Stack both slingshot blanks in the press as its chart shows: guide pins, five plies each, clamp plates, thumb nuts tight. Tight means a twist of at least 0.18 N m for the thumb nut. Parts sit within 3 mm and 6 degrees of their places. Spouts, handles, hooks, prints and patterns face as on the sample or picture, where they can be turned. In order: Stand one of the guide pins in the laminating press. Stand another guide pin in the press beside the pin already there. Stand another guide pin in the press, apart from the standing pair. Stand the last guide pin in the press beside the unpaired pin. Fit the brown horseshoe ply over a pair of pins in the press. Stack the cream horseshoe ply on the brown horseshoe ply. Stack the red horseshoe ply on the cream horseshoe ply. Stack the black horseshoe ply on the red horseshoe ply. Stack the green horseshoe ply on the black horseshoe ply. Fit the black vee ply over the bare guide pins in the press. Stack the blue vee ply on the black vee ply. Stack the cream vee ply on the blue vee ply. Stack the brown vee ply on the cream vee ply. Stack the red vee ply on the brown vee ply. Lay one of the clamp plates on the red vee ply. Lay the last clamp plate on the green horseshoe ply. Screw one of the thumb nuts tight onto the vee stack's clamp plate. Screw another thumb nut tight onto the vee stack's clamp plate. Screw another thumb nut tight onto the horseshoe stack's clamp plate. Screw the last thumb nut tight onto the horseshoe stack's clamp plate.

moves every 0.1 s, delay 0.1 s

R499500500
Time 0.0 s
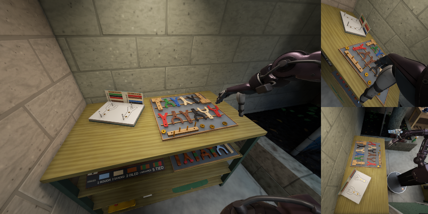C534 R567561338500600500454500589081t513490603i518589604m503590605r489590602l476588586e590507254 E473534

Rm500499500
Ri498500500m500484499r500491501l500498501
Ri496500500m500463488r500464495l502480506
Ri496500500m501453468r502447473l505455497
Ri497500500m502466463r502458456l506449473
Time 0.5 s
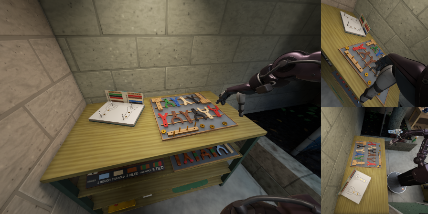C534 R567561338500600500454500589073t513490603i515589604m503561599r489564601l478575591e590507254 E473534

Rr502481463l503469461
Rl502491469
Rm500499495l500500489
Rt500501500i500499500m500500496r500501496l501500496
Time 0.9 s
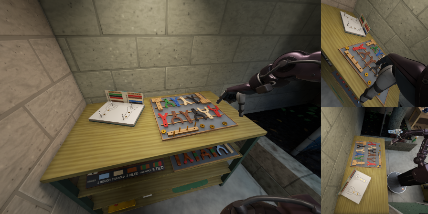C534 R567561338500600500454500589061t513489603i513589604m505537566r491533559l482533553e590507254 E473534

R498503499500498500500t500512501i500489501r500501497l500500498
R497509497500494500500t500515501i500485501
R496518493500488500500t500514501i500485501
R495528490500482500500t500512500i500487500
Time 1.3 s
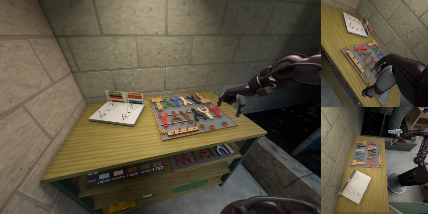C534 R566563338500600500450500586042t513502605i513576605m505537563r491534556l482533551e591508254 E473534

R494538486500475500500t500513500i500488500
R492545484500470500500t500512500i500488500
R491546483500469499500t500510500i500489500
R492541485500473499500t500509500i500495500
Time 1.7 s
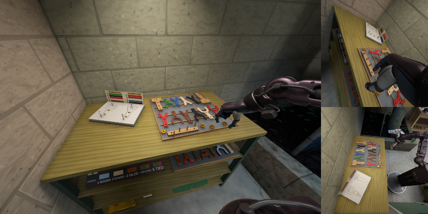C534 R564579332499600500423499563020t513516605i513561605m505537563r491534556l482533551e599521256 E473534

R493532488500479499500t500503500i500496500
R495521492500486500500t500504500
R497512495500492500500t500505499i500493499m500500499l500500499
R498505498500496500500t501516495i502484495m500500497r500500498l501500498
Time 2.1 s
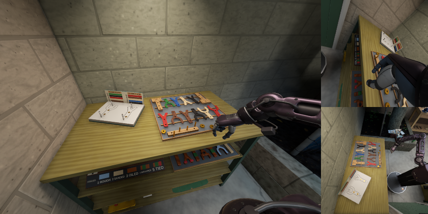C534 R562591327500600500408500540010t513524605i513554605m505537562r491534556l482533550e604531259 E473534

Rt500501500i499500500m500500501r500499500l501500500
Ri499506501m500500501r500500501
Rt499493502r500500501l500500501
hold
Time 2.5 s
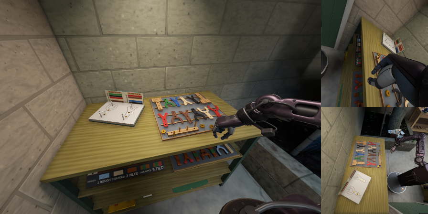C534 R562591327500600501408500539007t513526604i513553605m505537562r492534556l482533550e604531260 E473534

hold
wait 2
R497500506500502500500e501505505
R496502514500504500500
R494504526500506500500
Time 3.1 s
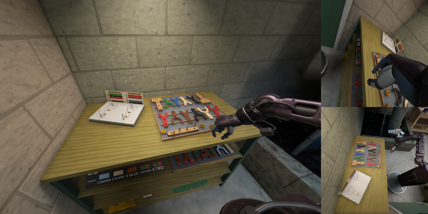C534 R562591329500600500409500540009t512524604i513554605m505537562r492534556l482532550e604531260 E473534

R493505536500509500500
R490507548500512500500
R489508555500515500500
R487510560500516500500e491533547
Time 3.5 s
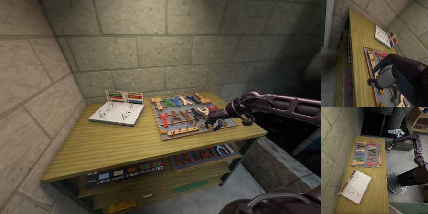C534 R559594345500600500415500552009t512524604i513554605m505537562r492534556l482532550e603535272 E473534

R487510560501515499500e490548546
R489513554501514499500
R492515545501513500500
R494517532501510500500
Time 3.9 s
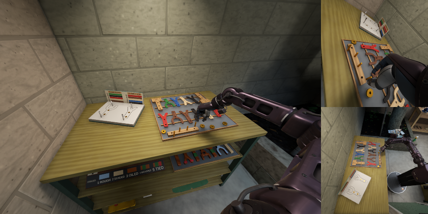C534 R555600369500600499428500570009t512524604i513554605m505537562r492534556l482532550e597559293 E473534

R495516521501506500500
R497513511501503499500
R498509504
R499505500
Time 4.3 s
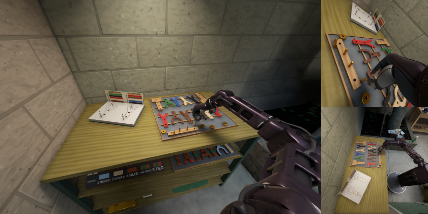C534 R554605375500600500432500574009t512524604i513554605m505537562r492534556l482532550e593568297 E473534

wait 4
R499499499
hold
R499499498
hold
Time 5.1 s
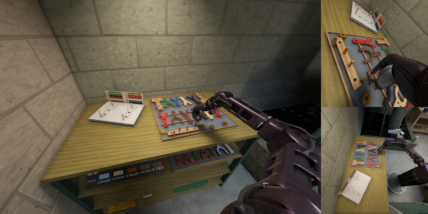C534 R554606375500600500432500574009t512524604i513554605m505537562r492534556l482532550e593567297 E473534

R499499499
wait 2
R499501500
R499504500
R500509500
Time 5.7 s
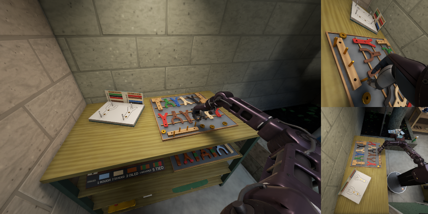C534 R554606374500600500432500574009t512524604i513554605m505537562r492534556l482532550e593567297 E473534

R500512500
R500514500
R499514499
R499512499
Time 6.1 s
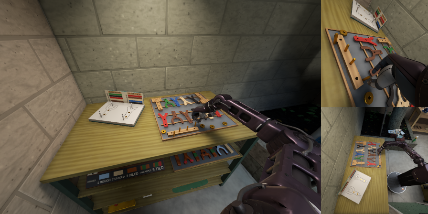C534 R554611375500600500432500573009t512524604i513554605m505537562r492534556l482532550e593569297 E473534

R499508499
R499503500
hold
hold
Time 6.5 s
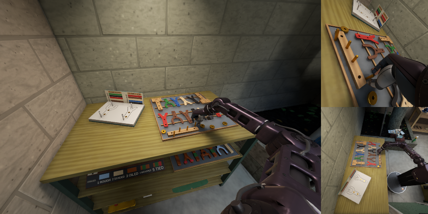C534 R554614375500600500432500574009t512524604i513554605m505537562r492534556l482532550e593570297 E473534

Rt500505500i500496500
hold
Rt500505500i500496500
Rt500505500i500496500
R499500499t500504500i500496500
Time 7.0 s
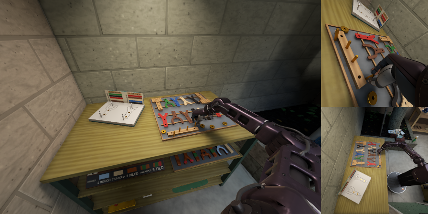C534 R554614375500600500432500574002t513530604i513550605m505537562r492534556l482532550e593570297 E473534

Rt500505500i500496500
Rt500503499i500497499
Rm500500498r500500498l500500498
Ri501497498m500500497
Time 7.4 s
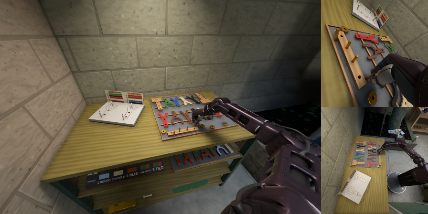C534 R554614375500600500432500574000t512531605i513549606m505537562r492534556l482532550e593570297 E473534

Rt501503499r500500497
Rm500500498l500501498
hold
hold
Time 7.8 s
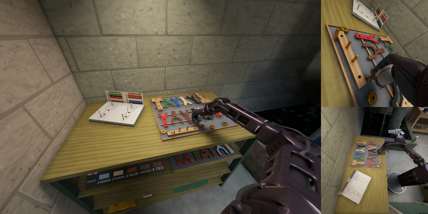C534 R554614375500600500432500574000t513531605i514549605m505537559r492534553l482533548e593570297 E473534

R499494499
R499488499
R499479500
R499472500
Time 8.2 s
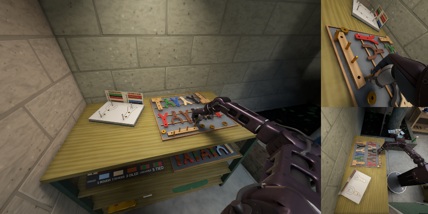C534 R554612375500600500432500574000t513531605i514549605m505537559r492534552l482533547e593569296 E473534

R495467501
R490467504500499500500
R479474510500497500500
R469483516500496500500e473512527
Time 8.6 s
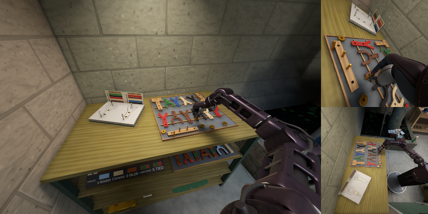C534 R552600376500600500432500573000t513531605i514549605m505537559r492534552l482533547e592568299 E473534

R456494522499494500500e466505532
R448502527500493500500e461497535
R444506529501493500500e456497534
R445507528501493500500e452498531
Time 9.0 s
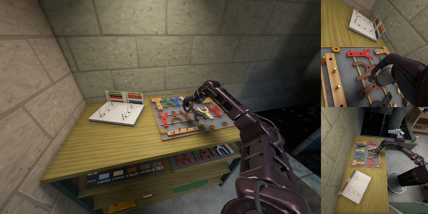C534 R537597384500600499426501568000t513531605i514549605m505537559r492534552l482533547e579571311 E473534

R450507525501493500500e452498526
R458506522501494500500e455496521
R470505515501496500500
R480503509
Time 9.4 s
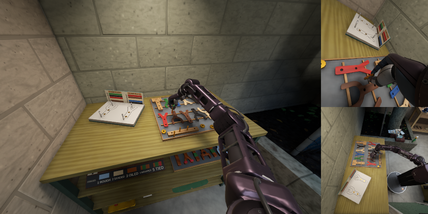C534 R517600395500600499420501560000t513531605i514549605m505537559r492534552l482533547e560569322 E473534

R490501504501499500500
hold
hold
hold
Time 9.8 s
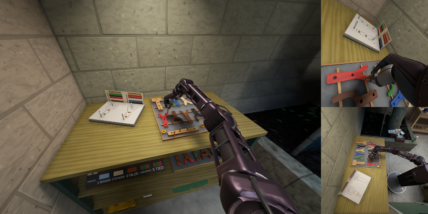C534 R512601398500600500419500559000t513531605i514549605m505537559r492534552l482533547e553569324 E473534

hold
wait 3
R500496498
R500490498e500491500
R500481498e500482500
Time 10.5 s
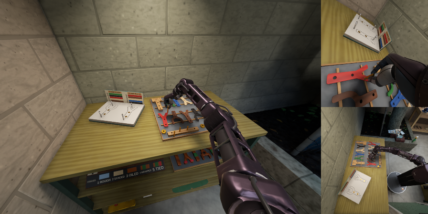C534 R512601397500600500419500559000t513531605i514549605m505537559r492534552l482533547e554569324 E473534

R499474498e500475500
R499472498e500474500
R500473499e499475500
R500478499e500477500
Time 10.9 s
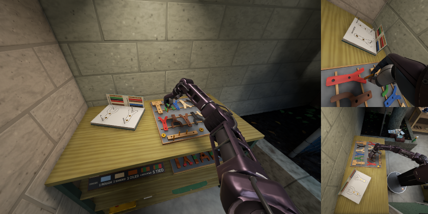C534 R512600397500600500419500559000t513531605i514549605m505537559r492534552l482533547e554570324 E473534

R499487498e500486500
Re500494501
hold
R500499499
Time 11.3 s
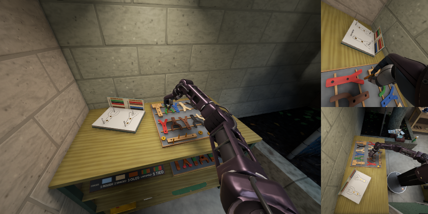C534 R512601397500600500419500559000t513531605i514549605m505537559r492534552l482533547e554569324 E473534

hold
hold
B501500501
B506500508
B517502522
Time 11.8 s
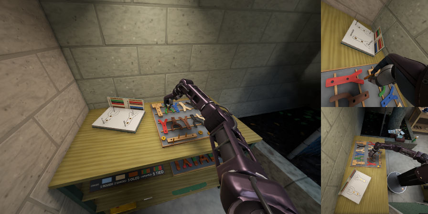C534 R512601397500600500419500559000t513531605i514549605m505537559r492534552l482533547e554569324 E473534

B530503539
B541505553
B549506563
B555507570
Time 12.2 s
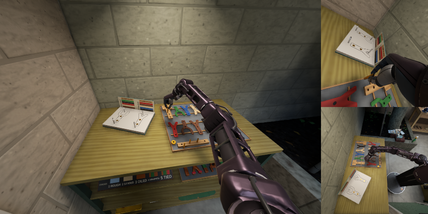C534 R511601398500600500419500559000t513531605i514549605m505537559r492534552l482533547e553569325 E473534

B556507572
B554507570
B550507565
B542505554
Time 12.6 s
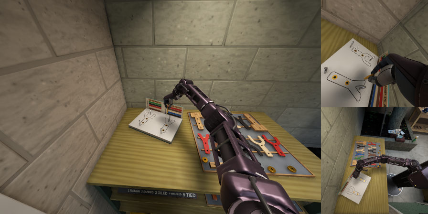C534 R512601397500600500419500559000t513531605i514549605m505537559r492534552l482533547e553569324 E473534

B533504543
B521502527
B509501511
hold
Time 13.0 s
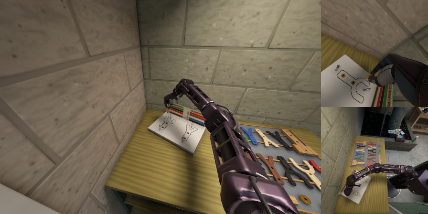C534 R512601397501600500419501559000t513531605i514549605m505537559r492534552l482533547e555569323 E473534

hold
hold
hold
hold
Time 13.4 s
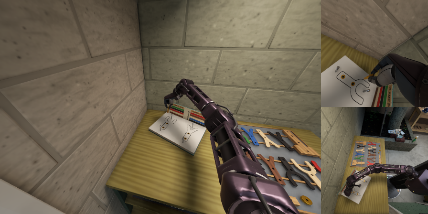C534 R512601397500600500419500559000t513531605i514549605m505537559r492534552l482533547e553569325 E473534

hold
hold
R500506497
R499514497
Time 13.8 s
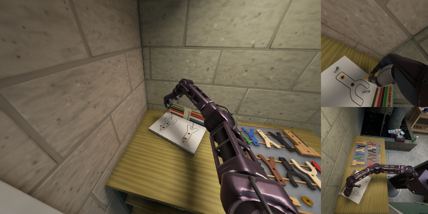C534 R512601397500600500419500559000t513531605i514549605m505537559r492534552l482533547e554569324 E473534

R499525497
R500531497
R500534497
R500532498
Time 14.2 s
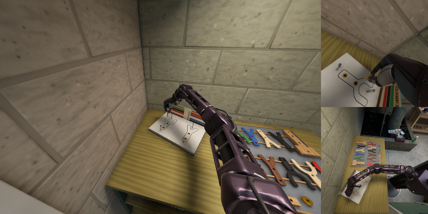C534 R512610397500600500419500559000t513531605i514549605m505537559r492534552l482533547e554573323 E473534

R499524498
R499515498
R499507498
hold
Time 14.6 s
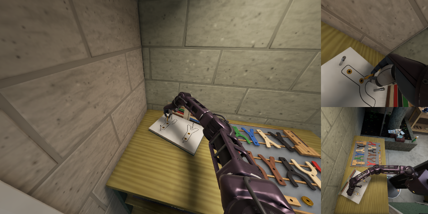C534 R512621396500600500419500559000t513531605i514549605m505537559r492534552l482533547e554578322 E473534

R500499499
hold
hold
R500502499500500498500
R500505500500500496500
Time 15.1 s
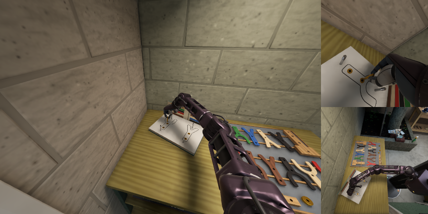C534 R512621397500600500419500559000t513531605i514549605m505537559r492534552l482533547e554578322 E473534

R500506500
R499505499
R500505498
R500504498
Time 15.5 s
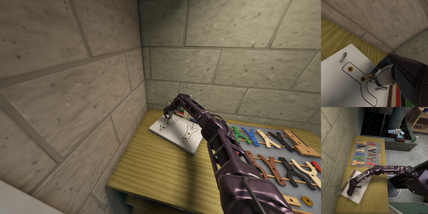C534 R512624397504600500419503559000t513531605i514549605m505537559r492534552l482533547e552578323 E473534

R500503498
R499502499
R499503499
R499503499
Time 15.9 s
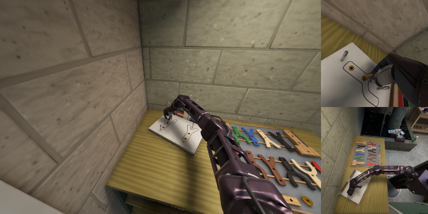C534 R512626397504600500419503559000t513531605i514549605m505537559r492534552l482533547e552579322 E473534

Rt501504499i500498500m500500499r500501499
R500501498
hold
hold
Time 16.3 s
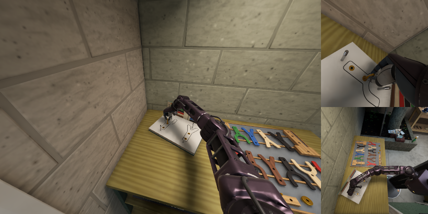C534 R512627397504600500419503559000t513532604i514549605m505537558r492534552l482534547e552580322 E473534

hold
R499501499t501507498i501493498
R499502499t501511496i501489496m500500498r500501498l501501498
R499503499
R500504499t501512495i502489496m500500497r500500498
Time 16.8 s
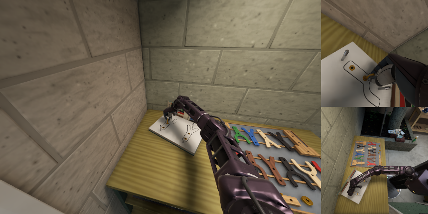C534 R512627397504600500419503559000t513533604i513548605m505537557r492535550l482534546e551580323 E473534

R500504499t501511496r500500498l500500498
R500504499m500500498
R500503499
R500503499m500501498r500501499l500501499
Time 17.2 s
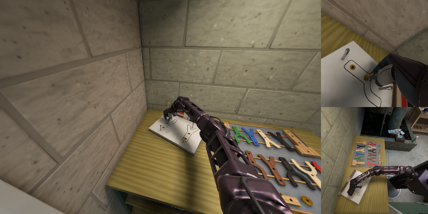C534 R512629397504600500419503559000t513533604i514548605m505537554r492535548l482534544e551580322 E473534

hold
hold
R500501499
hold
hold
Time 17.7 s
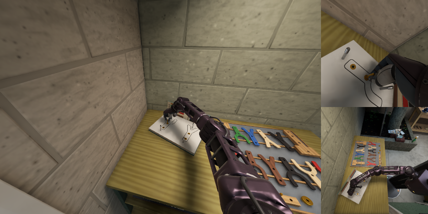C534 R512629397503600500419503559000t513533604i514548605m505538553r492536548l482535543e551580322 E473534

R500501499
R500502499
R499503499
R499504499
R500504499
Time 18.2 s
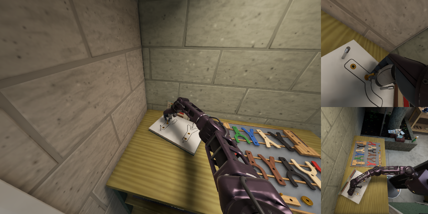C534 R512630397503600500419503559000t513533604i514548605m505538553r492536548l482535543e550581323 E473534

R500504499
hold
R500504499
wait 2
R500502498t501509497i501491497r499500499
R501499497t501508497i501492497
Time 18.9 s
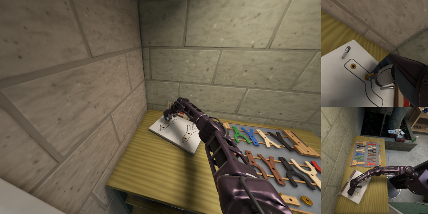C534 R512630397503600500419503559000t513533604i513548605m505538553r492536547l482535543e550581323 E473534

Rt501507498i501493498
hold
Rt501506498i501494498m500500501r500500501
Rl500499501
Rm500499501
Rt500503499i500497499
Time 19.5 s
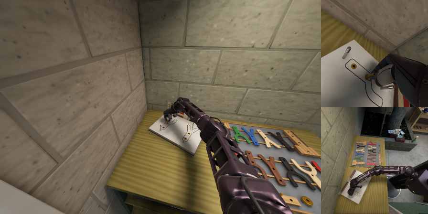C534 R512630397503600500419503559000t513533604i513549605m505538554r491536548l481535544e551581322 E473534

R500499499t500500501i500500501m500500499r500500499l500501499
Rt500498500i500502500
Rt500496500i500504500
R499496499t500493499i499505499m500500502r500500501l501499502
R499491498t500494500m500498503r500498503l500499503
R499483498m500499506r500499505l501498504
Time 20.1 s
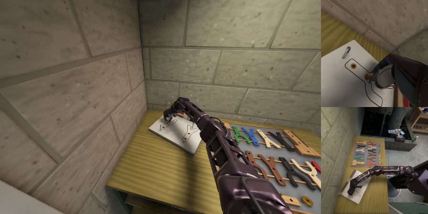C534 R512629397504600500419503559006t513527604i513554605m505538554r491535548l481535544e551581322 E473534

R500475498m500500503r500499503l501498503
R503470493t500499500m500500502l501499503
R509470486i500499500m500500502r500500502l501499502
R517475476500501501500
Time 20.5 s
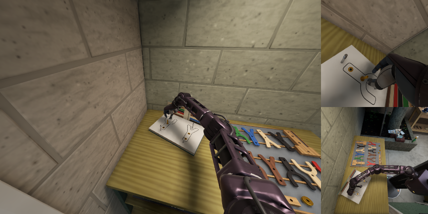C534 R514618394504600500419503559009t513524604i512555605m506536558r491534552l482533548e558577321 E473534

R524484465500502501500m500500502l500500502
R531492455500502501500m500500502r500500502
R536498449500503501500
R538501446500503501500m500500502
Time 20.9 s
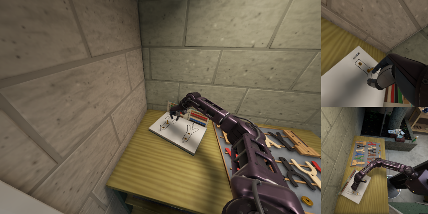C534 R525614379503600501421502561009t513524604i513555605m506536561r491534555l482533550e579574310 E473534

R538502445499503501500r500500501
R538502445499502501500
R539502445499502501500
R538502445499503502500
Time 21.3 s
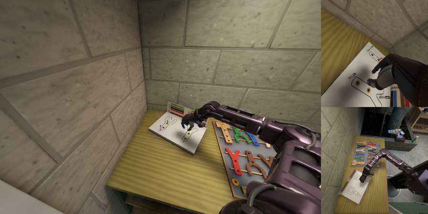C534 R539615360502600501423501564009t513524604i513555605m506536562r491534555l482533550e594564296 E473534

R538502446e518447454
R536503450500503501500
R532502457500503501500
R525502466
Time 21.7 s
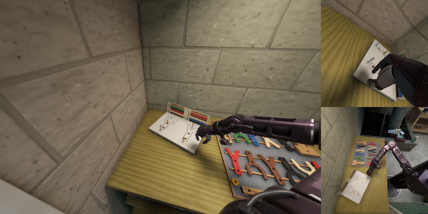C534 R554616339500600501426500567009t513524604i513555605m506536562r491534555l482533550e603542277 E473534

R516501477499501500500
R509501486
hold
R500500499500500500500
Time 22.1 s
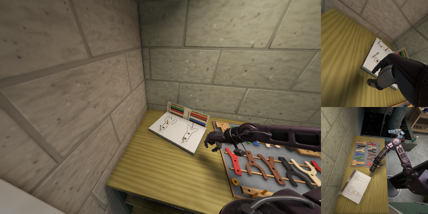C534 R560616330500600500427500568009t513524604i513555605m506536562r491534555l482533550e604536267 E473534

hold
hold
R498500500
hold
R498498500
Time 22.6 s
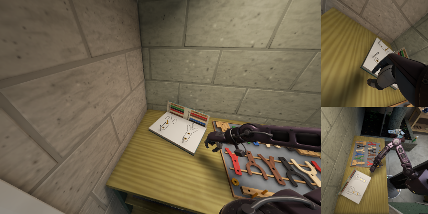C534 R560616330500600500427500568009t513524604i513555605m506536562r491534555l482533550e604536267 E473534

R499491500e501494499
R499483500e501485499
R499475500e501478499
R498472500e500476498
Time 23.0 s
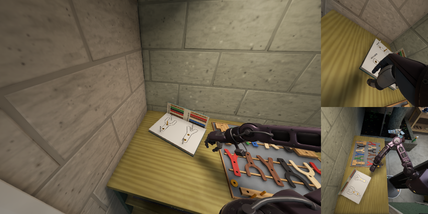C534 R560616330500600500427499568009t513524604i513555605m506536562r491534555l482533550e604537266 E473534

R498475500e500479498
R498480500e501482499
R499481500e501482501
R499484500e501481503
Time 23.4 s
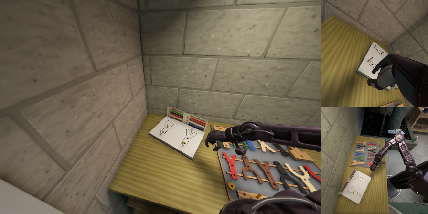C534 R560614330500600500427500568009t513524604i513555605m506536562r491534555l482533550e604537266 E473534

hold
hold
hold
hold
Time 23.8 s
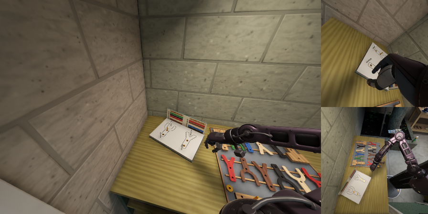C534 R560617330500600500427500568009t513524604i513555605m506536562r491534555l482533550e604536267 E473534

hold
hold
B494497500
B484492500
B473487500
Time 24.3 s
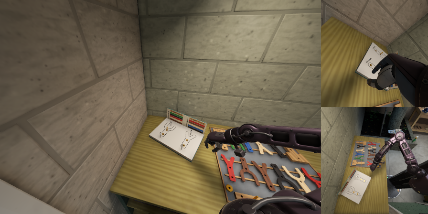C534 R561616330500600500427500568009t513524604i513555605m506536562r491534555l482533550e605536266 E473534

B463482500
B454477500
B447474501
B443472501
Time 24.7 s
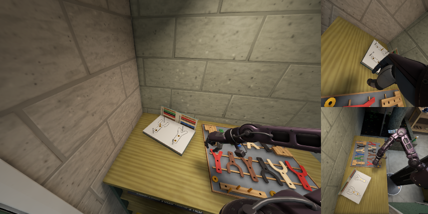C534 R561616330500600500427500568009t513524604i513555605m506536562r491534555l482533550e602536268 E473534

B441471501
B442472500
B444473500
B450475500
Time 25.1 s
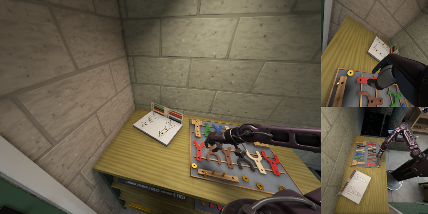C534 R560616331499600500427499568009t513524604i513555605m506536562r491534555l482533550e604536267 E473534

B456478500
B466484500
B476488500
B487494500
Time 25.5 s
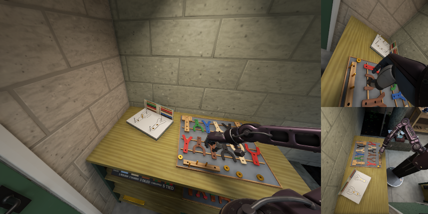C534 R559616331499600500427499568009t513524604i513555605m506536562r491534555l482533550e602536269 E473534

hold
hold
hold
hold
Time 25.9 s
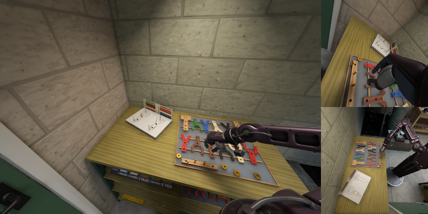C534 R560616330500600500427500568009t513524604i513555605m506536562r491534555l482533550e604536267 E473534

hold
hold
hold
hold
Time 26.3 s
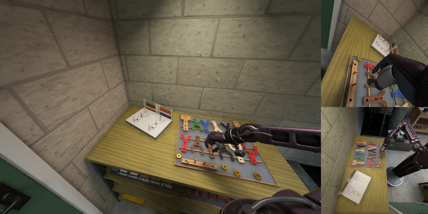C534 R560616330499600500427499568009t513524604i513555605m506536562r491534555l482533550e604536267 E473534

R498507500
R499516500
R500529500
R500537500
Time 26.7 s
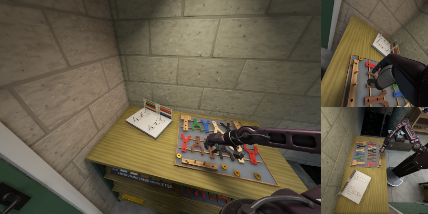C534 R560622331499600500427499568009t513524604i513555605m506536562r491534555l482533550e604539270 E473534

R499540500
R499537500500501499500
R499527500
R498517499
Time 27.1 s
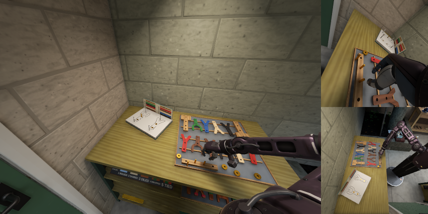C534 R561637330500600500427500569009t513524604i513555605m506536562r491534555l482533550e603545277 E473534

hold
R498502499
hold
hold
R498499500
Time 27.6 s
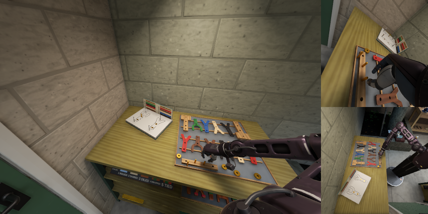C534 R561639330500600500427500569009t513524604i513555605m506536562r491534555l482533550e603546278 E473534

hold
R498502500
R497505501
R497509501
R497511501
R498514500
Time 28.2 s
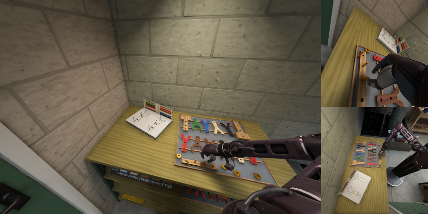C534 R560641331500600500427500569009t513524604i513555605m506536562r491534555l482533550e603547279 E473534

R498514499
R498511500
R498508500
hold
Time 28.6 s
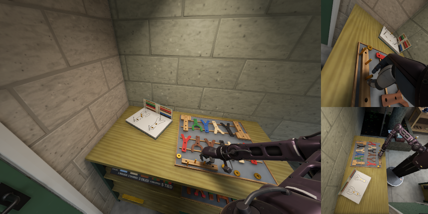C534 R560646331500600500427500569009t513524604i513555605m506536562r491534555l482533550e602551282 E473534

hold
hold
hold
R497500500
R496500500
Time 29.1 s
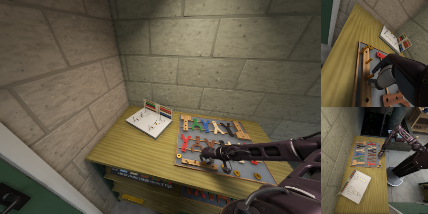C534 R560647331500600500427500569009t513524604i513555605m506536562r491534555l482533550e602552282 E473534

R496500500
hold
hold
hold
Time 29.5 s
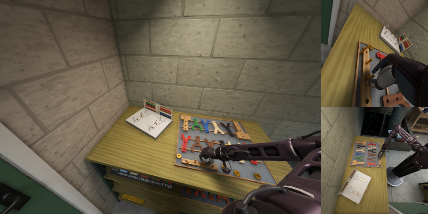C534 R560647331500600500427500569009t513524604i513555605m506536562r491534555l482533550e602552283 E473534

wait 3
Rt500504500i501496500
hold
Rt500504500i500496500
Rt500504500i500496500
Rt500504500i500496500
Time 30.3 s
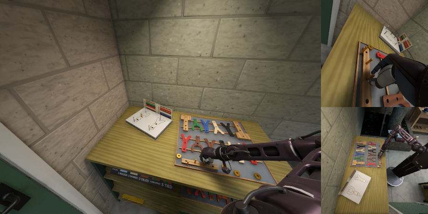C534 R560647331500600500427500569002t513529604i513550605m506536562r491534555l482533550e602552283 E473534

Rt500504500i501496500
Rt500499500i500498500
Rt500503499i500497499m500500499r500500499l500500499
Rm500500498r500500498l501500498
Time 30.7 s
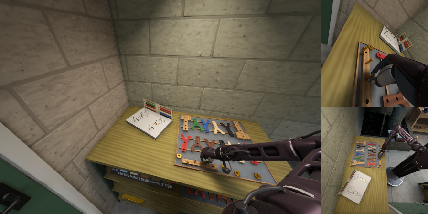C534 R560647331500600500427500569000t513529605i513548606m506536562r491534555l482533550e602552283 E473534

Rt500505499i500496499
Rm500500498r500500498l501501498
Ri501496499m500500498
hold
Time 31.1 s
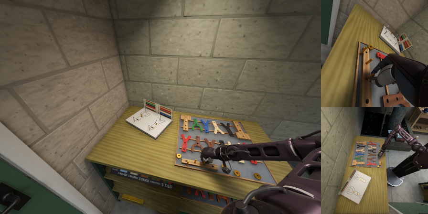C534 R560647331500600500427500569000t513531605i513548606m506536559r492534553l482533548e602552283 E473534

R498499499
R498495500
R497489500
R497479500
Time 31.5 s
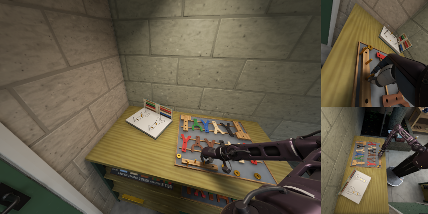C534 R560645331500600500427500569000t513530605i514547606m506536559r492534553l482534547e602550282 E473534

R497471500e504485486
R497466504e505485483
R496464510500501500500
R495469522500502500500
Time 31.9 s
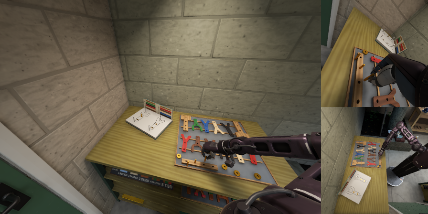C534 R560635332500600500427500569000t512530605i514547606m506536559r492534553l482534547e603546278 E473534

R494476535500503500500
R491486549500505500500
R491493558500506500500t502504499i500497499r500500499l500500499
R491497562500507500500
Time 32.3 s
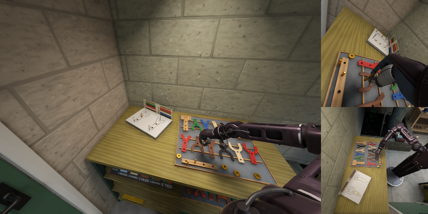C534 R558626348500600500431500572000t513530605i514547606m506536559r492534552l482534547e602547281 E473534

R490497564501507500500
R491498557501506500500
R492499548501505500500
R494499534
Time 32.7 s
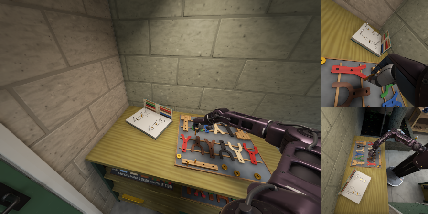C534 R555626371499600499437500578000t514530605i513548606m506536559r492534552l482534546e596563294 E473534

R496499522501502499500
R498499511
R499499503
hold
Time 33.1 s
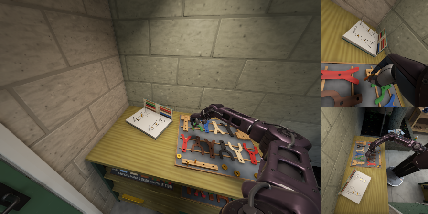C534 R554625380500600500439500580000t514530605i513548606m506536559r492534552l482534546e590570300 E473534

Rt500504499
hold
hold
hold
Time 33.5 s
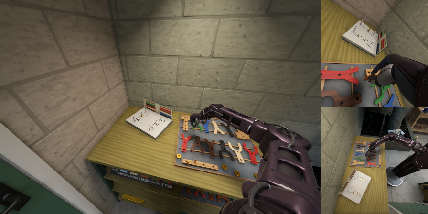C534 R554625380500600500439500580000t514530605i513548606m506536559r492534552l482534546e590570300 E473534

R500499499
hold
hold
hold
B503501502
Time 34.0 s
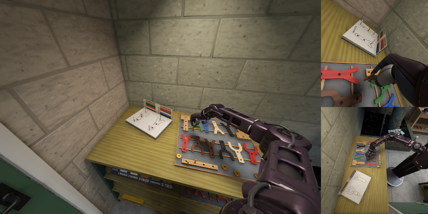C534 R554625380500600500439500580000t513531605i513548606m506536559r492534552l482534546e590570300 E473534

B511504507
B523508514
R496501502 B534512522
B544515529
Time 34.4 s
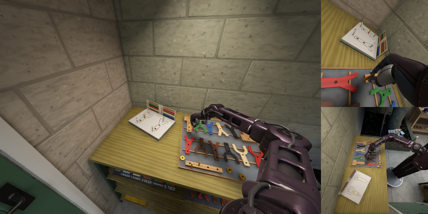C534 R553625380500600501439499580000t513531605i513548606m506536559r492534552l482534546e590570300 E473534

B552518534
B558521537
B561522539
B562522541
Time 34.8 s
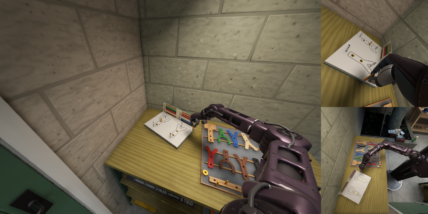C534 R553625380500600500439500580000t513531605i513548606m506536559r492534552l482534546e589570300 E473534

Rt499504499 B560521540
B555520536
B549518532
B540515527
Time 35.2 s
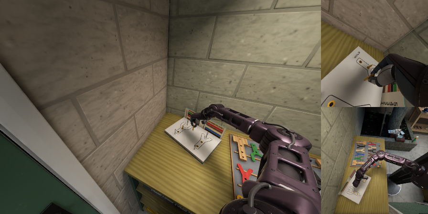C534 R554626379500600500439500580000t512531605i513548606m506536559r492534552l482534546e590569299 E473534

B530510520
B519506512
hold
hold
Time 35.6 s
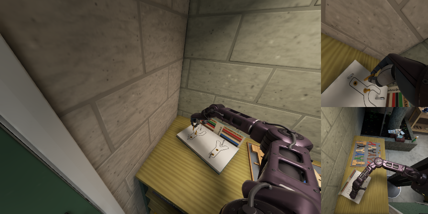C534 R555626379500600500440500580000t512531605i513548606m506536559r492534552l482534546e591569299 E473534

hold
hold
hold
hold
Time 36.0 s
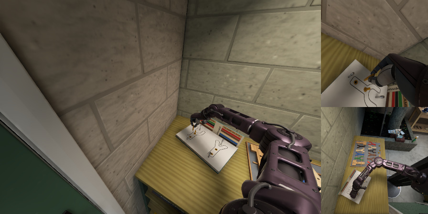C534 R554625380500600500439500580000t512531605i513548606m506536559r492534552l482534546e590570301 E473534

hold
R500499498
Rt502504499
hold
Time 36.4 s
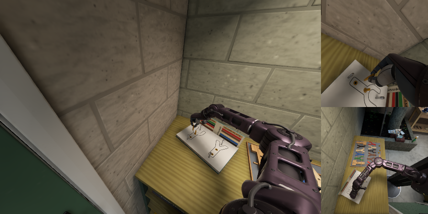C534 R554625380500600500439500580000t512531605i513548606m506536559r492534552l482534546e590570300 E473534

hold
R498503500
R497507500
R497514500
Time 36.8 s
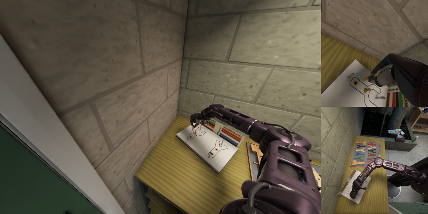C534 R554626380500600500439500580000t513531605i513548606m506536559r492534552l482534546e590570300 E473534

R497520500
R497523499
R498524499
R499519499
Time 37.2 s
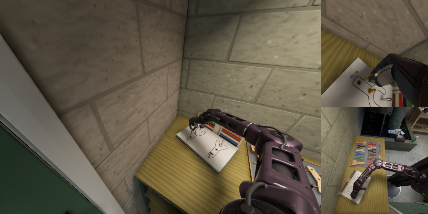C534 R553635380500600500439500580000t513531605i513548606m506536559r492534552l482534546e588573301 E473534

R499512499t500504499
R499505499
hold
hold
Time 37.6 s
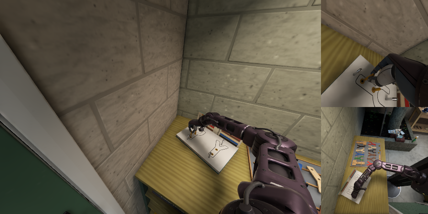C534 R553639380500600500439500580000t513531605i513548606m506536559r492534552l482534546e587576302 E473534

hold
hold
R501503499501500503500
R503506499502500506500
R503507499502500505500
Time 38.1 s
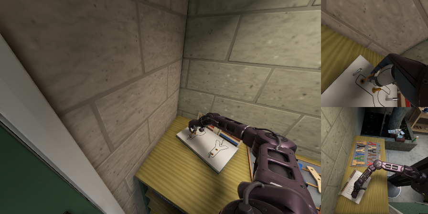C534 R553641380496600501440497580000t513531605i513548606m506536559r492534552l482534546e587576301 E473534

R501506499
R499504499
R498503499
R499503499
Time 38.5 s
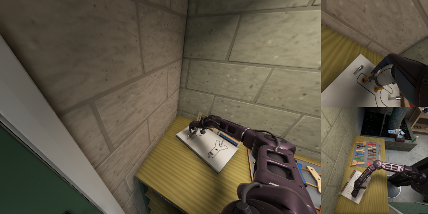C534 R554643380494600502440495580000t513531605i513548606m506536559r492534552l482534546e587578301 E473534

R499503499
R500503499
R499503499
hold
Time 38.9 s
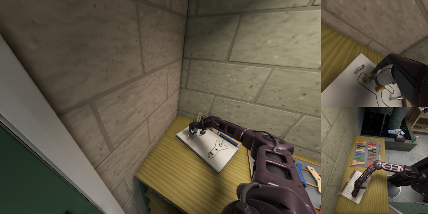C534 R554644380494600502440495580000t513531605i513548606m506536559r492534552l482534546e586578301 E473534

hold
R499501499
hold
hold
R499502499t500508497i501492497m500501499
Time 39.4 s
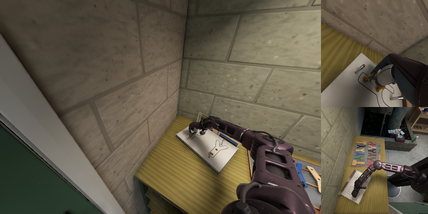C534 R554644380494600502440495580000t513531605i513548606m506536559r492534552l482534546e586579302 E473534

R499504499t500512496i502488496m500500498r500501498l500501499
R499505499m500500497l500500498
R499505499t501512496i502488496r500500498l500500498
R499505499m500500497r500501498l500501498
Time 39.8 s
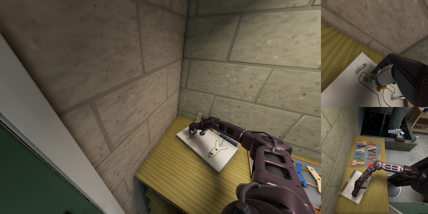C534 R554646380494600502440495580000t512532604i513547606m506537556r492535550l482534545e586579302 E473534

R500505500t502512496
R500505500
R499506500m500501499r500501498l500500499
R499506499
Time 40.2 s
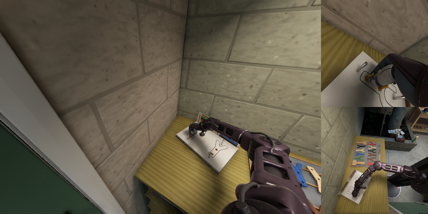C534 R554648380494600502440495580000t512532604i513547606m506537554r492536548l482535544e586580302 E473534

R499506499
hold
hold
E498501
E482508
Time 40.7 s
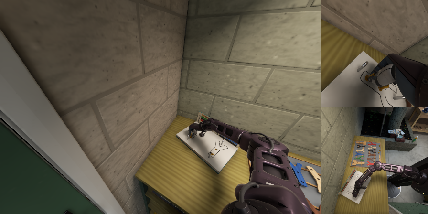C534 R554648381494600503440494580000t512532604i513547606m506538553r492536547l481535543e585581303 E473534

E452519
E419533
E395543
E389545
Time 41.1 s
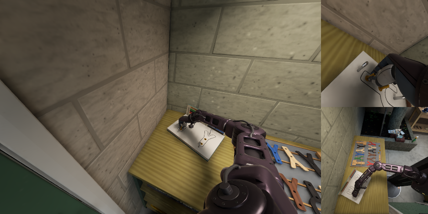C539 R520646390494600501424494565000t512532604i513547606m506538553r492536547l481535543e568579320 E461539

E404539
E435526
hold
hold
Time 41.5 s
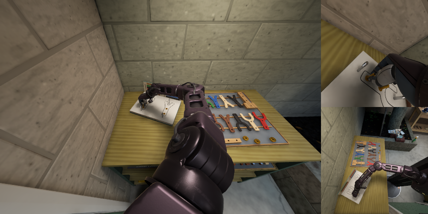C547 R462643388494600499406494534000t512532604i513547606m506538553r492536547l481535543e531576340 E440548

hold
hold
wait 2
R500502499t503510496i502490496m500500499
R500500499t501504499i501496499
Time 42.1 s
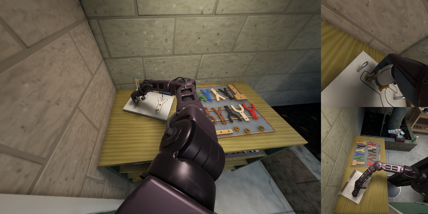C549 R454643387494600499405494529000t512532604i513547606m506538553r492536547l481535543e526576342 E437549

Rt500499500i500501500m500500501
R499499499t499497500i499503500m500500501
R499495499t500495500i499504500
R499488499t500493500i499507499m500500502r500499503l500499503
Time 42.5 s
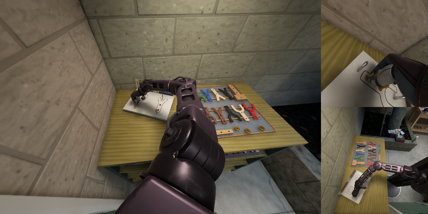C549 R455643386494600498404495529001t513530604i513549606m506538554r492536547l481535543e526575341 E437549

R500479498501500501500t500495500i499505500m500498504
R503471497500499501500i500503500m500498504r500498506l501499505
R510468494500496500500m499500502r500500503
R519470490500493500500m499500502r500500503l500500502
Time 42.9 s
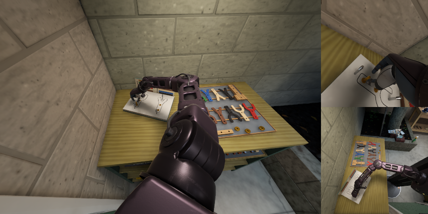C549 R455636386493600499404494529009t512524604i513555606m506536557r492535550l482534546e529571342 E437549

R531478484500488499500r500500502l500500501
R543486478500483499500m500500502l500500501
R552493474500479499500m500500502r500500502
R558498472500477499500r500500501l500500501
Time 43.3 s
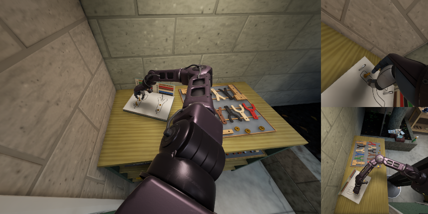C549 R466626380495600498401495514009t512524604i513555606m505536559r492534554l482533549e539559341 E437549

R559500471500476499500m500500502
R560501471500476499500r500499501
R560500471500476500500l501499501e518479488
R561500471500476499500m500501501
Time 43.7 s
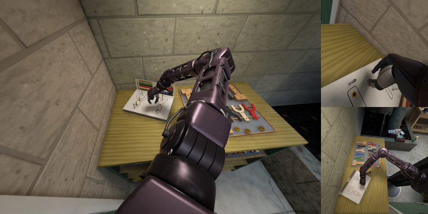C549 R490626369497600498402496482009t512524604i513555606m505536561r492534555l482533549e548543337 E437549

R561501470500475499500
R562501470500475499500
R560501471500476499500
R561501471501476499500
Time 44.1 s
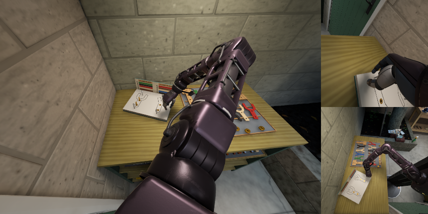C549 R514626358498600498413497450010t512524604i513555606m505537562r492534556l482532550e554536331 E437549

R561501471501475499500
R562501470501475499500e511493489
R561501471500475499500e511495489
R560501471500476499500
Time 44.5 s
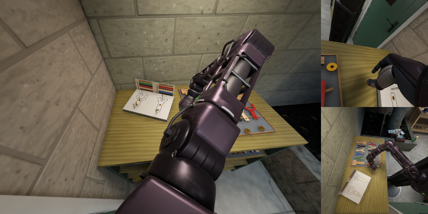C549 R539626346499600499434498425010t512524604i513555606m505537562r492534556l482532550e559531326 E437549

R561500471501475499500
R560501471501476499500
R555504474501478499500
R548509477500480499500
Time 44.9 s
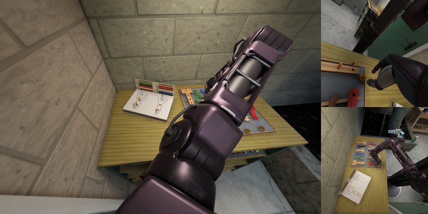C549 R563627335499600500462499408010t512524604i513555606m505537562r492534556l482532550e562528322 E437549

R535512483500485499500
R523514489500490499500
R511513495500495499500
R504511498
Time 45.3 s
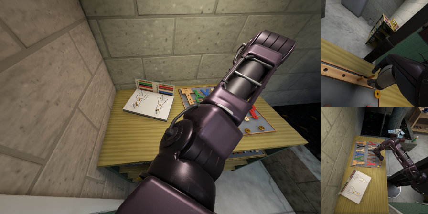C549 R578631328499600500482500402010t512524604i513555606m505537562r492534556l482532550e564530321 E437549

R500506499
hold
hold
hold
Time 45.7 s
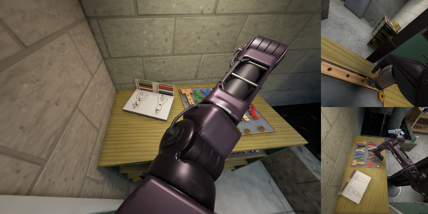C549 R579634327500600500484500401010t512524604i513555606m505537562r492534556l482532550e564533323 E437549

hold
hold
R498499500
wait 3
R498502500
R497504500
R497508499
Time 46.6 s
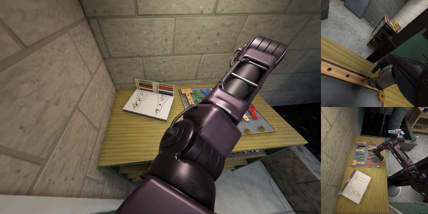C549 R579634328500600500484500401010t512524604i513555606m505537562r492534556l482532550e564534323 E437549

R497511499
R498514500e500514504
R499513500500499499500
R499511499
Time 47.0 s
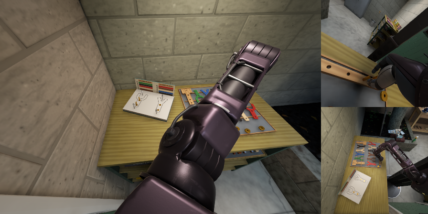C549 R579639328500600500484500401010t512524604i513555606m505537562r492534556l482532550e563537324 E437549

R498508499
hold
hold
hold
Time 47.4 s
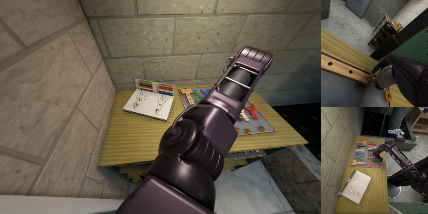C549 R579642327500600500484500401010t512524604i513555606m505537562r492534556l482532550e563540325 E437549

hold
R500500499
hold
R499499500
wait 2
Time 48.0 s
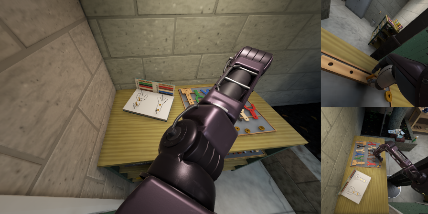C549 R579642328500600500484500401010t512524604i513555606m505537562r492534556l482532550e563540325 E437549

hold
Rt500505500i500494500
hold
Ri500494500
Rt500504500i501494500
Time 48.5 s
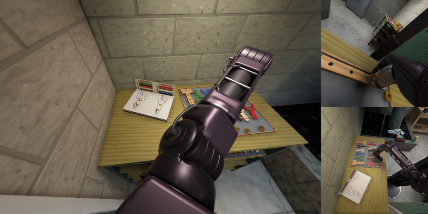C549 R579642328500600500484500401003t513528604i513550606m505537562r492534556l482532550e563540325 E437549

Rt500504500i501494500
Rt500504500i501494499
Rt501503499i501495498r500500499l500500499
Rt501504498m500500498r500500498l500500498
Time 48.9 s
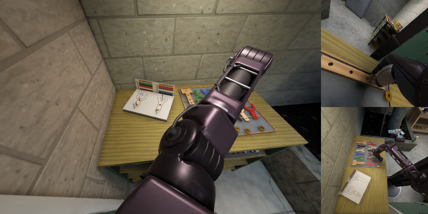C549 R579642328500600500484500401000t513529605i514546606m505537562r492534556l482532550e563540325 E437549

Rm500500497
Rt500504499r500500498l500500498
Rt500503499m500500498l500501499
hold
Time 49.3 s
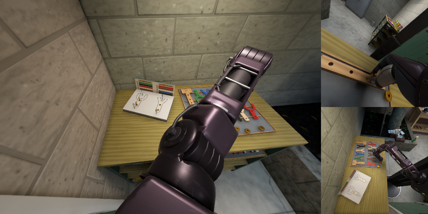C549 R579642328500600500484500401000t513529604i514546606m505537559r492533553l482533548e563540325 E437549

Rt500504499r500501499l500501499
hold
R498494499
R498487499
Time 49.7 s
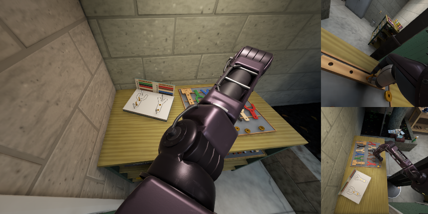C549 R579642328500600500484500401000t513529604i514546606m505537559r492534552l482534547e563540325 E437549

R499477499
R498469500500501500500
R494464503500503500500
R487464508500507500500
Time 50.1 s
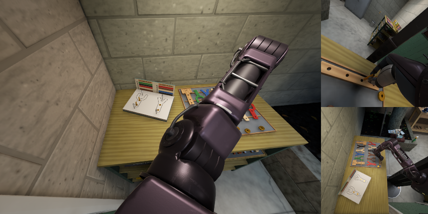C549 R579632328500600500484500401000t513529604i514546606m505537559r492534552l482534547e564533322 E437549

R475470516500514500500
R465480524500521500500
R455489532500527500500
R447495537500531501500e496509509
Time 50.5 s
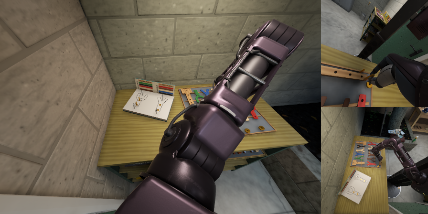C549 R566621337501600500458500409000t512529604i514546606m505537559r492534552l482534547e562525321 E437549

R443498539500533501500e495511510
R442499539500534500500e494512511
R442499539500535500500
R441499540501535501500t501504499r500500499
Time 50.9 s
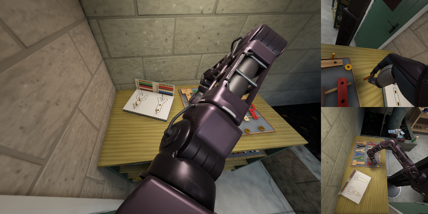C549 R546621351501600499426500433000t512529604i514546606m505537559r492534552l482534547e560528324 E437549

R442500540501535501500
R443500540500534500500
R443499540500535500500
R443499539501534500500
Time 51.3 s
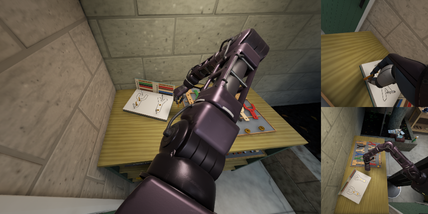C549 R524621367500600498403500474000t513529604i514546606m505537559r492534551l482534547e556531328 E437549

R445501538501533501500
R450505534501530501500
R461512527501524500500
R471519520501518500500
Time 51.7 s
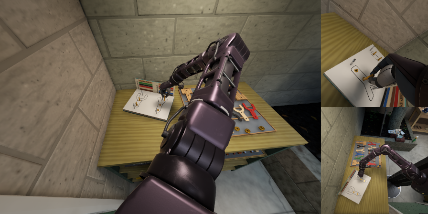C549 R503622382500600498402500517000t513529604i514546606m505537559r492534551l482534547e550535334 E437549

R484525511502510500500
R493526505
R498521501501501500500
R499513499
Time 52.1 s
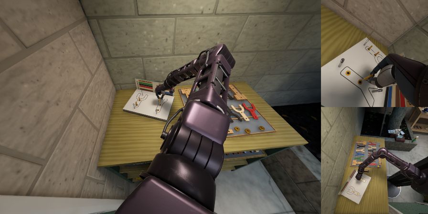C549 R498631386500600499404500529000t513529604i514546606m505537559r492534551l482534547e546543337 E437549

R499507498
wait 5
R500499499
hold
hold
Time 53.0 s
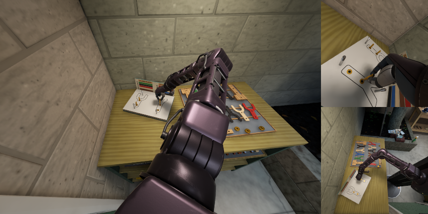C549 R498634386500600499404500529000t513529604i514546606m505537559r492534551l482534547e545546338 E437549

hold
R500503500501500500500
R500507501502500500500
R500508500
R500506499
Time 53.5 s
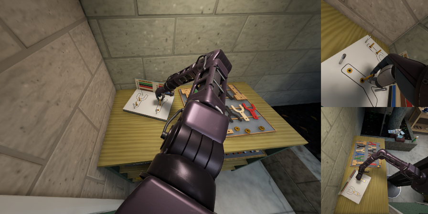C549 R498636386500600501404499529000t513529604i514546606m505537559r492534551l482534547e545547338 E437549

R499504499
R499504499
R499504499
R500503499
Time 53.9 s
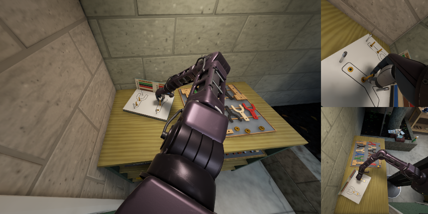C549 R498638386499600501404499529000t513529604i514546606m505537559r492534551l482534547e545550338 E437549

R500503499
R499503499
R499502499
hold
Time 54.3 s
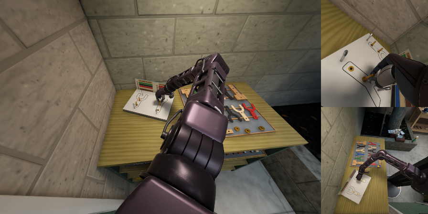C549 R498639386499600501404499529000t513529604i514546606m505537559r492534551l482534547e545551339 E437549

hold
R500502499t502508498i501493498m500500499
R500504499t502512496i501489496m500500497r499501498l500500498
R499505499t502512496i502488496
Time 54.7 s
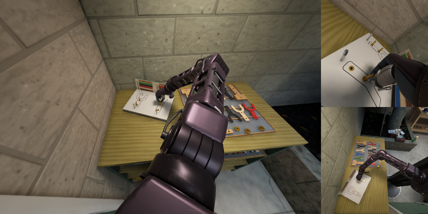C549 R498640386500600501404499529000t513530604i514546606m505537558r492534551l482534547e545551339 E437549

R499505499t502512496m500500497r500500498
R500506499i502488495r500501498l500501498
R500506499m500500498
R500505500
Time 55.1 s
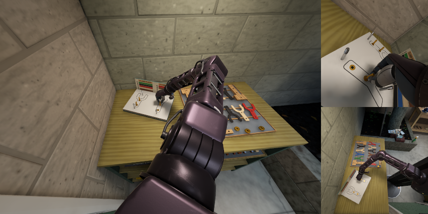C549 R498642386499600501404499529000t513531604i514546606m505537555r492535549l482534544e544553339 E437549

R500505500
R500506499m500501499r500500499l500500499
R500506498
hold
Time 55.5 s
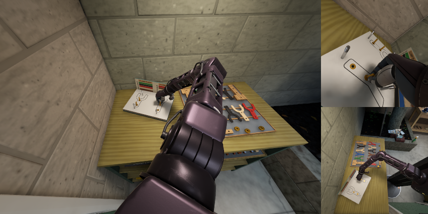C549 R498643387499600501404499529000t514531604i514545605m505538553r492536548l481535543e544554339 E437549

R500505499
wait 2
R500502499t500506498i501494498
R500500499t500501500i500500501
R500500499t500498500i500502500
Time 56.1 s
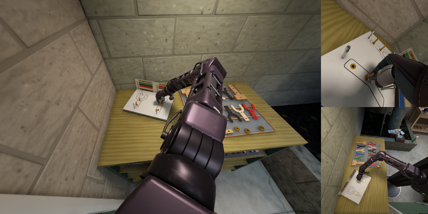C549 R498643387499600501404499529000t514530604i513547606m505538553r492536547l481535543e544554339 E437549

R499499499t500496500i500503499
R499494499t500493500i499508499m500499502r500500501l500500501
R499488499t499493500i499509497m500498504r500499504l501498502
R500479499t499497500i499506499m500498505r500499503l501498504
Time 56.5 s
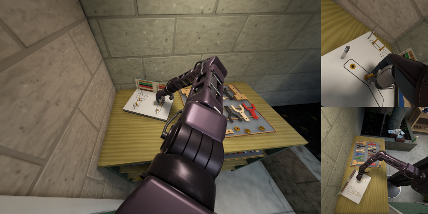C549 R498642386500600501404499529007t513525604i513551606m505537554r492536548l481535543e544553339 E437549

R502472497501499500500m500500505r500499505l500499503
R507468492500495500500i500500501m500500504r500499504l500500502
R514469485500490500500m500501503r500499504l500501503
R524477477500483500500m500500502r500500502
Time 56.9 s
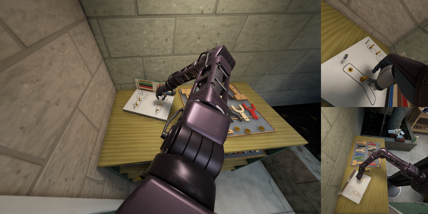C549 R500631385500600501403499525010t513524604i513556605m505536560r492534553l482533547e546544337 E437549

R534485469500477500500i500499500m500500502l500500501
R542494461499471500500r500500501l500500501e517490488
R547498456499467500500
R548501454499465499500
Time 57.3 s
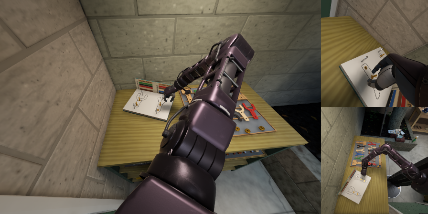C549 R514626372499600501400499492010t513524604i513555605m505536562r492534555l482534549e552535333 E437549

R549501454499465499500l501499501
R549501454499465499500
R550501454499465499500
R549501454499465499500
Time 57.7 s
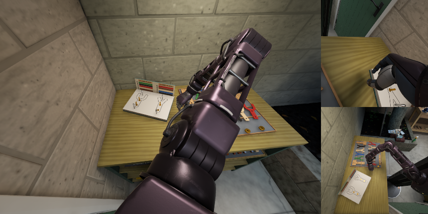C549 R534626354499600501415499447010t513524604i513555605m505536562r492534556l482533550e556531328 E437549

R549501454500465499500
R550501453500465499500
R548502455500466498500e506491491
R544505459499468498500e505495493
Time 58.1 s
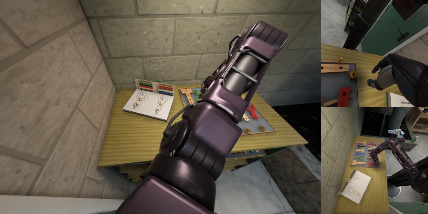C549 R554626336499600501448500415010t513524604i513555605m505536562r492534556l482533550e559526324 E437549

R538508465499472499500
R528512474499480499500
R518514483500486499500
R508514491500492499500
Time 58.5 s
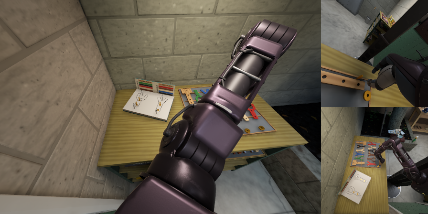C549 R568630323499600500479500402010t513524604i513555605m505536562r492534556l482533550e561525322 E437549

R503511496
hold
hold
hold
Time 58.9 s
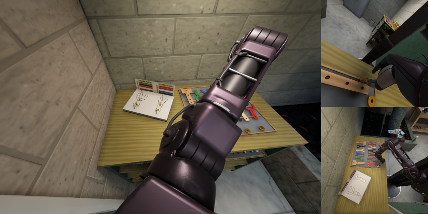C549 R569634322500600500484500401010t513524604i513555605m505536562r492534556l482533550e560528324 E437549

hold
R498500500
R498501500
R498503499
R499506499
R498510499
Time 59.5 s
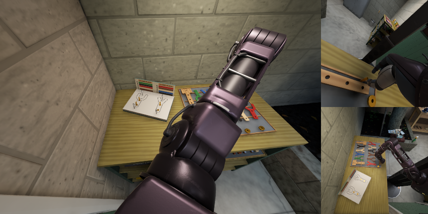C549 R569635322500600500484500401010t513524604i513555605m505536562r492534556l482533550e560529324 E437549

R498513499
R498514500
R499513500
R499510499
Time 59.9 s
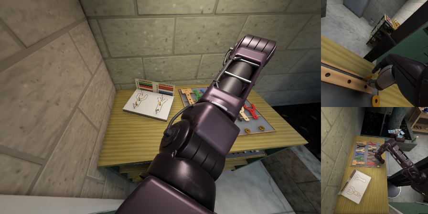C549 R569640322500600500484500401010t513524604i513555605m505536562r492534556l482533550e560533326 E437549

R499506499
hold
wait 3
Rt500504500i500495500
hold
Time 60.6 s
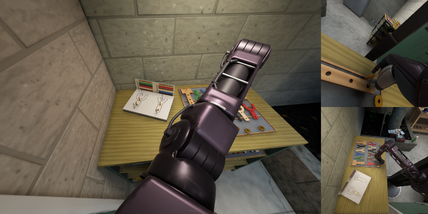C549 R569642322500600500484500401010t513524604i513555605m505536562r492534556l482533550e560536327 E437549

Ri500495500
Rt500503500i501495500
Rt500503500i501495500
Rt500503500i501495500
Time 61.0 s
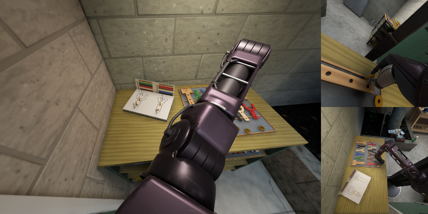C549 R569642322500600500484500401003t513528604i513549606m505536562r492534556l482533550e560536327 E437549

Ri500496500
Rt500503499i500496498m500500499r500500499l500500499
Rm500500498r500500498l500500498
Rt501506499i501495498r500500497
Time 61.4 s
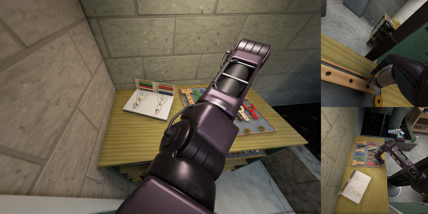C549 R569642322500600500484500401000t512529604i514546606m505536562r492534555l482533550e560536327 E437549

Rm500500498l500500498
Rm500500498l500501499
hold
hold
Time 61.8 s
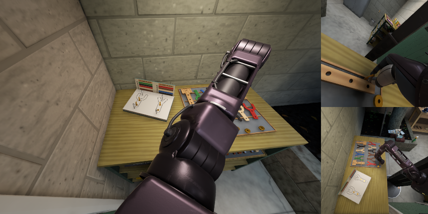C549 R569642322500600500484500401000t513530605i514546606m505536559r492534553l482533547e560536327 E437549

Rr500501499l500500499
R498500500
hold
hold
hold
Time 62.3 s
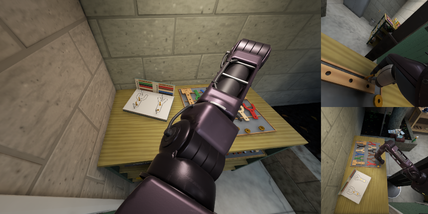C549 R569642322500600500484500401000t513530605i514546606m505536559r492534552l482534547e559536327 E437549

R498495500
R498489500
R499479499
R498470499
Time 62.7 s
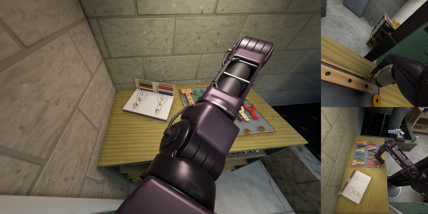C549 R569639322500600500484500401000t513530605i514546606m505536559r492534552l482534546e560534326 E437549

R496465501500503500500
R491464505500507500500
R483470510500513500500
R476478515500519500500
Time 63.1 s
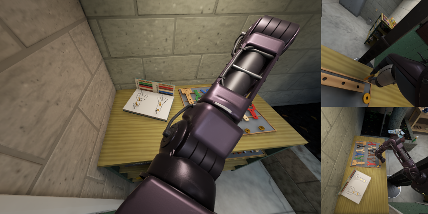C549 R567626323500600500478500402000t513530605i514546606m505536559r492534552l482534546e560523322 E437549

R468487522500527500500e503499497
R462494526500532501500
R457498528500535501500
R456500528500536500500
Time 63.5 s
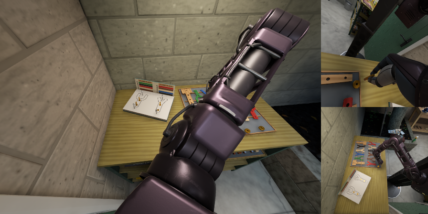C549 R552621334500600500438500421000t513530605i514546606m505536559r492534552l482534546e560521320 E437549

R457500528500536500500
R457499528501536500500
R457499528501536501500
R457499528501536501500
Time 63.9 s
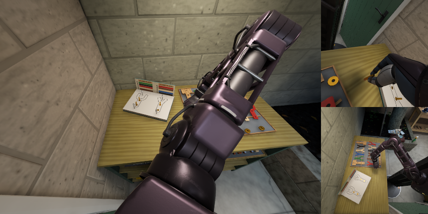C549 R537621344500600500411500454000t513530605i514546606m505536559r492534552l482534546e559522321 E437549

R457500529500536500500
R457500529500536500500
R456500528501536500500
R456499528501536500500
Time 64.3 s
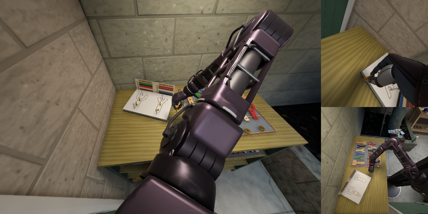C549 R521621355500600500400500502000t513530605i514546606m505536559r492534552l482534546e557522323 E437549

R457499528501536500500
R458500528501536500500
R461503526501533500500
R465507523501530500500
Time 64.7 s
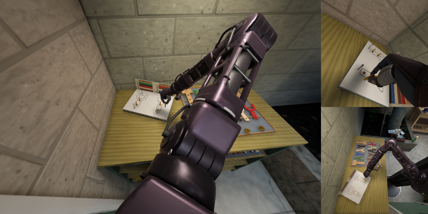C549 R504621367500600500413500549000t513530605i514546606m505536559r492534552l482534546e554524327 E437549

R473513518501523500500
R481519512501516500500
R488524507501509500500
R494525502
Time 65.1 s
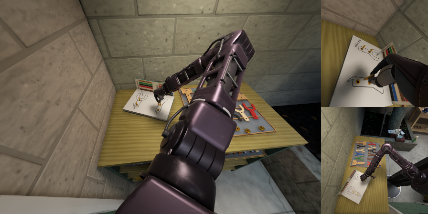C549 R495627374500600500431500572000t513530605i514546606m505536559r492534552l482534546e551533332 E437549

R498519500
R499513499
R500506499
hold
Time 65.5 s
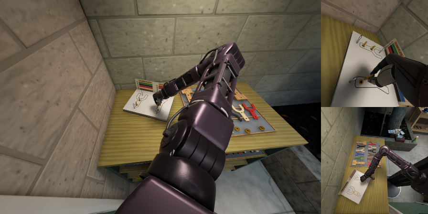C549 R494634374500600500432500573000t513530605i514546606m505536559r492534552l482534546e551541335 E437549

R500500499500501500500
R499499499
hold
hold
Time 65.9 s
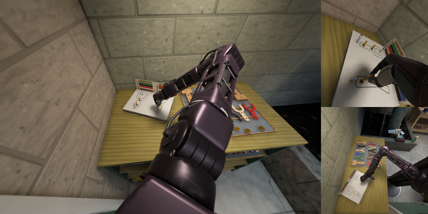C549 R494634374500600500432500574000t513530605i514546606m505536559r492534552l482534546e551542335 E437549

R500502499
R501505499499500500500
R501507499
R500506499
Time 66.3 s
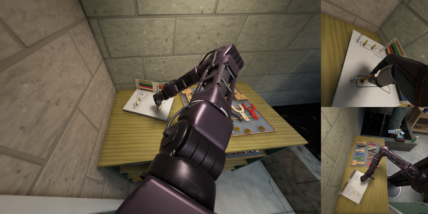C549 R494635374500600500432500574000t513530605i514546606m505536559r492534552l482534546e550542335 E437549

R499505499
R499504499
R500503499
R500503499
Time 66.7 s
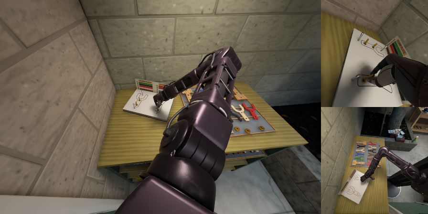C549 R494638374500600499432500574000t513530605i514546606m505536559r492534552l482534546e550544335 E437549

R499503499
R499503499
R499502499
hold
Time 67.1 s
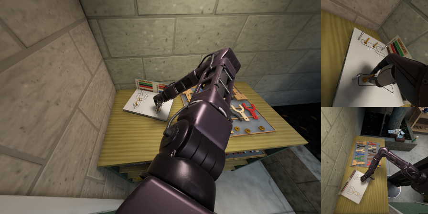C549 R494639374500600499432500574000t513530605i514546606m505536559r492534552l482534546e550545336 E437549

hold
hold
R499502499t501509497i502491497m500501499
R499504499t501513495i502487495m500500498r500500498l500501499
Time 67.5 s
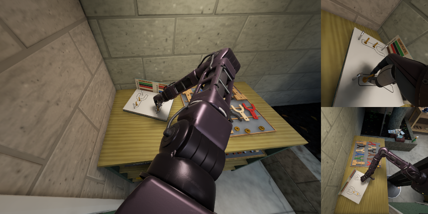C549 R494639374500600499432500574000t513530605i514546606m505536558r492534552l482534546e550546336 E437549

R500505499t501513495m500500497l500501498
R500506499i502487495r500500498
R500506499m500500497r500500498l500501498
R500505499t502512496r500500498
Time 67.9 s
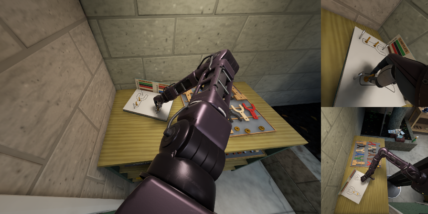C549 R494641374500600499432500573000t512531604i514546606m506536556r492534550l482535545e550547336 E437549

R500505499
R500505499m500501499r500501499l500500499
R499506499
R499506499
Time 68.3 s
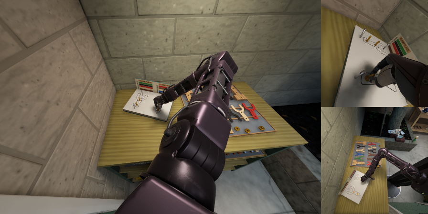C549 R494642374500600500432500574000t512531604i515546606m506537554r492535548l482535543e549548336 E437549

hold
Rt503512496m500500499r499501499
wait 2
R500502499t502506498i500493498
R500500499t499500500i500499500m500500501r501500500
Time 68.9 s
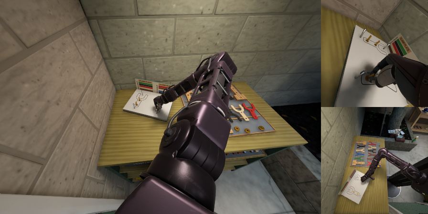C549 R494643374500600500432500574000t512531604i515546606m506537552r491536547l481535543e549548337 E437549

Rt500498500i500502500
R499499500t500496500i500504499
R499492499t501490500i500512499m500500502r500499502l500500501
R498482499501500500500t501489500i499511499m500500505r500498503l501498503
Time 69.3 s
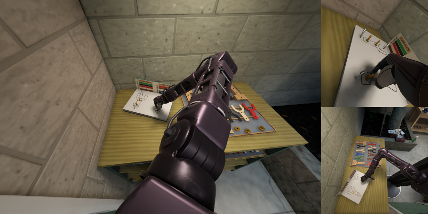C549 R494642374500600499432500574003t512528604i515549605m506537553r492536547l481535543e549548336 E437549

R499470499t501495500i499507500m500500505r500498505l500499503
R499463499i498502500m500500505r499500504l501499505
R500465499i499500500m500499504r500500502
R499474499m500499503r500500502
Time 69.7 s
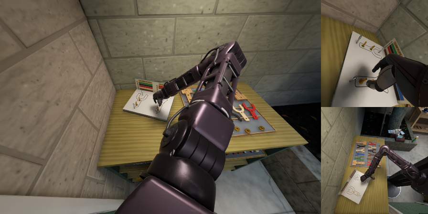C549 R494631374500600500432500574015t513521604i513558605m506537560r492534552l482534547e551540334 E437549

R499486500i500499500m500500502
Rr500500502l500500501
hold
Rl500499501
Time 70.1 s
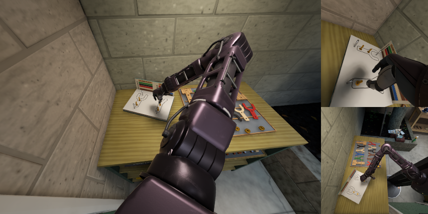C549 R494626374500600500432500574014t513521604i513558605m506537562r492534554l482533549e551534333 E437549

Rr500500501
hold
hold
R500500498
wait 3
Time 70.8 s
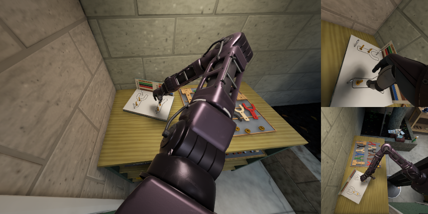C549 R494626374500600500432500574014t513521604i513558605m506537562r492534555l482533550e551534333 E437549

Rt500499501i500502501m500500501
Rt500493502i500509502m499501510
Rt500482502i503519502m498510528
Rt500474499i506525499m498531539
Rt500477497i506521497m500548530
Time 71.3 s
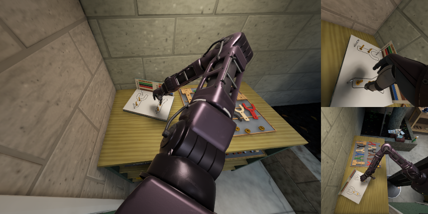C549 R494626374500600500432500574036t513509607i514573608m504541583r492534555l482533550e551534333 E437549

Ri504512497
Rt500493498m502524502
Rm501510499
Rm501505500
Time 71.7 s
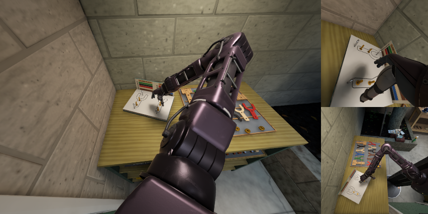C549 R494626374500600500432500574081t512490603i519589604m505587605r492534555l482533550e551534333 E437549

hold
hold
R505500499500504500500t500517501i500488501m500488500
R511500498500509500500
R521501497500516500500t500514501i500488500m500489500
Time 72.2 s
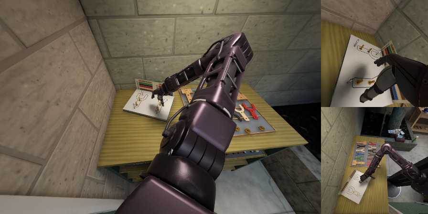C549 R495626374500600500434500575081t512493604i519586605m506587605r492534555l482533550e552534332 E437549

R530502496500523500500t500510500i500490500m500488500
R540502495500530500500i500490500m500488500
R546502495500535500500t500506500i500499500m500499500
R548503495500536500500t501510499i500498500m500499500r500500498l500501498e510495490
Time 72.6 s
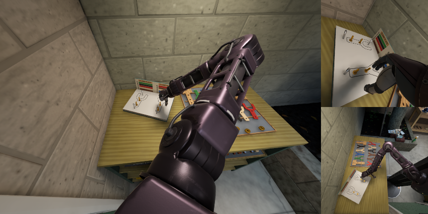C549 R507627373499600500459500591047t512510605i519570606m505570605r492534555l482533550e558534328 E437549

R548504495500537499500t500501500m500498500r499500500l500501500e508495492
R548503495500537499500t500503499i500495499m500494499r500500499l500500499
R547503495500537500500t500496500i500497500m500497500r500500501l500500501
R548503495500537500500
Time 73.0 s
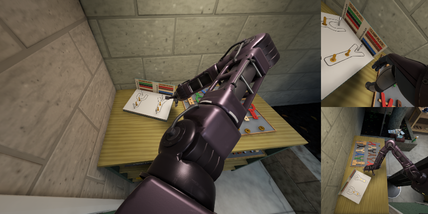C549 R526628371500600500509500600040t513515604i519567605m505567605r491534555l482533549e562533324 E437549

R549503495500537499500
R549503495500537499500
R548503496500537500500
R548503495499537500500
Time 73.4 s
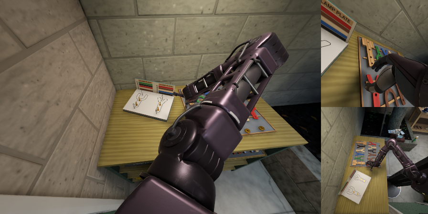C549 R549630369500600501562500579041t513513604i519566606m505567605r492534555l482533550e564532322 E437549

R548502495499537500500
R548503495500537499500
R546504496500536499500
R540508496500531499500
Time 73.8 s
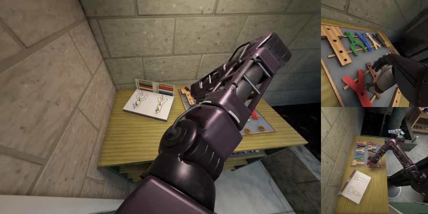C549 R566631367499600500590500543041t513513604i519566606m505567605r492534555l482533550e565532322 E437549

R533512497500526500500
R522517497500518500500
R514518498500511499500
R506516499500505499500
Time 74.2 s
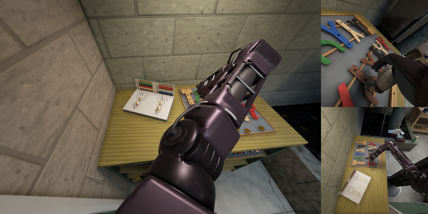C549 R581637366499600501600501506041t513513604i519566606m505567605r492534555l482533550e562538325 E437549

R501512500
hold
R498501499
hold
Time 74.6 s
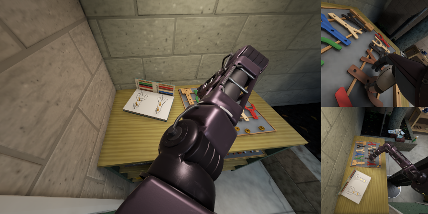C549 R582641366500600501600500503041t513513604i519566606m505567605r492534555l482533550e561541327 E437549

hold
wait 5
R499502499
R499504499
R499508499
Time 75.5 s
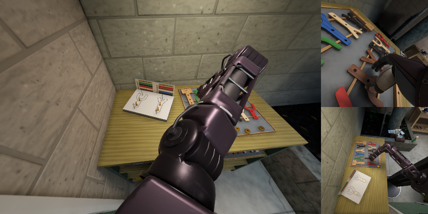C549 R582642366500600501600500503041t513513604i519566606m505567605r492534555l482533550e561541327 E437549

R499511499
R499513500
R499513500
R499511499
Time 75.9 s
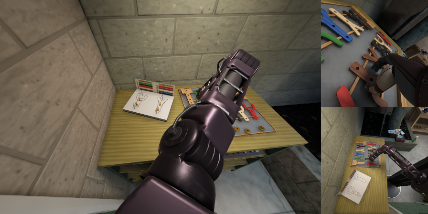C549 R582646366500600500600500503041t513513604i519566606m505567605r492534555l482533550e559544329 E437549

R498508499
hold
R499501499499500500500
hold
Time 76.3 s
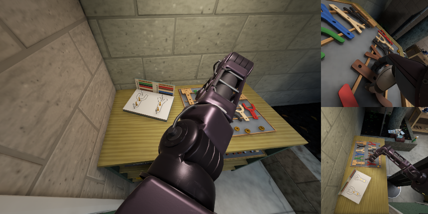C549 R582649366500600500600500503041t513513604i519566606m505567605r492534555l482533550e557546331 E437549

hold
hold
Rt500505500i501495500m500495500
hold
Ri500494500m500495500
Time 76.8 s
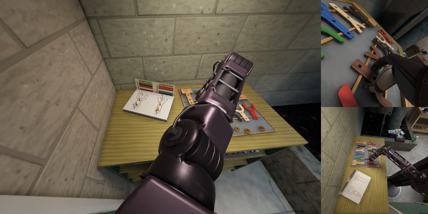C549 R582649366500600500600500503036t513515604i520563606m505564605r492534555l482533550e557547331 E437549

Rt500504500i500494500m500495500
Ri500494500m500495500
Rt500503500i500494500m500495500
Rt500499500i500499500m500494500
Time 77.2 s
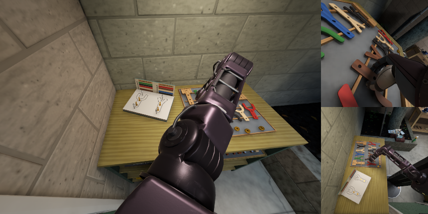C549 R582649366500600500600500503027t513518604i520557606m505558606r492534555l482533550e557547331 E437549

Rm500494499
Rt500505499i499496499m500499499
Rt501512498i499493498m500499498r500500498l500500498
Rt501515497i499493498m500497498l501500498
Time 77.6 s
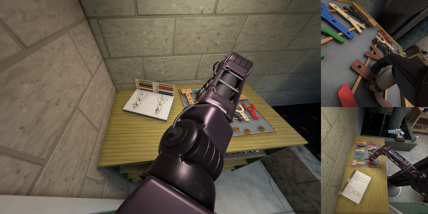C549 R582649366500600500600500503026t513517604i520555606m506555605r492534555l482533550e557547331 E437549

Ri499493498m499495498r500500498
Rr500500498l501500498
Rr500500498
Rr500500498l500500498
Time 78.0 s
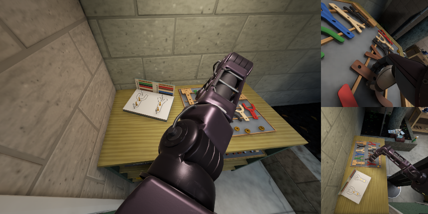C549 R582649366500600500600500503024t513519604i520555605m505556605r492534552l483533547e557547331 E437549

hold
Rr500500498l500500498
R499498499
R499493499
R499487499r500501498l500501498
R498478499
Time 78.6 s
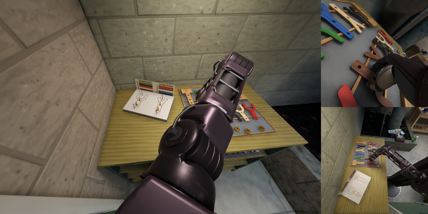C549 R582648366500600500600500503024t513519604i520555605m505556605r492534550l482533545e558546331 E437549

R497469499500499500500e515482485
R491465501500495500500
R483466503500489500500r499501499l500501499
R471474506500481500500
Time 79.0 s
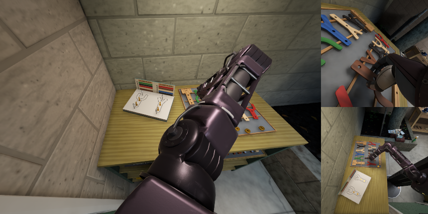C549 R581637366500600500600500506024t513519604i520555605m505556605r492535548l482534543e563538325 E437549

R459483509500475500500
R449491512500469500500
R443496513500465500500
R442498513500463500500
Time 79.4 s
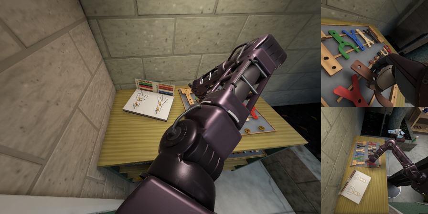C549 R563629370500600500590500543024t513519604i520555605m505556605r491536547l482535542e563533323 E437549

R441498513500462500500
R442498513500463500500
R442498513500463501500
R442498513500463501500
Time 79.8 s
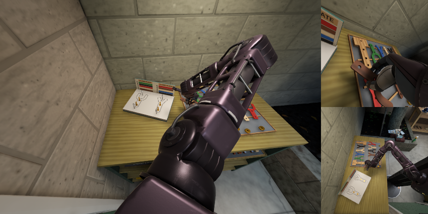C549 R543629375501600499562500579024t513519604i520555605m505556605r491536547l482535542e561534326 E437549

R442498513500464500500
R442498513501464500500
R442498513501463501500
R441497513500462501500
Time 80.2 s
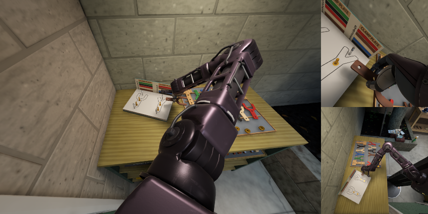C549 R520628381501600500515500599024t513519604i520555605m505556605r491536547l482535542e557538330 E437549

R442497513500463500500
R443498513500463500500
R442498513500463500500
R443498513500464500500
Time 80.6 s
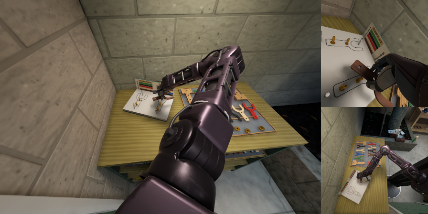C549 R497627386501600500463501593024t513519604i520555605m505556605r491536547l482535542e551544335 E437549

R444498513500464500500
R445498513501464501500t500513497i499492498m500496499
R445499513501464501500
R451505510501468500500e455538510
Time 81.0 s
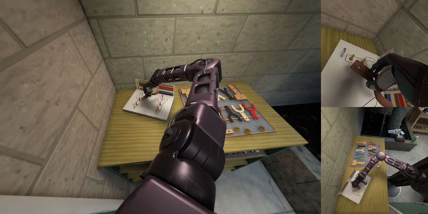C549 R475627392501600500424501565024t512519604i520555606m505556605r491536547l482535542e541556340 E437549

R460511507501474500500
R474516504501483500500
R486520501501490500500
R495518500t503512498
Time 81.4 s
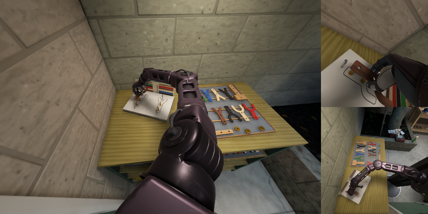C549 R458631396501600500406501533024t511519604i520555606m505556605r491536547l482535542e525570343 E437549

R499514500
R501507499
R501502499500500500500
hold
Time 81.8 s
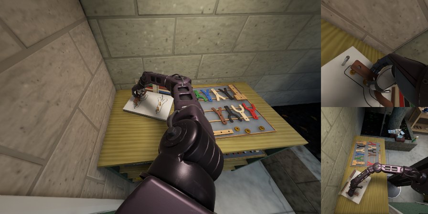C549 R457637396501600500405500530024t512519604i520555606m505556605r491536547l482535542e520574342 E437549

hold
hold
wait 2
R501498498
hold
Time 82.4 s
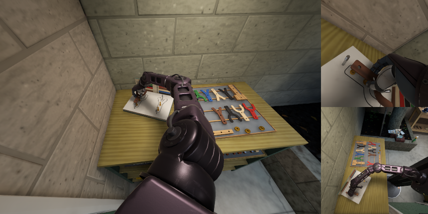C549 R457637396500600500405500530024t513519604i520555606m505556605r491536547l482535542e520574342 E437549

hold
hold
R500501499500501500500
R499502499499503500500
R499503498
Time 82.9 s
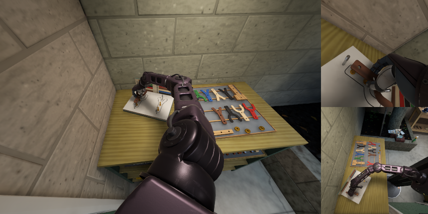C549 R457637396500600500405500531024t513519604i520555606m505556605r491536547l482535542e521574342 E437549

R500502498
R500503498
R500503499
R500503499
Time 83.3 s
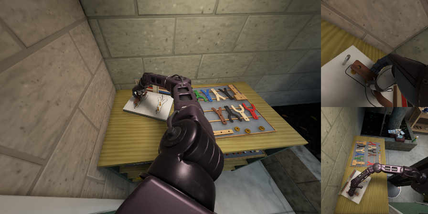C549 R457639396500600499405501532024t513519604i520555606m505556605r491536547l482535542e520575342 E437549

R500503499
hold
hold
hold
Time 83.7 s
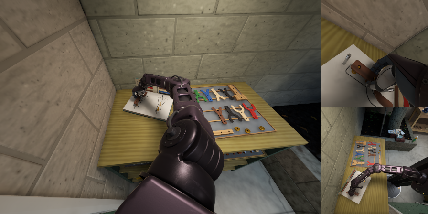C549 R457640396500600499405501532024t513519604i520555606m505556605r491536547l482535542e520575342 E437549

R500504498
R500508498
R500510499
R500509499
R500508499
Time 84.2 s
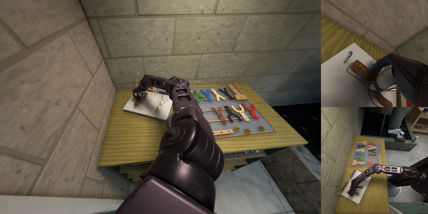C549 R457643396500600499405501532024t513519604i520555606m505556605r491536547l482535542e518577342 E437549

R500506498
R500504498
R500502498
hold
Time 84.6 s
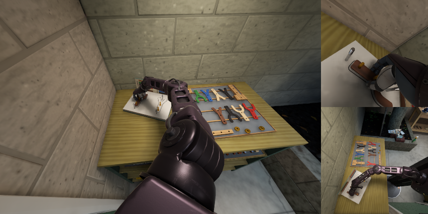C549 R457646396500600499405501532024t513519604i520555606m505556605r491536547l482535542e517579341 E437549

hold
R500499499
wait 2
Rt500506499i499496499m500498500
Rt500501500i500499500m500499500
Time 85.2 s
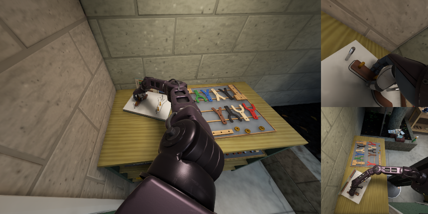C549 R457646396500600499405501532024t513519605i520555606m505556605r491536547l482535542e517579341 E437549

Rt500498500i500502500m500502500
Rt500496500i500504500m500504500
Rt500492500i500512500m500510500r500500501l500499501
Rt500494500r500498503l500498504
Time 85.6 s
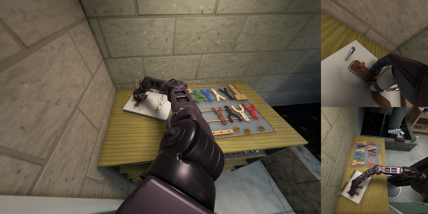C549 R457646396500600499405501532031t512515605i520558606m505559606r491536547l482535542e517579341 E437549

Rt500498500i500506500r500499505l500499503
Rr500499503l501498503
Rl501499504
Rr500500502
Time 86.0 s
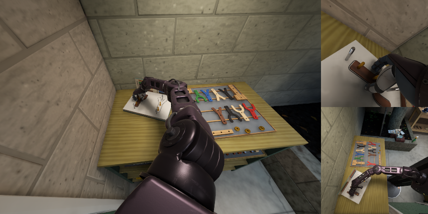C549 R457646396500600499405501532042t512512605i520567606m505566606r491534551l482533546e517579341 E437549

hold
hold
R500496498r500500502l500500501
R500491498
R500481499
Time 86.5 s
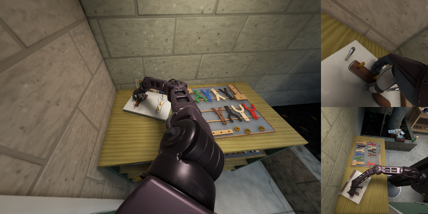C549 R457646396500600499405501532042t512512605i520567606m505566606r491534554l482533549e517579341 E437549

R500470498r500500501
R505462498500499500500
R513458497500496500500
R526459497500492500500
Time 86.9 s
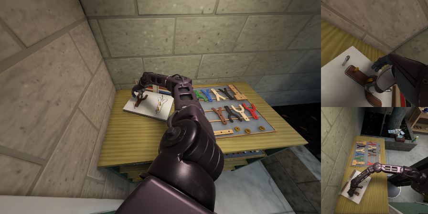C549 R458635396501600499405501532042t512512605i520567606m505566606r491534555l482533550e522573342 E437549

R540464497500488500500
R553470496500484500500
R562473495500482500500
R564475495500481501500
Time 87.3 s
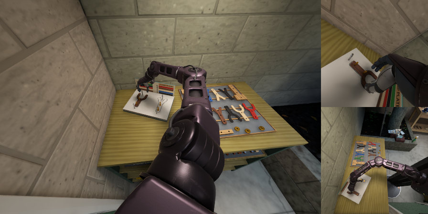C549 R475620395501600500401501514042t512512605i520567606m505566606r491534555l482533550e538559341 E437549

R558479495500483501500
R546483496500486500500
R532488497500490500500
R518494498499494500500
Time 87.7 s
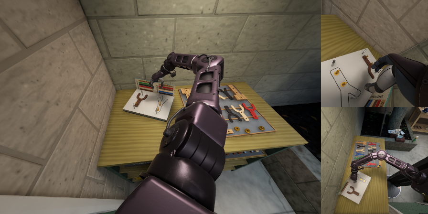C549 R495612394500600501400500494042t512512605i520566606m505566606r491534555l482533550e544551339 E437549

R509498499
R502500499500499499500
hold
R499499498
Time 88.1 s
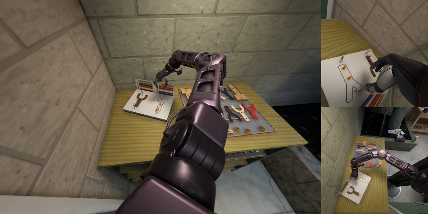C549 R500611394500600500401500489042t512512605i520566606m505566606r491534555l482533550e544550339 E437549

hold
hold
B496499500
B490497500
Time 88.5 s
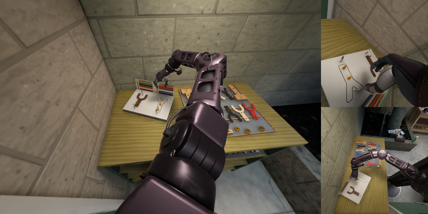C549 R500611393500600500401500488042t512512605i520566606m505566606r491534555l482533550e545550339 E437549

B482495500
B475493500
B467491501
B461488501
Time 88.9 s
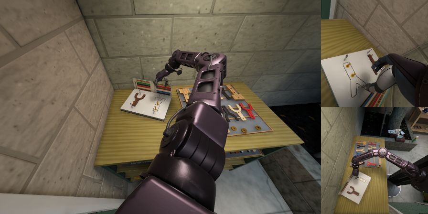C549 R501611393500600500401500489042t512512605i520566606m505566606r491534555l482533550e545550338 E437549

B455487501
B449485500
B444484501
B441483501
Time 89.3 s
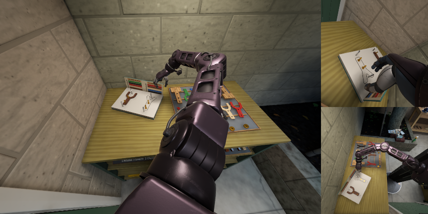C549 R501611393501600500401501489042t512512605i520566606m505566606r491534555l482533550e545550338 E437549

B437482501
B434481501
B432481501
B430480501
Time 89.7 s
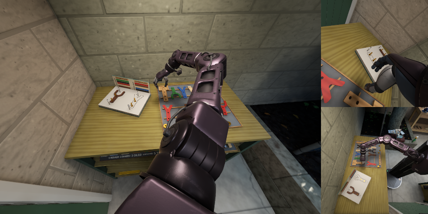C549 R500611393500600500401500489042t512512605i520566606m505566606r491534555l482533550e545550339 E437549

B429479501
B430480501
B431481501
B433481501
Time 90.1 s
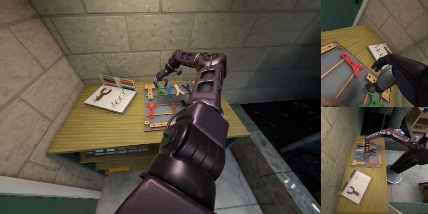C549 R500611394500600500401500489042t512512605i520566606m505566606r491534555l482533550e544550339 E437549

B436481501
B440482501
B444484501
B449486500
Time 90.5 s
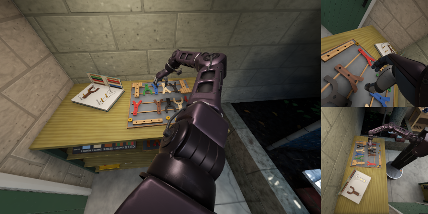C549 R500611394500600500401500489042t512512605i520566606m505566606r491534555l482533550e544550339 E437549

B453487500
B460488501
B466490501
B473492500
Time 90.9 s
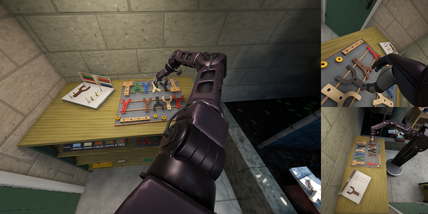C549 R500610394500600500401500489042t512512605i520566606m505566606r491534555l482533550e544549339 E437549

B481495500
B488497500
hold
hold
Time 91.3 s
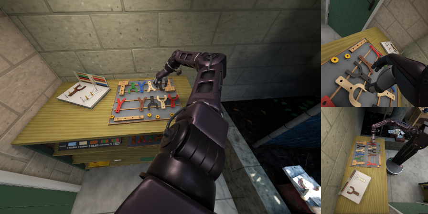C549 R500611393500600500401500488042t512512605i520566606m505566606r491534555l482533550e544550339 E437549

hold
hold
hold
hold
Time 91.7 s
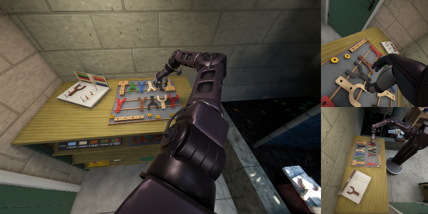C549 R500611393500600500401500489042t512512605i520566606m505566606r491534555l482533550e545550338 E437549

hold
hold
R499500499
R500504499e499507501
R500512499e499515500
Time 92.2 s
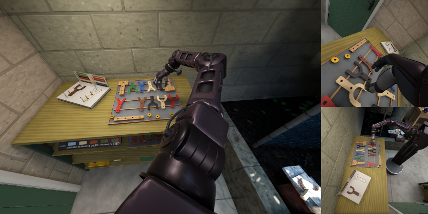C549 R500611394500600500401500489042t512512605i520566606m505566606r491534555l482533550e544550339 E437549

R499521498e499522501
R499526498e498525501
R499525499e498525501
R500523499e499524501
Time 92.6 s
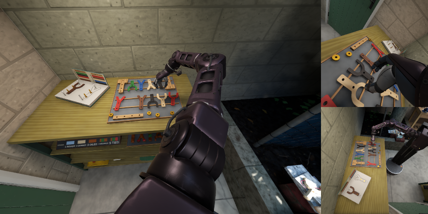C549 R500612393500600500401500488042t512512605i520566606m505566606r491534555l482533550e544550339 E437549

R500520499e499522500
R499518498e499521500
R499513498e500520500
hold
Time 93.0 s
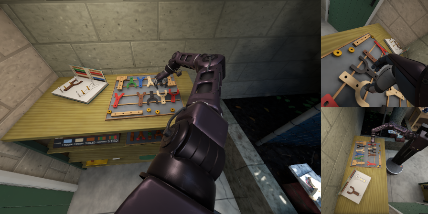C549 R500613394500600500401500489042t512512605i520566606m505566606r491534555l482533550e544551339 E437549

hold
hold
hold
hold
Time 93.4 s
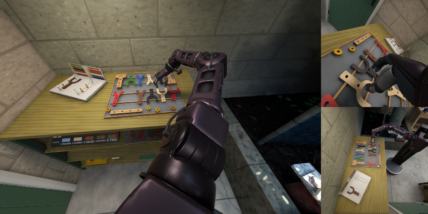C549 R500610393500600500401500488042t512512605i520566606m505566606r491534555l482533550e545549339 E437549

R500506499
R501513499
R503522498
R504528497500501500500
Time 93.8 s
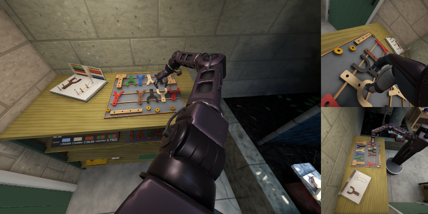C549 R500613393500600500401500489042t512512605i520566606m505566606r491534555l482533550e544550339 E437549

R504531497
R503530497
R502524498
R501519498
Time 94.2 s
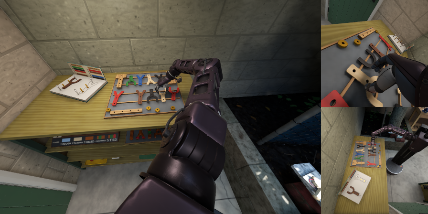C549 R502624393500600500401500489042t512512605i520566606m505566606r491534555l482533550e543555340 E437549

R500513499
R499509499
hold
hold
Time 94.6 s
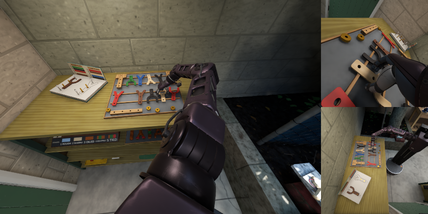C549 R502631393500600500401500489042t512512605i520566606m505566606r491534555l482533550e541559340 E437549

hold
Rt500505500i500494500m500494500
hold
R500500499t500505500i500493500m500494500
Rt500505500i500493500m500494500
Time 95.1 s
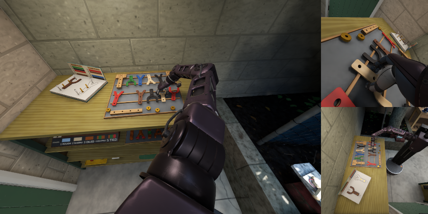C549 R502631393500600500401500489035t512515605i520562606m505562606r491534555l482533550e541559340 E437549

Rt500505500i500493500m500494500
Rt500505500i500492500m500494500
Rt500502499i500497499m500499499
Rt501508498i499496498m500498498r500500499
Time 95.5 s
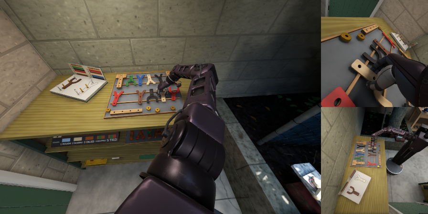C549 R502631393500600500401500489026t512518605i520555606m505556606r491534555l482533550e541560340 E437549

Rt501513497i499495498m500496498r500500497l501500498
Rt502514497i499493498m500495498
hold
Rm500494498r500500498l501500498
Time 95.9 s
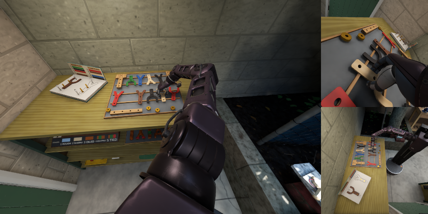C549 R502631393500600500401500489024t512519604i520555606m505556605r491534553l482533548e541560340 E437549

Rt501513497i499492498r500500498
hold
Rr500500498l500500498
hold
R499496498
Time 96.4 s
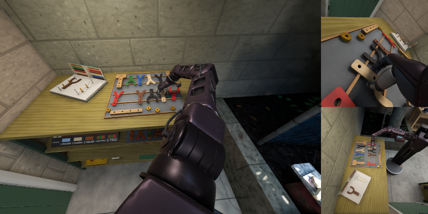C549 R502631393500600500401500489024t512519604i520555606m505556605r492534550l482533545e541560340 E437549

R500491498r500501498l500501498
R500483499
R499473499
R494465499500501500500
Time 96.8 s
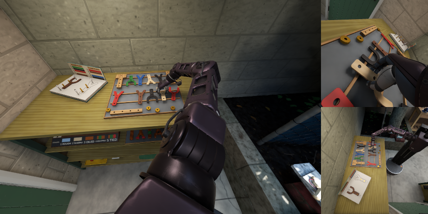C549 R503627393500600500401500490024t512519604i520555606m505556605r492535548l482534544e542557340 E437549

R486461499500502500500t502513497r500501499l500501499
R474463499500504500500
R460469499500507500500
R447474500500509500500
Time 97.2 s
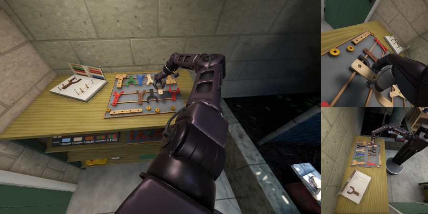C549 R495612393501600500400501494024t513519604i520555606m505556605r492535547l482534543e544550339 E437549

R438478500500511501500
R434481501500511501500
R431481501500512500500
R432481501500512500500e452522509
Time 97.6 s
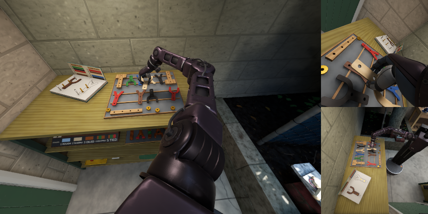C549 R471604393500600500400500508024t513519604i520555606m505556605r492535547l482535543e537558341 E437549

R432481501501512500500e446512508
R436482500501511500500
R443485500501510500500
R456488500501508500500
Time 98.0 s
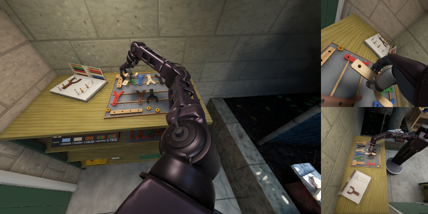C549 R442596394500600500403500525024t513519604i520555606m505556605r492535547l482535543e511565345 E437549

R470492500501506500500
R483495499
hold
hold
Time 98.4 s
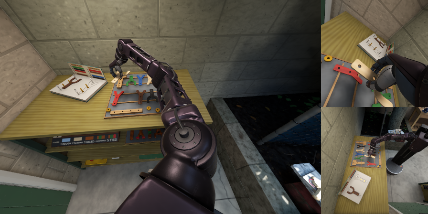C549 R433593394500600500405500530024t513519604i520555606m505556605r492535547l482535543e503564344 E437549

hold
hold
hold
R501500498
Rm500496499r500501499l500501500
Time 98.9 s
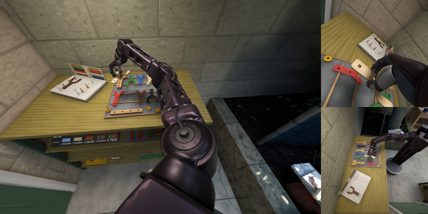C549 R433593394500600500405500530024t513519604i520555606m505556605r492535547l482535543e503564344 E437549

hold
hold
B502500500
B508502500
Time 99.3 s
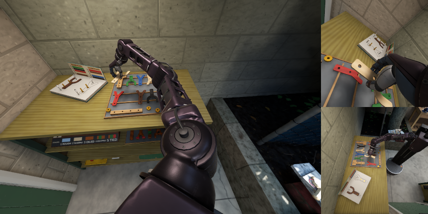C549 R433594394500600500405500530024t513519604i520555606m506556605r492536547l482535542e503564344 E437549

B516504500
B525506499
B533507499
B540508499
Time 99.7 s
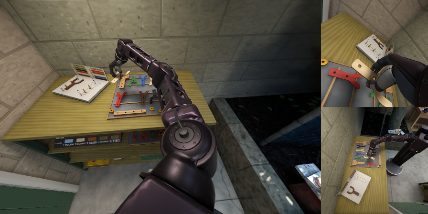C549 R433593394500600500405500530024t513519604i520555606m506556605r492536547l482535542e502564345 E437549

B547510500
B553512500
B558513499
R498500499 B562513499
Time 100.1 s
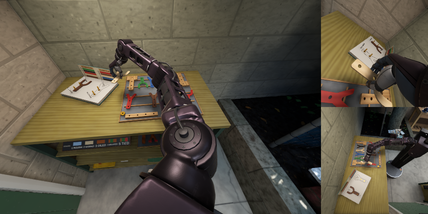C549 R433593394500600500405500530024t513519604i520555606m506556605r492536547l482535542e505564344 E437549

B565514499
B568515499
B570515499
B570515499
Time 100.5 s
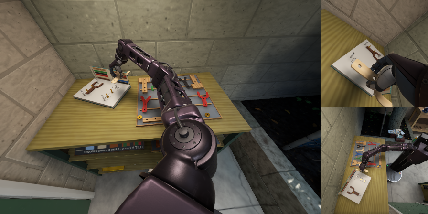C549 R433594394500600500405500530024t513519604i520555606m506556605r492536547l482535542e503564344 E437549

B569515499
B566514499
B564514499
B559513499
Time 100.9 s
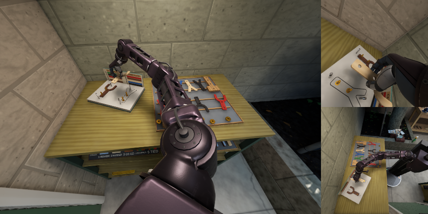C549 R434594394500600500405500530024t513519604i520555606m506556605r492536547l482535542e503564344 E437549

B553512500
B548510500
B541509499
B534507499
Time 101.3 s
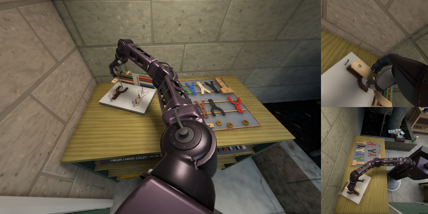C549 R434594394500600500405500530024t513519604i520555606m506556605r492536547l482535542e506564344 E437549

B526506500
B517504500
B509502500
hold
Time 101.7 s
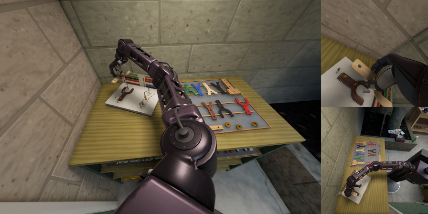C549 R434594394500600500405500530024t513519604i520555606m506556605r492536547l482535542e504564344 E437549

hold
hold
hold
hold
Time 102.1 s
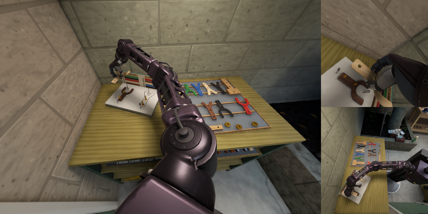C549 R433594394500600500405500530024t513519604i520555606m506556605r492536547l482535542e503564344 E437549

R500502499
R501508499e500509500
R501517498e500519500
R501524498e501524500
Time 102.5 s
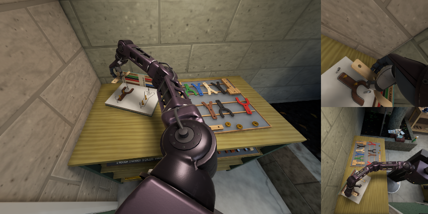C549 R434594395500600500405500530024t513519604i520555606m506556605r492536547l482535542e503563344 E437549

R500525499e501523500
R500524499e500523500
R500519499e499522500
R500511498e499517500
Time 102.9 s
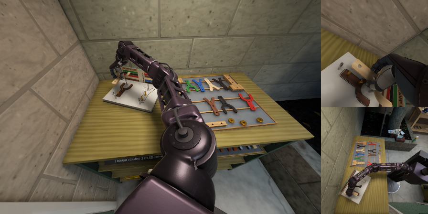C549 R434595394500600500405500530024t513519604i520555606m506556605r492536547l482535542e503563344 E437549

hold
hold
R501499499
hold
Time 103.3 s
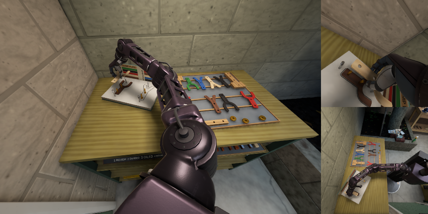C549 R434593394500600500405500530024t513519604i520555606m506556605r492536547l482535542e503564344 E437549

hold
R500502497
R499505496
R499511497
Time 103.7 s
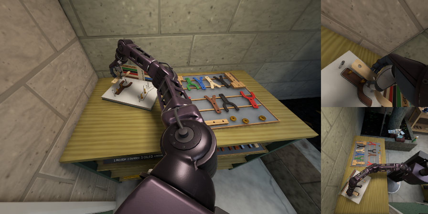C549 R434595394500600500405500530024t513519604i520555606m506556605r492536547l482535542e503565344 E437549

R499515497
R499518497
R500518497
R500515498
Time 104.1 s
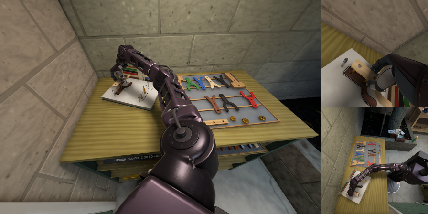C549 R433601393500600500405500530024t513519604i520555606m506556605r492536547l482535542e504567344 E437549

R500510499
R500504499
hold
hold
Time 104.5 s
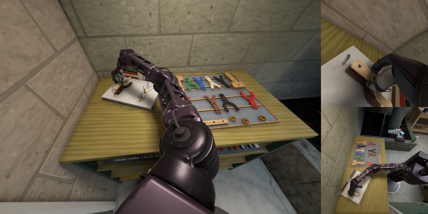C549 R433604393500600500405500530024t513519604i520555606m506556605r492536547l482535542e504569344 E437549

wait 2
R500501498501501500500
R499502498502502500500
R499503499
R500503499
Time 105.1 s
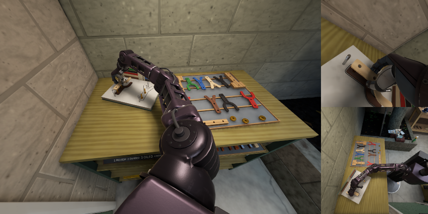C549 R433605393500600502405500531024t513519604i520555606m506556605r492536547l482535542e505569344 E437549

R500503499
R500503499
R500503499
R500503498
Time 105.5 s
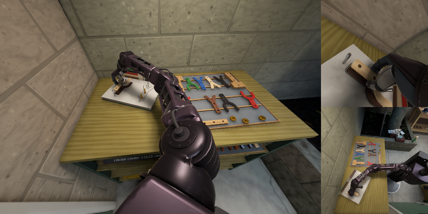C549 R433607394500600502405500531024t513519604i520555606m506556605r492536547l482535542e505570343 E437549

hold
hold
hold
R501504499
R501508499
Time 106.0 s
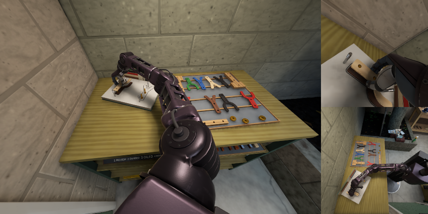C549 R433608393500600502405500531024t513519604i520555606m506556605r492536547l482535542e505570343 E437549

R500510499
R500508499
R500506499
R500505499
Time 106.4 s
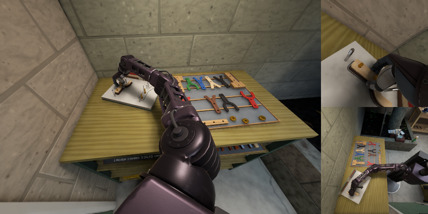C549 R433611394500600502405500532024t513519604i520555606m506556605r492536547l482535542e505572343 E437549

R500504498
R500503498
hold
hold
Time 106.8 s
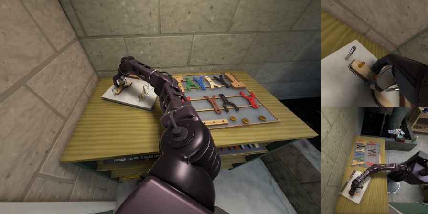C549 R433613394500600502405499532024t513519604i520555606m506556605r492536547l482535542e504573343 E437549

Rt502510498i499494499m499496499
Rt501503500i500498500m500499500
Rt500499500i500501500m500501500
Rt500497500i500503500m500503500
Rt500495500i500506500m500505500
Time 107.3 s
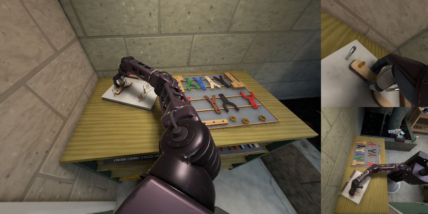C549 R433613394500600502405500532027t513517605i520556606m506557606r492536547l482535542e504573343 E437549

Rt500492500i500513500m500509500r500499503l500499503
Rt500496500i499513499
Rt500499500i499511499r500498506l500499503
Ri499506499r500499503l501498503
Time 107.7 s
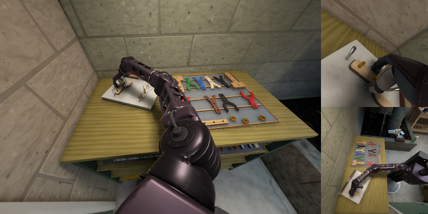C549 R433613393500600502405500531043t513511605i520568605m506566606r492535549l481534545e504573343 E437549

Ri500498500r500498503l501498503
Ri501495501r500499503
Rt500505499i500498500m500498499r500500503l500500502
R500498499t500510499i500498500m500496499r500501500l500501500
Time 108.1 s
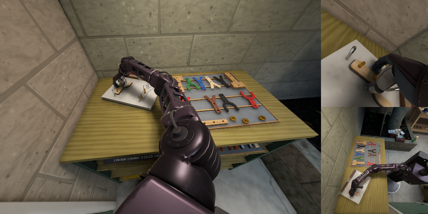C549 R433613393500600502405500532043t513512605i520568606m506566605r492533554l482532548e504573343 E437549

R500494499t499500500i500498500m499500500r500500501l500500501
R500488499t500497500m500502500l500500501
R500479499
R502471499m500501500
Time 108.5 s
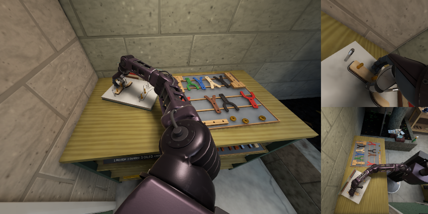C549 R433609393500600502405500531040t513514604i520566605m505566605r492533555l482533550e504571343 E437549

R506465499500499500500t500499500
R513464498500498500500
R525468498500495500500
R538476499500493500500
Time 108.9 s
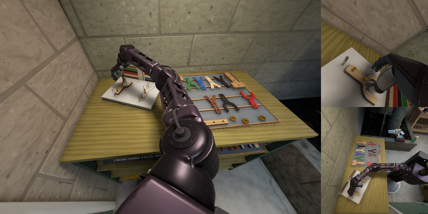C549 R436597393500600502404500529041t513513604i520566605m505566605r492533555l482533550e506567344 E437549

R551486499499490500500
R560492499499489500500
R565496499499488500500
R567497499499487500500
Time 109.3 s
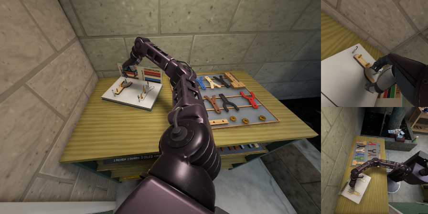C549 R457592393500600502401500516041t513513604i520566605m505566605r492533555l482533550e522563344 E437549

R567497498499487500500
R567496499499487499500
R566496499499488499500
R565497499499488500500e524474489
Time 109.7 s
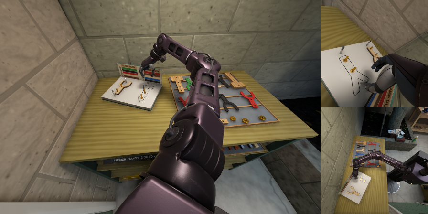C549 R483591393500600501400500499041t513513604i520566605m505566605r492533555l482533550e540554341 E437549

R559497499500489500500e517483491
R550498499500490500500e510490493
R536499498499493499500e503490497
R523500498499496499500e498488500
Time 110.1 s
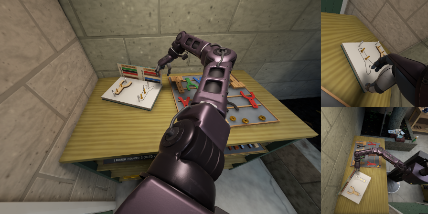C549 R505590394499600500401499484041t513513604i520566605m505566605r492533555l482533550e547545337 E437549

R510499499500498499500e497492500
R503499499e497497502
hold
hold
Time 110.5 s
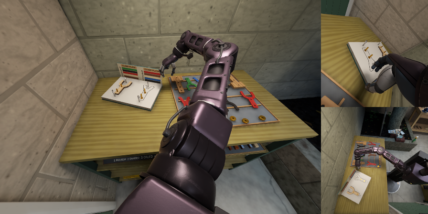C549 R510590394500600500402500481041t513513604i520566605m505566605r492533555l482533550e547541336 E437549

hold
hold
R499500498
R498500498
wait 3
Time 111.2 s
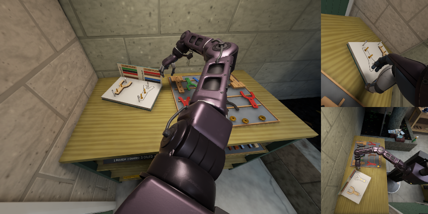C549 R509590393500600500402500482041t513513604i520566605m505566605r492533555l482533550e547541336 E437549

B497499499
B490496495
B480492489
B469489482
B459485477
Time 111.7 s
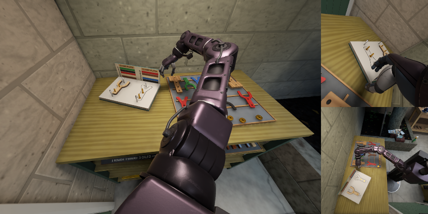C549 R510590393501600500402501482041t513513604i520566605m505566605r492533555l482533550e549541336 E437549

B451482473
B445480470
B440479467
B437478465
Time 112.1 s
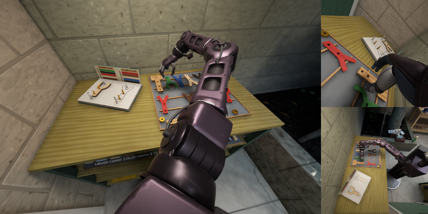C549 R510590393500600500402500482041t513513604i520566605m505566605r492533555l482533550e553541335 E437549

B437477465
B437477465
B441479468
B445481470
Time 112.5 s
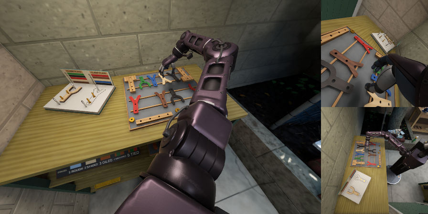C549 R509590393500600500402500482041t513513604i520566605m505566605r492533555l482533550e547541336 E437549

B453483474
B461486478
B471489484
B481493489
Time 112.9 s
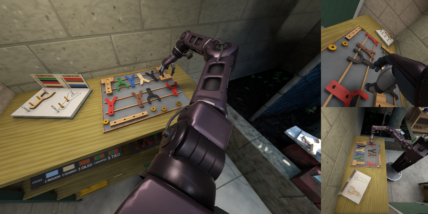C549 R509590393500600500402500482041t513513604i520566605m505566605r492533555l482533550e546541337 E437549

B492497495
hold
hold
hold
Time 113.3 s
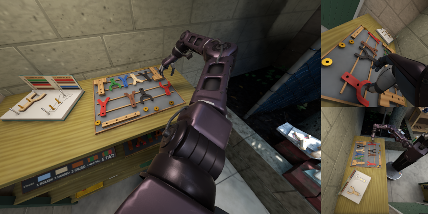C549 R509590393500600500402500482041t513513604i520566605m505566605r492533555l482533550e547541336 E437549

hold
R502506498
R502514498
R502523498
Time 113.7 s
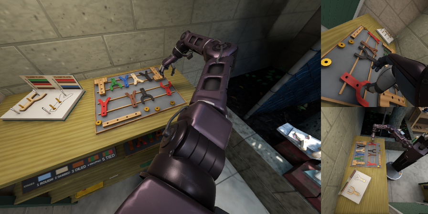C549 R510591393500600500402500482041t513513604i520566605m505566605r492533555l482533550e547541336 E437549

R503529498
R503531498
R502529498
R501521499
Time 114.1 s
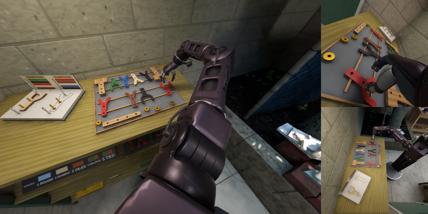C549 R511603393500600500402500482041t513513604i520566605m505566605r492533555l482533550e547545337 E437549

R500514499
hold
R499502498
hold
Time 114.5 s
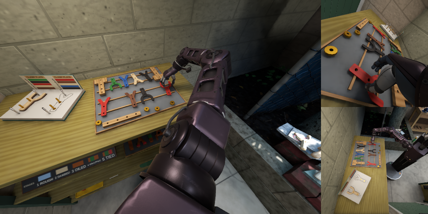C549 R511608393500600500402500482041t513513604i520566605m505566605r492533555l482533550e546547337 E437549

hold
R500499499
hold
hold
R499499500
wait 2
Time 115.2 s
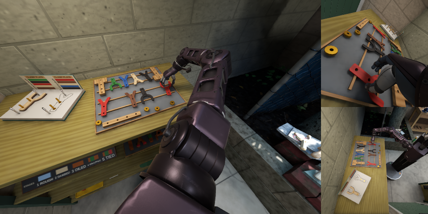C549 R511608393500600500402500482041t513513604i520566605m505566605r492533555l482533550e546547338 E437549

hold
R499501498
R498504498
R497508499
R496511499
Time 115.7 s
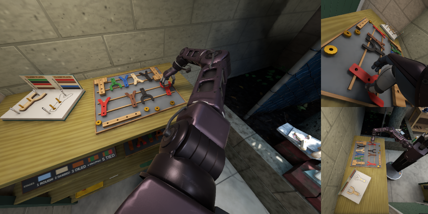C549 R511609393500600500402500482041t513513604i520566605m505566605r492533555l482533550e546548338 E437549

R496514498
R498514498
R499511499
R499508499
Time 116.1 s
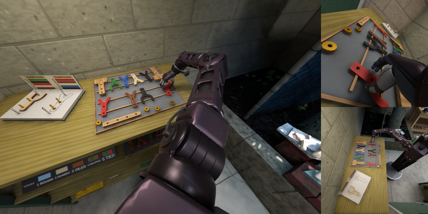C549 R510614393500600500402500482041t513513604i520566605m505566605r492533555l482533550e545550338 E437549

R499504499
hold
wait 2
Rt500505500i500495500m500495500
hold
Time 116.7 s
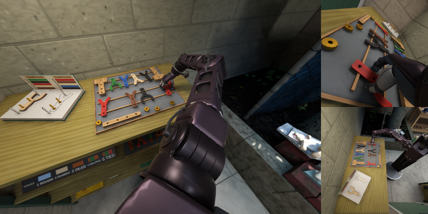C549 R510616393500600500402500482041t513513604i520566605m505566605r492533555l482533550e544551339 E437549

Ri500495500
Rt500504500i500494500m500496500
Ri500494500m500496500
Rt500503500i500494500m500496500
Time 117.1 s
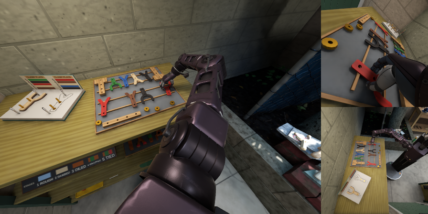C549 R510616393500600500402500482030t513518604i520559606m505561605r492533555l482533550e545551339 E437549

Rt500499500i500499499m500496500
Rm500496500
Rm500495500
Rt500506500i500497500m500500499
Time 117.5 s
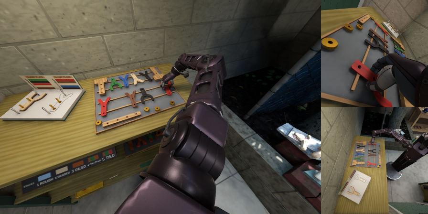C549 R510616393500600500402500482027t513517604i520556605m505556605r492533555l482533550e545551339 E437549

Rt501511498i499495500m500499499r500501498l500500499
Rt501515497i499493499m500497498r500500497l501500498
Rt501512497m500495498
Rt501512497i499492498m500494498r500500498l501500498
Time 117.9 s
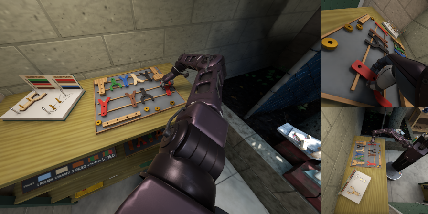C549 R510616393500600500402500482024t513519604i520556606m505557605r492534554l482533549e545551339 E437549

Rr500500498l500500498
Rr500500498
Rr500500498l500500498
hold
R500494499r500500498l500501498
R500487498
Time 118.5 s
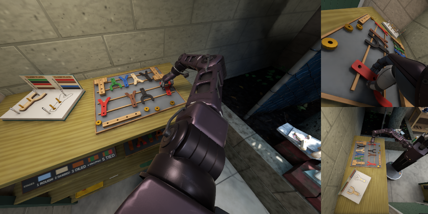C549 R510616393500600500402500482024t513519604i520555605m505556605r492533550l482533545e545551339 E437549

R499476498
R497467498r499501499l500501499
R489463497500501500500
R478464494
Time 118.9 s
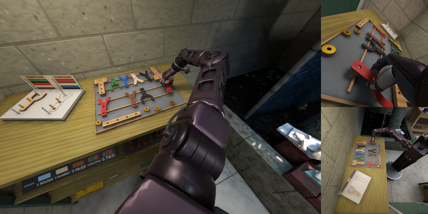C549 R510608393500600500402500482024t513519604i520555605m505556605r492534548l482534544e546547338 E437549

R463470492500502500500
R449477489500503500500r500501499
R438484487500503500500
R432488485500503501500
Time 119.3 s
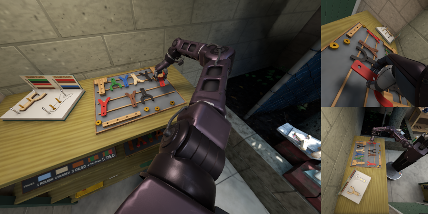C549 R497596391501600500401501484024t513519604i520555605m505556605r491535548l482535543e546544337 E437549

R431489486500504501500
R432488487500504501500
R431488487500505501500e453533512
R430487486500504500500e450512510
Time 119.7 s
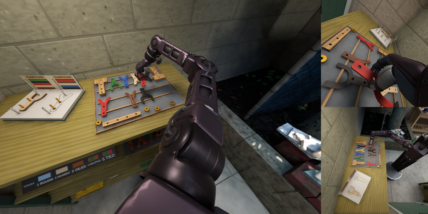C549 R470591385500600500401500489024t513519604i520555605m505556605r492535547l482535543e536559342 E437549

R430487485501504500500e451498508
R431487485501504500500e450492505
R432487485501504501500e449486503
R433487486500503501500e448483498
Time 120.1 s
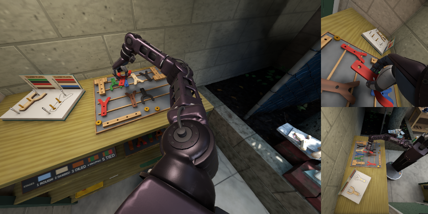C549 R442586380501600500400501495024t513519604i520555605m505556605r492535547l482535543e515561345 E437549

R438488487500503501500e448483495
R447490489501503501500
R461493491501503501500
R475495494
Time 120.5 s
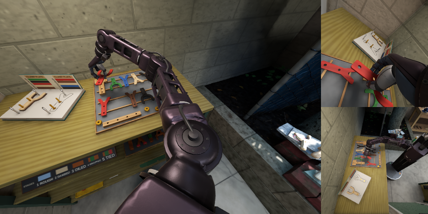C549 R417581375500600500400500499024t513519604i520555605m505556605r492535547l482535543e494554344 E437549

R489497497
hold
hold
hold
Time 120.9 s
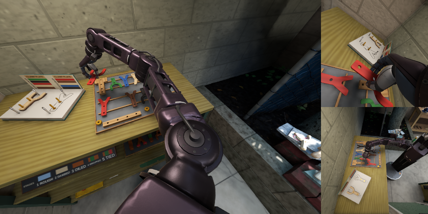C549 R410580374500600500400500500024t513519604i520555605m505556605r492535547l482535543e488553342 E437549

R500499498
Ri499492498m500496499r500501499
hold
R501499498
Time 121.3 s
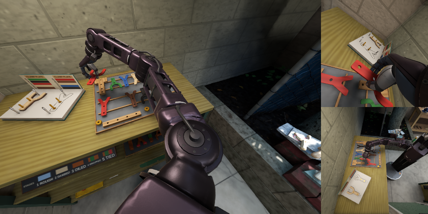C549 R410580374500600500400500500024t513519604i520555605m505556605r492536547l482535543e488553342 E437549

hold
hold
hold
B502501500
B507505500
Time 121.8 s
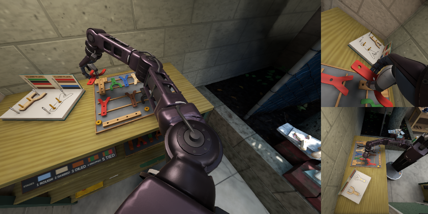C549 R410580373499600500400499500024t513519604i520555606m506556605r492536547l482535543e488553342 E437549

B515511500
B524516500
B531521500
R497501499 B537526500
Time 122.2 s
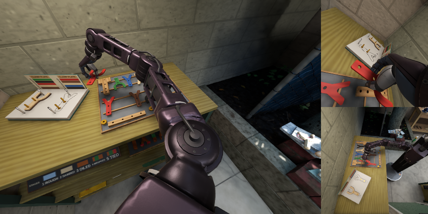C549 R410580373499600500400499500024t513519604i520555606m506556605r492536547l482535543e489553342 E437549

B544530500
B549533500
B553536500
B555538499
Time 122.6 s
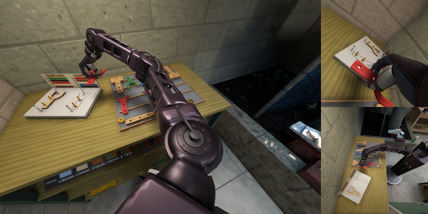C549 R410580373499600500400499500024t513519604i520555606m506556605r492536547l482535543e488553342 E437549

B558539499
B558539500
B557539500
B555538500
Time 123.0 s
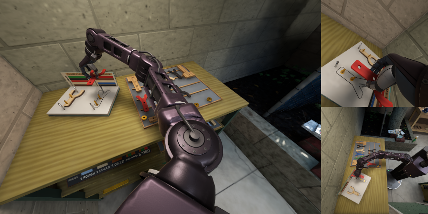C549 R410580373500600500400500500024t513519604i520555606m506556605r492536547l482535543e492553342 E437549

B552536500
B549534500
B544530499
B538526500
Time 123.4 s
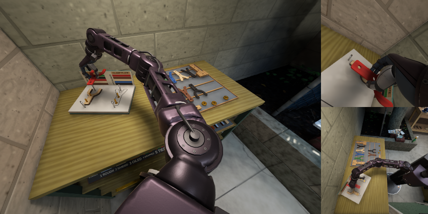C549 R410580373500600500400500500024t513519604i520555606m506556605r492536547l482535543e491553342 E437549

B531521500
B523516500
B515511500
B508506500
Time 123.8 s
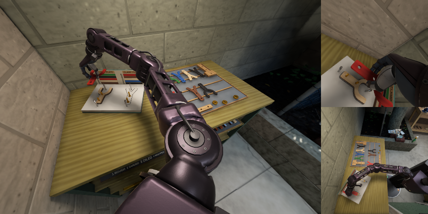C549 R411580374500600500400500500024t513519604i520555606m506556605r492536547l482535543e490553342 E437549

hold
hold
hold
hold
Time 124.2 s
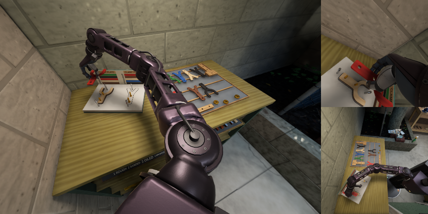C549 R410580373499600500400499500024t513519604i520555606m506556605r492536547l482535543e488553342 E437549

hold
hold
hold
R501507498
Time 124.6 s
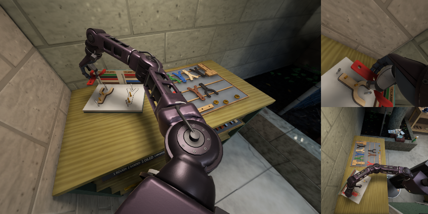C549 R410580373500600500400500500024t513519604i520555606m506556605r492536547l482535543e488553342 E437549

R500517498
R500530498
R500537498
R500539498
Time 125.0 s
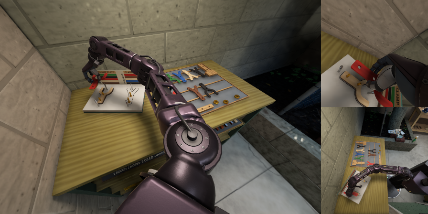C549 R410589373500600500400500500024t513519604i520555606m506556605r492536547l482535543e489556342 E437549

R500537498
R500527498
R500517498
R500507498t502511498m499495499
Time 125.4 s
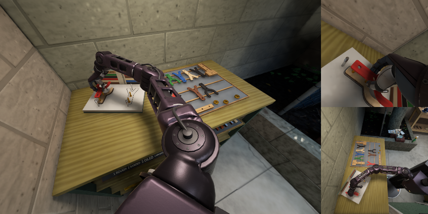C549 R410603373500600500400500500024t512519604i520555606m506556605r492536547l482535543e490564342 E437549

hold
hold
hold
hold
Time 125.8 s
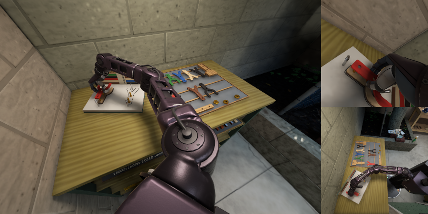C549 R410604373499600500400499500024t513519604i520555605m505555605r492536547l482535543e490564342 E437549

R501499499
R502498500
hold
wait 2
R500500497501500501500
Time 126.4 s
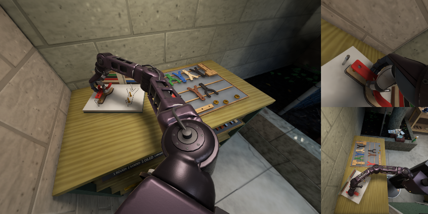C549 R410603373499600500400499500024t513519604i520555605m505555605r492536547l482535543e490564342 E437549

R499501496502499501500
R500502497
R500503498
R500503499500500501500
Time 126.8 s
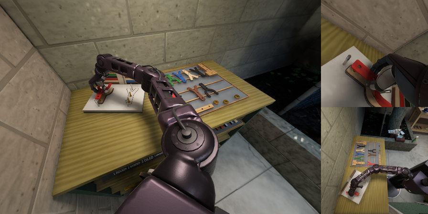C549 R410604373499600502400499499024t513519604i520555605m505555605r492536547l482535543e491565342 E437549

R500503499
R501503499t500512498m500497499
R501503498
hold
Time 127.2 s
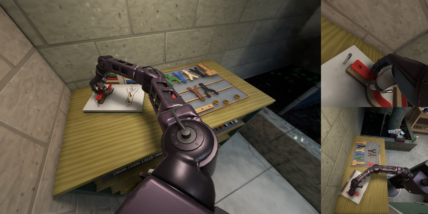C549 R410606373498600501400498499024t512519605i520555605m505556605r492536547l482535543e491566342 E437549

hold
hold
R500504499
R500508499
R500510499
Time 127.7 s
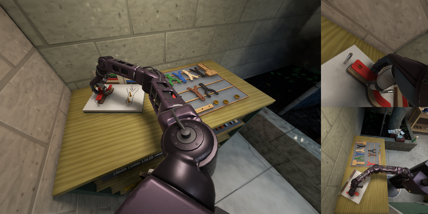C549 R410607373498600501400498499024t512519605i520555605m505556606r492536547l482535543e491566342 E437549

R500508499
R501505498
R501503498
hold
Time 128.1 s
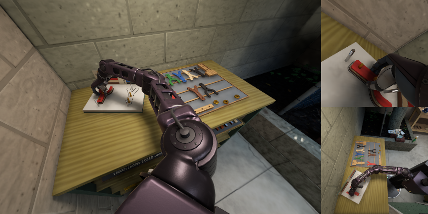C549 R409611373498600501400498499024t512519605i520555605m505556606r492536547l482535543e491568341 E437549

hold
R500499499
hold
hold
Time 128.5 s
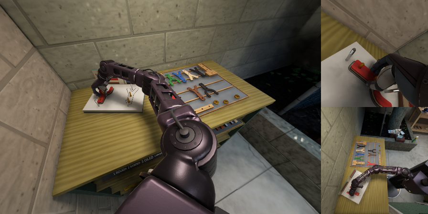C549 R409611373498600501400498499024t512519605i520555606m505556606r492536547l482535543e491568341 E437549

Rt501506499i500496499m500498499
Rt501500500i500500501m500499500
Rt500498500i500502500m500502500
Rt500496500i500504500m500504500
Rt500492500i500511499m500511500r500500501l500500501
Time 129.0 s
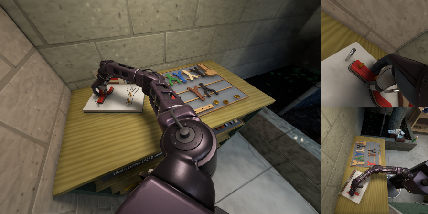C549 R409611373498600501400498499028t512517605i520557606m505557606r492536547l482535543e491568341 E437549

Rt500494500m500509500r500498505l500499503
Rt500498500i500506500m500505500r500499504
Rr500498503l501499504
Rr500499504l501499503
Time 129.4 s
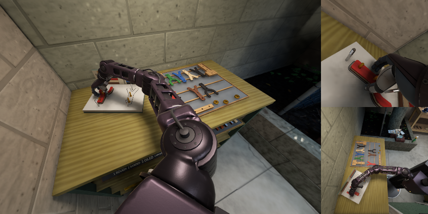C549 R409611373498600501400498499043t512511605i520567606m505566606r492534551l482534546e491568341 E437549

Rl500499503
Rr500501503
Rr500500501
R501496498r500500501
R501491498l501500501
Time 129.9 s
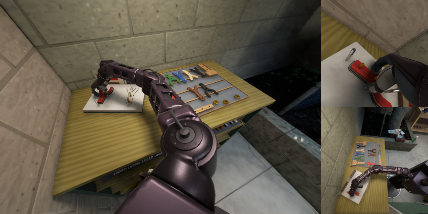C549 R410611373498600501400498499042t512512605i520567606m505566606r492534555l482532549e491568341 E437549

R501482499
R501473499
R506467499500503500500e509483505
R515467500500507500500
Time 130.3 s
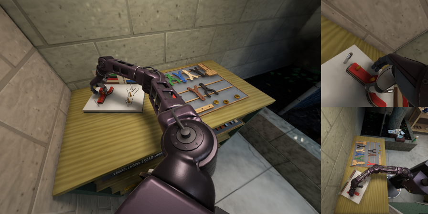C549 R410603373498600501400498500042t512512605i520567606m505566606r492534555l482532550e493564342 E437549

R528472503501513500500
R543480505501519499500
R555490506501525499500
R564497507501530500500
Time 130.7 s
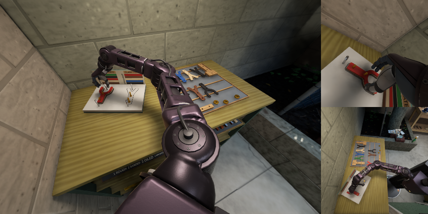C549 R423593374499600503402498520042t512512605i520567606m505566606r492534555l482532550e511559346 E437549

R567501508501532500500
R569501508500532499500
R568502508500532499500
R568502508500533499500
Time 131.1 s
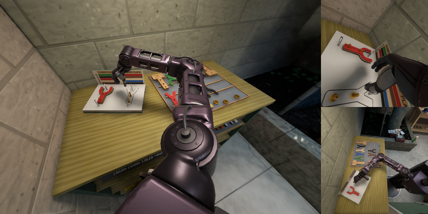C549 R446594378501600505417498555042t512512605i520567606m505566606r492534555l482532550e529556344 E437549

R568502509500533499500
R568502509500532499500
R568502509500532498500e537486480
R568502508500532498500e531488480
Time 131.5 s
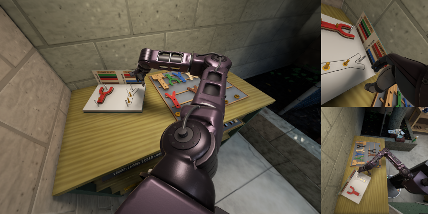C549 R474595382503600504449498586042t512512605i520567606m505566606r492534555l482532550e549549337 E437549

R567502509500533498500e529491480
R567502509499533498500e525486480
R567502509499532499500e519477481
R568502510499532498500e512468483
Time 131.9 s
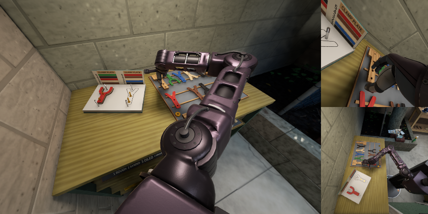C549 R502596385507600502493499600042t512512605i520567606m505566606r492534555l482532550e560544329 E437549

R568501510500532498500e507470486
R566501510500532498500e502475490
R567502510499532498500e500482493
R567502510499532499500e497486497
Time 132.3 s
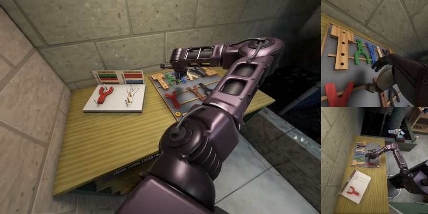C549 R533597390508600497542499591042t512512605i520567606m505566606r492534555l482532550e564531322 E437549

R568502510499532499500e497493500
R567502509499532499500e496500504
R563505508499530498500e491503510
R553510507499525499500e489508513
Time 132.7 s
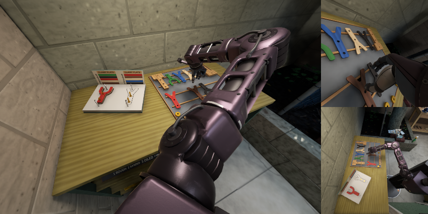C549 R557598393507599492574500568042t512512605i520567606m505566606r492534555l482532550e563529322 E437549

R539515506499519499500
R525518504500513499500
R513518501500507499500
R504515500
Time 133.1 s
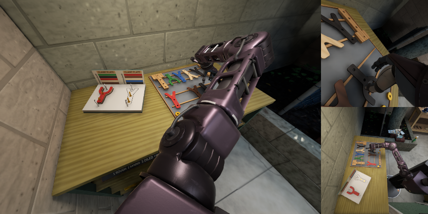C549 R575603396505599489590501544042t512512605i520567606m505566606r492534555l482532550e560533326 E437549

R500510499
hold
hold
hold
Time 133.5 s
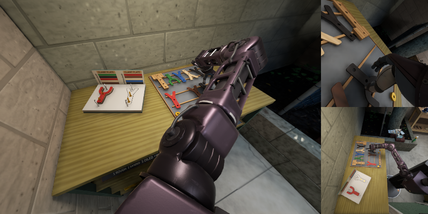C549 R576607396505599489591500542042t512512605i520567606m505566606r492534555l482532550e559535328 E437549

hold
hold
R498500500
R497500500
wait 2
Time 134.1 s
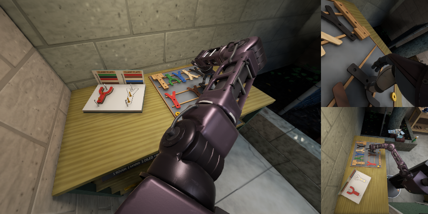C549 R576607396505599489591500542042t512512605i520567606m505566606r492534555l482532550e559536328 E437549

hold
R499501499
R499504498
R499508498
R499511498
R499513498
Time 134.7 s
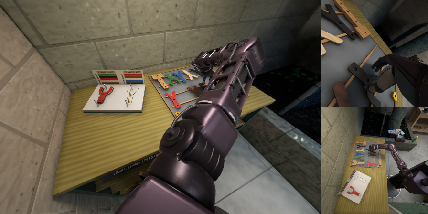C549 R576609396505599489591500542042t512512605i520567606m505566606r492534555l482532550e559536328 E437549

R499514499
R499511499
R499508499
hold
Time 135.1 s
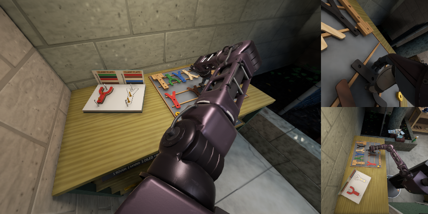C549 R576615396505599489591500542042t512512605i520567606m505566606r492534555l482532550e558538329 E437549

hold
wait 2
R499499500
hold
hold
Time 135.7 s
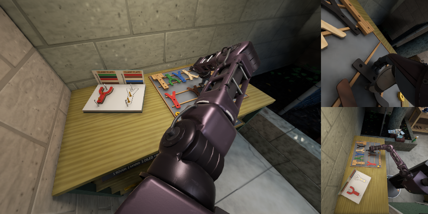C549 R576616396505599489591500542042t512512605i520567606m505566606r492534555l482532550e557539330 E437549

hold
R499499499t500505500i500494500m500494500
hold
Rt500506500i500494500m500494500
Rt500506500i500493500m500494500
Rt500506500i500493500m500494500
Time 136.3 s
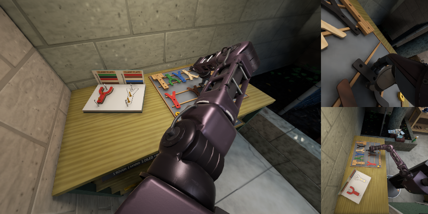C549 R576616396505599489591500542030t512518605i520560606m505560606r492534555l482532550e557539330 E437549

Rt500506499i500493499m500494499
Rt500504499i500497499m500498499
Rt501510497i499496498m500497498r500500499l500501499
Rt502515496i499495498m500495497r500500497l500500498
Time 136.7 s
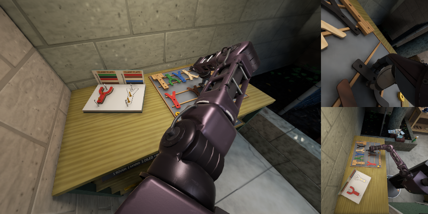C549 R576616396505599489591500542025t512518605i521556606m505556606r492534555l482532550e557539330 E437549

Ri499494499
Rt501513497i499493498m500494498l501500498
Rr500500498l501500498
Rr500500498
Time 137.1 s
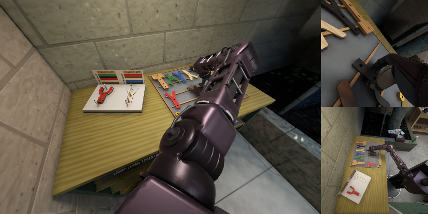C549 R576616396505599489591500542024t513520604i520557606m505557605r492533553l482533548e557539330 E437549

Rr500500498l500500498
hold
R499498499r500500498l500500498
R499494499
R499488499
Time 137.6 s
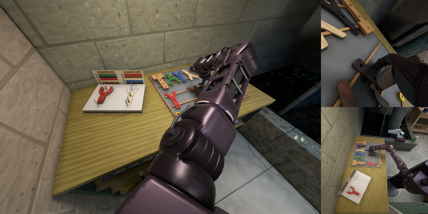C549 R576615396505599489591500542024t513520604i520556605m505557605r492533550l482533545e557539330 E437549

R499479499r500501499l500501499
R497471499500499500500
R492466499500496500500
R483465499500492500500
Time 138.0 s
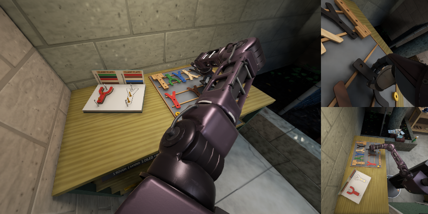C549 R576608396505599489591500542024t513520604i520556605m505557605r492534548l482534544e559535328 E437549

R470469498500485500500r499501499l500501499
R457474498500478500500
R446481498500472500500
R437485499500468500500
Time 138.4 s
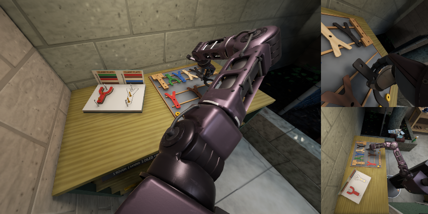C549 R565596396507599491581500559024t513520604i520556605m505557605r491535548l482535543e561528323 E437549

R434488499500466500500
R433488499500465500500r500501499
R434489498499466500500
R434489498499466501500
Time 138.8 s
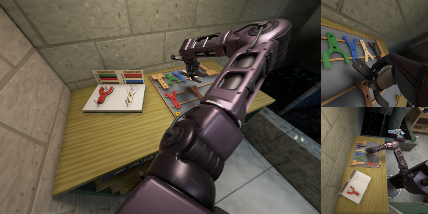C549 R540590395511599495546499589024t513520604i520556605m505557605r491535547l482535543e561525322 E437549

R433489498500465501500
R433488498500465501500
R433488498500465501500
R433488499500465501500
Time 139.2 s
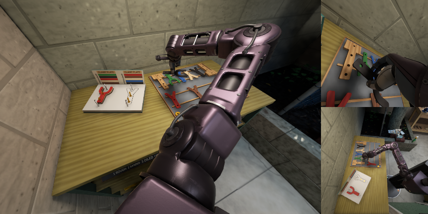C549 R511585395512599501494500600024t513520604i520556605m505557605r491536547l482535543e557530328 E437549

R434488499500465500500
R434489499500466500500
R435489498500466500500
R434489498500466501500
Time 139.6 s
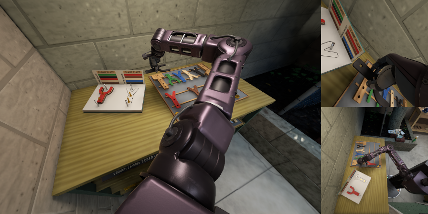C549 R484580395511599506449501586024t513520604i520556605m505557605r491536547l482535543e547543337 E437549

R435489499500465501500e441560524
R437490499500467500500e435535518
R442488498501470500500e442511511
R450489497501474500500e451496507
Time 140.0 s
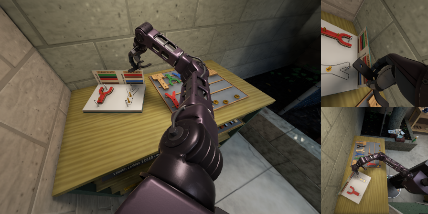C549 R462577395507599509418501558024t513520604i520556605m505557605r491536547l482535543e529559343 E437549

R465492498501480500500e464492504
R477494498501487500500e478493501
R490497498e491497500
R497498499e497499500
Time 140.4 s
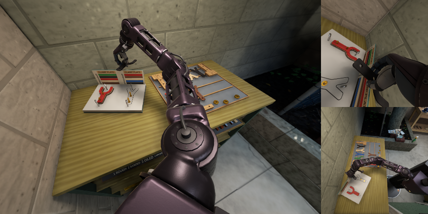C549 R446574395505599511405501531024t513520604i520556605m505557605r491536547l482535543e513557346 E437549

Re500500500
hold
hold
R500499499500499500500
B500500501
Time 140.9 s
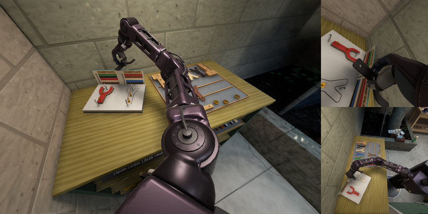C549 R445574395504599511405501530024t513520604i520556605m505557605r491536547l482535543e512557346 E437549

B498498510
B494495526
R501499498 B490492544
B488489556
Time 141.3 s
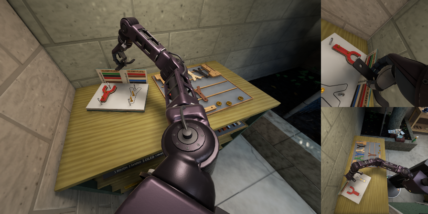C549 R445574395504599511405501530024t513520604i520556605m505557605r491536547l482535543e514557346 E437549

B487487563
B486488563
B488489557
B490492545
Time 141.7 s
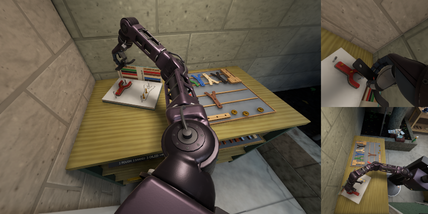C549 R445574395504599511405501530024t513520604i520556605m505557605r491536547l482535543e512557346 E437549

B494495529
hold
hold
hold
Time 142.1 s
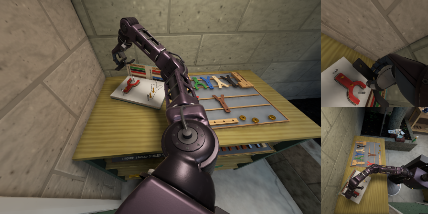C549 R445573395504599511405501530024t513520604i520556605m505557605r491536547l482535543e512557346 E437549

hold
R501506499
R501514499e509500500
R501527499e513502500
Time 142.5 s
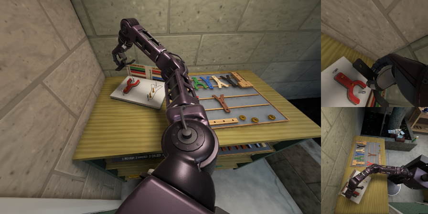C549 R445575395504599511405501530024t513520604i520556605m505557605r491536547l482535543e512557346 E437549

R502536499
R502544499
R502546500
R501541499500501501500
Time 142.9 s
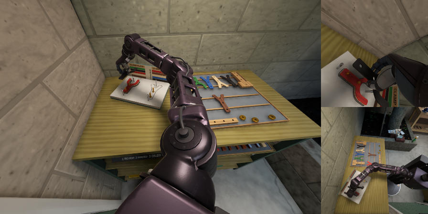C549 R446590395504599511405501530024t513520604i520556605m505557605r491536547l482535543e518560345 E437549

R500532499
R500521499
R500513499
R500505499
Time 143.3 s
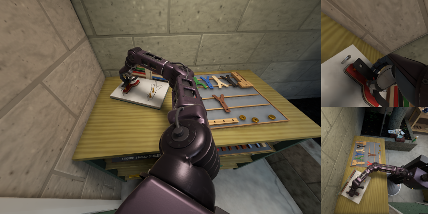C549 R446602395504599511405500531024t513520604i520556605m505557605r491536547l482535543e520564345 E437549

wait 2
R500499498
Rt502513497i499493499
R500500499501500500500
R500501499502500500500
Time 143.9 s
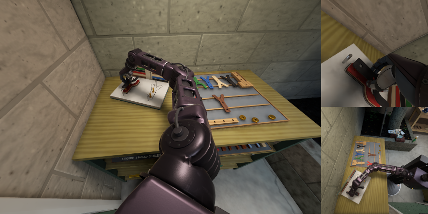C549 R446603395503599511405500531024t513520604i520556605m505557605r491536547l482535543e520564345 E437549

R500502498502500500500
R500503498
R500503499501500500500
R500503499
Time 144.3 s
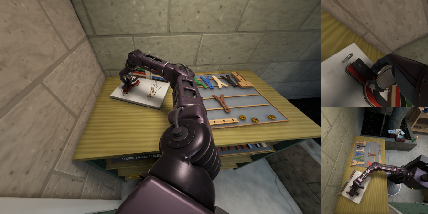C549 R446604395503599513405499531024t513520604i520556606m505557605r491536547l482535543e521565344 E437549

R500504499
R500504499
R500503499
hold
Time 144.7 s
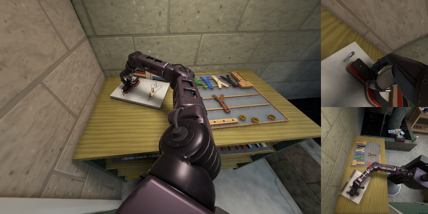C549 R446606395503599513405499531024t513520604i520556606m505557605r491536547l482535543e521565344 E437549

hold
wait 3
R501499498
hold
hold
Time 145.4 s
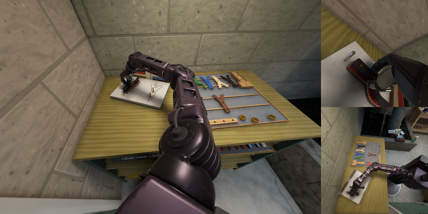C549 R446606395503599513405499531024t513520604i520556606m505557605r491536547l482535543e521565344 E437549

hold
R500504499
R500508499
R500508499
R500505499
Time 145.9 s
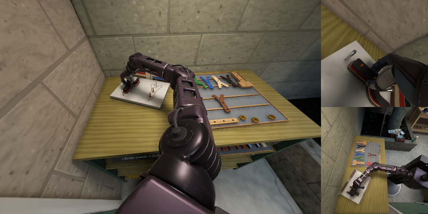C549 R446608395503599513405499531024t513520604i520556606m505557605r491536547l482535543e521566344 E437549

R500502499
hold
hold
Rt500506499i500496499m500497499
Rt500499500i500499500m500499500
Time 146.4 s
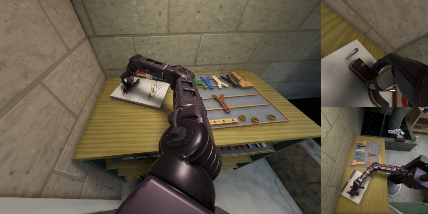C549 R446610395503599513405499531024t513520604i520556606m505557605r491536547l482535543e521566344 E437549

Rt500498500i500502500m500502500
Rt500496500i500505500m500504500
Rt500492500i500511500m500509500r500500501l500500501
Rt500494500r500498505l501498502
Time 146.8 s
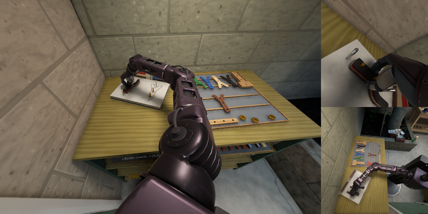C549 R446610395503599513405499531029t513518605i520559606m505559605r491536547l482535543e521566344 E437549

Rt500497500i499505500r500499504l500498504
Ri499500499m500501500l500499503
Rr500500502
Rl501500501
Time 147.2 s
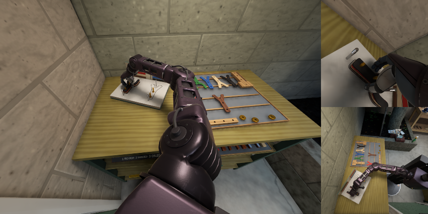C549 R446610395503599513405499531042t513512605i520566605m505566605r492534551l482533547e521566344 E437549

Rr500500502l501500501
Rl500500501
R500496498r500500502l500500501
R500491498l500500501
R501482499r500500502l500500501
R501473499500501500500l500500501
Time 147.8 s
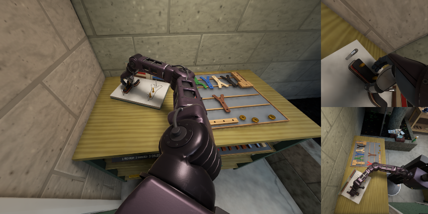C549 R446608395504599513405499531042t513512605i520566605m505566605r492534554l482533548e521566344 E437549

R506466500500504500500l500500501
R514463501499509501500l501500501
R527466503498517501500
R539471505497525501500
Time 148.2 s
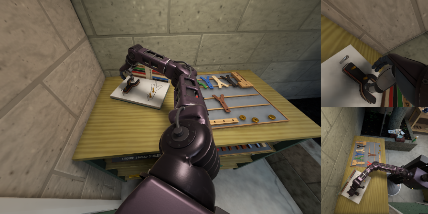C549 R449596395504599513407499536042t513512605i520566605m505566605r492534555l482533549e523562345 E437549

R549476507497531502500
R555480508497535503500
R557482508497536503500
R558483508497537503500
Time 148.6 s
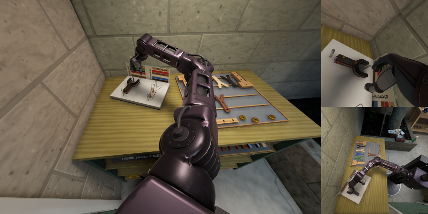C549 R467586398505600507428499570042t513512605i520566605m505566605r492534555l482533550e537554342 E437549

R559483508497538503500
R559483508498538504500
R558486508499537504500
R559492508499537504500
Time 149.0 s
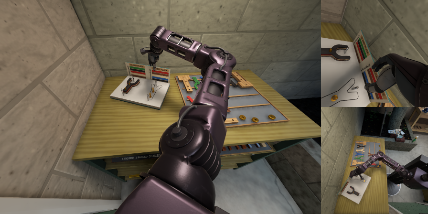C549 R491580401502600501472499596042t513512605i520566605m505566605r492534555l482533550e549546336 E437549

R559500508500537504500e517479486
R559508508500538504500e512473486
R557514508501537504500e506472489
R557518508502537504500e503483493
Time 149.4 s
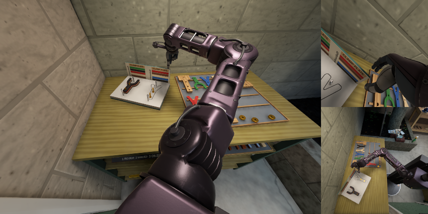C549 R514579405496600501524500597042t513512605i520566605m505566605r492534555l482533550e556537330 E437549

R557520508503537504500e501494498
R557522508503537503500
R557522507503537503500
R557523507503537502500
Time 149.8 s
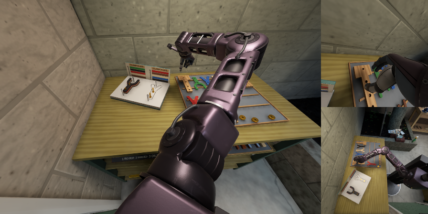C549 R541589409493599508573500568042t513512605i520566605m505566605r492534555l482533550e557534329 E437549

R552524506503534501500
R545526506503530501500
R533527504502523501500
R521527502502515500500
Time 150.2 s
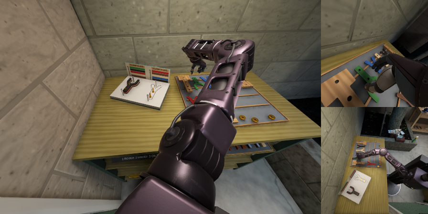C549 R559597412495599514594500533042t513512605i520566605m505566605r492534555l482533550e554538332 E437549

R510522501501508499500
R503516500
R499510499
hold
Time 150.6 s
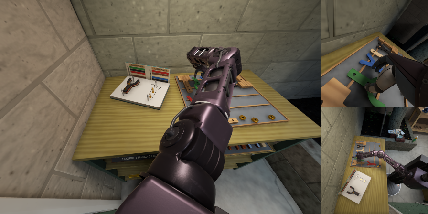C549 R566606413497599517598500519042t513512605i520566605m505566605r492534555l482533550e551544335 E437549

hold
R499499499
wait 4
R498500499
hold
hold
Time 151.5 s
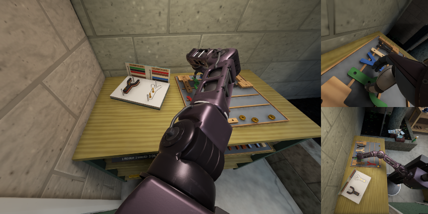C549 R566608413497599517598500519042t513512605i520566605m505566605r492534555l482533550e551545335 E437549

R499499499
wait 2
R499501499
R499504498
R499509498
R498512499
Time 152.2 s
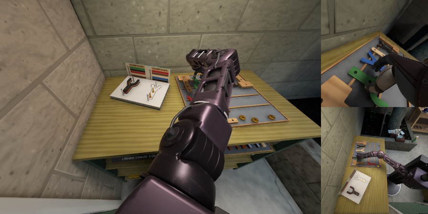C549 R565609413497599517598500519042t513512605i520566605m505566605r492534555l482533550e550545335 E437549

R499513499
R499513499
R499510499
R499507499
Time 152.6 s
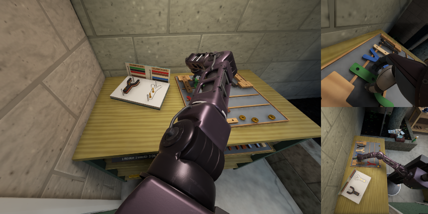C549 R565615413497599517598500519042t513512605i520566605m505566605r492534555l482533550e549548336 E437549

R499504499
hold
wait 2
R499498499
hold
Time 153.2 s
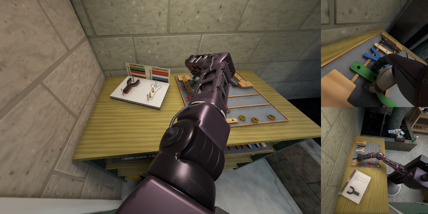C549 R565616413497599517598500519042t513512605i520566605m505566605r492534555l482533550e549549336 E437549

hold
hold
Rt500505500i500495500m500495500
hold
Rt500505500m500495500
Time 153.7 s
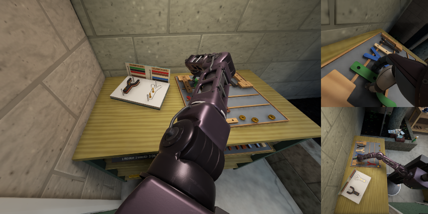C549 R565616413497599517598500519035t513515605i520563605m505562605r492534555l482533550e549548336 E437549

Rt500505500i500496500m500495500
Rt500504500i500496500m500495500
Rt500505500i500496500m500494500
Rt499500500i500496501m500499500
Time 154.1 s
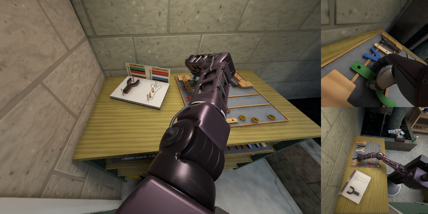C549 R565616413497599517598500519027t513519605i519559605m505558606r492534555l482533550e549548336 E437549

Ri500496500
Rt500505499i500500499m500497499
Rt501511498i500499499m500494498r500500498l500500499
Rt502515497i500497499m500493498l500500498
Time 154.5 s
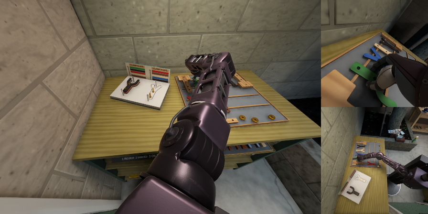C549 R565616413497599517598500519026t512519605i520557605m505557606r492534555l482533550e549548336 E437549

Ri499495499r500500497
Rt501513497i499494499m499492498l501500498
Rm499492497r500500498l501500498
Rr500500498
Rr500500498l500500498
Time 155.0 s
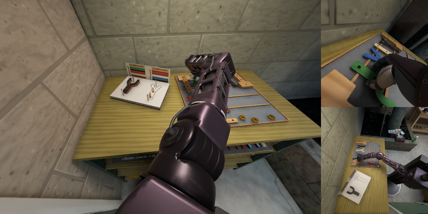C549 R565616413497599517598500519024t513521605i519557605m505556606r492534551l483533546e549548336 E437549

hold
R499498499r500500498l500500498
R499494499
R499488499
R499479498r500501498l500501499
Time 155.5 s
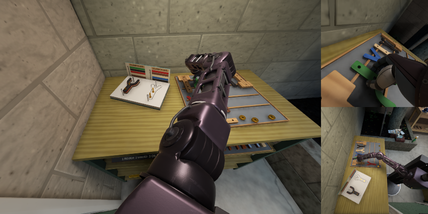C549 R565614413497599517598500519024t513520605i519557605m505556606r492534549l482533544e549548336 E437549

R498471497500499500500
R493466495500496500500
R486467491500491500500
R475473485500484500500
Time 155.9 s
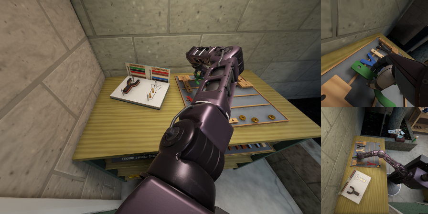C549 R563602411496599516597500524024t513520605i519557605m505556606r492535548l482534543e554540332 E437549

R466480479500477500500
R456489473500471500500
R450495470500467500500
R446498468499465500500
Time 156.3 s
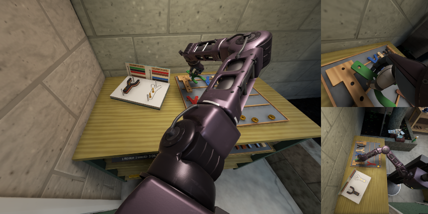C549 R549596403492599515585499553024t513520605i519557605m505556606r492535548l482534543e559532326 E437549

R445499468499464500500
R445499468499464501500
R444499468499463501500
R444498471499463501500
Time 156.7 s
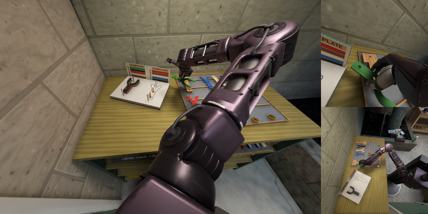C549 R528596391486599509550499587024t513521605i519557605m505556606r492535548l482534543e563526320 E437549

R444499475500464500500t499513497r499501499l500501500
R443499484500464500500
R442499492499464500500
R441499502499464501500e485518522
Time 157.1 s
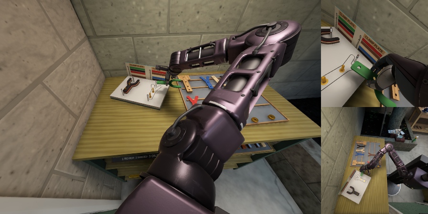C549 R503595382484599500496500600024t512520605i519557605m505556606r491536547l482535543e562526322 E437549

R440498509500464501500
R440498514500464501500
R440498516500464500500
R440498516500465500500
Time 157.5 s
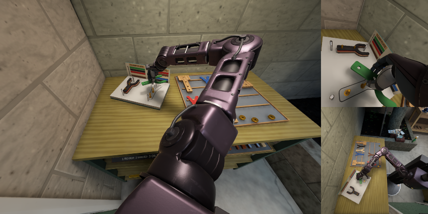C549 R482594386486599492453500589024t512520605i519557605m505556606r491536547l482535543e556534330 E437549

R440498515500465500500
R441500514500465500500
R445502513501466500500
R453507510501471501500
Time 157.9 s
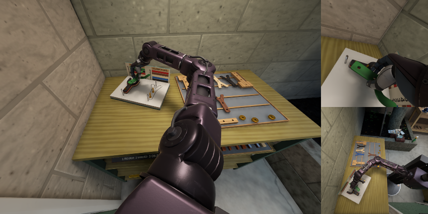C549 R459594392491599485418501557024t512520605i519557605m505556606r491536547l482535543e537556342 E437549

R463513507501478500500
R477518504501486500500t502513497m500493498
R487519502501492500500
R496516500501497500500
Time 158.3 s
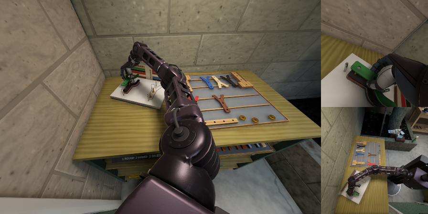C549 R446601395495598483405500531024t513520605i519557605m505557606r491536547l482535543e510567344 E437549

R500511500
R501506499
hold
hold
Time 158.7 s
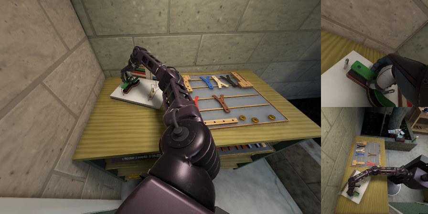C549 R446604395495599484405500530024t513520605i519557605m505556606r491536547l482535543e510568344 E437549

hold
hold
R501499499
R502499499
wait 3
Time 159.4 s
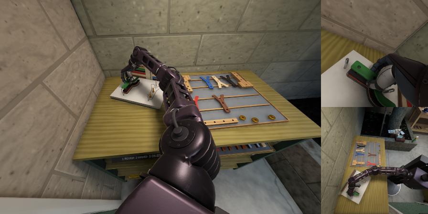C549 R446604395495599484405500530024t513520605i519557605m505556606r491536547l482535543e510568344 E437549

R501499498501499500500
R502500498502498500500
R502501499
R501503499
R500503498500499500500
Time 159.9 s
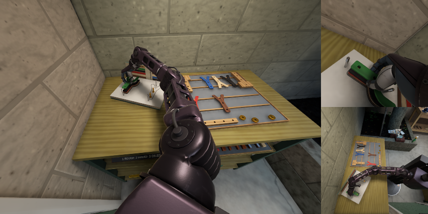C549 R447604395495599486404500529024t513520605i519557605m505556606r491536547l482535543e511568344 E437549

R500503498t500513496
R500503498
R500504499
hold
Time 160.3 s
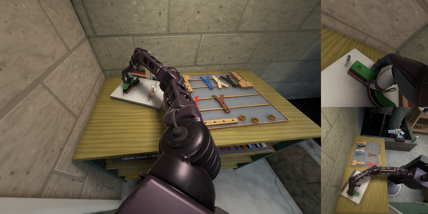C549 R447606395495599486404500528024t513521604i519557605m505557606r491536547l482535543e511569344 E437549

hold
hold
R500502499
R500504499
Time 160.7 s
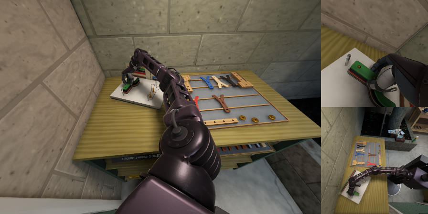C549 R447607395495599485404500528024t513521604i519557605m505557606r491536547l482535543e510569344 E437549

R500505499
R500503499500499500500
hold
hold
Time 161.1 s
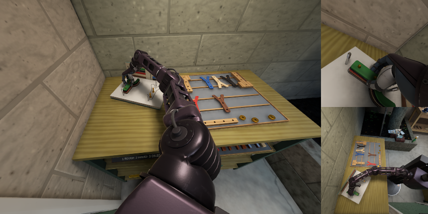C549 R446609395495599485404500527024t513521604i519557605m505557606r491536547l482535543e510570344 E437549

hold
Rt500506499i500497499m500496499
Rt500499500i500499500m500499500
Rt500498500i500502500m500502500
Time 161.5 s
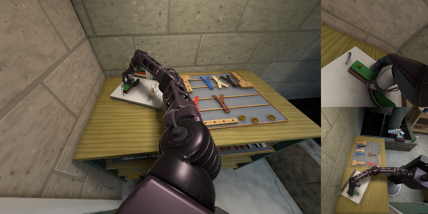C549 R446609395496599485404500527025t513520604i520557605m505557606r491536547l482535543e510570344 E437549

Rt500496500i500504500m500504500
Rt500493500i500509500m500511499r500500501l500500501
Rt500494500m500508499r501498503l500499503
Rt500497500i500504500r500498505l500499502
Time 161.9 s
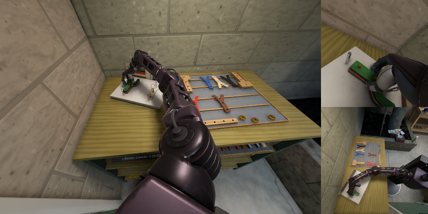C549 R446609395496599485404500527037t513514604i520564605m505564606r491536548l482535544e510570344 E437549

Rr500499503l501499504
Rr500500502l500500503
Rr500500502
R500497498
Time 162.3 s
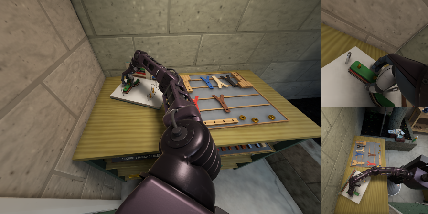C549 R446609395496599485404500527041t513513604i520566605m505567605r492534552l482534548e510570344 E437549

R501491498r500500502l500500501
R501483498r500500502
R501474498501499500500
R500468498502495499500e498482502
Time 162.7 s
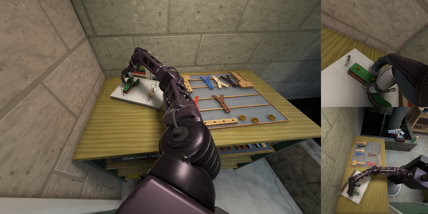C549 R447604395495599485404500527041t513513604i520566605m505567605r491534554l481534549e510569344 E437549

R500465496503490499500r500500501l501499501e495476504
R501469494505484499500e494477503
R502474492508476499500e493479501
R502480491510471500500e494475502
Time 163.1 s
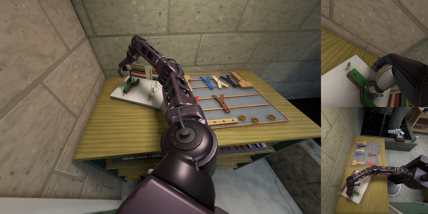C549 R447592394499600491401500510041t513513604i520566605m505567605r492534555l482533550e509561345 E437549

R502484490510469501500
R503486491510470502500
R503489491509472502500e495471498
R503491492508477502500e496471499
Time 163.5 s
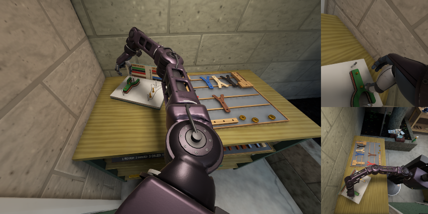C549 R448585391497600506407500464041t513513604i520566605m505567605r492534556l482533550e507548345 E437549

R503493495505483502500e494478496
R503495496503489501500e495487497
Re497494498
hold
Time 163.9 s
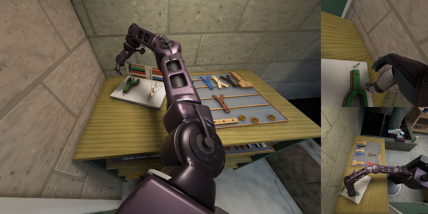C549 R448583390494599510414500449041t513513604i520566605m505567605r492534556l482533550e506542345 E437549

R500500498500500500500
hold
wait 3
R501500498
hold
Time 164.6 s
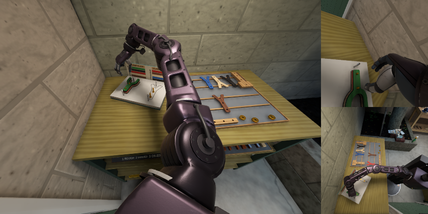C549 R448583390494599510414500449041t513513604i520566605m505567605r492534556l482533550e506541345 E437549

R500500498
hold
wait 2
B498498499
B493493497
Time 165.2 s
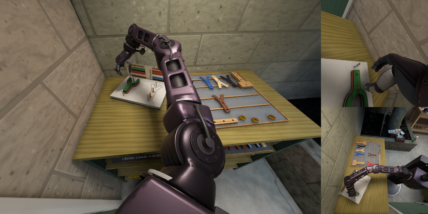C549 R448583390494599510414500449041t513513604i520566605m505567605r492534556l482533550e506541345 E437549

B486488494
B479482491
B473477488
B467472485
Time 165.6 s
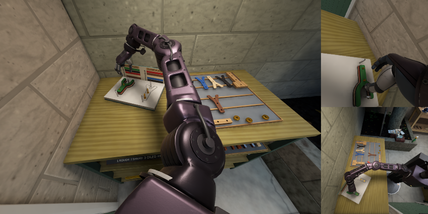C549 R449583390494599510414500449041t513513604i520566605m505567605r492534556l482533550e504542344 E437549

R501499498 B462468483
B458464481
B455461480
B450457478
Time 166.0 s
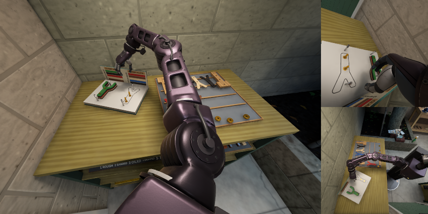C549 R449583390494599510414500449041t513513604i520566605m505567605r492534556l482533550e502541344 E437549

B449456477
B446454476
B445454476
B445454476
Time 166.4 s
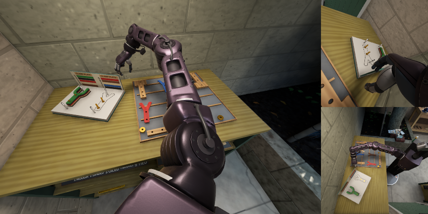C549 R449583390494599510414500449041t513513604i520566605m505567605r492534556l482533550e501541344 E437549

B446454476
B448456477
B450458477
B452459478
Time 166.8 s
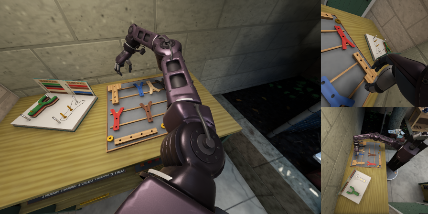C549 R448583390494599510414500449041t513513604i520566605m505567605r492534556l482533550e501541343 E437549

B456462480
B461466483
B465470485
B470474487
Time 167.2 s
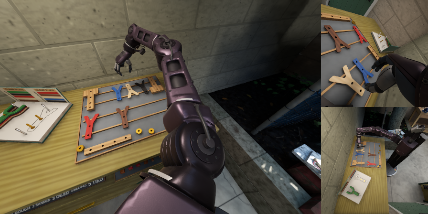C549 R448583390494599510414500449041t513513604i520566605m505567605r492534556l482533550e502541344 E437549

B476480489
B482485492
B489490495
hold
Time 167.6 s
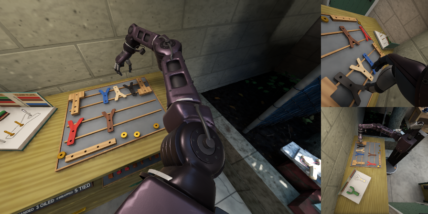C549 R448583390494599510414500449041t513513604i520566605m505567605r492534556l482533550e504541344 E437549

hold
hold
hold
hold
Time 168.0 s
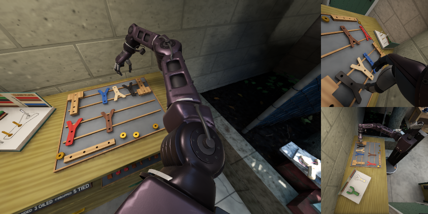C549 R448583390494599510414500449041t513513604i520566605m505567605r492534556l482533550e507541345 E437549

R502508499
R502518498
R503531498
R504539498
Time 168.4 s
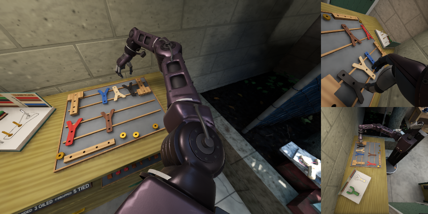C549 R449588390494599510414500449041t513513604i520566605m505567605r492534556l482533550e507543345 E437549

R503542498
R503539498
R501528498
R501518499
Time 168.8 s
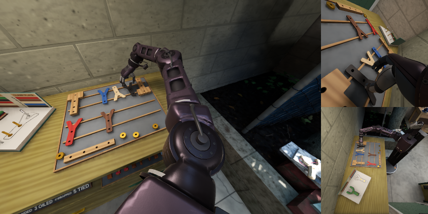C549 R450604390494599510414500449041t513513604i520566605m505567605r492534556l482533550e508550346 E437549

R500507499
hold
R500499498
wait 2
R500501499
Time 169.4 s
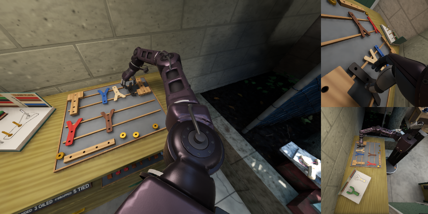C549 R450608390494599510414500449041t513513604i520566605m505567605r492534556l482533550e508552346 E437549

R499504498
R497508498
R497511498
R498513498
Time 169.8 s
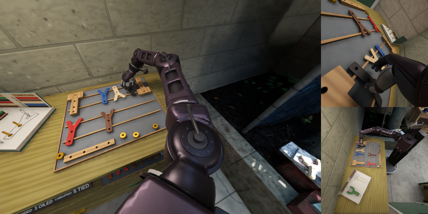C549 R449610390494599510414500449041t513513604i520566605m505567605r492534556l482533550e507553346 E437549

R499514498
R500511498
R500508498
hold
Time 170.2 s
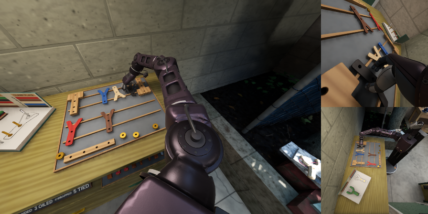C549 R449615389494599510414500449041t513513604i520566605m505567605r492534556l482533550e505556345 E437549

hold
R501499499
hold
hold
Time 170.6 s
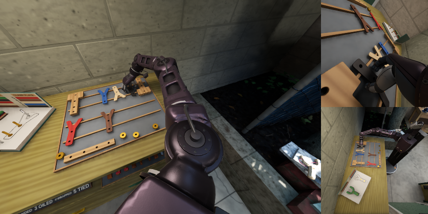C549 R449616390494599510414500449041t513513604i520566605m505567605r492534556l482533550e505557345 E437549

Rt500505500i500495500m500495500
hold
Rt500505500i500495500m500495500
Rt500504500i500495500m500495500
Rt500504500i500495500m500495500
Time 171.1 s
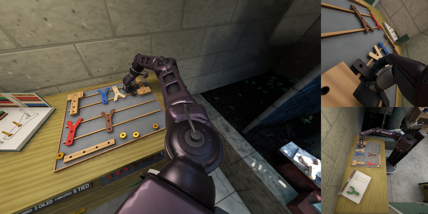C549 R449616389494599510414500449031t513518605i520560605m505561605r492534556l482533550e505557345 E437549

Rt500504500i500495500m500495500
Rt500502500m500495500
Ri500499500m500499500
Rt500507499i500497499m500499499r500500499
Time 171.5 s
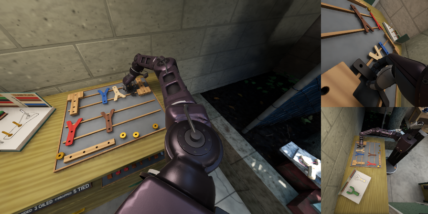C549 R449616389494599510414500449025t513519605i520557606m505556606r492534556l482533550e505557345 E437549

Rt501512497i500495498m500497498r500500497l500500498
Rt501514497i499494498m500495498
Rt501512497l501500498
Rt501512497i499493498m500494498r500500498l501501498
Rr500500498
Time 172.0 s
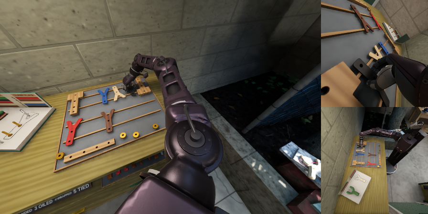C549 R449616390494599510414500449024t513521604i520557605m505557605r492534553l482533548e505557345 E437549

Rr500500498l500500498
hold
Ri499493499r500500498l500500498
hold
hold
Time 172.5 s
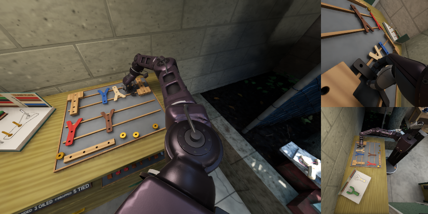C549 R449616389494599510414500449023t513521604i520556605m506557605r492534550l482534545e505557345 E437549

Rr500501498l500501499
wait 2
R500493499
R500487499
R500477498
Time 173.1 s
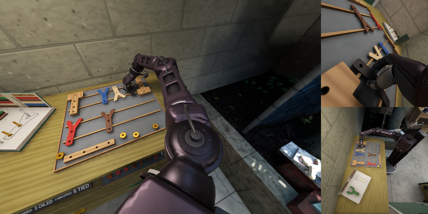C549 R449615390494599510414500449023t513521604i520556606m506557605r492534548l482535544e505556345 E437549

R498469497500501500500
R492462495500504500500
R483460493500508500500
R469464489500514500500e498480499
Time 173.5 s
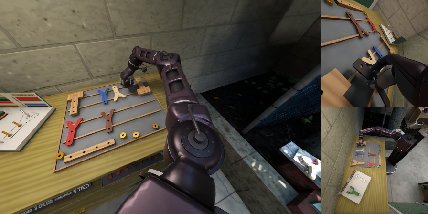C549 R447602389494599510412500452023t513521604i520556606m506557605r492534548l482535544e508549346 E437549

R457470485500519500500e491479498
R445475482500525500500
R439477480500528501500
R437479479500529501500
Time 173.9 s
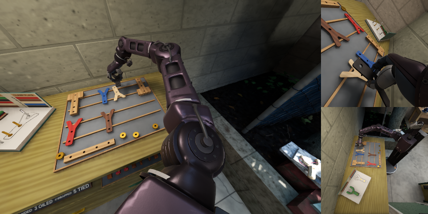C549 R432592384498599511403501474023t513521604i520556606m506557605r492534548l482535544e504543345 E437549

R437479479501529501500
R442482481501527501500e455485485
R451484484500523501500e457492484
R465489488500517501500
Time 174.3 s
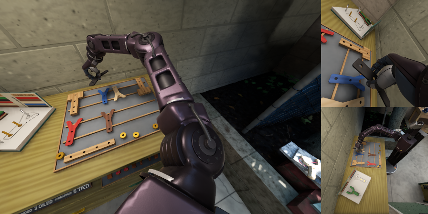C549 R408584377502599512401500512023t513521604i520556606m506557605r492534548l482535544e489535340 E437549

R478492492500511500500
R489495495
Rt502512497r500501499l500501499
hold
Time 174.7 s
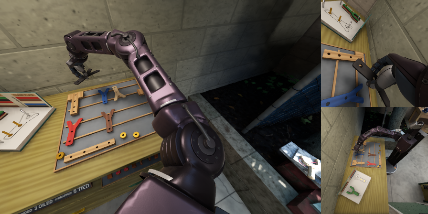C549 R397581374504599511404500529023t513521604i520556606m506557605r492534548l482535544e479534335 E437549

hold
hold
B501501501
B506506510
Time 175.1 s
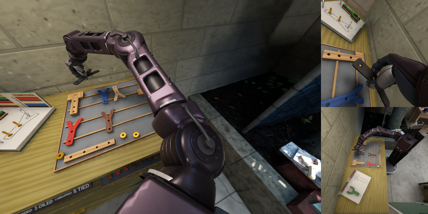C549 R397581374503599511404500529023t514521604i520556606m506557605r492535547l482536543e478534335 E437549

B516516525
B527527542
B536536555
B539540562
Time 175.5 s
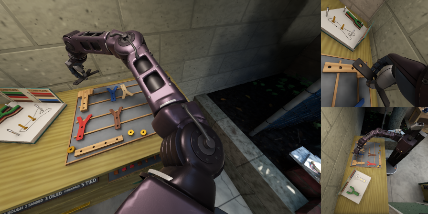C549 R396580373503599511404500529023t514521604i520556606m506557605r492535547l482536543e471534333 E437549

B539541562
B535537556
B527528544
B517517528
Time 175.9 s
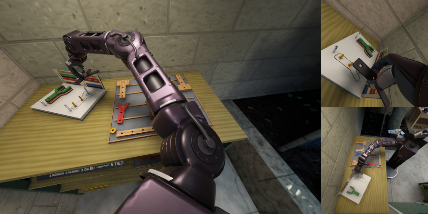C549 R397581374504599511404501529023t514521604i520556606m506557605r492535547l482536543e477534335 E437549

hold
hold
hold
hold
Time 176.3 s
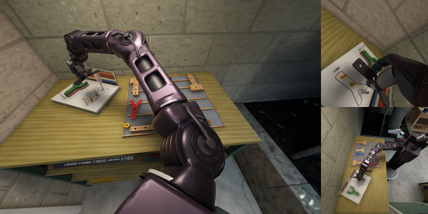C549 R398580374504599511404500529023t514521604i520556606m506557605r492535547l482536543e480533336 E437549

hold
hold
hold
hold
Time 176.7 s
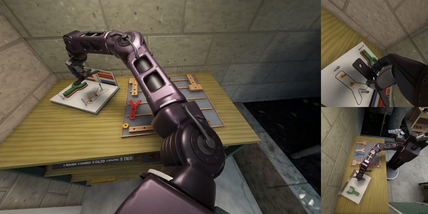C549 R397581374504599511404500529023t514521604i520556606m506557605r492535547l482536543e479534335 E437549

hold
hold
R500507498
R500517498
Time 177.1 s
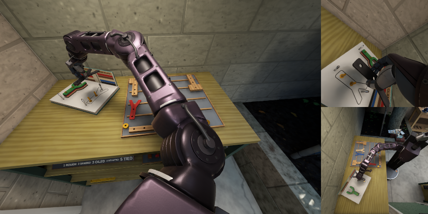C549 R397581374503599511404500529023t514521604i520556606m506557605r492535547l482536543e478534335 E437549

R500529498
R500537498
R500540497
R500536498
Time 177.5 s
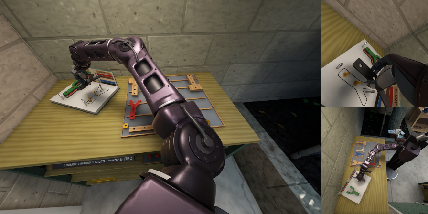C549 R397591373504599511404500529023t514521604i520556606m506557605r492535547l482536543e478539336 E437549

R500527498
R500516498
R501506498
hold
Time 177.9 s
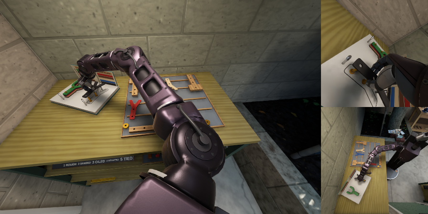C549 R396603373504599511404500529023t514521604i520556606m506557605r492535547l482536543e477545337 E437549

R501499499
Rt500512497m499495499r499501500
hold
R501500499
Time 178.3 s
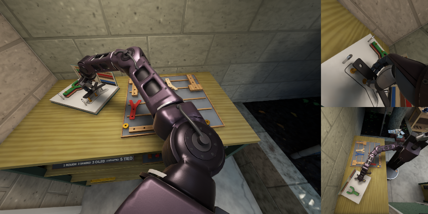C549 R397604373503599511404500529023t513521604i520556606m505557605r491536547l482536543e477545337 E437549

R502501500500500501500
R502502500
R501503500
R501503499
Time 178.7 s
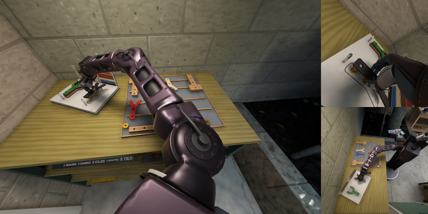C549 R397604374503599511404499529023t513521604i520556606m505557605r491536547l481536543e478545337 E437549

R500502498
R501502498
R500503499
R501503499
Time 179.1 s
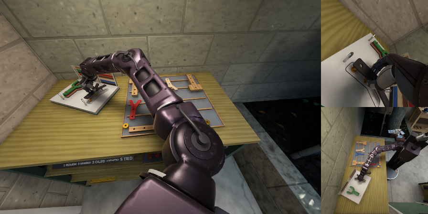C549 R397606373503599511404499529023t513521604i520556606m505557605r491536547l481536543e478546337 E437549

hold
hold
hold
hold
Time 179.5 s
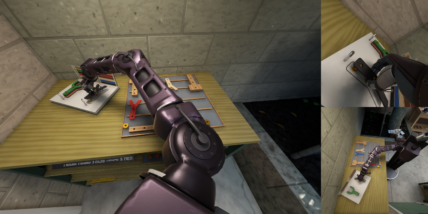C549 R397607374503599511404499529023t513521604i520556606m505557606r491536547l481536543e478547337 E437549

hold
hold
R501499499
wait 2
R501504499500499500500
R501508498
R500510499
R500509499
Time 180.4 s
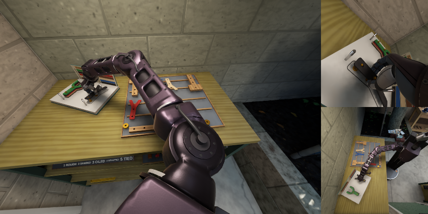C549 R397608374503599511404499528023t513521604i520556606m505557606r491536547l481536543e478548338 E437549

R500508498
R501506498
R501504499
R501502499
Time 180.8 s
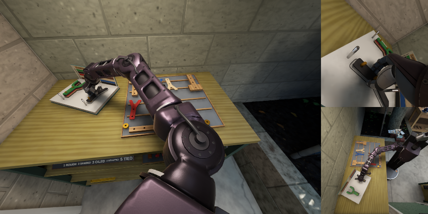C549 R397612374503599511404499528023t513521604i520556606m505557606r491536547l481536543e477550337 E437549

hold
hold
R500500499t500506499i500496499m500497499
Rt500499500i500499500m500499500
Rt500498500i500502500m500502500
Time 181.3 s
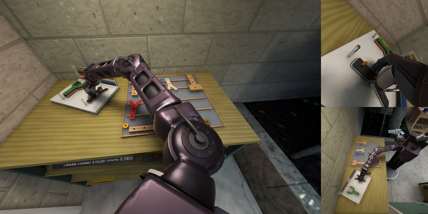C549 R397613374502599511404499528024t513521604i520556606m505557606r491536547l481536543e477550337 E437549

Rt500497500i500505500m500505500
Rt500492500i500512500m500510500r500500501l500500501
Ri500512500m500508500r500500503l500498504
Rt500496500i500510500r500499503l500499503
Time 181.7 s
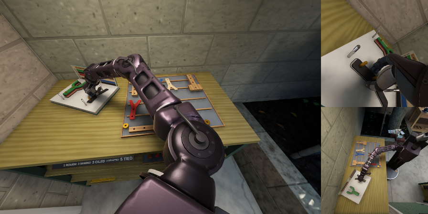C549 R397613374502599511404499528033t513516605i520561606m505562606r491536547l481536543e477550337 E437549

Ri500506499m500501500r500498505l501498504
Ri500503499r500499503l500500502
Rr500500503l500500502
Rt500501500i500497501r500500502
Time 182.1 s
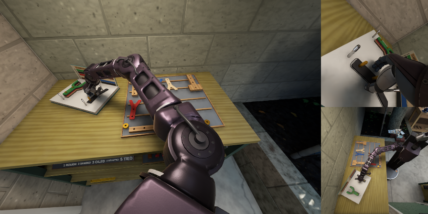C549 R397613374503599511404499528045t513512605i520571605m505567606r491534552l482533547e477550337 E437549

Ri500496501l501500501
R501496498r500500501
R501492498t500504499i500498499m500498499r500499501l501499502
R501483499t500500499i500498500m500500499r500500501l500500501
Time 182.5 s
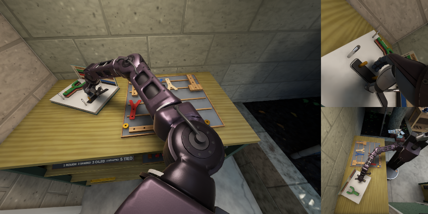C549 R397612374503599511404499528042t513513605i520567606m505567606r491534554l482534549e477550337 E437549

R501474499t500499500i500499500r500500501l500499501
R504467500m500501500
R509464501500499500500
R519468503500497500500
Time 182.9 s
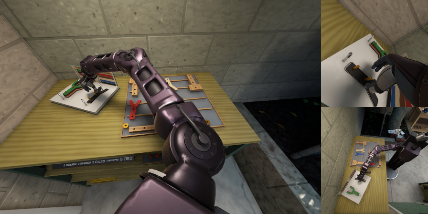C549 R399600374502599511404499528042t513512604i520566605m505566605r491534555l482533550e481544338 E437549

R531476507500496500500
R544487511500495500500e544492513
R555495514500494500500
R562501515500493500500
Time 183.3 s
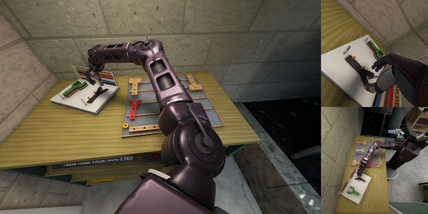C549 R412594378502599511403499523042t513512604i520566605m505567605r491534555l482533550e492541342 E437549

R564503516500493499500
R565503516500493499500
R564503516500492499500
R564503516500492500500
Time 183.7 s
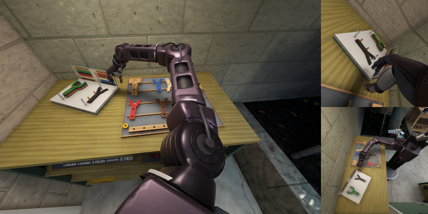C549 R437595384501599512401499513042t513512604i520566605m505567605r491534555l482533550e515544345 E437549

R565504517500493500500
R564504516500493499500
R564504516500493499500
R563503517500492499500
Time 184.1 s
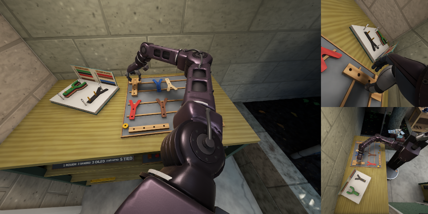C549 R463596392500599512400499502042t513512604i520566605m505567605r491534555l482533550e533550343 E437549

R562504517500492499500
R557507515500493499500
R548512512500495500500
R536516509500496499500
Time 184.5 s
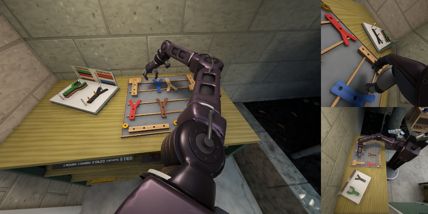C549 R487599398498599512400499493042t513512604i520566605m505567605r491534555l482533550e542553340 E437549

R522518505
R511517502501498499500
R504514500
R500509499500500500500
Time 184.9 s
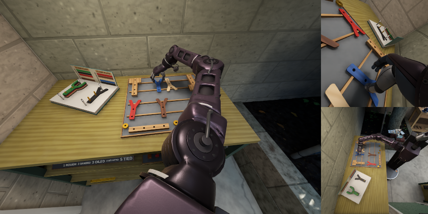C549 R496606401498599512401500489042t513512604i520566605m505567605r491534555l482533550e543554339 E437549

hold
hold
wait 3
R499499499
R498499499
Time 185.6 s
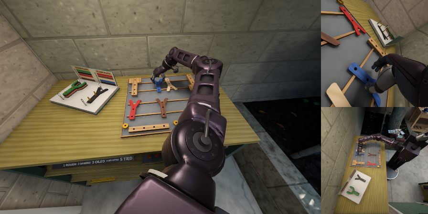C549 R495608401499599512401500489042t513512604i520566605m505567605r491534555l482533550e543554340 E437549

hold
hold
hold
R499502499
R499504499
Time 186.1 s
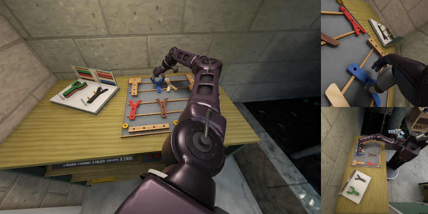C549 R495608401498599512401500489042t513512604i520566605m505567605r491534555l482533550e542554340 E437549

R499508499
R499511499
R499513498
R499513498
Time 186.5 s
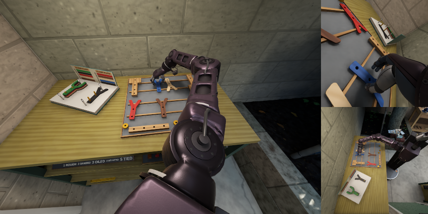C549 R495612401499599512401500489042t513512604i520566605m505567605r491534555l482533550e541554340 E437549

R499510498
R499507499
hold
R500501499
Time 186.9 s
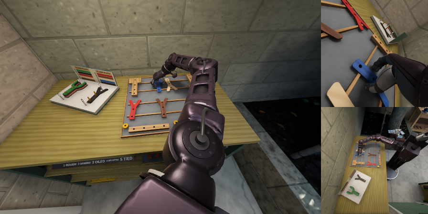C549 R495616401499599512401500489042t513512604i520566605m505567605r491534555l482533550e540555341 E437549

hold
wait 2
R500498498
hold
hold
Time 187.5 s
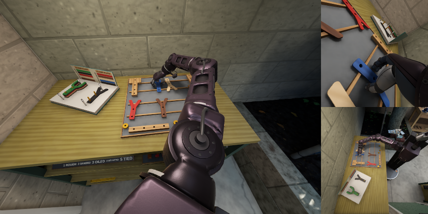C549 R495616401499599512401500489042t513512604i520566605m505567605r491534555l482533550e540555341 E437549

hold
Rt500505500i500495500m500496500
hold
Rt500505500i500495500m500496500
Rt500504500i500495500m500496500
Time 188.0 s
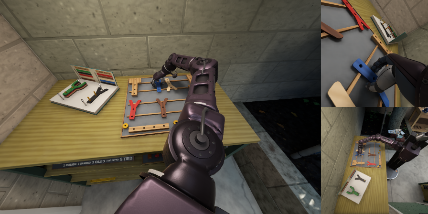C549 R495616401498599512401500489035t513515604i520562605m505564605r491534555l482533550e540555341 E437549

Rt500504500i500495500m500496500
Rt500504500i500495500m500496500
Rt500504500i500495500m500496500
Rt500499500i500500499m500496500
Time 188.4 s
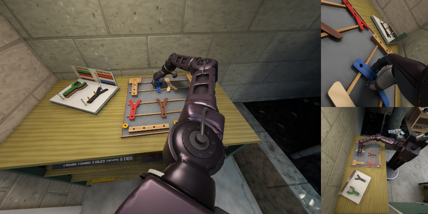C549 R495616401498599512401500489027t513519605i520557606m505559605r491534555l482533550e540555341 E437549

Rm500496501
Rt500506499i500497499m501500500
Rt501512498i500494500m500499499r500500498l501501498
Rt501516497i499492499m500497498
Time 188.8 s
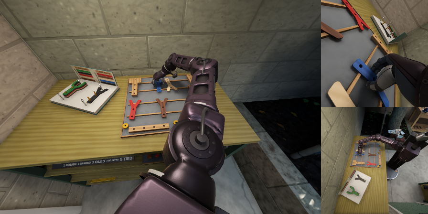C549 R495616401498599512401500489026t513518605i520557605m505556606r491534555l482533550e540555341 E437549

Rt501514497m500495498r500500498l501500498
Ri499491498m500494498r500500498l500500498
Rr500500498
Rr500500498l500500498
hold
Rr500500498l501501498
R499497498
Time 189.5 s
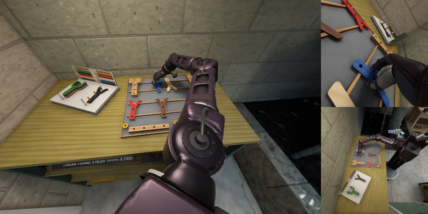C549 R495616401498599512401500489023t512521605i521556606m506557605r491534551l482533546e540555341 E437549

R500491499
R500482499t502513496r500501498l500500498
R499473498
R494467495500501500500
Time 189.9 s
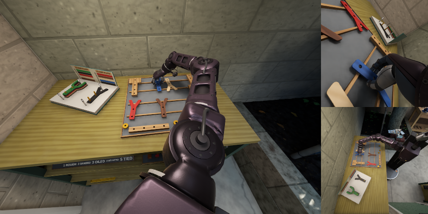C549 R495612401499599512401500489023t512520605i521556606m506557605r492534549l482534544e541555340 E437549

R487466492500502500500
R476470487500503500500t503513497m499495498r500501499l500501500
R463478481500504500500
R452486475500505500500
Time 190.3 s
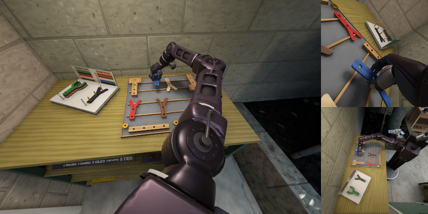C549 R488599397499599512400500492023t513520604i521556606m505556605r492535548l482535543e544554339 E437549

R444493471500507500500
R439496468500507500500
R437496468500507501500
R438497467500508501500
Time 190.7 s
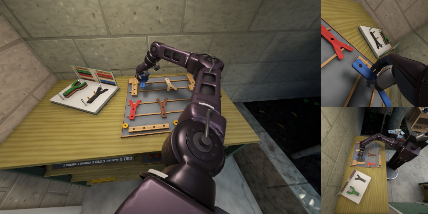C549 R466596386501599512400500501023t514520604i521556606m505556605r492536548l482535543e539552341 E437549

R438497468500508500500e467491509
R438497469500508500500e460489509
R438497472500507501500e454487508
R437497477500508501500t500513497i498491497m500496499
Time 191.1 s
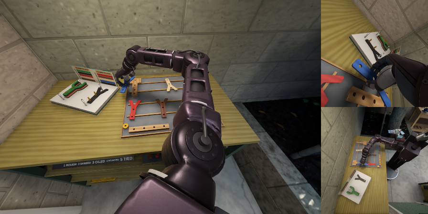C549 R444595376502599512401500511023t514520604i521556606m505556605r492536548l482535543e528550344 E437549

R437496486500508501500
R436497495500508500500
R436498503500507500500
R442502507500506500500
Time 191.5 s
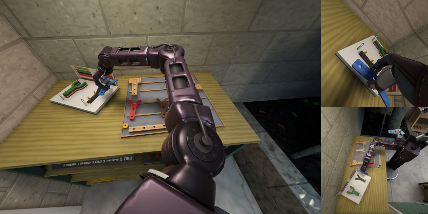C549 R416594370503599512403501522023t512520604i520555605m505556605r492536548l482535543e498545344 E437549

R452508509501506501500e443505485
R466514507501505501500e457508486
R480518505
R492519503
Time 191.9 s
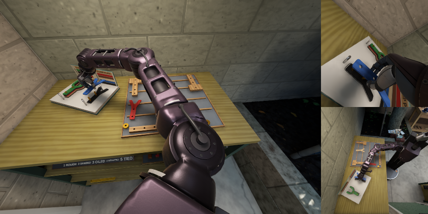C549 R399597372504599511404501529023t512520604i520555605m505556605r492536548l482535543e482546339 E437549

R498516501t503513498
R500509500
hold
R501500498
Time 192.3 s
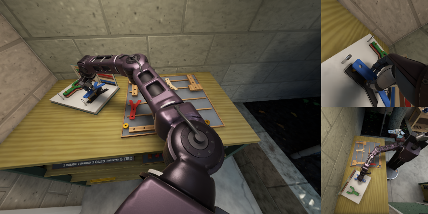C549 R396604373504599512404500529023t513520605i520555605m505556605r492536548l482535543e479550338 E437549

hold
R501499499
hold
R501500499499501500500
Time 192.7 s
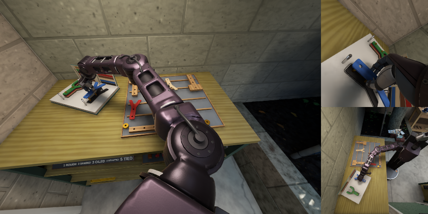C549 R396604374503599512404500529023t513520605i520555605m505556605r492536548l482535543e479550338 E437549

R501501499498502500500
R501502499
R501503499
R500503499
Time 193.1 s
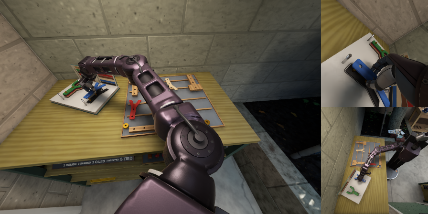C549 R397605374504599510405500531023t513520605i520555605m505556605r492536548l482535543e478551338 E437549

R500502499
R500503498
R501503499t501514497m500497499
R501502499
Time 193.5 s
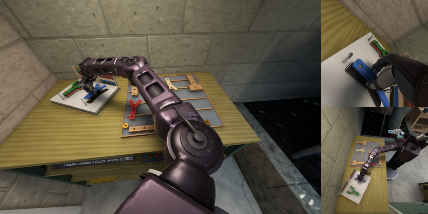C549 R396606374504599510405500531023t513520605i520555605m505556605r492536548l482535543e478552338 E437549

hold
hold
hold
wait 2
R502499498
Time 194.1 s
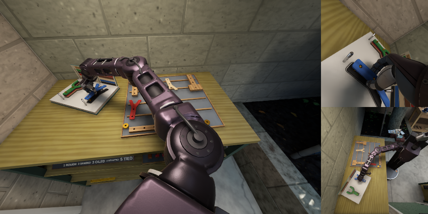C549 R397607374504599510405500531023t512520605i520555605m505556605r492536548l482535543e478552338 E437549

hold
R501499499
hold
hold
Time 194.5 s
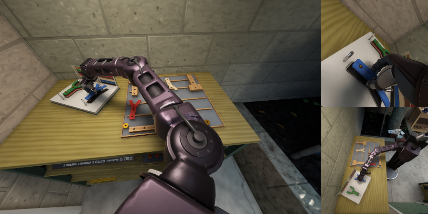C549 R397607374504599510405500531023t512520605i520555605m505556605r492536548l482535543e479552338 E437549

R500503498500499500500
R500507498
R500509498
R500509498
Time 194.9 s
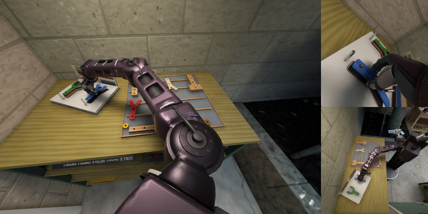C549 R397609374504599510405501530023t512520605i520555605m505556605r492536548l482535543e478553338 E437549

R500507499
R501506499
R501504499
hold
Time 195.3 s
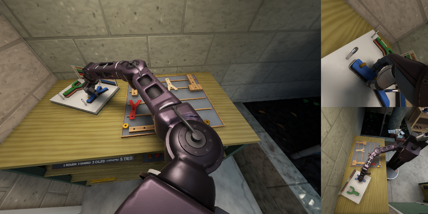C549 R397612374504599510405501530023t512520605i520555605m505556605r492536548l482535543e478555338 E437549

R500500498
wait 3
Rt501507499i500496499m500498500
Rt501500500i500499500m500499500
Rt500498500i500502500m500502500
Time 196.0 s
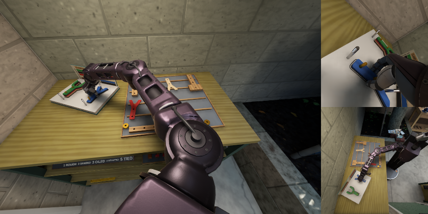C549 R397613373504599510405501530024t512520605i520556605m505557605r492536548l482535543e478555338 E437549

Rt500496500i500504500m500504500
Rt500492500i500511500m500510500r500500501l500500501
Rt500493499i500509500m500508500r500499504l500499503
Rt500497500r500499503l500499502
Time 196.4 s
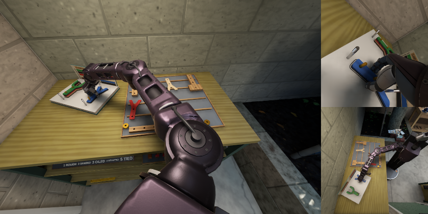C549 R397613373504599510405500530038t512513605i520563606m505564606r492536548l482535544e478555338 E437549

Rr500498503l500498504
Rt500501500r500498503l500500503
hold
Rr500500502l501500501
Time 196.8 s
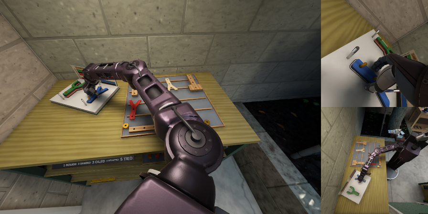C549 R397613373504599510405500530042t512512605i520566606m505566605r492533554l482534548e478555338 E437549

Rr500501502l501499502
R501496499r500500501l500500501
R501491499r500500501l500500501
R501482499
R500472498
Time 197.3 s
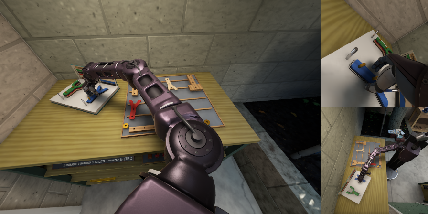C549 R397609374504599510405500530042t512512605i520566606m505566605r492533555l482533550e478554338 E437549

R501466498e503481501
R501463498
R501468499
R500476499
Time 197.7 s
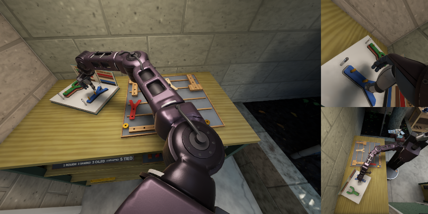C549 R397597373503599510405500530042t512512605i520566606m505566605r492533555l482533550e479548338 E437549

R500486499
hold
hold
hold
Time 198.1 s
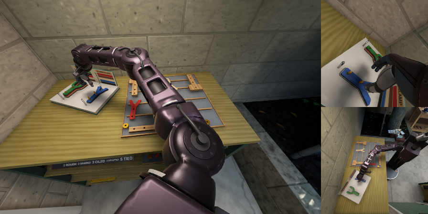C549 R397592374504599510405500530042t512512605i520566606m505566605r492533555l482533550e479545338 E437549

R501499498
R501494498e501494500
R501486499e500487500
R500477499e500481500
R500473498e500477500
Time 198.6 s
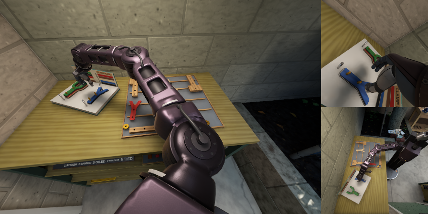C549 R397592374504599510405500530042t512512605i520566606m505566605r492533555l482533550e479545338 E437549

R500472498e500475500
R501474499e500475500
R501481499e500479500
R501490499e500488501
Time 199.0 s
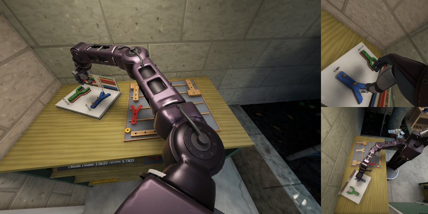C549 R397591374504599510405501530042t512512605i520566606m505566605r492533555l482533550e479545338 E437549

R500496498e501495500
hold
hold
hold
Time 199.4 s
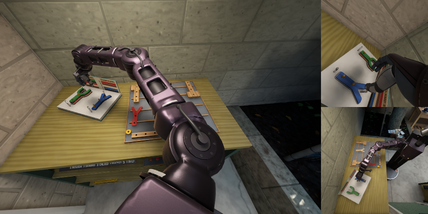C549 R397593374504599510405500530042t512512605i520566606m505566605r492533555l482533550e479545338 E437549

hold
B502502497
B509508486
B521517470
B533527454
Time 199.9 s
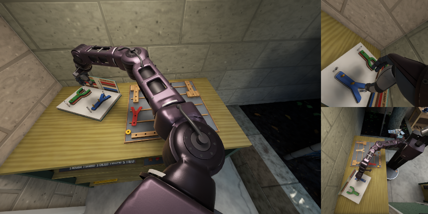C549 R396592373503599510405500530042t512512605i520566606m505566605r492533555l482533550e478545338 E437549

B541533442
B545536437
B543534439
B537529448
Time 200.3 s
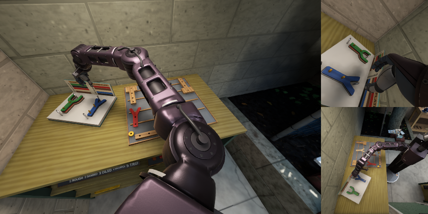C549 R397592373504599510405500530042t512512605i520566606m505566605r492533555l482533550e479545338 E437549

B527522461
B515513478
hold
hold
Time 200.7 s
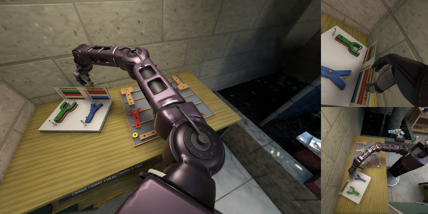C549 R397593374504599510405501530042t512512605i520566606m505566605r492533555l482533550e481545338 E437549

hold
hold
hold
hold
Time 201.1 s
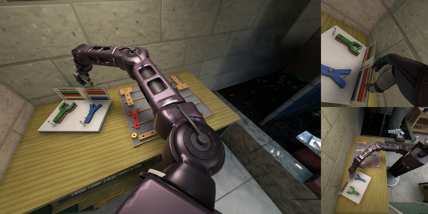C549 R397592374503599510405500530042t512512605i520566606m505566605r492533555l482533550e479545338 E437549

hold
hold
hold
hold
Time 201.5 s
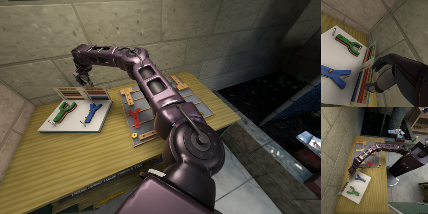C549 R397592373504599510405500530042t512512605i520566606m505566605r492533555l482533550e479545338 E437549

R506500501500504500500
R514502505499509500500
R527505510498517501500
R536507515498523502500
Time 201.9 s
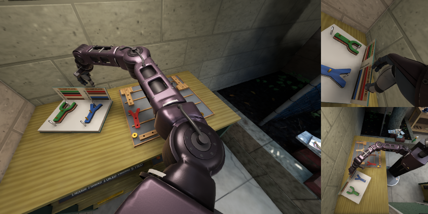C549 R400593375504600509407501538042t512512605i520566606m505566605r492533555l482533550e484544340 E437549

R546508519497530502500
R552510522497534503500
R555511523497537503500
R556511524497537504500e535501506
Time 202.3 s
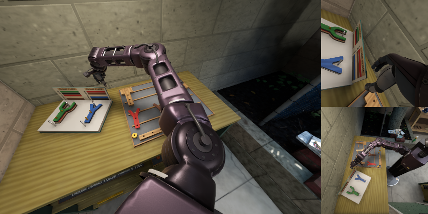C549 R419597383503600503431500573042t512512605i520566606m505566605r492533555l482533550e499544344 E437549

R557511524498538504500
R556511524498537504500
R555511523499537504500
R556511523499538504500
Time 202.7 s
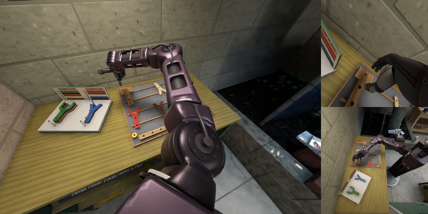C549 R441602393498600499476500597042t512512605i520566606m505566605r492533555l482533550e512546346 E437549

R556511523500537504500
R556511523501537504500
R556511523501537504500e514504499
R555511523502537504500
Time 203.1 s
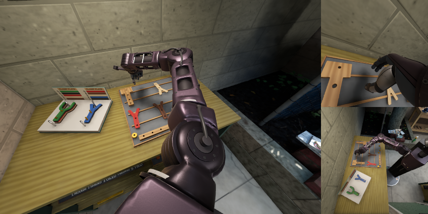C549 R461606402493600502521500598042t512512605i520566606m505566605r492533555l482533550e518548345 E437549

R554511523502537504500
R554513522503536503500
R547515519503532502500
R539518515503526501500
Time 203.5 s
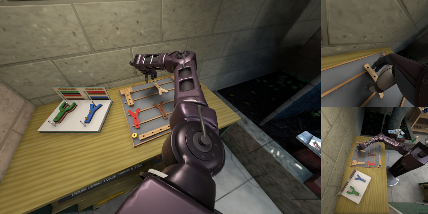C549 R485612413490599510571500571042t512512605i520566606m505566605r492533555l482533550e521552345 E437549

R526520510502518501500
R516521506501511501500
R507517502501505500500
R502512500
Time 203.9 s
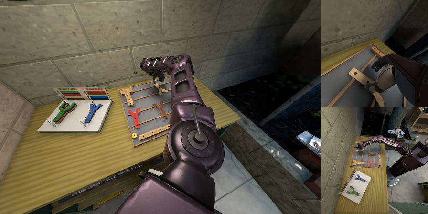C549 R495619417491599514585500553042t512512605i520566606m505566605r492533555l482533550e518555346 E437549

R500506499
R500502498500500500500
hold
hold
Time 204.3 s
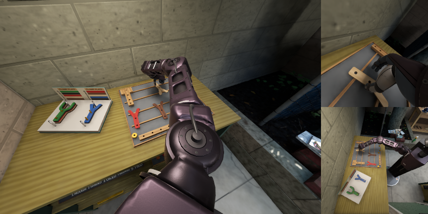C549 R495623417491599515586500552042t512512605i520566606m505566605r492533555l482533550e516556346 E437549

hold
R500501499
R500504499
R500508499
R500511499
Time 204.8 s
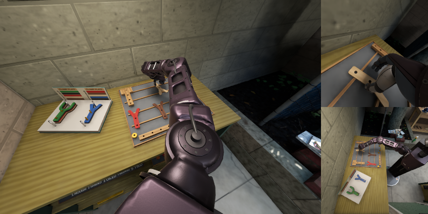C549 R496624417491599515586500552042t512512605i520566606m505566605r492533555l482533550e516557346 E437549

R500513498
R500513498
R500511498
R500507499
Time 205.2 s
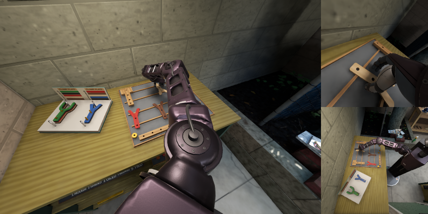C549 R496630417491599515586500552042t512512605i520566606m505566605r492533555l482533550e514559345 E437549

R500503499
hold
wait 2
Rt500505500i500495500m500495500
hold
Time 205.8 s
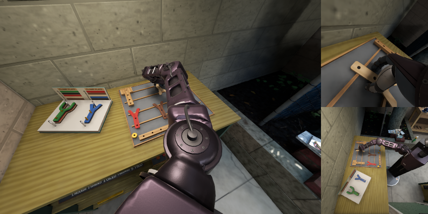C549 R495631417491599515586500552042t512512605i520566606m505566605r492533555l482533550e513560345 E437549

Rt500505500i500494500m500495500
Rt500505500i500494500m500495500
Rt500505500i500494500m500495500
Rt500505500i500494500m500495500
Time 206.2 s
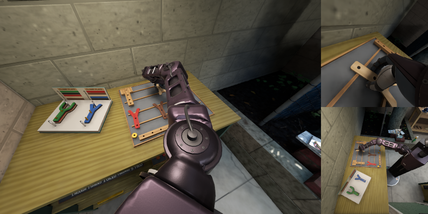C549 R496631417491599515586500552029t512518605i520560606m505560605r492533555l482533550e513560345 E437549

Rt500501500i500499500m500495500
Rt501504499i500498499m500498499
Rt501510498i499496499m500497499r500501499l500500499
Rt501515496i499494498m500496498r500500497l500500498
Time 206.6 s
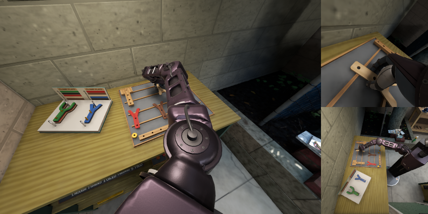C549 R496631417491599515586500552025t513519605i520557605m505557606r492533555l482533550e513560345 E437549

Ri499493498l501500498
Ri499492498m500494497r500500498l501500498
Rr500500498l501500498
Rm500493498r500500498
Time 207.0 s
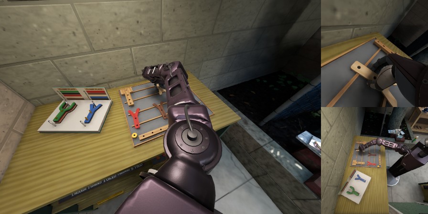C549 R496631417491599515586500552023t512521604i520557605m505557605r492533552l482533548e513560345 E437549

hold
R500498499r500500498l500500498
R500493499e499496501
R500487498e504491500
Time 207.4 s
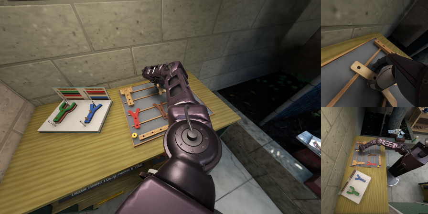C549 R496631417491599515586500552023t512521604i520556605m506556605r492533550l483533546e513560345 E437549

R500477498r500501498l500501498e508486500
R499468497500499500500e513484500
R494465492500495500500e520486499
R487466486500489500500e525488498
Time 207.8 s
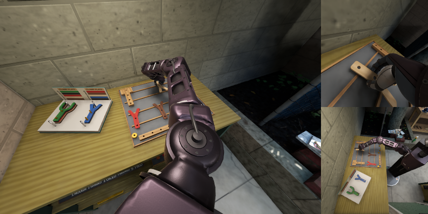C549 R495623417491599515585500552023t512521604i520556605m506556605r492534548l482534543e516555346 E437549

R476474477500481500500r499501500l500501500e526492496
R467483468500474500500e525495495
R459491461500468500500e521499496
R455496457500464500500e516500496
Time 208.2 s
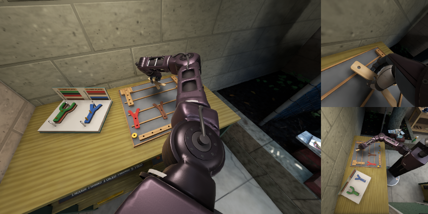C549 R486613409488599512570500571023t512521604i520556605m506556605r491535548l482535543e526552344 E437549

R452498455500462500500t502514497r500501499
R452498454499462500500
R452498455499462500500
R452499455499462500500
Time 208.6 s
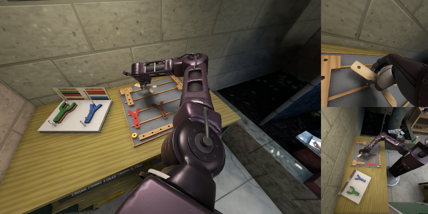C549 R468611392484599505527499596023t513521605i520556605m506556605r491536547l482535543e531552344 E437549

R451499455500461500500
R452498455499462500500e486495502
R451498455499462500500e482492503
R450498456499462500500
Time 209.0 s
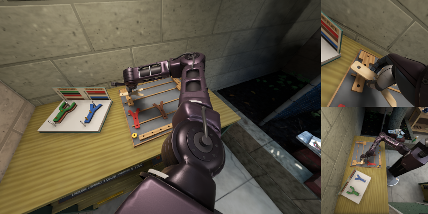C549 R447610372484599495469500595023t513521605i520556605m506556605r491536547l482535543e526550345 E437549

R449499460500462500500
R446498466499462500500
R443499473499462500500
R440499480499462500500
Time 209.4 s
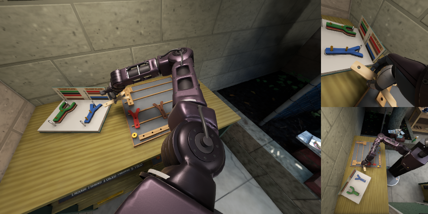C549 R429610358489599489430500571023t513521605i520556605m506556605r491536547l482535543e516548346 E437549

R439498486500463500500
R439499489500464501500
R447505490500469501500
R457512491499475502500
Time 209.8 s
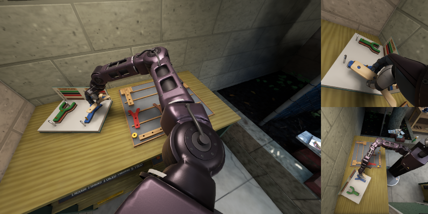C549 R406609352497599484404502527023t513521605i520556605m506556605r491536547l482535543e493548343 E437549

R473518493499484501500
R485521495500491501500
R494518497
R499512498
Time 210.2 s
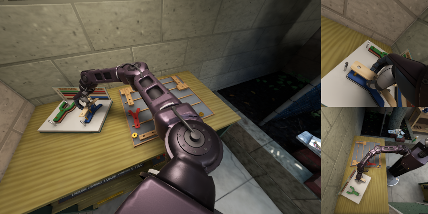C549 R393616349501599483400501501023t513521605i520556605m506556605r491536547l482535543e478558337 E437549

R501506499
hold
hold
R500499499
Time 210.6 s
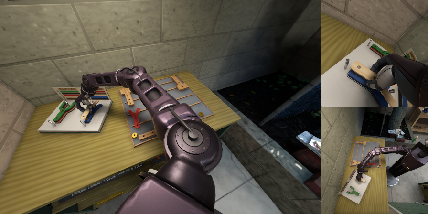C549 R393619349500599483400500501023t513521605i520556605m506556605r491536547l482535543e477560337 E437549

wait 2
R502500500501499501500
R503501501
R502502501
R501503500
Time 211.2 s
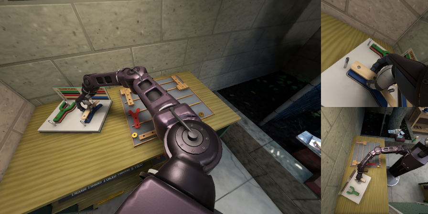C549 R393620350500599484400500500023t513521605i520556605m506556605r491536547l482535543e478561337 E437549

R500503499t500514497i500494499
R501503499
R501503498
R501504498
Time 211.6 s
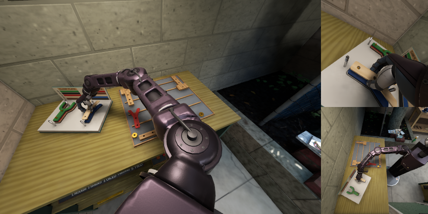C549 R393621350500599484400500500023t512521605i521556606m506557606r491536547l482535543e477562337 E437549

hold
hold
R500499499
Re500496499
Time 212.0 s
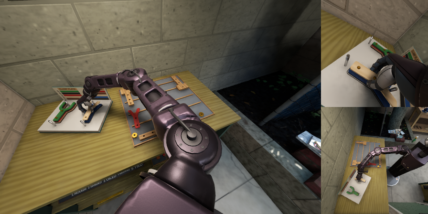C549 R393622350500599484400500500023t512521605i521556606m506557606r491536547l482535543e477562337 E437549

Rt502514496m499493497
hold
hold
R501503498
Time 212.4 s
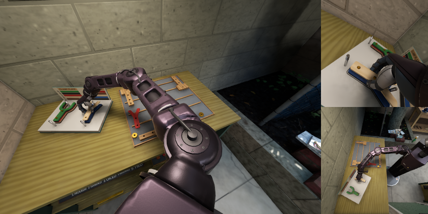C549 R393623350500599484400500500023t512521605i521556606m505557605r491536547l482535543e477562337 E437549

R501508498
R501509498
R500507498
R500505498
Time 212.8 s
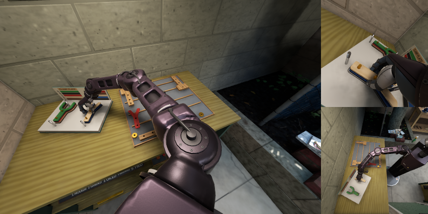C549 R393626349500599484400500500023t512521605i521556606m505556605r491536547l482535543e476564336 E437549

R500504499
hold
hold
hold
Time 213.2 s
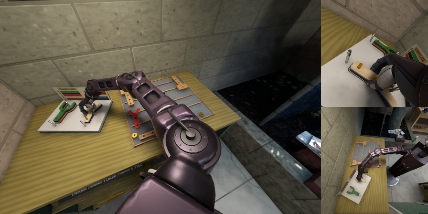C549 R393627350500599484400500500023t513521605i521556606m505556605r491536547l482535543e476565336 E437549

Rt501507499i499496499m500497499
Rt500499500i500499500m500499500
Rt500498500i500502500m500502500
Rt500496500i500505500m500504500
Rt500492500i500511500m500510500r500500501l500500501
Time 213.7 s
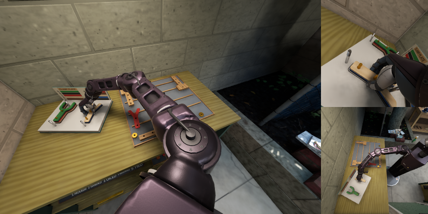C549 R393627350500599484400500500026t512519605i521557606m505557605r491536547l482535543e476565336 E437549

R501499498t500493500i500509500m500508500r500497503l500498504
Rt500496500i499505500r500499505l500499503
Rr500499503l501498504
Rt500501500i499499500r500500502l501499503
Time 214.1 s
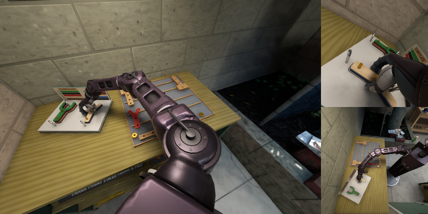C549 R393627349500599484400500500042t512512605i521567606m505566605r492534550l482534546e476565336 E437549

Rr500500502
hold
Rr500500502l500500501
R500496499l500500501
R500491499r500500502
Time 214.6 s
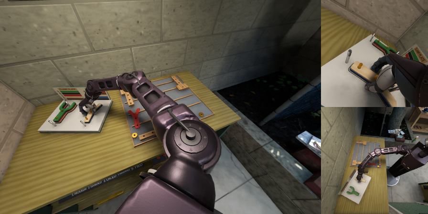C549 R393627349500599484400500500041t512513605i520566606m505566605r492534554l482533549e476565336 E437549

R500483499
R501474499
R505468499
R513465499501499500500
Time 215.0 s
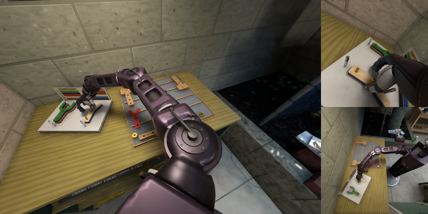C549 R393619350500599484400499500041t512513605i520566606m505566605r492534555l482533550e477561337 E437549

R526471500501497500500
R539480501501496500500e541484516
R552490502502495500500
R562497502503494500500
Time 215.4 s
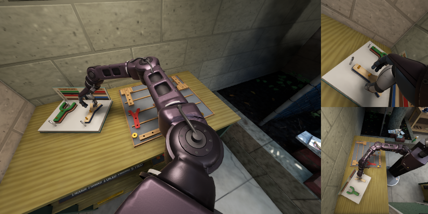C549 R405610350500599486400499496041t512513605i520566606m505566605r492534555l482533550e489554342 E437549

R567502503503493500500
R568503503502493500500
R570504503502493500500
R569504503502493499500
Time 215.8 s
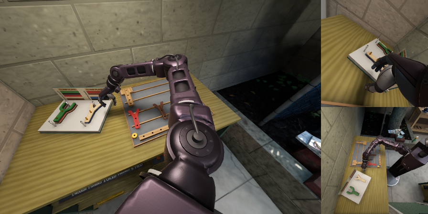C549 R435611352500600490401499486041t512513605i520566606m505566605r492534555l482533550e520554345 E437549

R569504503503493499500
R569503503503493500500
R570504503503492500500e556502479
R569504503502492500500
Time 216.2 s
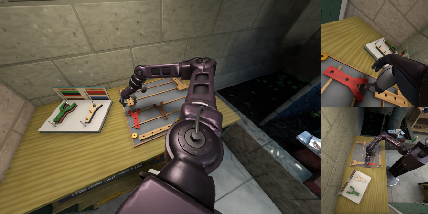C549 R459612354501600494402499478041t512513605i520566606m505566605r492534555l482533550e538554341 E437549

R568504504502493500500
R568504504503493500500
R563507504503494500500
R553511502502495500500
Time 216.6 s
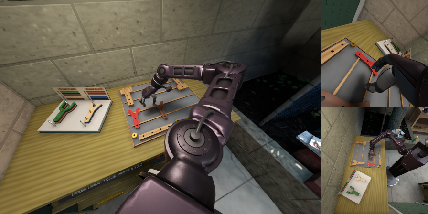C549 R489613356500600499405500468041t512513605i520566606m505566605r492534555l482533550e561553328 E437549

R539516502501496500500
R525519502501497500500
R513518501
R504515500e501518497
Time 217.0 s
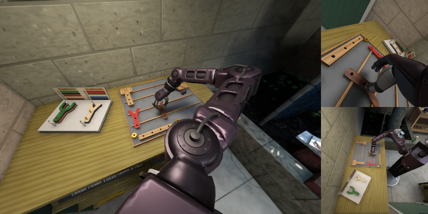C549 R501619356499600500407499464041t512513605i520566606m505566605r492534555l482533550e566554324 E437549

R500509499
hold
hold
R499500500
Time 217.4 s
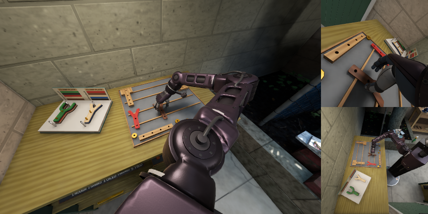C549 R501624356500600500407500464041t512513605i520566606m505566605r492534555l482533550e567559323 E437549

hold
hold
R499502499
R499504499
R499508499
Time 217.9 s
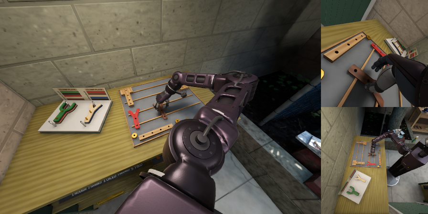C549 R501624357500600500407500464041t512513605i520566606m505566605r492534555l482533550e566559324 E437549

R498511500
R498513500
R498513500
R499512499
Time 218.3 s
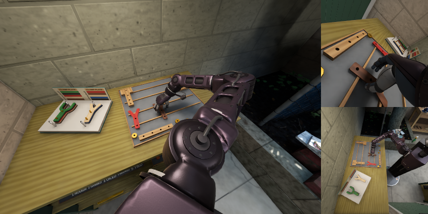C549 R501629357500600500407500464041t512513605i520566606m505566605r492534555l482533550e565559325 E437549

R499508499
R499504500
hold
hold
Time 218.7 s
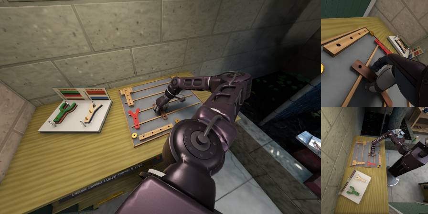C549 R501632357500600500407500464041t512513605i520566606m505566605r492534555l482533550e564560326 E437549

hold
hold
hold
R498500499
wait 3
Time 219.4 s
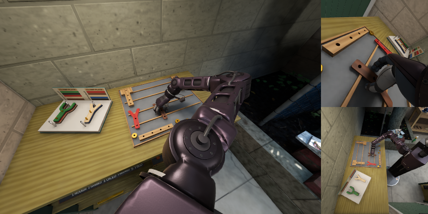C549 R501632357500600500407500464041t512513605i520566606m505566605r492534555l482533550e564560326 E437549

Rt500505500i500494500m500495500
hold
Rt500505500i500493500m500495500
Rt500505500i500493500m500495500
Rt500505500i500493500m500495500
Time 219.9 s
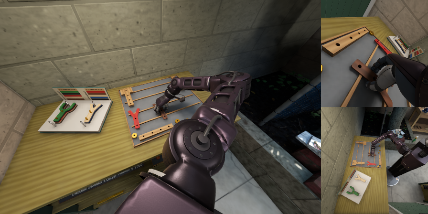C549 R501632357500600500407500464030t513518605i520559606m505561605r492534555l482533550e564560326 E437549

Rt500505500i500492500m500495500
Rt500501500i500498499m500495500
Rm500497500
Rt501508498i499494498m500499499
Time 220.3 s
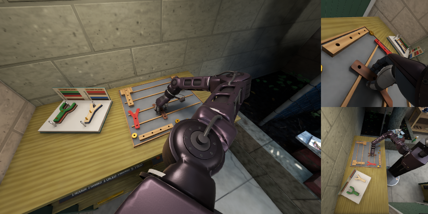C549 R501632357500600500407500464026t512518605i520555606m505556606r492534555l482533550e564560326 E437549

Rt501514497i499491498m500497498r500500498l500500498
Rt502517496i499490498m500495498l501500498
Rr500500497
Rt502515496l501501498
Rm500495498r500500498
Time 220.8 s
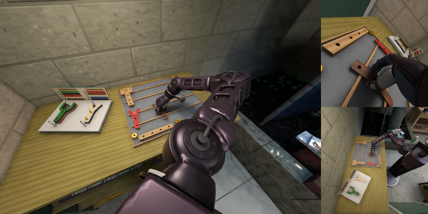C549 R501632357500600500407500464023t512520605i520555606m505556605r492534553l483533548e564560326 E437549

Rr500500498l500500498
hold
R499497499r500500498l500500498
R499492500
R499483500r500501498l500501498
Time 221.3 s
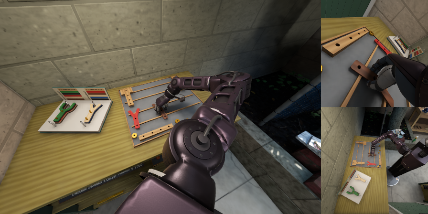C549 R501631357500600500407500464023t512520605i520555606m506556605r492534550l482534545e564560326 E437549

R499473499
R494467498
R486465498500501500500
R472470497500503500500t503515497r500501499l500501499
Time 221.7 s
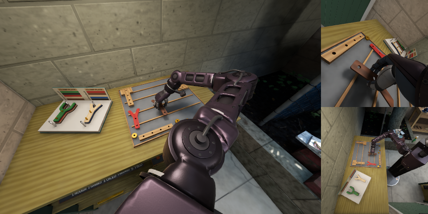C549 R498619357499600501407500464023t512520605i520555606m506556605r492534548l482534543e566558324 E437549

R458478496500504500500
R445486496500506500500
R436492495500507500500
R431496494500507500500
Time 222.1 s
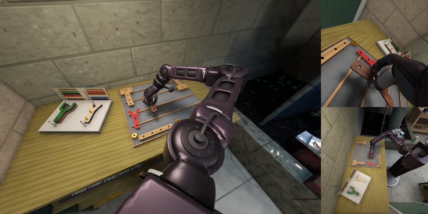C549 R482612356500600501405500470023t513520605i520555606m506556605r492535547l482535543e560556329 E437549

R430498494500507500500
R430497494500507501500
R430497494501507501500
R430497494501507501500
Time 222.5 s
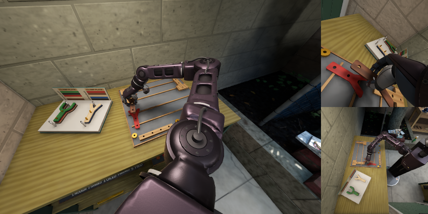C549 R454611354500600500402500479023t513520605i520555606m506556605r492535547l482535543e541554340 E437549

R430497494501507500500
R430497494500507500500
R430497495501508500500
R431497495501508501500
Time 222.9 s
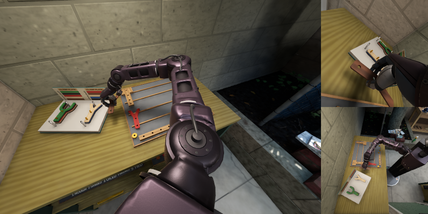C549 R427610351501600500401501489023t513520605i520555606m506556605r492535547l482535543e517554346 E437549

R432497495501507501500
R440502495501506501500
R450509496501505500500e447497485
R465515497501504500500
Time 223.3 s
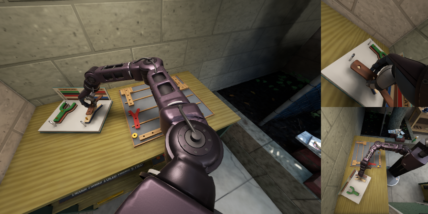C549 R399611349501600500400501498023t513520605i520555606m506556605r492535547l482535543e486554341 E437549

R479518500501503501500
R491519500
R497516500
R500509499
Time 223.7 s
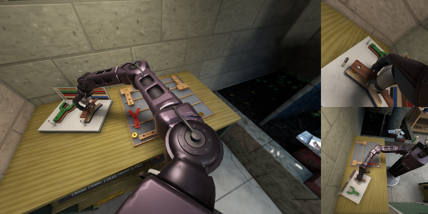C549 R393617349500600500400500501023t513520605i520555606m506556605r492535547l482535543e480556338 E437549

hold
R501500499
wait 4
R502499499
hold
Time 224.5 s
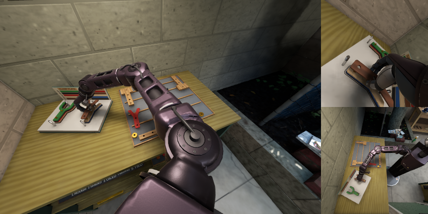C549 R393619349500600500400500501023t513520605i520555606m506556605r492535547l482535543e479558338 E437549

hold
hold
R500500499499502501500
R501501500497503501500
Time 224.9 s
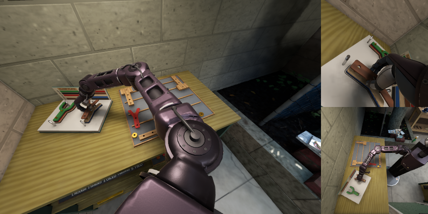C549 R393619349500600500400500501023t513520605i520555606m506556605r492535547l482535543e480558338 E437549

R501503500
R501503499
R500503498
R500502498
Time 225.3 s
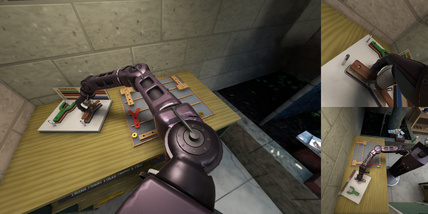C549 R393621350499600498400499504023t513520605i520555606m506556605r492535547l482535543e480559338 E437549

R500503499
R500503499
hold
Rt501515496r499501499
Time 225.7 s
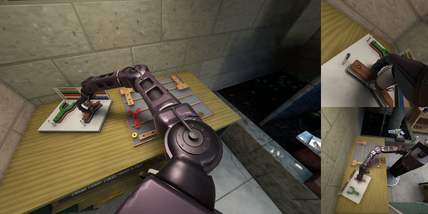C549 R393622350499600498400499504023t513520605i520555606m506556605r492535547l482535543e479560338 E437549

R501500498
hold
hold
hold
R500503499
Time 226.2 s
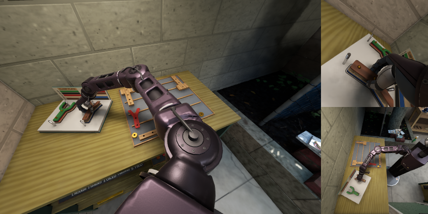C549 R393622350499600498400499503023t512520605i520555606m506556605r491536547l482535542e479560338 E437549

R500507498
R500508498
R501505498
R501502499
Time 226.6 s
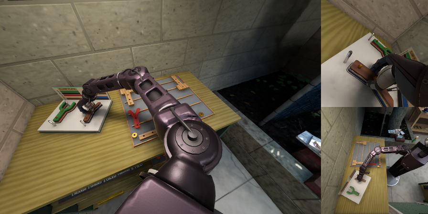C549 R393625349499600498400499504023t512520605i520555606m506556605r491536547l482535542e479561338 E437549

hold
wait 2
Rt501507499i499495499m500497499
Rt500501500i500499500m500499500
Rt500498500i500502500m500502500
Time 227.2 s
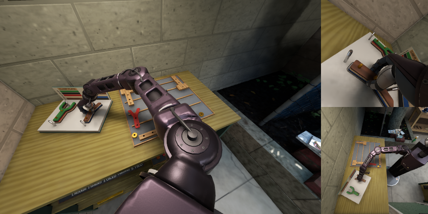C549 R393625350499600498400499504023t512520605i520555606m506556605r491536547l482535542e479562338 E437549

Rt500496500i500504500m500504500
Rt500491500i500514499m500511500r500500501l500500501
R500499498t500493500i499511499m500508500r501497503l501497503
Rt500497499i499506499r500499504l500499504
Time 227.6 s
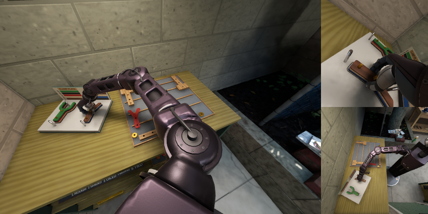C549 R393625350499600498400499504039t512513605i521564606m506564605r491536547l481535543e479562338 E437549

Rr500499503l501499505
Rt501501500i500499500r500500505
Rl501499503
Rr500500503
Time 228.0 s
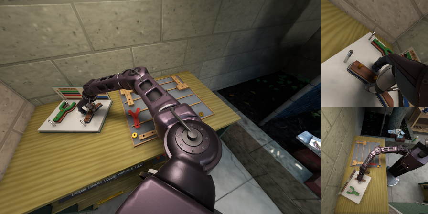C549 R393625349499600498400499504042t512512604i520567605m506566605r492534552l482533548e479562338 E437549

hold
R501496499r500500501l500500501
R501491499
R501482499
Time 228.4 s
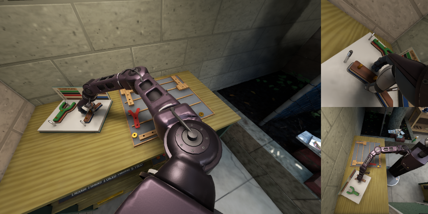C549 R393624349499600498400499503042t513512605i520566605m506566605r492534555l482533550e479561338 E437549

R502473499
R507469498500499500500
R516469497500498500500
R529475495500496500500e532482513
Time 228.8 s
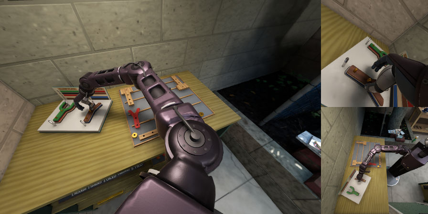C549 R395615349499600498400499503042t513512605i520566605m506566605r492534555l482533550e482557339 E437549

R544485493501494500500e544485513
R556494492501492499500
R564501491500490499500
R567504491500490499500
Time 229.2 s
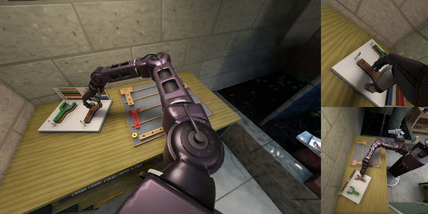C549 R416610347499600499400499492042t513512605i520566605m506566605r492534555l482533550e504552345 E437549

R569506490500490499500
R570506489500490499500
R569507489500489499500
R563509491501490499500
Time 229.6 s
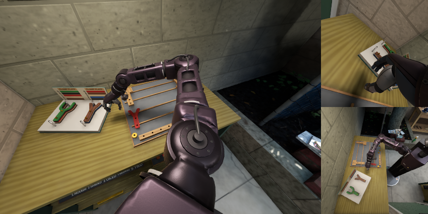C549 R440612344499600499402499480042t513512605i520566605m506566605r492534555l482533550e524553345 E437549

R554513492500492499500
R540517494500494499500
R527521496500496500500
R514520498500497500500
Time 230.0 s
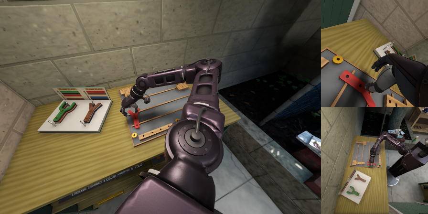C549 R459617341500600500404500470042t513512605i520566605m506566605r492534555l482533550e543555340 E437549

R505516499
R501510499
hold
hold
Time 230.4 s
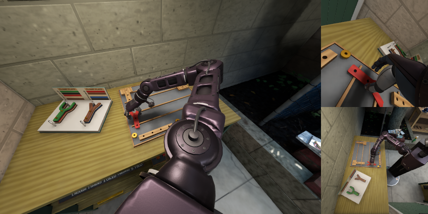C549 R462623341500600500405500469042t513512605i520566605m506566605r492534555l482533550e544555339 E437549

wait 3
R498500499
hold
R498500499
hold
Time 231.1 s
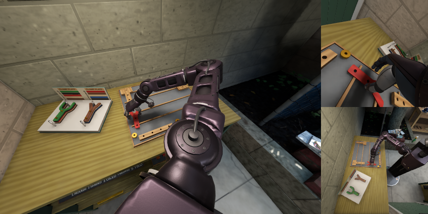C549 R462623341500600500405500469042t513512605i520566605m506566605r492534555l482533550e544555339 E437549

hold
hold
R499502499
R499505500
R499508500
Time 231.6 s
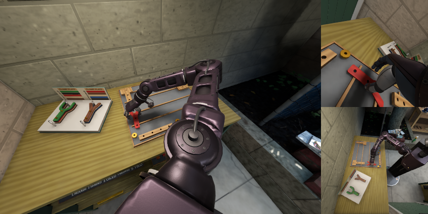C549 R462624341500600500405500469042t513512605i520566605m506566605r492534555l482533550e544555339 E437549

R500511500
R500513499
R500514499
R499512499
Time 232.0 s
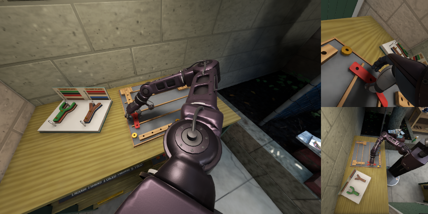C549 R462628341500600500405500469042t513512605i520566605m506566605r492534555l482533550e542556340 E437549

R499508499
hold
hold
hold
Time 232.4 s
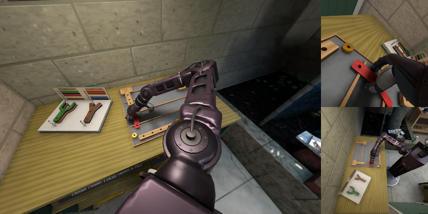C549 R462631341500600500405500469042t513512605i520566605m506566605r492534555l482533550e541556340 E437549

Rt500505500i500495500m500495500
hold
Rt500505500i500495500m500495500
Rt500505500i500494500m500495500
Rt500505500i500494500m500495500
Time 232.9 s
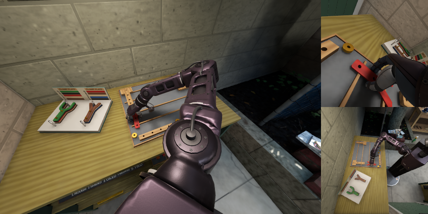C549 R462631341500600500405500469030t513518605i520560606m506560605r492534555l482533550e541556340 E437549

Rt500505500i500494500m500495500
Rt500501500i500498500m500495500
Rt500504499i500498499m500499499
Rt500510498i500496499m499498499r500500499l500500499
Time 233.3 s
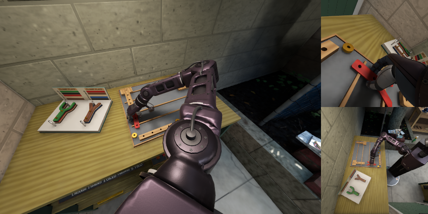C549 R462631341500600500405500469025t513519605i520557606m506556606r492534555l482533550e541556340 E437549

Rt501515496i499494498m499496498r500500497l500500498
Rm499494498l501500498
Ri499492498m500493498l501500498
Rr500500498l501500498
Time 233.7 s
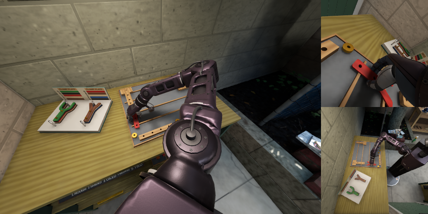C549 R462631341500600500405500469023t513521604i520557605m505557605r492534553l483533548e541556340 E437549

Rr500500498
Rr500500498l500500498
hold
R499495499r500500498l500500498
R499489499
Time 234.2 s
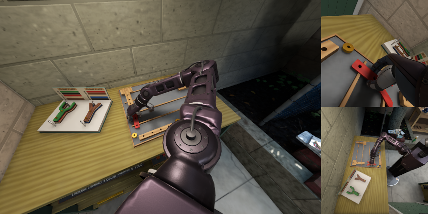C549 R462631341500600500405500469023t513521604i520556605m505556605r492534550l482533546e541556340 E437549

R500481499
R499474499r500501498l500501499
R495469502500502500500
R489468506500504500500
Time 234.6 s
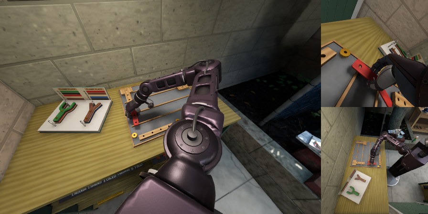C549 R461621342500600500405500470023t513521604i520556605m505556605r492534548l482534544e544555339 E437549

R480471512500507500500
R472477517500509500500r499501499l500501499
R467485520500510500500
R467492519500510500500
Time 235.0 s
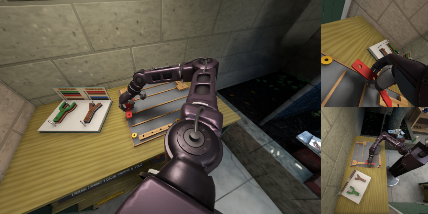C549 R453612347500600500402500479023t512521604i520556605m505556605r492535547l482534543e540554341 E437549

R474496515500509500500
R482498510501507500500
R491499505
hold
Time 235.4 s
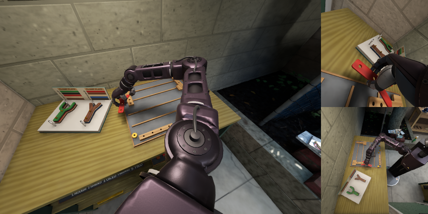C549 R443611353500600500401500490023t512521604i520556605m505556605r491535547l482535543e530555344 E437549

hold
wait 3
R501500498
Rt503513497r500501500
hold
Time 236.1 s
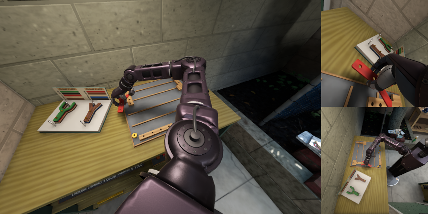C549 R443611353500600501401500490023t513521604i520556605m505556605r491535547l482535543e530555344 E437549

hold
B499499501
B496496510
Rt500514497 B489490526
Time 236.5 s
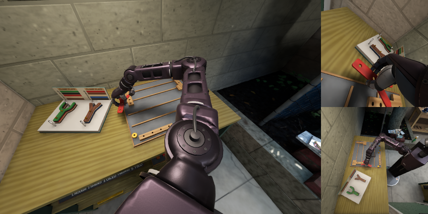C549 R444611353500600501401500490023t514520605i520556605m505556605r491536547l482535543e530555344 E437549

B481482544
B476476557
B473473564
B474474563
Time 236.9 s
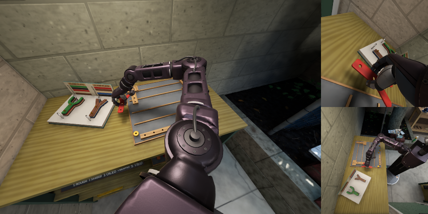C549 R444611353500600500401500490023t513520605i520556605m505556605r491536547l482535543e530555345 E437549

B477477556
B483483543
B489490527
hold
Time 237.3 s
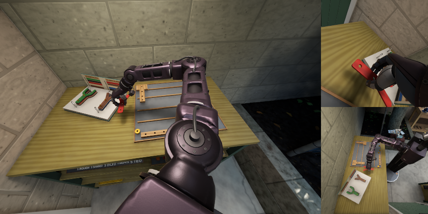C549 R443611353500600500401500490023t513520605i520556605m505556605r491536547l482535543e529555344 E437549

hold
hold
hold
hold
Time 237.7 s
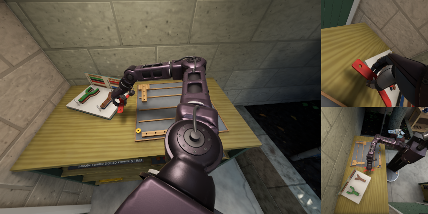C549 R444611353500600501401500490023t513520605i520556605m505556605r491536547l482535543e530555344 E437549

hold
hold
hold
R493499503500502500500
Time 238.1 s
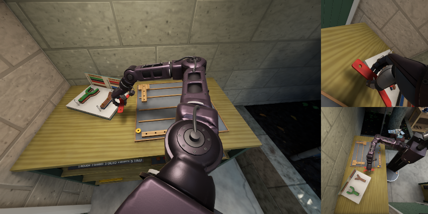C549 R444611353500600501401500490023t513520605i520556605m505556605r491536547l482535543e530555344 E437549

R485498509500505500500
R472497518500510500500
R461497525500514500500
R450496532501517500500
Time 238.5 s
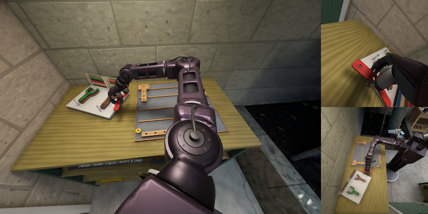C549 R436610358500600500400500499023t513520605i520556605m505556605r491536547l482535543e525555345 E437549

R445497535501518500500
R450502532501517500500e445501496
R459508526501515501500
R473514517501510501500
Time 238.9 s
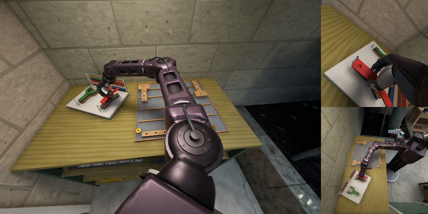C549 R416611371501600500403501522023t513520605i520556605m505556605r491536547l482535543e503555345 E437549

R485519509501506500500
R494518504
R498513501
R501507499
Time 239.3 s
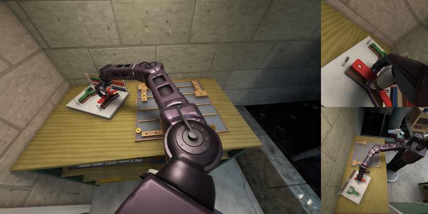C549 R410617376501600500404500530023t513520605i520556605m505556605r491536547l482535543e492559343 E437549

hold
hold
hold
Rt500514496
hold
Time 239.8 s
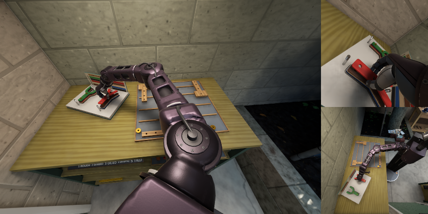C549 R410619376500600501404500530023t513520605i520556605m505556605r491536547l482535543e492560343 E437549

R500498499
hold
hold
hold
R501500498502500501500
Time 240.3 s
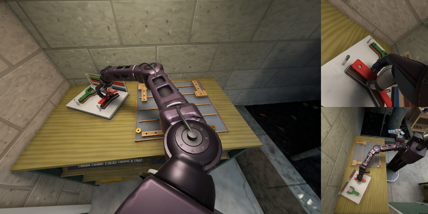C549 R410619376500600501404500530023t512520604i520556605m505556605r491536547l482535543e492560343 E437549

R501502497504501501500
R501503497
R500502498
R500502499
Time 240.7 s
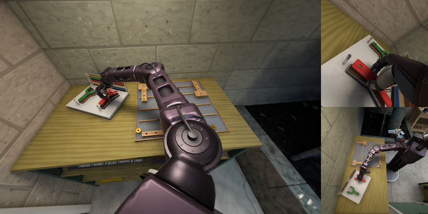C549 R410620375499600504405498530023t512520604i520556605m505556605r491536547l482535543e493560343 E437549

R500503499
R501504499
R501504498
hold
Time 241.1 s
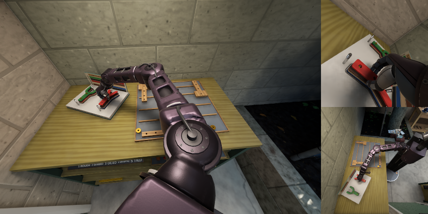C549 R410621375500600504405498530023t512520604i520556605m505556605r491536547l482535543e493561343 E437549

hold
hold
R500502499
R500504499t502513497m500494497
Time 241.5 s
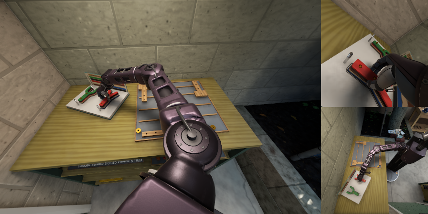C549 R410622375500600504405498530023t512520604i520556605m505556605r491536547l482535543e493561343 E437549

R500504498
R501503498
hold
hold
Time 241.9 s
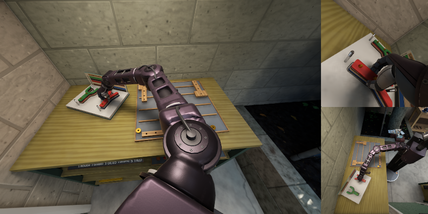C549 R411624375499600504405498530023t513520605i520556605m506556605r491536547l482535543e492562343 E437549

hold
Rt501507499i499497499m500497499
Rt499500500i500499500m500499500
Rt500498500i500502500m500502500
Rt500496500i500504500m500504500
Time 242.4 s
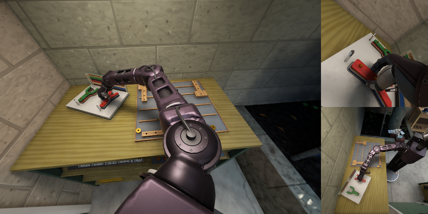C549 R411624375499600504405498530025t513519605i520556605m506557605r491536547l482535543e492562343 E437549

Rt500491500i500512500m500511500r500500501l500500501
Rt500489500i500513500m500513500r500497503l501498502
Rt500492500r500499504l500498504
Rt500497500m499504500r500499503l500499503
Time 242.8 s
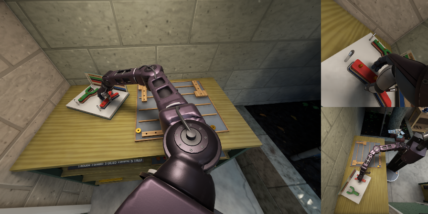C549 R411624375500600504405498530049t513508605i520570605m506570605r492534550l482533545e492562343 E437549

Ri500501500r500501504l500500502
Rr500499504l501500501
Rr500499504l501500501
Rl500500501
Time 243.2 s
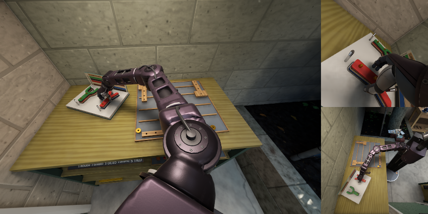C549 R411624375500600504405498530050t513508605i520571605m505571605r492534554l482533547e492562343 E437549

R500496498r500500501l500500501
R500491498l500500501
R501483499l500500501
R502475500500501500500l500500501
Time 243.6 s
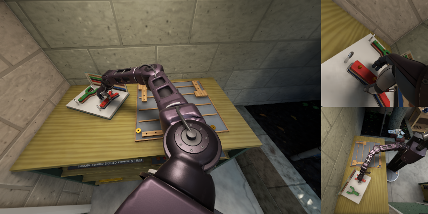C549 R410621375499600504405498530050t513508605i520571605m505571605r492534555l482533549e493560343 E437549

R508471501500504500500e511483504
R517470502500508500500l501500501
R530475504499514501500
R543484507498520501500
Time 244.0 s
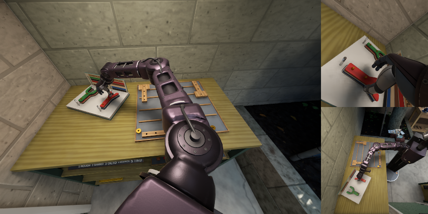C549 R417611377499600504409498541050t513508605i520571605m505571605r492534555l482533550e501555345 E437549

R554493510498526501500
R561499512497529501500
R564501513497531502500
R566501513498532502500
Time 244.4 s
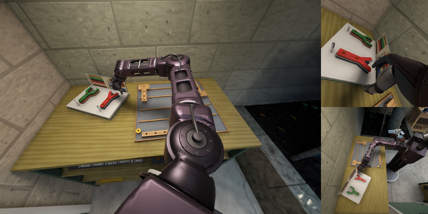C549 R440609382498600500431498572050t513508605i520571605m505571605r492534555l482533550e521554345 E437549

R565502512498532502500
R564502512498532502500
R565503513498532502500
R565502513499532502500
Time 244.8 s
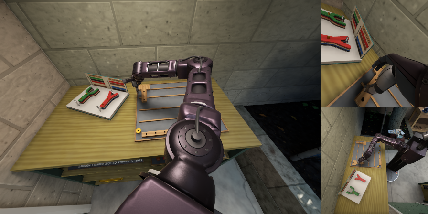C549 R463610386495600500464498593050t513508605i520571605m505571605r492534555l482533550e535554342 E437549

R565502513499532502500
R565502512499532502500e532502483
R566502513500532502500e528505483
R564502512500532503500
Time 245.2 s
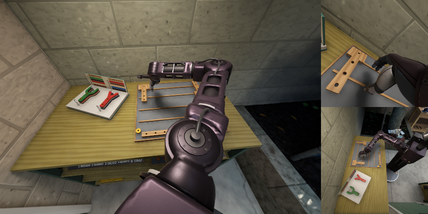C549 R489610392492600501508499600050t513508605i520571605m505571605r492534555l482533550e549554337 E437549

R564502512501532503500
R564502512501532502500
R564502513501532502500
R565503513501532502500e510492493
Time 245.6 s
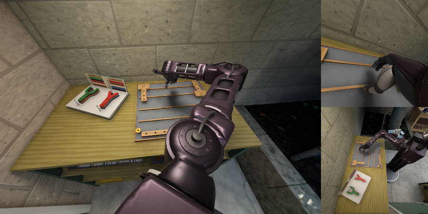C549 R515611397489599507550500586050t513508605i520571605m505571605r492534555l482533550e559554330 E437549

R564503512501531501500
R564502512502532501500
R563502512502532501500
R563502513503531501500
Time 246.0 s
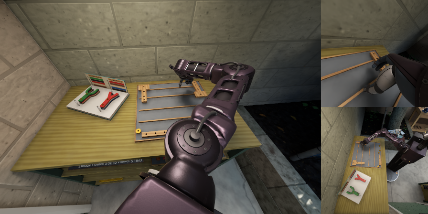C549 R545614403491599514586501551050t513508605i520571605m505571605r492534555l482533550e562553327 E437549

R559504512503529500500
R551508510502526500500
R538512507502520500500
R526515505501514500500
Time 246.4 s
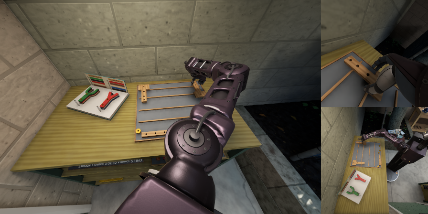C549 R566617408496598519598501518050t513508605i520571605m505571605r492534555l482533550e558554330 E437549

R515514503501508499500
R505511501
R500507499
R499503499
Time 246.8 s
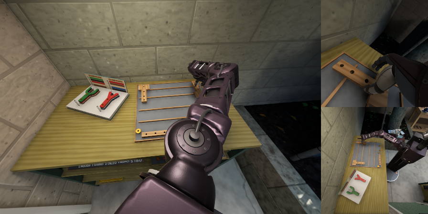C549 R571622409498598520599500511050t513508605i520571605m505571605r492534555l482533550e555555333 E437549

Re495495503
Re496495502
Re497496503
hold
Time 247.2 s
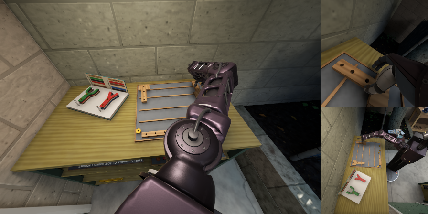C549 R571622409498598520599500511050t513508605i520571605m505571605r492534555l482533550e554555333 E437549

hold
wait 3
R498499498
hold
hold
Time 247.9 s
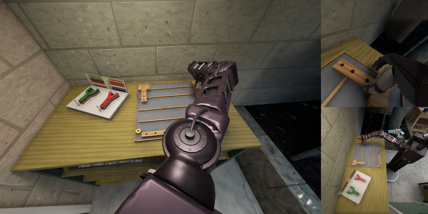C549 R571622409498598520599500511050t513508605i520571605m505571605r492534555l482533550e554554334 E437549

hold
R498502498
R498505498
R498508498
R499510498
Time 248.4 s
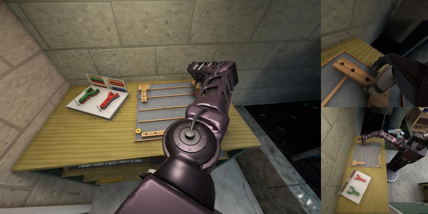C549 R570624409498598520599500511050t513508605i520571605m505571605r492534555l482533550e553554334 E437549

R498512498
R498513499
R498510499
R499507499
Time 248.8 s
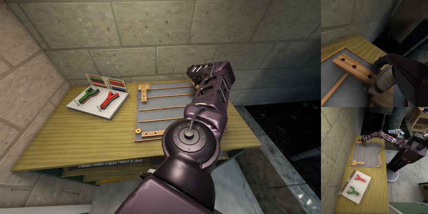C549 R570629409498598520599500511050t513508605i520571605m505571605r492534555l482533550e550556336 E437549

hold
hold
hold
Rt500504500i500495500m500495500
hold
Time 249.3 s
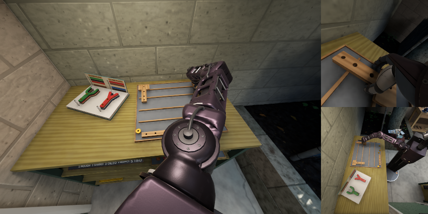C549 R570631409498598520599500511050t513508605i520571605m505571605r492534555l482533550e549556336 E437549

Rt500504500i500495500m500495500
Rt500504500i500495500m500495500
Rt500504500i500495500m500495500
Rt500504500i500495500m500495500
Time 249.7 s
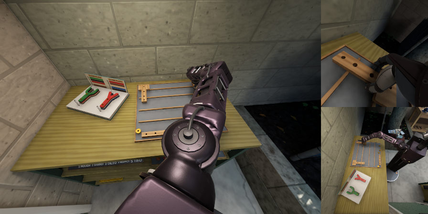C549 R570631409498598520599500511038t513513605i520564605m505563605r492534555l482533550e549556336 E437549

Rt500505500i500494500m500495500
Rt500500499i500494500m501500500
Rt500505499i499497499m500498499
Rt501514497i499495498m500495498r500500498l500500499
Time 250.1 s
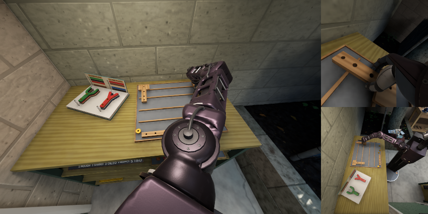C549 R570631409498598520599500511033t513514605i520559606m505560606r492534555l482533550e549556336 E437549

Rt502523495i499492498m500491497l500500498
Rt502523494i499490497m500491497r500500497
Ri499489498m499490497l501500498
Rm499489497r500500498l501500498
Rr500500498
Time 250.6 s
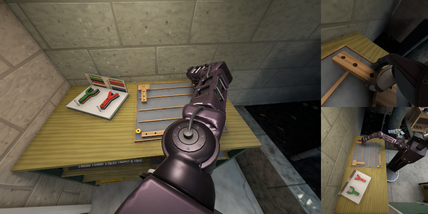C549 R570631409498598520599500511031t513517604i520560605m505560605r492534552l483533547e549556336 E437549

Ri499488497r500500498l500500498
hold
Rr500500498l500500498
R499497498
R498491498
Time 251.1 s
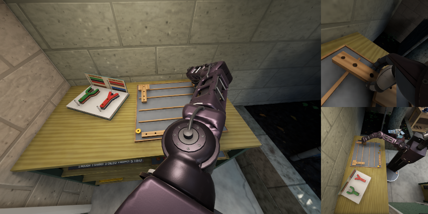C549 R570631409498598520599500511031t513516604i521559606m505560605r492533550l482533545e549556336 E437549

R498482498i498489497r500501499l500501499
R498473498
R493468495500497500500
R484467491500492500500
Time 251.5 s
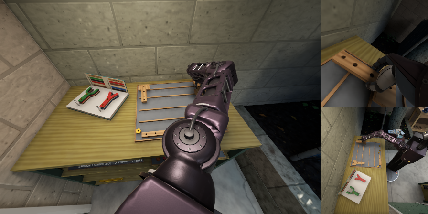C549 R570623408498598520599500511031t513517604i520559605m505560605r492534548l482534543e553554334 E437549

R471471487500485500500r500501499l500501499
R458479482500479500500e520484482
R447488477500474500500
R439494474500470500500
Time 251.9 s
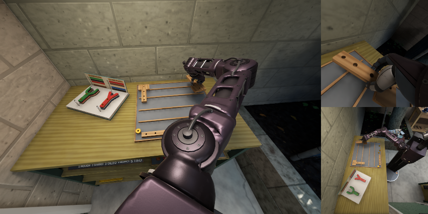C549 R557612403494598519594499533031t513517604i520559605m505560605r492535548l482535543e562549327 E437549

R436497473500468501500r499501499
R435498472499467501500
R435498472499467500500
R433498472499467500500
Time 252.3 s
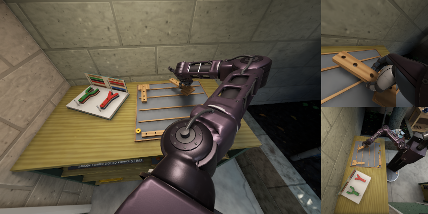C549 R532611392486598515571499570031t513517604i520559605m505560605r491536547l482535542e566545323 E437549

R434498472499468501500
R434498472499468501500
R434498472499467500500
R434498473500467500500
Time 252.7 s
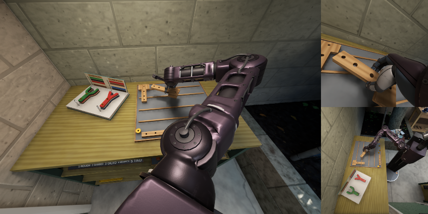C549 R506610381481598507534500594031t513517604i520559605m505560605r491536547l482535542e564545325 E437549

R435497473500468500500
R435497473499468500500
R434497474499467500500
R435497478500468501500
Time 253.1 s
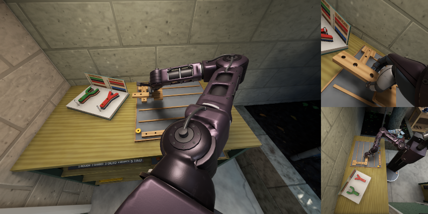C549 R480609370481598498489500599031t513517604i520559605m505560605r491536547l482535542e556548332 E437549

R434496485500468501500
R435496494500468500500
R433496504500468500500
R433497513500469500500
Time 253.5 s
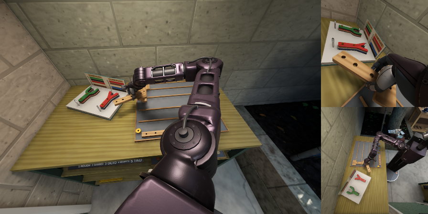C549 R454608366484598490447500585031t513517604i520559605m505560605r491536547l482535542e543554340 E437549

R432496519500469501500e439514514
R432496521500469501500e432511509
R436498520501471501500e428511503
R443503517501475500500e426511496
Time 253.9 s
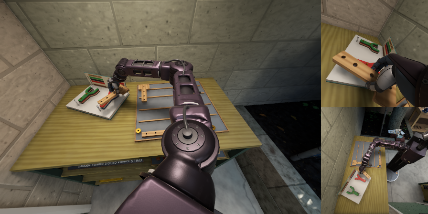C549 R427606373490598483416501555031t513517604i520559605m505560605r491536547l482535542e519559345 E437549

R457509513500480500500
R471513509500486500500
R485515505501492500500
R495513501
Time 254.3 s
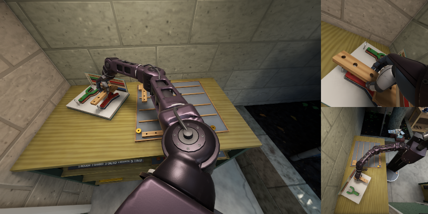C549 R412611378494598480405501532031t513517604i520559605m505560605r491536547l482535542e493564342 E437549

R500509499
hold
Rt501521495m500489496
hold
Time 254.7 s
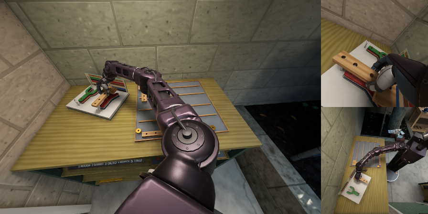C549 R411614378495598481405501530031t513517604i520559605m505560605r491536547l482535542e488566341 E437549

hold
hold
hold
R502498499
hold
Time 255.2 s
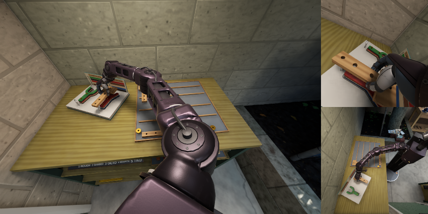C549 R411614378495598481405501531031t512516604i520559605m505559605r491536547l482535542e489566341 E437549

hold
hold
R501500499501501500500
R502501499
R502502499501501500500
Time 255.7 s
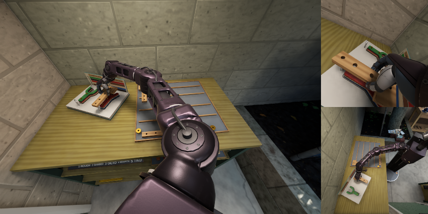C549 R411614378495598482405500531031t512516604i520559605m505559605r491536547l482535542e489566341 E437549

R501503498
R501503498
R500502498
R500501499
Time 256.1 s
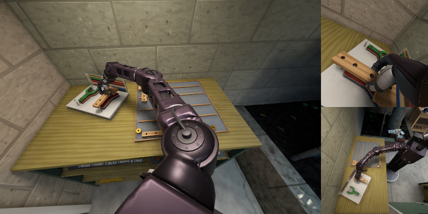C549 R411616378495598482405500532031t512516604i520559605m505559605r491536547l482535542e490566341 E437549

hold
R501501499
R501501498
R501501498
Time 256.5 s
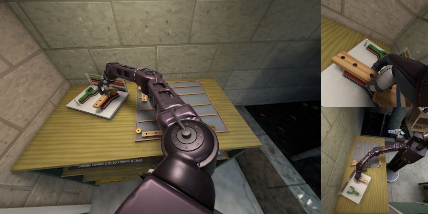C549 R411617378494598482405500532031t512516604i520559605m505559605r491536547l482535542e490567341 E437549

hold
hold
hold
R500503499
R500507499
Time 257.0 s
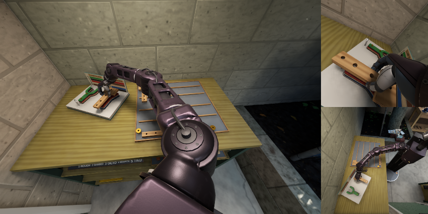C549 R411617378494598482405500532031t512516604i520559605m505559605r491536547l482535542e490567341 E437549

R501509498
R501508498
R501505498
R500503499
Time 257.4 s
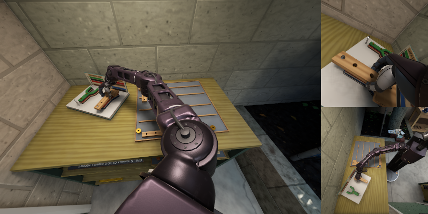C549 R412621378495598482405500532031t512516605i520559605m505559605r491536547l482535542e489569340 E437549

hold
Rt503522495
hold
hold
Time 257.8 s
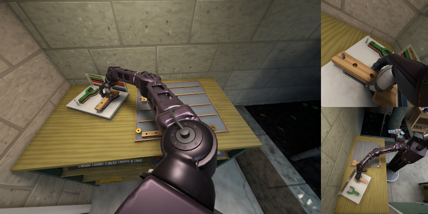C549 R411622378494598482405500532031t513516605i520559605m505559605r491536547l482535542e488569340 E437549

Rt501511498i500495499m500495498
Rt499500500i500499500m500500501
Rt499498500i500502500m500502500
Rt500496500i500504500m500504500
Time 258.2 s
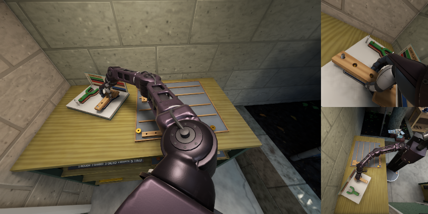C549 R411622378494598482405500532034t512514605i520560606m506561606r491536547l482535542e488569340 E437549

Rt500491499i500511499m500511499r500500501l500500501
Rt500493500i500510500r501497503l500498504
Rt500496500i500506500m500506500r500498505l500499503
Rt501500500r500499503l501499505
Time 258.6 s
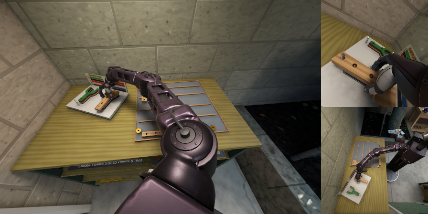C549 R411622378494598482405500532052t512506605i520570605m506571605r492533550l482534545e488569340 E437549

Rt500501500r500500502
Rt500501500r500500502l501499503
R500496498
R500491498r500500502l500500501
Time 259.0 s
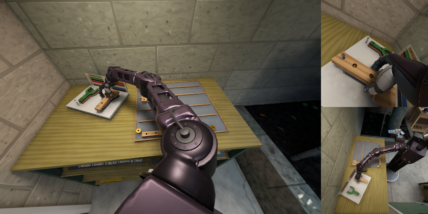C549 R411622378494598482405500532051t513507605i520570605m506571605r492534553l482533549e488569340 E437549

R503483499r500500502l500500501
R506475500501499500500
R514471500502497499500
R526470502504494499500r500500501
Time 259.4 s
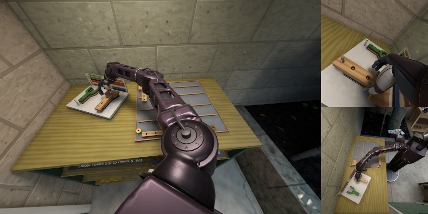C549 R414613379495599484405500530051t513508605i520570605m506571605r492533555l482533550e493566342 E437549

R541476505506491498500e541484510
R554483508508489498500
R561492513510487498500
R563499518510486499500
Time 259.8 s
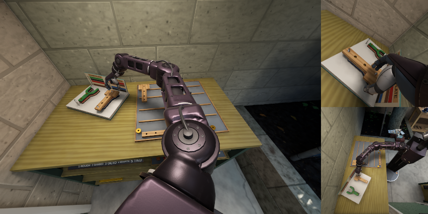C549 R430606382499600492402500519051t513508605i520570605m506571605r492533555l482533550e506561345 E437549

R561506524510486499500
R559511529510487499500
R553516531509488499500
R546520529508490500500
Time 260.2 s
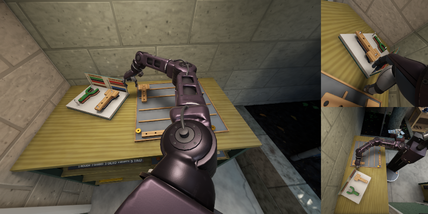C549 R457610395500600508400500498051t513508605i520570605m506571605r492533555l482533550e523561345 E437549

R536522524507492500500
R527523517505494500500
R515520509503496500500
R506516503
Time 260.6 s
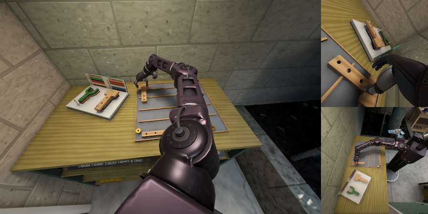C549 R468618402498599514401500490051t513508605i520570605m506571605r492533555l482533550e524563344 E437549

R501509500
hold
R500500499
hold
hold
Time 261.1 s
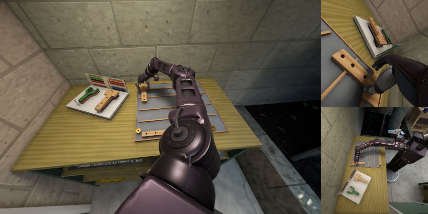C549 R469622403498599515401500489051t513508605i520570605m506571605r492533555l482533550e522565344 E437549

hold
hold
R499499498
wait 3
R499501498
R499504498
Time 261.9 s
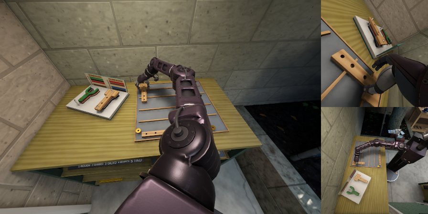C549 R468622403498599515401500489051t513508605i520570605m506571605r492533555l482533550e522565344 E437549

R499508498
R500511498
R500513498
R500514499
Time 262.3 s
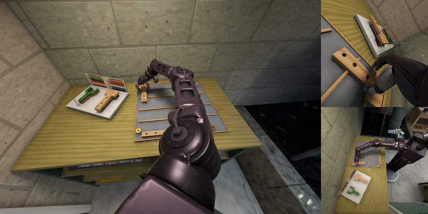C549 R468626403498599515401500489051t513508605i520570605m506571605r492533555l482533550e521567344 E437549

R499511499
R499507499
R499503498
hold
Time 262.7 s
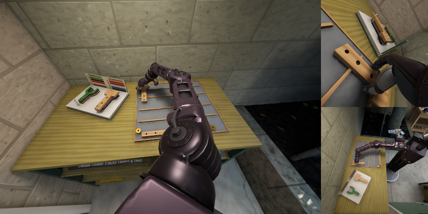C549 R468630403498599515401500489051t513508605i520570605m506571605r492533555l482533550e519569344 E437549

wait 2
Rt500505500i500495500m500495500
hold
Ri500495500m500495500
Rt500504500i500495500m500495500
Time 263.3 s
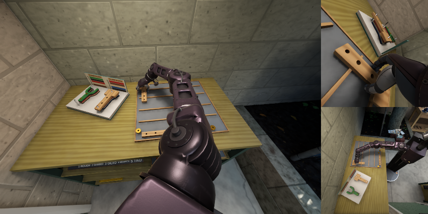C549 R468630403498599515401500489043t513511605i520566605m506567605r492533555l482533550e519569344 E437549

Rt500504500i500495500m500495500
Rt500504500i500495500m500495500
Rt500501500i500495500m500495500
Rt500499500i500499500m500495500
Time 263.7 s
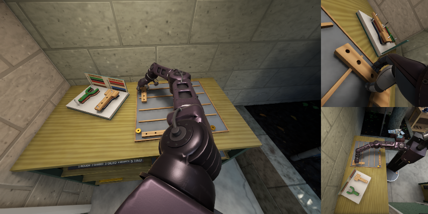C549 R468630403498599515401500489034t513515605i520561605m506561605r492533555l482533550e519569344 E437549

Rt500508499i499497499m500497499
Rt501518497i499494499m499495498r500500498l500500498
Rt502524494i499491498m499493497
Ri499490498m499491497r500500497l501500498
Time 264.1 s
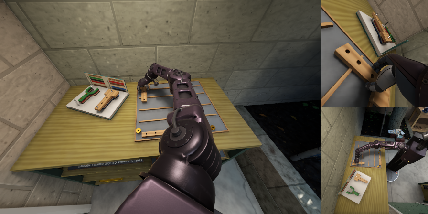C549 R468630403498599515401500489031t513516605i520560605m505560605r492533554l482533549e519569344 E437549

Rt502522494i499487497m500489496l501500498
Rm500488496r500500498
Rr500500498l500500498
hold
Rt501522494m499489496r500500498l500500498
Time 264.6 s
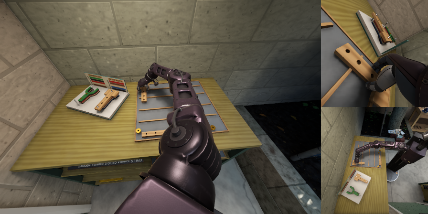C549 R468630403498599515401500489031t513517605i520559605m505559605r492533551l482533546e519569344 E437549

hold
R500494498
R500487498r500501498l500501499
R499477498
R498468498500501500500
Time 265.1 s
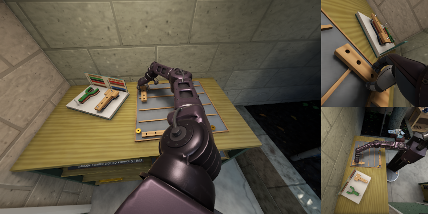C549 R468627403498599515401500489031t512517605i520559605m505560605r492534549l482533544e520568344 E437549

R491461497500503500500
R482456495500506500500t502522494r500501499l500501499e505482501
R470455492500510500500e499483502
R462457491500513500500e491486503
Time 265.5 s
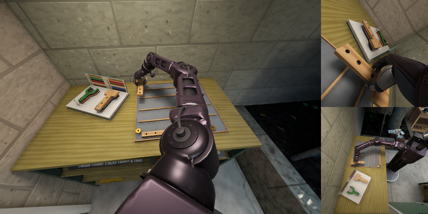C549 R463612402499599515400500495031t512516605i520559605m505559605r492535548l482534543e523562344 E437549

R458464491500514500500e485489502
R460469491500514500500r499501500e481492502
R469477493501511501500e484495502
R480485495501507501500e489496501
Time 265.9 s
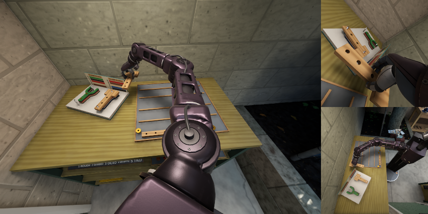C549 R446597399502599515401500515031t512516605i520559605m505559605r491535547l482535543e517557346 E437549

R491492497500504500500
R497497498500501500500
R500499498
hold
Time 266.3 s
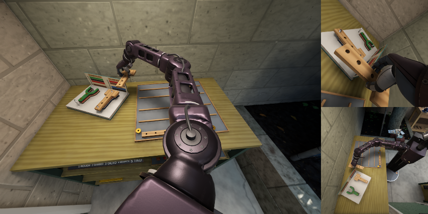C549 R444595398503599515402500518031t512516605i520559605m505559605r491536547l482535543e515556346 E437549

hold
hold
B501501500
B506504500
B515510500
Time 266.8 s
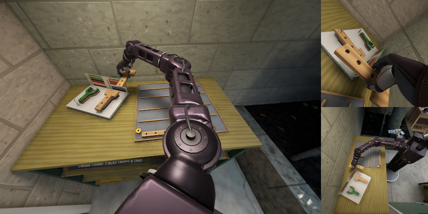C549 R444595398502599515402500518031t512516605i520559605m505559605r491536547l482535543e514556345 E437549

B527517500
B537524500
B545528500
B550532500
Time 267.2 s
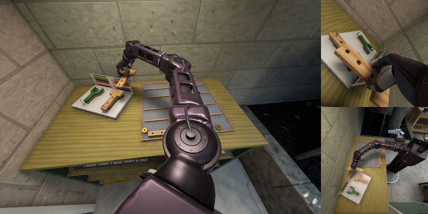C549 R443595398502599515402499518031t512516605i520559605m505559605r491536547l482535543e514556345 E437549

B554534500
B554535500
B551533500
B547531500
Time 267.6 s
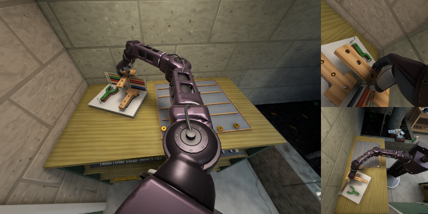C549 R444595398503599515402500518031t512516605i520559605m505559605r491536547l482535543e516556346 E437549

B541526500
B531520500
B521513500
B510506500
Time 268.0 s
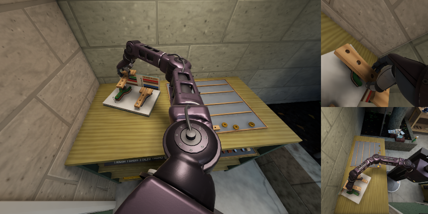C549 R444595398503599515402500518031t512516605i520559605m505559605r491536547l482535543e517556346 E437549

hold
hold
hold
hold
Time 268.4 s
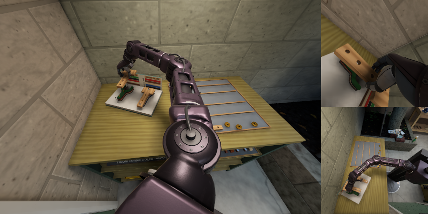C549 R444595398502599515402500518031t512516605i520559605m505559605r491536547l482535543e516556345 E437549

hold
hold
hold
R495504497500502500500
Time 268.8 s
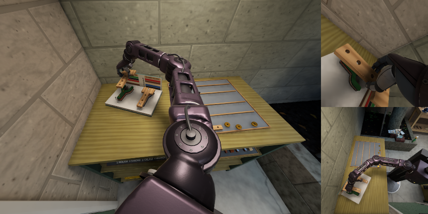C549 R444595398503599515402500518031t512516605i520559605m505559605r491536547l482535543e516556346 E437549

R488511496500504500500
R481521495500506500500
R479529495500508500500
R480533495501507500500
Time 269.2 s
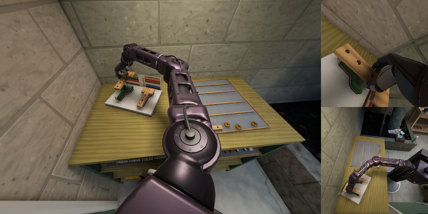C549 R438601397503599515403500524031t512516605i520559605m505559605r491536547l482535543e511559346 E437549

R484531496501505500500
R491523497501503500500
R497515498
hold
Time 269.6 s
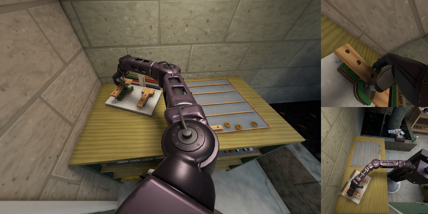C549 R433612396505599515405500530031t512516605i520559605m505559605r491536547l482535543e507562345 E437549

R501501498500500500500
hold
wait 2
R500500499
R500501499499500501500
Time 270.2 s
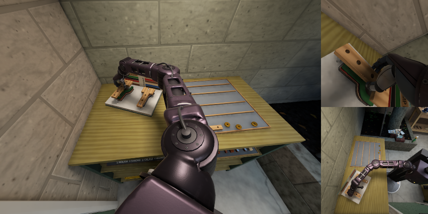C549 R433614396505599515405500530031t512516605i520559605m505559605r491536547l482535543e507563345 E437549

R500502499
R500502499
R500502498
R500502498
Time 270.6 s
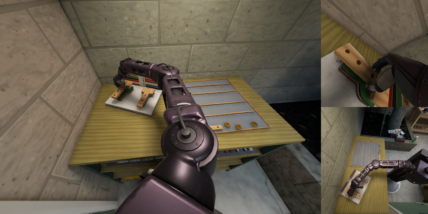C549 R433615396504599514405499530031t512516605i520559605m505559605r491536547l482535543e506564345 E437549

R501502498
R501502499
R500501499
R500501498
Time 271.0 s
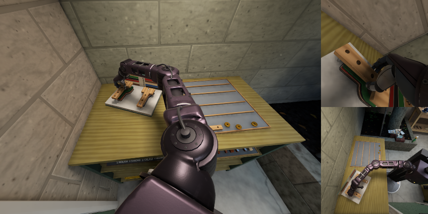C549 R433616396504599514405500530031t512516605i520559605m505559605r491536547l482535543e506564345 E437549

hold
hold
R500499499
hold
hold
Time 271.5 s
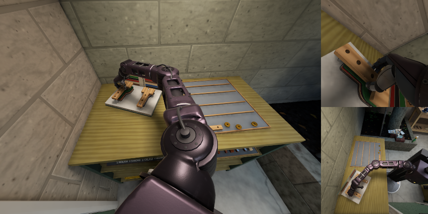C549 R433617396504599514405500530031t512516605i520559605m505559605r491536547l482535543e506565345 E437549

R500503498i498487496m501490496
R501507498
R501509499
R500508499
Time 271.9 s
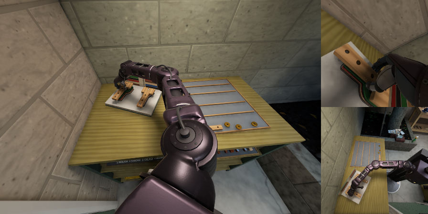C549 R433619396504599514405499530030t512516605i520559605m506559605r491536547l482535543e506565344 E437549

R500506499
R500503498
hold
hold
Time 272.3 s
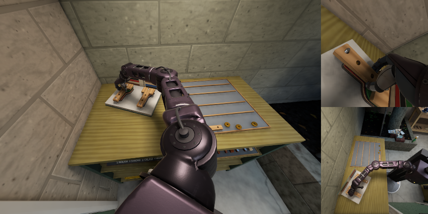C549 R433621396504599514405500530030t512516605i520559605m507559605r491536547l482535543e505567344 E437549

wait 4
R501498499
hold
hold
hold
Rt501512498i499494499m499495499
Rt499500500i500499500m500499500
Rt500498500i500502500m500502500
Rt500496500i500504500m501504500
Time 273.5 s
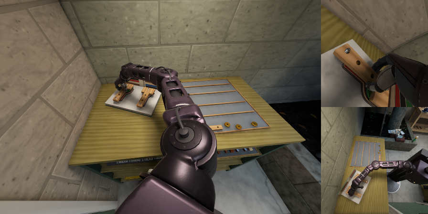C549 R433621396504599514405499530032t512515605i520559605m506560605r491536547l482535543e506567344 E437549

Rt500495500i500507500m500507500r500500501l500500501
Rt500497500i500506500r500499504l500499503
R500500498t500499500m499504500r500499503
Rt500501500m499501500r500499505l501499504
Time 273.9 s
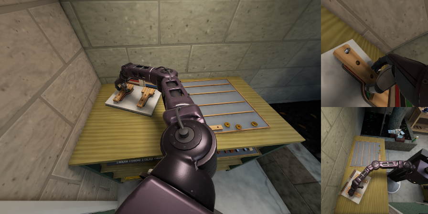C549 R433621396504599514405499530043t512510605i520566605m507566605r491535549l482534544e505567344 E437549

Rr500499504l500500503
Rr500499504
R501496499r500500502l500500501
R501491499
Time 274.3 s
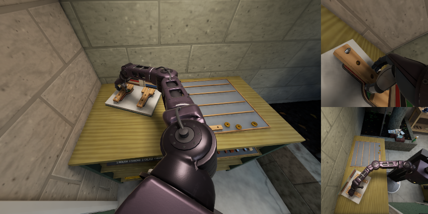C549 R433622396504599514405499530044t512511605i520567605m506567605r491534554l481534548e505567344 E437549

R502484499l501500501
R505477497500499500500
R512474495500498500500l500500501
R523475491499495500500l500499501
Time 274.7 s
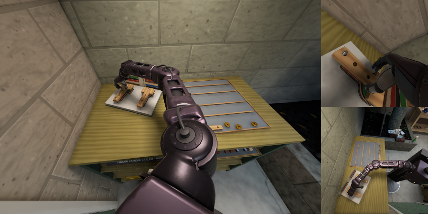C549 R434615396504599514404499529044t512511605i520567605m506567605r491534555l482534549e509563345 E437549

R536481487498493500500
R549489483498490500500
R558496480497488501500
R562500479497487501500
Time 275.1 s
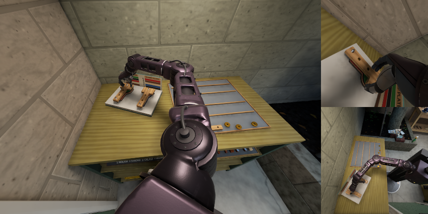C549 R450609391502599513402500519044t512511605i520567605m506567605r491534555l482533550e529559344 E437549

R564501478497486500500
R564502478497486499500
R564502478496486499500e544480480
R564502478496486500500e540484478
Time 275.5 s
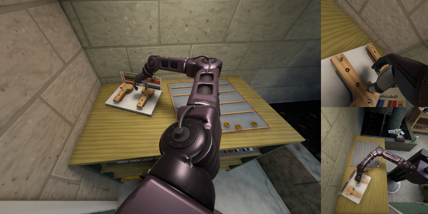C549 R471609384500599510400500503044t512511605i520567605m506567605r491534555l482533550e544552339 E437549

R564502478496486500500
R564502478496487499500
R563502478497487499500
R563502479497486499500
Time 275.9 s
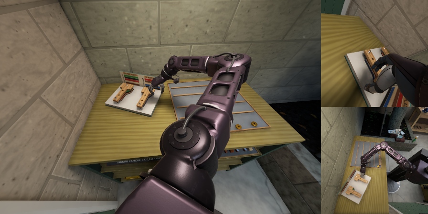C549 R497610375499600505401500484044t512511605i520567605m506567605r491534555l482533550e559546330 E437549

R559502480497487499500
R552502482497488499500
R540502486498491499500
R528501491498494498500
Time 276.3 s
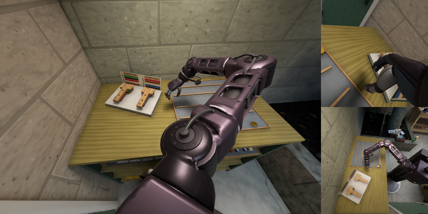C549 R520611367499600502406499467044t512511605i520567605m506567605r491534555l482533550e568544321 E437549

R516500494499496498500
R507500497
hold
hold
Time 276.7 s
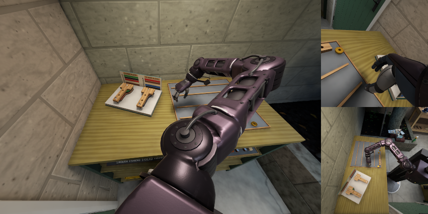C549 R529611364500600501408500461044t512511605i520567605m506567605r491534555l482533550e571543318 E437549

hold
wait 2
R497500500
hold
hold
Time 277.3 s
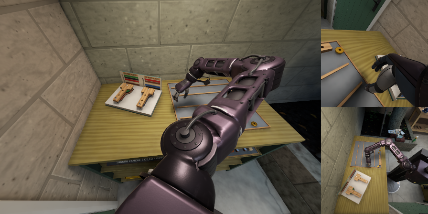C549 R528611365500600500408500461044t512511605i520567605m506567605r491534555l482533550e570543319 E437549

R499500500
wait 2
B497500498
B488499489
B475498477
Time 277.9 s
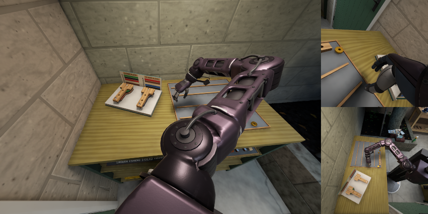C549 R528611365500600500408500461044t512511605i520567605m506567605r491534555l482533550e571543319 E437549

B462497464
B450497454
B443497448
B442498447
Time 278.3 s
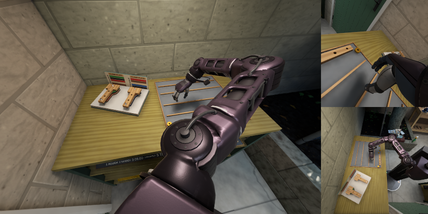C549 R529611365500600500408500461044t512511605i520567605m506567605r491534555l482533550e576543316 E437549

B444498448
R496499499500500500500 B450498453
B459498462
B470498472
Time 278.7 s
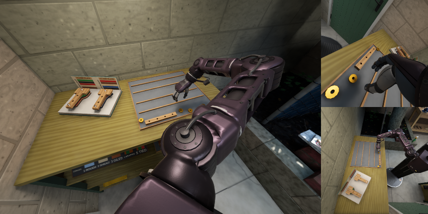C549 R528611365500600501408500461044t512511605i520567605m506567605r491534555l482533550e569544319 E437549

B484499485
R497500500
hold
hold
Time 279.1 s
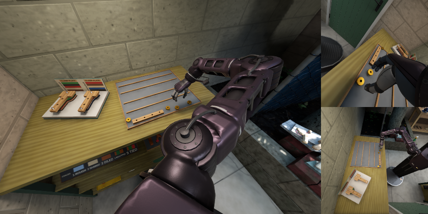C549 R527611365500600500408500461044t512511605i520567605m506567605r491534555l482533550e568544320 E437549

hold
hold
hold
hold
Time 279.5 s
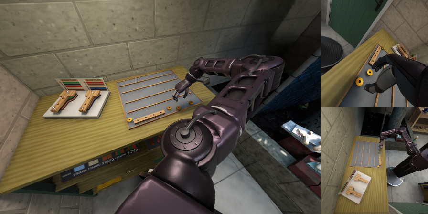C549 R528611365500600500408500461044t512511605i520567605m506567605r491534555l482533550e570544319 E437549

R498501500
R498506499
R498512499
R497521499
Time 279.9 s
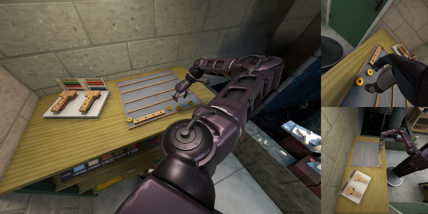C549 R528612365500600500408500461044t512511605i520567605m506567605r491534555l482533550e570544319 E437549

R496528500
R496530500
R497528500
R498524499
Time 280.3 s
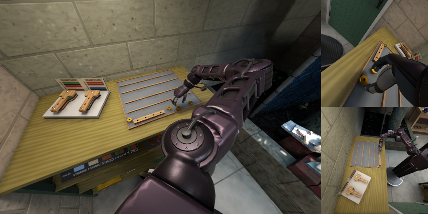C549 R527624365500600500408500461044t512511605i520567605m506567605r491534555l482533550e567549323 E437549

R498519499
R498513499
R499508500
R499504500
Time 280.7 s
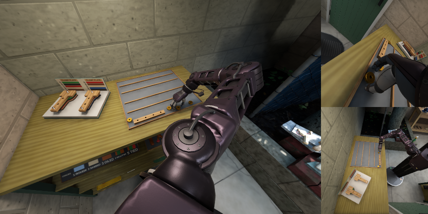C549 R527631365500600500408500461044t512511605i520567605m506567605r491534555l482533550e565551325 E437549

R499501499
hold
hold
hold
Rt500505500i500495500m500495500
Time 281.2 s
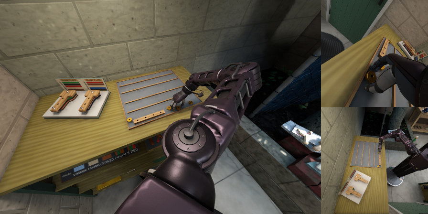C549 R527632365500600500408500461044t512511605i520567605m506567605r491534555l482533550e565551325 E437549

hold
Rt500505500i500495500m500495500
Rt500505500i500495500m500495500
Rt500505500i500495500m500495500
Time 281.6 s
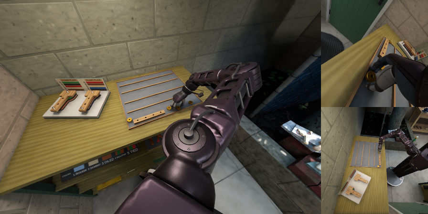C549 R527632365500600500408500461033t512516605i520562605m506562605r491534555l482533550e565551325 E437549

Rt500505500i500495500m500495500
Rt500505500i500495500m500495500
Rt500501500i500499500m500495500
Rt500504499i500498499m500499499
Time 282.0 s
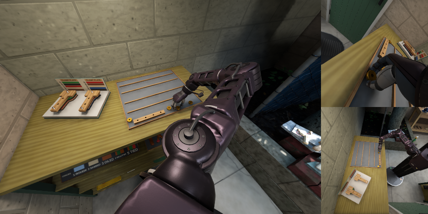C549 R527632365500600500408500461025t512519605i520557606m506556606r491534555l482533550e565551325 E437549

Rt501510497i499496498m500497498r500500499l501500499
Rt502516496i499493499m499495498r500500497l501500498
Ri499493499m499494498
Rt501513497i499492498l501500498
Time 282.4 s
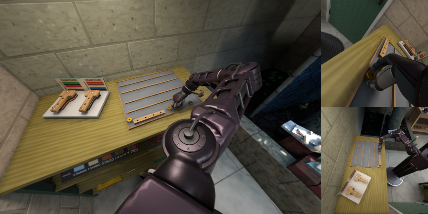C549 R527632365500600500408500461023t513522604i520557606m505556605r491534553l482533549e565551325 E437549

Rt500510498i499493498m500495498r500500498l501500498
Rr500500498
Rr500500498l500500498
Rm500496499r500500498l500500498
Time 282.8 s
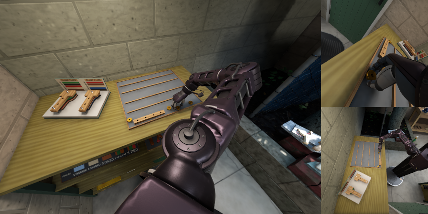C549 R527632365500600500408500461023t512521605i520557605m505555605r492534551l483533546e565551325 E437549

R499499499
R499495499r500501498l500501498
R499489499
R499479499
R498472500
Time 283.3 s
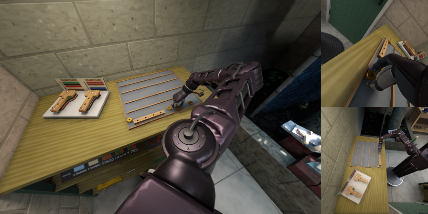C549 R527630365500600500408500461023t512521605i520557605m505555605r492534549l482534544e566550324 E437549

R493467501r500501499l500501499
R485466503500501500500
R473471505500502500500t501513497m500495498
R461477508500503500500t501515496i499492498m500494498r500501499
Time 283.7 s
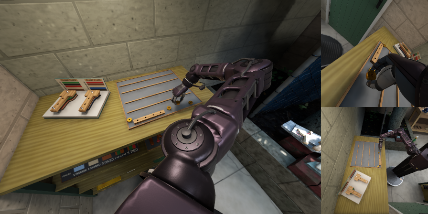C549 R524618366500600500408500462023t512521605i520557605m505555605r492535548l482535543e568546322 E437549

R449485511500504500500
R440491513500505500500
R436494514500505500500
R436494514500505500500
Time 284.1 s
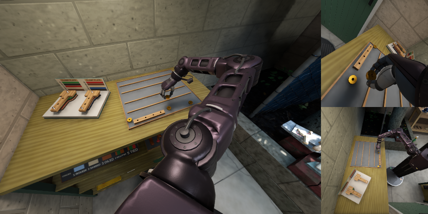C549 R506611370500600500406501467022t512521604i520557605m505555605r492536547l482535543e561547328 E437549

R436494514500505500500
R435494514500505501500
R436494514501504501500
R436494514501504500500
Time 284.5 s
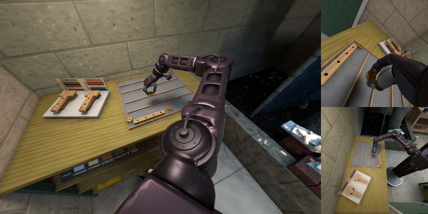C549 R481609376501600499404500473022t512522604i520557605m505555605r492536547l482535543e547552338 E437549

R437494513501505500500
R438494513501505500500
R445494512501504500500
R454495510501504500500
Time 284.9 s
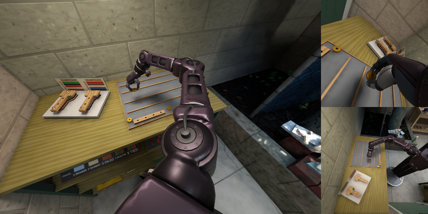C549 R455607382501600500402500479022t512522604i520557605m505555605r492536547l482535543e526558344 E437549

R467496507
R479497504e477498499
R490498501501501501500t500512497i499493498m500495498
R497498500t500510497i500494498m500496498
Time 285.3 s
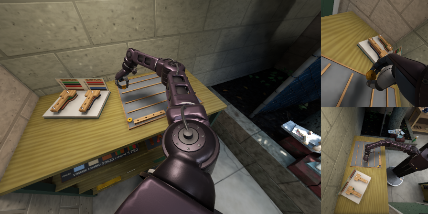C549 R440605385501600500402501483022t512522604i520557605m505555605r492536547l482535543e509559345 E437549

hold
hold
Ri499494499
hold
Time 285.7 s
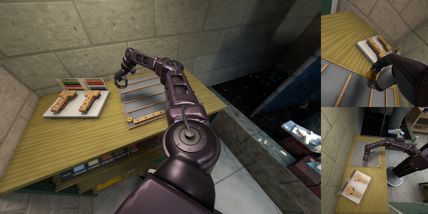C549 R440605385500600500401500483022t512521604i520556605m505555605r492536547l482535543e509559345 E437549

hold
R502499498
hold
hold
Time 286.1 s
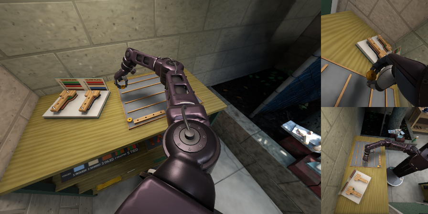C549 R440605385500600500401500483022t512521604i520556605m505555605r492536547l482535543e510559345 E437549

hold
B501500500
B507503500
B518507500
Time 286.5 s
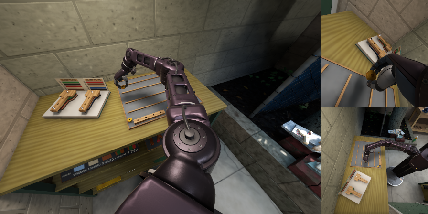C549 R440605385500600500401500483022t512521604i520556605m505555605r492536547l482535543e510559346 E437549

B531512500
B541515500
B551519500
B556521500
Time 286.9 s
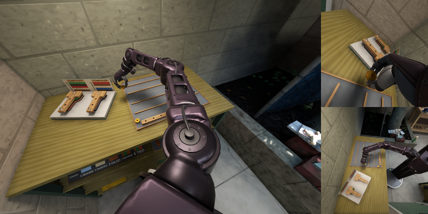C549 R440605385500600501401500483022t512521604i520556605m505555605r492536547l482535543e512559345 E437549

B558522500
B558522500
B556521500
B549519501
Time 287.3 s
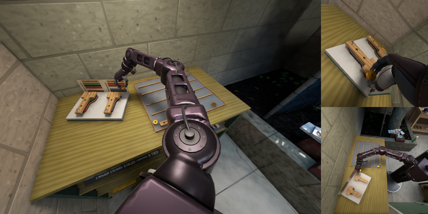C549 R440605385500600500401500483022t512521604i520556605m505555605r492536547l482535543e513559345 E437549

B539515501
R503498498500500500500 B528511500
R505497498 B516506500
hold
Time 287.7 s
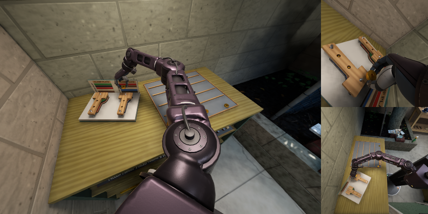C549 R441605385501600500401501483022t512521604i520556605m505555605r492536547l482535543e512559345 E437549

Rt502510498i499493498m500496499
hold
hold
hold
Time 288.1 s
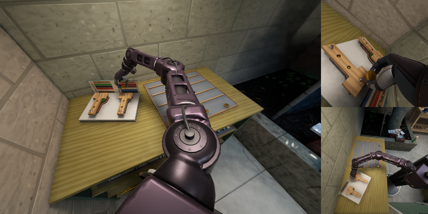C549 R440605385500600500401500483023t512521604i520556605m505555605r492536547l482535543e510559346 E437549

hold
hold
hold
R500503497
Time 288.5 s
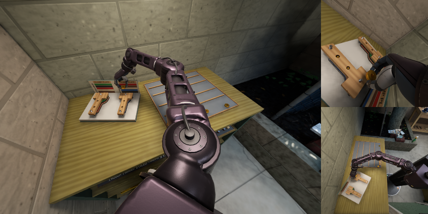C549 R440605385500600500401500483023t513521604i520556605m505555605r492536547l482535543e510559345 E437549

R500507496
R500512496
R501514497
R500514497
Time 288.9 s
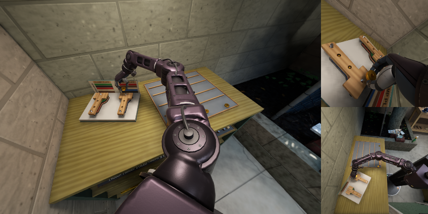C549 R440609385500600500401500483023t513521604i520556605m505555605r492536547l482535543e510560345 E437549

R500511498
R500506498
hold
hold
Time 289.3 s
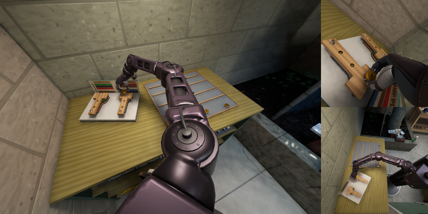C549 R440613384500600500401500483023t513521604i520556605m505555605r492536547l482535543e510562345 E437549

hold
R502501500499500501500
R503503501
R502505501
R500504500
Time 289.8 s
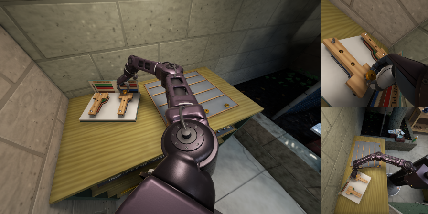C549 R441614385499600499401499483023t513521604i520556605m505555605r492536547l482535543e510563345 E437549

R500503499t500511498
R500503498
R500504498
R500504499
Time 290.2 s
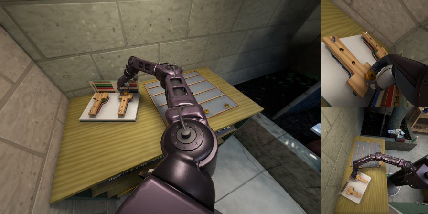C549 R441616385499600499401499483023t512521605i520556605m505555605r492536547l482535543e510563345 E437549

R500503499
R500502499500501500500
R501501499500507500500
R501501499500515500500
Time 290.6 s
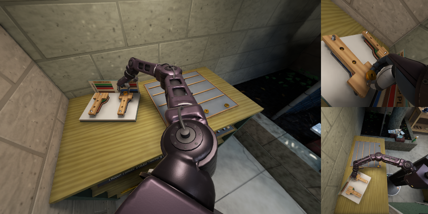C549 R441617385499600499401499485022t512521605i520556605m505555605r492536547l482535543e509564345 E437549

R501501499500525500500t501512497i498493498
R501501499500532500500t502513497i498492498m500495498
R501501499500536500500t502515496i498491498m500494498
R501501499500536500500
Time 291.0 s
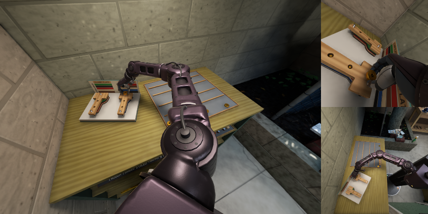C549 R441617385499600499402499520022t512521604i519556605m505555605r492536547l482535543e517562345 E437549

R501501499500532501500m500495498
R501500499500526501500i499491497
R500500499500515501500
R500501499500507500500
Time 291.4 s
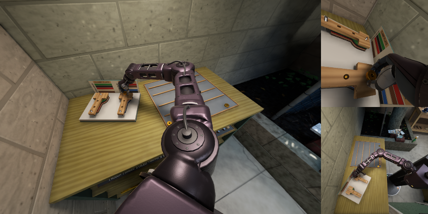C549 R441617385498600500418499557022t512521604i519556605m505555605r492536547l482535543e521560345 E437549

Rt501510498i499493498m500497499
hold
R500500499t501511497m500496499
R500499498t501506499i500496499m500498499
R501498497501500499500t500501500i500499500m500499500
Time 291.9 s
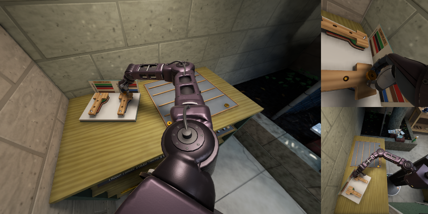C549 R441617385498600500420499559022t512521604i519556605m506555605r492536547l482535543e521560345 E437549

R504498498501500498500t500498500i500502500m500502500
R510498503t500496500i500504500m500504500
R516498505t500490500i499509500m500511500r500500501l500500501
R522499503t501490500i499510500m500512500r500497503l501498502
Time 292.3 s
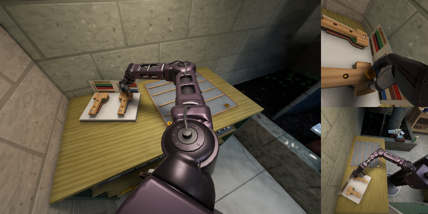C549 R444617386500600500419500559030t512518605i520563606m506559605r492536547l482535543e523559345 E437549

R523500495i499508499m500508500r500498505l500498504
R520499487r500499503l500499503
R511499481t500499500i501499500r500500502l500500502
R501499479i501495500r500500502l500501503
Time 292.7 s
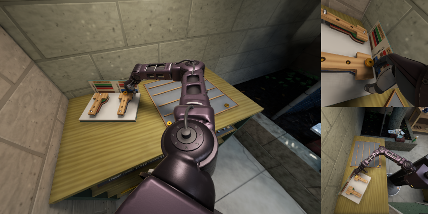C549 R452617383500600501420500560049t513510605i518574605m506569605r492534551l482533546e530558343 E437549

R493500478i502494501
R488500480i503497500r500500502l500500501
R485501484r500500502l500500501
R482501488i501501500r500500502l501499501
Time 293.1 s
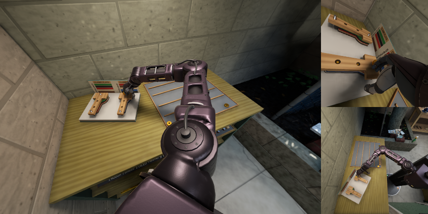C549 R450616377500600501420499560044t512510605i520567605m505565605r492534554l482534549e532558343 E437549

R479501495m501506501e483501504
R478502504m501508501e480500504
R483502513i500501500m500509502
R492502519m500509502
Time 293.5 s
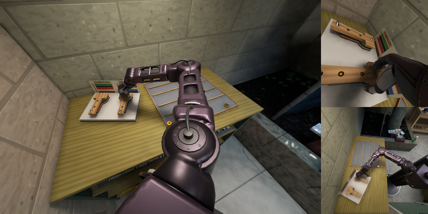C549 R443617376500600501419500559045t512510605i520568605m506566604r492534555l482533550e526558345 E437549

R501500519m499506501
R507499516
R510499512m499498499
R512499511m500496499
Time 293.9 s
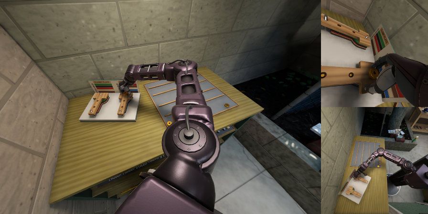C549 R444617383500600500419500559049t512510605i520570605m505573606r492534555l482533550e524558345 E437549

R516499507
R519500501i499497500m500498500
R518500492i499496500
R513499484i499495500
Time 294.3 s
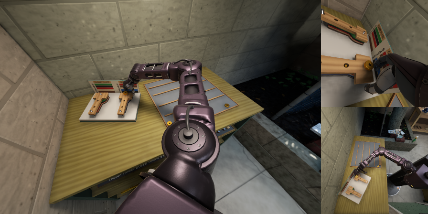C549 R451617385500600500420500560048t512510605i520572605m505569605r492534555l482533550e529558344 E437549

R504499480i500494500
R495499480
R489500481
R487501483i502501500
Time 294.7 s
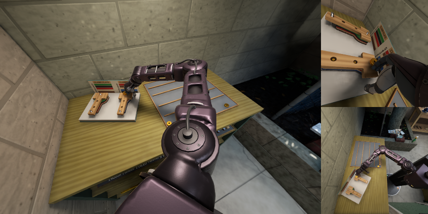C549 R451617379500600501420500560045t512510605i519564605m505569605r492534555l482533550e532557343 E437549

R484501486i501503500
R480501491
R478502500i500502500m502508501
R481502510m502510502
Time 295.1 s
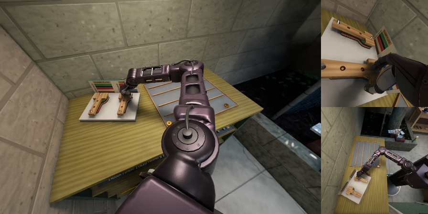C549 R445617375500600501420499560043t512510605i520567605m505563604r492534555l482533550e528558344 E437549

R489502517i500501500m501511502
R498500519
R505499518
R508499514m499499500
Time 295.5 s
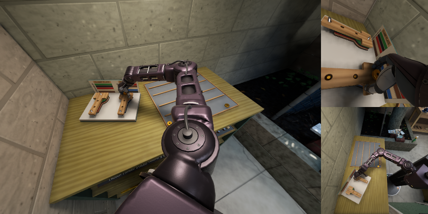C549 R443617382500600500419500559049t512510605i520568605m506573606r492534555l482533550e523559345 E437549

R506499511m499496499
R501499510
R495500505500496500500
R489501498500489500500m500499500
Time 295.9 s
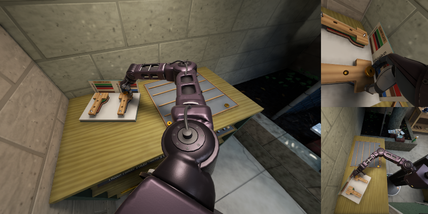C549 R444617386500600500419500559047t512510605i520569605m506570605r492534555l482533550e523559345 E437549

R490501494500483500500
R494500495500481500500
R498500497500481500500
R500500498500481500500
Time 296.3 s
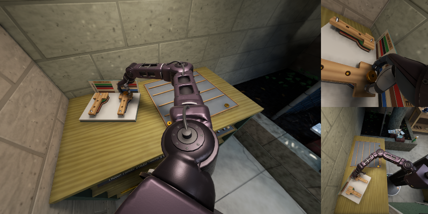C549 R441618385500600500408500539047t512510605i520569605m506569605r492534555l482533550e520560345 E437549

R501499498500481500500
R500499498501481500500e493501500
R500499498501484500500
R500499499
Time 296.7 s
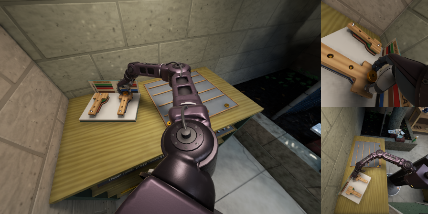C549 R441618384500600500401500515047t512510605i520569605m506569605r492534555l482533550e518561345 E437549

hold
hold
R500499499500493500500
R500499499500485500500
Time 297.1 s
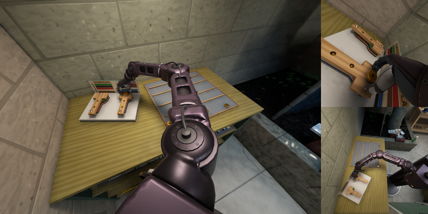C549 R441618384500600500400500507047t512510605i520569605m506569605r492534555l482533550e516562345 E437549

R500500499500481500500
R500500498500482500500
R500499498500488500500
hold
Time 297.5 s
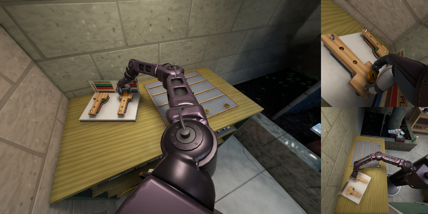C549 R441618384500600500401500484047t512510605i520569605m506569605r492534555l482533550e510564345 E437549

hold
hold
R496498498
R492497496
R490497490
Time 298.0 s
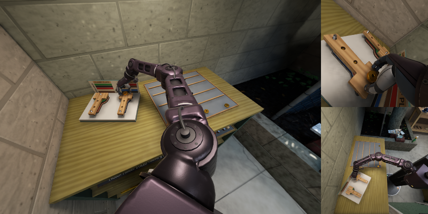C549 R440618384500600500401500483047t512510605i520569605m506569605r492534555l482533550e510564345 E437549

R491498485
R489499485
R485499489t501504500
R482499496t501505500
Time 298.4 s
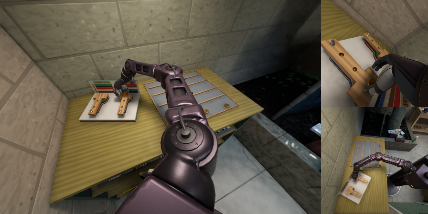C549 R436617380500600500401500483051t513506605i520569605m506569605r492534555l482533550e508564345 E437549

R482500504t500506500
R487500512t498507500
R493500518t494506499
R503501518t492502499
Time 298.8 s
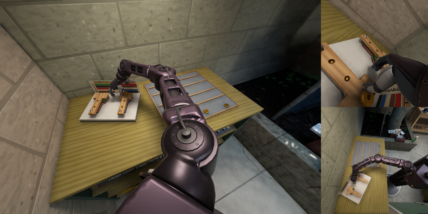C549 R430617381500600500401500483045t519511605i520569605m506569605r492534555l482533550e502565345 E437549

R510500515t493498500
R516500508t495496500
R519499501t497494500
R518499492500497500500t499493500
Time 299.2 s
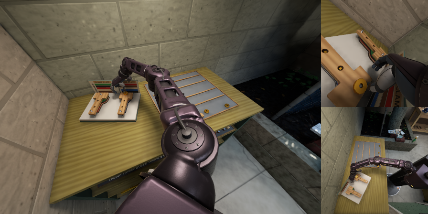C549 R433617387500600500401500483040t510516604i520569605m506569605r492534555l482533550e498565343 E437549

R514499485500494500500t501493501e522496504
R506500480500493500500t503494501
R499499479500493500500t505496501
R491499482500493500500t506499501
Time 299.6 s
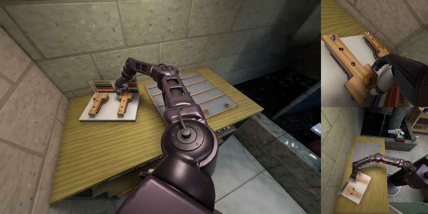C549 R438618383500600500403500477049t507508604i520569605m506569605r492534555l482533550e506564345 E437549

R487499485500493500500t506502500
R489500487500493500500t504505500
R498500489500493500500t502507500
R513500497500493500500t500506500
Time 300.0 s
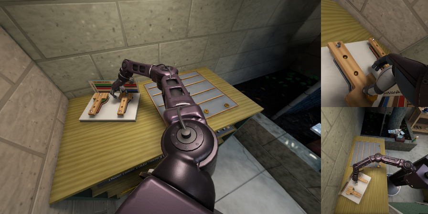C549 R434618376500600500406500466050t514507604i520569605m506569605r492534555l482533550e506564345 E437549

R524499506500493500500t499502500
R520500518500493500500t498501500
R508500525500493500500t498500500
R499501518
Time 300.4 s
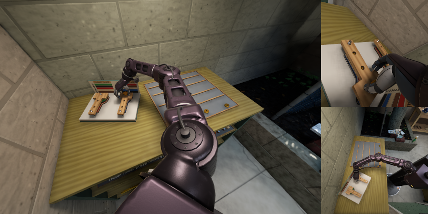C549 R440618379500600500409500459046t514510604i520569605m506569605r492534555l482533550e506564345 E437549

R498500506
hold
hold
hold
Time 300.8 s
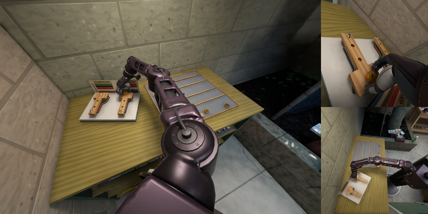C549 R441618384500600500411500455046t513510604i520569605m506569605r492534555l482533550e497565343 E437549

Rt500505500i500495500m500495500
hold
Rt500505500i500495500m500495500
Rt500504500i500495500m500495500
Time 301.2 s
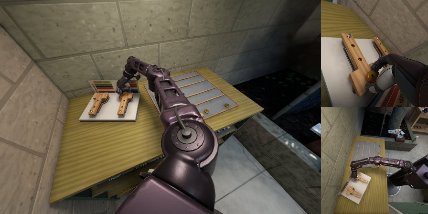C549 R441618384500600500411500455038t513514605i520565605m506565605r492534555l482533550e497565343 E437549

Rt500504500i500495500m500495500
Rt500504500i500495500m500495500
Rt500504500i500496500m500495500
Rt500504500i500495500m500495500
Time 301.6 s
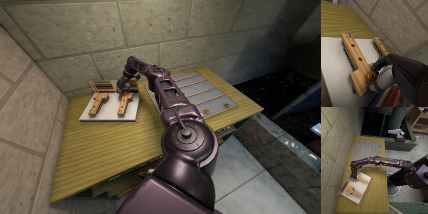C549 R441618384500600500411500455029t513518605i520559605m506559605r492534555l482533550e497565343 E437549

Rt500499500i500496500m500495500
Ri500495500m500495500
Rt501511498i499496499m500497499
Rt502524493i498492497m499493496r500500498l500500498
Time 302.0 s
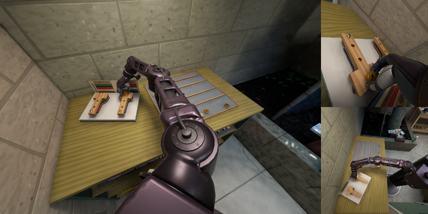C549 R441618384500600500411500455025t513517605i520555606m506554606r492534555l482533550e497565343 E437549

Rt503533488i498488496m499488494
Rt504530488i498487495r500500497
Ri498485495m500487494l501500498
Rr500500498
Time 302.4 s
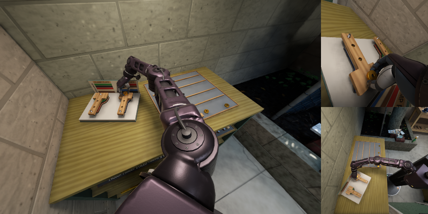C549 R441618384500600500411500455021t512522604i520555605m506554605r492534552l483533547e497565343 E437549

Rr500500498l500500498
hold
Rr500500498l500500498
R500499498500501500500
R500499498500511500500t504529489r499501498l500501498
R500499498500524500500
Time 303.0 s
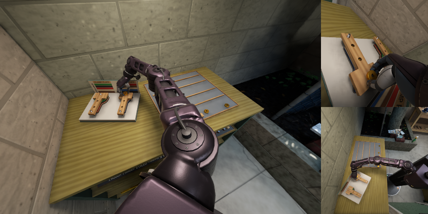C549 R441618384500600500408500460021t512521604i520555605m506554604r492534549l482533544e500565344 E437549

R500499498500531501500
R500499498500533501500e537490503
R500499498500534500500r500501499l500501499
R500499498500533500500
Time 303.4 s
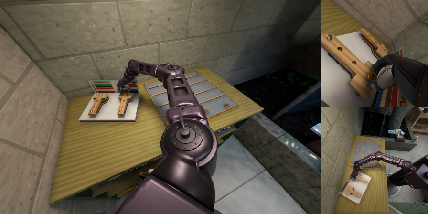C549 R440618384500600500400500497021t512521604i520555605m506554605r491534548l482534544e512563345 E437549

R499499498500528501500
R499498498500522501500
R499498498500518500500t506530488r500501499
R499499498500517500500
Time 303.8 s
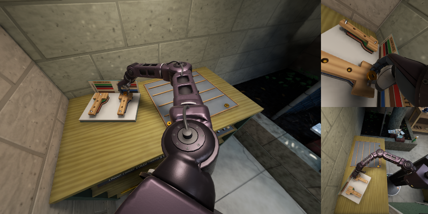C549 R440618384500600500406500533021t511521604i520554605m506554605r492535547l482535543e519560345 E437549

R499499499500517500500
R499498499500517500500
R499498499500517500500
R499499499500517500500
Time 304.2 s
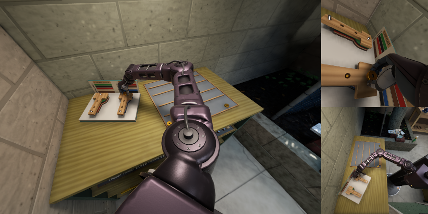C549 R441618384499600500416500554021t511521604i520554605m506554605r492536547l482535543e520559345 E437549

R499498499501517500500t508530488
R499498499501517499500
R499499499500517499500
R499499498500517500500
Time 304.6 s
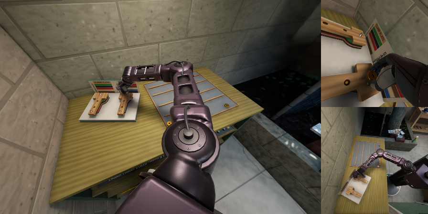C549 R441618384500600500430500572021t512521604i520554605m506554605r492536547l482535543e520559345 E437549

R499498498500517500500
R499498499500517500500
R499499499500517500500
R499499498500517500500
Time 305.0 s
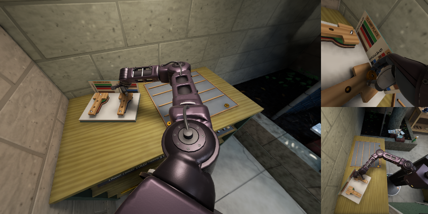C549 R441618384499600500448500586021t512521604i520555605m506554605r492536547l482535543e518560345 E437549

R499498499500517499500e487499501
R498498499500517499500
R498498499501512499500
hold
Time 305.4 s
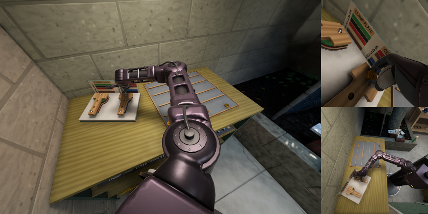C549 R441618384500600500469500595021t512522604i520555605m506554605r492536547l482535543e514560345 E437549

hold
R499498499500507500500
R499498500500514500500
R499499500500518500500
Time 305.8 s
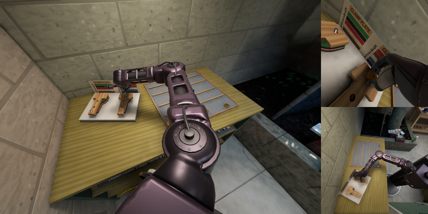C549 R441618384499600500479500598021t512521604i520555605m506554605r492536547l482535543e511560345 E437549

R500498500500518499500
R500498500500519499500
R500498500500519499500e484496499
R500499500500519500500
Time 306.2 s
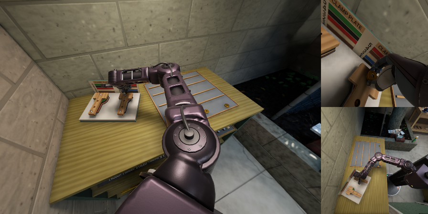C549 R441618384500600500500500600021t511522604i520555605m506555605r492536547l482535543e508561345 E437549

R499499499500519500500t509530488m498486494e479487499
R500499500500519499500e477480498
R500498500500519499500e477478497
R501498500500519499500
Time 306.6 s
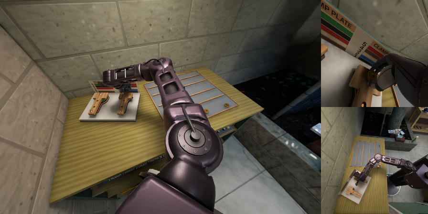C549 R441618384500600500524500597020t511522604i520555605m504554605r492536547l482535543e500556345 E437549

R501498500500518500500
R501498500500512500500
Rt511530488i497485494m500487495e492491497
hold
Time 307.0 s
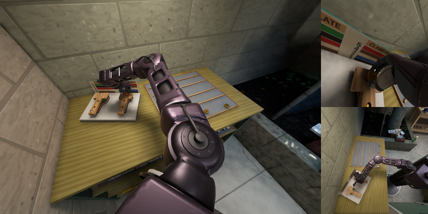C549 R441619385499600500543501590020t510522604i520554605m504554605r492536547l482535543e494552344 E437549

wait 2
Rt507516496i499492498m500493498
Rt500501500i501500500m500499500
Rt500498500i500502500m500502500
Rt500497500i500504500m500504500
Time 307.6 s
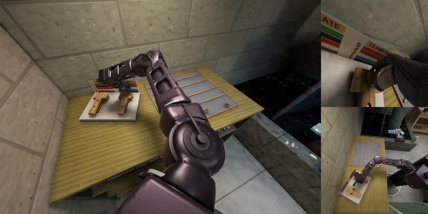C549 R441617385499600500543500590022t510520605i520554605m504554605r492536547l482535543e493549343 E437549

Rt502492499i500511500m500511500r500500501l500500501
Rt503492499i500509500r500498505l500499504
Rt502495500m501506500r500499504l500499503
Rt501500500r500498504l501498503
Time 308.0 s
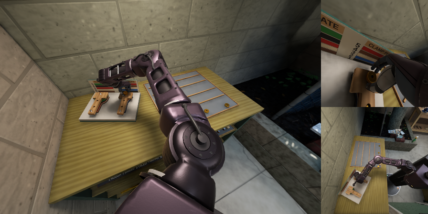C549 R441617385500600500543500590039t511513604i520564605m504564606r492535548l482534544e492549343 E437549

Rr500499504l501499503
Rr500500504l500499503
R500499498501495500500l500500502
R500499498501486500500
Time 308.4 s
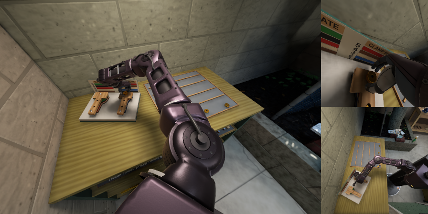C549 R441617385500600500543500590041t512512604i520565605m505565605r492534554l482533549e493549343 E437549

R501499499500473500500r500500501l500500501e523494505
R501499499500461500500
R501500498500454500500
R500500498500451500500
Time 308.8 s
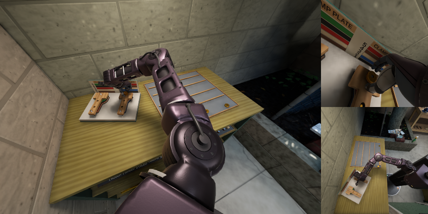C549 R441618385500600500512500599041t512512604i520565605m505565605r492534555l482533550e500548345 E437549

R500499499500451500500
R500499499500450500500
R500499498500453500500
R500499498500457500500
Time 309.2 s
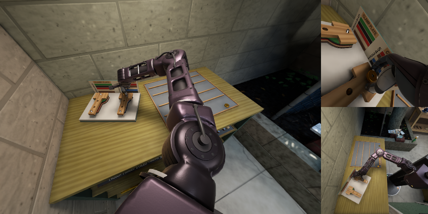C549 R441618384501600500446501584041t512512604i520565605m505565605r492534556l482533550e514550346 E437549

R500499499500461500500
R500499500500464500500
R500499500501469501500
R499499498501480501500
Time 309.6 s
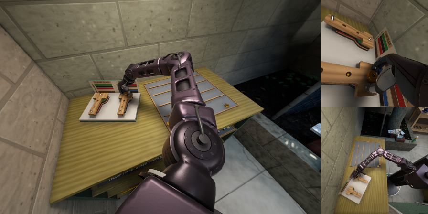C549 R441618384501600500408501539041t512512604i520565605m505565605r492534556l482533550e517553346 E437549

R500499498500491500500
hold
hold
hold
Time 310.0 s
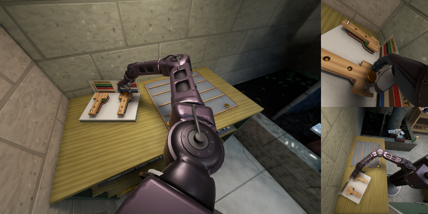C549 R441618385500600500404500527041t512512604i520565605m505565605r492534556l482533550e517553346 E437549

Rt501505500i500495500m500495499
Rm500495499
Rt500505500i500495500m500495500
Rt500504500i500496500m500496500
Ri500496500m500496500
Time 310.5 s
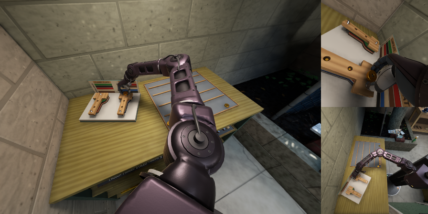C549 R441618384500600500404500527030t513517604i520560605m505560605r492534556l482533550e517553346 E437549

Rt500503500i500496500m500495500
Rt500503500i500495500m500496500
Rt500504500i500501500m500501500
Rt501508499i499496499m500496499r500500499
Rt502519494i499490497m500491496r500500497l501501498
Rt503527489i498485495m499485494
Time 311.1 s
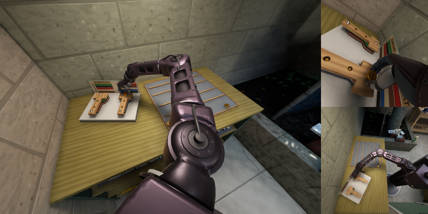C549 R441618384500600500404500527022t513522604i520557605m505556605r492534554l482533549e517553346 E437549

Rt503526490i498485495
Rt503527490i498484495r500500498l500500498
Rr500500498
R500499498t504527489r500500498l500500498
hold
Ri497485495r500500498l501501498
R500499498500501500500
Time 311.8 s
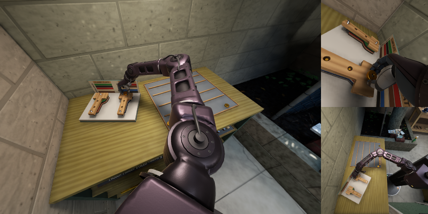C549 R441618384500600500404500527020t512522604i521555605m504555605r492534551l482533546e517553346 E437549

R500499498500506500500
R500499498500512500500r500501498l500500498
R500499498501516500500
R500499499501517500500
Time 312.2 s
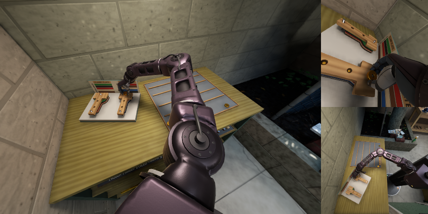C549 R441618384500600500407500537020t510523604i520555605m504555605r492534548l482534543e517553346 E437549

R500499499500518500500
R500499499500518500500t509527489m500485494r499501499l500501500
R500499499500518500500
R501499500500518500500t513528489
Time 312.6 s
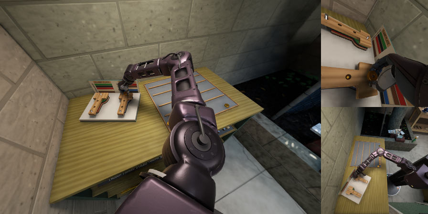C549 R441618384500600500420500560020t506523603i521554605m506556605r491536547l482535543e518551346 E437549

R501499500500518500500
R501499500500518501500
R501499499500518501500t515528489m499484493r500501500
R501499499500518500500
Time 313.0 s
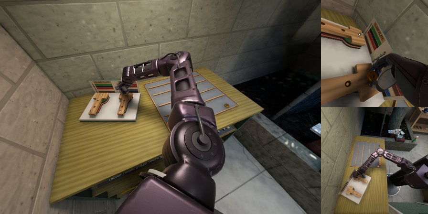C549 R441618384500600500434499575020t506523603i521553605m506556605r491536547l482535543e517551346 E437549

R500499499500518500500t516528489
R500499499500518500500
R501499499500518500500t518529488i496486495e488496500
R501499499500519500500
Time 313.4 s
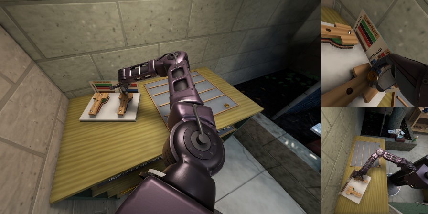C549 R441618384499600500455499590020t510522604i521553605m507556605r491536547l482535543e513550346 E437549

R502499500500519499500
R503499500500518500500
R503499500500519500500t511529488i498489496m497482492
R503499500500518500500
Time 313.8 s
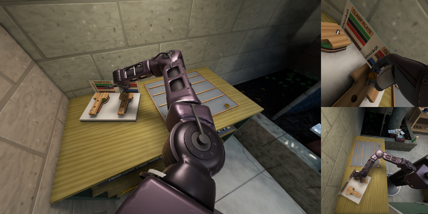C549 R441618384499600500475500597020t513522604i520552605m507557606r491536547l482535543e510550346 E437549

R504499500500513499500
hold
hold
Rt512524491i498492497m500485494
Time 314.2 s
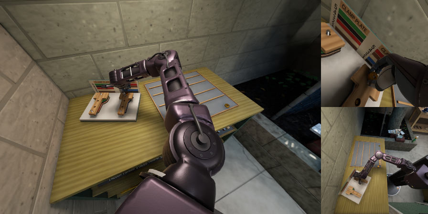C549 R441618384500600500488500599020t511522604i520551605m504557606r491536547l482535543e507550346 E437549

Rt505509498i499497499m500494498
Rt500499500i500501500m500501500
Rt500497500i500503500m499503500
Rt501496500i500505500m499504500
Rt502490500i500512500m500510500r500500502l500499501
R501500498t502493500i499512500m501506500r500498505l500498504
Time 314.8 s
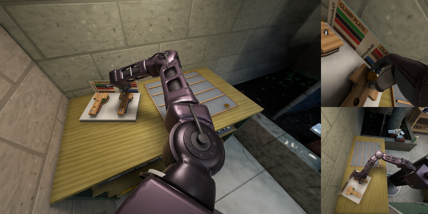C549 R441618385500600501489499599027t511519604i521556605m504560606r491536547l482535543e506550346 E437549

Rt501496500i499508500m501503499r500497504l500499503
Ri499502500r500499504
Rt500501500r500501503l501499503
Ri500499500r500501503
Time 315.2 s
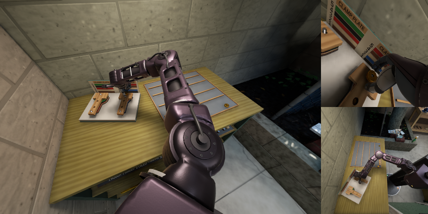C549 R441618384500600500490500599042t512512604i520567605m505566605r491534552l482534546e506550346 E437549

Rr500500502
Rl500500501
Rr500499501l500500501
hold
Rl500500501
R500497499t500498500i500501500m500501500
R500492499
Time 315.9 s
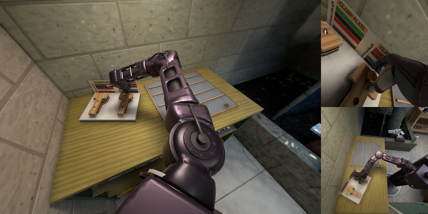C549 R441618384500600500489500599041t512513604i520566605m505566605r492534555l482532550e506550346 E437549

R504485498
R511478496500498500500
R521474495500497500500
R535473493500495500500
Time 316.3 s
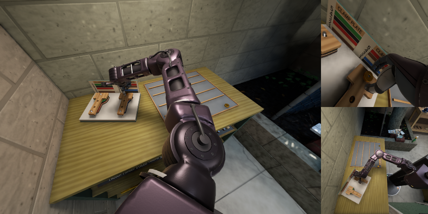C549 R443613384500600500489500599043t512511604i520567605m505567605r492534556l482532550e510548346 E437549

R548476491500493500500
R559480489500491500500
R565483487500490500500
R567485487500489500500e573530470
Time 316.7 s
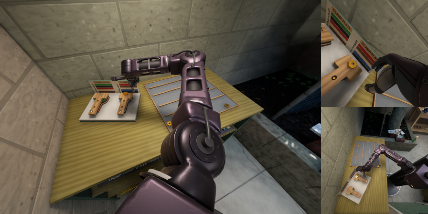C549 R463603380500600501478499597043t512511604i520567605m505567605r492534556l482532550e539553341 E437549

R563487487499490500500e562530467
R556489488499491499500e553518466
R546490491500493499500e541504470
R533492494500495499500e527498478
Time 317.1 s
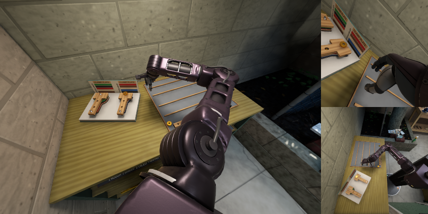C549 R485598376499600500466499594043t512511604i520567605m505567605r492534556l482532550e557560331 E437549

R519495497500497499500e517496486
R508498499
hold
hold
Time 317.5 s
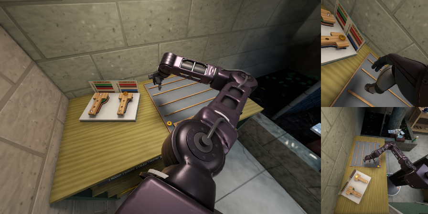C549 R495596375500600501461499592043t512511604i520567605m505567605r492534556l482532550e565559324 E437549

hold
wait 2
R498500499
hold
hold
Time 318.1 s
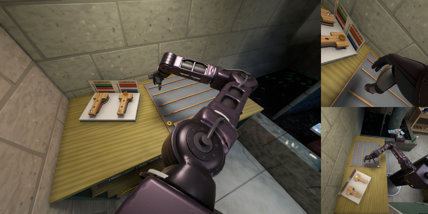C549 R495596375500600500462500592043t512511604i520567605m505567605r492534556l482532550e565559325 E437549

hold
B498502500
B490508500
B479518500
B468528500
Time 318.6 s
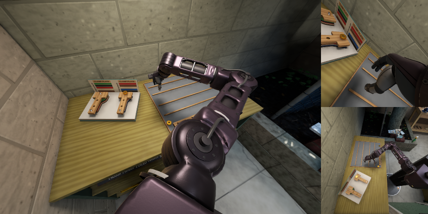C549 R495596374501600500462500592043t512511604i520567605m505567605r492534556l482532550e565559324 E437549

R502496494 B460535500
B456539500
B456538500
B460535499
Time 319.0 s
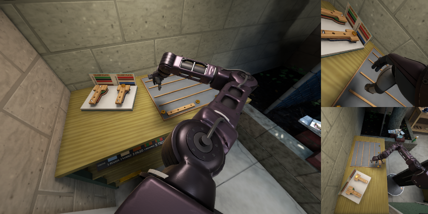C549 R494595375500600501462499592043t512511604i520567605m505567605r492534556l482532550e564559328 E437549

B466529499
B476521500
B487511500
hold
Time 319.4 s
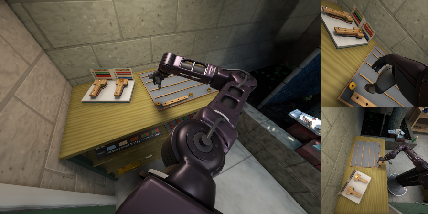C548 R494595376500600501462499592043t512511604i520567605m505567605r492534556l482532550e564559327 E437549

hold
hold
hold
hold
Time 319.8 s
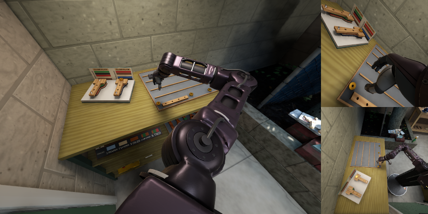C549 R495596375500600500462500592043t512511604i520567605m505567605r492534556l482532550e565559324 E437549

hold
hold
hold
R499502499
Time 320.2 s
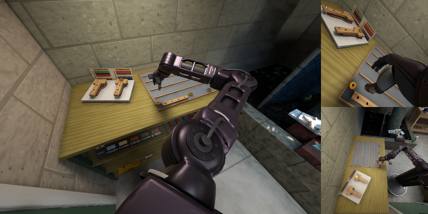C549 R495596375500600500462500592043t512511604i520567605m505567605r492534556l482532550e565559325 E437549

R499509499e500509500
R499518499e500518500
R499524500e500523500
R499526500e501522500
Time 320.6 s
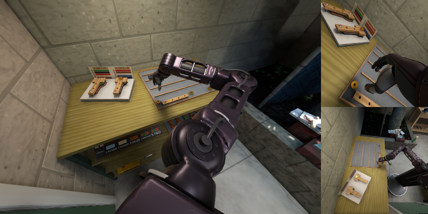C549 R495597375500600500462500592043t512511604i520567605m505567605r492534556l482532550e565558325 E437549

R499525499e500523500
R499520499e500525500
R499511499e500520500
hold
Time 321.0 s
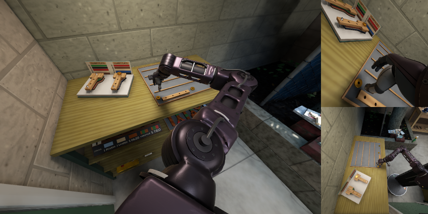C549 R494596375500600500462500592043t512511604i520567605m505567605r492534556l482532550e565558325 E437549

hold
hold
hold
R499502499
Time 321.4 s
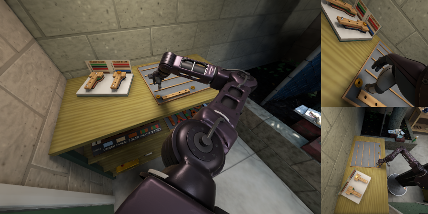C549 R494596375500600500462500592043t512511604i520567605m505567605r492534556l482532550e565559325 E437549

R500506499e500496500
R500513499e502492499
R500522500
R500528500
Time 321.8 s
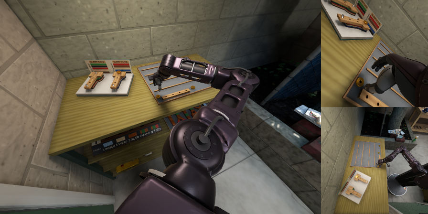C549 R495600375500600500462500592043t512511604i520567605m505567605r492534556l482532550e565557325 E437549

R500531500
R500529500
R500525500
R499520500
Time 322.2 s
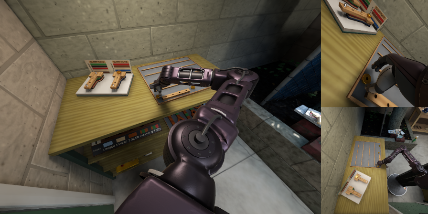C549 R495612375500600500461500592043t512511604i520567605m505567605r492534556l482532550e565556325 E437549

R499513499
R499509499
hold
hold
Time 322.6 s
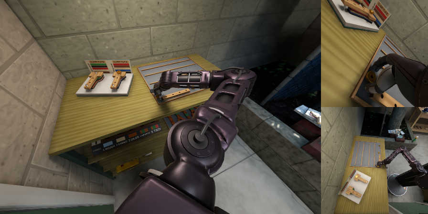C549 R495616375500600500461500592043t512511604i520567605m505567605r492534556l482532550e564556326 E437549

R500500499
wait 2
Rt500505500i500495500m500495500
hold
Rt500505500i500495500m500495500
Rt500504500i500495500m500495500
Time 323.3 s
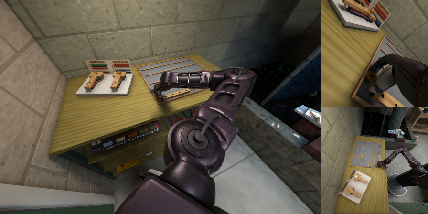C549 R495616375500600500462500592036t512514604i520563605m505563605r492534556l482532550e564556326 E437549

Rt500504500i500495500m500495500
Rt500504500i500495500m500495500
Rt500504500i500495500m500495500
Rt500499500i500495500m500495500
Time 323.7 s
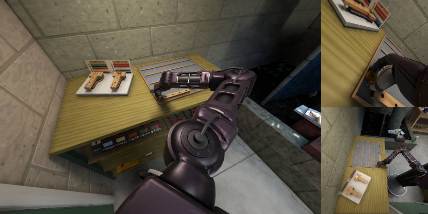C549 R495616375500600500462500592026t512519604i520557605m505558605r492534556l482532550e564556326 E437549

Rt500501500i500499500m500499500
Rt501508498i499498499m500499499r500500499l501500499
Rt502515496i499496498m500497498r500500497l501500498
Rt502517496i499494498m500494498
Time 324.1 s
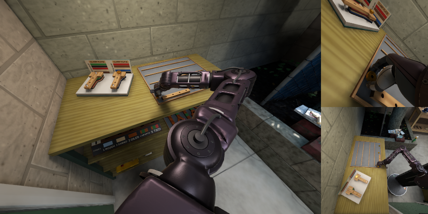C549 R495616375500600500462500592025t512518604i520556605m505555605r492534555l482532550e564556326 E437549

Rt501514497i499493498m500493498l501500498
Ri499492498m500493497r500500498l501500498
Rr500500498
Rr500500498l500500498
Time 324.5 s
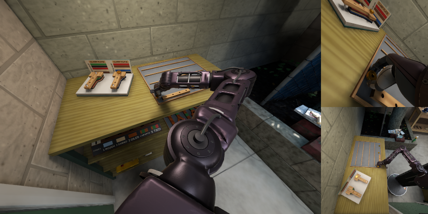C549 R495616375500600500462500592022t513521604i520556605m505555605r492534552l483533547e564556326 E437549

hold
R499498499t501514496r500500498l500500498
R499494499
R499488499
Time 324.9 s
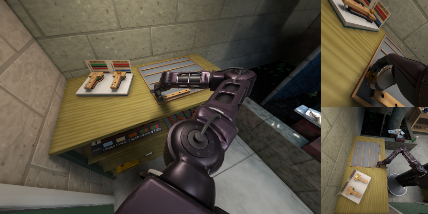C549 R495616375500600500462500592022t513521604i520555605m505555605r492533550l482533545e564556326 E437549

R499478499r500501498l500501499e503501497
R498469500500499500500e503502497
R490464501500495500500e498500502
R480465503500491500500e490499509
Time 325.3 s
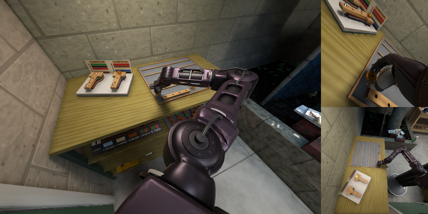C549 R495608375500600500461500592022t513521604i520555605m505555605r492534548l482533544e565557325 E437549

R465471506500484500500
R452478508500478500500
R440486510500472500500
R433490511500469500500
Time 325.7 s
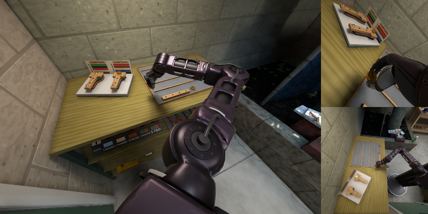C549 R483597378500600500443500582022t513521604i520555605m505555605r492534548l482534543e558556331 E437549

R430492512501467500500
R429492512501467500500
R430492511501467500500
R431493511500468500500
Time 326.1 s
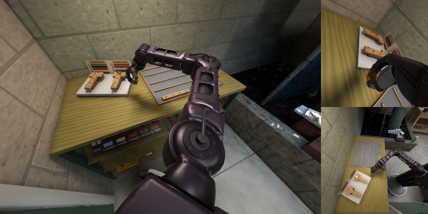C549 R452593383501600500411501545022t513521604i520555605m505555605r492534548l482534543e529551344 E437549

R438498511500471501500
R446503509501475501500
R461509506501481501500
R474513503501487500500
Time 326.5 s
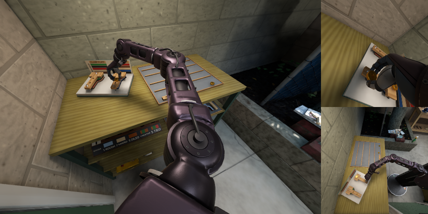C549 R431593387500600499401500512022t513521604i520555605m505555605r492534548l482534543e506551345 E437549

R489513501501494500500
R497511500
R501506499
hold
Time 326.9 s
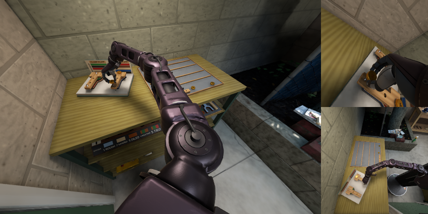C549 R424598388500600500400500500022t513521604i520555605m505555605r492534548l482534543e494554343 E437549

hold
hold
hold
hold
R502498498
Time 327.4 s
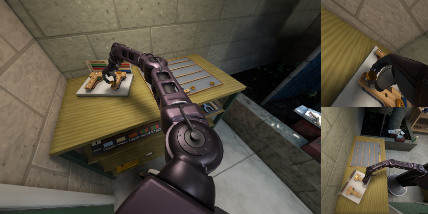C549 R424599388500600500400500500022t513521604i520555605m505555605r492534548l482534543e494554344 E437549

hold
R502498499
hold
hold
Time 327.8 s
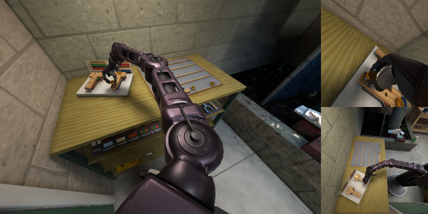C549 R424598388500600500400500500022t513521604i520555605m505555605r492534548l482534543e495554344 E437549

hold
R500501498
R500503498
R500504498
R501503499499500501500t500514496i499493498m500494498r500501499l500501499
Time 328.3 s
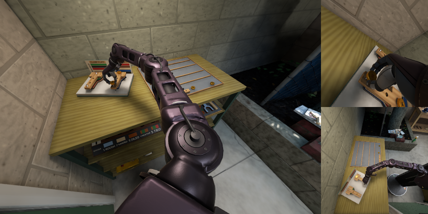C549 R424599388500600500400500500022t513521604i520555605m505555605r492534548l482534543e494554344 E437549

R501503499
R501503498500500500500
R500503498
R500503498
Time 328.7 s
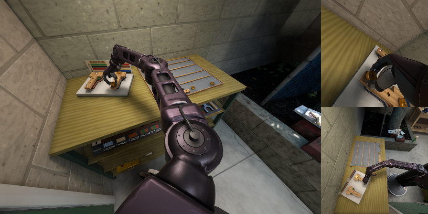C549 R424601388500600500400500500022t512521604i520555605m506556605r492535547l482535543e494556344 E437549

R500503499
R500502499500501500500
R501501499500507500500e508496502
R501501499500515500500
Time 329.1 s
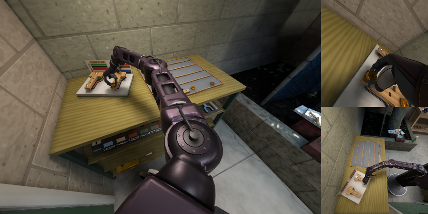C549 R424602388500600499400500501022t512521604i520555605m506556605r492535547l482535543e494556344 E437549

R501501499500525500500
R501500499500532500500
R501500499500536500500
R501500499501536500500t503514497m499493498r499501500l500501500
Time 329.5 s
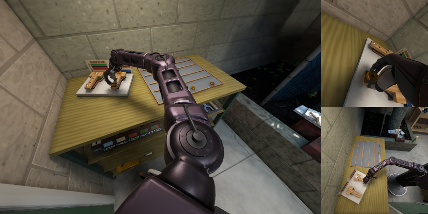C549 R424602388500600500407500536022t511521604i520555605m506556605r492535547l482535543e501553345 E437549

R501500499501532501500
R501500499500525501500
R500500499499515500500
hold
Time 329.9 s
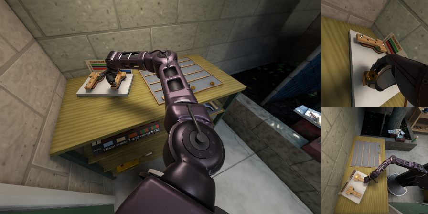C549 R424602388499600500429499571022t513521604i520556605m505556605r491536547l482535543e503550345 E437549

R500500499500502500500
hold
hold
hold
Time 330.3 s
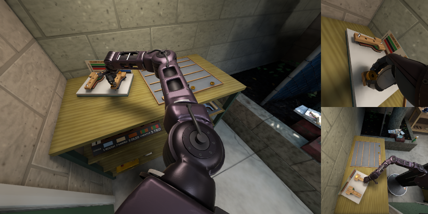C549 R424602388499600500431499572022t513521604i520555605m505556605r491536547l482535543e503550345 E437549

R501499497t500507499i499496499m500497499e501497500
R503498497500500499500t500501500i500499500m500499500e502496500
R509498500t500498500i500502500m500502500e506498501
R515498503t500495500i500503500m500503500e513501501
R522499501t500489500i499509500m500510500r500500501l500500501e519501502
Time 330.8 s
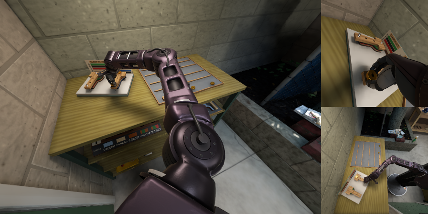C549 R426602388500600500430500572025t513521604i521559606m505558606r491536547l482535543e504548345 E437549

R524499496i499508499m500511500r500499504l501498503
R520499487i498505499m500507500r500499503l501498505
R513499480r500499505l500499503
R503499478r500500503
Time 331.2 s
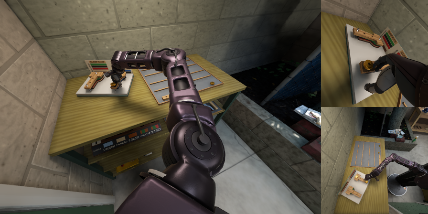C549 R433602387500600500431500572047t513511604i520573605m505568606r491535550l482534546e512549346 E437549

R494499479i501496500l500500501
R487499481i501497500r500500502l500500501
R484499485i502500500l500500501
R483500490i502502500l500500501
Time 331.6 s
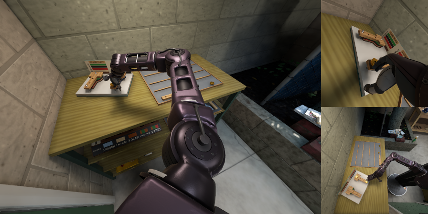C549 R432602379500600501431500572045t513510604i518568605m504566605r491535554l481534548e513549346 E437549

R480501494m501505500
R479502502i501500501m502507501r500499501l501500501
R482502511m501509501
R491502518m501510501
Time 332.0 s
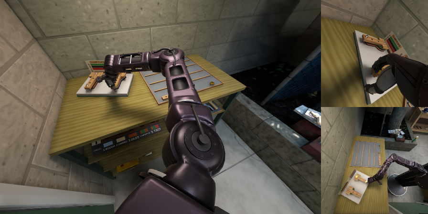C549 R426602378500600500431500572045t513510604i520569605m506564604r491534555l482534549e506548346 E437549

R500501520m500508501
R507499517l500499501
R511499512e506498500
R514499509m499497500
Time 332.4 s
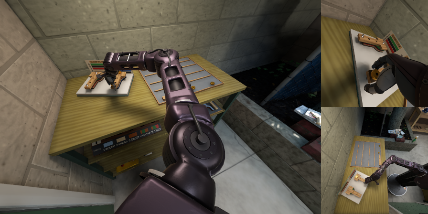C549 R425602385500600500430500572049t513510604i520569606m506573606r491534556l482533549e505549345 E437549

R516499508m499496500
R519499501
R519499493i499497499
R514499485i499495499
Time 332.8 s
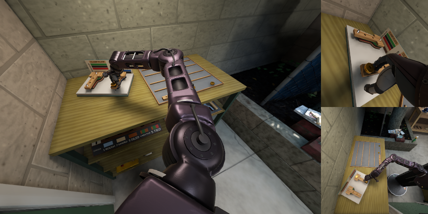C549 R432602388500600500431500572049t513510604i520572606m505570606r491534556l482533550e510549346 E437549

R506499480
R496499480i501495500m500499500
R489499482
R485500484
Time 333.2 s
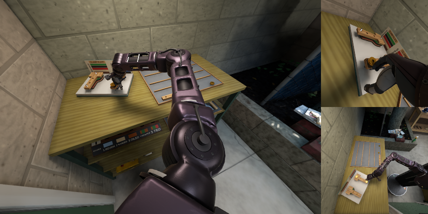C549 R434602382500600501431500572046t513510604i518566605m505569606r491534556l482533550e515549346 E437549

R485501487i502502500
R481501491i500503500
R478502498499498500500m502507500
R482502510499492500500m502509501
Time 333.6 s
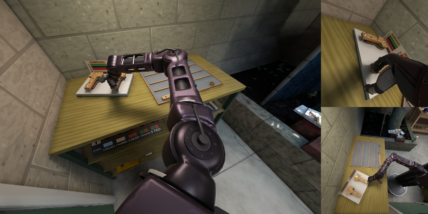C549 R429602378500600501431499572043t513510604i520567605m504562604r491534556l482533550e511549346 E437549

R490502519500485499500m501510501
R502501522500481500500
R510500521500481500500
R512499520500481500500m499500500
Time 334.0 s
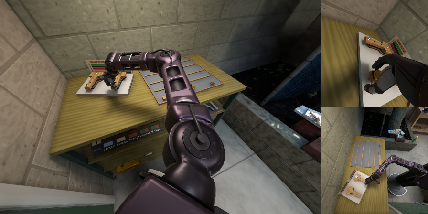C549 R426603384501600500417501556048t513510604i520568605m506572605r491534556l482533550e507550346 E437549

R510498519501481500500m499497500
R507499518501481500500m499496500
R502499514500481500500
R492499504500481500500
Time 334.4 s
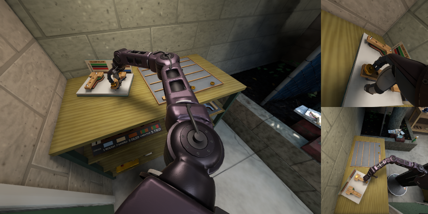C549 R429603391501600500407501536048t513510604i520570605m505570605r491534556l482533550e505552346 E437549

R484499494501480500500
R486500486501480501500
R492501483500482500500
R498500487500489500500e496499500
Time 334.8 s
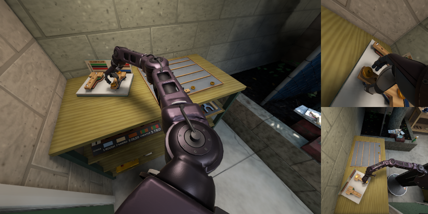C549 R425603391500600500401500510047t513510604i520569605m505569605r491534556l482533550e495555344 E437549

R500499493500495500500
hold
hold
hold
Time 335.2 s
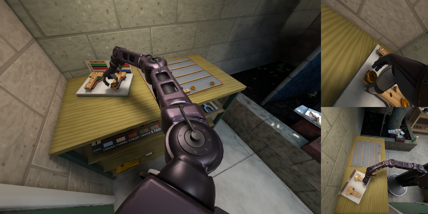C549 R424603388500600500400500500047t513510604i520569605m505569605r491534556l482533550e494555344 E437549

R506499499
R511498500
R510497506
R506498512
R507499514
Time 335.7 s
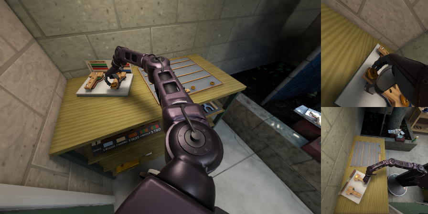C549 R427602389500600500400500500047t513510604i520569605m505569605r491534556l482533550e496555344 E437549

R513500512
R519499505
R521499498i500496501
R517499488
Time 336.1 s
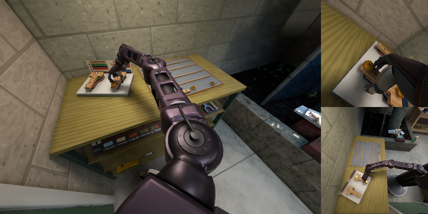C549 R433603394500600500400500500049t513510604i519572605m505569605r491534556l482533550e498555344 E437549

R511499481i501494500
R504499477i502497500
R500499479
R496500480i501502500
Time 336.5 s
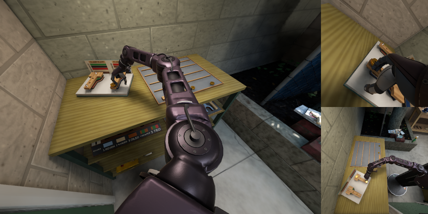C549 R436602389500600500400500500044t513510604i519565605m504567605r491534556l482533550e507555346 E437549

R492500479i500502500
R494501482i500502500m502508501
R495501487i500502500m502509501e504496501
R485501493m501507501
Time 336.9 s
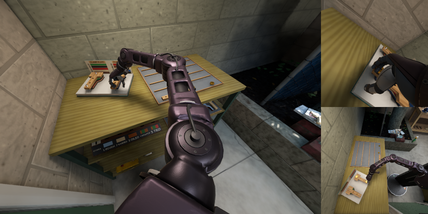C549 R435602382500600500400500500046t513510604i520568606m505568605r491534556l482533550e512554346 E437549

R472499498m500501500
R471500512m499498500
R479501524
R490501520
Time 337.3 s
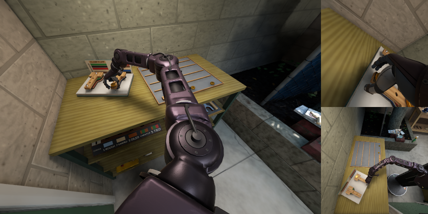C549 R426603383500600500400500500048t513510604i520569605m506571605r491534556l482533550e502554345 E437549

Rm500499500
hold
hold
hold
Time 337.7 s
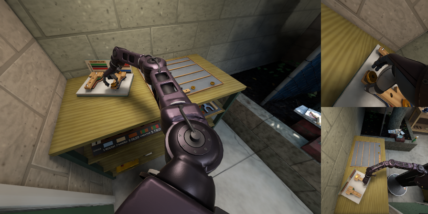C549 R424603388500600499400500500047t513510604i520569605m505569605r491534556l482533550e494555343 E437549

R500499499t500505500i500495500m500495500
hold
Rt500505500i500495500m500495500
Rt500504500i500494500m500495500
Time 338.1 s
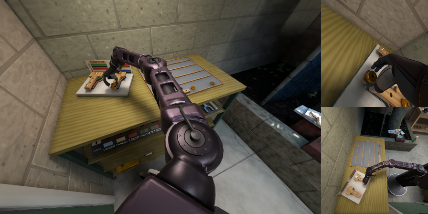C549 R424603388500600500400500500039t513514604i520564605m505565605r491534556l482533550e494555343 E437549

Rt500504500i500494500m500495500
Rt500504500i500494500m500495500
Rt500504500i500494500m500495500
Rt500504500i500494500m500495500
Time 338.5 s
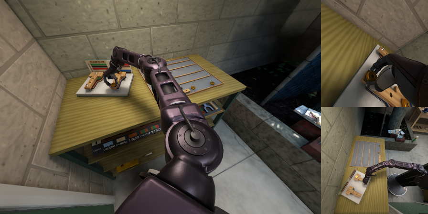C549 R424603388500600500400500500028t513518604i520557606m505559605r491534556l482533550e494555343 E437549

Rt500499500i500494500m500495500
Rt500501500i499498500m500499500
Rt501513497i498493498m500495498r500500499l500500499
Rt502525493i498489496m500491496r500500497l501500498
Rt503531489i498485494m499487494
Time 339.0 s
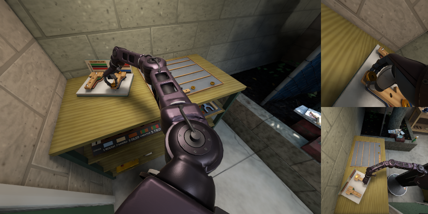C549 R424603388500600500400500500024t513519605i520554606m505555606r491534555l482533550e494555343 E437549

Rt503529489l501501498
Rt503529489i497483494m500486494r500500498l501500498
Ri497483494r500500498l500500498
Rm500486494r500500498l500500498
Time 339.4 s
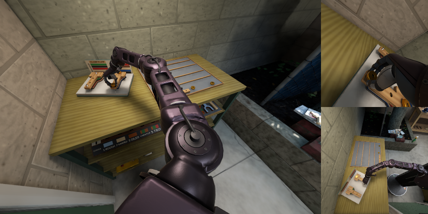C549 R424603388500600500400500500021t513521604i520554606m504555605r491534552l483533547e494555344 E437549

hold
R501499498501507500500r500500498l500501498
R501499499501520500500
R501499499500529500500
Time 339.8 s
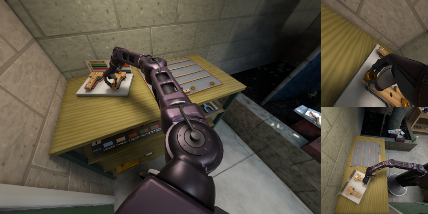C549 R424603388500600500400500503021t513521604i520554606m505554605r492533550l482533545e495555344 E437549

R501499499500533501500r500501498l500501499
R500499499500533501500e512487501
R500499499500534501500
R500499499500531500500
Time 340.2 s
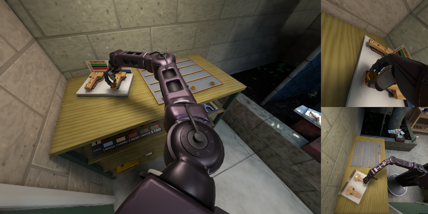C549 R424603388500600501410500543021t513521604i521554606m504554605r492534548l482535543e502551345 E437549

R500499499500525500500
R500499499500520501500
R501499499500517501500
R501499499500517500500
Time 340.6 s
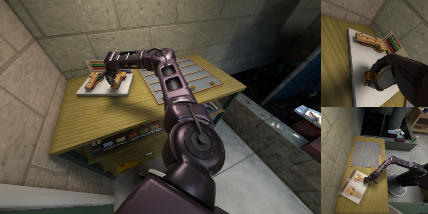C549 R424603388500600500431500572021t513521604i521554606m504554605r492534548l482535543e502548345 E437549

R500499499500517500500
R500499499500517500500e491496498
R501499499500516500500
R500499499500517500500
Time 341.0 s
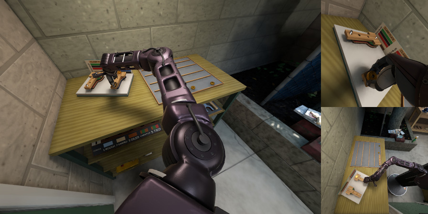C549 R424603388500600500449500586021t513521604i521554606m504554605r492534548l482535543e499547345 E437549

R500499499500517500500
R501499499500517500500
R501499499500516500500
R500499498500516500500
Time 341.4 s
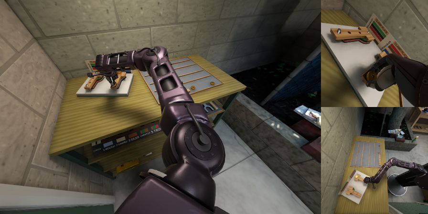C549 R424603388500600500471500596021t513521604i521554606m504554605r492534548l482535543e495546344 E437549

R500499498500516500500
R500499498500517500500e485497495
R501498498500517500500
R501498498500517500500
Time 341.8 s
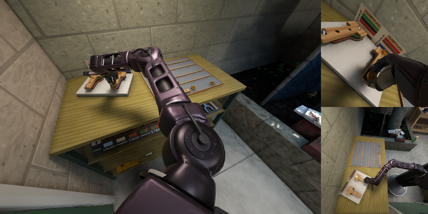C549 R424603388500600500494500600021t512521604i521554606m504554605r492534548l482535543e490546342 E437549

R501499498500516500500
R500499498500513500500e487498494
hold
hold
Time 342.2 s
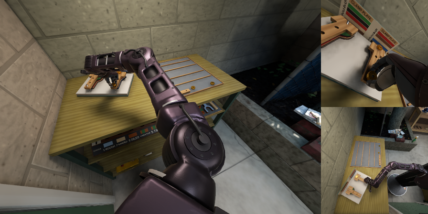C549 R424603388500600500517500599021t512521604i521554606m504554605r492534548l482535543e483545340 E437549

hold
Rt502515496i498491498m500493498r500501500
Rt499500500i500499500m500499500r500500499
Rt500498500i500502500m500502500r500499500
Rt500496500i500504500m500504500r500499500
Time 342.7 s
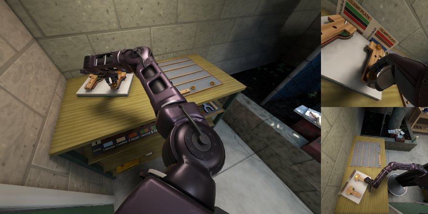C549 R424603388500600500517500599023t512520605i521555606m504556606r492535547l482535543e483545340 E437549

Rt500491499i500511499m500510499r500500502l500500501
Rt500492500i499511499m501511499r500500503l500499503
R501499499t500496500i499507499m501506499r500500506
Ri499501500m501501500l501498503
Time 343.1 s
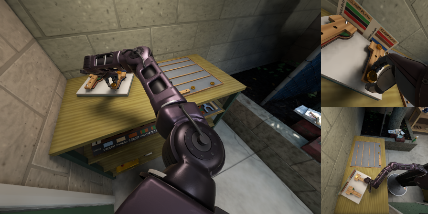C549 R424603388500600500517500599043t512512604i520567605m505567605r492534551l482534546e483545340 E437549

Rl501499503
Rt500501500r500500502l501499502
R501499499501495500500
R501499499501486500500r500500501l500500501
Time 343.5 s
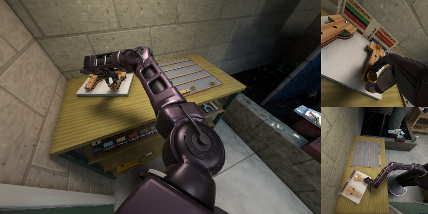C549 R424603388500600500517500599041t512512604i520566606m505566605r492534555l482533548e483545340 E437549

R502499499500474500500l500500501
R502499499500462500500l500500501
R501500498500454500500l500500501
R500499498500451500500e532502507
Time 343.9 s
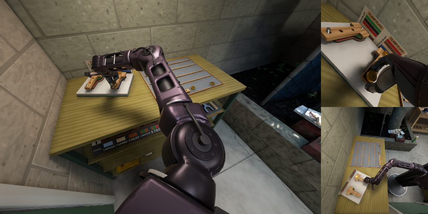C549 R425603388500600500476500597041t512513604i520566606m505566605r492534555l482532549e492545343 E437549

R500499498500452500500
R500499499500452500500
R500499499500453500500
R500499499500455500500
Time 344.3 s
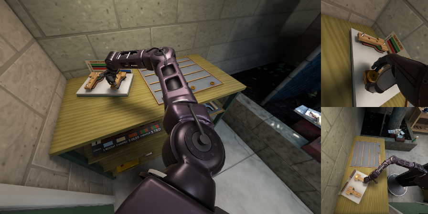C549 R424603388501600500421501561041t512513604i520566606m505566605r492534555l482533550e502547345 E437549

R500499499500457500500
R500499498500461501500
R499499498500469501500
R500500498501483501500
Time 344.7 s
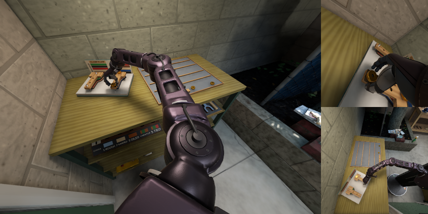C549 R424603388500600499400500510041t512513604i520566606m505566605r492534555l482533550e498553344 E437549

hold
hold
R501499498500500499500
hold
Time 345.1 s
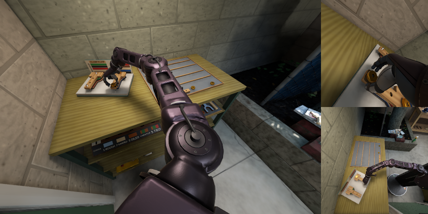C549 R424603388499600500400499500041t512513604i520566606m505566605r492534555l482533550e495555344 E437549

hold
Rt500502500i500497500m500498500
Rt500505500i500495500m500495500
Ri500495500
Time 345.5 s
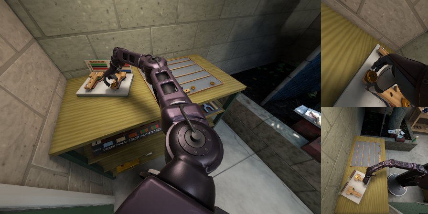C549 R424603388500600500400500500037t512515604i520563606m505564605r492534555l482533550e494554344 E437549

Rt500504500i500494500m500495500
Rt500504500i500494500m500495500
Rt500504500i500494500m500496500
Rt500504500i500494500m500495500
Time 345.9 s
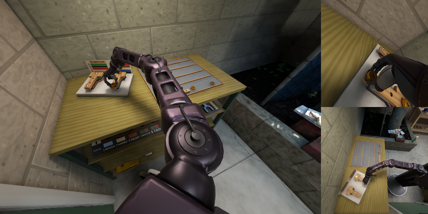C549 R424603388500600500400500500025t512519604i520557606m505558605r492534555l482533550e494554344 E437549

Rt500499500i500499500m500495500
R501499499t500503500i500497499m500499500
Rt501515496i499492497m500495497r500500499l500501499
Rt503525492i498487496m500490496r500500497l501500498
Rt503526491i498486496m499489495l501500498
Rt503526490i498485495m499487495l501500498
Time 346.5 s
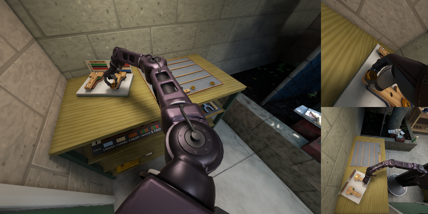C549 R424603388500600500400500500022t513521604i520554605m506556605r492534554l482533549e494555344 E437549

Rr500500498l500500498
Rt503526490r500500498l500500498
Rr500500498l500500498
hold
Rr500500498l500500498
R501499499500504500500
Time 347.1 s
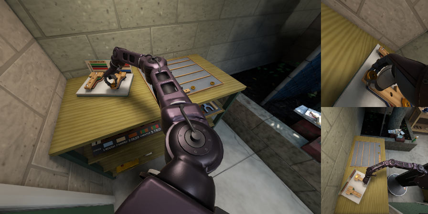C549 R424603388500600500400500500020t513522604i521554606m505556605r492534550l482533545e494555344 E437549

R501499499500515500500
R501499499501526500500r500501499l500501499
R500499499501533501500t502527489i496484494m500486494
R500499499500534501500t502528489e513483501
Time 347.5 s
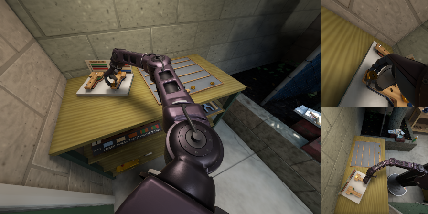C549 R424603388501600500403500524020t513522604i521554606m505556605r492534548l482534543e501552345 E437549

R500499499500533501500r499501499l500501500
R501499499500531500500t503528489
R501499499500526500500
R501499499500521500500
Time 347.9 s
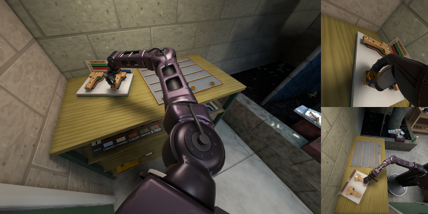C549 R424603388500600501420500560021t512522604i520554606m506556605r491535548l482535543e503547345 E437549

R501498499500518501500
R501498499500517500500
R501499499500517500500
R501499499500517500500
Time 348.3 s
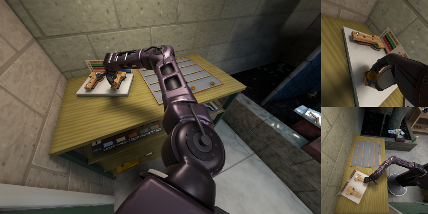C549 R424603388500600500438500579021t512522604i520554606m506556605r491535548l482535543e501546345 E437549

R501498499500517500500
R501498499500517500500
R501498499500517500500e489496497
R501499498500517500500
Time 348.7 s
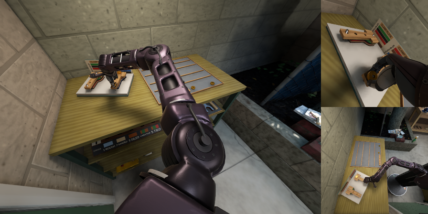C549 R424603388500600500458500591021t511522604i520554606m506556605r491535548l482535543e498545344 E437549

R502498499500517500500t506528489r500501499
R502498499500517500500
R502498498500517500500
R501498498500517500500
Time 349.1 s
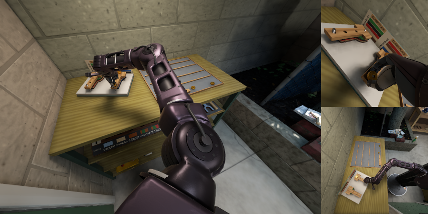C549 R424603388500600500483500599021t512522604i520554606m506556605r491536547l482535543e492544342 E437549

R501499498500517500500
R501499498500517500500
R502498498500517500500
R502498498500515500500e486498494
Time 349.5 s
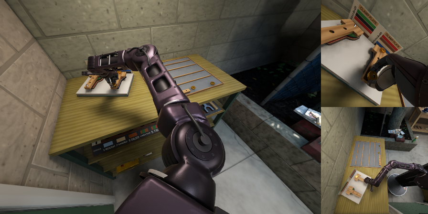C549 R424603388500600501503499600021t511522604i520554606m506556605r491536547l482535543e487544341 E437549

R502498498500509500500t508528488m498484493l500500499
hold
hold
Rt505519494i499490497m499490496
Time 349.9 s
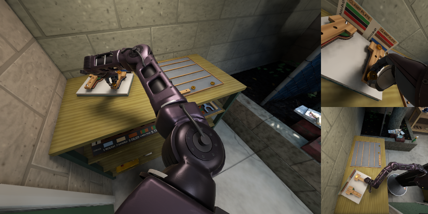C549 R425603388500600501517499599021t511522604i520554606m505556605r491536547l482535543e484544339 E437549

Rt501505499i500497499m500498499
Rt499499500i500502500m501502500
Rt499497500i499504500m501503500
Rt500494500i500508500m500506500r500500501l500500501
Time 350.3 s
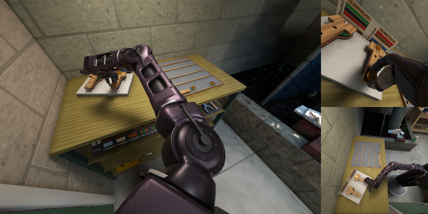C549 R425603388500600501517499599026t511520604i521557606m506559605r491536547l482535542e484544339 E437549

R500499498t501491500i499511500m500509500r500498503l500499503
Rt501494500i499508499m499506500r500498505l501499505
Rt501497500i499503500r500499503l500500503
Rt501500500r500500502l500500501
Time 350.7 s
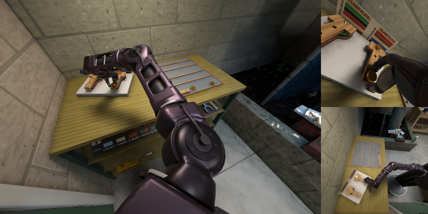C549 R424603388500600501517499599041t512513604i520566605m506566605r491534551l482534546e483544339 E437549

Rr500500502l500500501
hold
Rr500500502
R501499499500498500500r500500502l500500501
R502499499500489500500l500500501
R502499500500478500500r500500502l500500501
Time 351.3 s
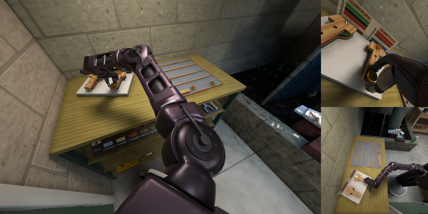C549 R424603388500600500515500599041t512513604i519566606m505566605r492534554l481534548e485544340 E437549

R502499500500465499500
R501499499500456500500l501500501
R500499498500451500500
R500498498500451500500e528504506
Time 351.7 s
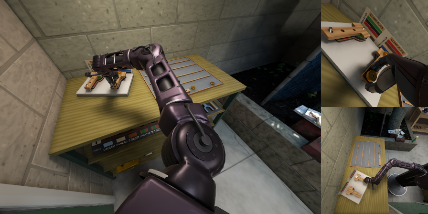C549 R425603388500600500465500594041t512513604i519566606m505566605r492534555l482534549e498545344 E437549

R500499498500453500500l500499501
R500499499500455500500
R500500499500456500500
R500499499500455500500
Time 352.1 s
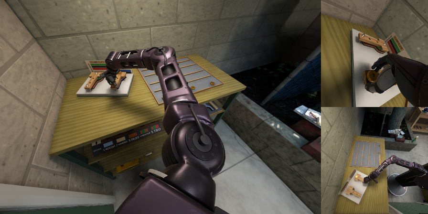C549 R424603388501600500420501560041t512513604i519566606m505566605r492534556l482533550e502547345 E437549

R500499499500459500500
R500499498500465501500
R500499497500478501500
R500499497500490500500
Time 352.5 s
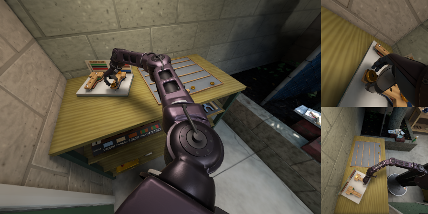C549 R424603388500600500400500509041t512513604i519566606m505566605r492534556l482533550e497553344 E437549

hold
hold
Rt500504500i500495500m500496500
Rt500505500i500494500m500495500
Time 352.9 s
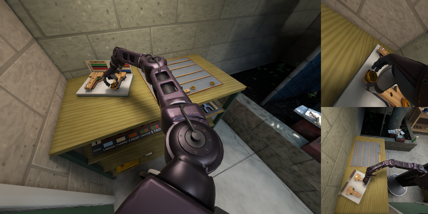C549 R424603388500600500400500500041t512513604i519566606m505566605r492534556l482533550e494554344 E437549

Ri500494500m500495500
Rt500504500i500493500m500495500
Rt500504500i500493500m500495500
Rt500504500i500493499m500495500
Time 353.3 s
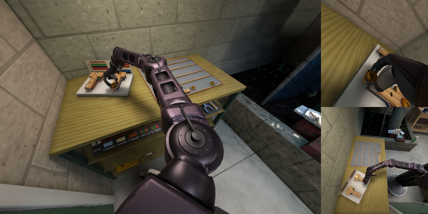C549 R424603388500600500400500500029t512518604i519558606m505560605r492534556l482533550e494554344 E437549

Rt500504500i500498499m500495500
Rt500499500i500497499m500499500
Rt501509498i499493498m500496498r500500499l501500499
Rt502520494i499487497m500491496r500500497l501500498
Rt502525491i498485495m500488494
Rm500489495l501500498
Rt502524491i497486495m499488495r500500498l501500498
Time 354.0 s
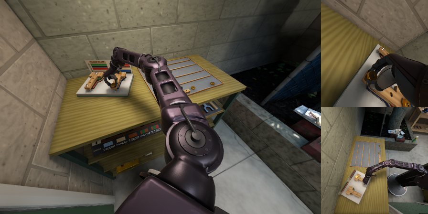C549 R424603388500600500400500500020t513522604i520554605m506556605r492534553l483533548e494554344 E437549

Rr500500498
Rr500500498l500500498
Rt502525491i498485495m500487495r500500498l500500498
R501499499501503501500t503528489i498483494m500486494r500500498
R501499499501511501500r500500498l500501498
R501499499500518500500i497484494r500501498
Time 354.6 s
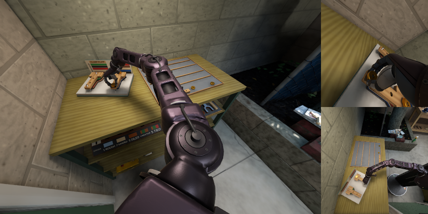C549 R424603388500600500400500503020t513522604i521553606m505556605r492533550l482533545e495554344 E437549

R501499499500520500500
R501499499500518500500
R501499500500517500500
R501499501500517500500t509528489m499484493r500501499l500501499
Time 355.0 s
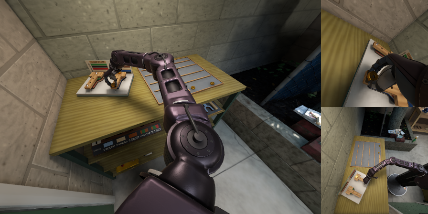C549 R424603388500600500404500528020t508522604i521552605m506557605r492534548l482534544e501552345 E437549

R501499501500518500500
R502498501500518500500t512528489i497486495
R502498501501518500500
R502499501501518500500t515528489m497483493r499501499
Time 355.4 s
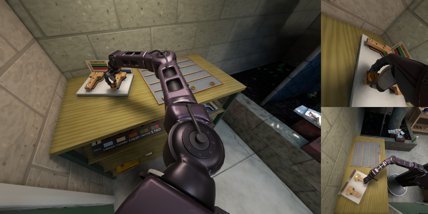C549 R424603387500600500413500549019t506523603i521551605m508557605r492535547l482535543e503550345 E437549

R502499501500518500500
R502498501500518500500t517529488m497482492
R502498501500518500500
R502499500501518500500t518529488i495486494
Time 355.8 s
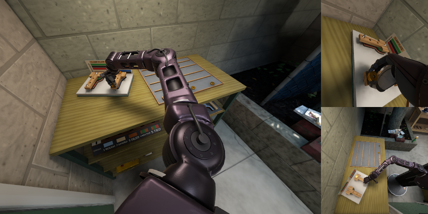C549 R424603388499600500426500567019t506523603i522551605m506557605r491536547l482535543e503548345 E437549

R502499500500519499500e493494498
R502498501500519499500t520529487
R503498501500519499500
R503498500501519500500
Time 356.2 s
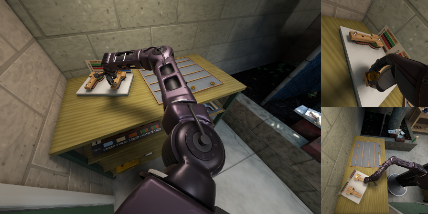C549 R424603388500600500443500582019t506523603i522551605m506557605r491536547l482535543e501546345 E437549

R503499501501519500500
R503499500500516500500i495485493
R503498500500511499500
hold
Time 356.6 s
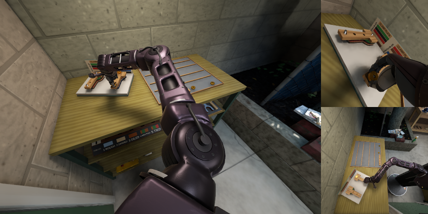C549 R424603387499600500462500593017t515525603i520550605m506558605r491536547l482535543e497546344 E437549

Rt511527488i496484494m498478491
R506498499t492512496i498488496m499484494
Rt490504500m501487495
Rt491505499i500491496m502487495
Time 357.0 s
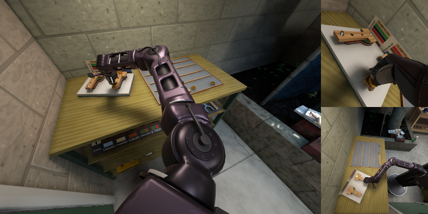C549 R424603388500600500464500593000t525545596i517543603m503551604r491536547l482535543e497545343 E437549

Rt492506498i499489496m501486494
Rt492507497m500485493
Ri499488495m500485493
Rt492506497i500489495m499485494
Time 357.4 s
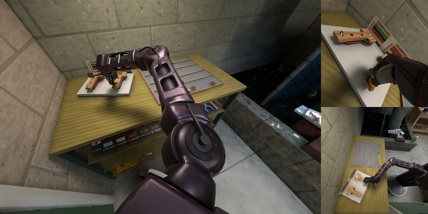C549 R424603388500600500464500593000t525546597i517542604m505550605r491536547l482535543e497545343 E437549

Rt490499501i499494498m499489496r500501498l500501499
Rt488491503i498500501m499493498
Rt491488504i499501501m499495498l500500499
Rt492483504i501508502m500501499r500498502l500500501
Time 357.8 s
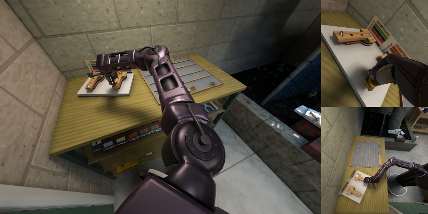C549 R424603388500600500464500593000t525541598i518543605m505551606r491537545l481536542e497545343 E437549

Rt492477504i501517502m500509499r500497507l501497504
Rt492475503i500519502m500512499l501497508
Rt491475504i500516500m500512500
Rt491484501m500506500r500500502
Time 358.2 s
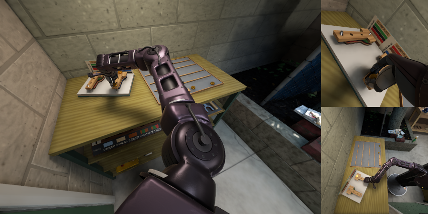C549 R425603388500600500465500594031t517518603i519560608m505562605r491534552l482533547e497545344 E437549

Rt497495501i501504499r500500502
Rt499501500l500500501
Rt501504500r500500502
Rt500503501i501499499
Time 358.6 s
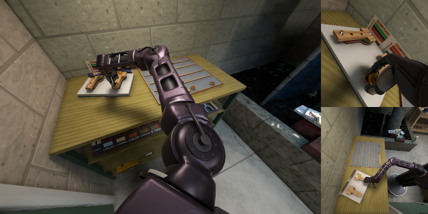C549 R424603388500600500465500594043t512511604i520566606m505565605r491534554l482532550e496545344 E437549

Rt500502501
Ri500500499r500500501
hold
R500499499500499500500
R503498498500492500500
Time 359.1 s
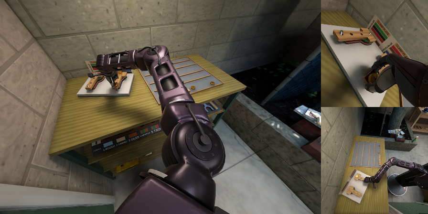C549 R424603388500600500465500593040t512513605i520566605m505565605r491534555l482532550e496545344 E437549

R507498498500482500500
R507498498500469500500e523502504
R504499498500459500500e520504503
R501499498500454500500e512507502
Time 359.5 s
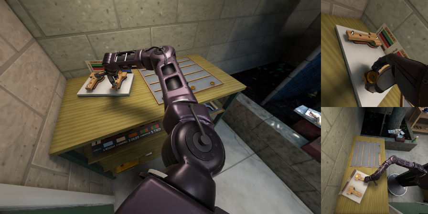C549 R426603387500600500438500578041t512513605i520566605m505565605r491534556l482532550e502546345 E437549

R500500499500454500500
R500499499500455500500
R500499498501459500500
R500499498501463501500
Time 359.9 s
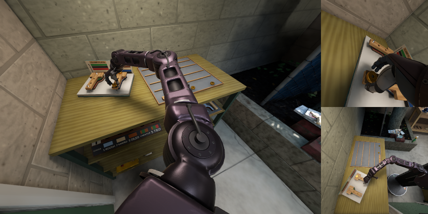C549 R426603388501600500404501528041t512513605i520566605m505565605r491534556l482532550e504550345 E437549

R500499497500476501500
hold
R500499498
hold
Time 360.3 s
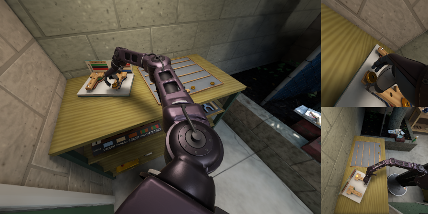C549 R426603387500600500400500500040t512513605i520566605m505565605r491534556l482532550e498554344 E437549

hold
R501499499t500505500i500495500m500495500
R501499500
Rt500505500i500495500m500495500
Rt500504500i500495500m500495500
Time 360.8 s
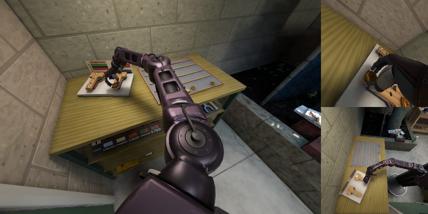C549 R426603388500600500400500500032t512517605i520562605m505561605r491534556l482532550e497554344 E437549

Rt500504500i500495500m500495500
Rt500504500i500495500m500495500
Rt500499500i500495500m500495500
Ri500497500m500499500
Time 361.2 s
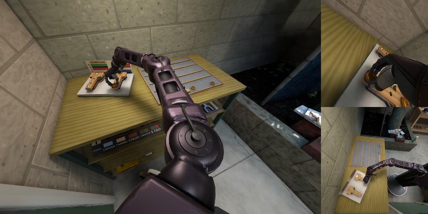C549 R426603388500600500400500500025t512519605i520556605m505556606r491534556l482532550e497554344 E437549

Rt501513497i499496499m500495498r500500499l500500499
R501499498501503500500t502525493i499492497m500491496r500500497l501500498
R501499498501508500500t503532488i498487495m500487494
R501499498500513500500r500500497l501501498
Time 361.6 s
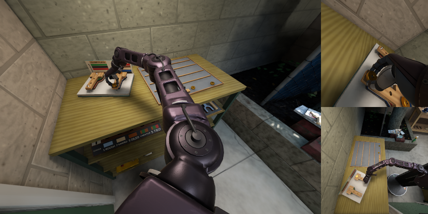C549 R426603388500600501400500503022t512521604i520555605m505555605r491534554l482533549e498554344 E437549

R500499498500515500500t504530488i498485495m499485493l501500498
R500499498500516500500r500500498
R500499499500516500500t507529488r500500498l500500498e508492500
R500499500500516500500
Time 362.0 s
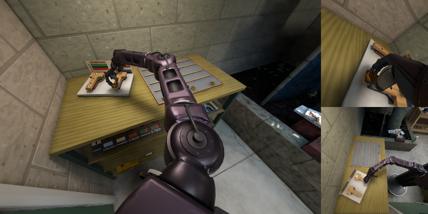C549 R426603387500600500403500526020t507522604i520554605m505555605r492533551l483533546e503551345 E437549

R500499500500516500500t511529488r500500498l500500498
R500499500500513501500
Rt514530488r500501498l500501498
R501498500500503500500
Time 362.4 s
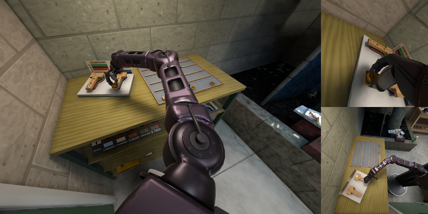C549 R426603388500600500409500541019t505522604i521553605m506555605r492533549l482533544e505550346 E437549

Rt516530488m499484493
hold
R500499500500502500500t517530488r500501499l500501500
R500499500500507500500
R501499500501513500500t518531487
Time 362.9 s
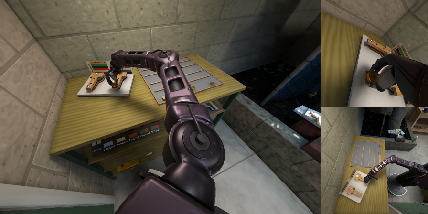C549 R426603388500600500409500542019t506522604i521553605m506555605r492535548l482534543e505550345 E437549

R501499500501511500500
Rt520531487m498483492r500501499
hold
hold
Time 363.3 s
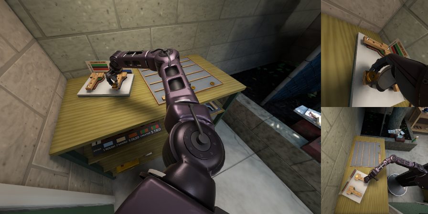C549 R426603388500600501414499552019t505522604i521552605m507555605r492535547l482535543e506549346 E437549

Rt512516496i498493498m498491497
Rt499500500i500499500m500499500r500499500
Rt500498500i500502500m500502500
R500499499t501496500i500504500m501504500
Rt504490500i500511500m500510499r500500501l500500501
Rt506490501i500513500r500499503l500499503
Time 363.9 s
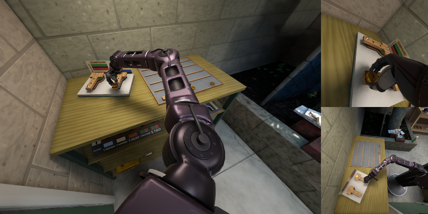C549 R426603388500600501415499552024t504520604i522555605m507558606r492535547l482535543e506549345 E437549

Rt506495501i498508500m499505500r500499506
Rl501499504
Rt502501500m499500500
Rt501501500r500500502l500499503
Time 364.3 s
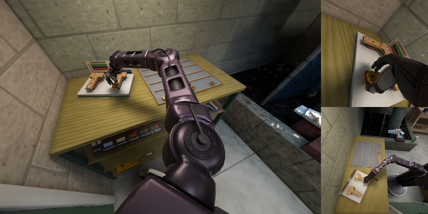C549 R426603388500600501415499553042t511512605i520566605m506566605r492534552l482534547e505549345 E437549

Rt501501500i500499500l500499502
Rr500500502l500500501
Rl500500501
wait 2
R501494498t500499500i500502500m500502500
R502488498
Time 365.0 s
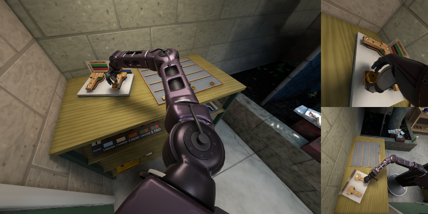C549 R426603388500600501415500553041t512513605i520566605m505566605r492534555l482533550e506548345 E437549

R507483498i500501500m500501500
R515481499
R528482501
R540485502500501500500
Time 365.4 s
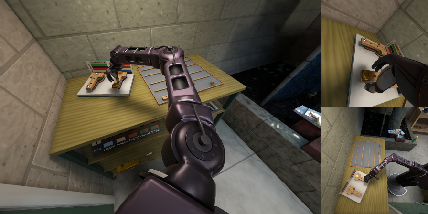C549 R430597388500600501415499553043t512512605i520567605m505567605r492534555l482533550e509547346 E437549

R553492503
R561497504500501500500
R566501505500501499500
R567502504500502499500
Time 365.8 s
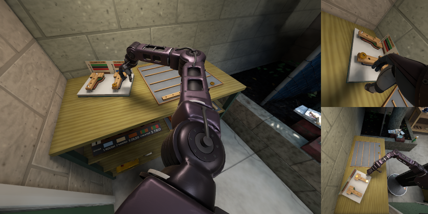C549 R452594390500600501416499554043t512512605i520567605m505567605r492534555l482533550e527549344 E437549

R565503504
R566503504499501500500e545519480
R565503504499501500500e539522478
R566502504
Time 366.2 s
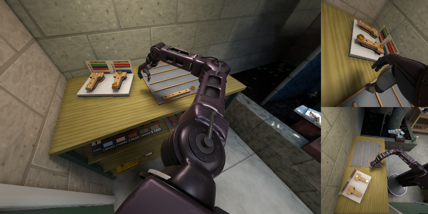C549 R479594392500600501417499556043t512512605i520567605m505567605r492534555l482533550e547554338 E437549

R564503504500501500500
R566504505500502499500
R566503505500502499500
R565502505
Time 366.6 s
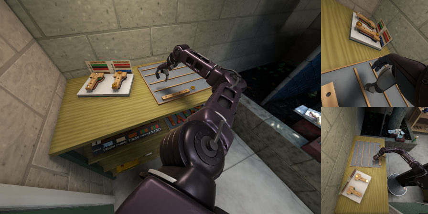C549 R505596394499600501418499557043t512512605i520567605m505567605r492534555l482533550e560563328 E437549

R565503505499501499500
R565503505499502499500e514495487
R564503505e512489489
R562504504e509485492
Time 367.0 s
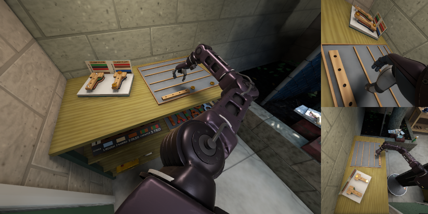C549 R532598396500600500419500559043t512512605i520567605m505567605r492534555l482533550e568564321 E437549

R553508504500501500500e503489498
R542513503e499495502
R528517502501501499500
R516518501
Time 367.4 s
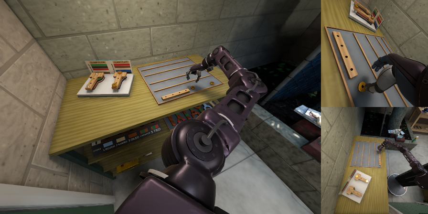C549 R552602398499600500420499560043t512512605i520567605m505567605r492534555l482533550e570560319 E437549

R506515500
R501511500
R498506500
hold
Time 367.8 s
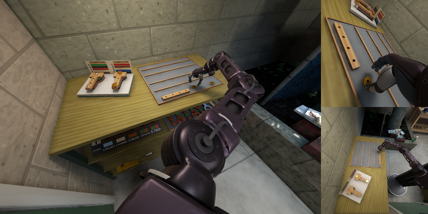C549 R555607398500600501420500560043t512512605i520567605m505567605r492534555l482533550e569562320 E437549

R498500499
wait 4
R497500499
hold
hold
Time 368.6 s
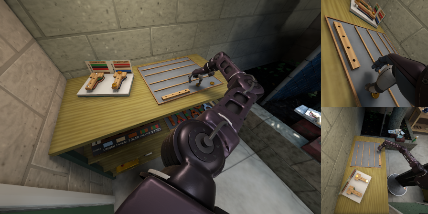C549 R555608398500600501420500560043t512512605i520567605m505567605r492534555l482533550e569562320 E437549

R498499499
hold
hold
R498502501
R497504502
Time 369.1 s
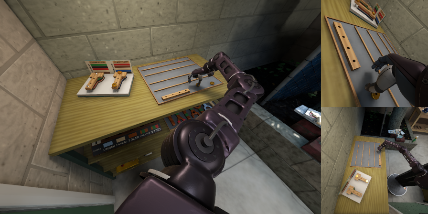C549 R555608398500600501420500560043t512512605i520567605m505567605r492534555l482533550e569562320 E437549

R496507505
R496510506
R496513504
R497514502
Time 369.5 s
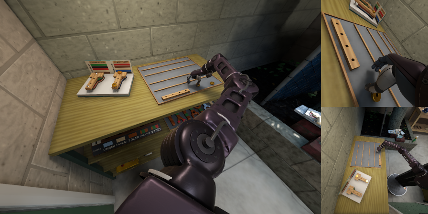C549 R554611400500600500420500560043t512512605i520567605m505567605r492534555l482533550e567563322 E437549

R498512500
R499509499
hold
hold
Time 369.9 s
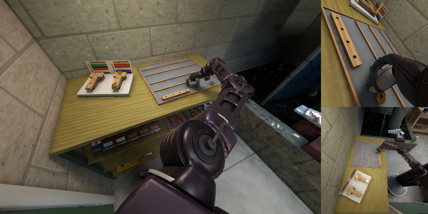C549 R553616401500600501420500560043t512512605i520567605m505567605r492534555l482533550e566565323 E437549

hold
R498500502499500500500
R497500504
R496499504
hold
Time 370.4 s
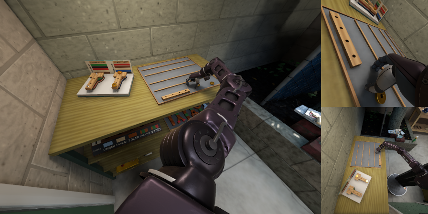C549 R553616402500600500420500560043t512512605i520567605m505567605r492534555l482533550e564565325 E437549

hold
hold
hold
Rt501505500i500495500m500495500
hold
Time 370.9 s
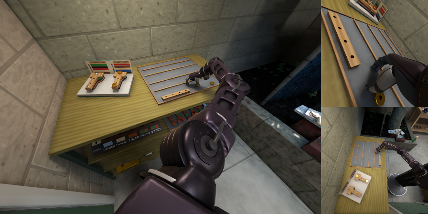C549 R553616402500600500420500560043t512512605i520567605m505567605r492534555l482533550e563565325 E437549

Rt500505500i500495500m500495500
Rt500505500i500495500m500495500
Rt500505500i500495500m500495500
Rt500505500i500495500m500495500
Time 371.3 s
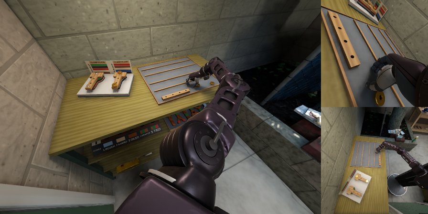C549 R553616402500600500420500560031t513518605i520561605m505561605r492534555l482533550e563565325 E437549

Rt500505500i500495500m500495500
Rt500505500i500495500m500495500
Rt500505500i500495500m500495500
Rt500505500i500495500m500495500
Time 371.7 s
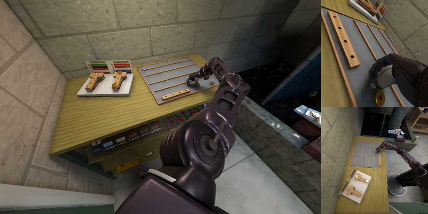C549 R553616402500600500420500560018t513524605i520554605m505554605r492534555l482533550e563565325 E437549

Rt500505500i500495500m500495500
Rt500506500i500495500m500495500
Rt500506500i500495500m500495500
Rt500506500i500495500m500495500
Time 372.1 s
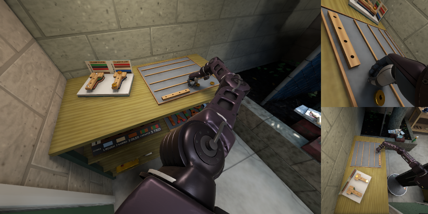C549 R553616402500600500420500560004t513531605i520548605m505548605r492534555l482533550e563565325 E437549

Ri500496500
Rt500506498i499497499m500497499
Rt501512496i498494498m499494498r500500498l501500498
Rt501516493i498492497m499492496
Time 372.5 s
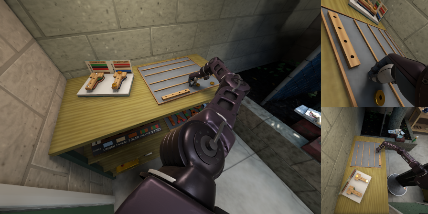C549 R553616402500600500420500560000t513536605i520543605m505544605r492534555l482533550e563565325 E437549

Rt500507498i499496499m500497499r500500497
Rt500503499i499498499m500499499l500500498
Rt500500499i500501500m500502500
Rt500489501i502511501m500512501r500500501l500500501
Rt500476501i501519501m500523501
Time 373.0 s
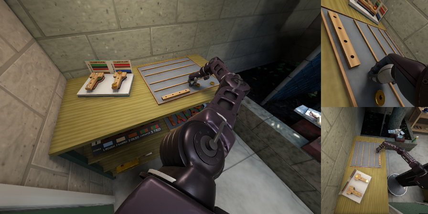C549 R553616402500600500420500560000t513536604i520544606m505544605r492534552l482533547e563565325 E437549

Rt500473500i500521500m500524500r499500503
Ri499518499m500517499l500500502
Rt500490499i499511499r500500502
hold
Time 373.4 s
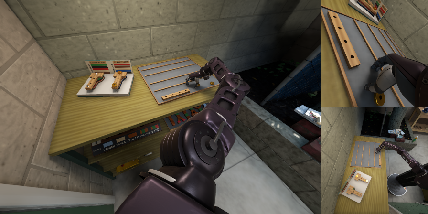C549 R553616402500600500420500560046t513510604i520568606m505570605r491534555l482533550e563565325 E437549

hold
hold
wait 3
R502497499500504500500
R506494501500509500500
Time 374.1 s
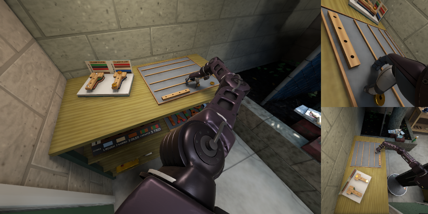C549 R553616402500600500420500560052t513507604i520571605m505571605r492534556l482533550e563565325 E437549

R513490503500517500500
R517487505500523500500
R520484506501527500500
R520485505501526500500
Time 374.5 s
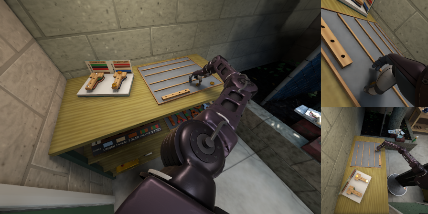C549 R560611404500600500442500581052t513507604i520571605m505571605r492534556l482533550e568562321 E437549

R515488504500521500500
R510492503500514499500
R504495502500507499500
R500498500
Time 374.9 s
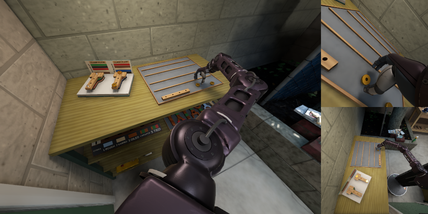C549 R565608406500600500460500592052t513507604i520571605m505571605r492534556l482533550e570559319 E437549

R498499499
hold
hold
R499502499t500504500i500499500m500499500
R499505499t500509500i500497500m500496500r500500499l500500499
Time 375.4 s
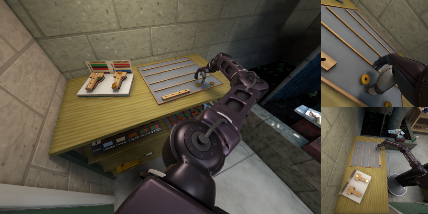C549 R565608406500600500461500592052t513507604i520571605m505571605r492534556l482533550e570559319 E437549

R498508499t500503500i500499500m500499500r499500500l501500500
R498511499t500508500i500496500m500496500r500500499l500500499
R498513498t500499500i500498500m500498500r500500501l500500501
R498513499t500498500
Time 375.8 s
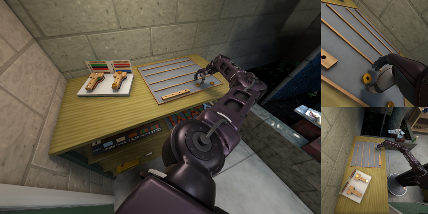C549 R565612406500600500461500592041t513515604i520568605m505568605r492534555l482533550e570561319 E437549

R499511499
R499507499
R499504499
hold
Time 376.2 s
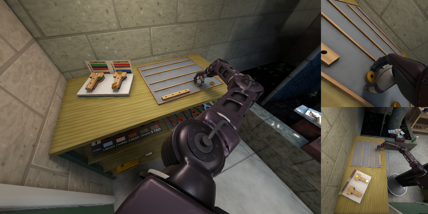C549 R565616406500600500461500592043t512512604i520567605m505567605r492534556l482533551e569563320 E437549

R498499499l500500499
hold
hold
Rt500505500i500495500m500495500
hold
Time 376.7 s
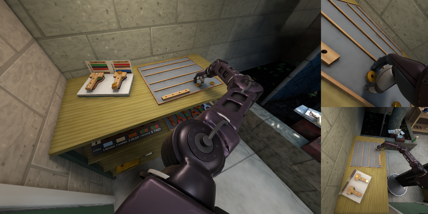C549 R565616406500600500461500592043t512512604i520567605m505567605r492534556l482533550e569563320 E437549

Rt500505500i500495500m500495500
Rt500504500i500494500m500495500
Rt500504500i500494500m500495500
Rt500504500i500494500m500495500
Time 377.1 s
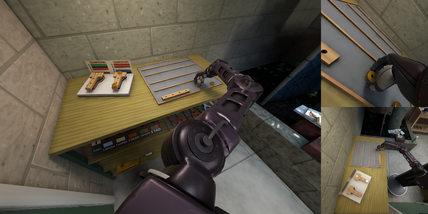C549 R565616406500600500461500592030t513518605i520560606m505560605r492534556l482533550e569563320 E437549

Rt500504500i500494500m500495500
Rt500499500i500499500m500495500
Rt500502500i500498500m500499500
Rt501509498i499496499m500498499r500500499
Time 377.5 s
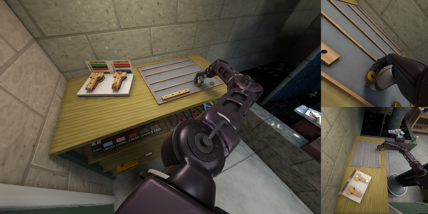C549 R565616406500600500461500592025t512518605i520556606m505555606r492534556l482533550e569563320 E437549

Rt501515497i499493498m500497498r500500497l501500498
Rt501515497i499493498m500495498
Rt501515497i499491498m500494498l501500498
Rt501514496r500500498l501500498
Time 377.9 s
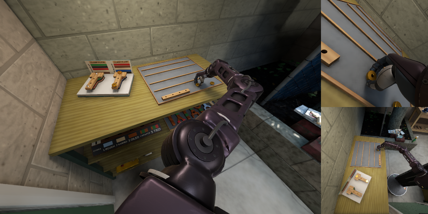C549 R565616406500600500461500592023t512521605i520555606m505555605r492534553l482533548e569563320 E437549

Rt501515496m500493497r500500498
Rt502515496i498491497r500500498l500500498
Rr500500498l500500498
Rt502511498i499493498m500495499r500500498
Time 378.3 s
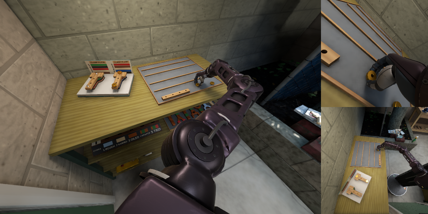C549 R565616406500600500461500592022t512521605i520555606m505555605r492534551l483533546e569563320 E437549

R499495499t501511497m500496499r500500498l500501498
R499489499r500501498
R498481498t501512497
R498474498
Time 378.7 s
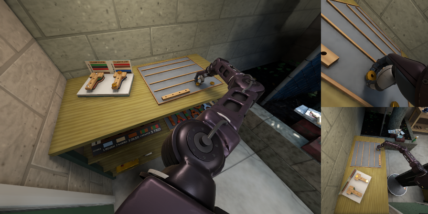C549 R565614406500600500461500592023t513520604i521555606m505555605r492534549l482534544e569562319 E437549

R500465499
R501457500500499500500r499501499l500501499
R502451501500498500500t501514497i498492498m499494498
R503450501500497500500t502516496i498491497
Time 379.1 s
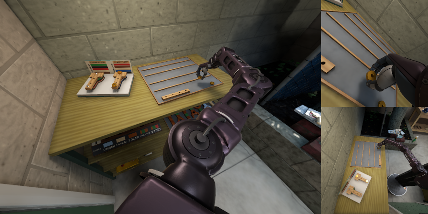C549 R566599406500600500460500592023t513520604i521555606m505555605r492535548l482534543e571556319 E437549

R504452502500496500500r500501499
R504459502500496500500i499490497
R502471501500497500500
R501481500500498500500t501516496
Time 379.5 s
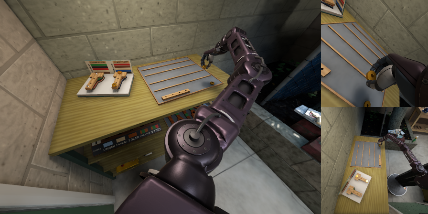C549 R568581407500600500456500590022t513521604i520555606m505554605r491536547l482535543e567549323 E437549

R500490499
hold
hold
hold
B501499502
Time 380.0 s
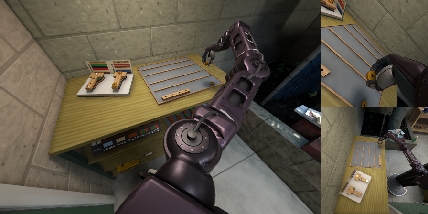C549 R568578407500600500455500589022t513521604i520555606m505555605r491536547l482535543e565547324 E437549

B503497510
B505494521
B508491532
B511489542
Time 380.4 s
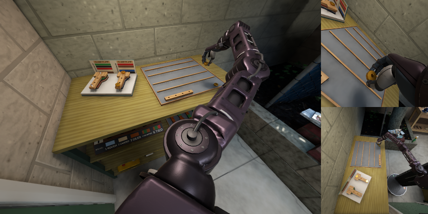C549 R568578407500600500455500589022t513521604i520555606m505555605r491536547l482535543e565547325 E437549

Rt501511497i499493498m501496498 B514486552
B516484560
R498499499 B518482568
Rm500496499 B520481572
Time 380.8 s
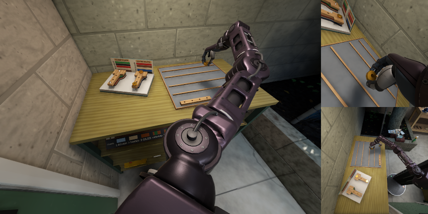C549 R568578407500600500455500589022t513520604i521555606m506555605r491536547l482535543e568547322 E437549

B521480578
B521479579
B522479581
B522479581
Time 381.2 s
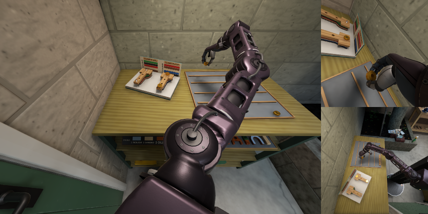C549 R568578407500600500455500589023t513520604i521555606m506555605r491536547l482535543e565547324 E437549

B521480578
B520481574
B518482568
B517483562
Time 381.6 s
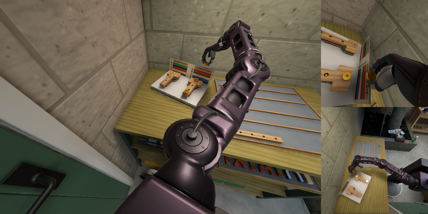C549 R568578407500600500455500589023t513520604i521555606m506555605r491536547l482535543e568547321 E437549

B514486553
B512488545
B509491536
B506493525
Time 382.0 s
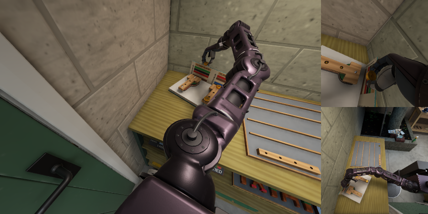C549 R568578407500600500455500589023t513520604i521555606m506555605r491536547l482535543e567547322 E437549

B503496513
hold
hold
hold
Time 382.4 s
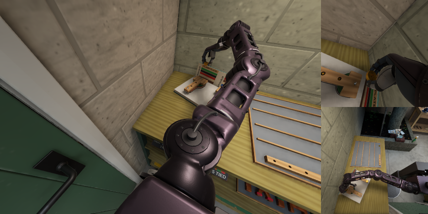C549 R568578407500600500455500589023t513520604i521555606m506555605r491536547l482535543e565547324 E437549

hold
hold
R498507499
R498515498t502512498
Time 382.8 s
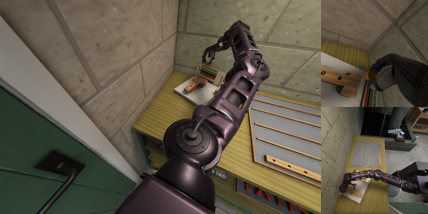C549 R568579407500600500455500589023t513520604i521555606m506555605r491536547l482535543e566547324 E437549

R497525498
R497532498
R497535498500499500500t502513497i498492498m499495498
R498532498t502515496i498491498m499494498
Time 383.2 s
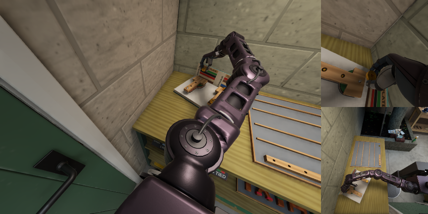C549 R568589407500600500455500589023t513520605i521555606m506555605r491536547l482535543e567551323 E437549

R498523499t502516495i498490497m500493497
R498514499
R498506499t501513496i499491497m500495498
Rt500511498i499493498m500497499
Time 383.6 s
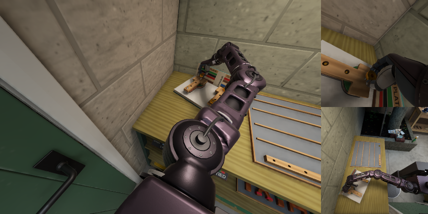C549 R568598407500600500454500589022t514520604i520555606m505554605r491536547l482535543e568556322 E437549

hold
hold
R499500499499500499500
R499502500498500499500
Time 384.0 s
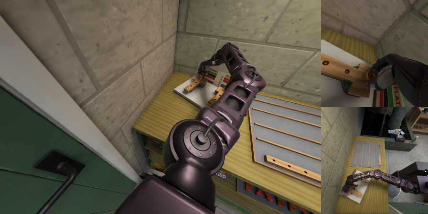C549 R568598407500600500454500589023t513520605i520555606m505554605r491536547l482535543e568556322 E437549

R499503500498500500500
R498503500
R498503499
R499504498
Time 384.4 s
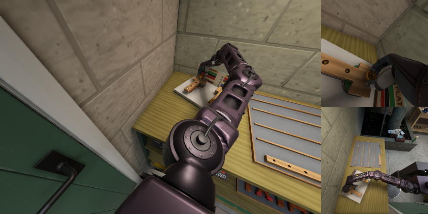C549 R568600407500600498454502589023t513520605i520555606m505554605r491536547l482535543e566556324 E437549

R499504498
R499503499
R498503499
R498503499500501500500
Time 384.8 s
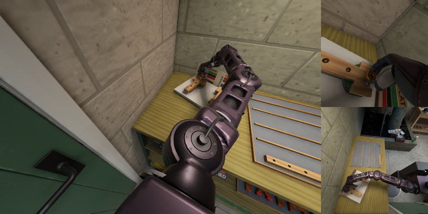C549 R568601407500600498454502589022t513520605i520555606m505554605r491536547l482535543e566557324 E437549

R499502499500507500500t500513497
R499501499500515499500t501514496i499492498m500496498
R499501499500525499500t501516496i499491498m500495499
R500501499500533500500m499494498
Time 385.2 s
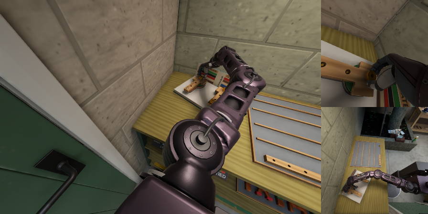C549 R568602407500600498466502594022t512520605i520555606m506554605r491536547l482535543e568557322 E437549

R499501498500537500500
R499501498500537500500t502516496i498491497
R499501499500531500500
R499501499500525500500
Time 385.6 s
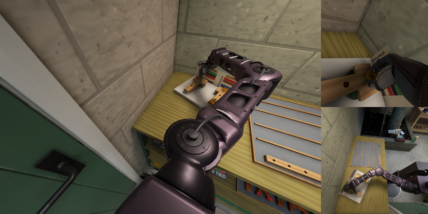C549 R568602407499600498514502599021t512521604i521555606m505554605r491536547l482535543e572550318 E437549

R499501499500515500500
hold
hold
hold
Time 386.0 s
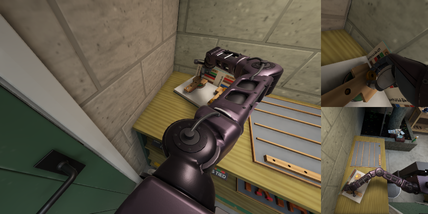C549 R568602407498600499531502595021t512521605i520555605m505554605r491536547l482535543e571547319 E437549

R498499498501500498500t501508498i499495499m500497499
R497498496t499500500i500499500m500499500
R503499492501500498500t500498500i500502500m500502500
R508499488t500496500i500503500m500503500
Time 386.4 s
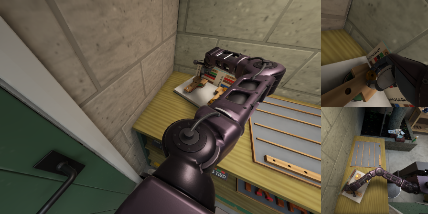C549 R568601406500600500531500595024t512520605i521557606m505556605r491536547l482535543e571546318 E437549

R510499481t500490500i499510499m500510499r500500501l500500501
R507499477t500490500i499510499m500512500r500497503l500499504
R499500476t501493500i498506498r500498505
R490500479m501504500r500499503
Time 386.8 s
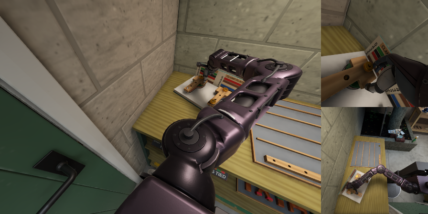C549 R571601399501600500532500595046t512511605i520572605m505566605r492534549l482534545e575545312 E437549

R483500487i499497499r500500502l501498503
R479499495i500495500r500500502l501499503
R476499502t500501500i501495501
R476500507t500501500i502499501r500500502
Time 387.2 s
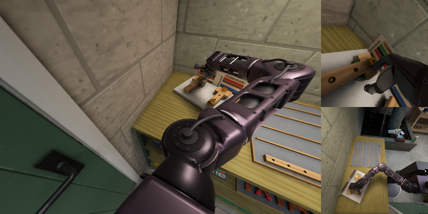C549 R566601395501600500532500595046t513509605i517568604m505568605r492533553l482532549e577543309 E437549

R481501511i502502501r500500502l500500501
R485502515i502501500
R493502519m501507502
R502502520i501500500m500509502r500500501
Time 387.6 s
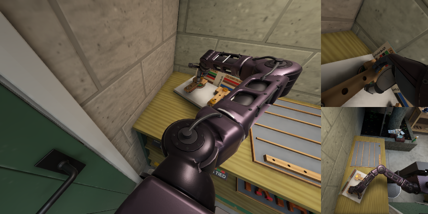C548 R560601400501600500532500595043t513510605i519569605m505563604r492533555l482532550e575543314 E437549

R511501516m500510502
R517500508m500507501
R518499501m499504501
R517499495m499500500
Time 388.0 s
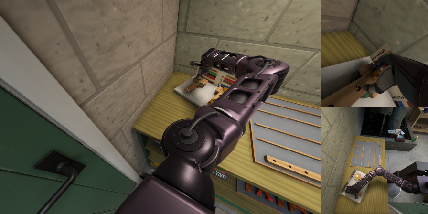C549 R564602404500600500531500595048t513510605i520569605m506573606r492533556l482533550e572545317 E437549

R515499492m500497499
R514499489m500496499
R509499484i499498500
R502500480i499497500
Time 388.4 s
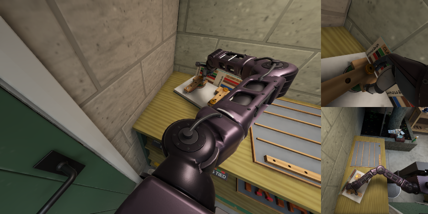C549 R571602400500600500531500595048t513510605i520572605m505569605r492533556l482533550e575544312 E437549

R493500481i499495500
R485499486i500494500
R480499494
R478500502i501497500
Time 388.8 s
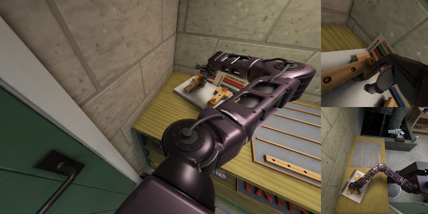C549 R568602395501600500532500595046t513510605i518567605m505569605r492533556l482533550e577542309 E437549

R479501506
R481501508i502502501
R482501513i501503500
R486502518m502507502
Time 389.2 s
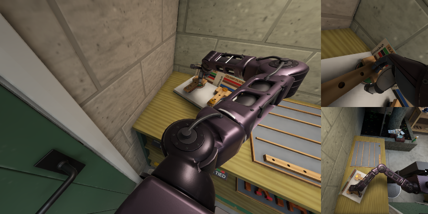C548 R561602397501600500532500595042t513510605i520566606m504562604r492533556l482533550e576542312 E437549

R497502521m502510502
R508502519m501511502
R516500511m500509501
R518499503501499500500
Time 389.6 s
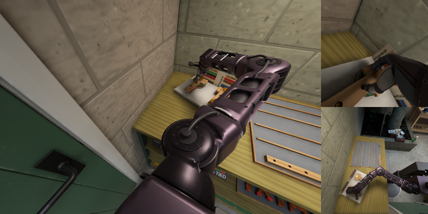C549 R562602404500600500531500595047t513510605i520568605m507570606r492533556l482533550e572544317 E437549

R519499497500493500500m499500500e506507492
R519499496500486500500m499496500
R517499499500482500500
R512500504500481500500i499499500
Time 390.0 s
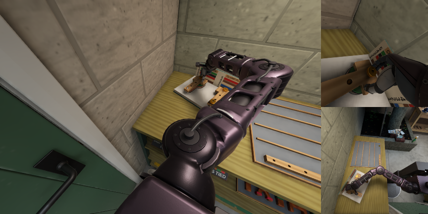C549 R569602404500600500519500598048t513510605i521569605m505571606r492533556l482533550e574546315 E437549

R497500507500480500500m500498499
R484501509501480499500
R484500506501481499500
R492500502500481500500
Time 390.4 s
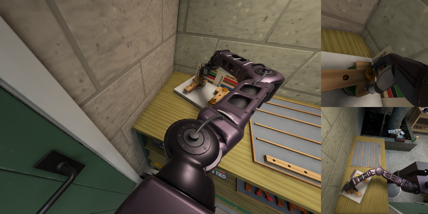C549 R568603407500600500492500600046t513510605i520568605m505568605r492533556l482533550e573551316 E437549

R498499499500481500500
R498500499500481500500
R498500499500481499500
R498500499500482499500
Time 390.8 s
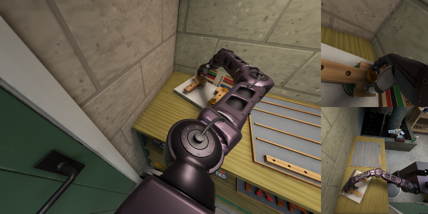C549 R567603407500600500467500594046t513510605i520568605m505568605r492533556l482533550e571555319 E437549

R498499499500488500500
R499499499500495500500
hold
hold
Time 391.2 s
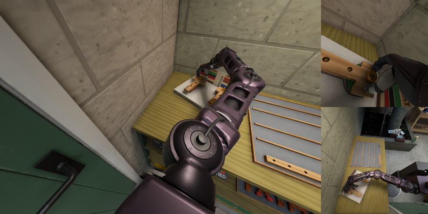C549 R567603407500600500454500589046t513510605i520568605m505568605r492533556l482533550e568557322 E437549

Rt500505500i500495500m500495500
hold
R498499499i500495500
Rt500504500i500496500m500496500
Rt500504500i500496500m500496500
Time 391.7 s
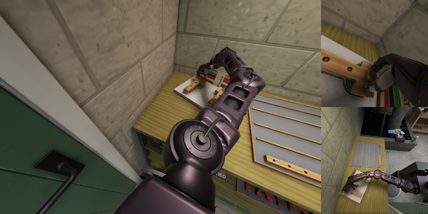C549 R567603407500600500454500589037t513514605i520564605m505564605r492533556l482533550e568557322 E437549

Rt500504500i500496500m500496500
Rt500504500i500496500m500496500
Rt500505500i500496500m500496500
Rt499499500i500496500m500496500
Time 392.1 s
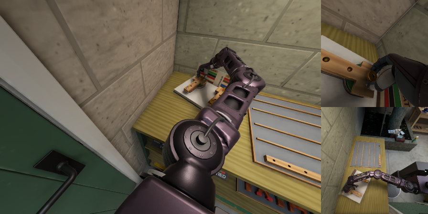C549 R567603407500600500454500589028t513518605i520559605m505559605r492533556l482533550e568557322 E437549

Ri500496500m500496500
Ri500501500m500498500
Rt501514498i499496499m500496499r500500499
Rt502525493i499491497m500492496r500500498l500500498
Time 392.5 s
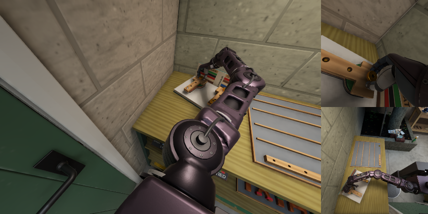C549 R567603407500600500454500589026t513517605i520556605m505555605r492533556l482533550e568557322 E437549

Rt502528491i499488496m500489495r500500497l501500498
Rt502525491
Rt502521493i498489497m499490496r500500498l501501498
Rt503521493r500500498
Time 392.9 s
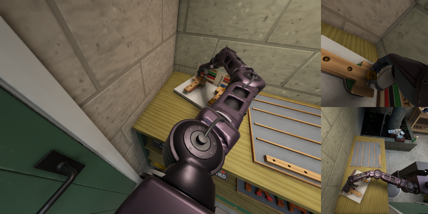C549 R568603407500600500454500589021t512521604i520555605m506555605r492533553l483533548e568557322 E437549

Rt503522493m499489496r500500498l500500498
Rt503523493r500500498l500500498
Rt503524492i499488496r500500498
R498499499500505500500r500500498l500500498
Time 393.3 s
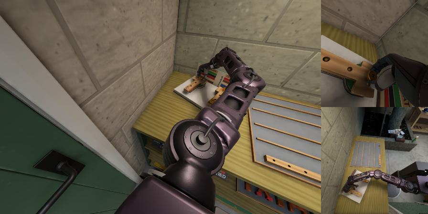C549 R567603407500600500454500589021t512521605i519555605m505554605r492533550l482533545e568557322 E437549

R498499499500513500500t504525491m500489495r500501498l500501498
R499499499500525499500
R499499499500536499500
R498499499500543500500t504528490i498486496m500488495r500501499l500501499
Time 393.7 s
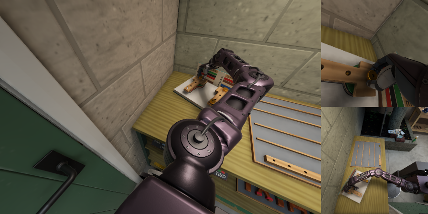C549 R568603407501600500476500597021t512521604i520555605m505554605r492534548l482534543e571555319 E437549

R498499499501545501500t504530489i497485495m499487494
R498499499501546501500
R498499500501547500500r499501499
R499499500500547500500
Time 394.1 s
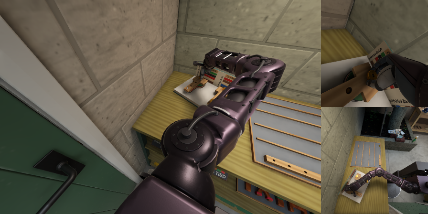C549 R568603407501600500544500590021t513521605i519555605m504554605r492535547l482535543e569543320 E437549

R499499500500547500500
R499499500500547500500
R499499500501547500500
R499499499501541500500e468508525
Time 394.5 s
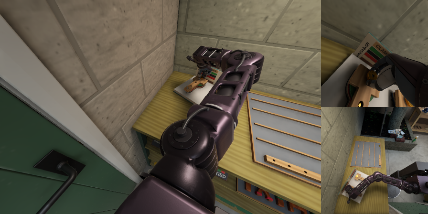C549 R568603407501600500585500553021t513521605i519555605m504554605r491536547l482535542e562544327 E437549

R499499499500529500500
R499499499500519500500e478503515
R499498499500515501500e479498513
R499499499500511501500
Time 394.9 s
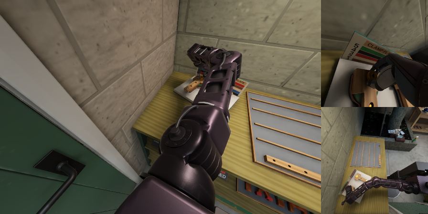C549 R568603407501600500599499516021t512521605i519555605m504554605r491536547l482535542e550545335 E437549

R499499499500506500500
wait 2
Rt502523492i499488496m501490496
Rt501508498i500496499m500497499
Rt500499500i500501500m500501500
Rt500497500i500503500m499503500
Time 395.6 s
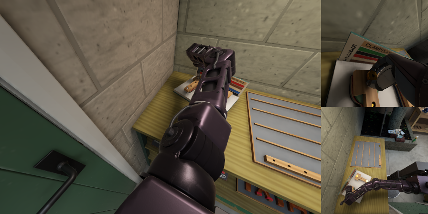C549 R568603407501600500599499510022t512520605i519555605m504554605r491536547l482535542e549546336 E437549

Rt500496500i499505500m500505500
Rt500491500i500510500m500511500r500500503l500499503
Rt501494500i500508500m501509500r500499503
Rt501497500i501504500m501505500r500498506l501498505
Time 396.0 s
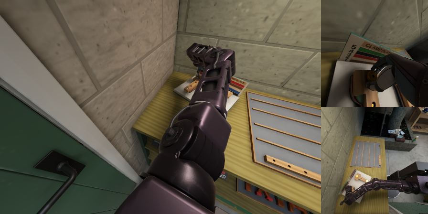C549 R568603407501600500599499510038t512513605i519563606m504563605r491535548l482534544e549546336 E437549

Ri501501500m501501500r500500504l500499502
Rt500501500m501500500r500500503l500500501
Rr500500502l500500501
hold
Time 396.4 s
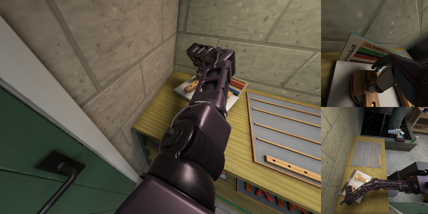C549 R568603407501600500599499510041t513513605i520566605m505566605r491534553l481533547e549546336 E437549

Rr500500502
Rl501500501
Rr500500501l501500501
Rl500500501
Rl500500501
Rl500500501
R500500498
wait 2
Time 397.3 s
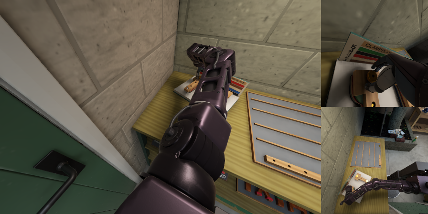C549 R568603407501600500599499510041t513513605i520566605m505566605r491534555l482533550e549546336 E437549

R499499499
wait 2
R499499499500491500500e501486497
R499498498500480500500
R499497498500467500500
R499498498500457501500
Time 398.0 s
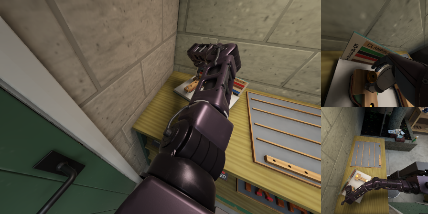C549 R568603407501600500597499523041t513513605i520566605m505566605r491534555l482533550e550540334 E437549

R500500498500452501500
R499500499500451500500
R498499499500452500500
R498499500500453500500
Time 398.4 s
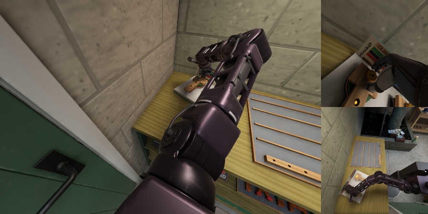C549 R568603406500600500565500576041t513513605i520566605m505566605r491534555l482533550e559531326 E437549

R499499500500455500500
R499499500500456500500
R498500499500459500500
R498500499500464499500
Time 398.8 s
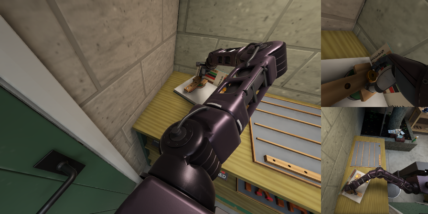C549 R568603407500600500508500600041t513513605i520566605m505566605r491534555l482533550e568537320 E437549

R497500499500475499500
hold
R498499499500497500500
hold
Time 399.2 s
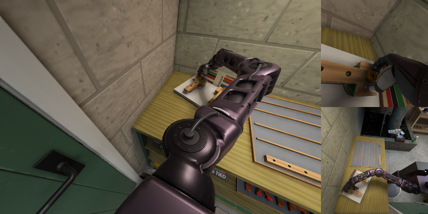C549 R568603406500600500473500596041t513513605i520566605m505566605r491534555l482533550e570548319 E437549

hold
Rt500506500i500495500m500495500
hold
Ri500495500m500495500
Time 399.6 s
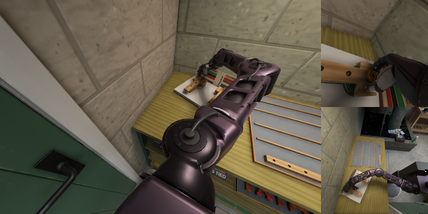C549 R568603407500600500473500596038t513514605i520564606m505565605r491534555l482533550e570548319 E437549

Rt500505500i500494500m500495500
Rt500505500i500494500m500495500
Rt500505500i500494500m500495500
Rt500501500i500498500m500499500
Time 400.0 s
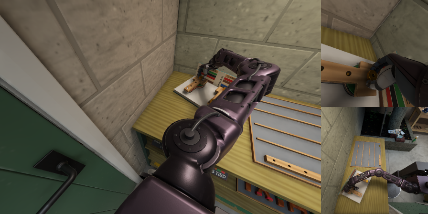C549 R568603407500600500473500596024t513521605i520557606m505557605r491534555l482533550e570548319 E437549

Rt501513496i499493498m500495498r500500499l501500499
Rt502524492i498488496m500490496r500500497l501500498
Rt503530488i498484494m500487494
Rt503528488l501500498
Rt503529488i497483494m499486494r500500498l500500498
Rt504529488r500500498
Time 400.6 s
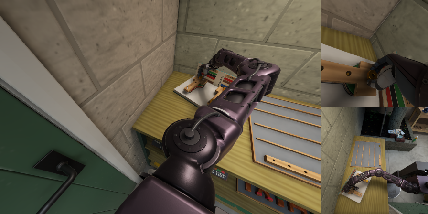C549 R568603407500600500473500596021t512523604i521556605m506556605r491534553l483533548e570548319 E437549

Rr500500498l500500498
hold
Rm500487495r500500498l500501498
R499498499500505500500
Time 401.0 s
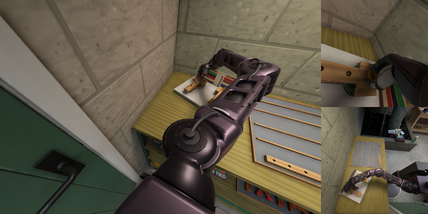C549 R568603407500600500473500596021t512523604i519556605m505556605r492534551l482533545e570548319 E437549

R499498499500514500500
R499499499500526499500t505529488r500501498l500501499
R499498499500536499500
R499498499501541500500
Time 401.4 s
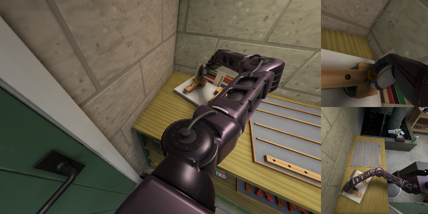C549 R568603407500600500491500600021t513523604i519556605m505555605r492534549l482534544e570542318 E437549

R498499499501543500500
R498499499501545500500
R499498499500546500500
R499498499501547501500
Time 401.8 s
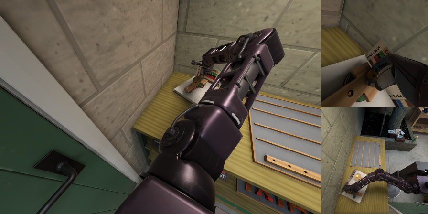C549 R568603406501600500546500589021t513523604i519556605m505555605r492535548l482535543e560529324 E437549

R499498499501546500500
R499498500501547500500
R499498500501546500500
R499498500501540500500e475534521
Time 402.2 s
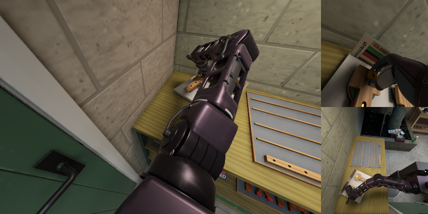C549 R568603407501600500590500543021t512523604i519556605m505555605r492535548l482535543e552534332 E437549

R499498499500527500500
R500498498500516501500
R500498498500510501500
R500498498500509500500
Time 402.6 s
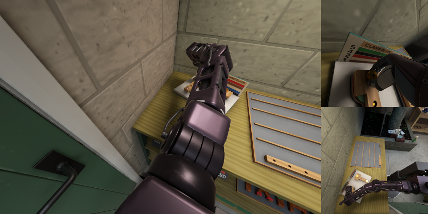C549 R568603407501600500600499503021t511523604i519556605m505556605r492535548l482535543e545544338 E437549

R500498498500509500500
R499498498501507500500
hold
hold
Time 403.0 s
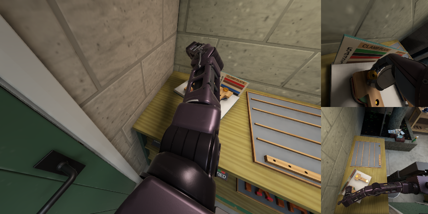C549 R568603407501600500600499491021t512523604i519556605m505556605r492535548l482535543e539546341 E437549

hold
Rt503517495i499491498m500493497r500501500
Rt500502500i500499500m500499500r500500499
Rt500498500i500502500m500502500r500499500
R499499498t500496500i500504500m500504500r500499500
Rt501491499i500509499m500509499r500500502l500500501
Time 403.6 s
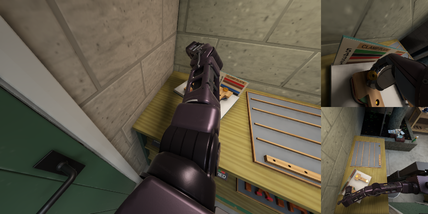C549 R568603407500600500600500490025t511520605i519558606m505558605r492534547l482535543e539546341 E437549

Rt501491500i500508500m500511500r500498502
Rt501495500i500505500m501505500r500499505l501498504
Rr500500503l500499503
Rr500500502l501498503
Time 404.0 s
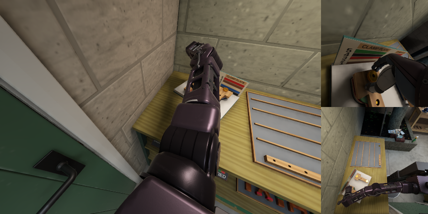C549 R568603407500600500600500490042t512512605i519566606m505567605r492533551l482533546e539546341 E437549

Rt500501500m500499500r500500502l501499502
R498498498500497500500l501499502e499494500
R499498498500492500500r500500502e503485497
R500498497500487500500l500500501
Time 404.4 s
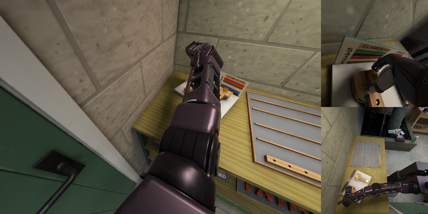C549 R567603407500600500600500493041t512513605i519566605m505566605r492533554l483532549e538545341 E437549

R501499496500482500500
R501499497500470499500r500501501
R501499498500458499500l500501501
R501499498499451500500
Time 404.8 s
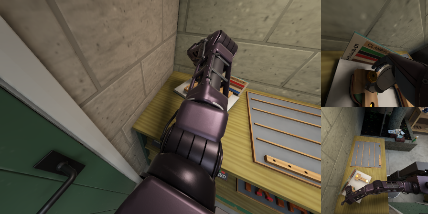C549 R568603407501600500594499534041t512513605i519566605m505566605r492534555l482532549e544530335 E437549

R500499498499450500500
R499499499500449500500
R498499499500451501500
R498500499500454500500
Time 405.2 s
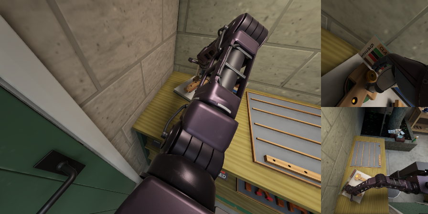C549 R568603406501600500557500582041t512513605i519566605m505566605r492534555l482533550e550524329 E437549

R499500499500457500500
R499500500500459500500
R498500500500459500500
R497499499500460500500
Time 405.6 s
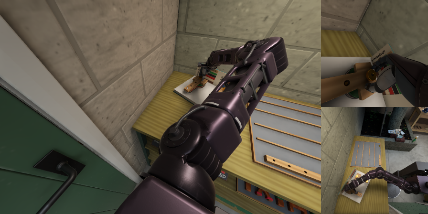C549 R568603407500600500502500600041t512513605i519566605m505566605r492534555l482533550e566534321 E437549

R496499499500462500500
R496499499501469500500
R497499500501481499500
hold
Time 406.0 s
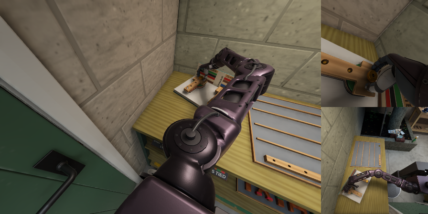C549 R567603406500600500457500590041t512513605i519566605m505566605r492534555l482533550e569549321 E437549

hold
Rt500501500i500499500m500499500
Rt500505500i500495500m500495500
hold
Rt500505500i500495500m500495500
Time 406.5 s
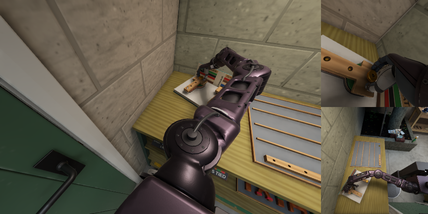C549 R568603407501600500454500589038t512514605i519564606m505564605r492534555l482533550e568550322 E437549

Rt500504500i501494500m500495500
Rt500504500i501495500m500495500
Rt500504500i500494500m500495500
Rt500500499m500497500
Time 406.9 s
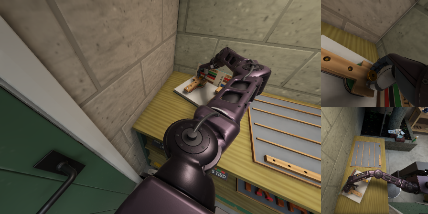C549 R568603407501600500454500589026t512519605i520557606m505558605r492534555l482533550e568550322 E437549

Rt501512497i499494498m500495498r500500499l500500499
Rt502523492i498489496m499490495r500500497l500500498
Rt503530489i498486495m499487494
Rl501500498
Ri498485495m500487495r500500498l501500498
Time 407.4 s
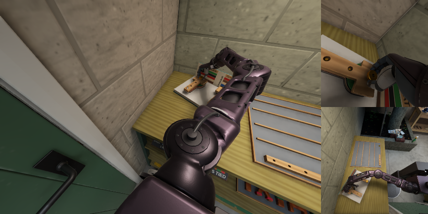C549 R568603407501600500454500589021t512522604i520555605m504555605r492534553l483533548e568550322 E437549

Rt503520494i498489497m500491497r500500498
Rr500500498l500500498
Rr500500498l500500498
R498499498500502500500r500500498
R498499499500510500500
R499499499500520500500r499501498l500501498
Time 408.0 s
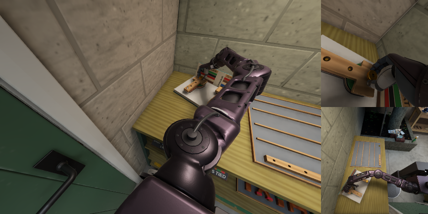C549 R568603407501600500455500589022t512522604i520556606m505556605r492534550l482533545e568550322 E437549

R499499499500531500500
R499499499500539500500e491458501
R498499499500542500500t503523492i499487495m500490495r500501499l500501499
R498499499500542500500t503526490i498485495m500488495
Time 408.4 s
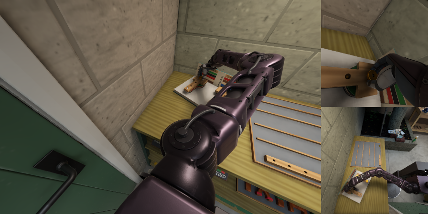C549 R568603407501600500491500600021t512522604i520556606m505555605r491535548l482534543e569539319 E437549

R498499499500542500500t503528489i498484494m500487494r500501499
R498499499501544500500
R498499499501547500500r500501500
R499498499501547500500t505528489i497485495
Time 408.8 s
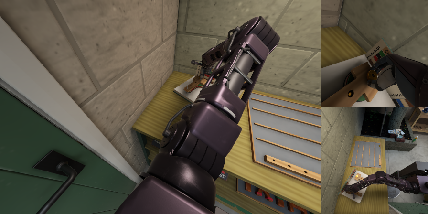C549 R567603406501600499548501588021t511522604i521555605m505555605r492536547l482535543e553524327 E437549

R499498499501542500500
R499499499500535500500
R499499499500523500500
R499498499500511500500
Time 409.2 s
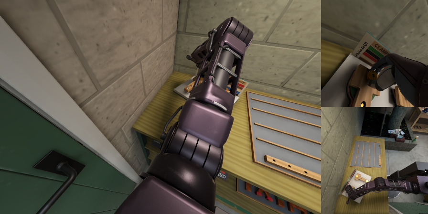C549 R567603407501600500590500544021t511522604i520556605m505555605r492536547l482535543e544529335 E437549

hold
Rt505527490
Rt504520494i499488497m500491497
R499499499500502500500
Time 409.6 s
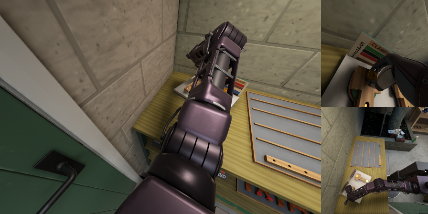C549 R567603406501600500592500540021t512522604i520556605m505555605r492536547l482535543e544529335 E437549

R500499499500509500500i498488496m500491496
R500499499500515500500t504521493
R500499499500519500500t504522493i498487496m500490496
R500498498500519500500t504521493i499489496m500491497
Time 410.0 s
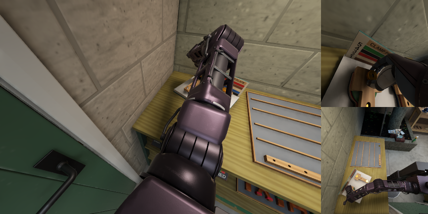C549 R568603407500600499596500530021t512522604i520555605m505555605r492536547l482535543e543531336 E437549

R500498498500519500500t504524492i498487496m500490496e491521509
R499498499501519499500t504527490i497486495m499488495
R499498499501518499500t504529488i497485494e486525511
R499499498500516500500m500487494
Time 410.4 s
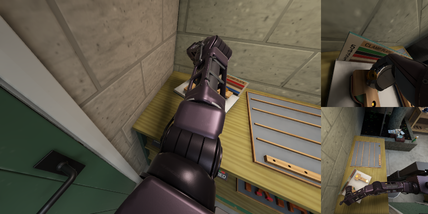C549 R568603406500600499600500503021t512522604i520555605m505555605r492536547l482535543e540539339 E437549

R500499497500511500500t505528489
hold
hold
hold
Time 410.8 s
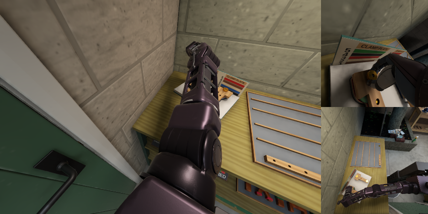C549 R568603406500600500599500487021t512522604i519555605m505555605r492536547l482535543e536546342 E437549

R500499498500500500500t503518494i499491497m499492497
Rt500503500i500498500m500499500
Rt500498500i500502500m500502500
Rt500497500i500504500m501504500
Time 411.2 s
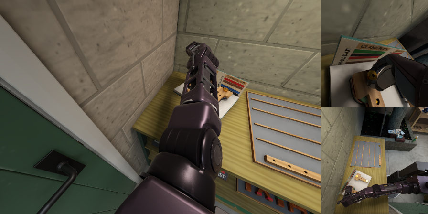C549 R568603407500600500599500487022t512521604i519556605m505555605r492536547l482535543e536547342 E437549

R499499497t500493500i500508500m500508500r500499501l500499501
Rt501492499i500508500m500509500r500500503
Rt501494500r500499503l500499504
Rt501498500m500503500r500497504
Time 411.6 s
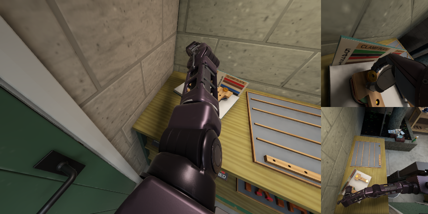C549 R568603406500600499599500487037t512514605i519563605m505563605r492535548l482534543e536547342 E437549

Rt500501500r500498505
Rl501498503
R499498498500498500500i501500500r500501503l501499503
R499498498500493500500
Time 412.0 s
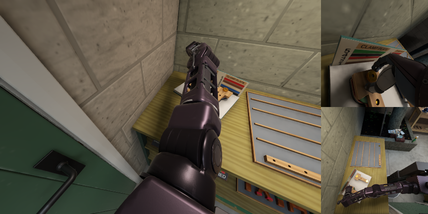C549 R568603406500600499599500487041t513512604i519565605m505566605r492533554l482533548e536546342 E437549

R499498498501489500500
R500499497501487500500l500500501
R500498497500479499500
R500499498500466499500
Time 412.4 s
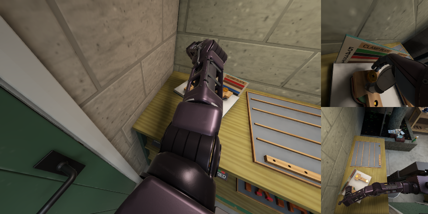C549 R568603407500600500600500500041t512513604i520565605m505566605r492534555l482533550e539540340 E437549

R500499498500456500500
R500499497499451500500
R500499498499449500500
R499500499500449500500
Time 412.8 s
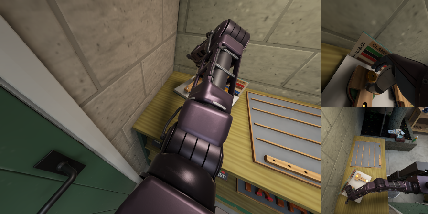C549 R568603406501600500585500553041t512513604i520565605m505566605r492534555l482533550e545526333 E437549

R499500500500451500500
R498499500500455500500
R499499500500459500500
R498500499500459500500
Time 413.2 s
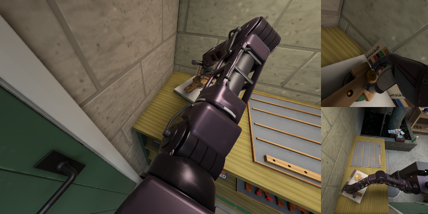C549 R568603407500600500527500596041t512513604i520565605m505566605r492534555l482533550e562530323 E437549

R497500499500459500500
R497499499500459500500
R497499500500463500500
R497499500501471500500
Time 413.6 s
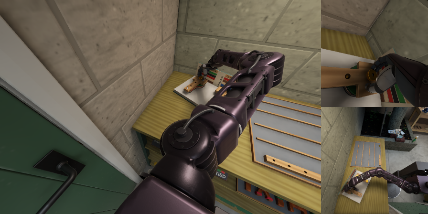C549 R568603406500600499479501598041t512513604i520565605m505566605r492534555l482533550e569543319 E437549

R497499499501483500500
hold
hold
R498499499
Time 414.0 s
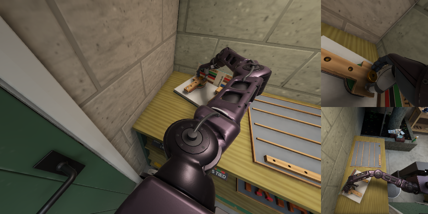C549 R568603406500600500453499588041t512513604i520565605m505566605r492534555l482533550e568551322 E437549

Rt500504500i500497500m500497500
Rt500505500i500495500m500495500
hold
Rt500504500i500495500m500495500
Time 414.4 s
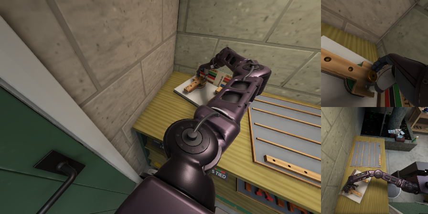C549 R567603406500600500454500589033t513516604i520562605m505562605r492534555l482533550e568550322 E437549

Rt500503500i500495500m500495500
Rt500503500i500495500m500495500
Rt500504500i500495500m500495500
Rt500504500i500495500m500501500
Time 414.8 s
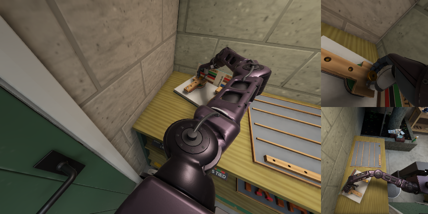C549 R567603407500600500454500589024t513520604i521556606m505557606r492534555l482533550e568550322 E437549

Rt500502499i499498499m500498499
Rt501513497i498494498m500493497r500500499l500501499
Rt502520494i498490497m499488496r500500497l501500498
Rm499490496l501500498
Rt501520494i499489497m500489496l501500498
Rr500500498l500500498
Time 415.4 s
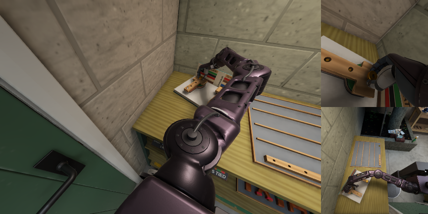C549 R567603406500600500454500589021t513522604i520555605m505556605r492534553l483533548e568550322 E437549

Rr500500498l500500498
Ri498490497r500500498l500500498
R499499499500506499500
R500499499500521499500r500500498l500500498
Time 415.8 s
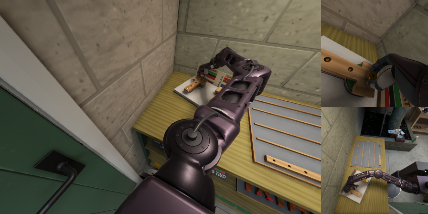C549 R567603406500600500454500589021t513522604i520554605m506556605r492534551l483533546e568550322 E437549

R500499499500535499500t502521493r500500498
R500499499500541500500t502524491i498488496m499487495l500501498e491456500
R499499499501539500500t502527489i498486495m499485494r500501498
R499499499501530500500
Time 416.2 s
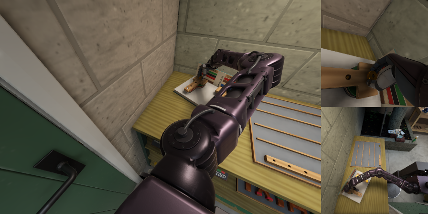C549 R567603407501600499491501600021t513522604i520554605m506556605r492534549l482533544e569539320 E437549

R499499499501522500500l500501500
R499499499500518500500r499501499l500501500
R500499499500517500500t503524491i497488496m498486494
R499499499500517500500t503526489i497486495m498485493r499501500
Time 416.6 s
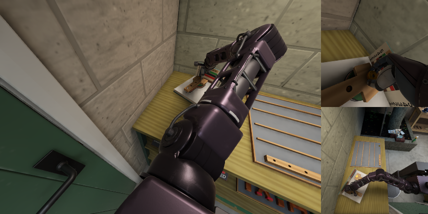C549 R567603407501600500526500597020t512523604i521554605m506556605r492535547l482535543e560527324 E437549

R499499499500517500500t503527489r500501500
R500499499500517500500t503526490m499485494
R500499499500517500500t502519494i498490497m500489496l500500499
R499499499500517500500
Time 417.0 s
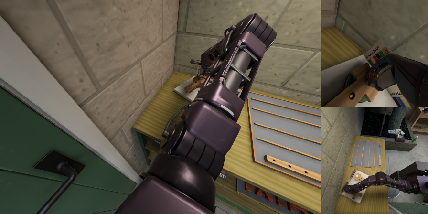C549 R567603407501600500550500586020t513522604i521554605m505556605r492536547l482535543e552524328 E437549

R499499498500517500500t501519494
R499499498501516500500
R499499498501516500500i498490497
R499499499500517500500
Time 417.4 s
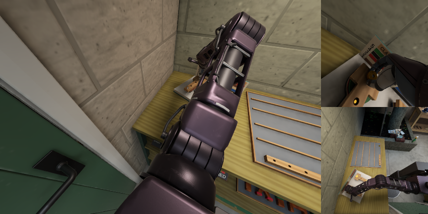C549 R567603407500600500567500574021t513522604i521554605m506556605r492536547l482535542e548523330 E437549

R499499499500517500500
R499499499500517500500
R499499498500516500500
R499499498500516500500
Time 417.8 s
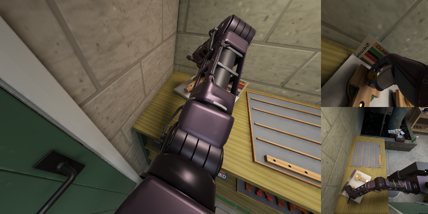C549 R567603407500600500584500554021t512522604i521554605m506556605r492536547l482535542e545526333 E437549

R499499498500515500500t502520494
Rt503523492i498488496m499487495
R499499498500503500500t503526490i497487495m499486494
Rt503528489i497486495m499485494
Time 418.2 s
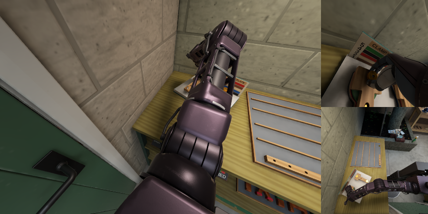C549 R567603407500600500592500540021t512522604i521554605m506556605r492536547l482535542e543528335 E437549

hold
hold
R499499498500505500500
R500499498500512500500
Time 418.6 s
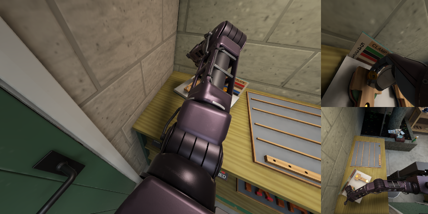C549 R567603407500600500592500539020t513523604i520554605m505556605r492536547l482535542e543529335 E437549

R500499498500516499500
R500499498500517499500
R500499498500518500500
R500499498500518500500t503526490
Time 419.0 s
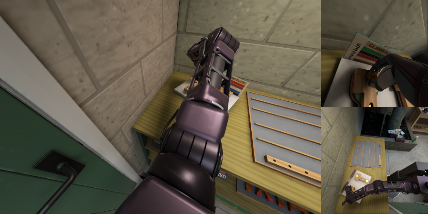C549 R568603407501600500598499518020t512523604i520554605m505556605r492536547l482535542e541535338 E437549

R500498498500518500500t502519494i499490497m500489496e488524509
R499498497500518500500
R500499497500513500500
Rt503519494i498491497
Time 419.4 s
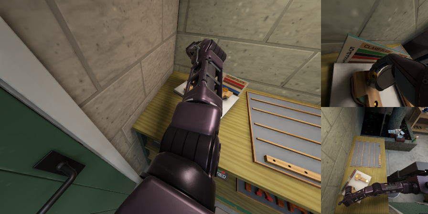C549 R568603407501600499600499493021t512522604i521554605m506556606r492536547l482535542e537545341 E437549

hold
R499499497501500500500t504521493
Rt504520493
Rt504521493
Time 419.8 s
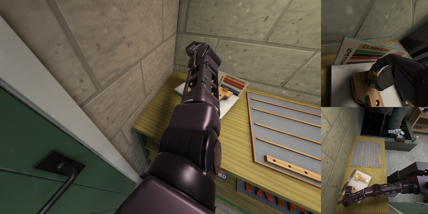C549 R568603407501600499600499491021t512522604i521553605m506556606r492536547l482535542e537545341 E437549

Rt503522492i498490496m499488495
Rt504525491i498489496m499487494
Rt503521493i498491497m499489495
R499498496t503520494m499490496
hold
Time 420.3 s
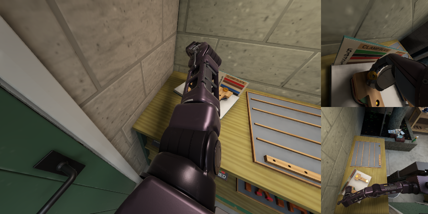C549 R568603407501600500600499491020t512522604i521553605m506556605r492536547l482535542e537545341 E437549

R500498496t503522492m499489495
Rt503525491i498488496m499487495
Rt504528489i498487495m500486494
Rm500486494
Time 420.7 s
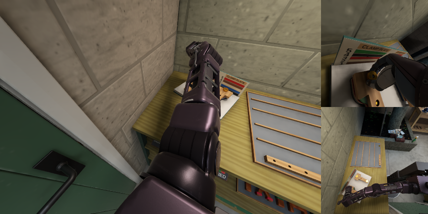C549 R568603407501600500600499491020t513522604i520554605m505555605r492536547l482535542e537544341 E437549

Rt502519494i498491497m500491496
Rt500505499i499498499m499498499
Rt500498500i500502500m499502500
Rt500497500i500504500m499504500
Rt500494500i500507500m500506500r500500501l500500501
Rt499492500i499510500m500508500r500498503l501498502
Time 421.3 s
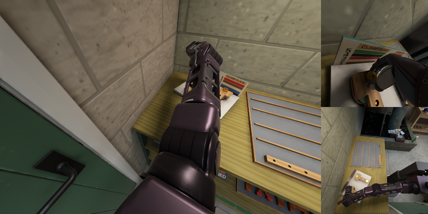C549 R568603407501600500600499491027t514518604i521557605m504558605r492536547l482535542e537544341 E437549

Rt499494500m501506500r500497503l500499503
Rt500498500r500499506l501498503
Rr500500505l500499504
Rr500500503
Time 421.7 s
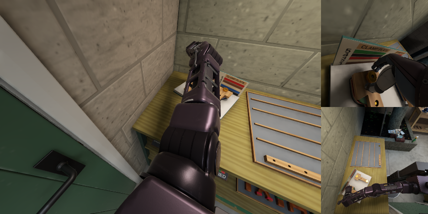C549 R568603407501600500600499491041t513512605i520566605m505565605r492534552l482533546e537544341 E437549

Rr500500502l500500502
Rl500500502
R498499498500498500500
R498499498500491500500e504486497
R499498497500484500500
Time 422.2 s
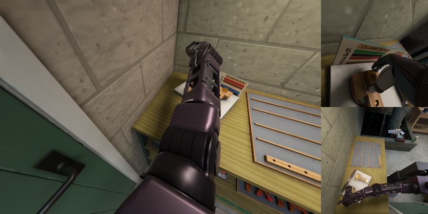C549 R568603407501600500600499493040t513513605i520566605m505566605r492534555l482532549e538542341 E437549

R500498497500474500500
R500499497500462500500
R501499497500454500500
R501499497499450500500
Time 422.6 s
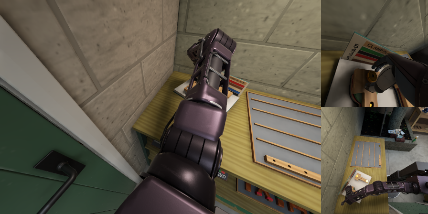C549 R568603407501600500596499526040t513513605i520566605m505566605r492534555l482532550e541531337 E437549

R499499499499450500500
R498500500500450500500
R499500500500453500500
R499499499500457500500
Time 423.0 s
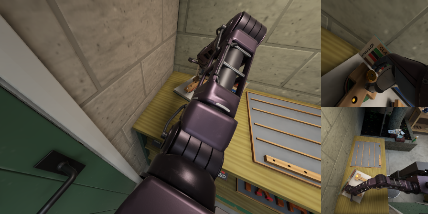C549 R568603406501600499557500582040t513513605i520566605m505566605r492534555l482532550e551523329 E437549

R499499499500459500500
R498500499500460500500
R497500499500459500500
R496500500500461500500
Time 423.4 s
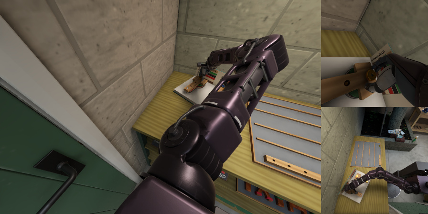C549 R568603406501600500503500600040t513513605i520566605m505566605r492534555l482532550e567535320 E437549

R497499500500465500500
R497499499500474500500
hold
hold
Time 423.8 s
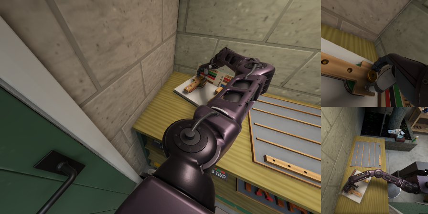C549 R568603406500600500457500590040t513513605i520566605m505566605r492534555l482532550e568549321 E437549

hold
hold
hold
R499499501
R499500501
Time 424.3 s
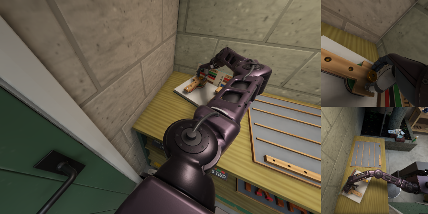C549 R567603406500600500454501589040t513513605i520566605m505566605r492534555l482532550e568550322 E437549

hold
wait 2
Rt500505500i500495500m500495500
hold
Rt500505500m500495500
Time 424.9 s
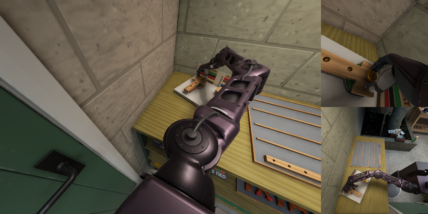C549 R568603407500600500454501589038t513514605i520565605m505564605r492534555l482532550e567550322 E437549

Rt500504500i500496500m500495500
Rt499504500i500496500m500495500
Rt499504500i500496500m500495500
Rt500505500i500496500m500499500
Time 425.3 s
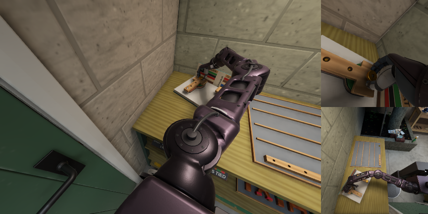C549 R568603407500600500454501589026t513520605i520558605m505558606r492534555l482532550e568550322 E437549

R498499499500499500500t500504499i500499500m500498499
Rt501515496i499494499m500492497r500500499l501501499
Rt502525491i498489497m499487495r500500497l501501498
Rt502520493i499491497m500489496
Rt502521493i499490497m500489496l501500498
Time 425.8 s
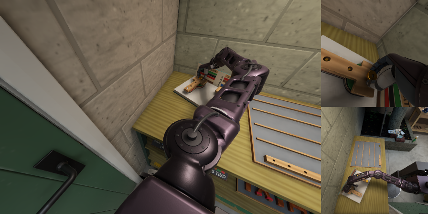C549 R567603407500600499454501589022t513522604i520557605m505556605r492534554l482533549e567550323 E437549

Rr500500498l500500498
Rr500500498
hold
Rr500500498l500500498
hold
hold
Rr500501498l500501499
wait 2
R498498499500515499500
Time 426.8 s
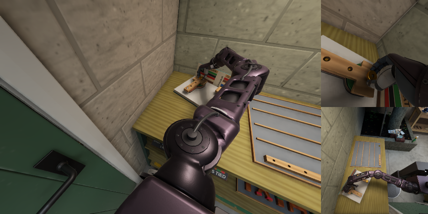C549 R567603407500600500454501589022t513522604i520556605m505556605r492535548l482534544e567551323 E437549

R498498499500530499500
R498498498501538500500r500501499l500501499e500461493
R498498499501538500500
R498498499501531500500
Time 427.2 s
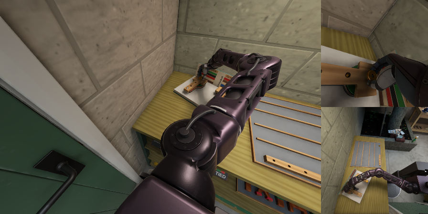C549 R567603407501600499484501599022t511522604i520556605m506556605r492535548l482535543e569541320 E437549

R498498499501523501500t506522492i498490497m499488495
R498498499500519501500t507521493i498491497
R498498499500517500500t508522492i498490497
R498498499500517500500t508525491i499489497m499487495
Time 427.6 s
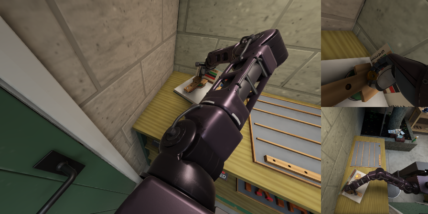C549 R567603407500600500520500598021t510522604i520556605m505556605r492536547l482535543e562529323 E437549

R499498499500517500500t508528489i498487496m499485494
R499498499500518500500t508529488
R498498499501518500500t509529488
R498498499501517500500i498486495e482495510
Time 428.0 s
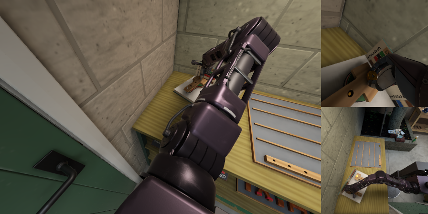C549 R567603407500600499542500591021t510523604i520556605m504555605r492536547l482535543e555525326 E437549

R499498499500517500500
R499498499500517500500
R499498499500517500500
R499498499500517500500
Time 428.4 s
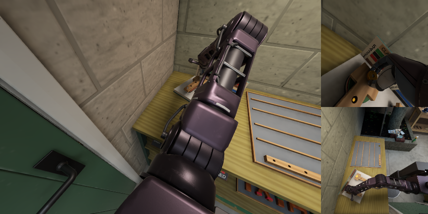C549 R567603407500600500562500579020t509523604i520556605m504556605r492536547l482535543e549523330 E437549

R499498499500518500500t512529488
R499498499500517500500
R499498499500517500500
R498498499500517500500
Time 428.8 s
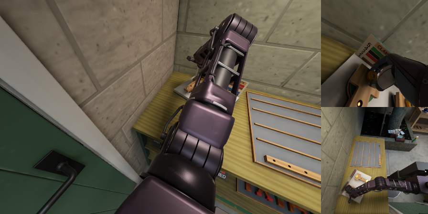C549 R567603407500600500578500562020t508523604i520555605m504556605r492536547l482535543e545525332 E437549

R498498499500517500500
R499498499500511500500t514529487m500485493
R499498498
Rt516529487
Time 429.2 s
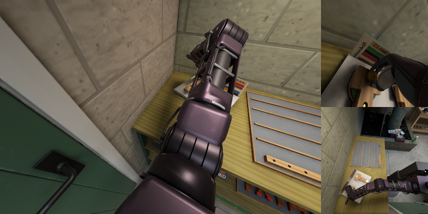C549 R567603407500600499589500545020t507523604i520555605m505556605r492536547l482535543e543527334 E437549

hold
hold
Rt517529487
hold
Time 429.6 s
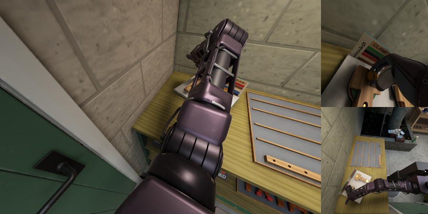C549 R567603406500600499589500545020t508523604i520555605m505556605r492536547l482535543e543527334 E437549

R499497499
hold
R499497499
Rt517530487i497486495
hold
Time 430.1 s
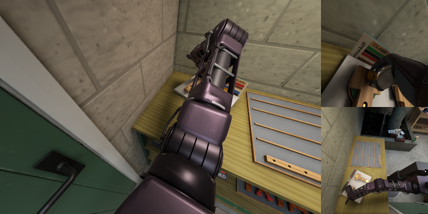C549 R567603406500600499589500546020t509523604i520555605m505556605r492536547l482535543e543527334 E437549

hold
Rt509516496i498493498m500492497
Rt499500500i501500500m500500501
Rt500498500i500502500m500502500
Rt501497500i500504500m500504500
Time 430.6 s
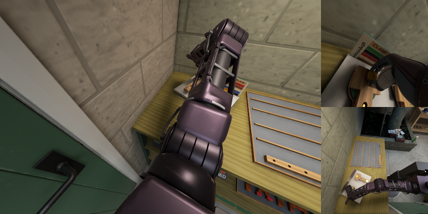C549 R567603407500600499589500545023t508521604i520556605m505557606r492536547l482535543e543527334 E437549

Rt502490499i500511500m500510499r500500501l500500501
Rt503489499i500512500m500511499r500497503l501497503
Rt503493500i500506500m500506499r500498505l500499503
Rm500502500r500499503l500499505
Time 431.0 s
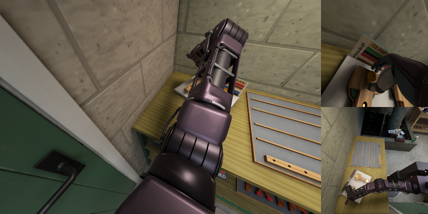C549 R568602407500600500589500545040t510513604i520566605m505566605r492535548l482534544e544527334 E437549

Rr500500502
Rt501501500r500501503l501499503
Rl501499502
Rr500500503
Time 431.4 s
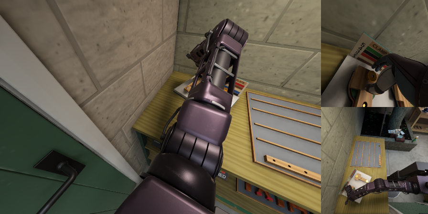C549 R568602407500600499589500545044t512511604i520567605m505568605r492534552l482533549e544527334 E437549

hold
hold
hold
R499500499
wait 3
R499494499
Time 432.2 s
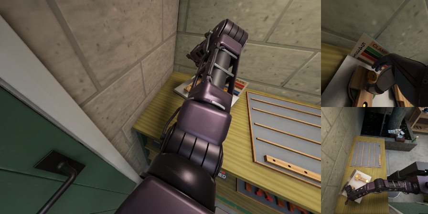C549 R567603407500600499589500545044t513511604i520567605m505568605r492534555l482532550e544528335 E437549

R498488498500499500500
R497482497500496500500
R497480496500491499500
R495482495500484500500
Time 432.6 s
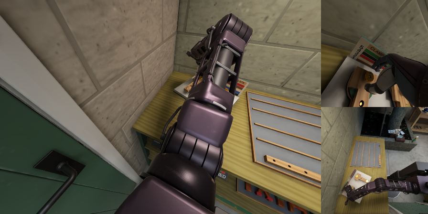C549 R567598406500600499588500548044t513511604i520567605m505568605r492534555l482532550e544525333 E437549

R492486494500477500500
R490492493500471500500
R489497491500466500500e515488484
R488501491500464500500e520494483
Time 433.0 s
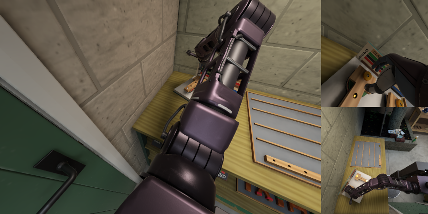C549 R563593404501600499562500578044t513511604i520567605m505568605r492534555l482532550e549516326 E437549

R488501491500463500500
R488501491500464500500
R489501490500464500500
R488501490500464500500
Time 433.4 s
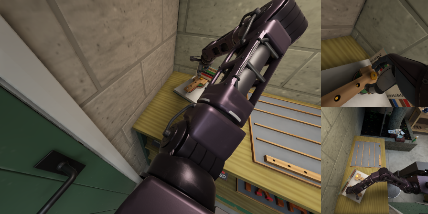C549 R559594401501600500516500599044t513511604i520567605m505568605r492534555l482532550e561519318 E437549

R487502491499463500500
R487501491499463500500
R487501491500462500500
R488501491500463500500
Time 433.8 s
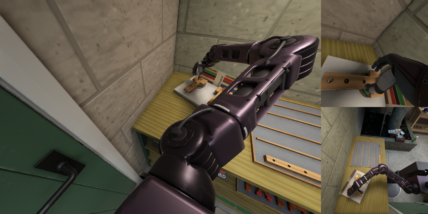C549 R555595397500600499472501596044t513511604i520567605m505568605r492534555l482532550e571530313 E437549

R487501492500463500500
R487501492500463500500
R487501491500463500500
R488501491500463499500
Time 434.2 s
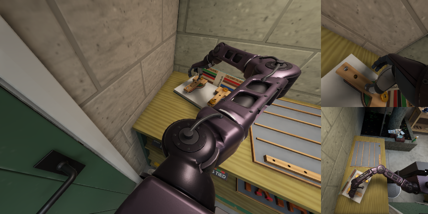C549 R550595394500600500424500565044t513511604i520567605m505568605r492534555l482532550e574546314 E437549

R488501491500463499500
R489501492500467500500e482505522
R490501493500472500500e482497521
R493500495500479499500e484494516
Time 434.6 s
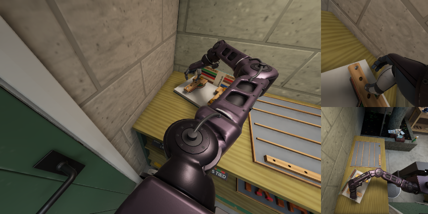C549 R547595391500600500404500529044t513511604i520567605m505568605r492534555l482532550e570549320 E437549

R495500496500487499500e489496512
R497500498500494500500e493498507
hold
hold
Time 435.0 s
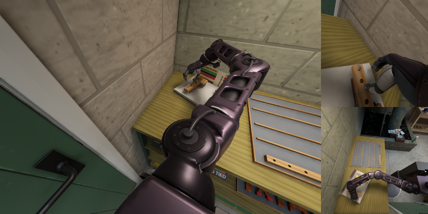C549 R545596390500600500401500512044t513511604i520567605m505568605r492534555l482532550e566547324 E437549

hold
hold
B496501494
B490502485
B483503473
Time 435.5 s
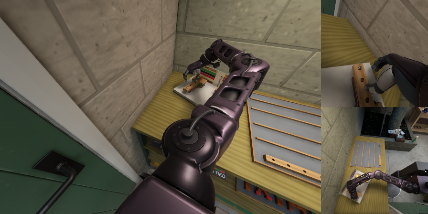C549 R545596390500600500401500513044t513511604i520567605m505568605r492534555l482532550e565547324 E437549

R502498496500500500500 B476504463
B469505453
B464507445
B460508437
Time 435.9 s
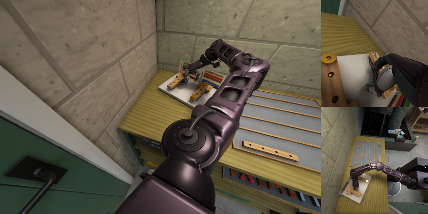C549 R545596390501600500401501512044t513511604i520567605m505568605r492534555l482532550e566547324 E437549

B455510429
R500499498 B452510425
B450511422
B449511420
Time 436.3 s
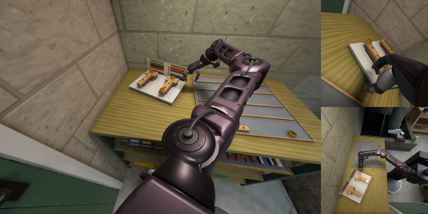C549 R545596390500600500401500512044t513511604i520567605m505568605r492534555l482532550e560547327 E437549

B448512418
B448511419
B450511423
B454510429
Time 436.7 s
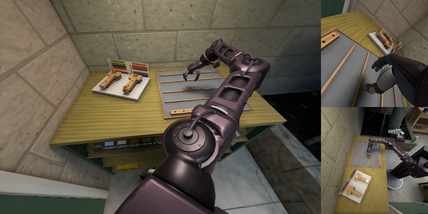C549 R545596390500600500401500512044t513511604i520567605m505568605r492534555l482532550e560547327 E437549

B457509433
B462508440
B468507449
B474505458
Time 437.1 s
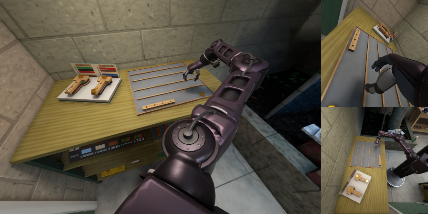C549 R545596390500600500401500512044t513511604i520567605m505568605r492534555l482532550e561547326 E437549

B480503469
B487502480
B494501490
hold
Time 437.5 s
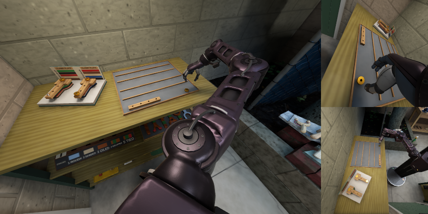C549 R545596390500600500401500512044t513511604i520567605m505568605r492534555l482532550e564547325 E437549

hold
hold
hold
hold
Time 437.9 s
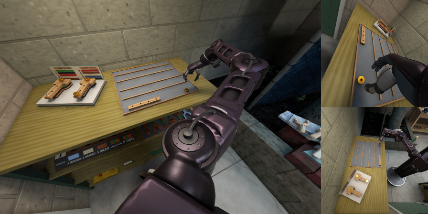C549 R545596390500600500401500512044t513511604i520567605m505568605r492534555l482532550e566547324 E437549

hold
hold
R497505500
R496512500
R494522501
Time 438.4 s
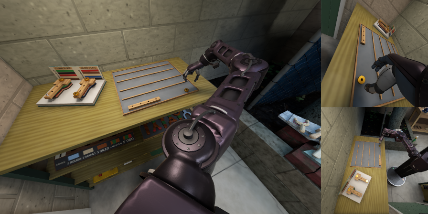C549 R545597390500600500401500512044t513511604i520567605m505568605r492534555l482532550e565547324 E437549

R493528502
R492530502500499500500
R493529501
R495524500
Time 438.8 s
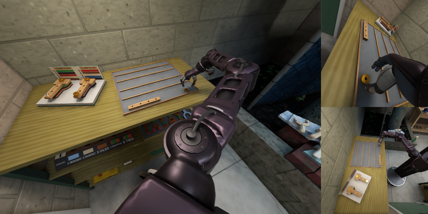C549 R543608391500600499401500512044t513511604i520567605m505568605r492534555l482532550e564551326 E437549

R498518500501500500500
R499513499
R499508499
R498504499
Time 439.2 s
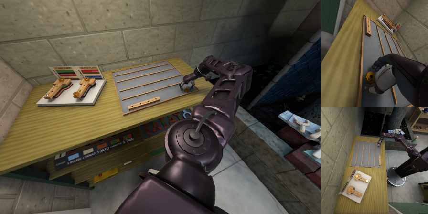C549 R542616391500600500401500512044t513511604i520567605m505568605r492534555l482532550e562554328 E437549

hold
hold
hold
Rt500505500i500495500m500495500
hold
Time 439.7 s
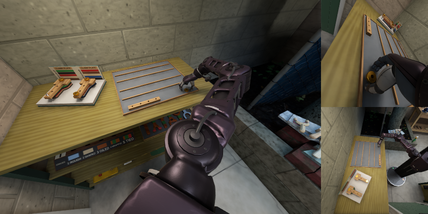C549 R542616392500600500401500512043t513512604i520567605m505567605r492534555l482532550e561554328 E437549

Ri500495500m500495500
Rt500504500i500495500m500495500
Ri500496500m500495500
Rt500503500i500496500m500495500
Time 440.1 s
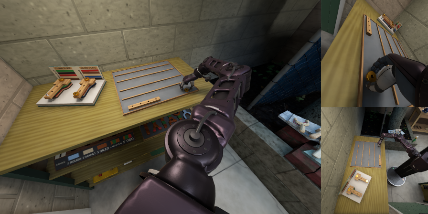C549 R542616392500600500401500512031t513517604i520560605m505560605r492534555l482532550e561554328 E437549

Rt500503500i500496500m500495500
R499499499t500504500i500496500m500495500
Ri500495500m500495500
Rt500501500i499500500m500499500
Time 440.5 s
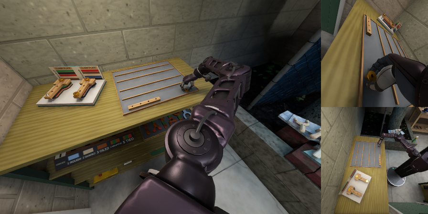C549 R542616392500600500401500512024t513519604i520556605m505555606r492534555l482532550e561554328 E437549

Rt500507499i499498499m500498499r500500499l500501499
Rt501513497i499495498m500496497r500500497l500500498
Rt501515496i499493498m500493497
Rl501500498
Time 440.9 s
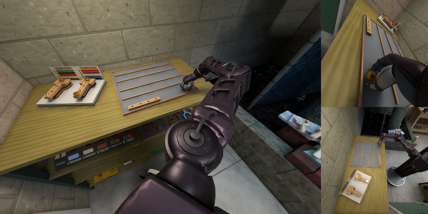C549 R542616392500600500401500512022t513520604i520556605m505554605r492534553l482533549e561554328 E437549

Rt501514496i499492498m500493497r500500498l501501498
Rr500500498
Rr499500498l500500498
hold
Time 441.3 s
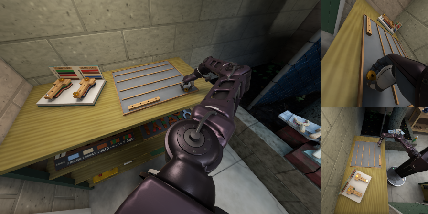C549 R542616392500600500401500512022t513521604i520555605m505554605r492534551l483533546e561554328 E437549

Rm500493498r500500498l500500498
R499498499
R499494499
R499488499r500501499l500501499
R499479498
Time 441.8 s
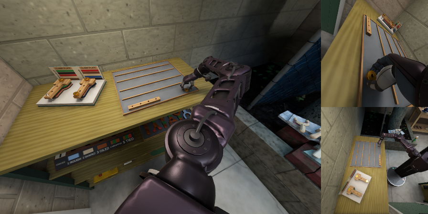C549 R542616392500600500401500512022t513521604i520555605m505554605r492534549l482533544e562554328 E437549

R497470498
R491466496500499500500r499501499l500501499
R483466494500498500500
R470472490500496500500
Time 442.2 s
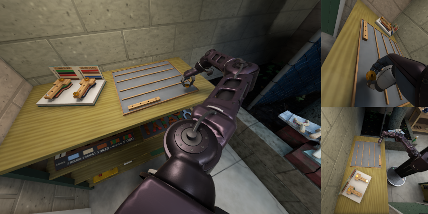C549 R541605391500600500401500511022t513521604i520555605m505554605r492535548l482534543e564551326 E437549

R458479486500495500500
R446487483500493500500
R439493481500492500500
R435496480500491500500
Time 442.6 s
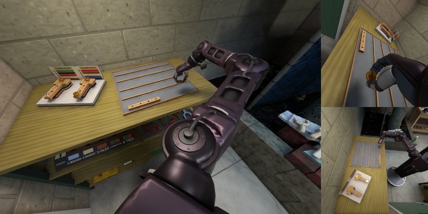C549 R526596387501600500400501505022t513521604i520555605m505554605r491535547l482535543e565547324 E437549

R434497479500491501500
R435496480500492501500
R435496479500492501500
R434496479500491500500
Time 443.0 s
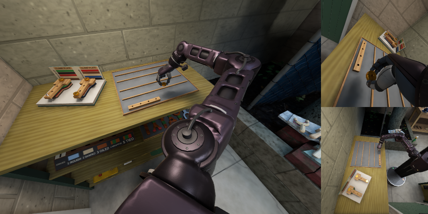C549 R500595379500600501400500493022t513521604i520555605m505554605r491535547l482535543e561547329 E437549

R434496479500491500500
R435497479500492500500
R436497479500492501500
R435496479500491501500
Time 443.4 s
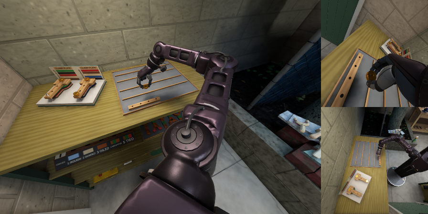C549 R471594370501600500402501479022t513521604i520555605m505554605r491535547l482535543e544551339 E437549

R435496480500491500500
R436496480500492500500
R435496479500492500500
R436496479500492501500
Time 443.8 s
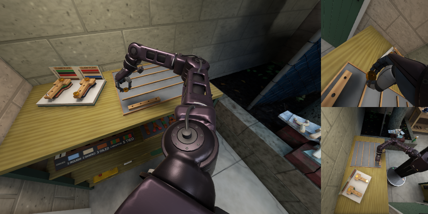C549 R448593363501600500405501469022t513521604i520555605m505554605r491535547l482535543e528556344 E437549

R436496479500491501500
R436496479501491500500e438501496
R438496479501492500500t502514497r500501499e436496492
R444496481501493501500e441493489
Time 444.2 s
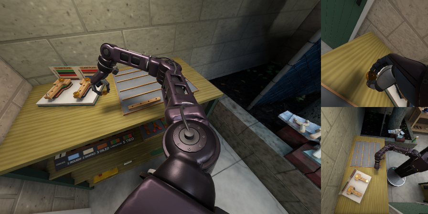C549 R423591355501600500409500458022t513521604i520555605m505554605r491535547l482535543e504558345 E437549

R452497484500494501500e449491486
R466497488501495501500
R478497492
R490498496
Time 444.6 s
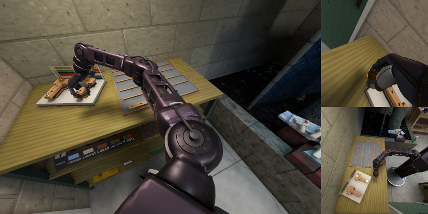C549 R402590348500600500414500449022t513521604i520555605m505554605r491536547l482535543e481555339 E437549

R497498498500500500500
hold
hold
hold
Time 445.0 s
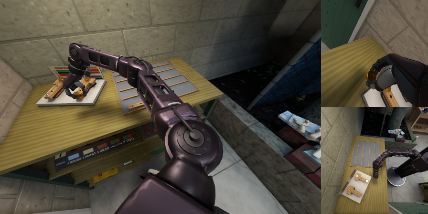C549 R400590348500600500414500449022t513521604i520555605m505554605r491536547l482535543e480555338 E437549

hold
hold
R502500499
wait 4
B506501500
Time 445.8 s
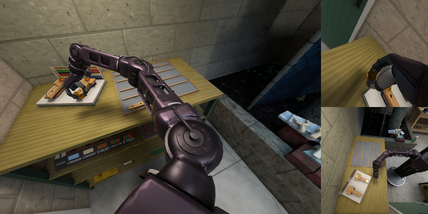C549 R400590348500600500414500449022t513521604i520555605m505554605r491536547l482535543e480555339 E437549

B517503500
B530505501
B541507501
B549508501
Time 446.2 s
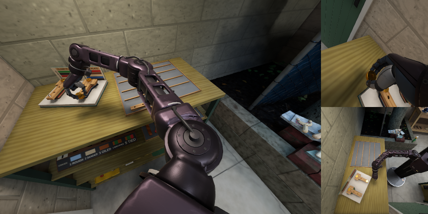C549 R400590348500600500414500449022t513521604i520555605m505554605r491536547l482535543e478555339 E437549

B555509501
B560510501
B563511501
B562511501
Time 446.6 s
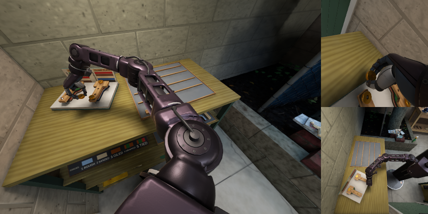C549 R400590348500600500414500449022t513521604i520555605m505554605r491536547l482535543e479555339 E437549

B558510501
B553509501
B545507501
B536506501
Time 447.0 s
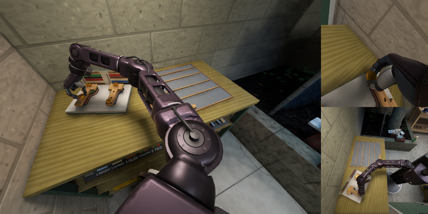C549 R401590348501600500414501449022t513521604i520555605m505554605r491536547l482535543e481555339 E437549

B525504501
B513502500
hold
hold
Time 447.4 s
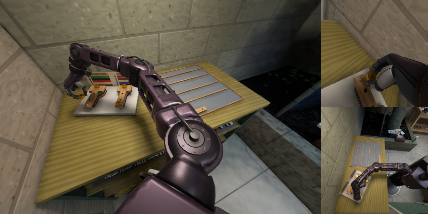C549 R401590348501600500414501449022t513521604i520555605m505554605r491536547l482535543e482555339 E437549

hold
hold
hold
R499503498
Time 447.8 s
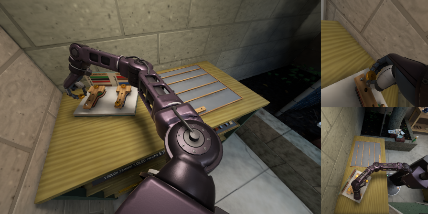C549 R400590348500600500414500449022t513521604i520555605m505554605r491536547l482535543e480555339 E437549

R499506496
R498511495
R497515495500499500500
R497515496
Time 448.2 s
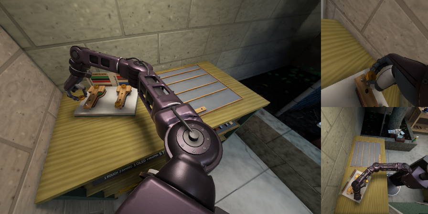C549 R400593347500600500414500449022t513521604i520555605m505554605r491536547l482535543e480556339 E437549

R499512497
R501506498
R501502499
hold
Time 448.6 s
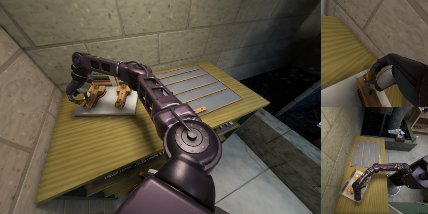C549 R399598346501600500415500448022t513521604i520555605m505554605r491536547l482535543e479559338 E437549

Rt501515496i500493498
hold
R502500499
R503501499
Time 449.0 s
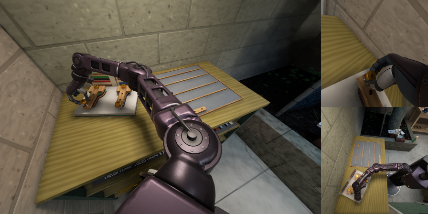C549 R399598347500600500415500448022t513521604i521555605m506554605r491536547l482535543e479559338 E437549

R503502500
R502503499
R501503499
R501503499
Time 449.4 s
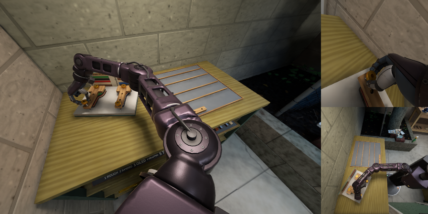C549 R400599347500600500414500448022t513521604i521555605m506554605r491536547l482535543e480559338 E437549

R500503499
R500504498
R500504498
R501503498
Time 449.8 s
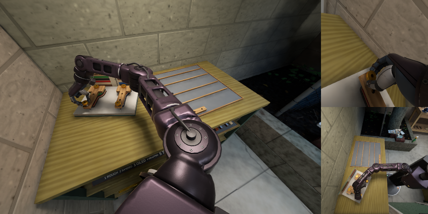C549 R400601347500600500414500448022t513521604i521555605m506554605r491536547l482535543e480560338 E437549

R501502498500504500500
R500501498500511500500
R500501499500520500500t503515496i498494499m499494498
R500501499500529500500
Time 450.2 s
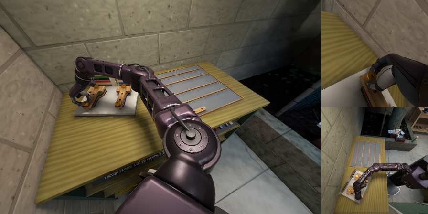C549 R400602347500600500410500457021t512520604i521554605m505553605r491536547l482535543e483561340 E437549

R501501499500535500500e520491509
R500501499500537500500
R500501499500535500500
R500501499500529500500
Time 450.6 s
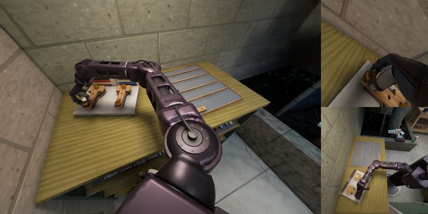C549 R400601347501600500400501495021t512521604i521555605m504553605r491536547l482535543e488557342 E437549

R500501499500520500500
R500501499500510500500
hold
hold
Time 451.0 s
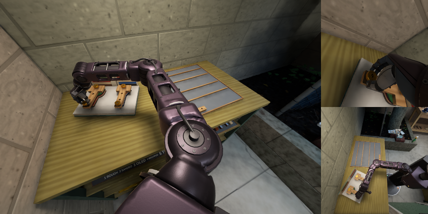C549 R400601347500600499403501525021t512521604i521555605m504553605r491536547l482535543e489556342 E437549

R501500497501500500500t503512498i499495499m500496499
R504499498t501504500i500498500m500499500
R507499503t500499500i500501500m500501500
R511499509t500496500i500502500m500502500
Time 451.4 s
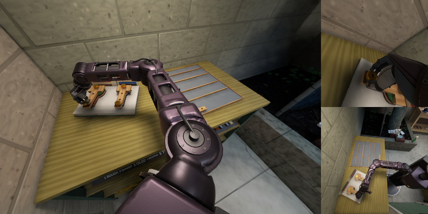C549 R401601347500600500403500525022t512521604i521556606m504555606r491536547l482535543e490556342 E437549

R517500511t500494499i499503499m500504499
R522500509t500489500i499509499m500513500r500499503l500499503
R525500501t500492500i498506498
R523500491m501508500r500498506l500498505
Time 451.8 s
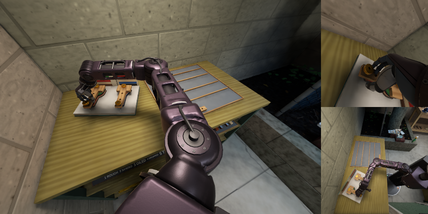C549 R406601351500600500403500525038t513515604i521569606m504561605r491536547l482535543e496556344 E437549

R515499483i499498499r500499504l500500503
R506499479i500495500r500500503l500500502
R499499476i501495500r500500502l501500501
R494500478i502500501
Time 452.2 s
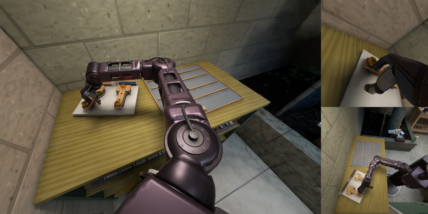C549 R412601346500600500403500526046t512510604i517568604m505569605r491534553l481534548e501556345 E437549

R489501481i502502501r500500502l500500501
R485502484i502501501m501505501l500500501
R481502492m501508501
R479502501m501510501
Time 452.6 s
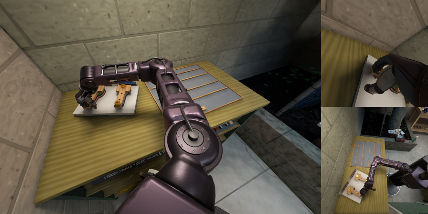C549 R409601340500600500403500525043t512510604i519569605m505562604r492534555l482533549e498556345 E437549

R483502511m500510501
R489501516m500507501
R497499518
R502499516m499500500e504496501
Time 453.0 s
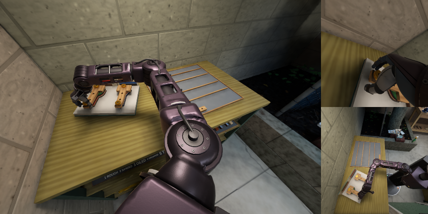C549 R403601344501600500403501525049t512510604i520569605m506573605r492534555l482533549e493557343 E437549

R507499515m499497500
R509499515m500496500
R515499510i500498500
R519500504
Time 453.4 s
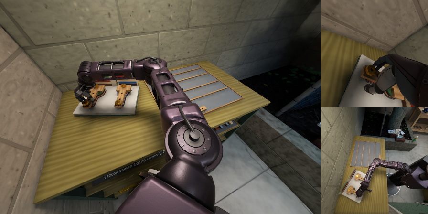C549 R405601349500600500403500525049t512510604i520571605m505571606r492534555l482533549e495556344 E437549

R519500494i499496500
R515499486i500494500
R507499480
R500499478500498500500
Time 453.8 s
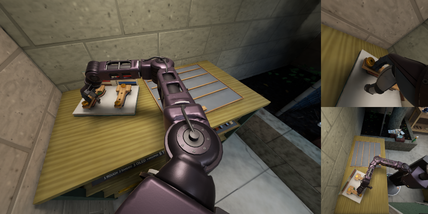C549 R411601349500600500403500526047t512510604i518569605m506569606r492534555l482533549e501556345 E437549

R495500480500492500500
R494501483500485500500i502502500
R488501486500480500500i501502500
R482502492500479499500i500502500m502508501
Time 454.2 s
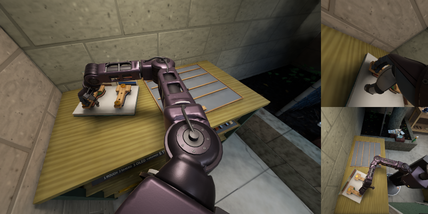C549 R411601343500600501401499517042t512510604i520566605m504562604r492534555l482533549e501556345 E437549

R479503503500479499500m501510501
R480503514500479499500m500511501
R486501520500480500500i500501500m499508501
R492499521500481500500
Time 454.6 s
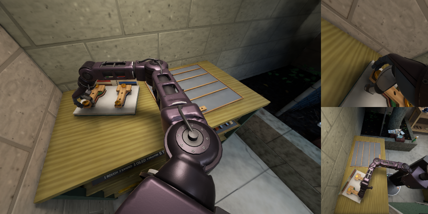C549 R404602345501600501401501484047t512510604i520568605m506572605r492534555l482533549e492558343 E437549

R496499521500480500500m499498500
R497499522500480500500m500496500
R495499519500480500500i499498500m500496500
R492499512501480500500m500497500
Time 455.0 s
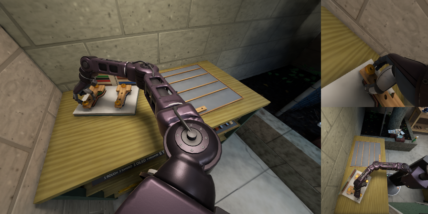C549 R402601352501600500408500462049t512510604i521571605m505571605r492534555l482533549e484559340 E437549

R489499495501480501500
R490499481501481501500e472494483
R499500476501481500500e490495494
R507501478501482500500e501496502
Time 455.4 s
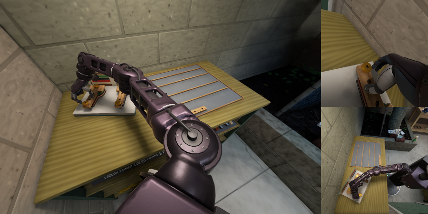C549 R398603351500600500424499435046t512510604i520568605m505569606r492534555l482533549e470559333 E437549

R509502486500488499500
hold
hold
hold
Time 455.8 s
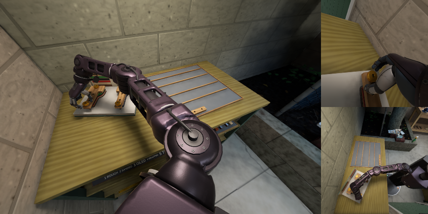C549 R400603346500600500434500425046t512510604i520568605m505569606r492534555l482533549e471558333 E437549

hold
R498498496
R496497492
R498497487501503501500e511496507
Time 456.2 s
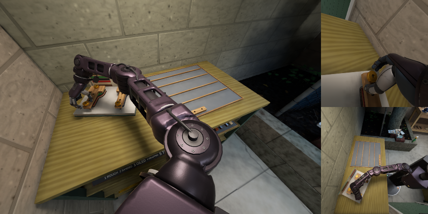C549 R400603346500600500434500425046t512510604i520568605m505569606r492534555l482533549e470558333 E437549

R501498484500506501500e519496513
R500499483500507500500
R495500482500507500500
R487498486500507500500t501504501
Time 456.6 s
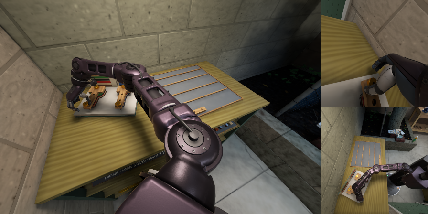C549 R399603341500600500429500430049t512507604i520568605m505569606r492534555l482533549e475557336 E437549

R483499492500507500500t500506500
R482499500500507500500
R483500508500507501500t496506500
R487500515500507501500t493503500
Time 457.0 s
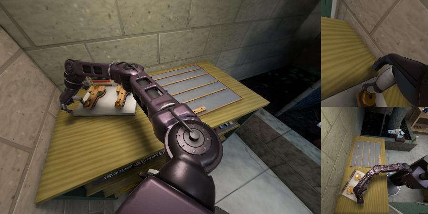C549 R393602338500600500422500438045t518512605i520568605m505569606r492534555l482533549e471557334 E437549

R494500518500507500500t493500500
R502500518500507500500t494498500
R509500515501507500500t496496500
R515500509t498494500
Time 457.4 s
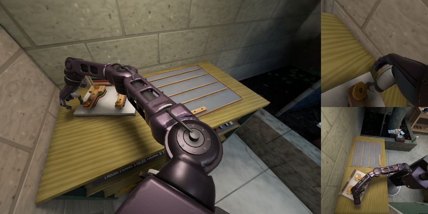C549 R391602345500600499416500446040t510516604i520568605m505569606r492534555l482533549e470557333 E437549

R517500504t500493500
R514499503t502493500
R509499504t503494500
R510500499t503499500
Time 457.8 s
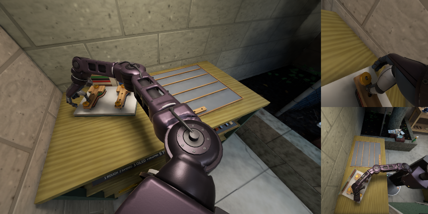C549 R396602348500600500414500448046t509510604i520568605m505569606r492534555l482533549e475557336 E437549

R512501493t502501500
R511500492
hold
hold
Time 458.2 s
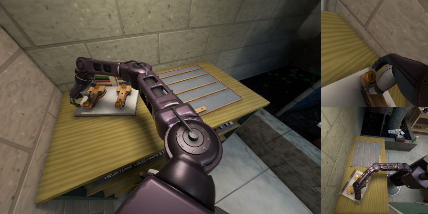C549 R400603347500600500414500448047t512509604i520568605m505569606r492534555l482533549e481557339 E437549

hold
hold
Rt501505500i500495500m500495500
hold
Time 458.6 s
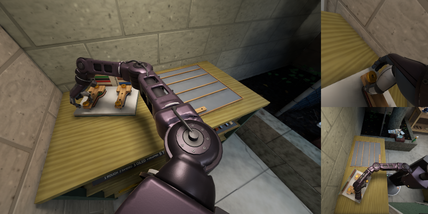C549 R400603347500600500414500448047t512509604i520568605m505569606r492534555l482533549e481557339 E437549

Rt500505500i500495500m500495500
Rt500504500i500495500m500495500
Rt500504500i500495500m500494500
Rt500504500i500495500m500494500
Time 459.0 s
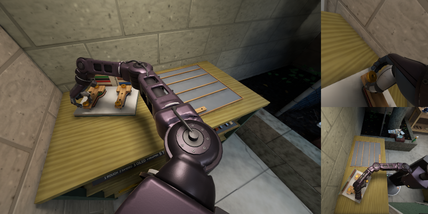C549 R400603347500600500414500448035t513515604i520562605m505562606r492534555l482533549e481557339 E437549

Rt500504500i500494500m500494500
Rt500504500i500494500m500494500
Rt500501500i500494500m500494500
Rt500505499i500497499m500497498
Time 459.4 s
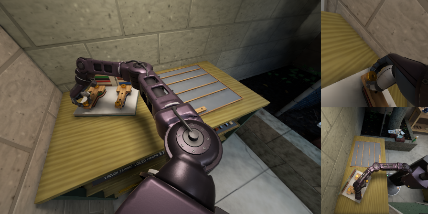C549 R400603347500600500414500448025t513518605i520556606m505556606r492534555l482533549e481557339 E437549

R501500499t501517496i499493497m500493496r500500498l501500499
Rt503528491i498488496m499488494l501500498
Rt503529489i498486495m499486494r500500497
Rt503529489i498485495m499485494l500500498
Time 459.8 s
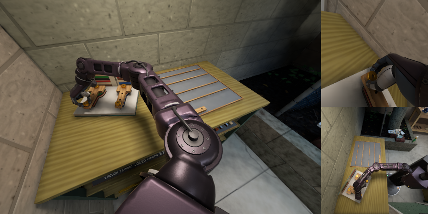C549 R400603347500600500415500448022t513520604i520554605m505554605r492534554l482533548e481557339 E437549

Rr500500498l500500498
Rt502528489m500484493r500500498
Rr500500498l500500498
R500499499500503500500
R500499499500517500500r500500498l500501498
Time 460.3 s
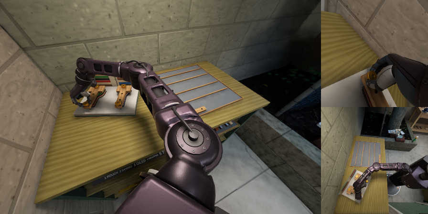C549 R400603347500600500414500448021t513521604i520553605m505554605r492534551l482533545e481557339 E437549

R500499499500532500500
R500499499500540501500
R500499499500540501500r500501498l500501499
R500499499500533501500
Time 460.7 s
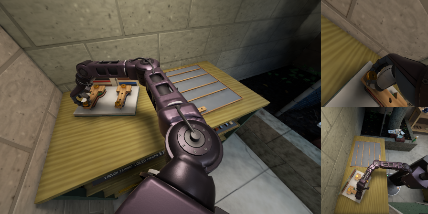C549 R400603347500600501400500495020t513521604i520553605m505554605r492534548l482535544e489554342 E437549

R500499499499524500500
R500499499499518500500
R500499499500517500500e498491499
R500499499500517500500r500501499
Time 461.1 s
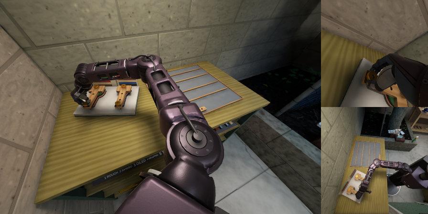C549 R400603347500600500402500521021t513521604i520553605m505554605r492535547l482535543e490552342 E437549

R500499499500517500500
R501499499500517500500
R501499499500517500500
R500499499500517500500
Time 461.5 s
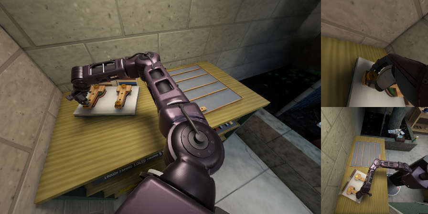C549 R400603347500600500410500544021t513521604i520553605m505554605r492536547l482535543e489550342 E437549

R501499499500517500500
R501499499500516500500
R500499499500516500500
R501499499501517500500
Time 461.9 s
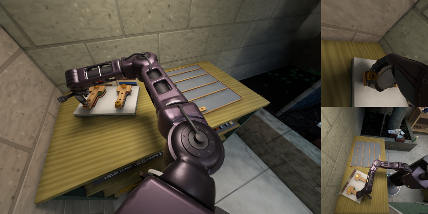C549 R400603347500600500422500563021t513521604i520553605m505554605r492536547l482535543e486550341 E437549

R501499499501517500500
R501499499500517500500
R501499499500517500500e489496495
R501499499500516500500e487491494
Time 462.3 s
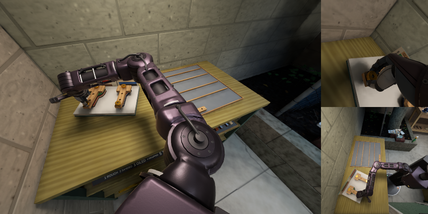C549 R400603347500600500440500580021t513521604i520553605m505554605r492536547l482535543e482550340 E437549

R501499499500515500500
R501499499500510500500e492495496
hold
hold
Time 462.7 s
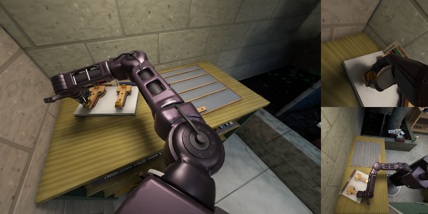C549 R400603347500600500454500589021t513521604i520553605m505554605r492536547l482535543e478547338 E437549

hold
hold
R501499499500507500500e493493496
R501499500500514500500
R501499500500517500500e486489491
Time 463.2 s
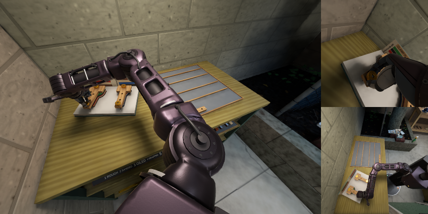C549 R400603347500600500460500591021t513521604i520553605m505554605r492536547l482535543e477546337 E437549

R501499500500517500500e485489490
R501499500501518500500e484487488
R501499500501518500500
R501499500500518500500e485492488
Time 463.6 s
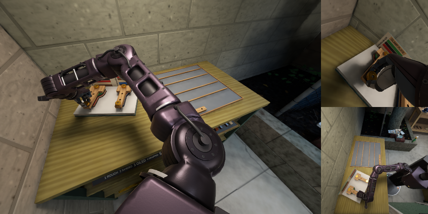C549 R400603348500600500483500599021t513520604i520553605m505554605r492536547l482535543e471542333 E437549

R501499499500518500500e484490486
R501499499500517500500m500486494r500501500e483487484
R501499499500516500500e484489484
R501498499500511500500
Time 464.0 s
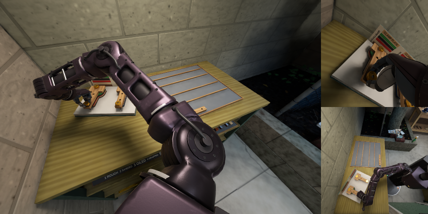C549 R401603348500600500507500600021t513520604i520553605m506554605r492536547l482535543e465538328 E437549

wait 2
Rt503523492i498490496m499489495
Rt501508499i499497499m499496499
Rt500499500i500501500m500501500
Rt500497500i500503500m500503500
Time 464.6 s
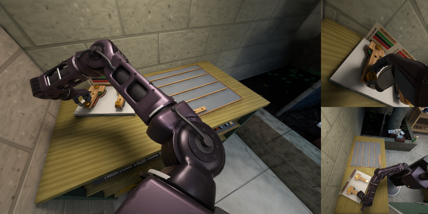C549 R401603348500600500514500599023t512519605i520553605m506554606r492536547l482535543e462536325 E437549

Rt500496500i500505500m501505500
Rt500492500i500513500m500512500r500499504l501498502
Rt500494500i500510500m499509500r500499503l500499502
R500500499t500498500r500498505l500499504
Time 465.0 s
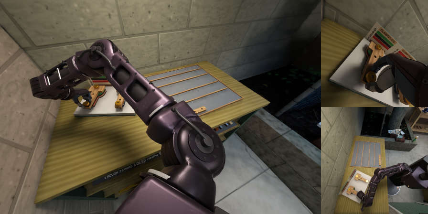C549 R401603348500600500514500599041t512511605i521564605m506565606r492535549l482534544e462536325 E437549

Ri499501500r500500503
Rt501502500r499501503
Rr500500502l500500501
Rr500500502l500500501
R501499498501498500500l500500501
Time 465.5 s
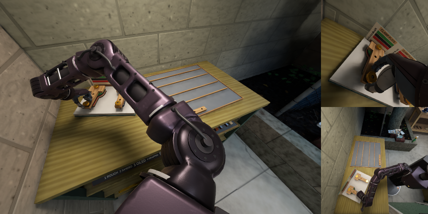C549 R401603348500600500514500599041t513513605i520566605m505566606r492535553l482534548e462536325 E437549

R501499498501490500500r500499501l500500501e505491502
R500499498500479500500l501499502
R500498498500465500500r500499501
R501500498500454500500e536503527
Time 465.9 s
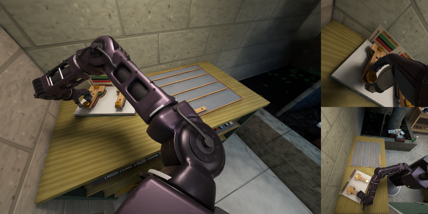C549 R401603347500600500500500600041t513513605i520566605m505566606r492534555l482533549e465534326 E437549

R501499498500448500500e543516532
R500499498500447500500
R500499499500447500500
R500499498500448500500
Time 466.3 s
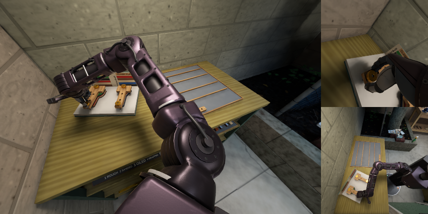C549 R400603347501600500431500572041t513513605i520566605m505566606r492534555l482533550e482539338 E437549

R500499499500450500500
R500499499499455501500
R499499499499457500500
R499499499500457500500e498531502
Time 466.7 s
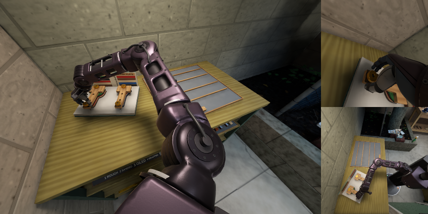C549 R400603347500600500401500513041t513513605i520566605m505566606r492534555l482533550e488544341 E437549

R500499498500456500500
R502501499500460500500
R501499498500467501500
R501499498500480501500
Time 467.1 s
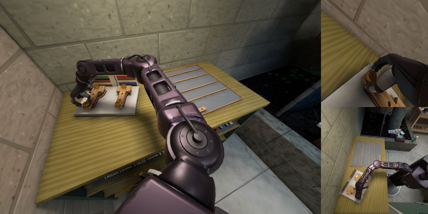C549 R400603347501600500407501464041t513513605i520566605m505566606r492534555l482533550e484553341 E437549

R500499498
hold
R501500499501500500500
hold
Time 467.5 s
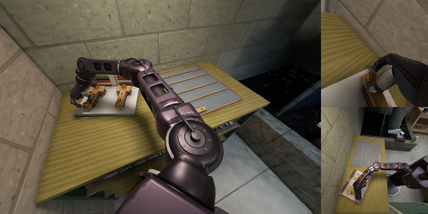C549 R400603346500600499415500448041t513513605i520566605m505566606r492534555l482533550e481555339 E437549

Rt500501500i500499500m500498500
Rt500505500i500495500m500494500
hold
R500499498t500505500i500495500m500494500
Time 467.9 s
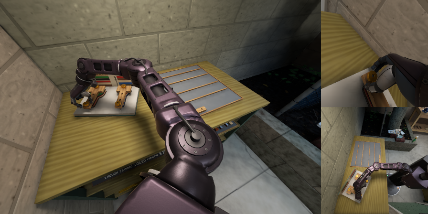C549 R400603347500600500415500448037t513514605i520564605m505564606r492534555l482533550e481555339 E437549

Rt500505500i500495500m500494500
Rt500504500i500495500m500494500
Rt500505500i500495500m500494499
Rt500499500i500495500m500499499
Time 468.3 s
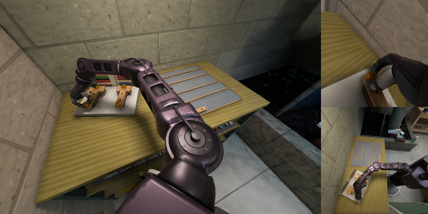C549 R400603346500600500415500448026t513519605i520557605m505557606r492534555l482533550e481555339 E437549

Rt500503499i500499500m500497499
R501499499t501515496i499495498m499492497r500500499l500500499
Rt502525492i499490496m499487495r500500497l500500498
Rt502523493
Ri499491497l501500498
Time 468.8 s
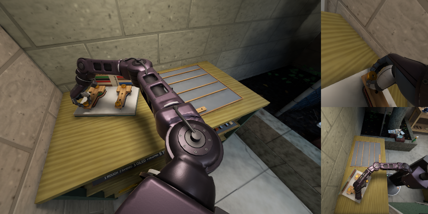C549 R400603346500600500415500448022t513521604i520554605m505556606r492534554l482533549e481555339 E437549

Rr500500498l501501498
Rr500500498
Rr500500498l500500498
hold
Rr500500498l500500498
R500499499500503500500
R500499499500516500500
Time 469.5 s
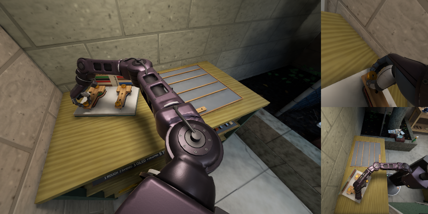C549 R400603346500600500415500448022t513521604i520554605m505555606r492534550l482533545e481555339 E437549

R500499500500529500500r500501498l500501499
R501499499500535500500
R501499499500534500500
R500499499500528500500t502523492i498490497m500487494r499501499l500501499
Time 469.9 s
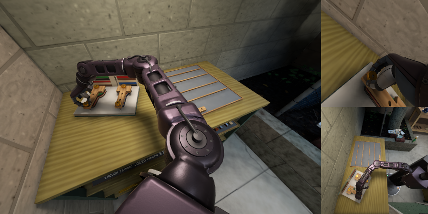C549 R400603347500600500402500478022t513521604i520555605m505555606r492534548l482534544e487552342 E437549

R500499499500522501500t502526491i498488497m500485494
R500499499500518501500t503527490i498488496
R500498499500517500500r500501500e500490499
R500499499500517500500t504528489m499484493
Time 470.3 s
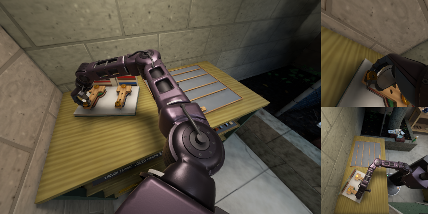C549 R400603347500600500401500511021t512521604i521554605m506556606r491535547l482535543e489548342 E437549

R500499499500517500500t504529488i497487495
R501499499500517500500t505530488
R500499499500518500500m499483492
R500499499500517500500
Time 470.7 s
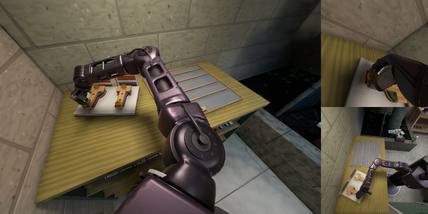C549 R400603347500600500406500533021t511521604i521554605m506556606r492536547l482535543e488545342 E437549

R500499499500517500500
R501499499500517500500
R501498499500517500500e491494496
R500499499500517500500t509529488
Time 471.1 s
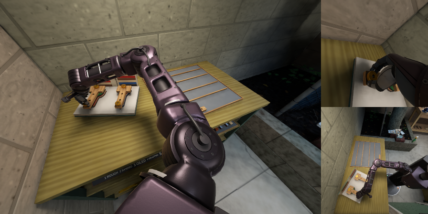C549 R400603347500600500416500555021t509522604i520554605m506555606r492536547l482535543e486545341 E437549

R500498499500517500500
R501498499500517500500t511530488
R501499499500517500500
R500499499500517500500
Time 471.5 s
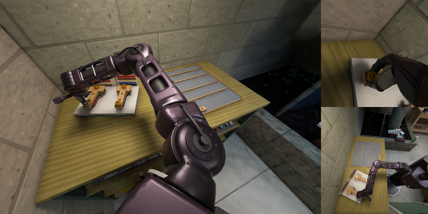C549 R400603347500600500433500574021t509521604i520554605m506555606r492536547l482535543e482543339 E437549

R500498499500516500500
R500498499500510500500t512530487
hold
hold
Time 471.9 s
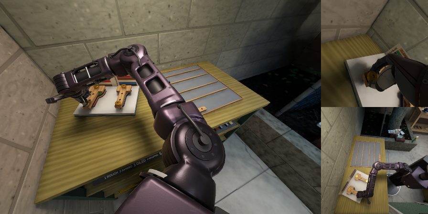C549 R400603347500600500446500584021t509521604i520554605m506555606r492536547l482535543e479543337 E437549

R501499499500508500500
R501499499500516500500t513530487e486492492
R500498500500521500500
R500498500500521500500e482490488
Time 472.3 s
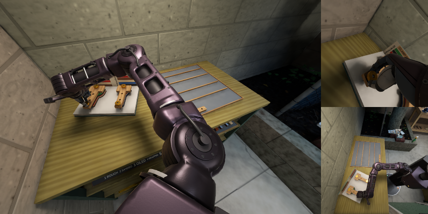C549 R400603347500600500458500591021t510521604i520554605m507555606r492536547l482535543e475541335 E437549

R501499499500521500500t514531487e481488486
R501498499501520500500e481485484
R500498499501514500500
hold
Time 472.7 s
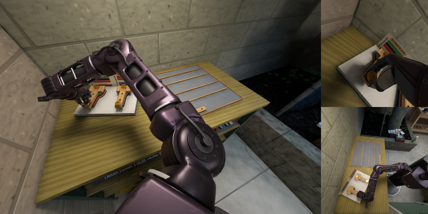C549 R400603347500600500481500598021t509521604i521553605m507555606r492536547l482535543e470537331 E437549

Rt517531487i497487495
hold
hold
R501498499500507500500
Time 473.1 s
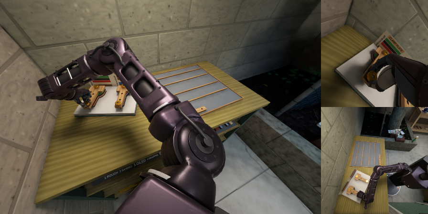C549 R400603347500600500486500599020t509521604i520553605m507555606r492536547l482535543e468536330 E437549

R501498499500514500500e489497491
R501499499500518500500e484494486
R501498499500518500500e484494485
R501498499500518500500e484496485
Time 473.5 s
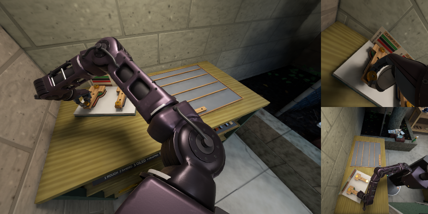C549 R401603347500600500503500600020t509521604i520553605m507555606r492536547l482535543e465536327 E437549

R501498499500517500500
R501498499500511500500
R501498499500505500500
Rt519531487i497486495m497483492
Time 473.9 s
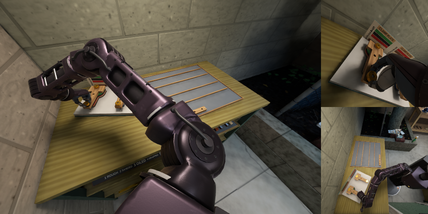C549 R401603347500600500520500598020t507522604i520553605m507555606r492536547l482535543e461535323 E437549

hold
hold
Rt511516496i498493498m501492497
Rt500501500i500500499m501500500
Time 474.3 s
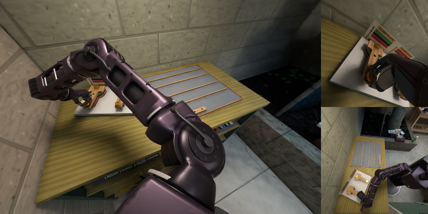C549 R401603347500600500520500598020t507521604i520553605m503554605r492536547l482535543e460535323 E437549

Rt500498500i500502500m501503500
Rt501496500i500504500m501505500
Rt503491500i500511501m501511500r500500501l500500501
Rt505489500i500514500m501511500r500499504l501498502
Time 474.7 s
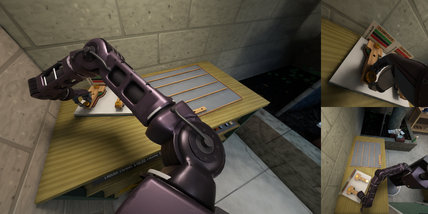C549 R401603347500600500521500598027t507518604i521557605m505558605r492536547l482535543e460535323 E437549

R500500499t504493500i499509500r500499503l500498504
Rt503498500r500499505l500499503
Rr500500503
Rr500500503l500500503
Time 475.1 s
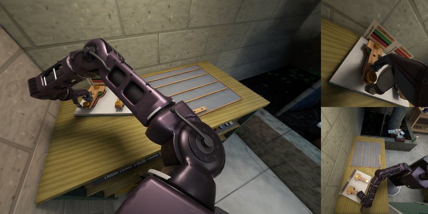C549 R401603347500600500521500598046t511510604i520568605m505568605r492535552l482533546e460535323 E437549

Rl500500502
Rt501501501
Rr500499501l501500501
Rt501501500
hold
Rr500500501l500500501
R500496499500499500500
R500491499500497500500
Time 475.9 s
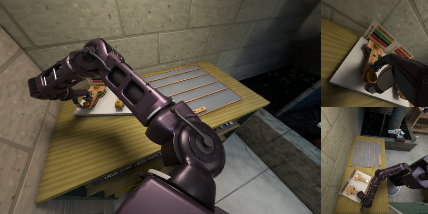C549 R401603347500600500521500598044t513511604i520568605m505568605r492534555l482533550e460535323 E437549

R501484499500495500500e505486500
R501478498500492500500e507478498
R502471495501489500500
R503467492501488500500
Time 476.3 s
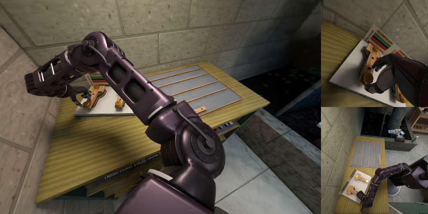C549 R401598347500600500515500599044t513511604i520568605m505568605r492534556l482533550e462530322 E437549

R505464489500487500500
R507463485500487500500
R507466482500489500500e518476500
R507472483500491500500e514477496
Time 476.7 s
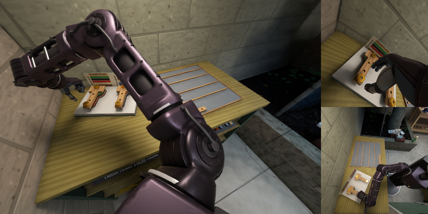C549 R403582343500600501495499600044t513511604i520568605m505568605r492534556l482533550e471518324 E437549

R505479486500493500500e510480494
R504486490500495500500e507485495
R502492495
R501497498
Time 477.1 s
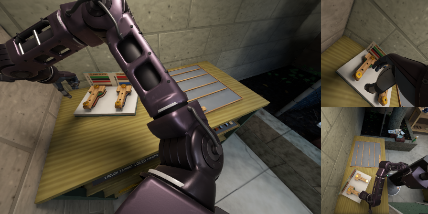C549 R404575338499600501486499599044t513511604i520568605m505568605r492534556l482533550e473513322 E437549

hold
hold
hold
hold
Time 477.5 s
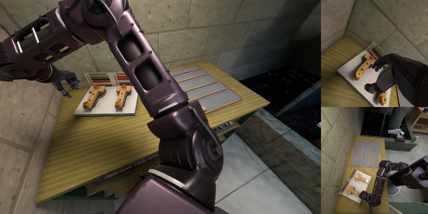C549 R404575338500600500486500599044t513511604i520568605m505568605r492534556l482533550e474512322 E437549

hold
hold
hold
hold
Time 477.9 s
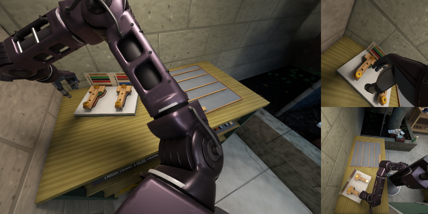C549 R404575338500600500486500599044t513511604i520568605m505568605r492534556l482533550e474512322 E437549

hold
hold
hold
hold
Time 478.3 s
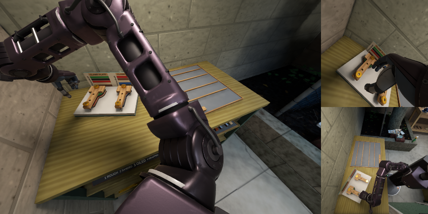C549 R404575338500600500486500599044t513511604i520568605m505568605r492534556l482533550e474512322 E437549

done
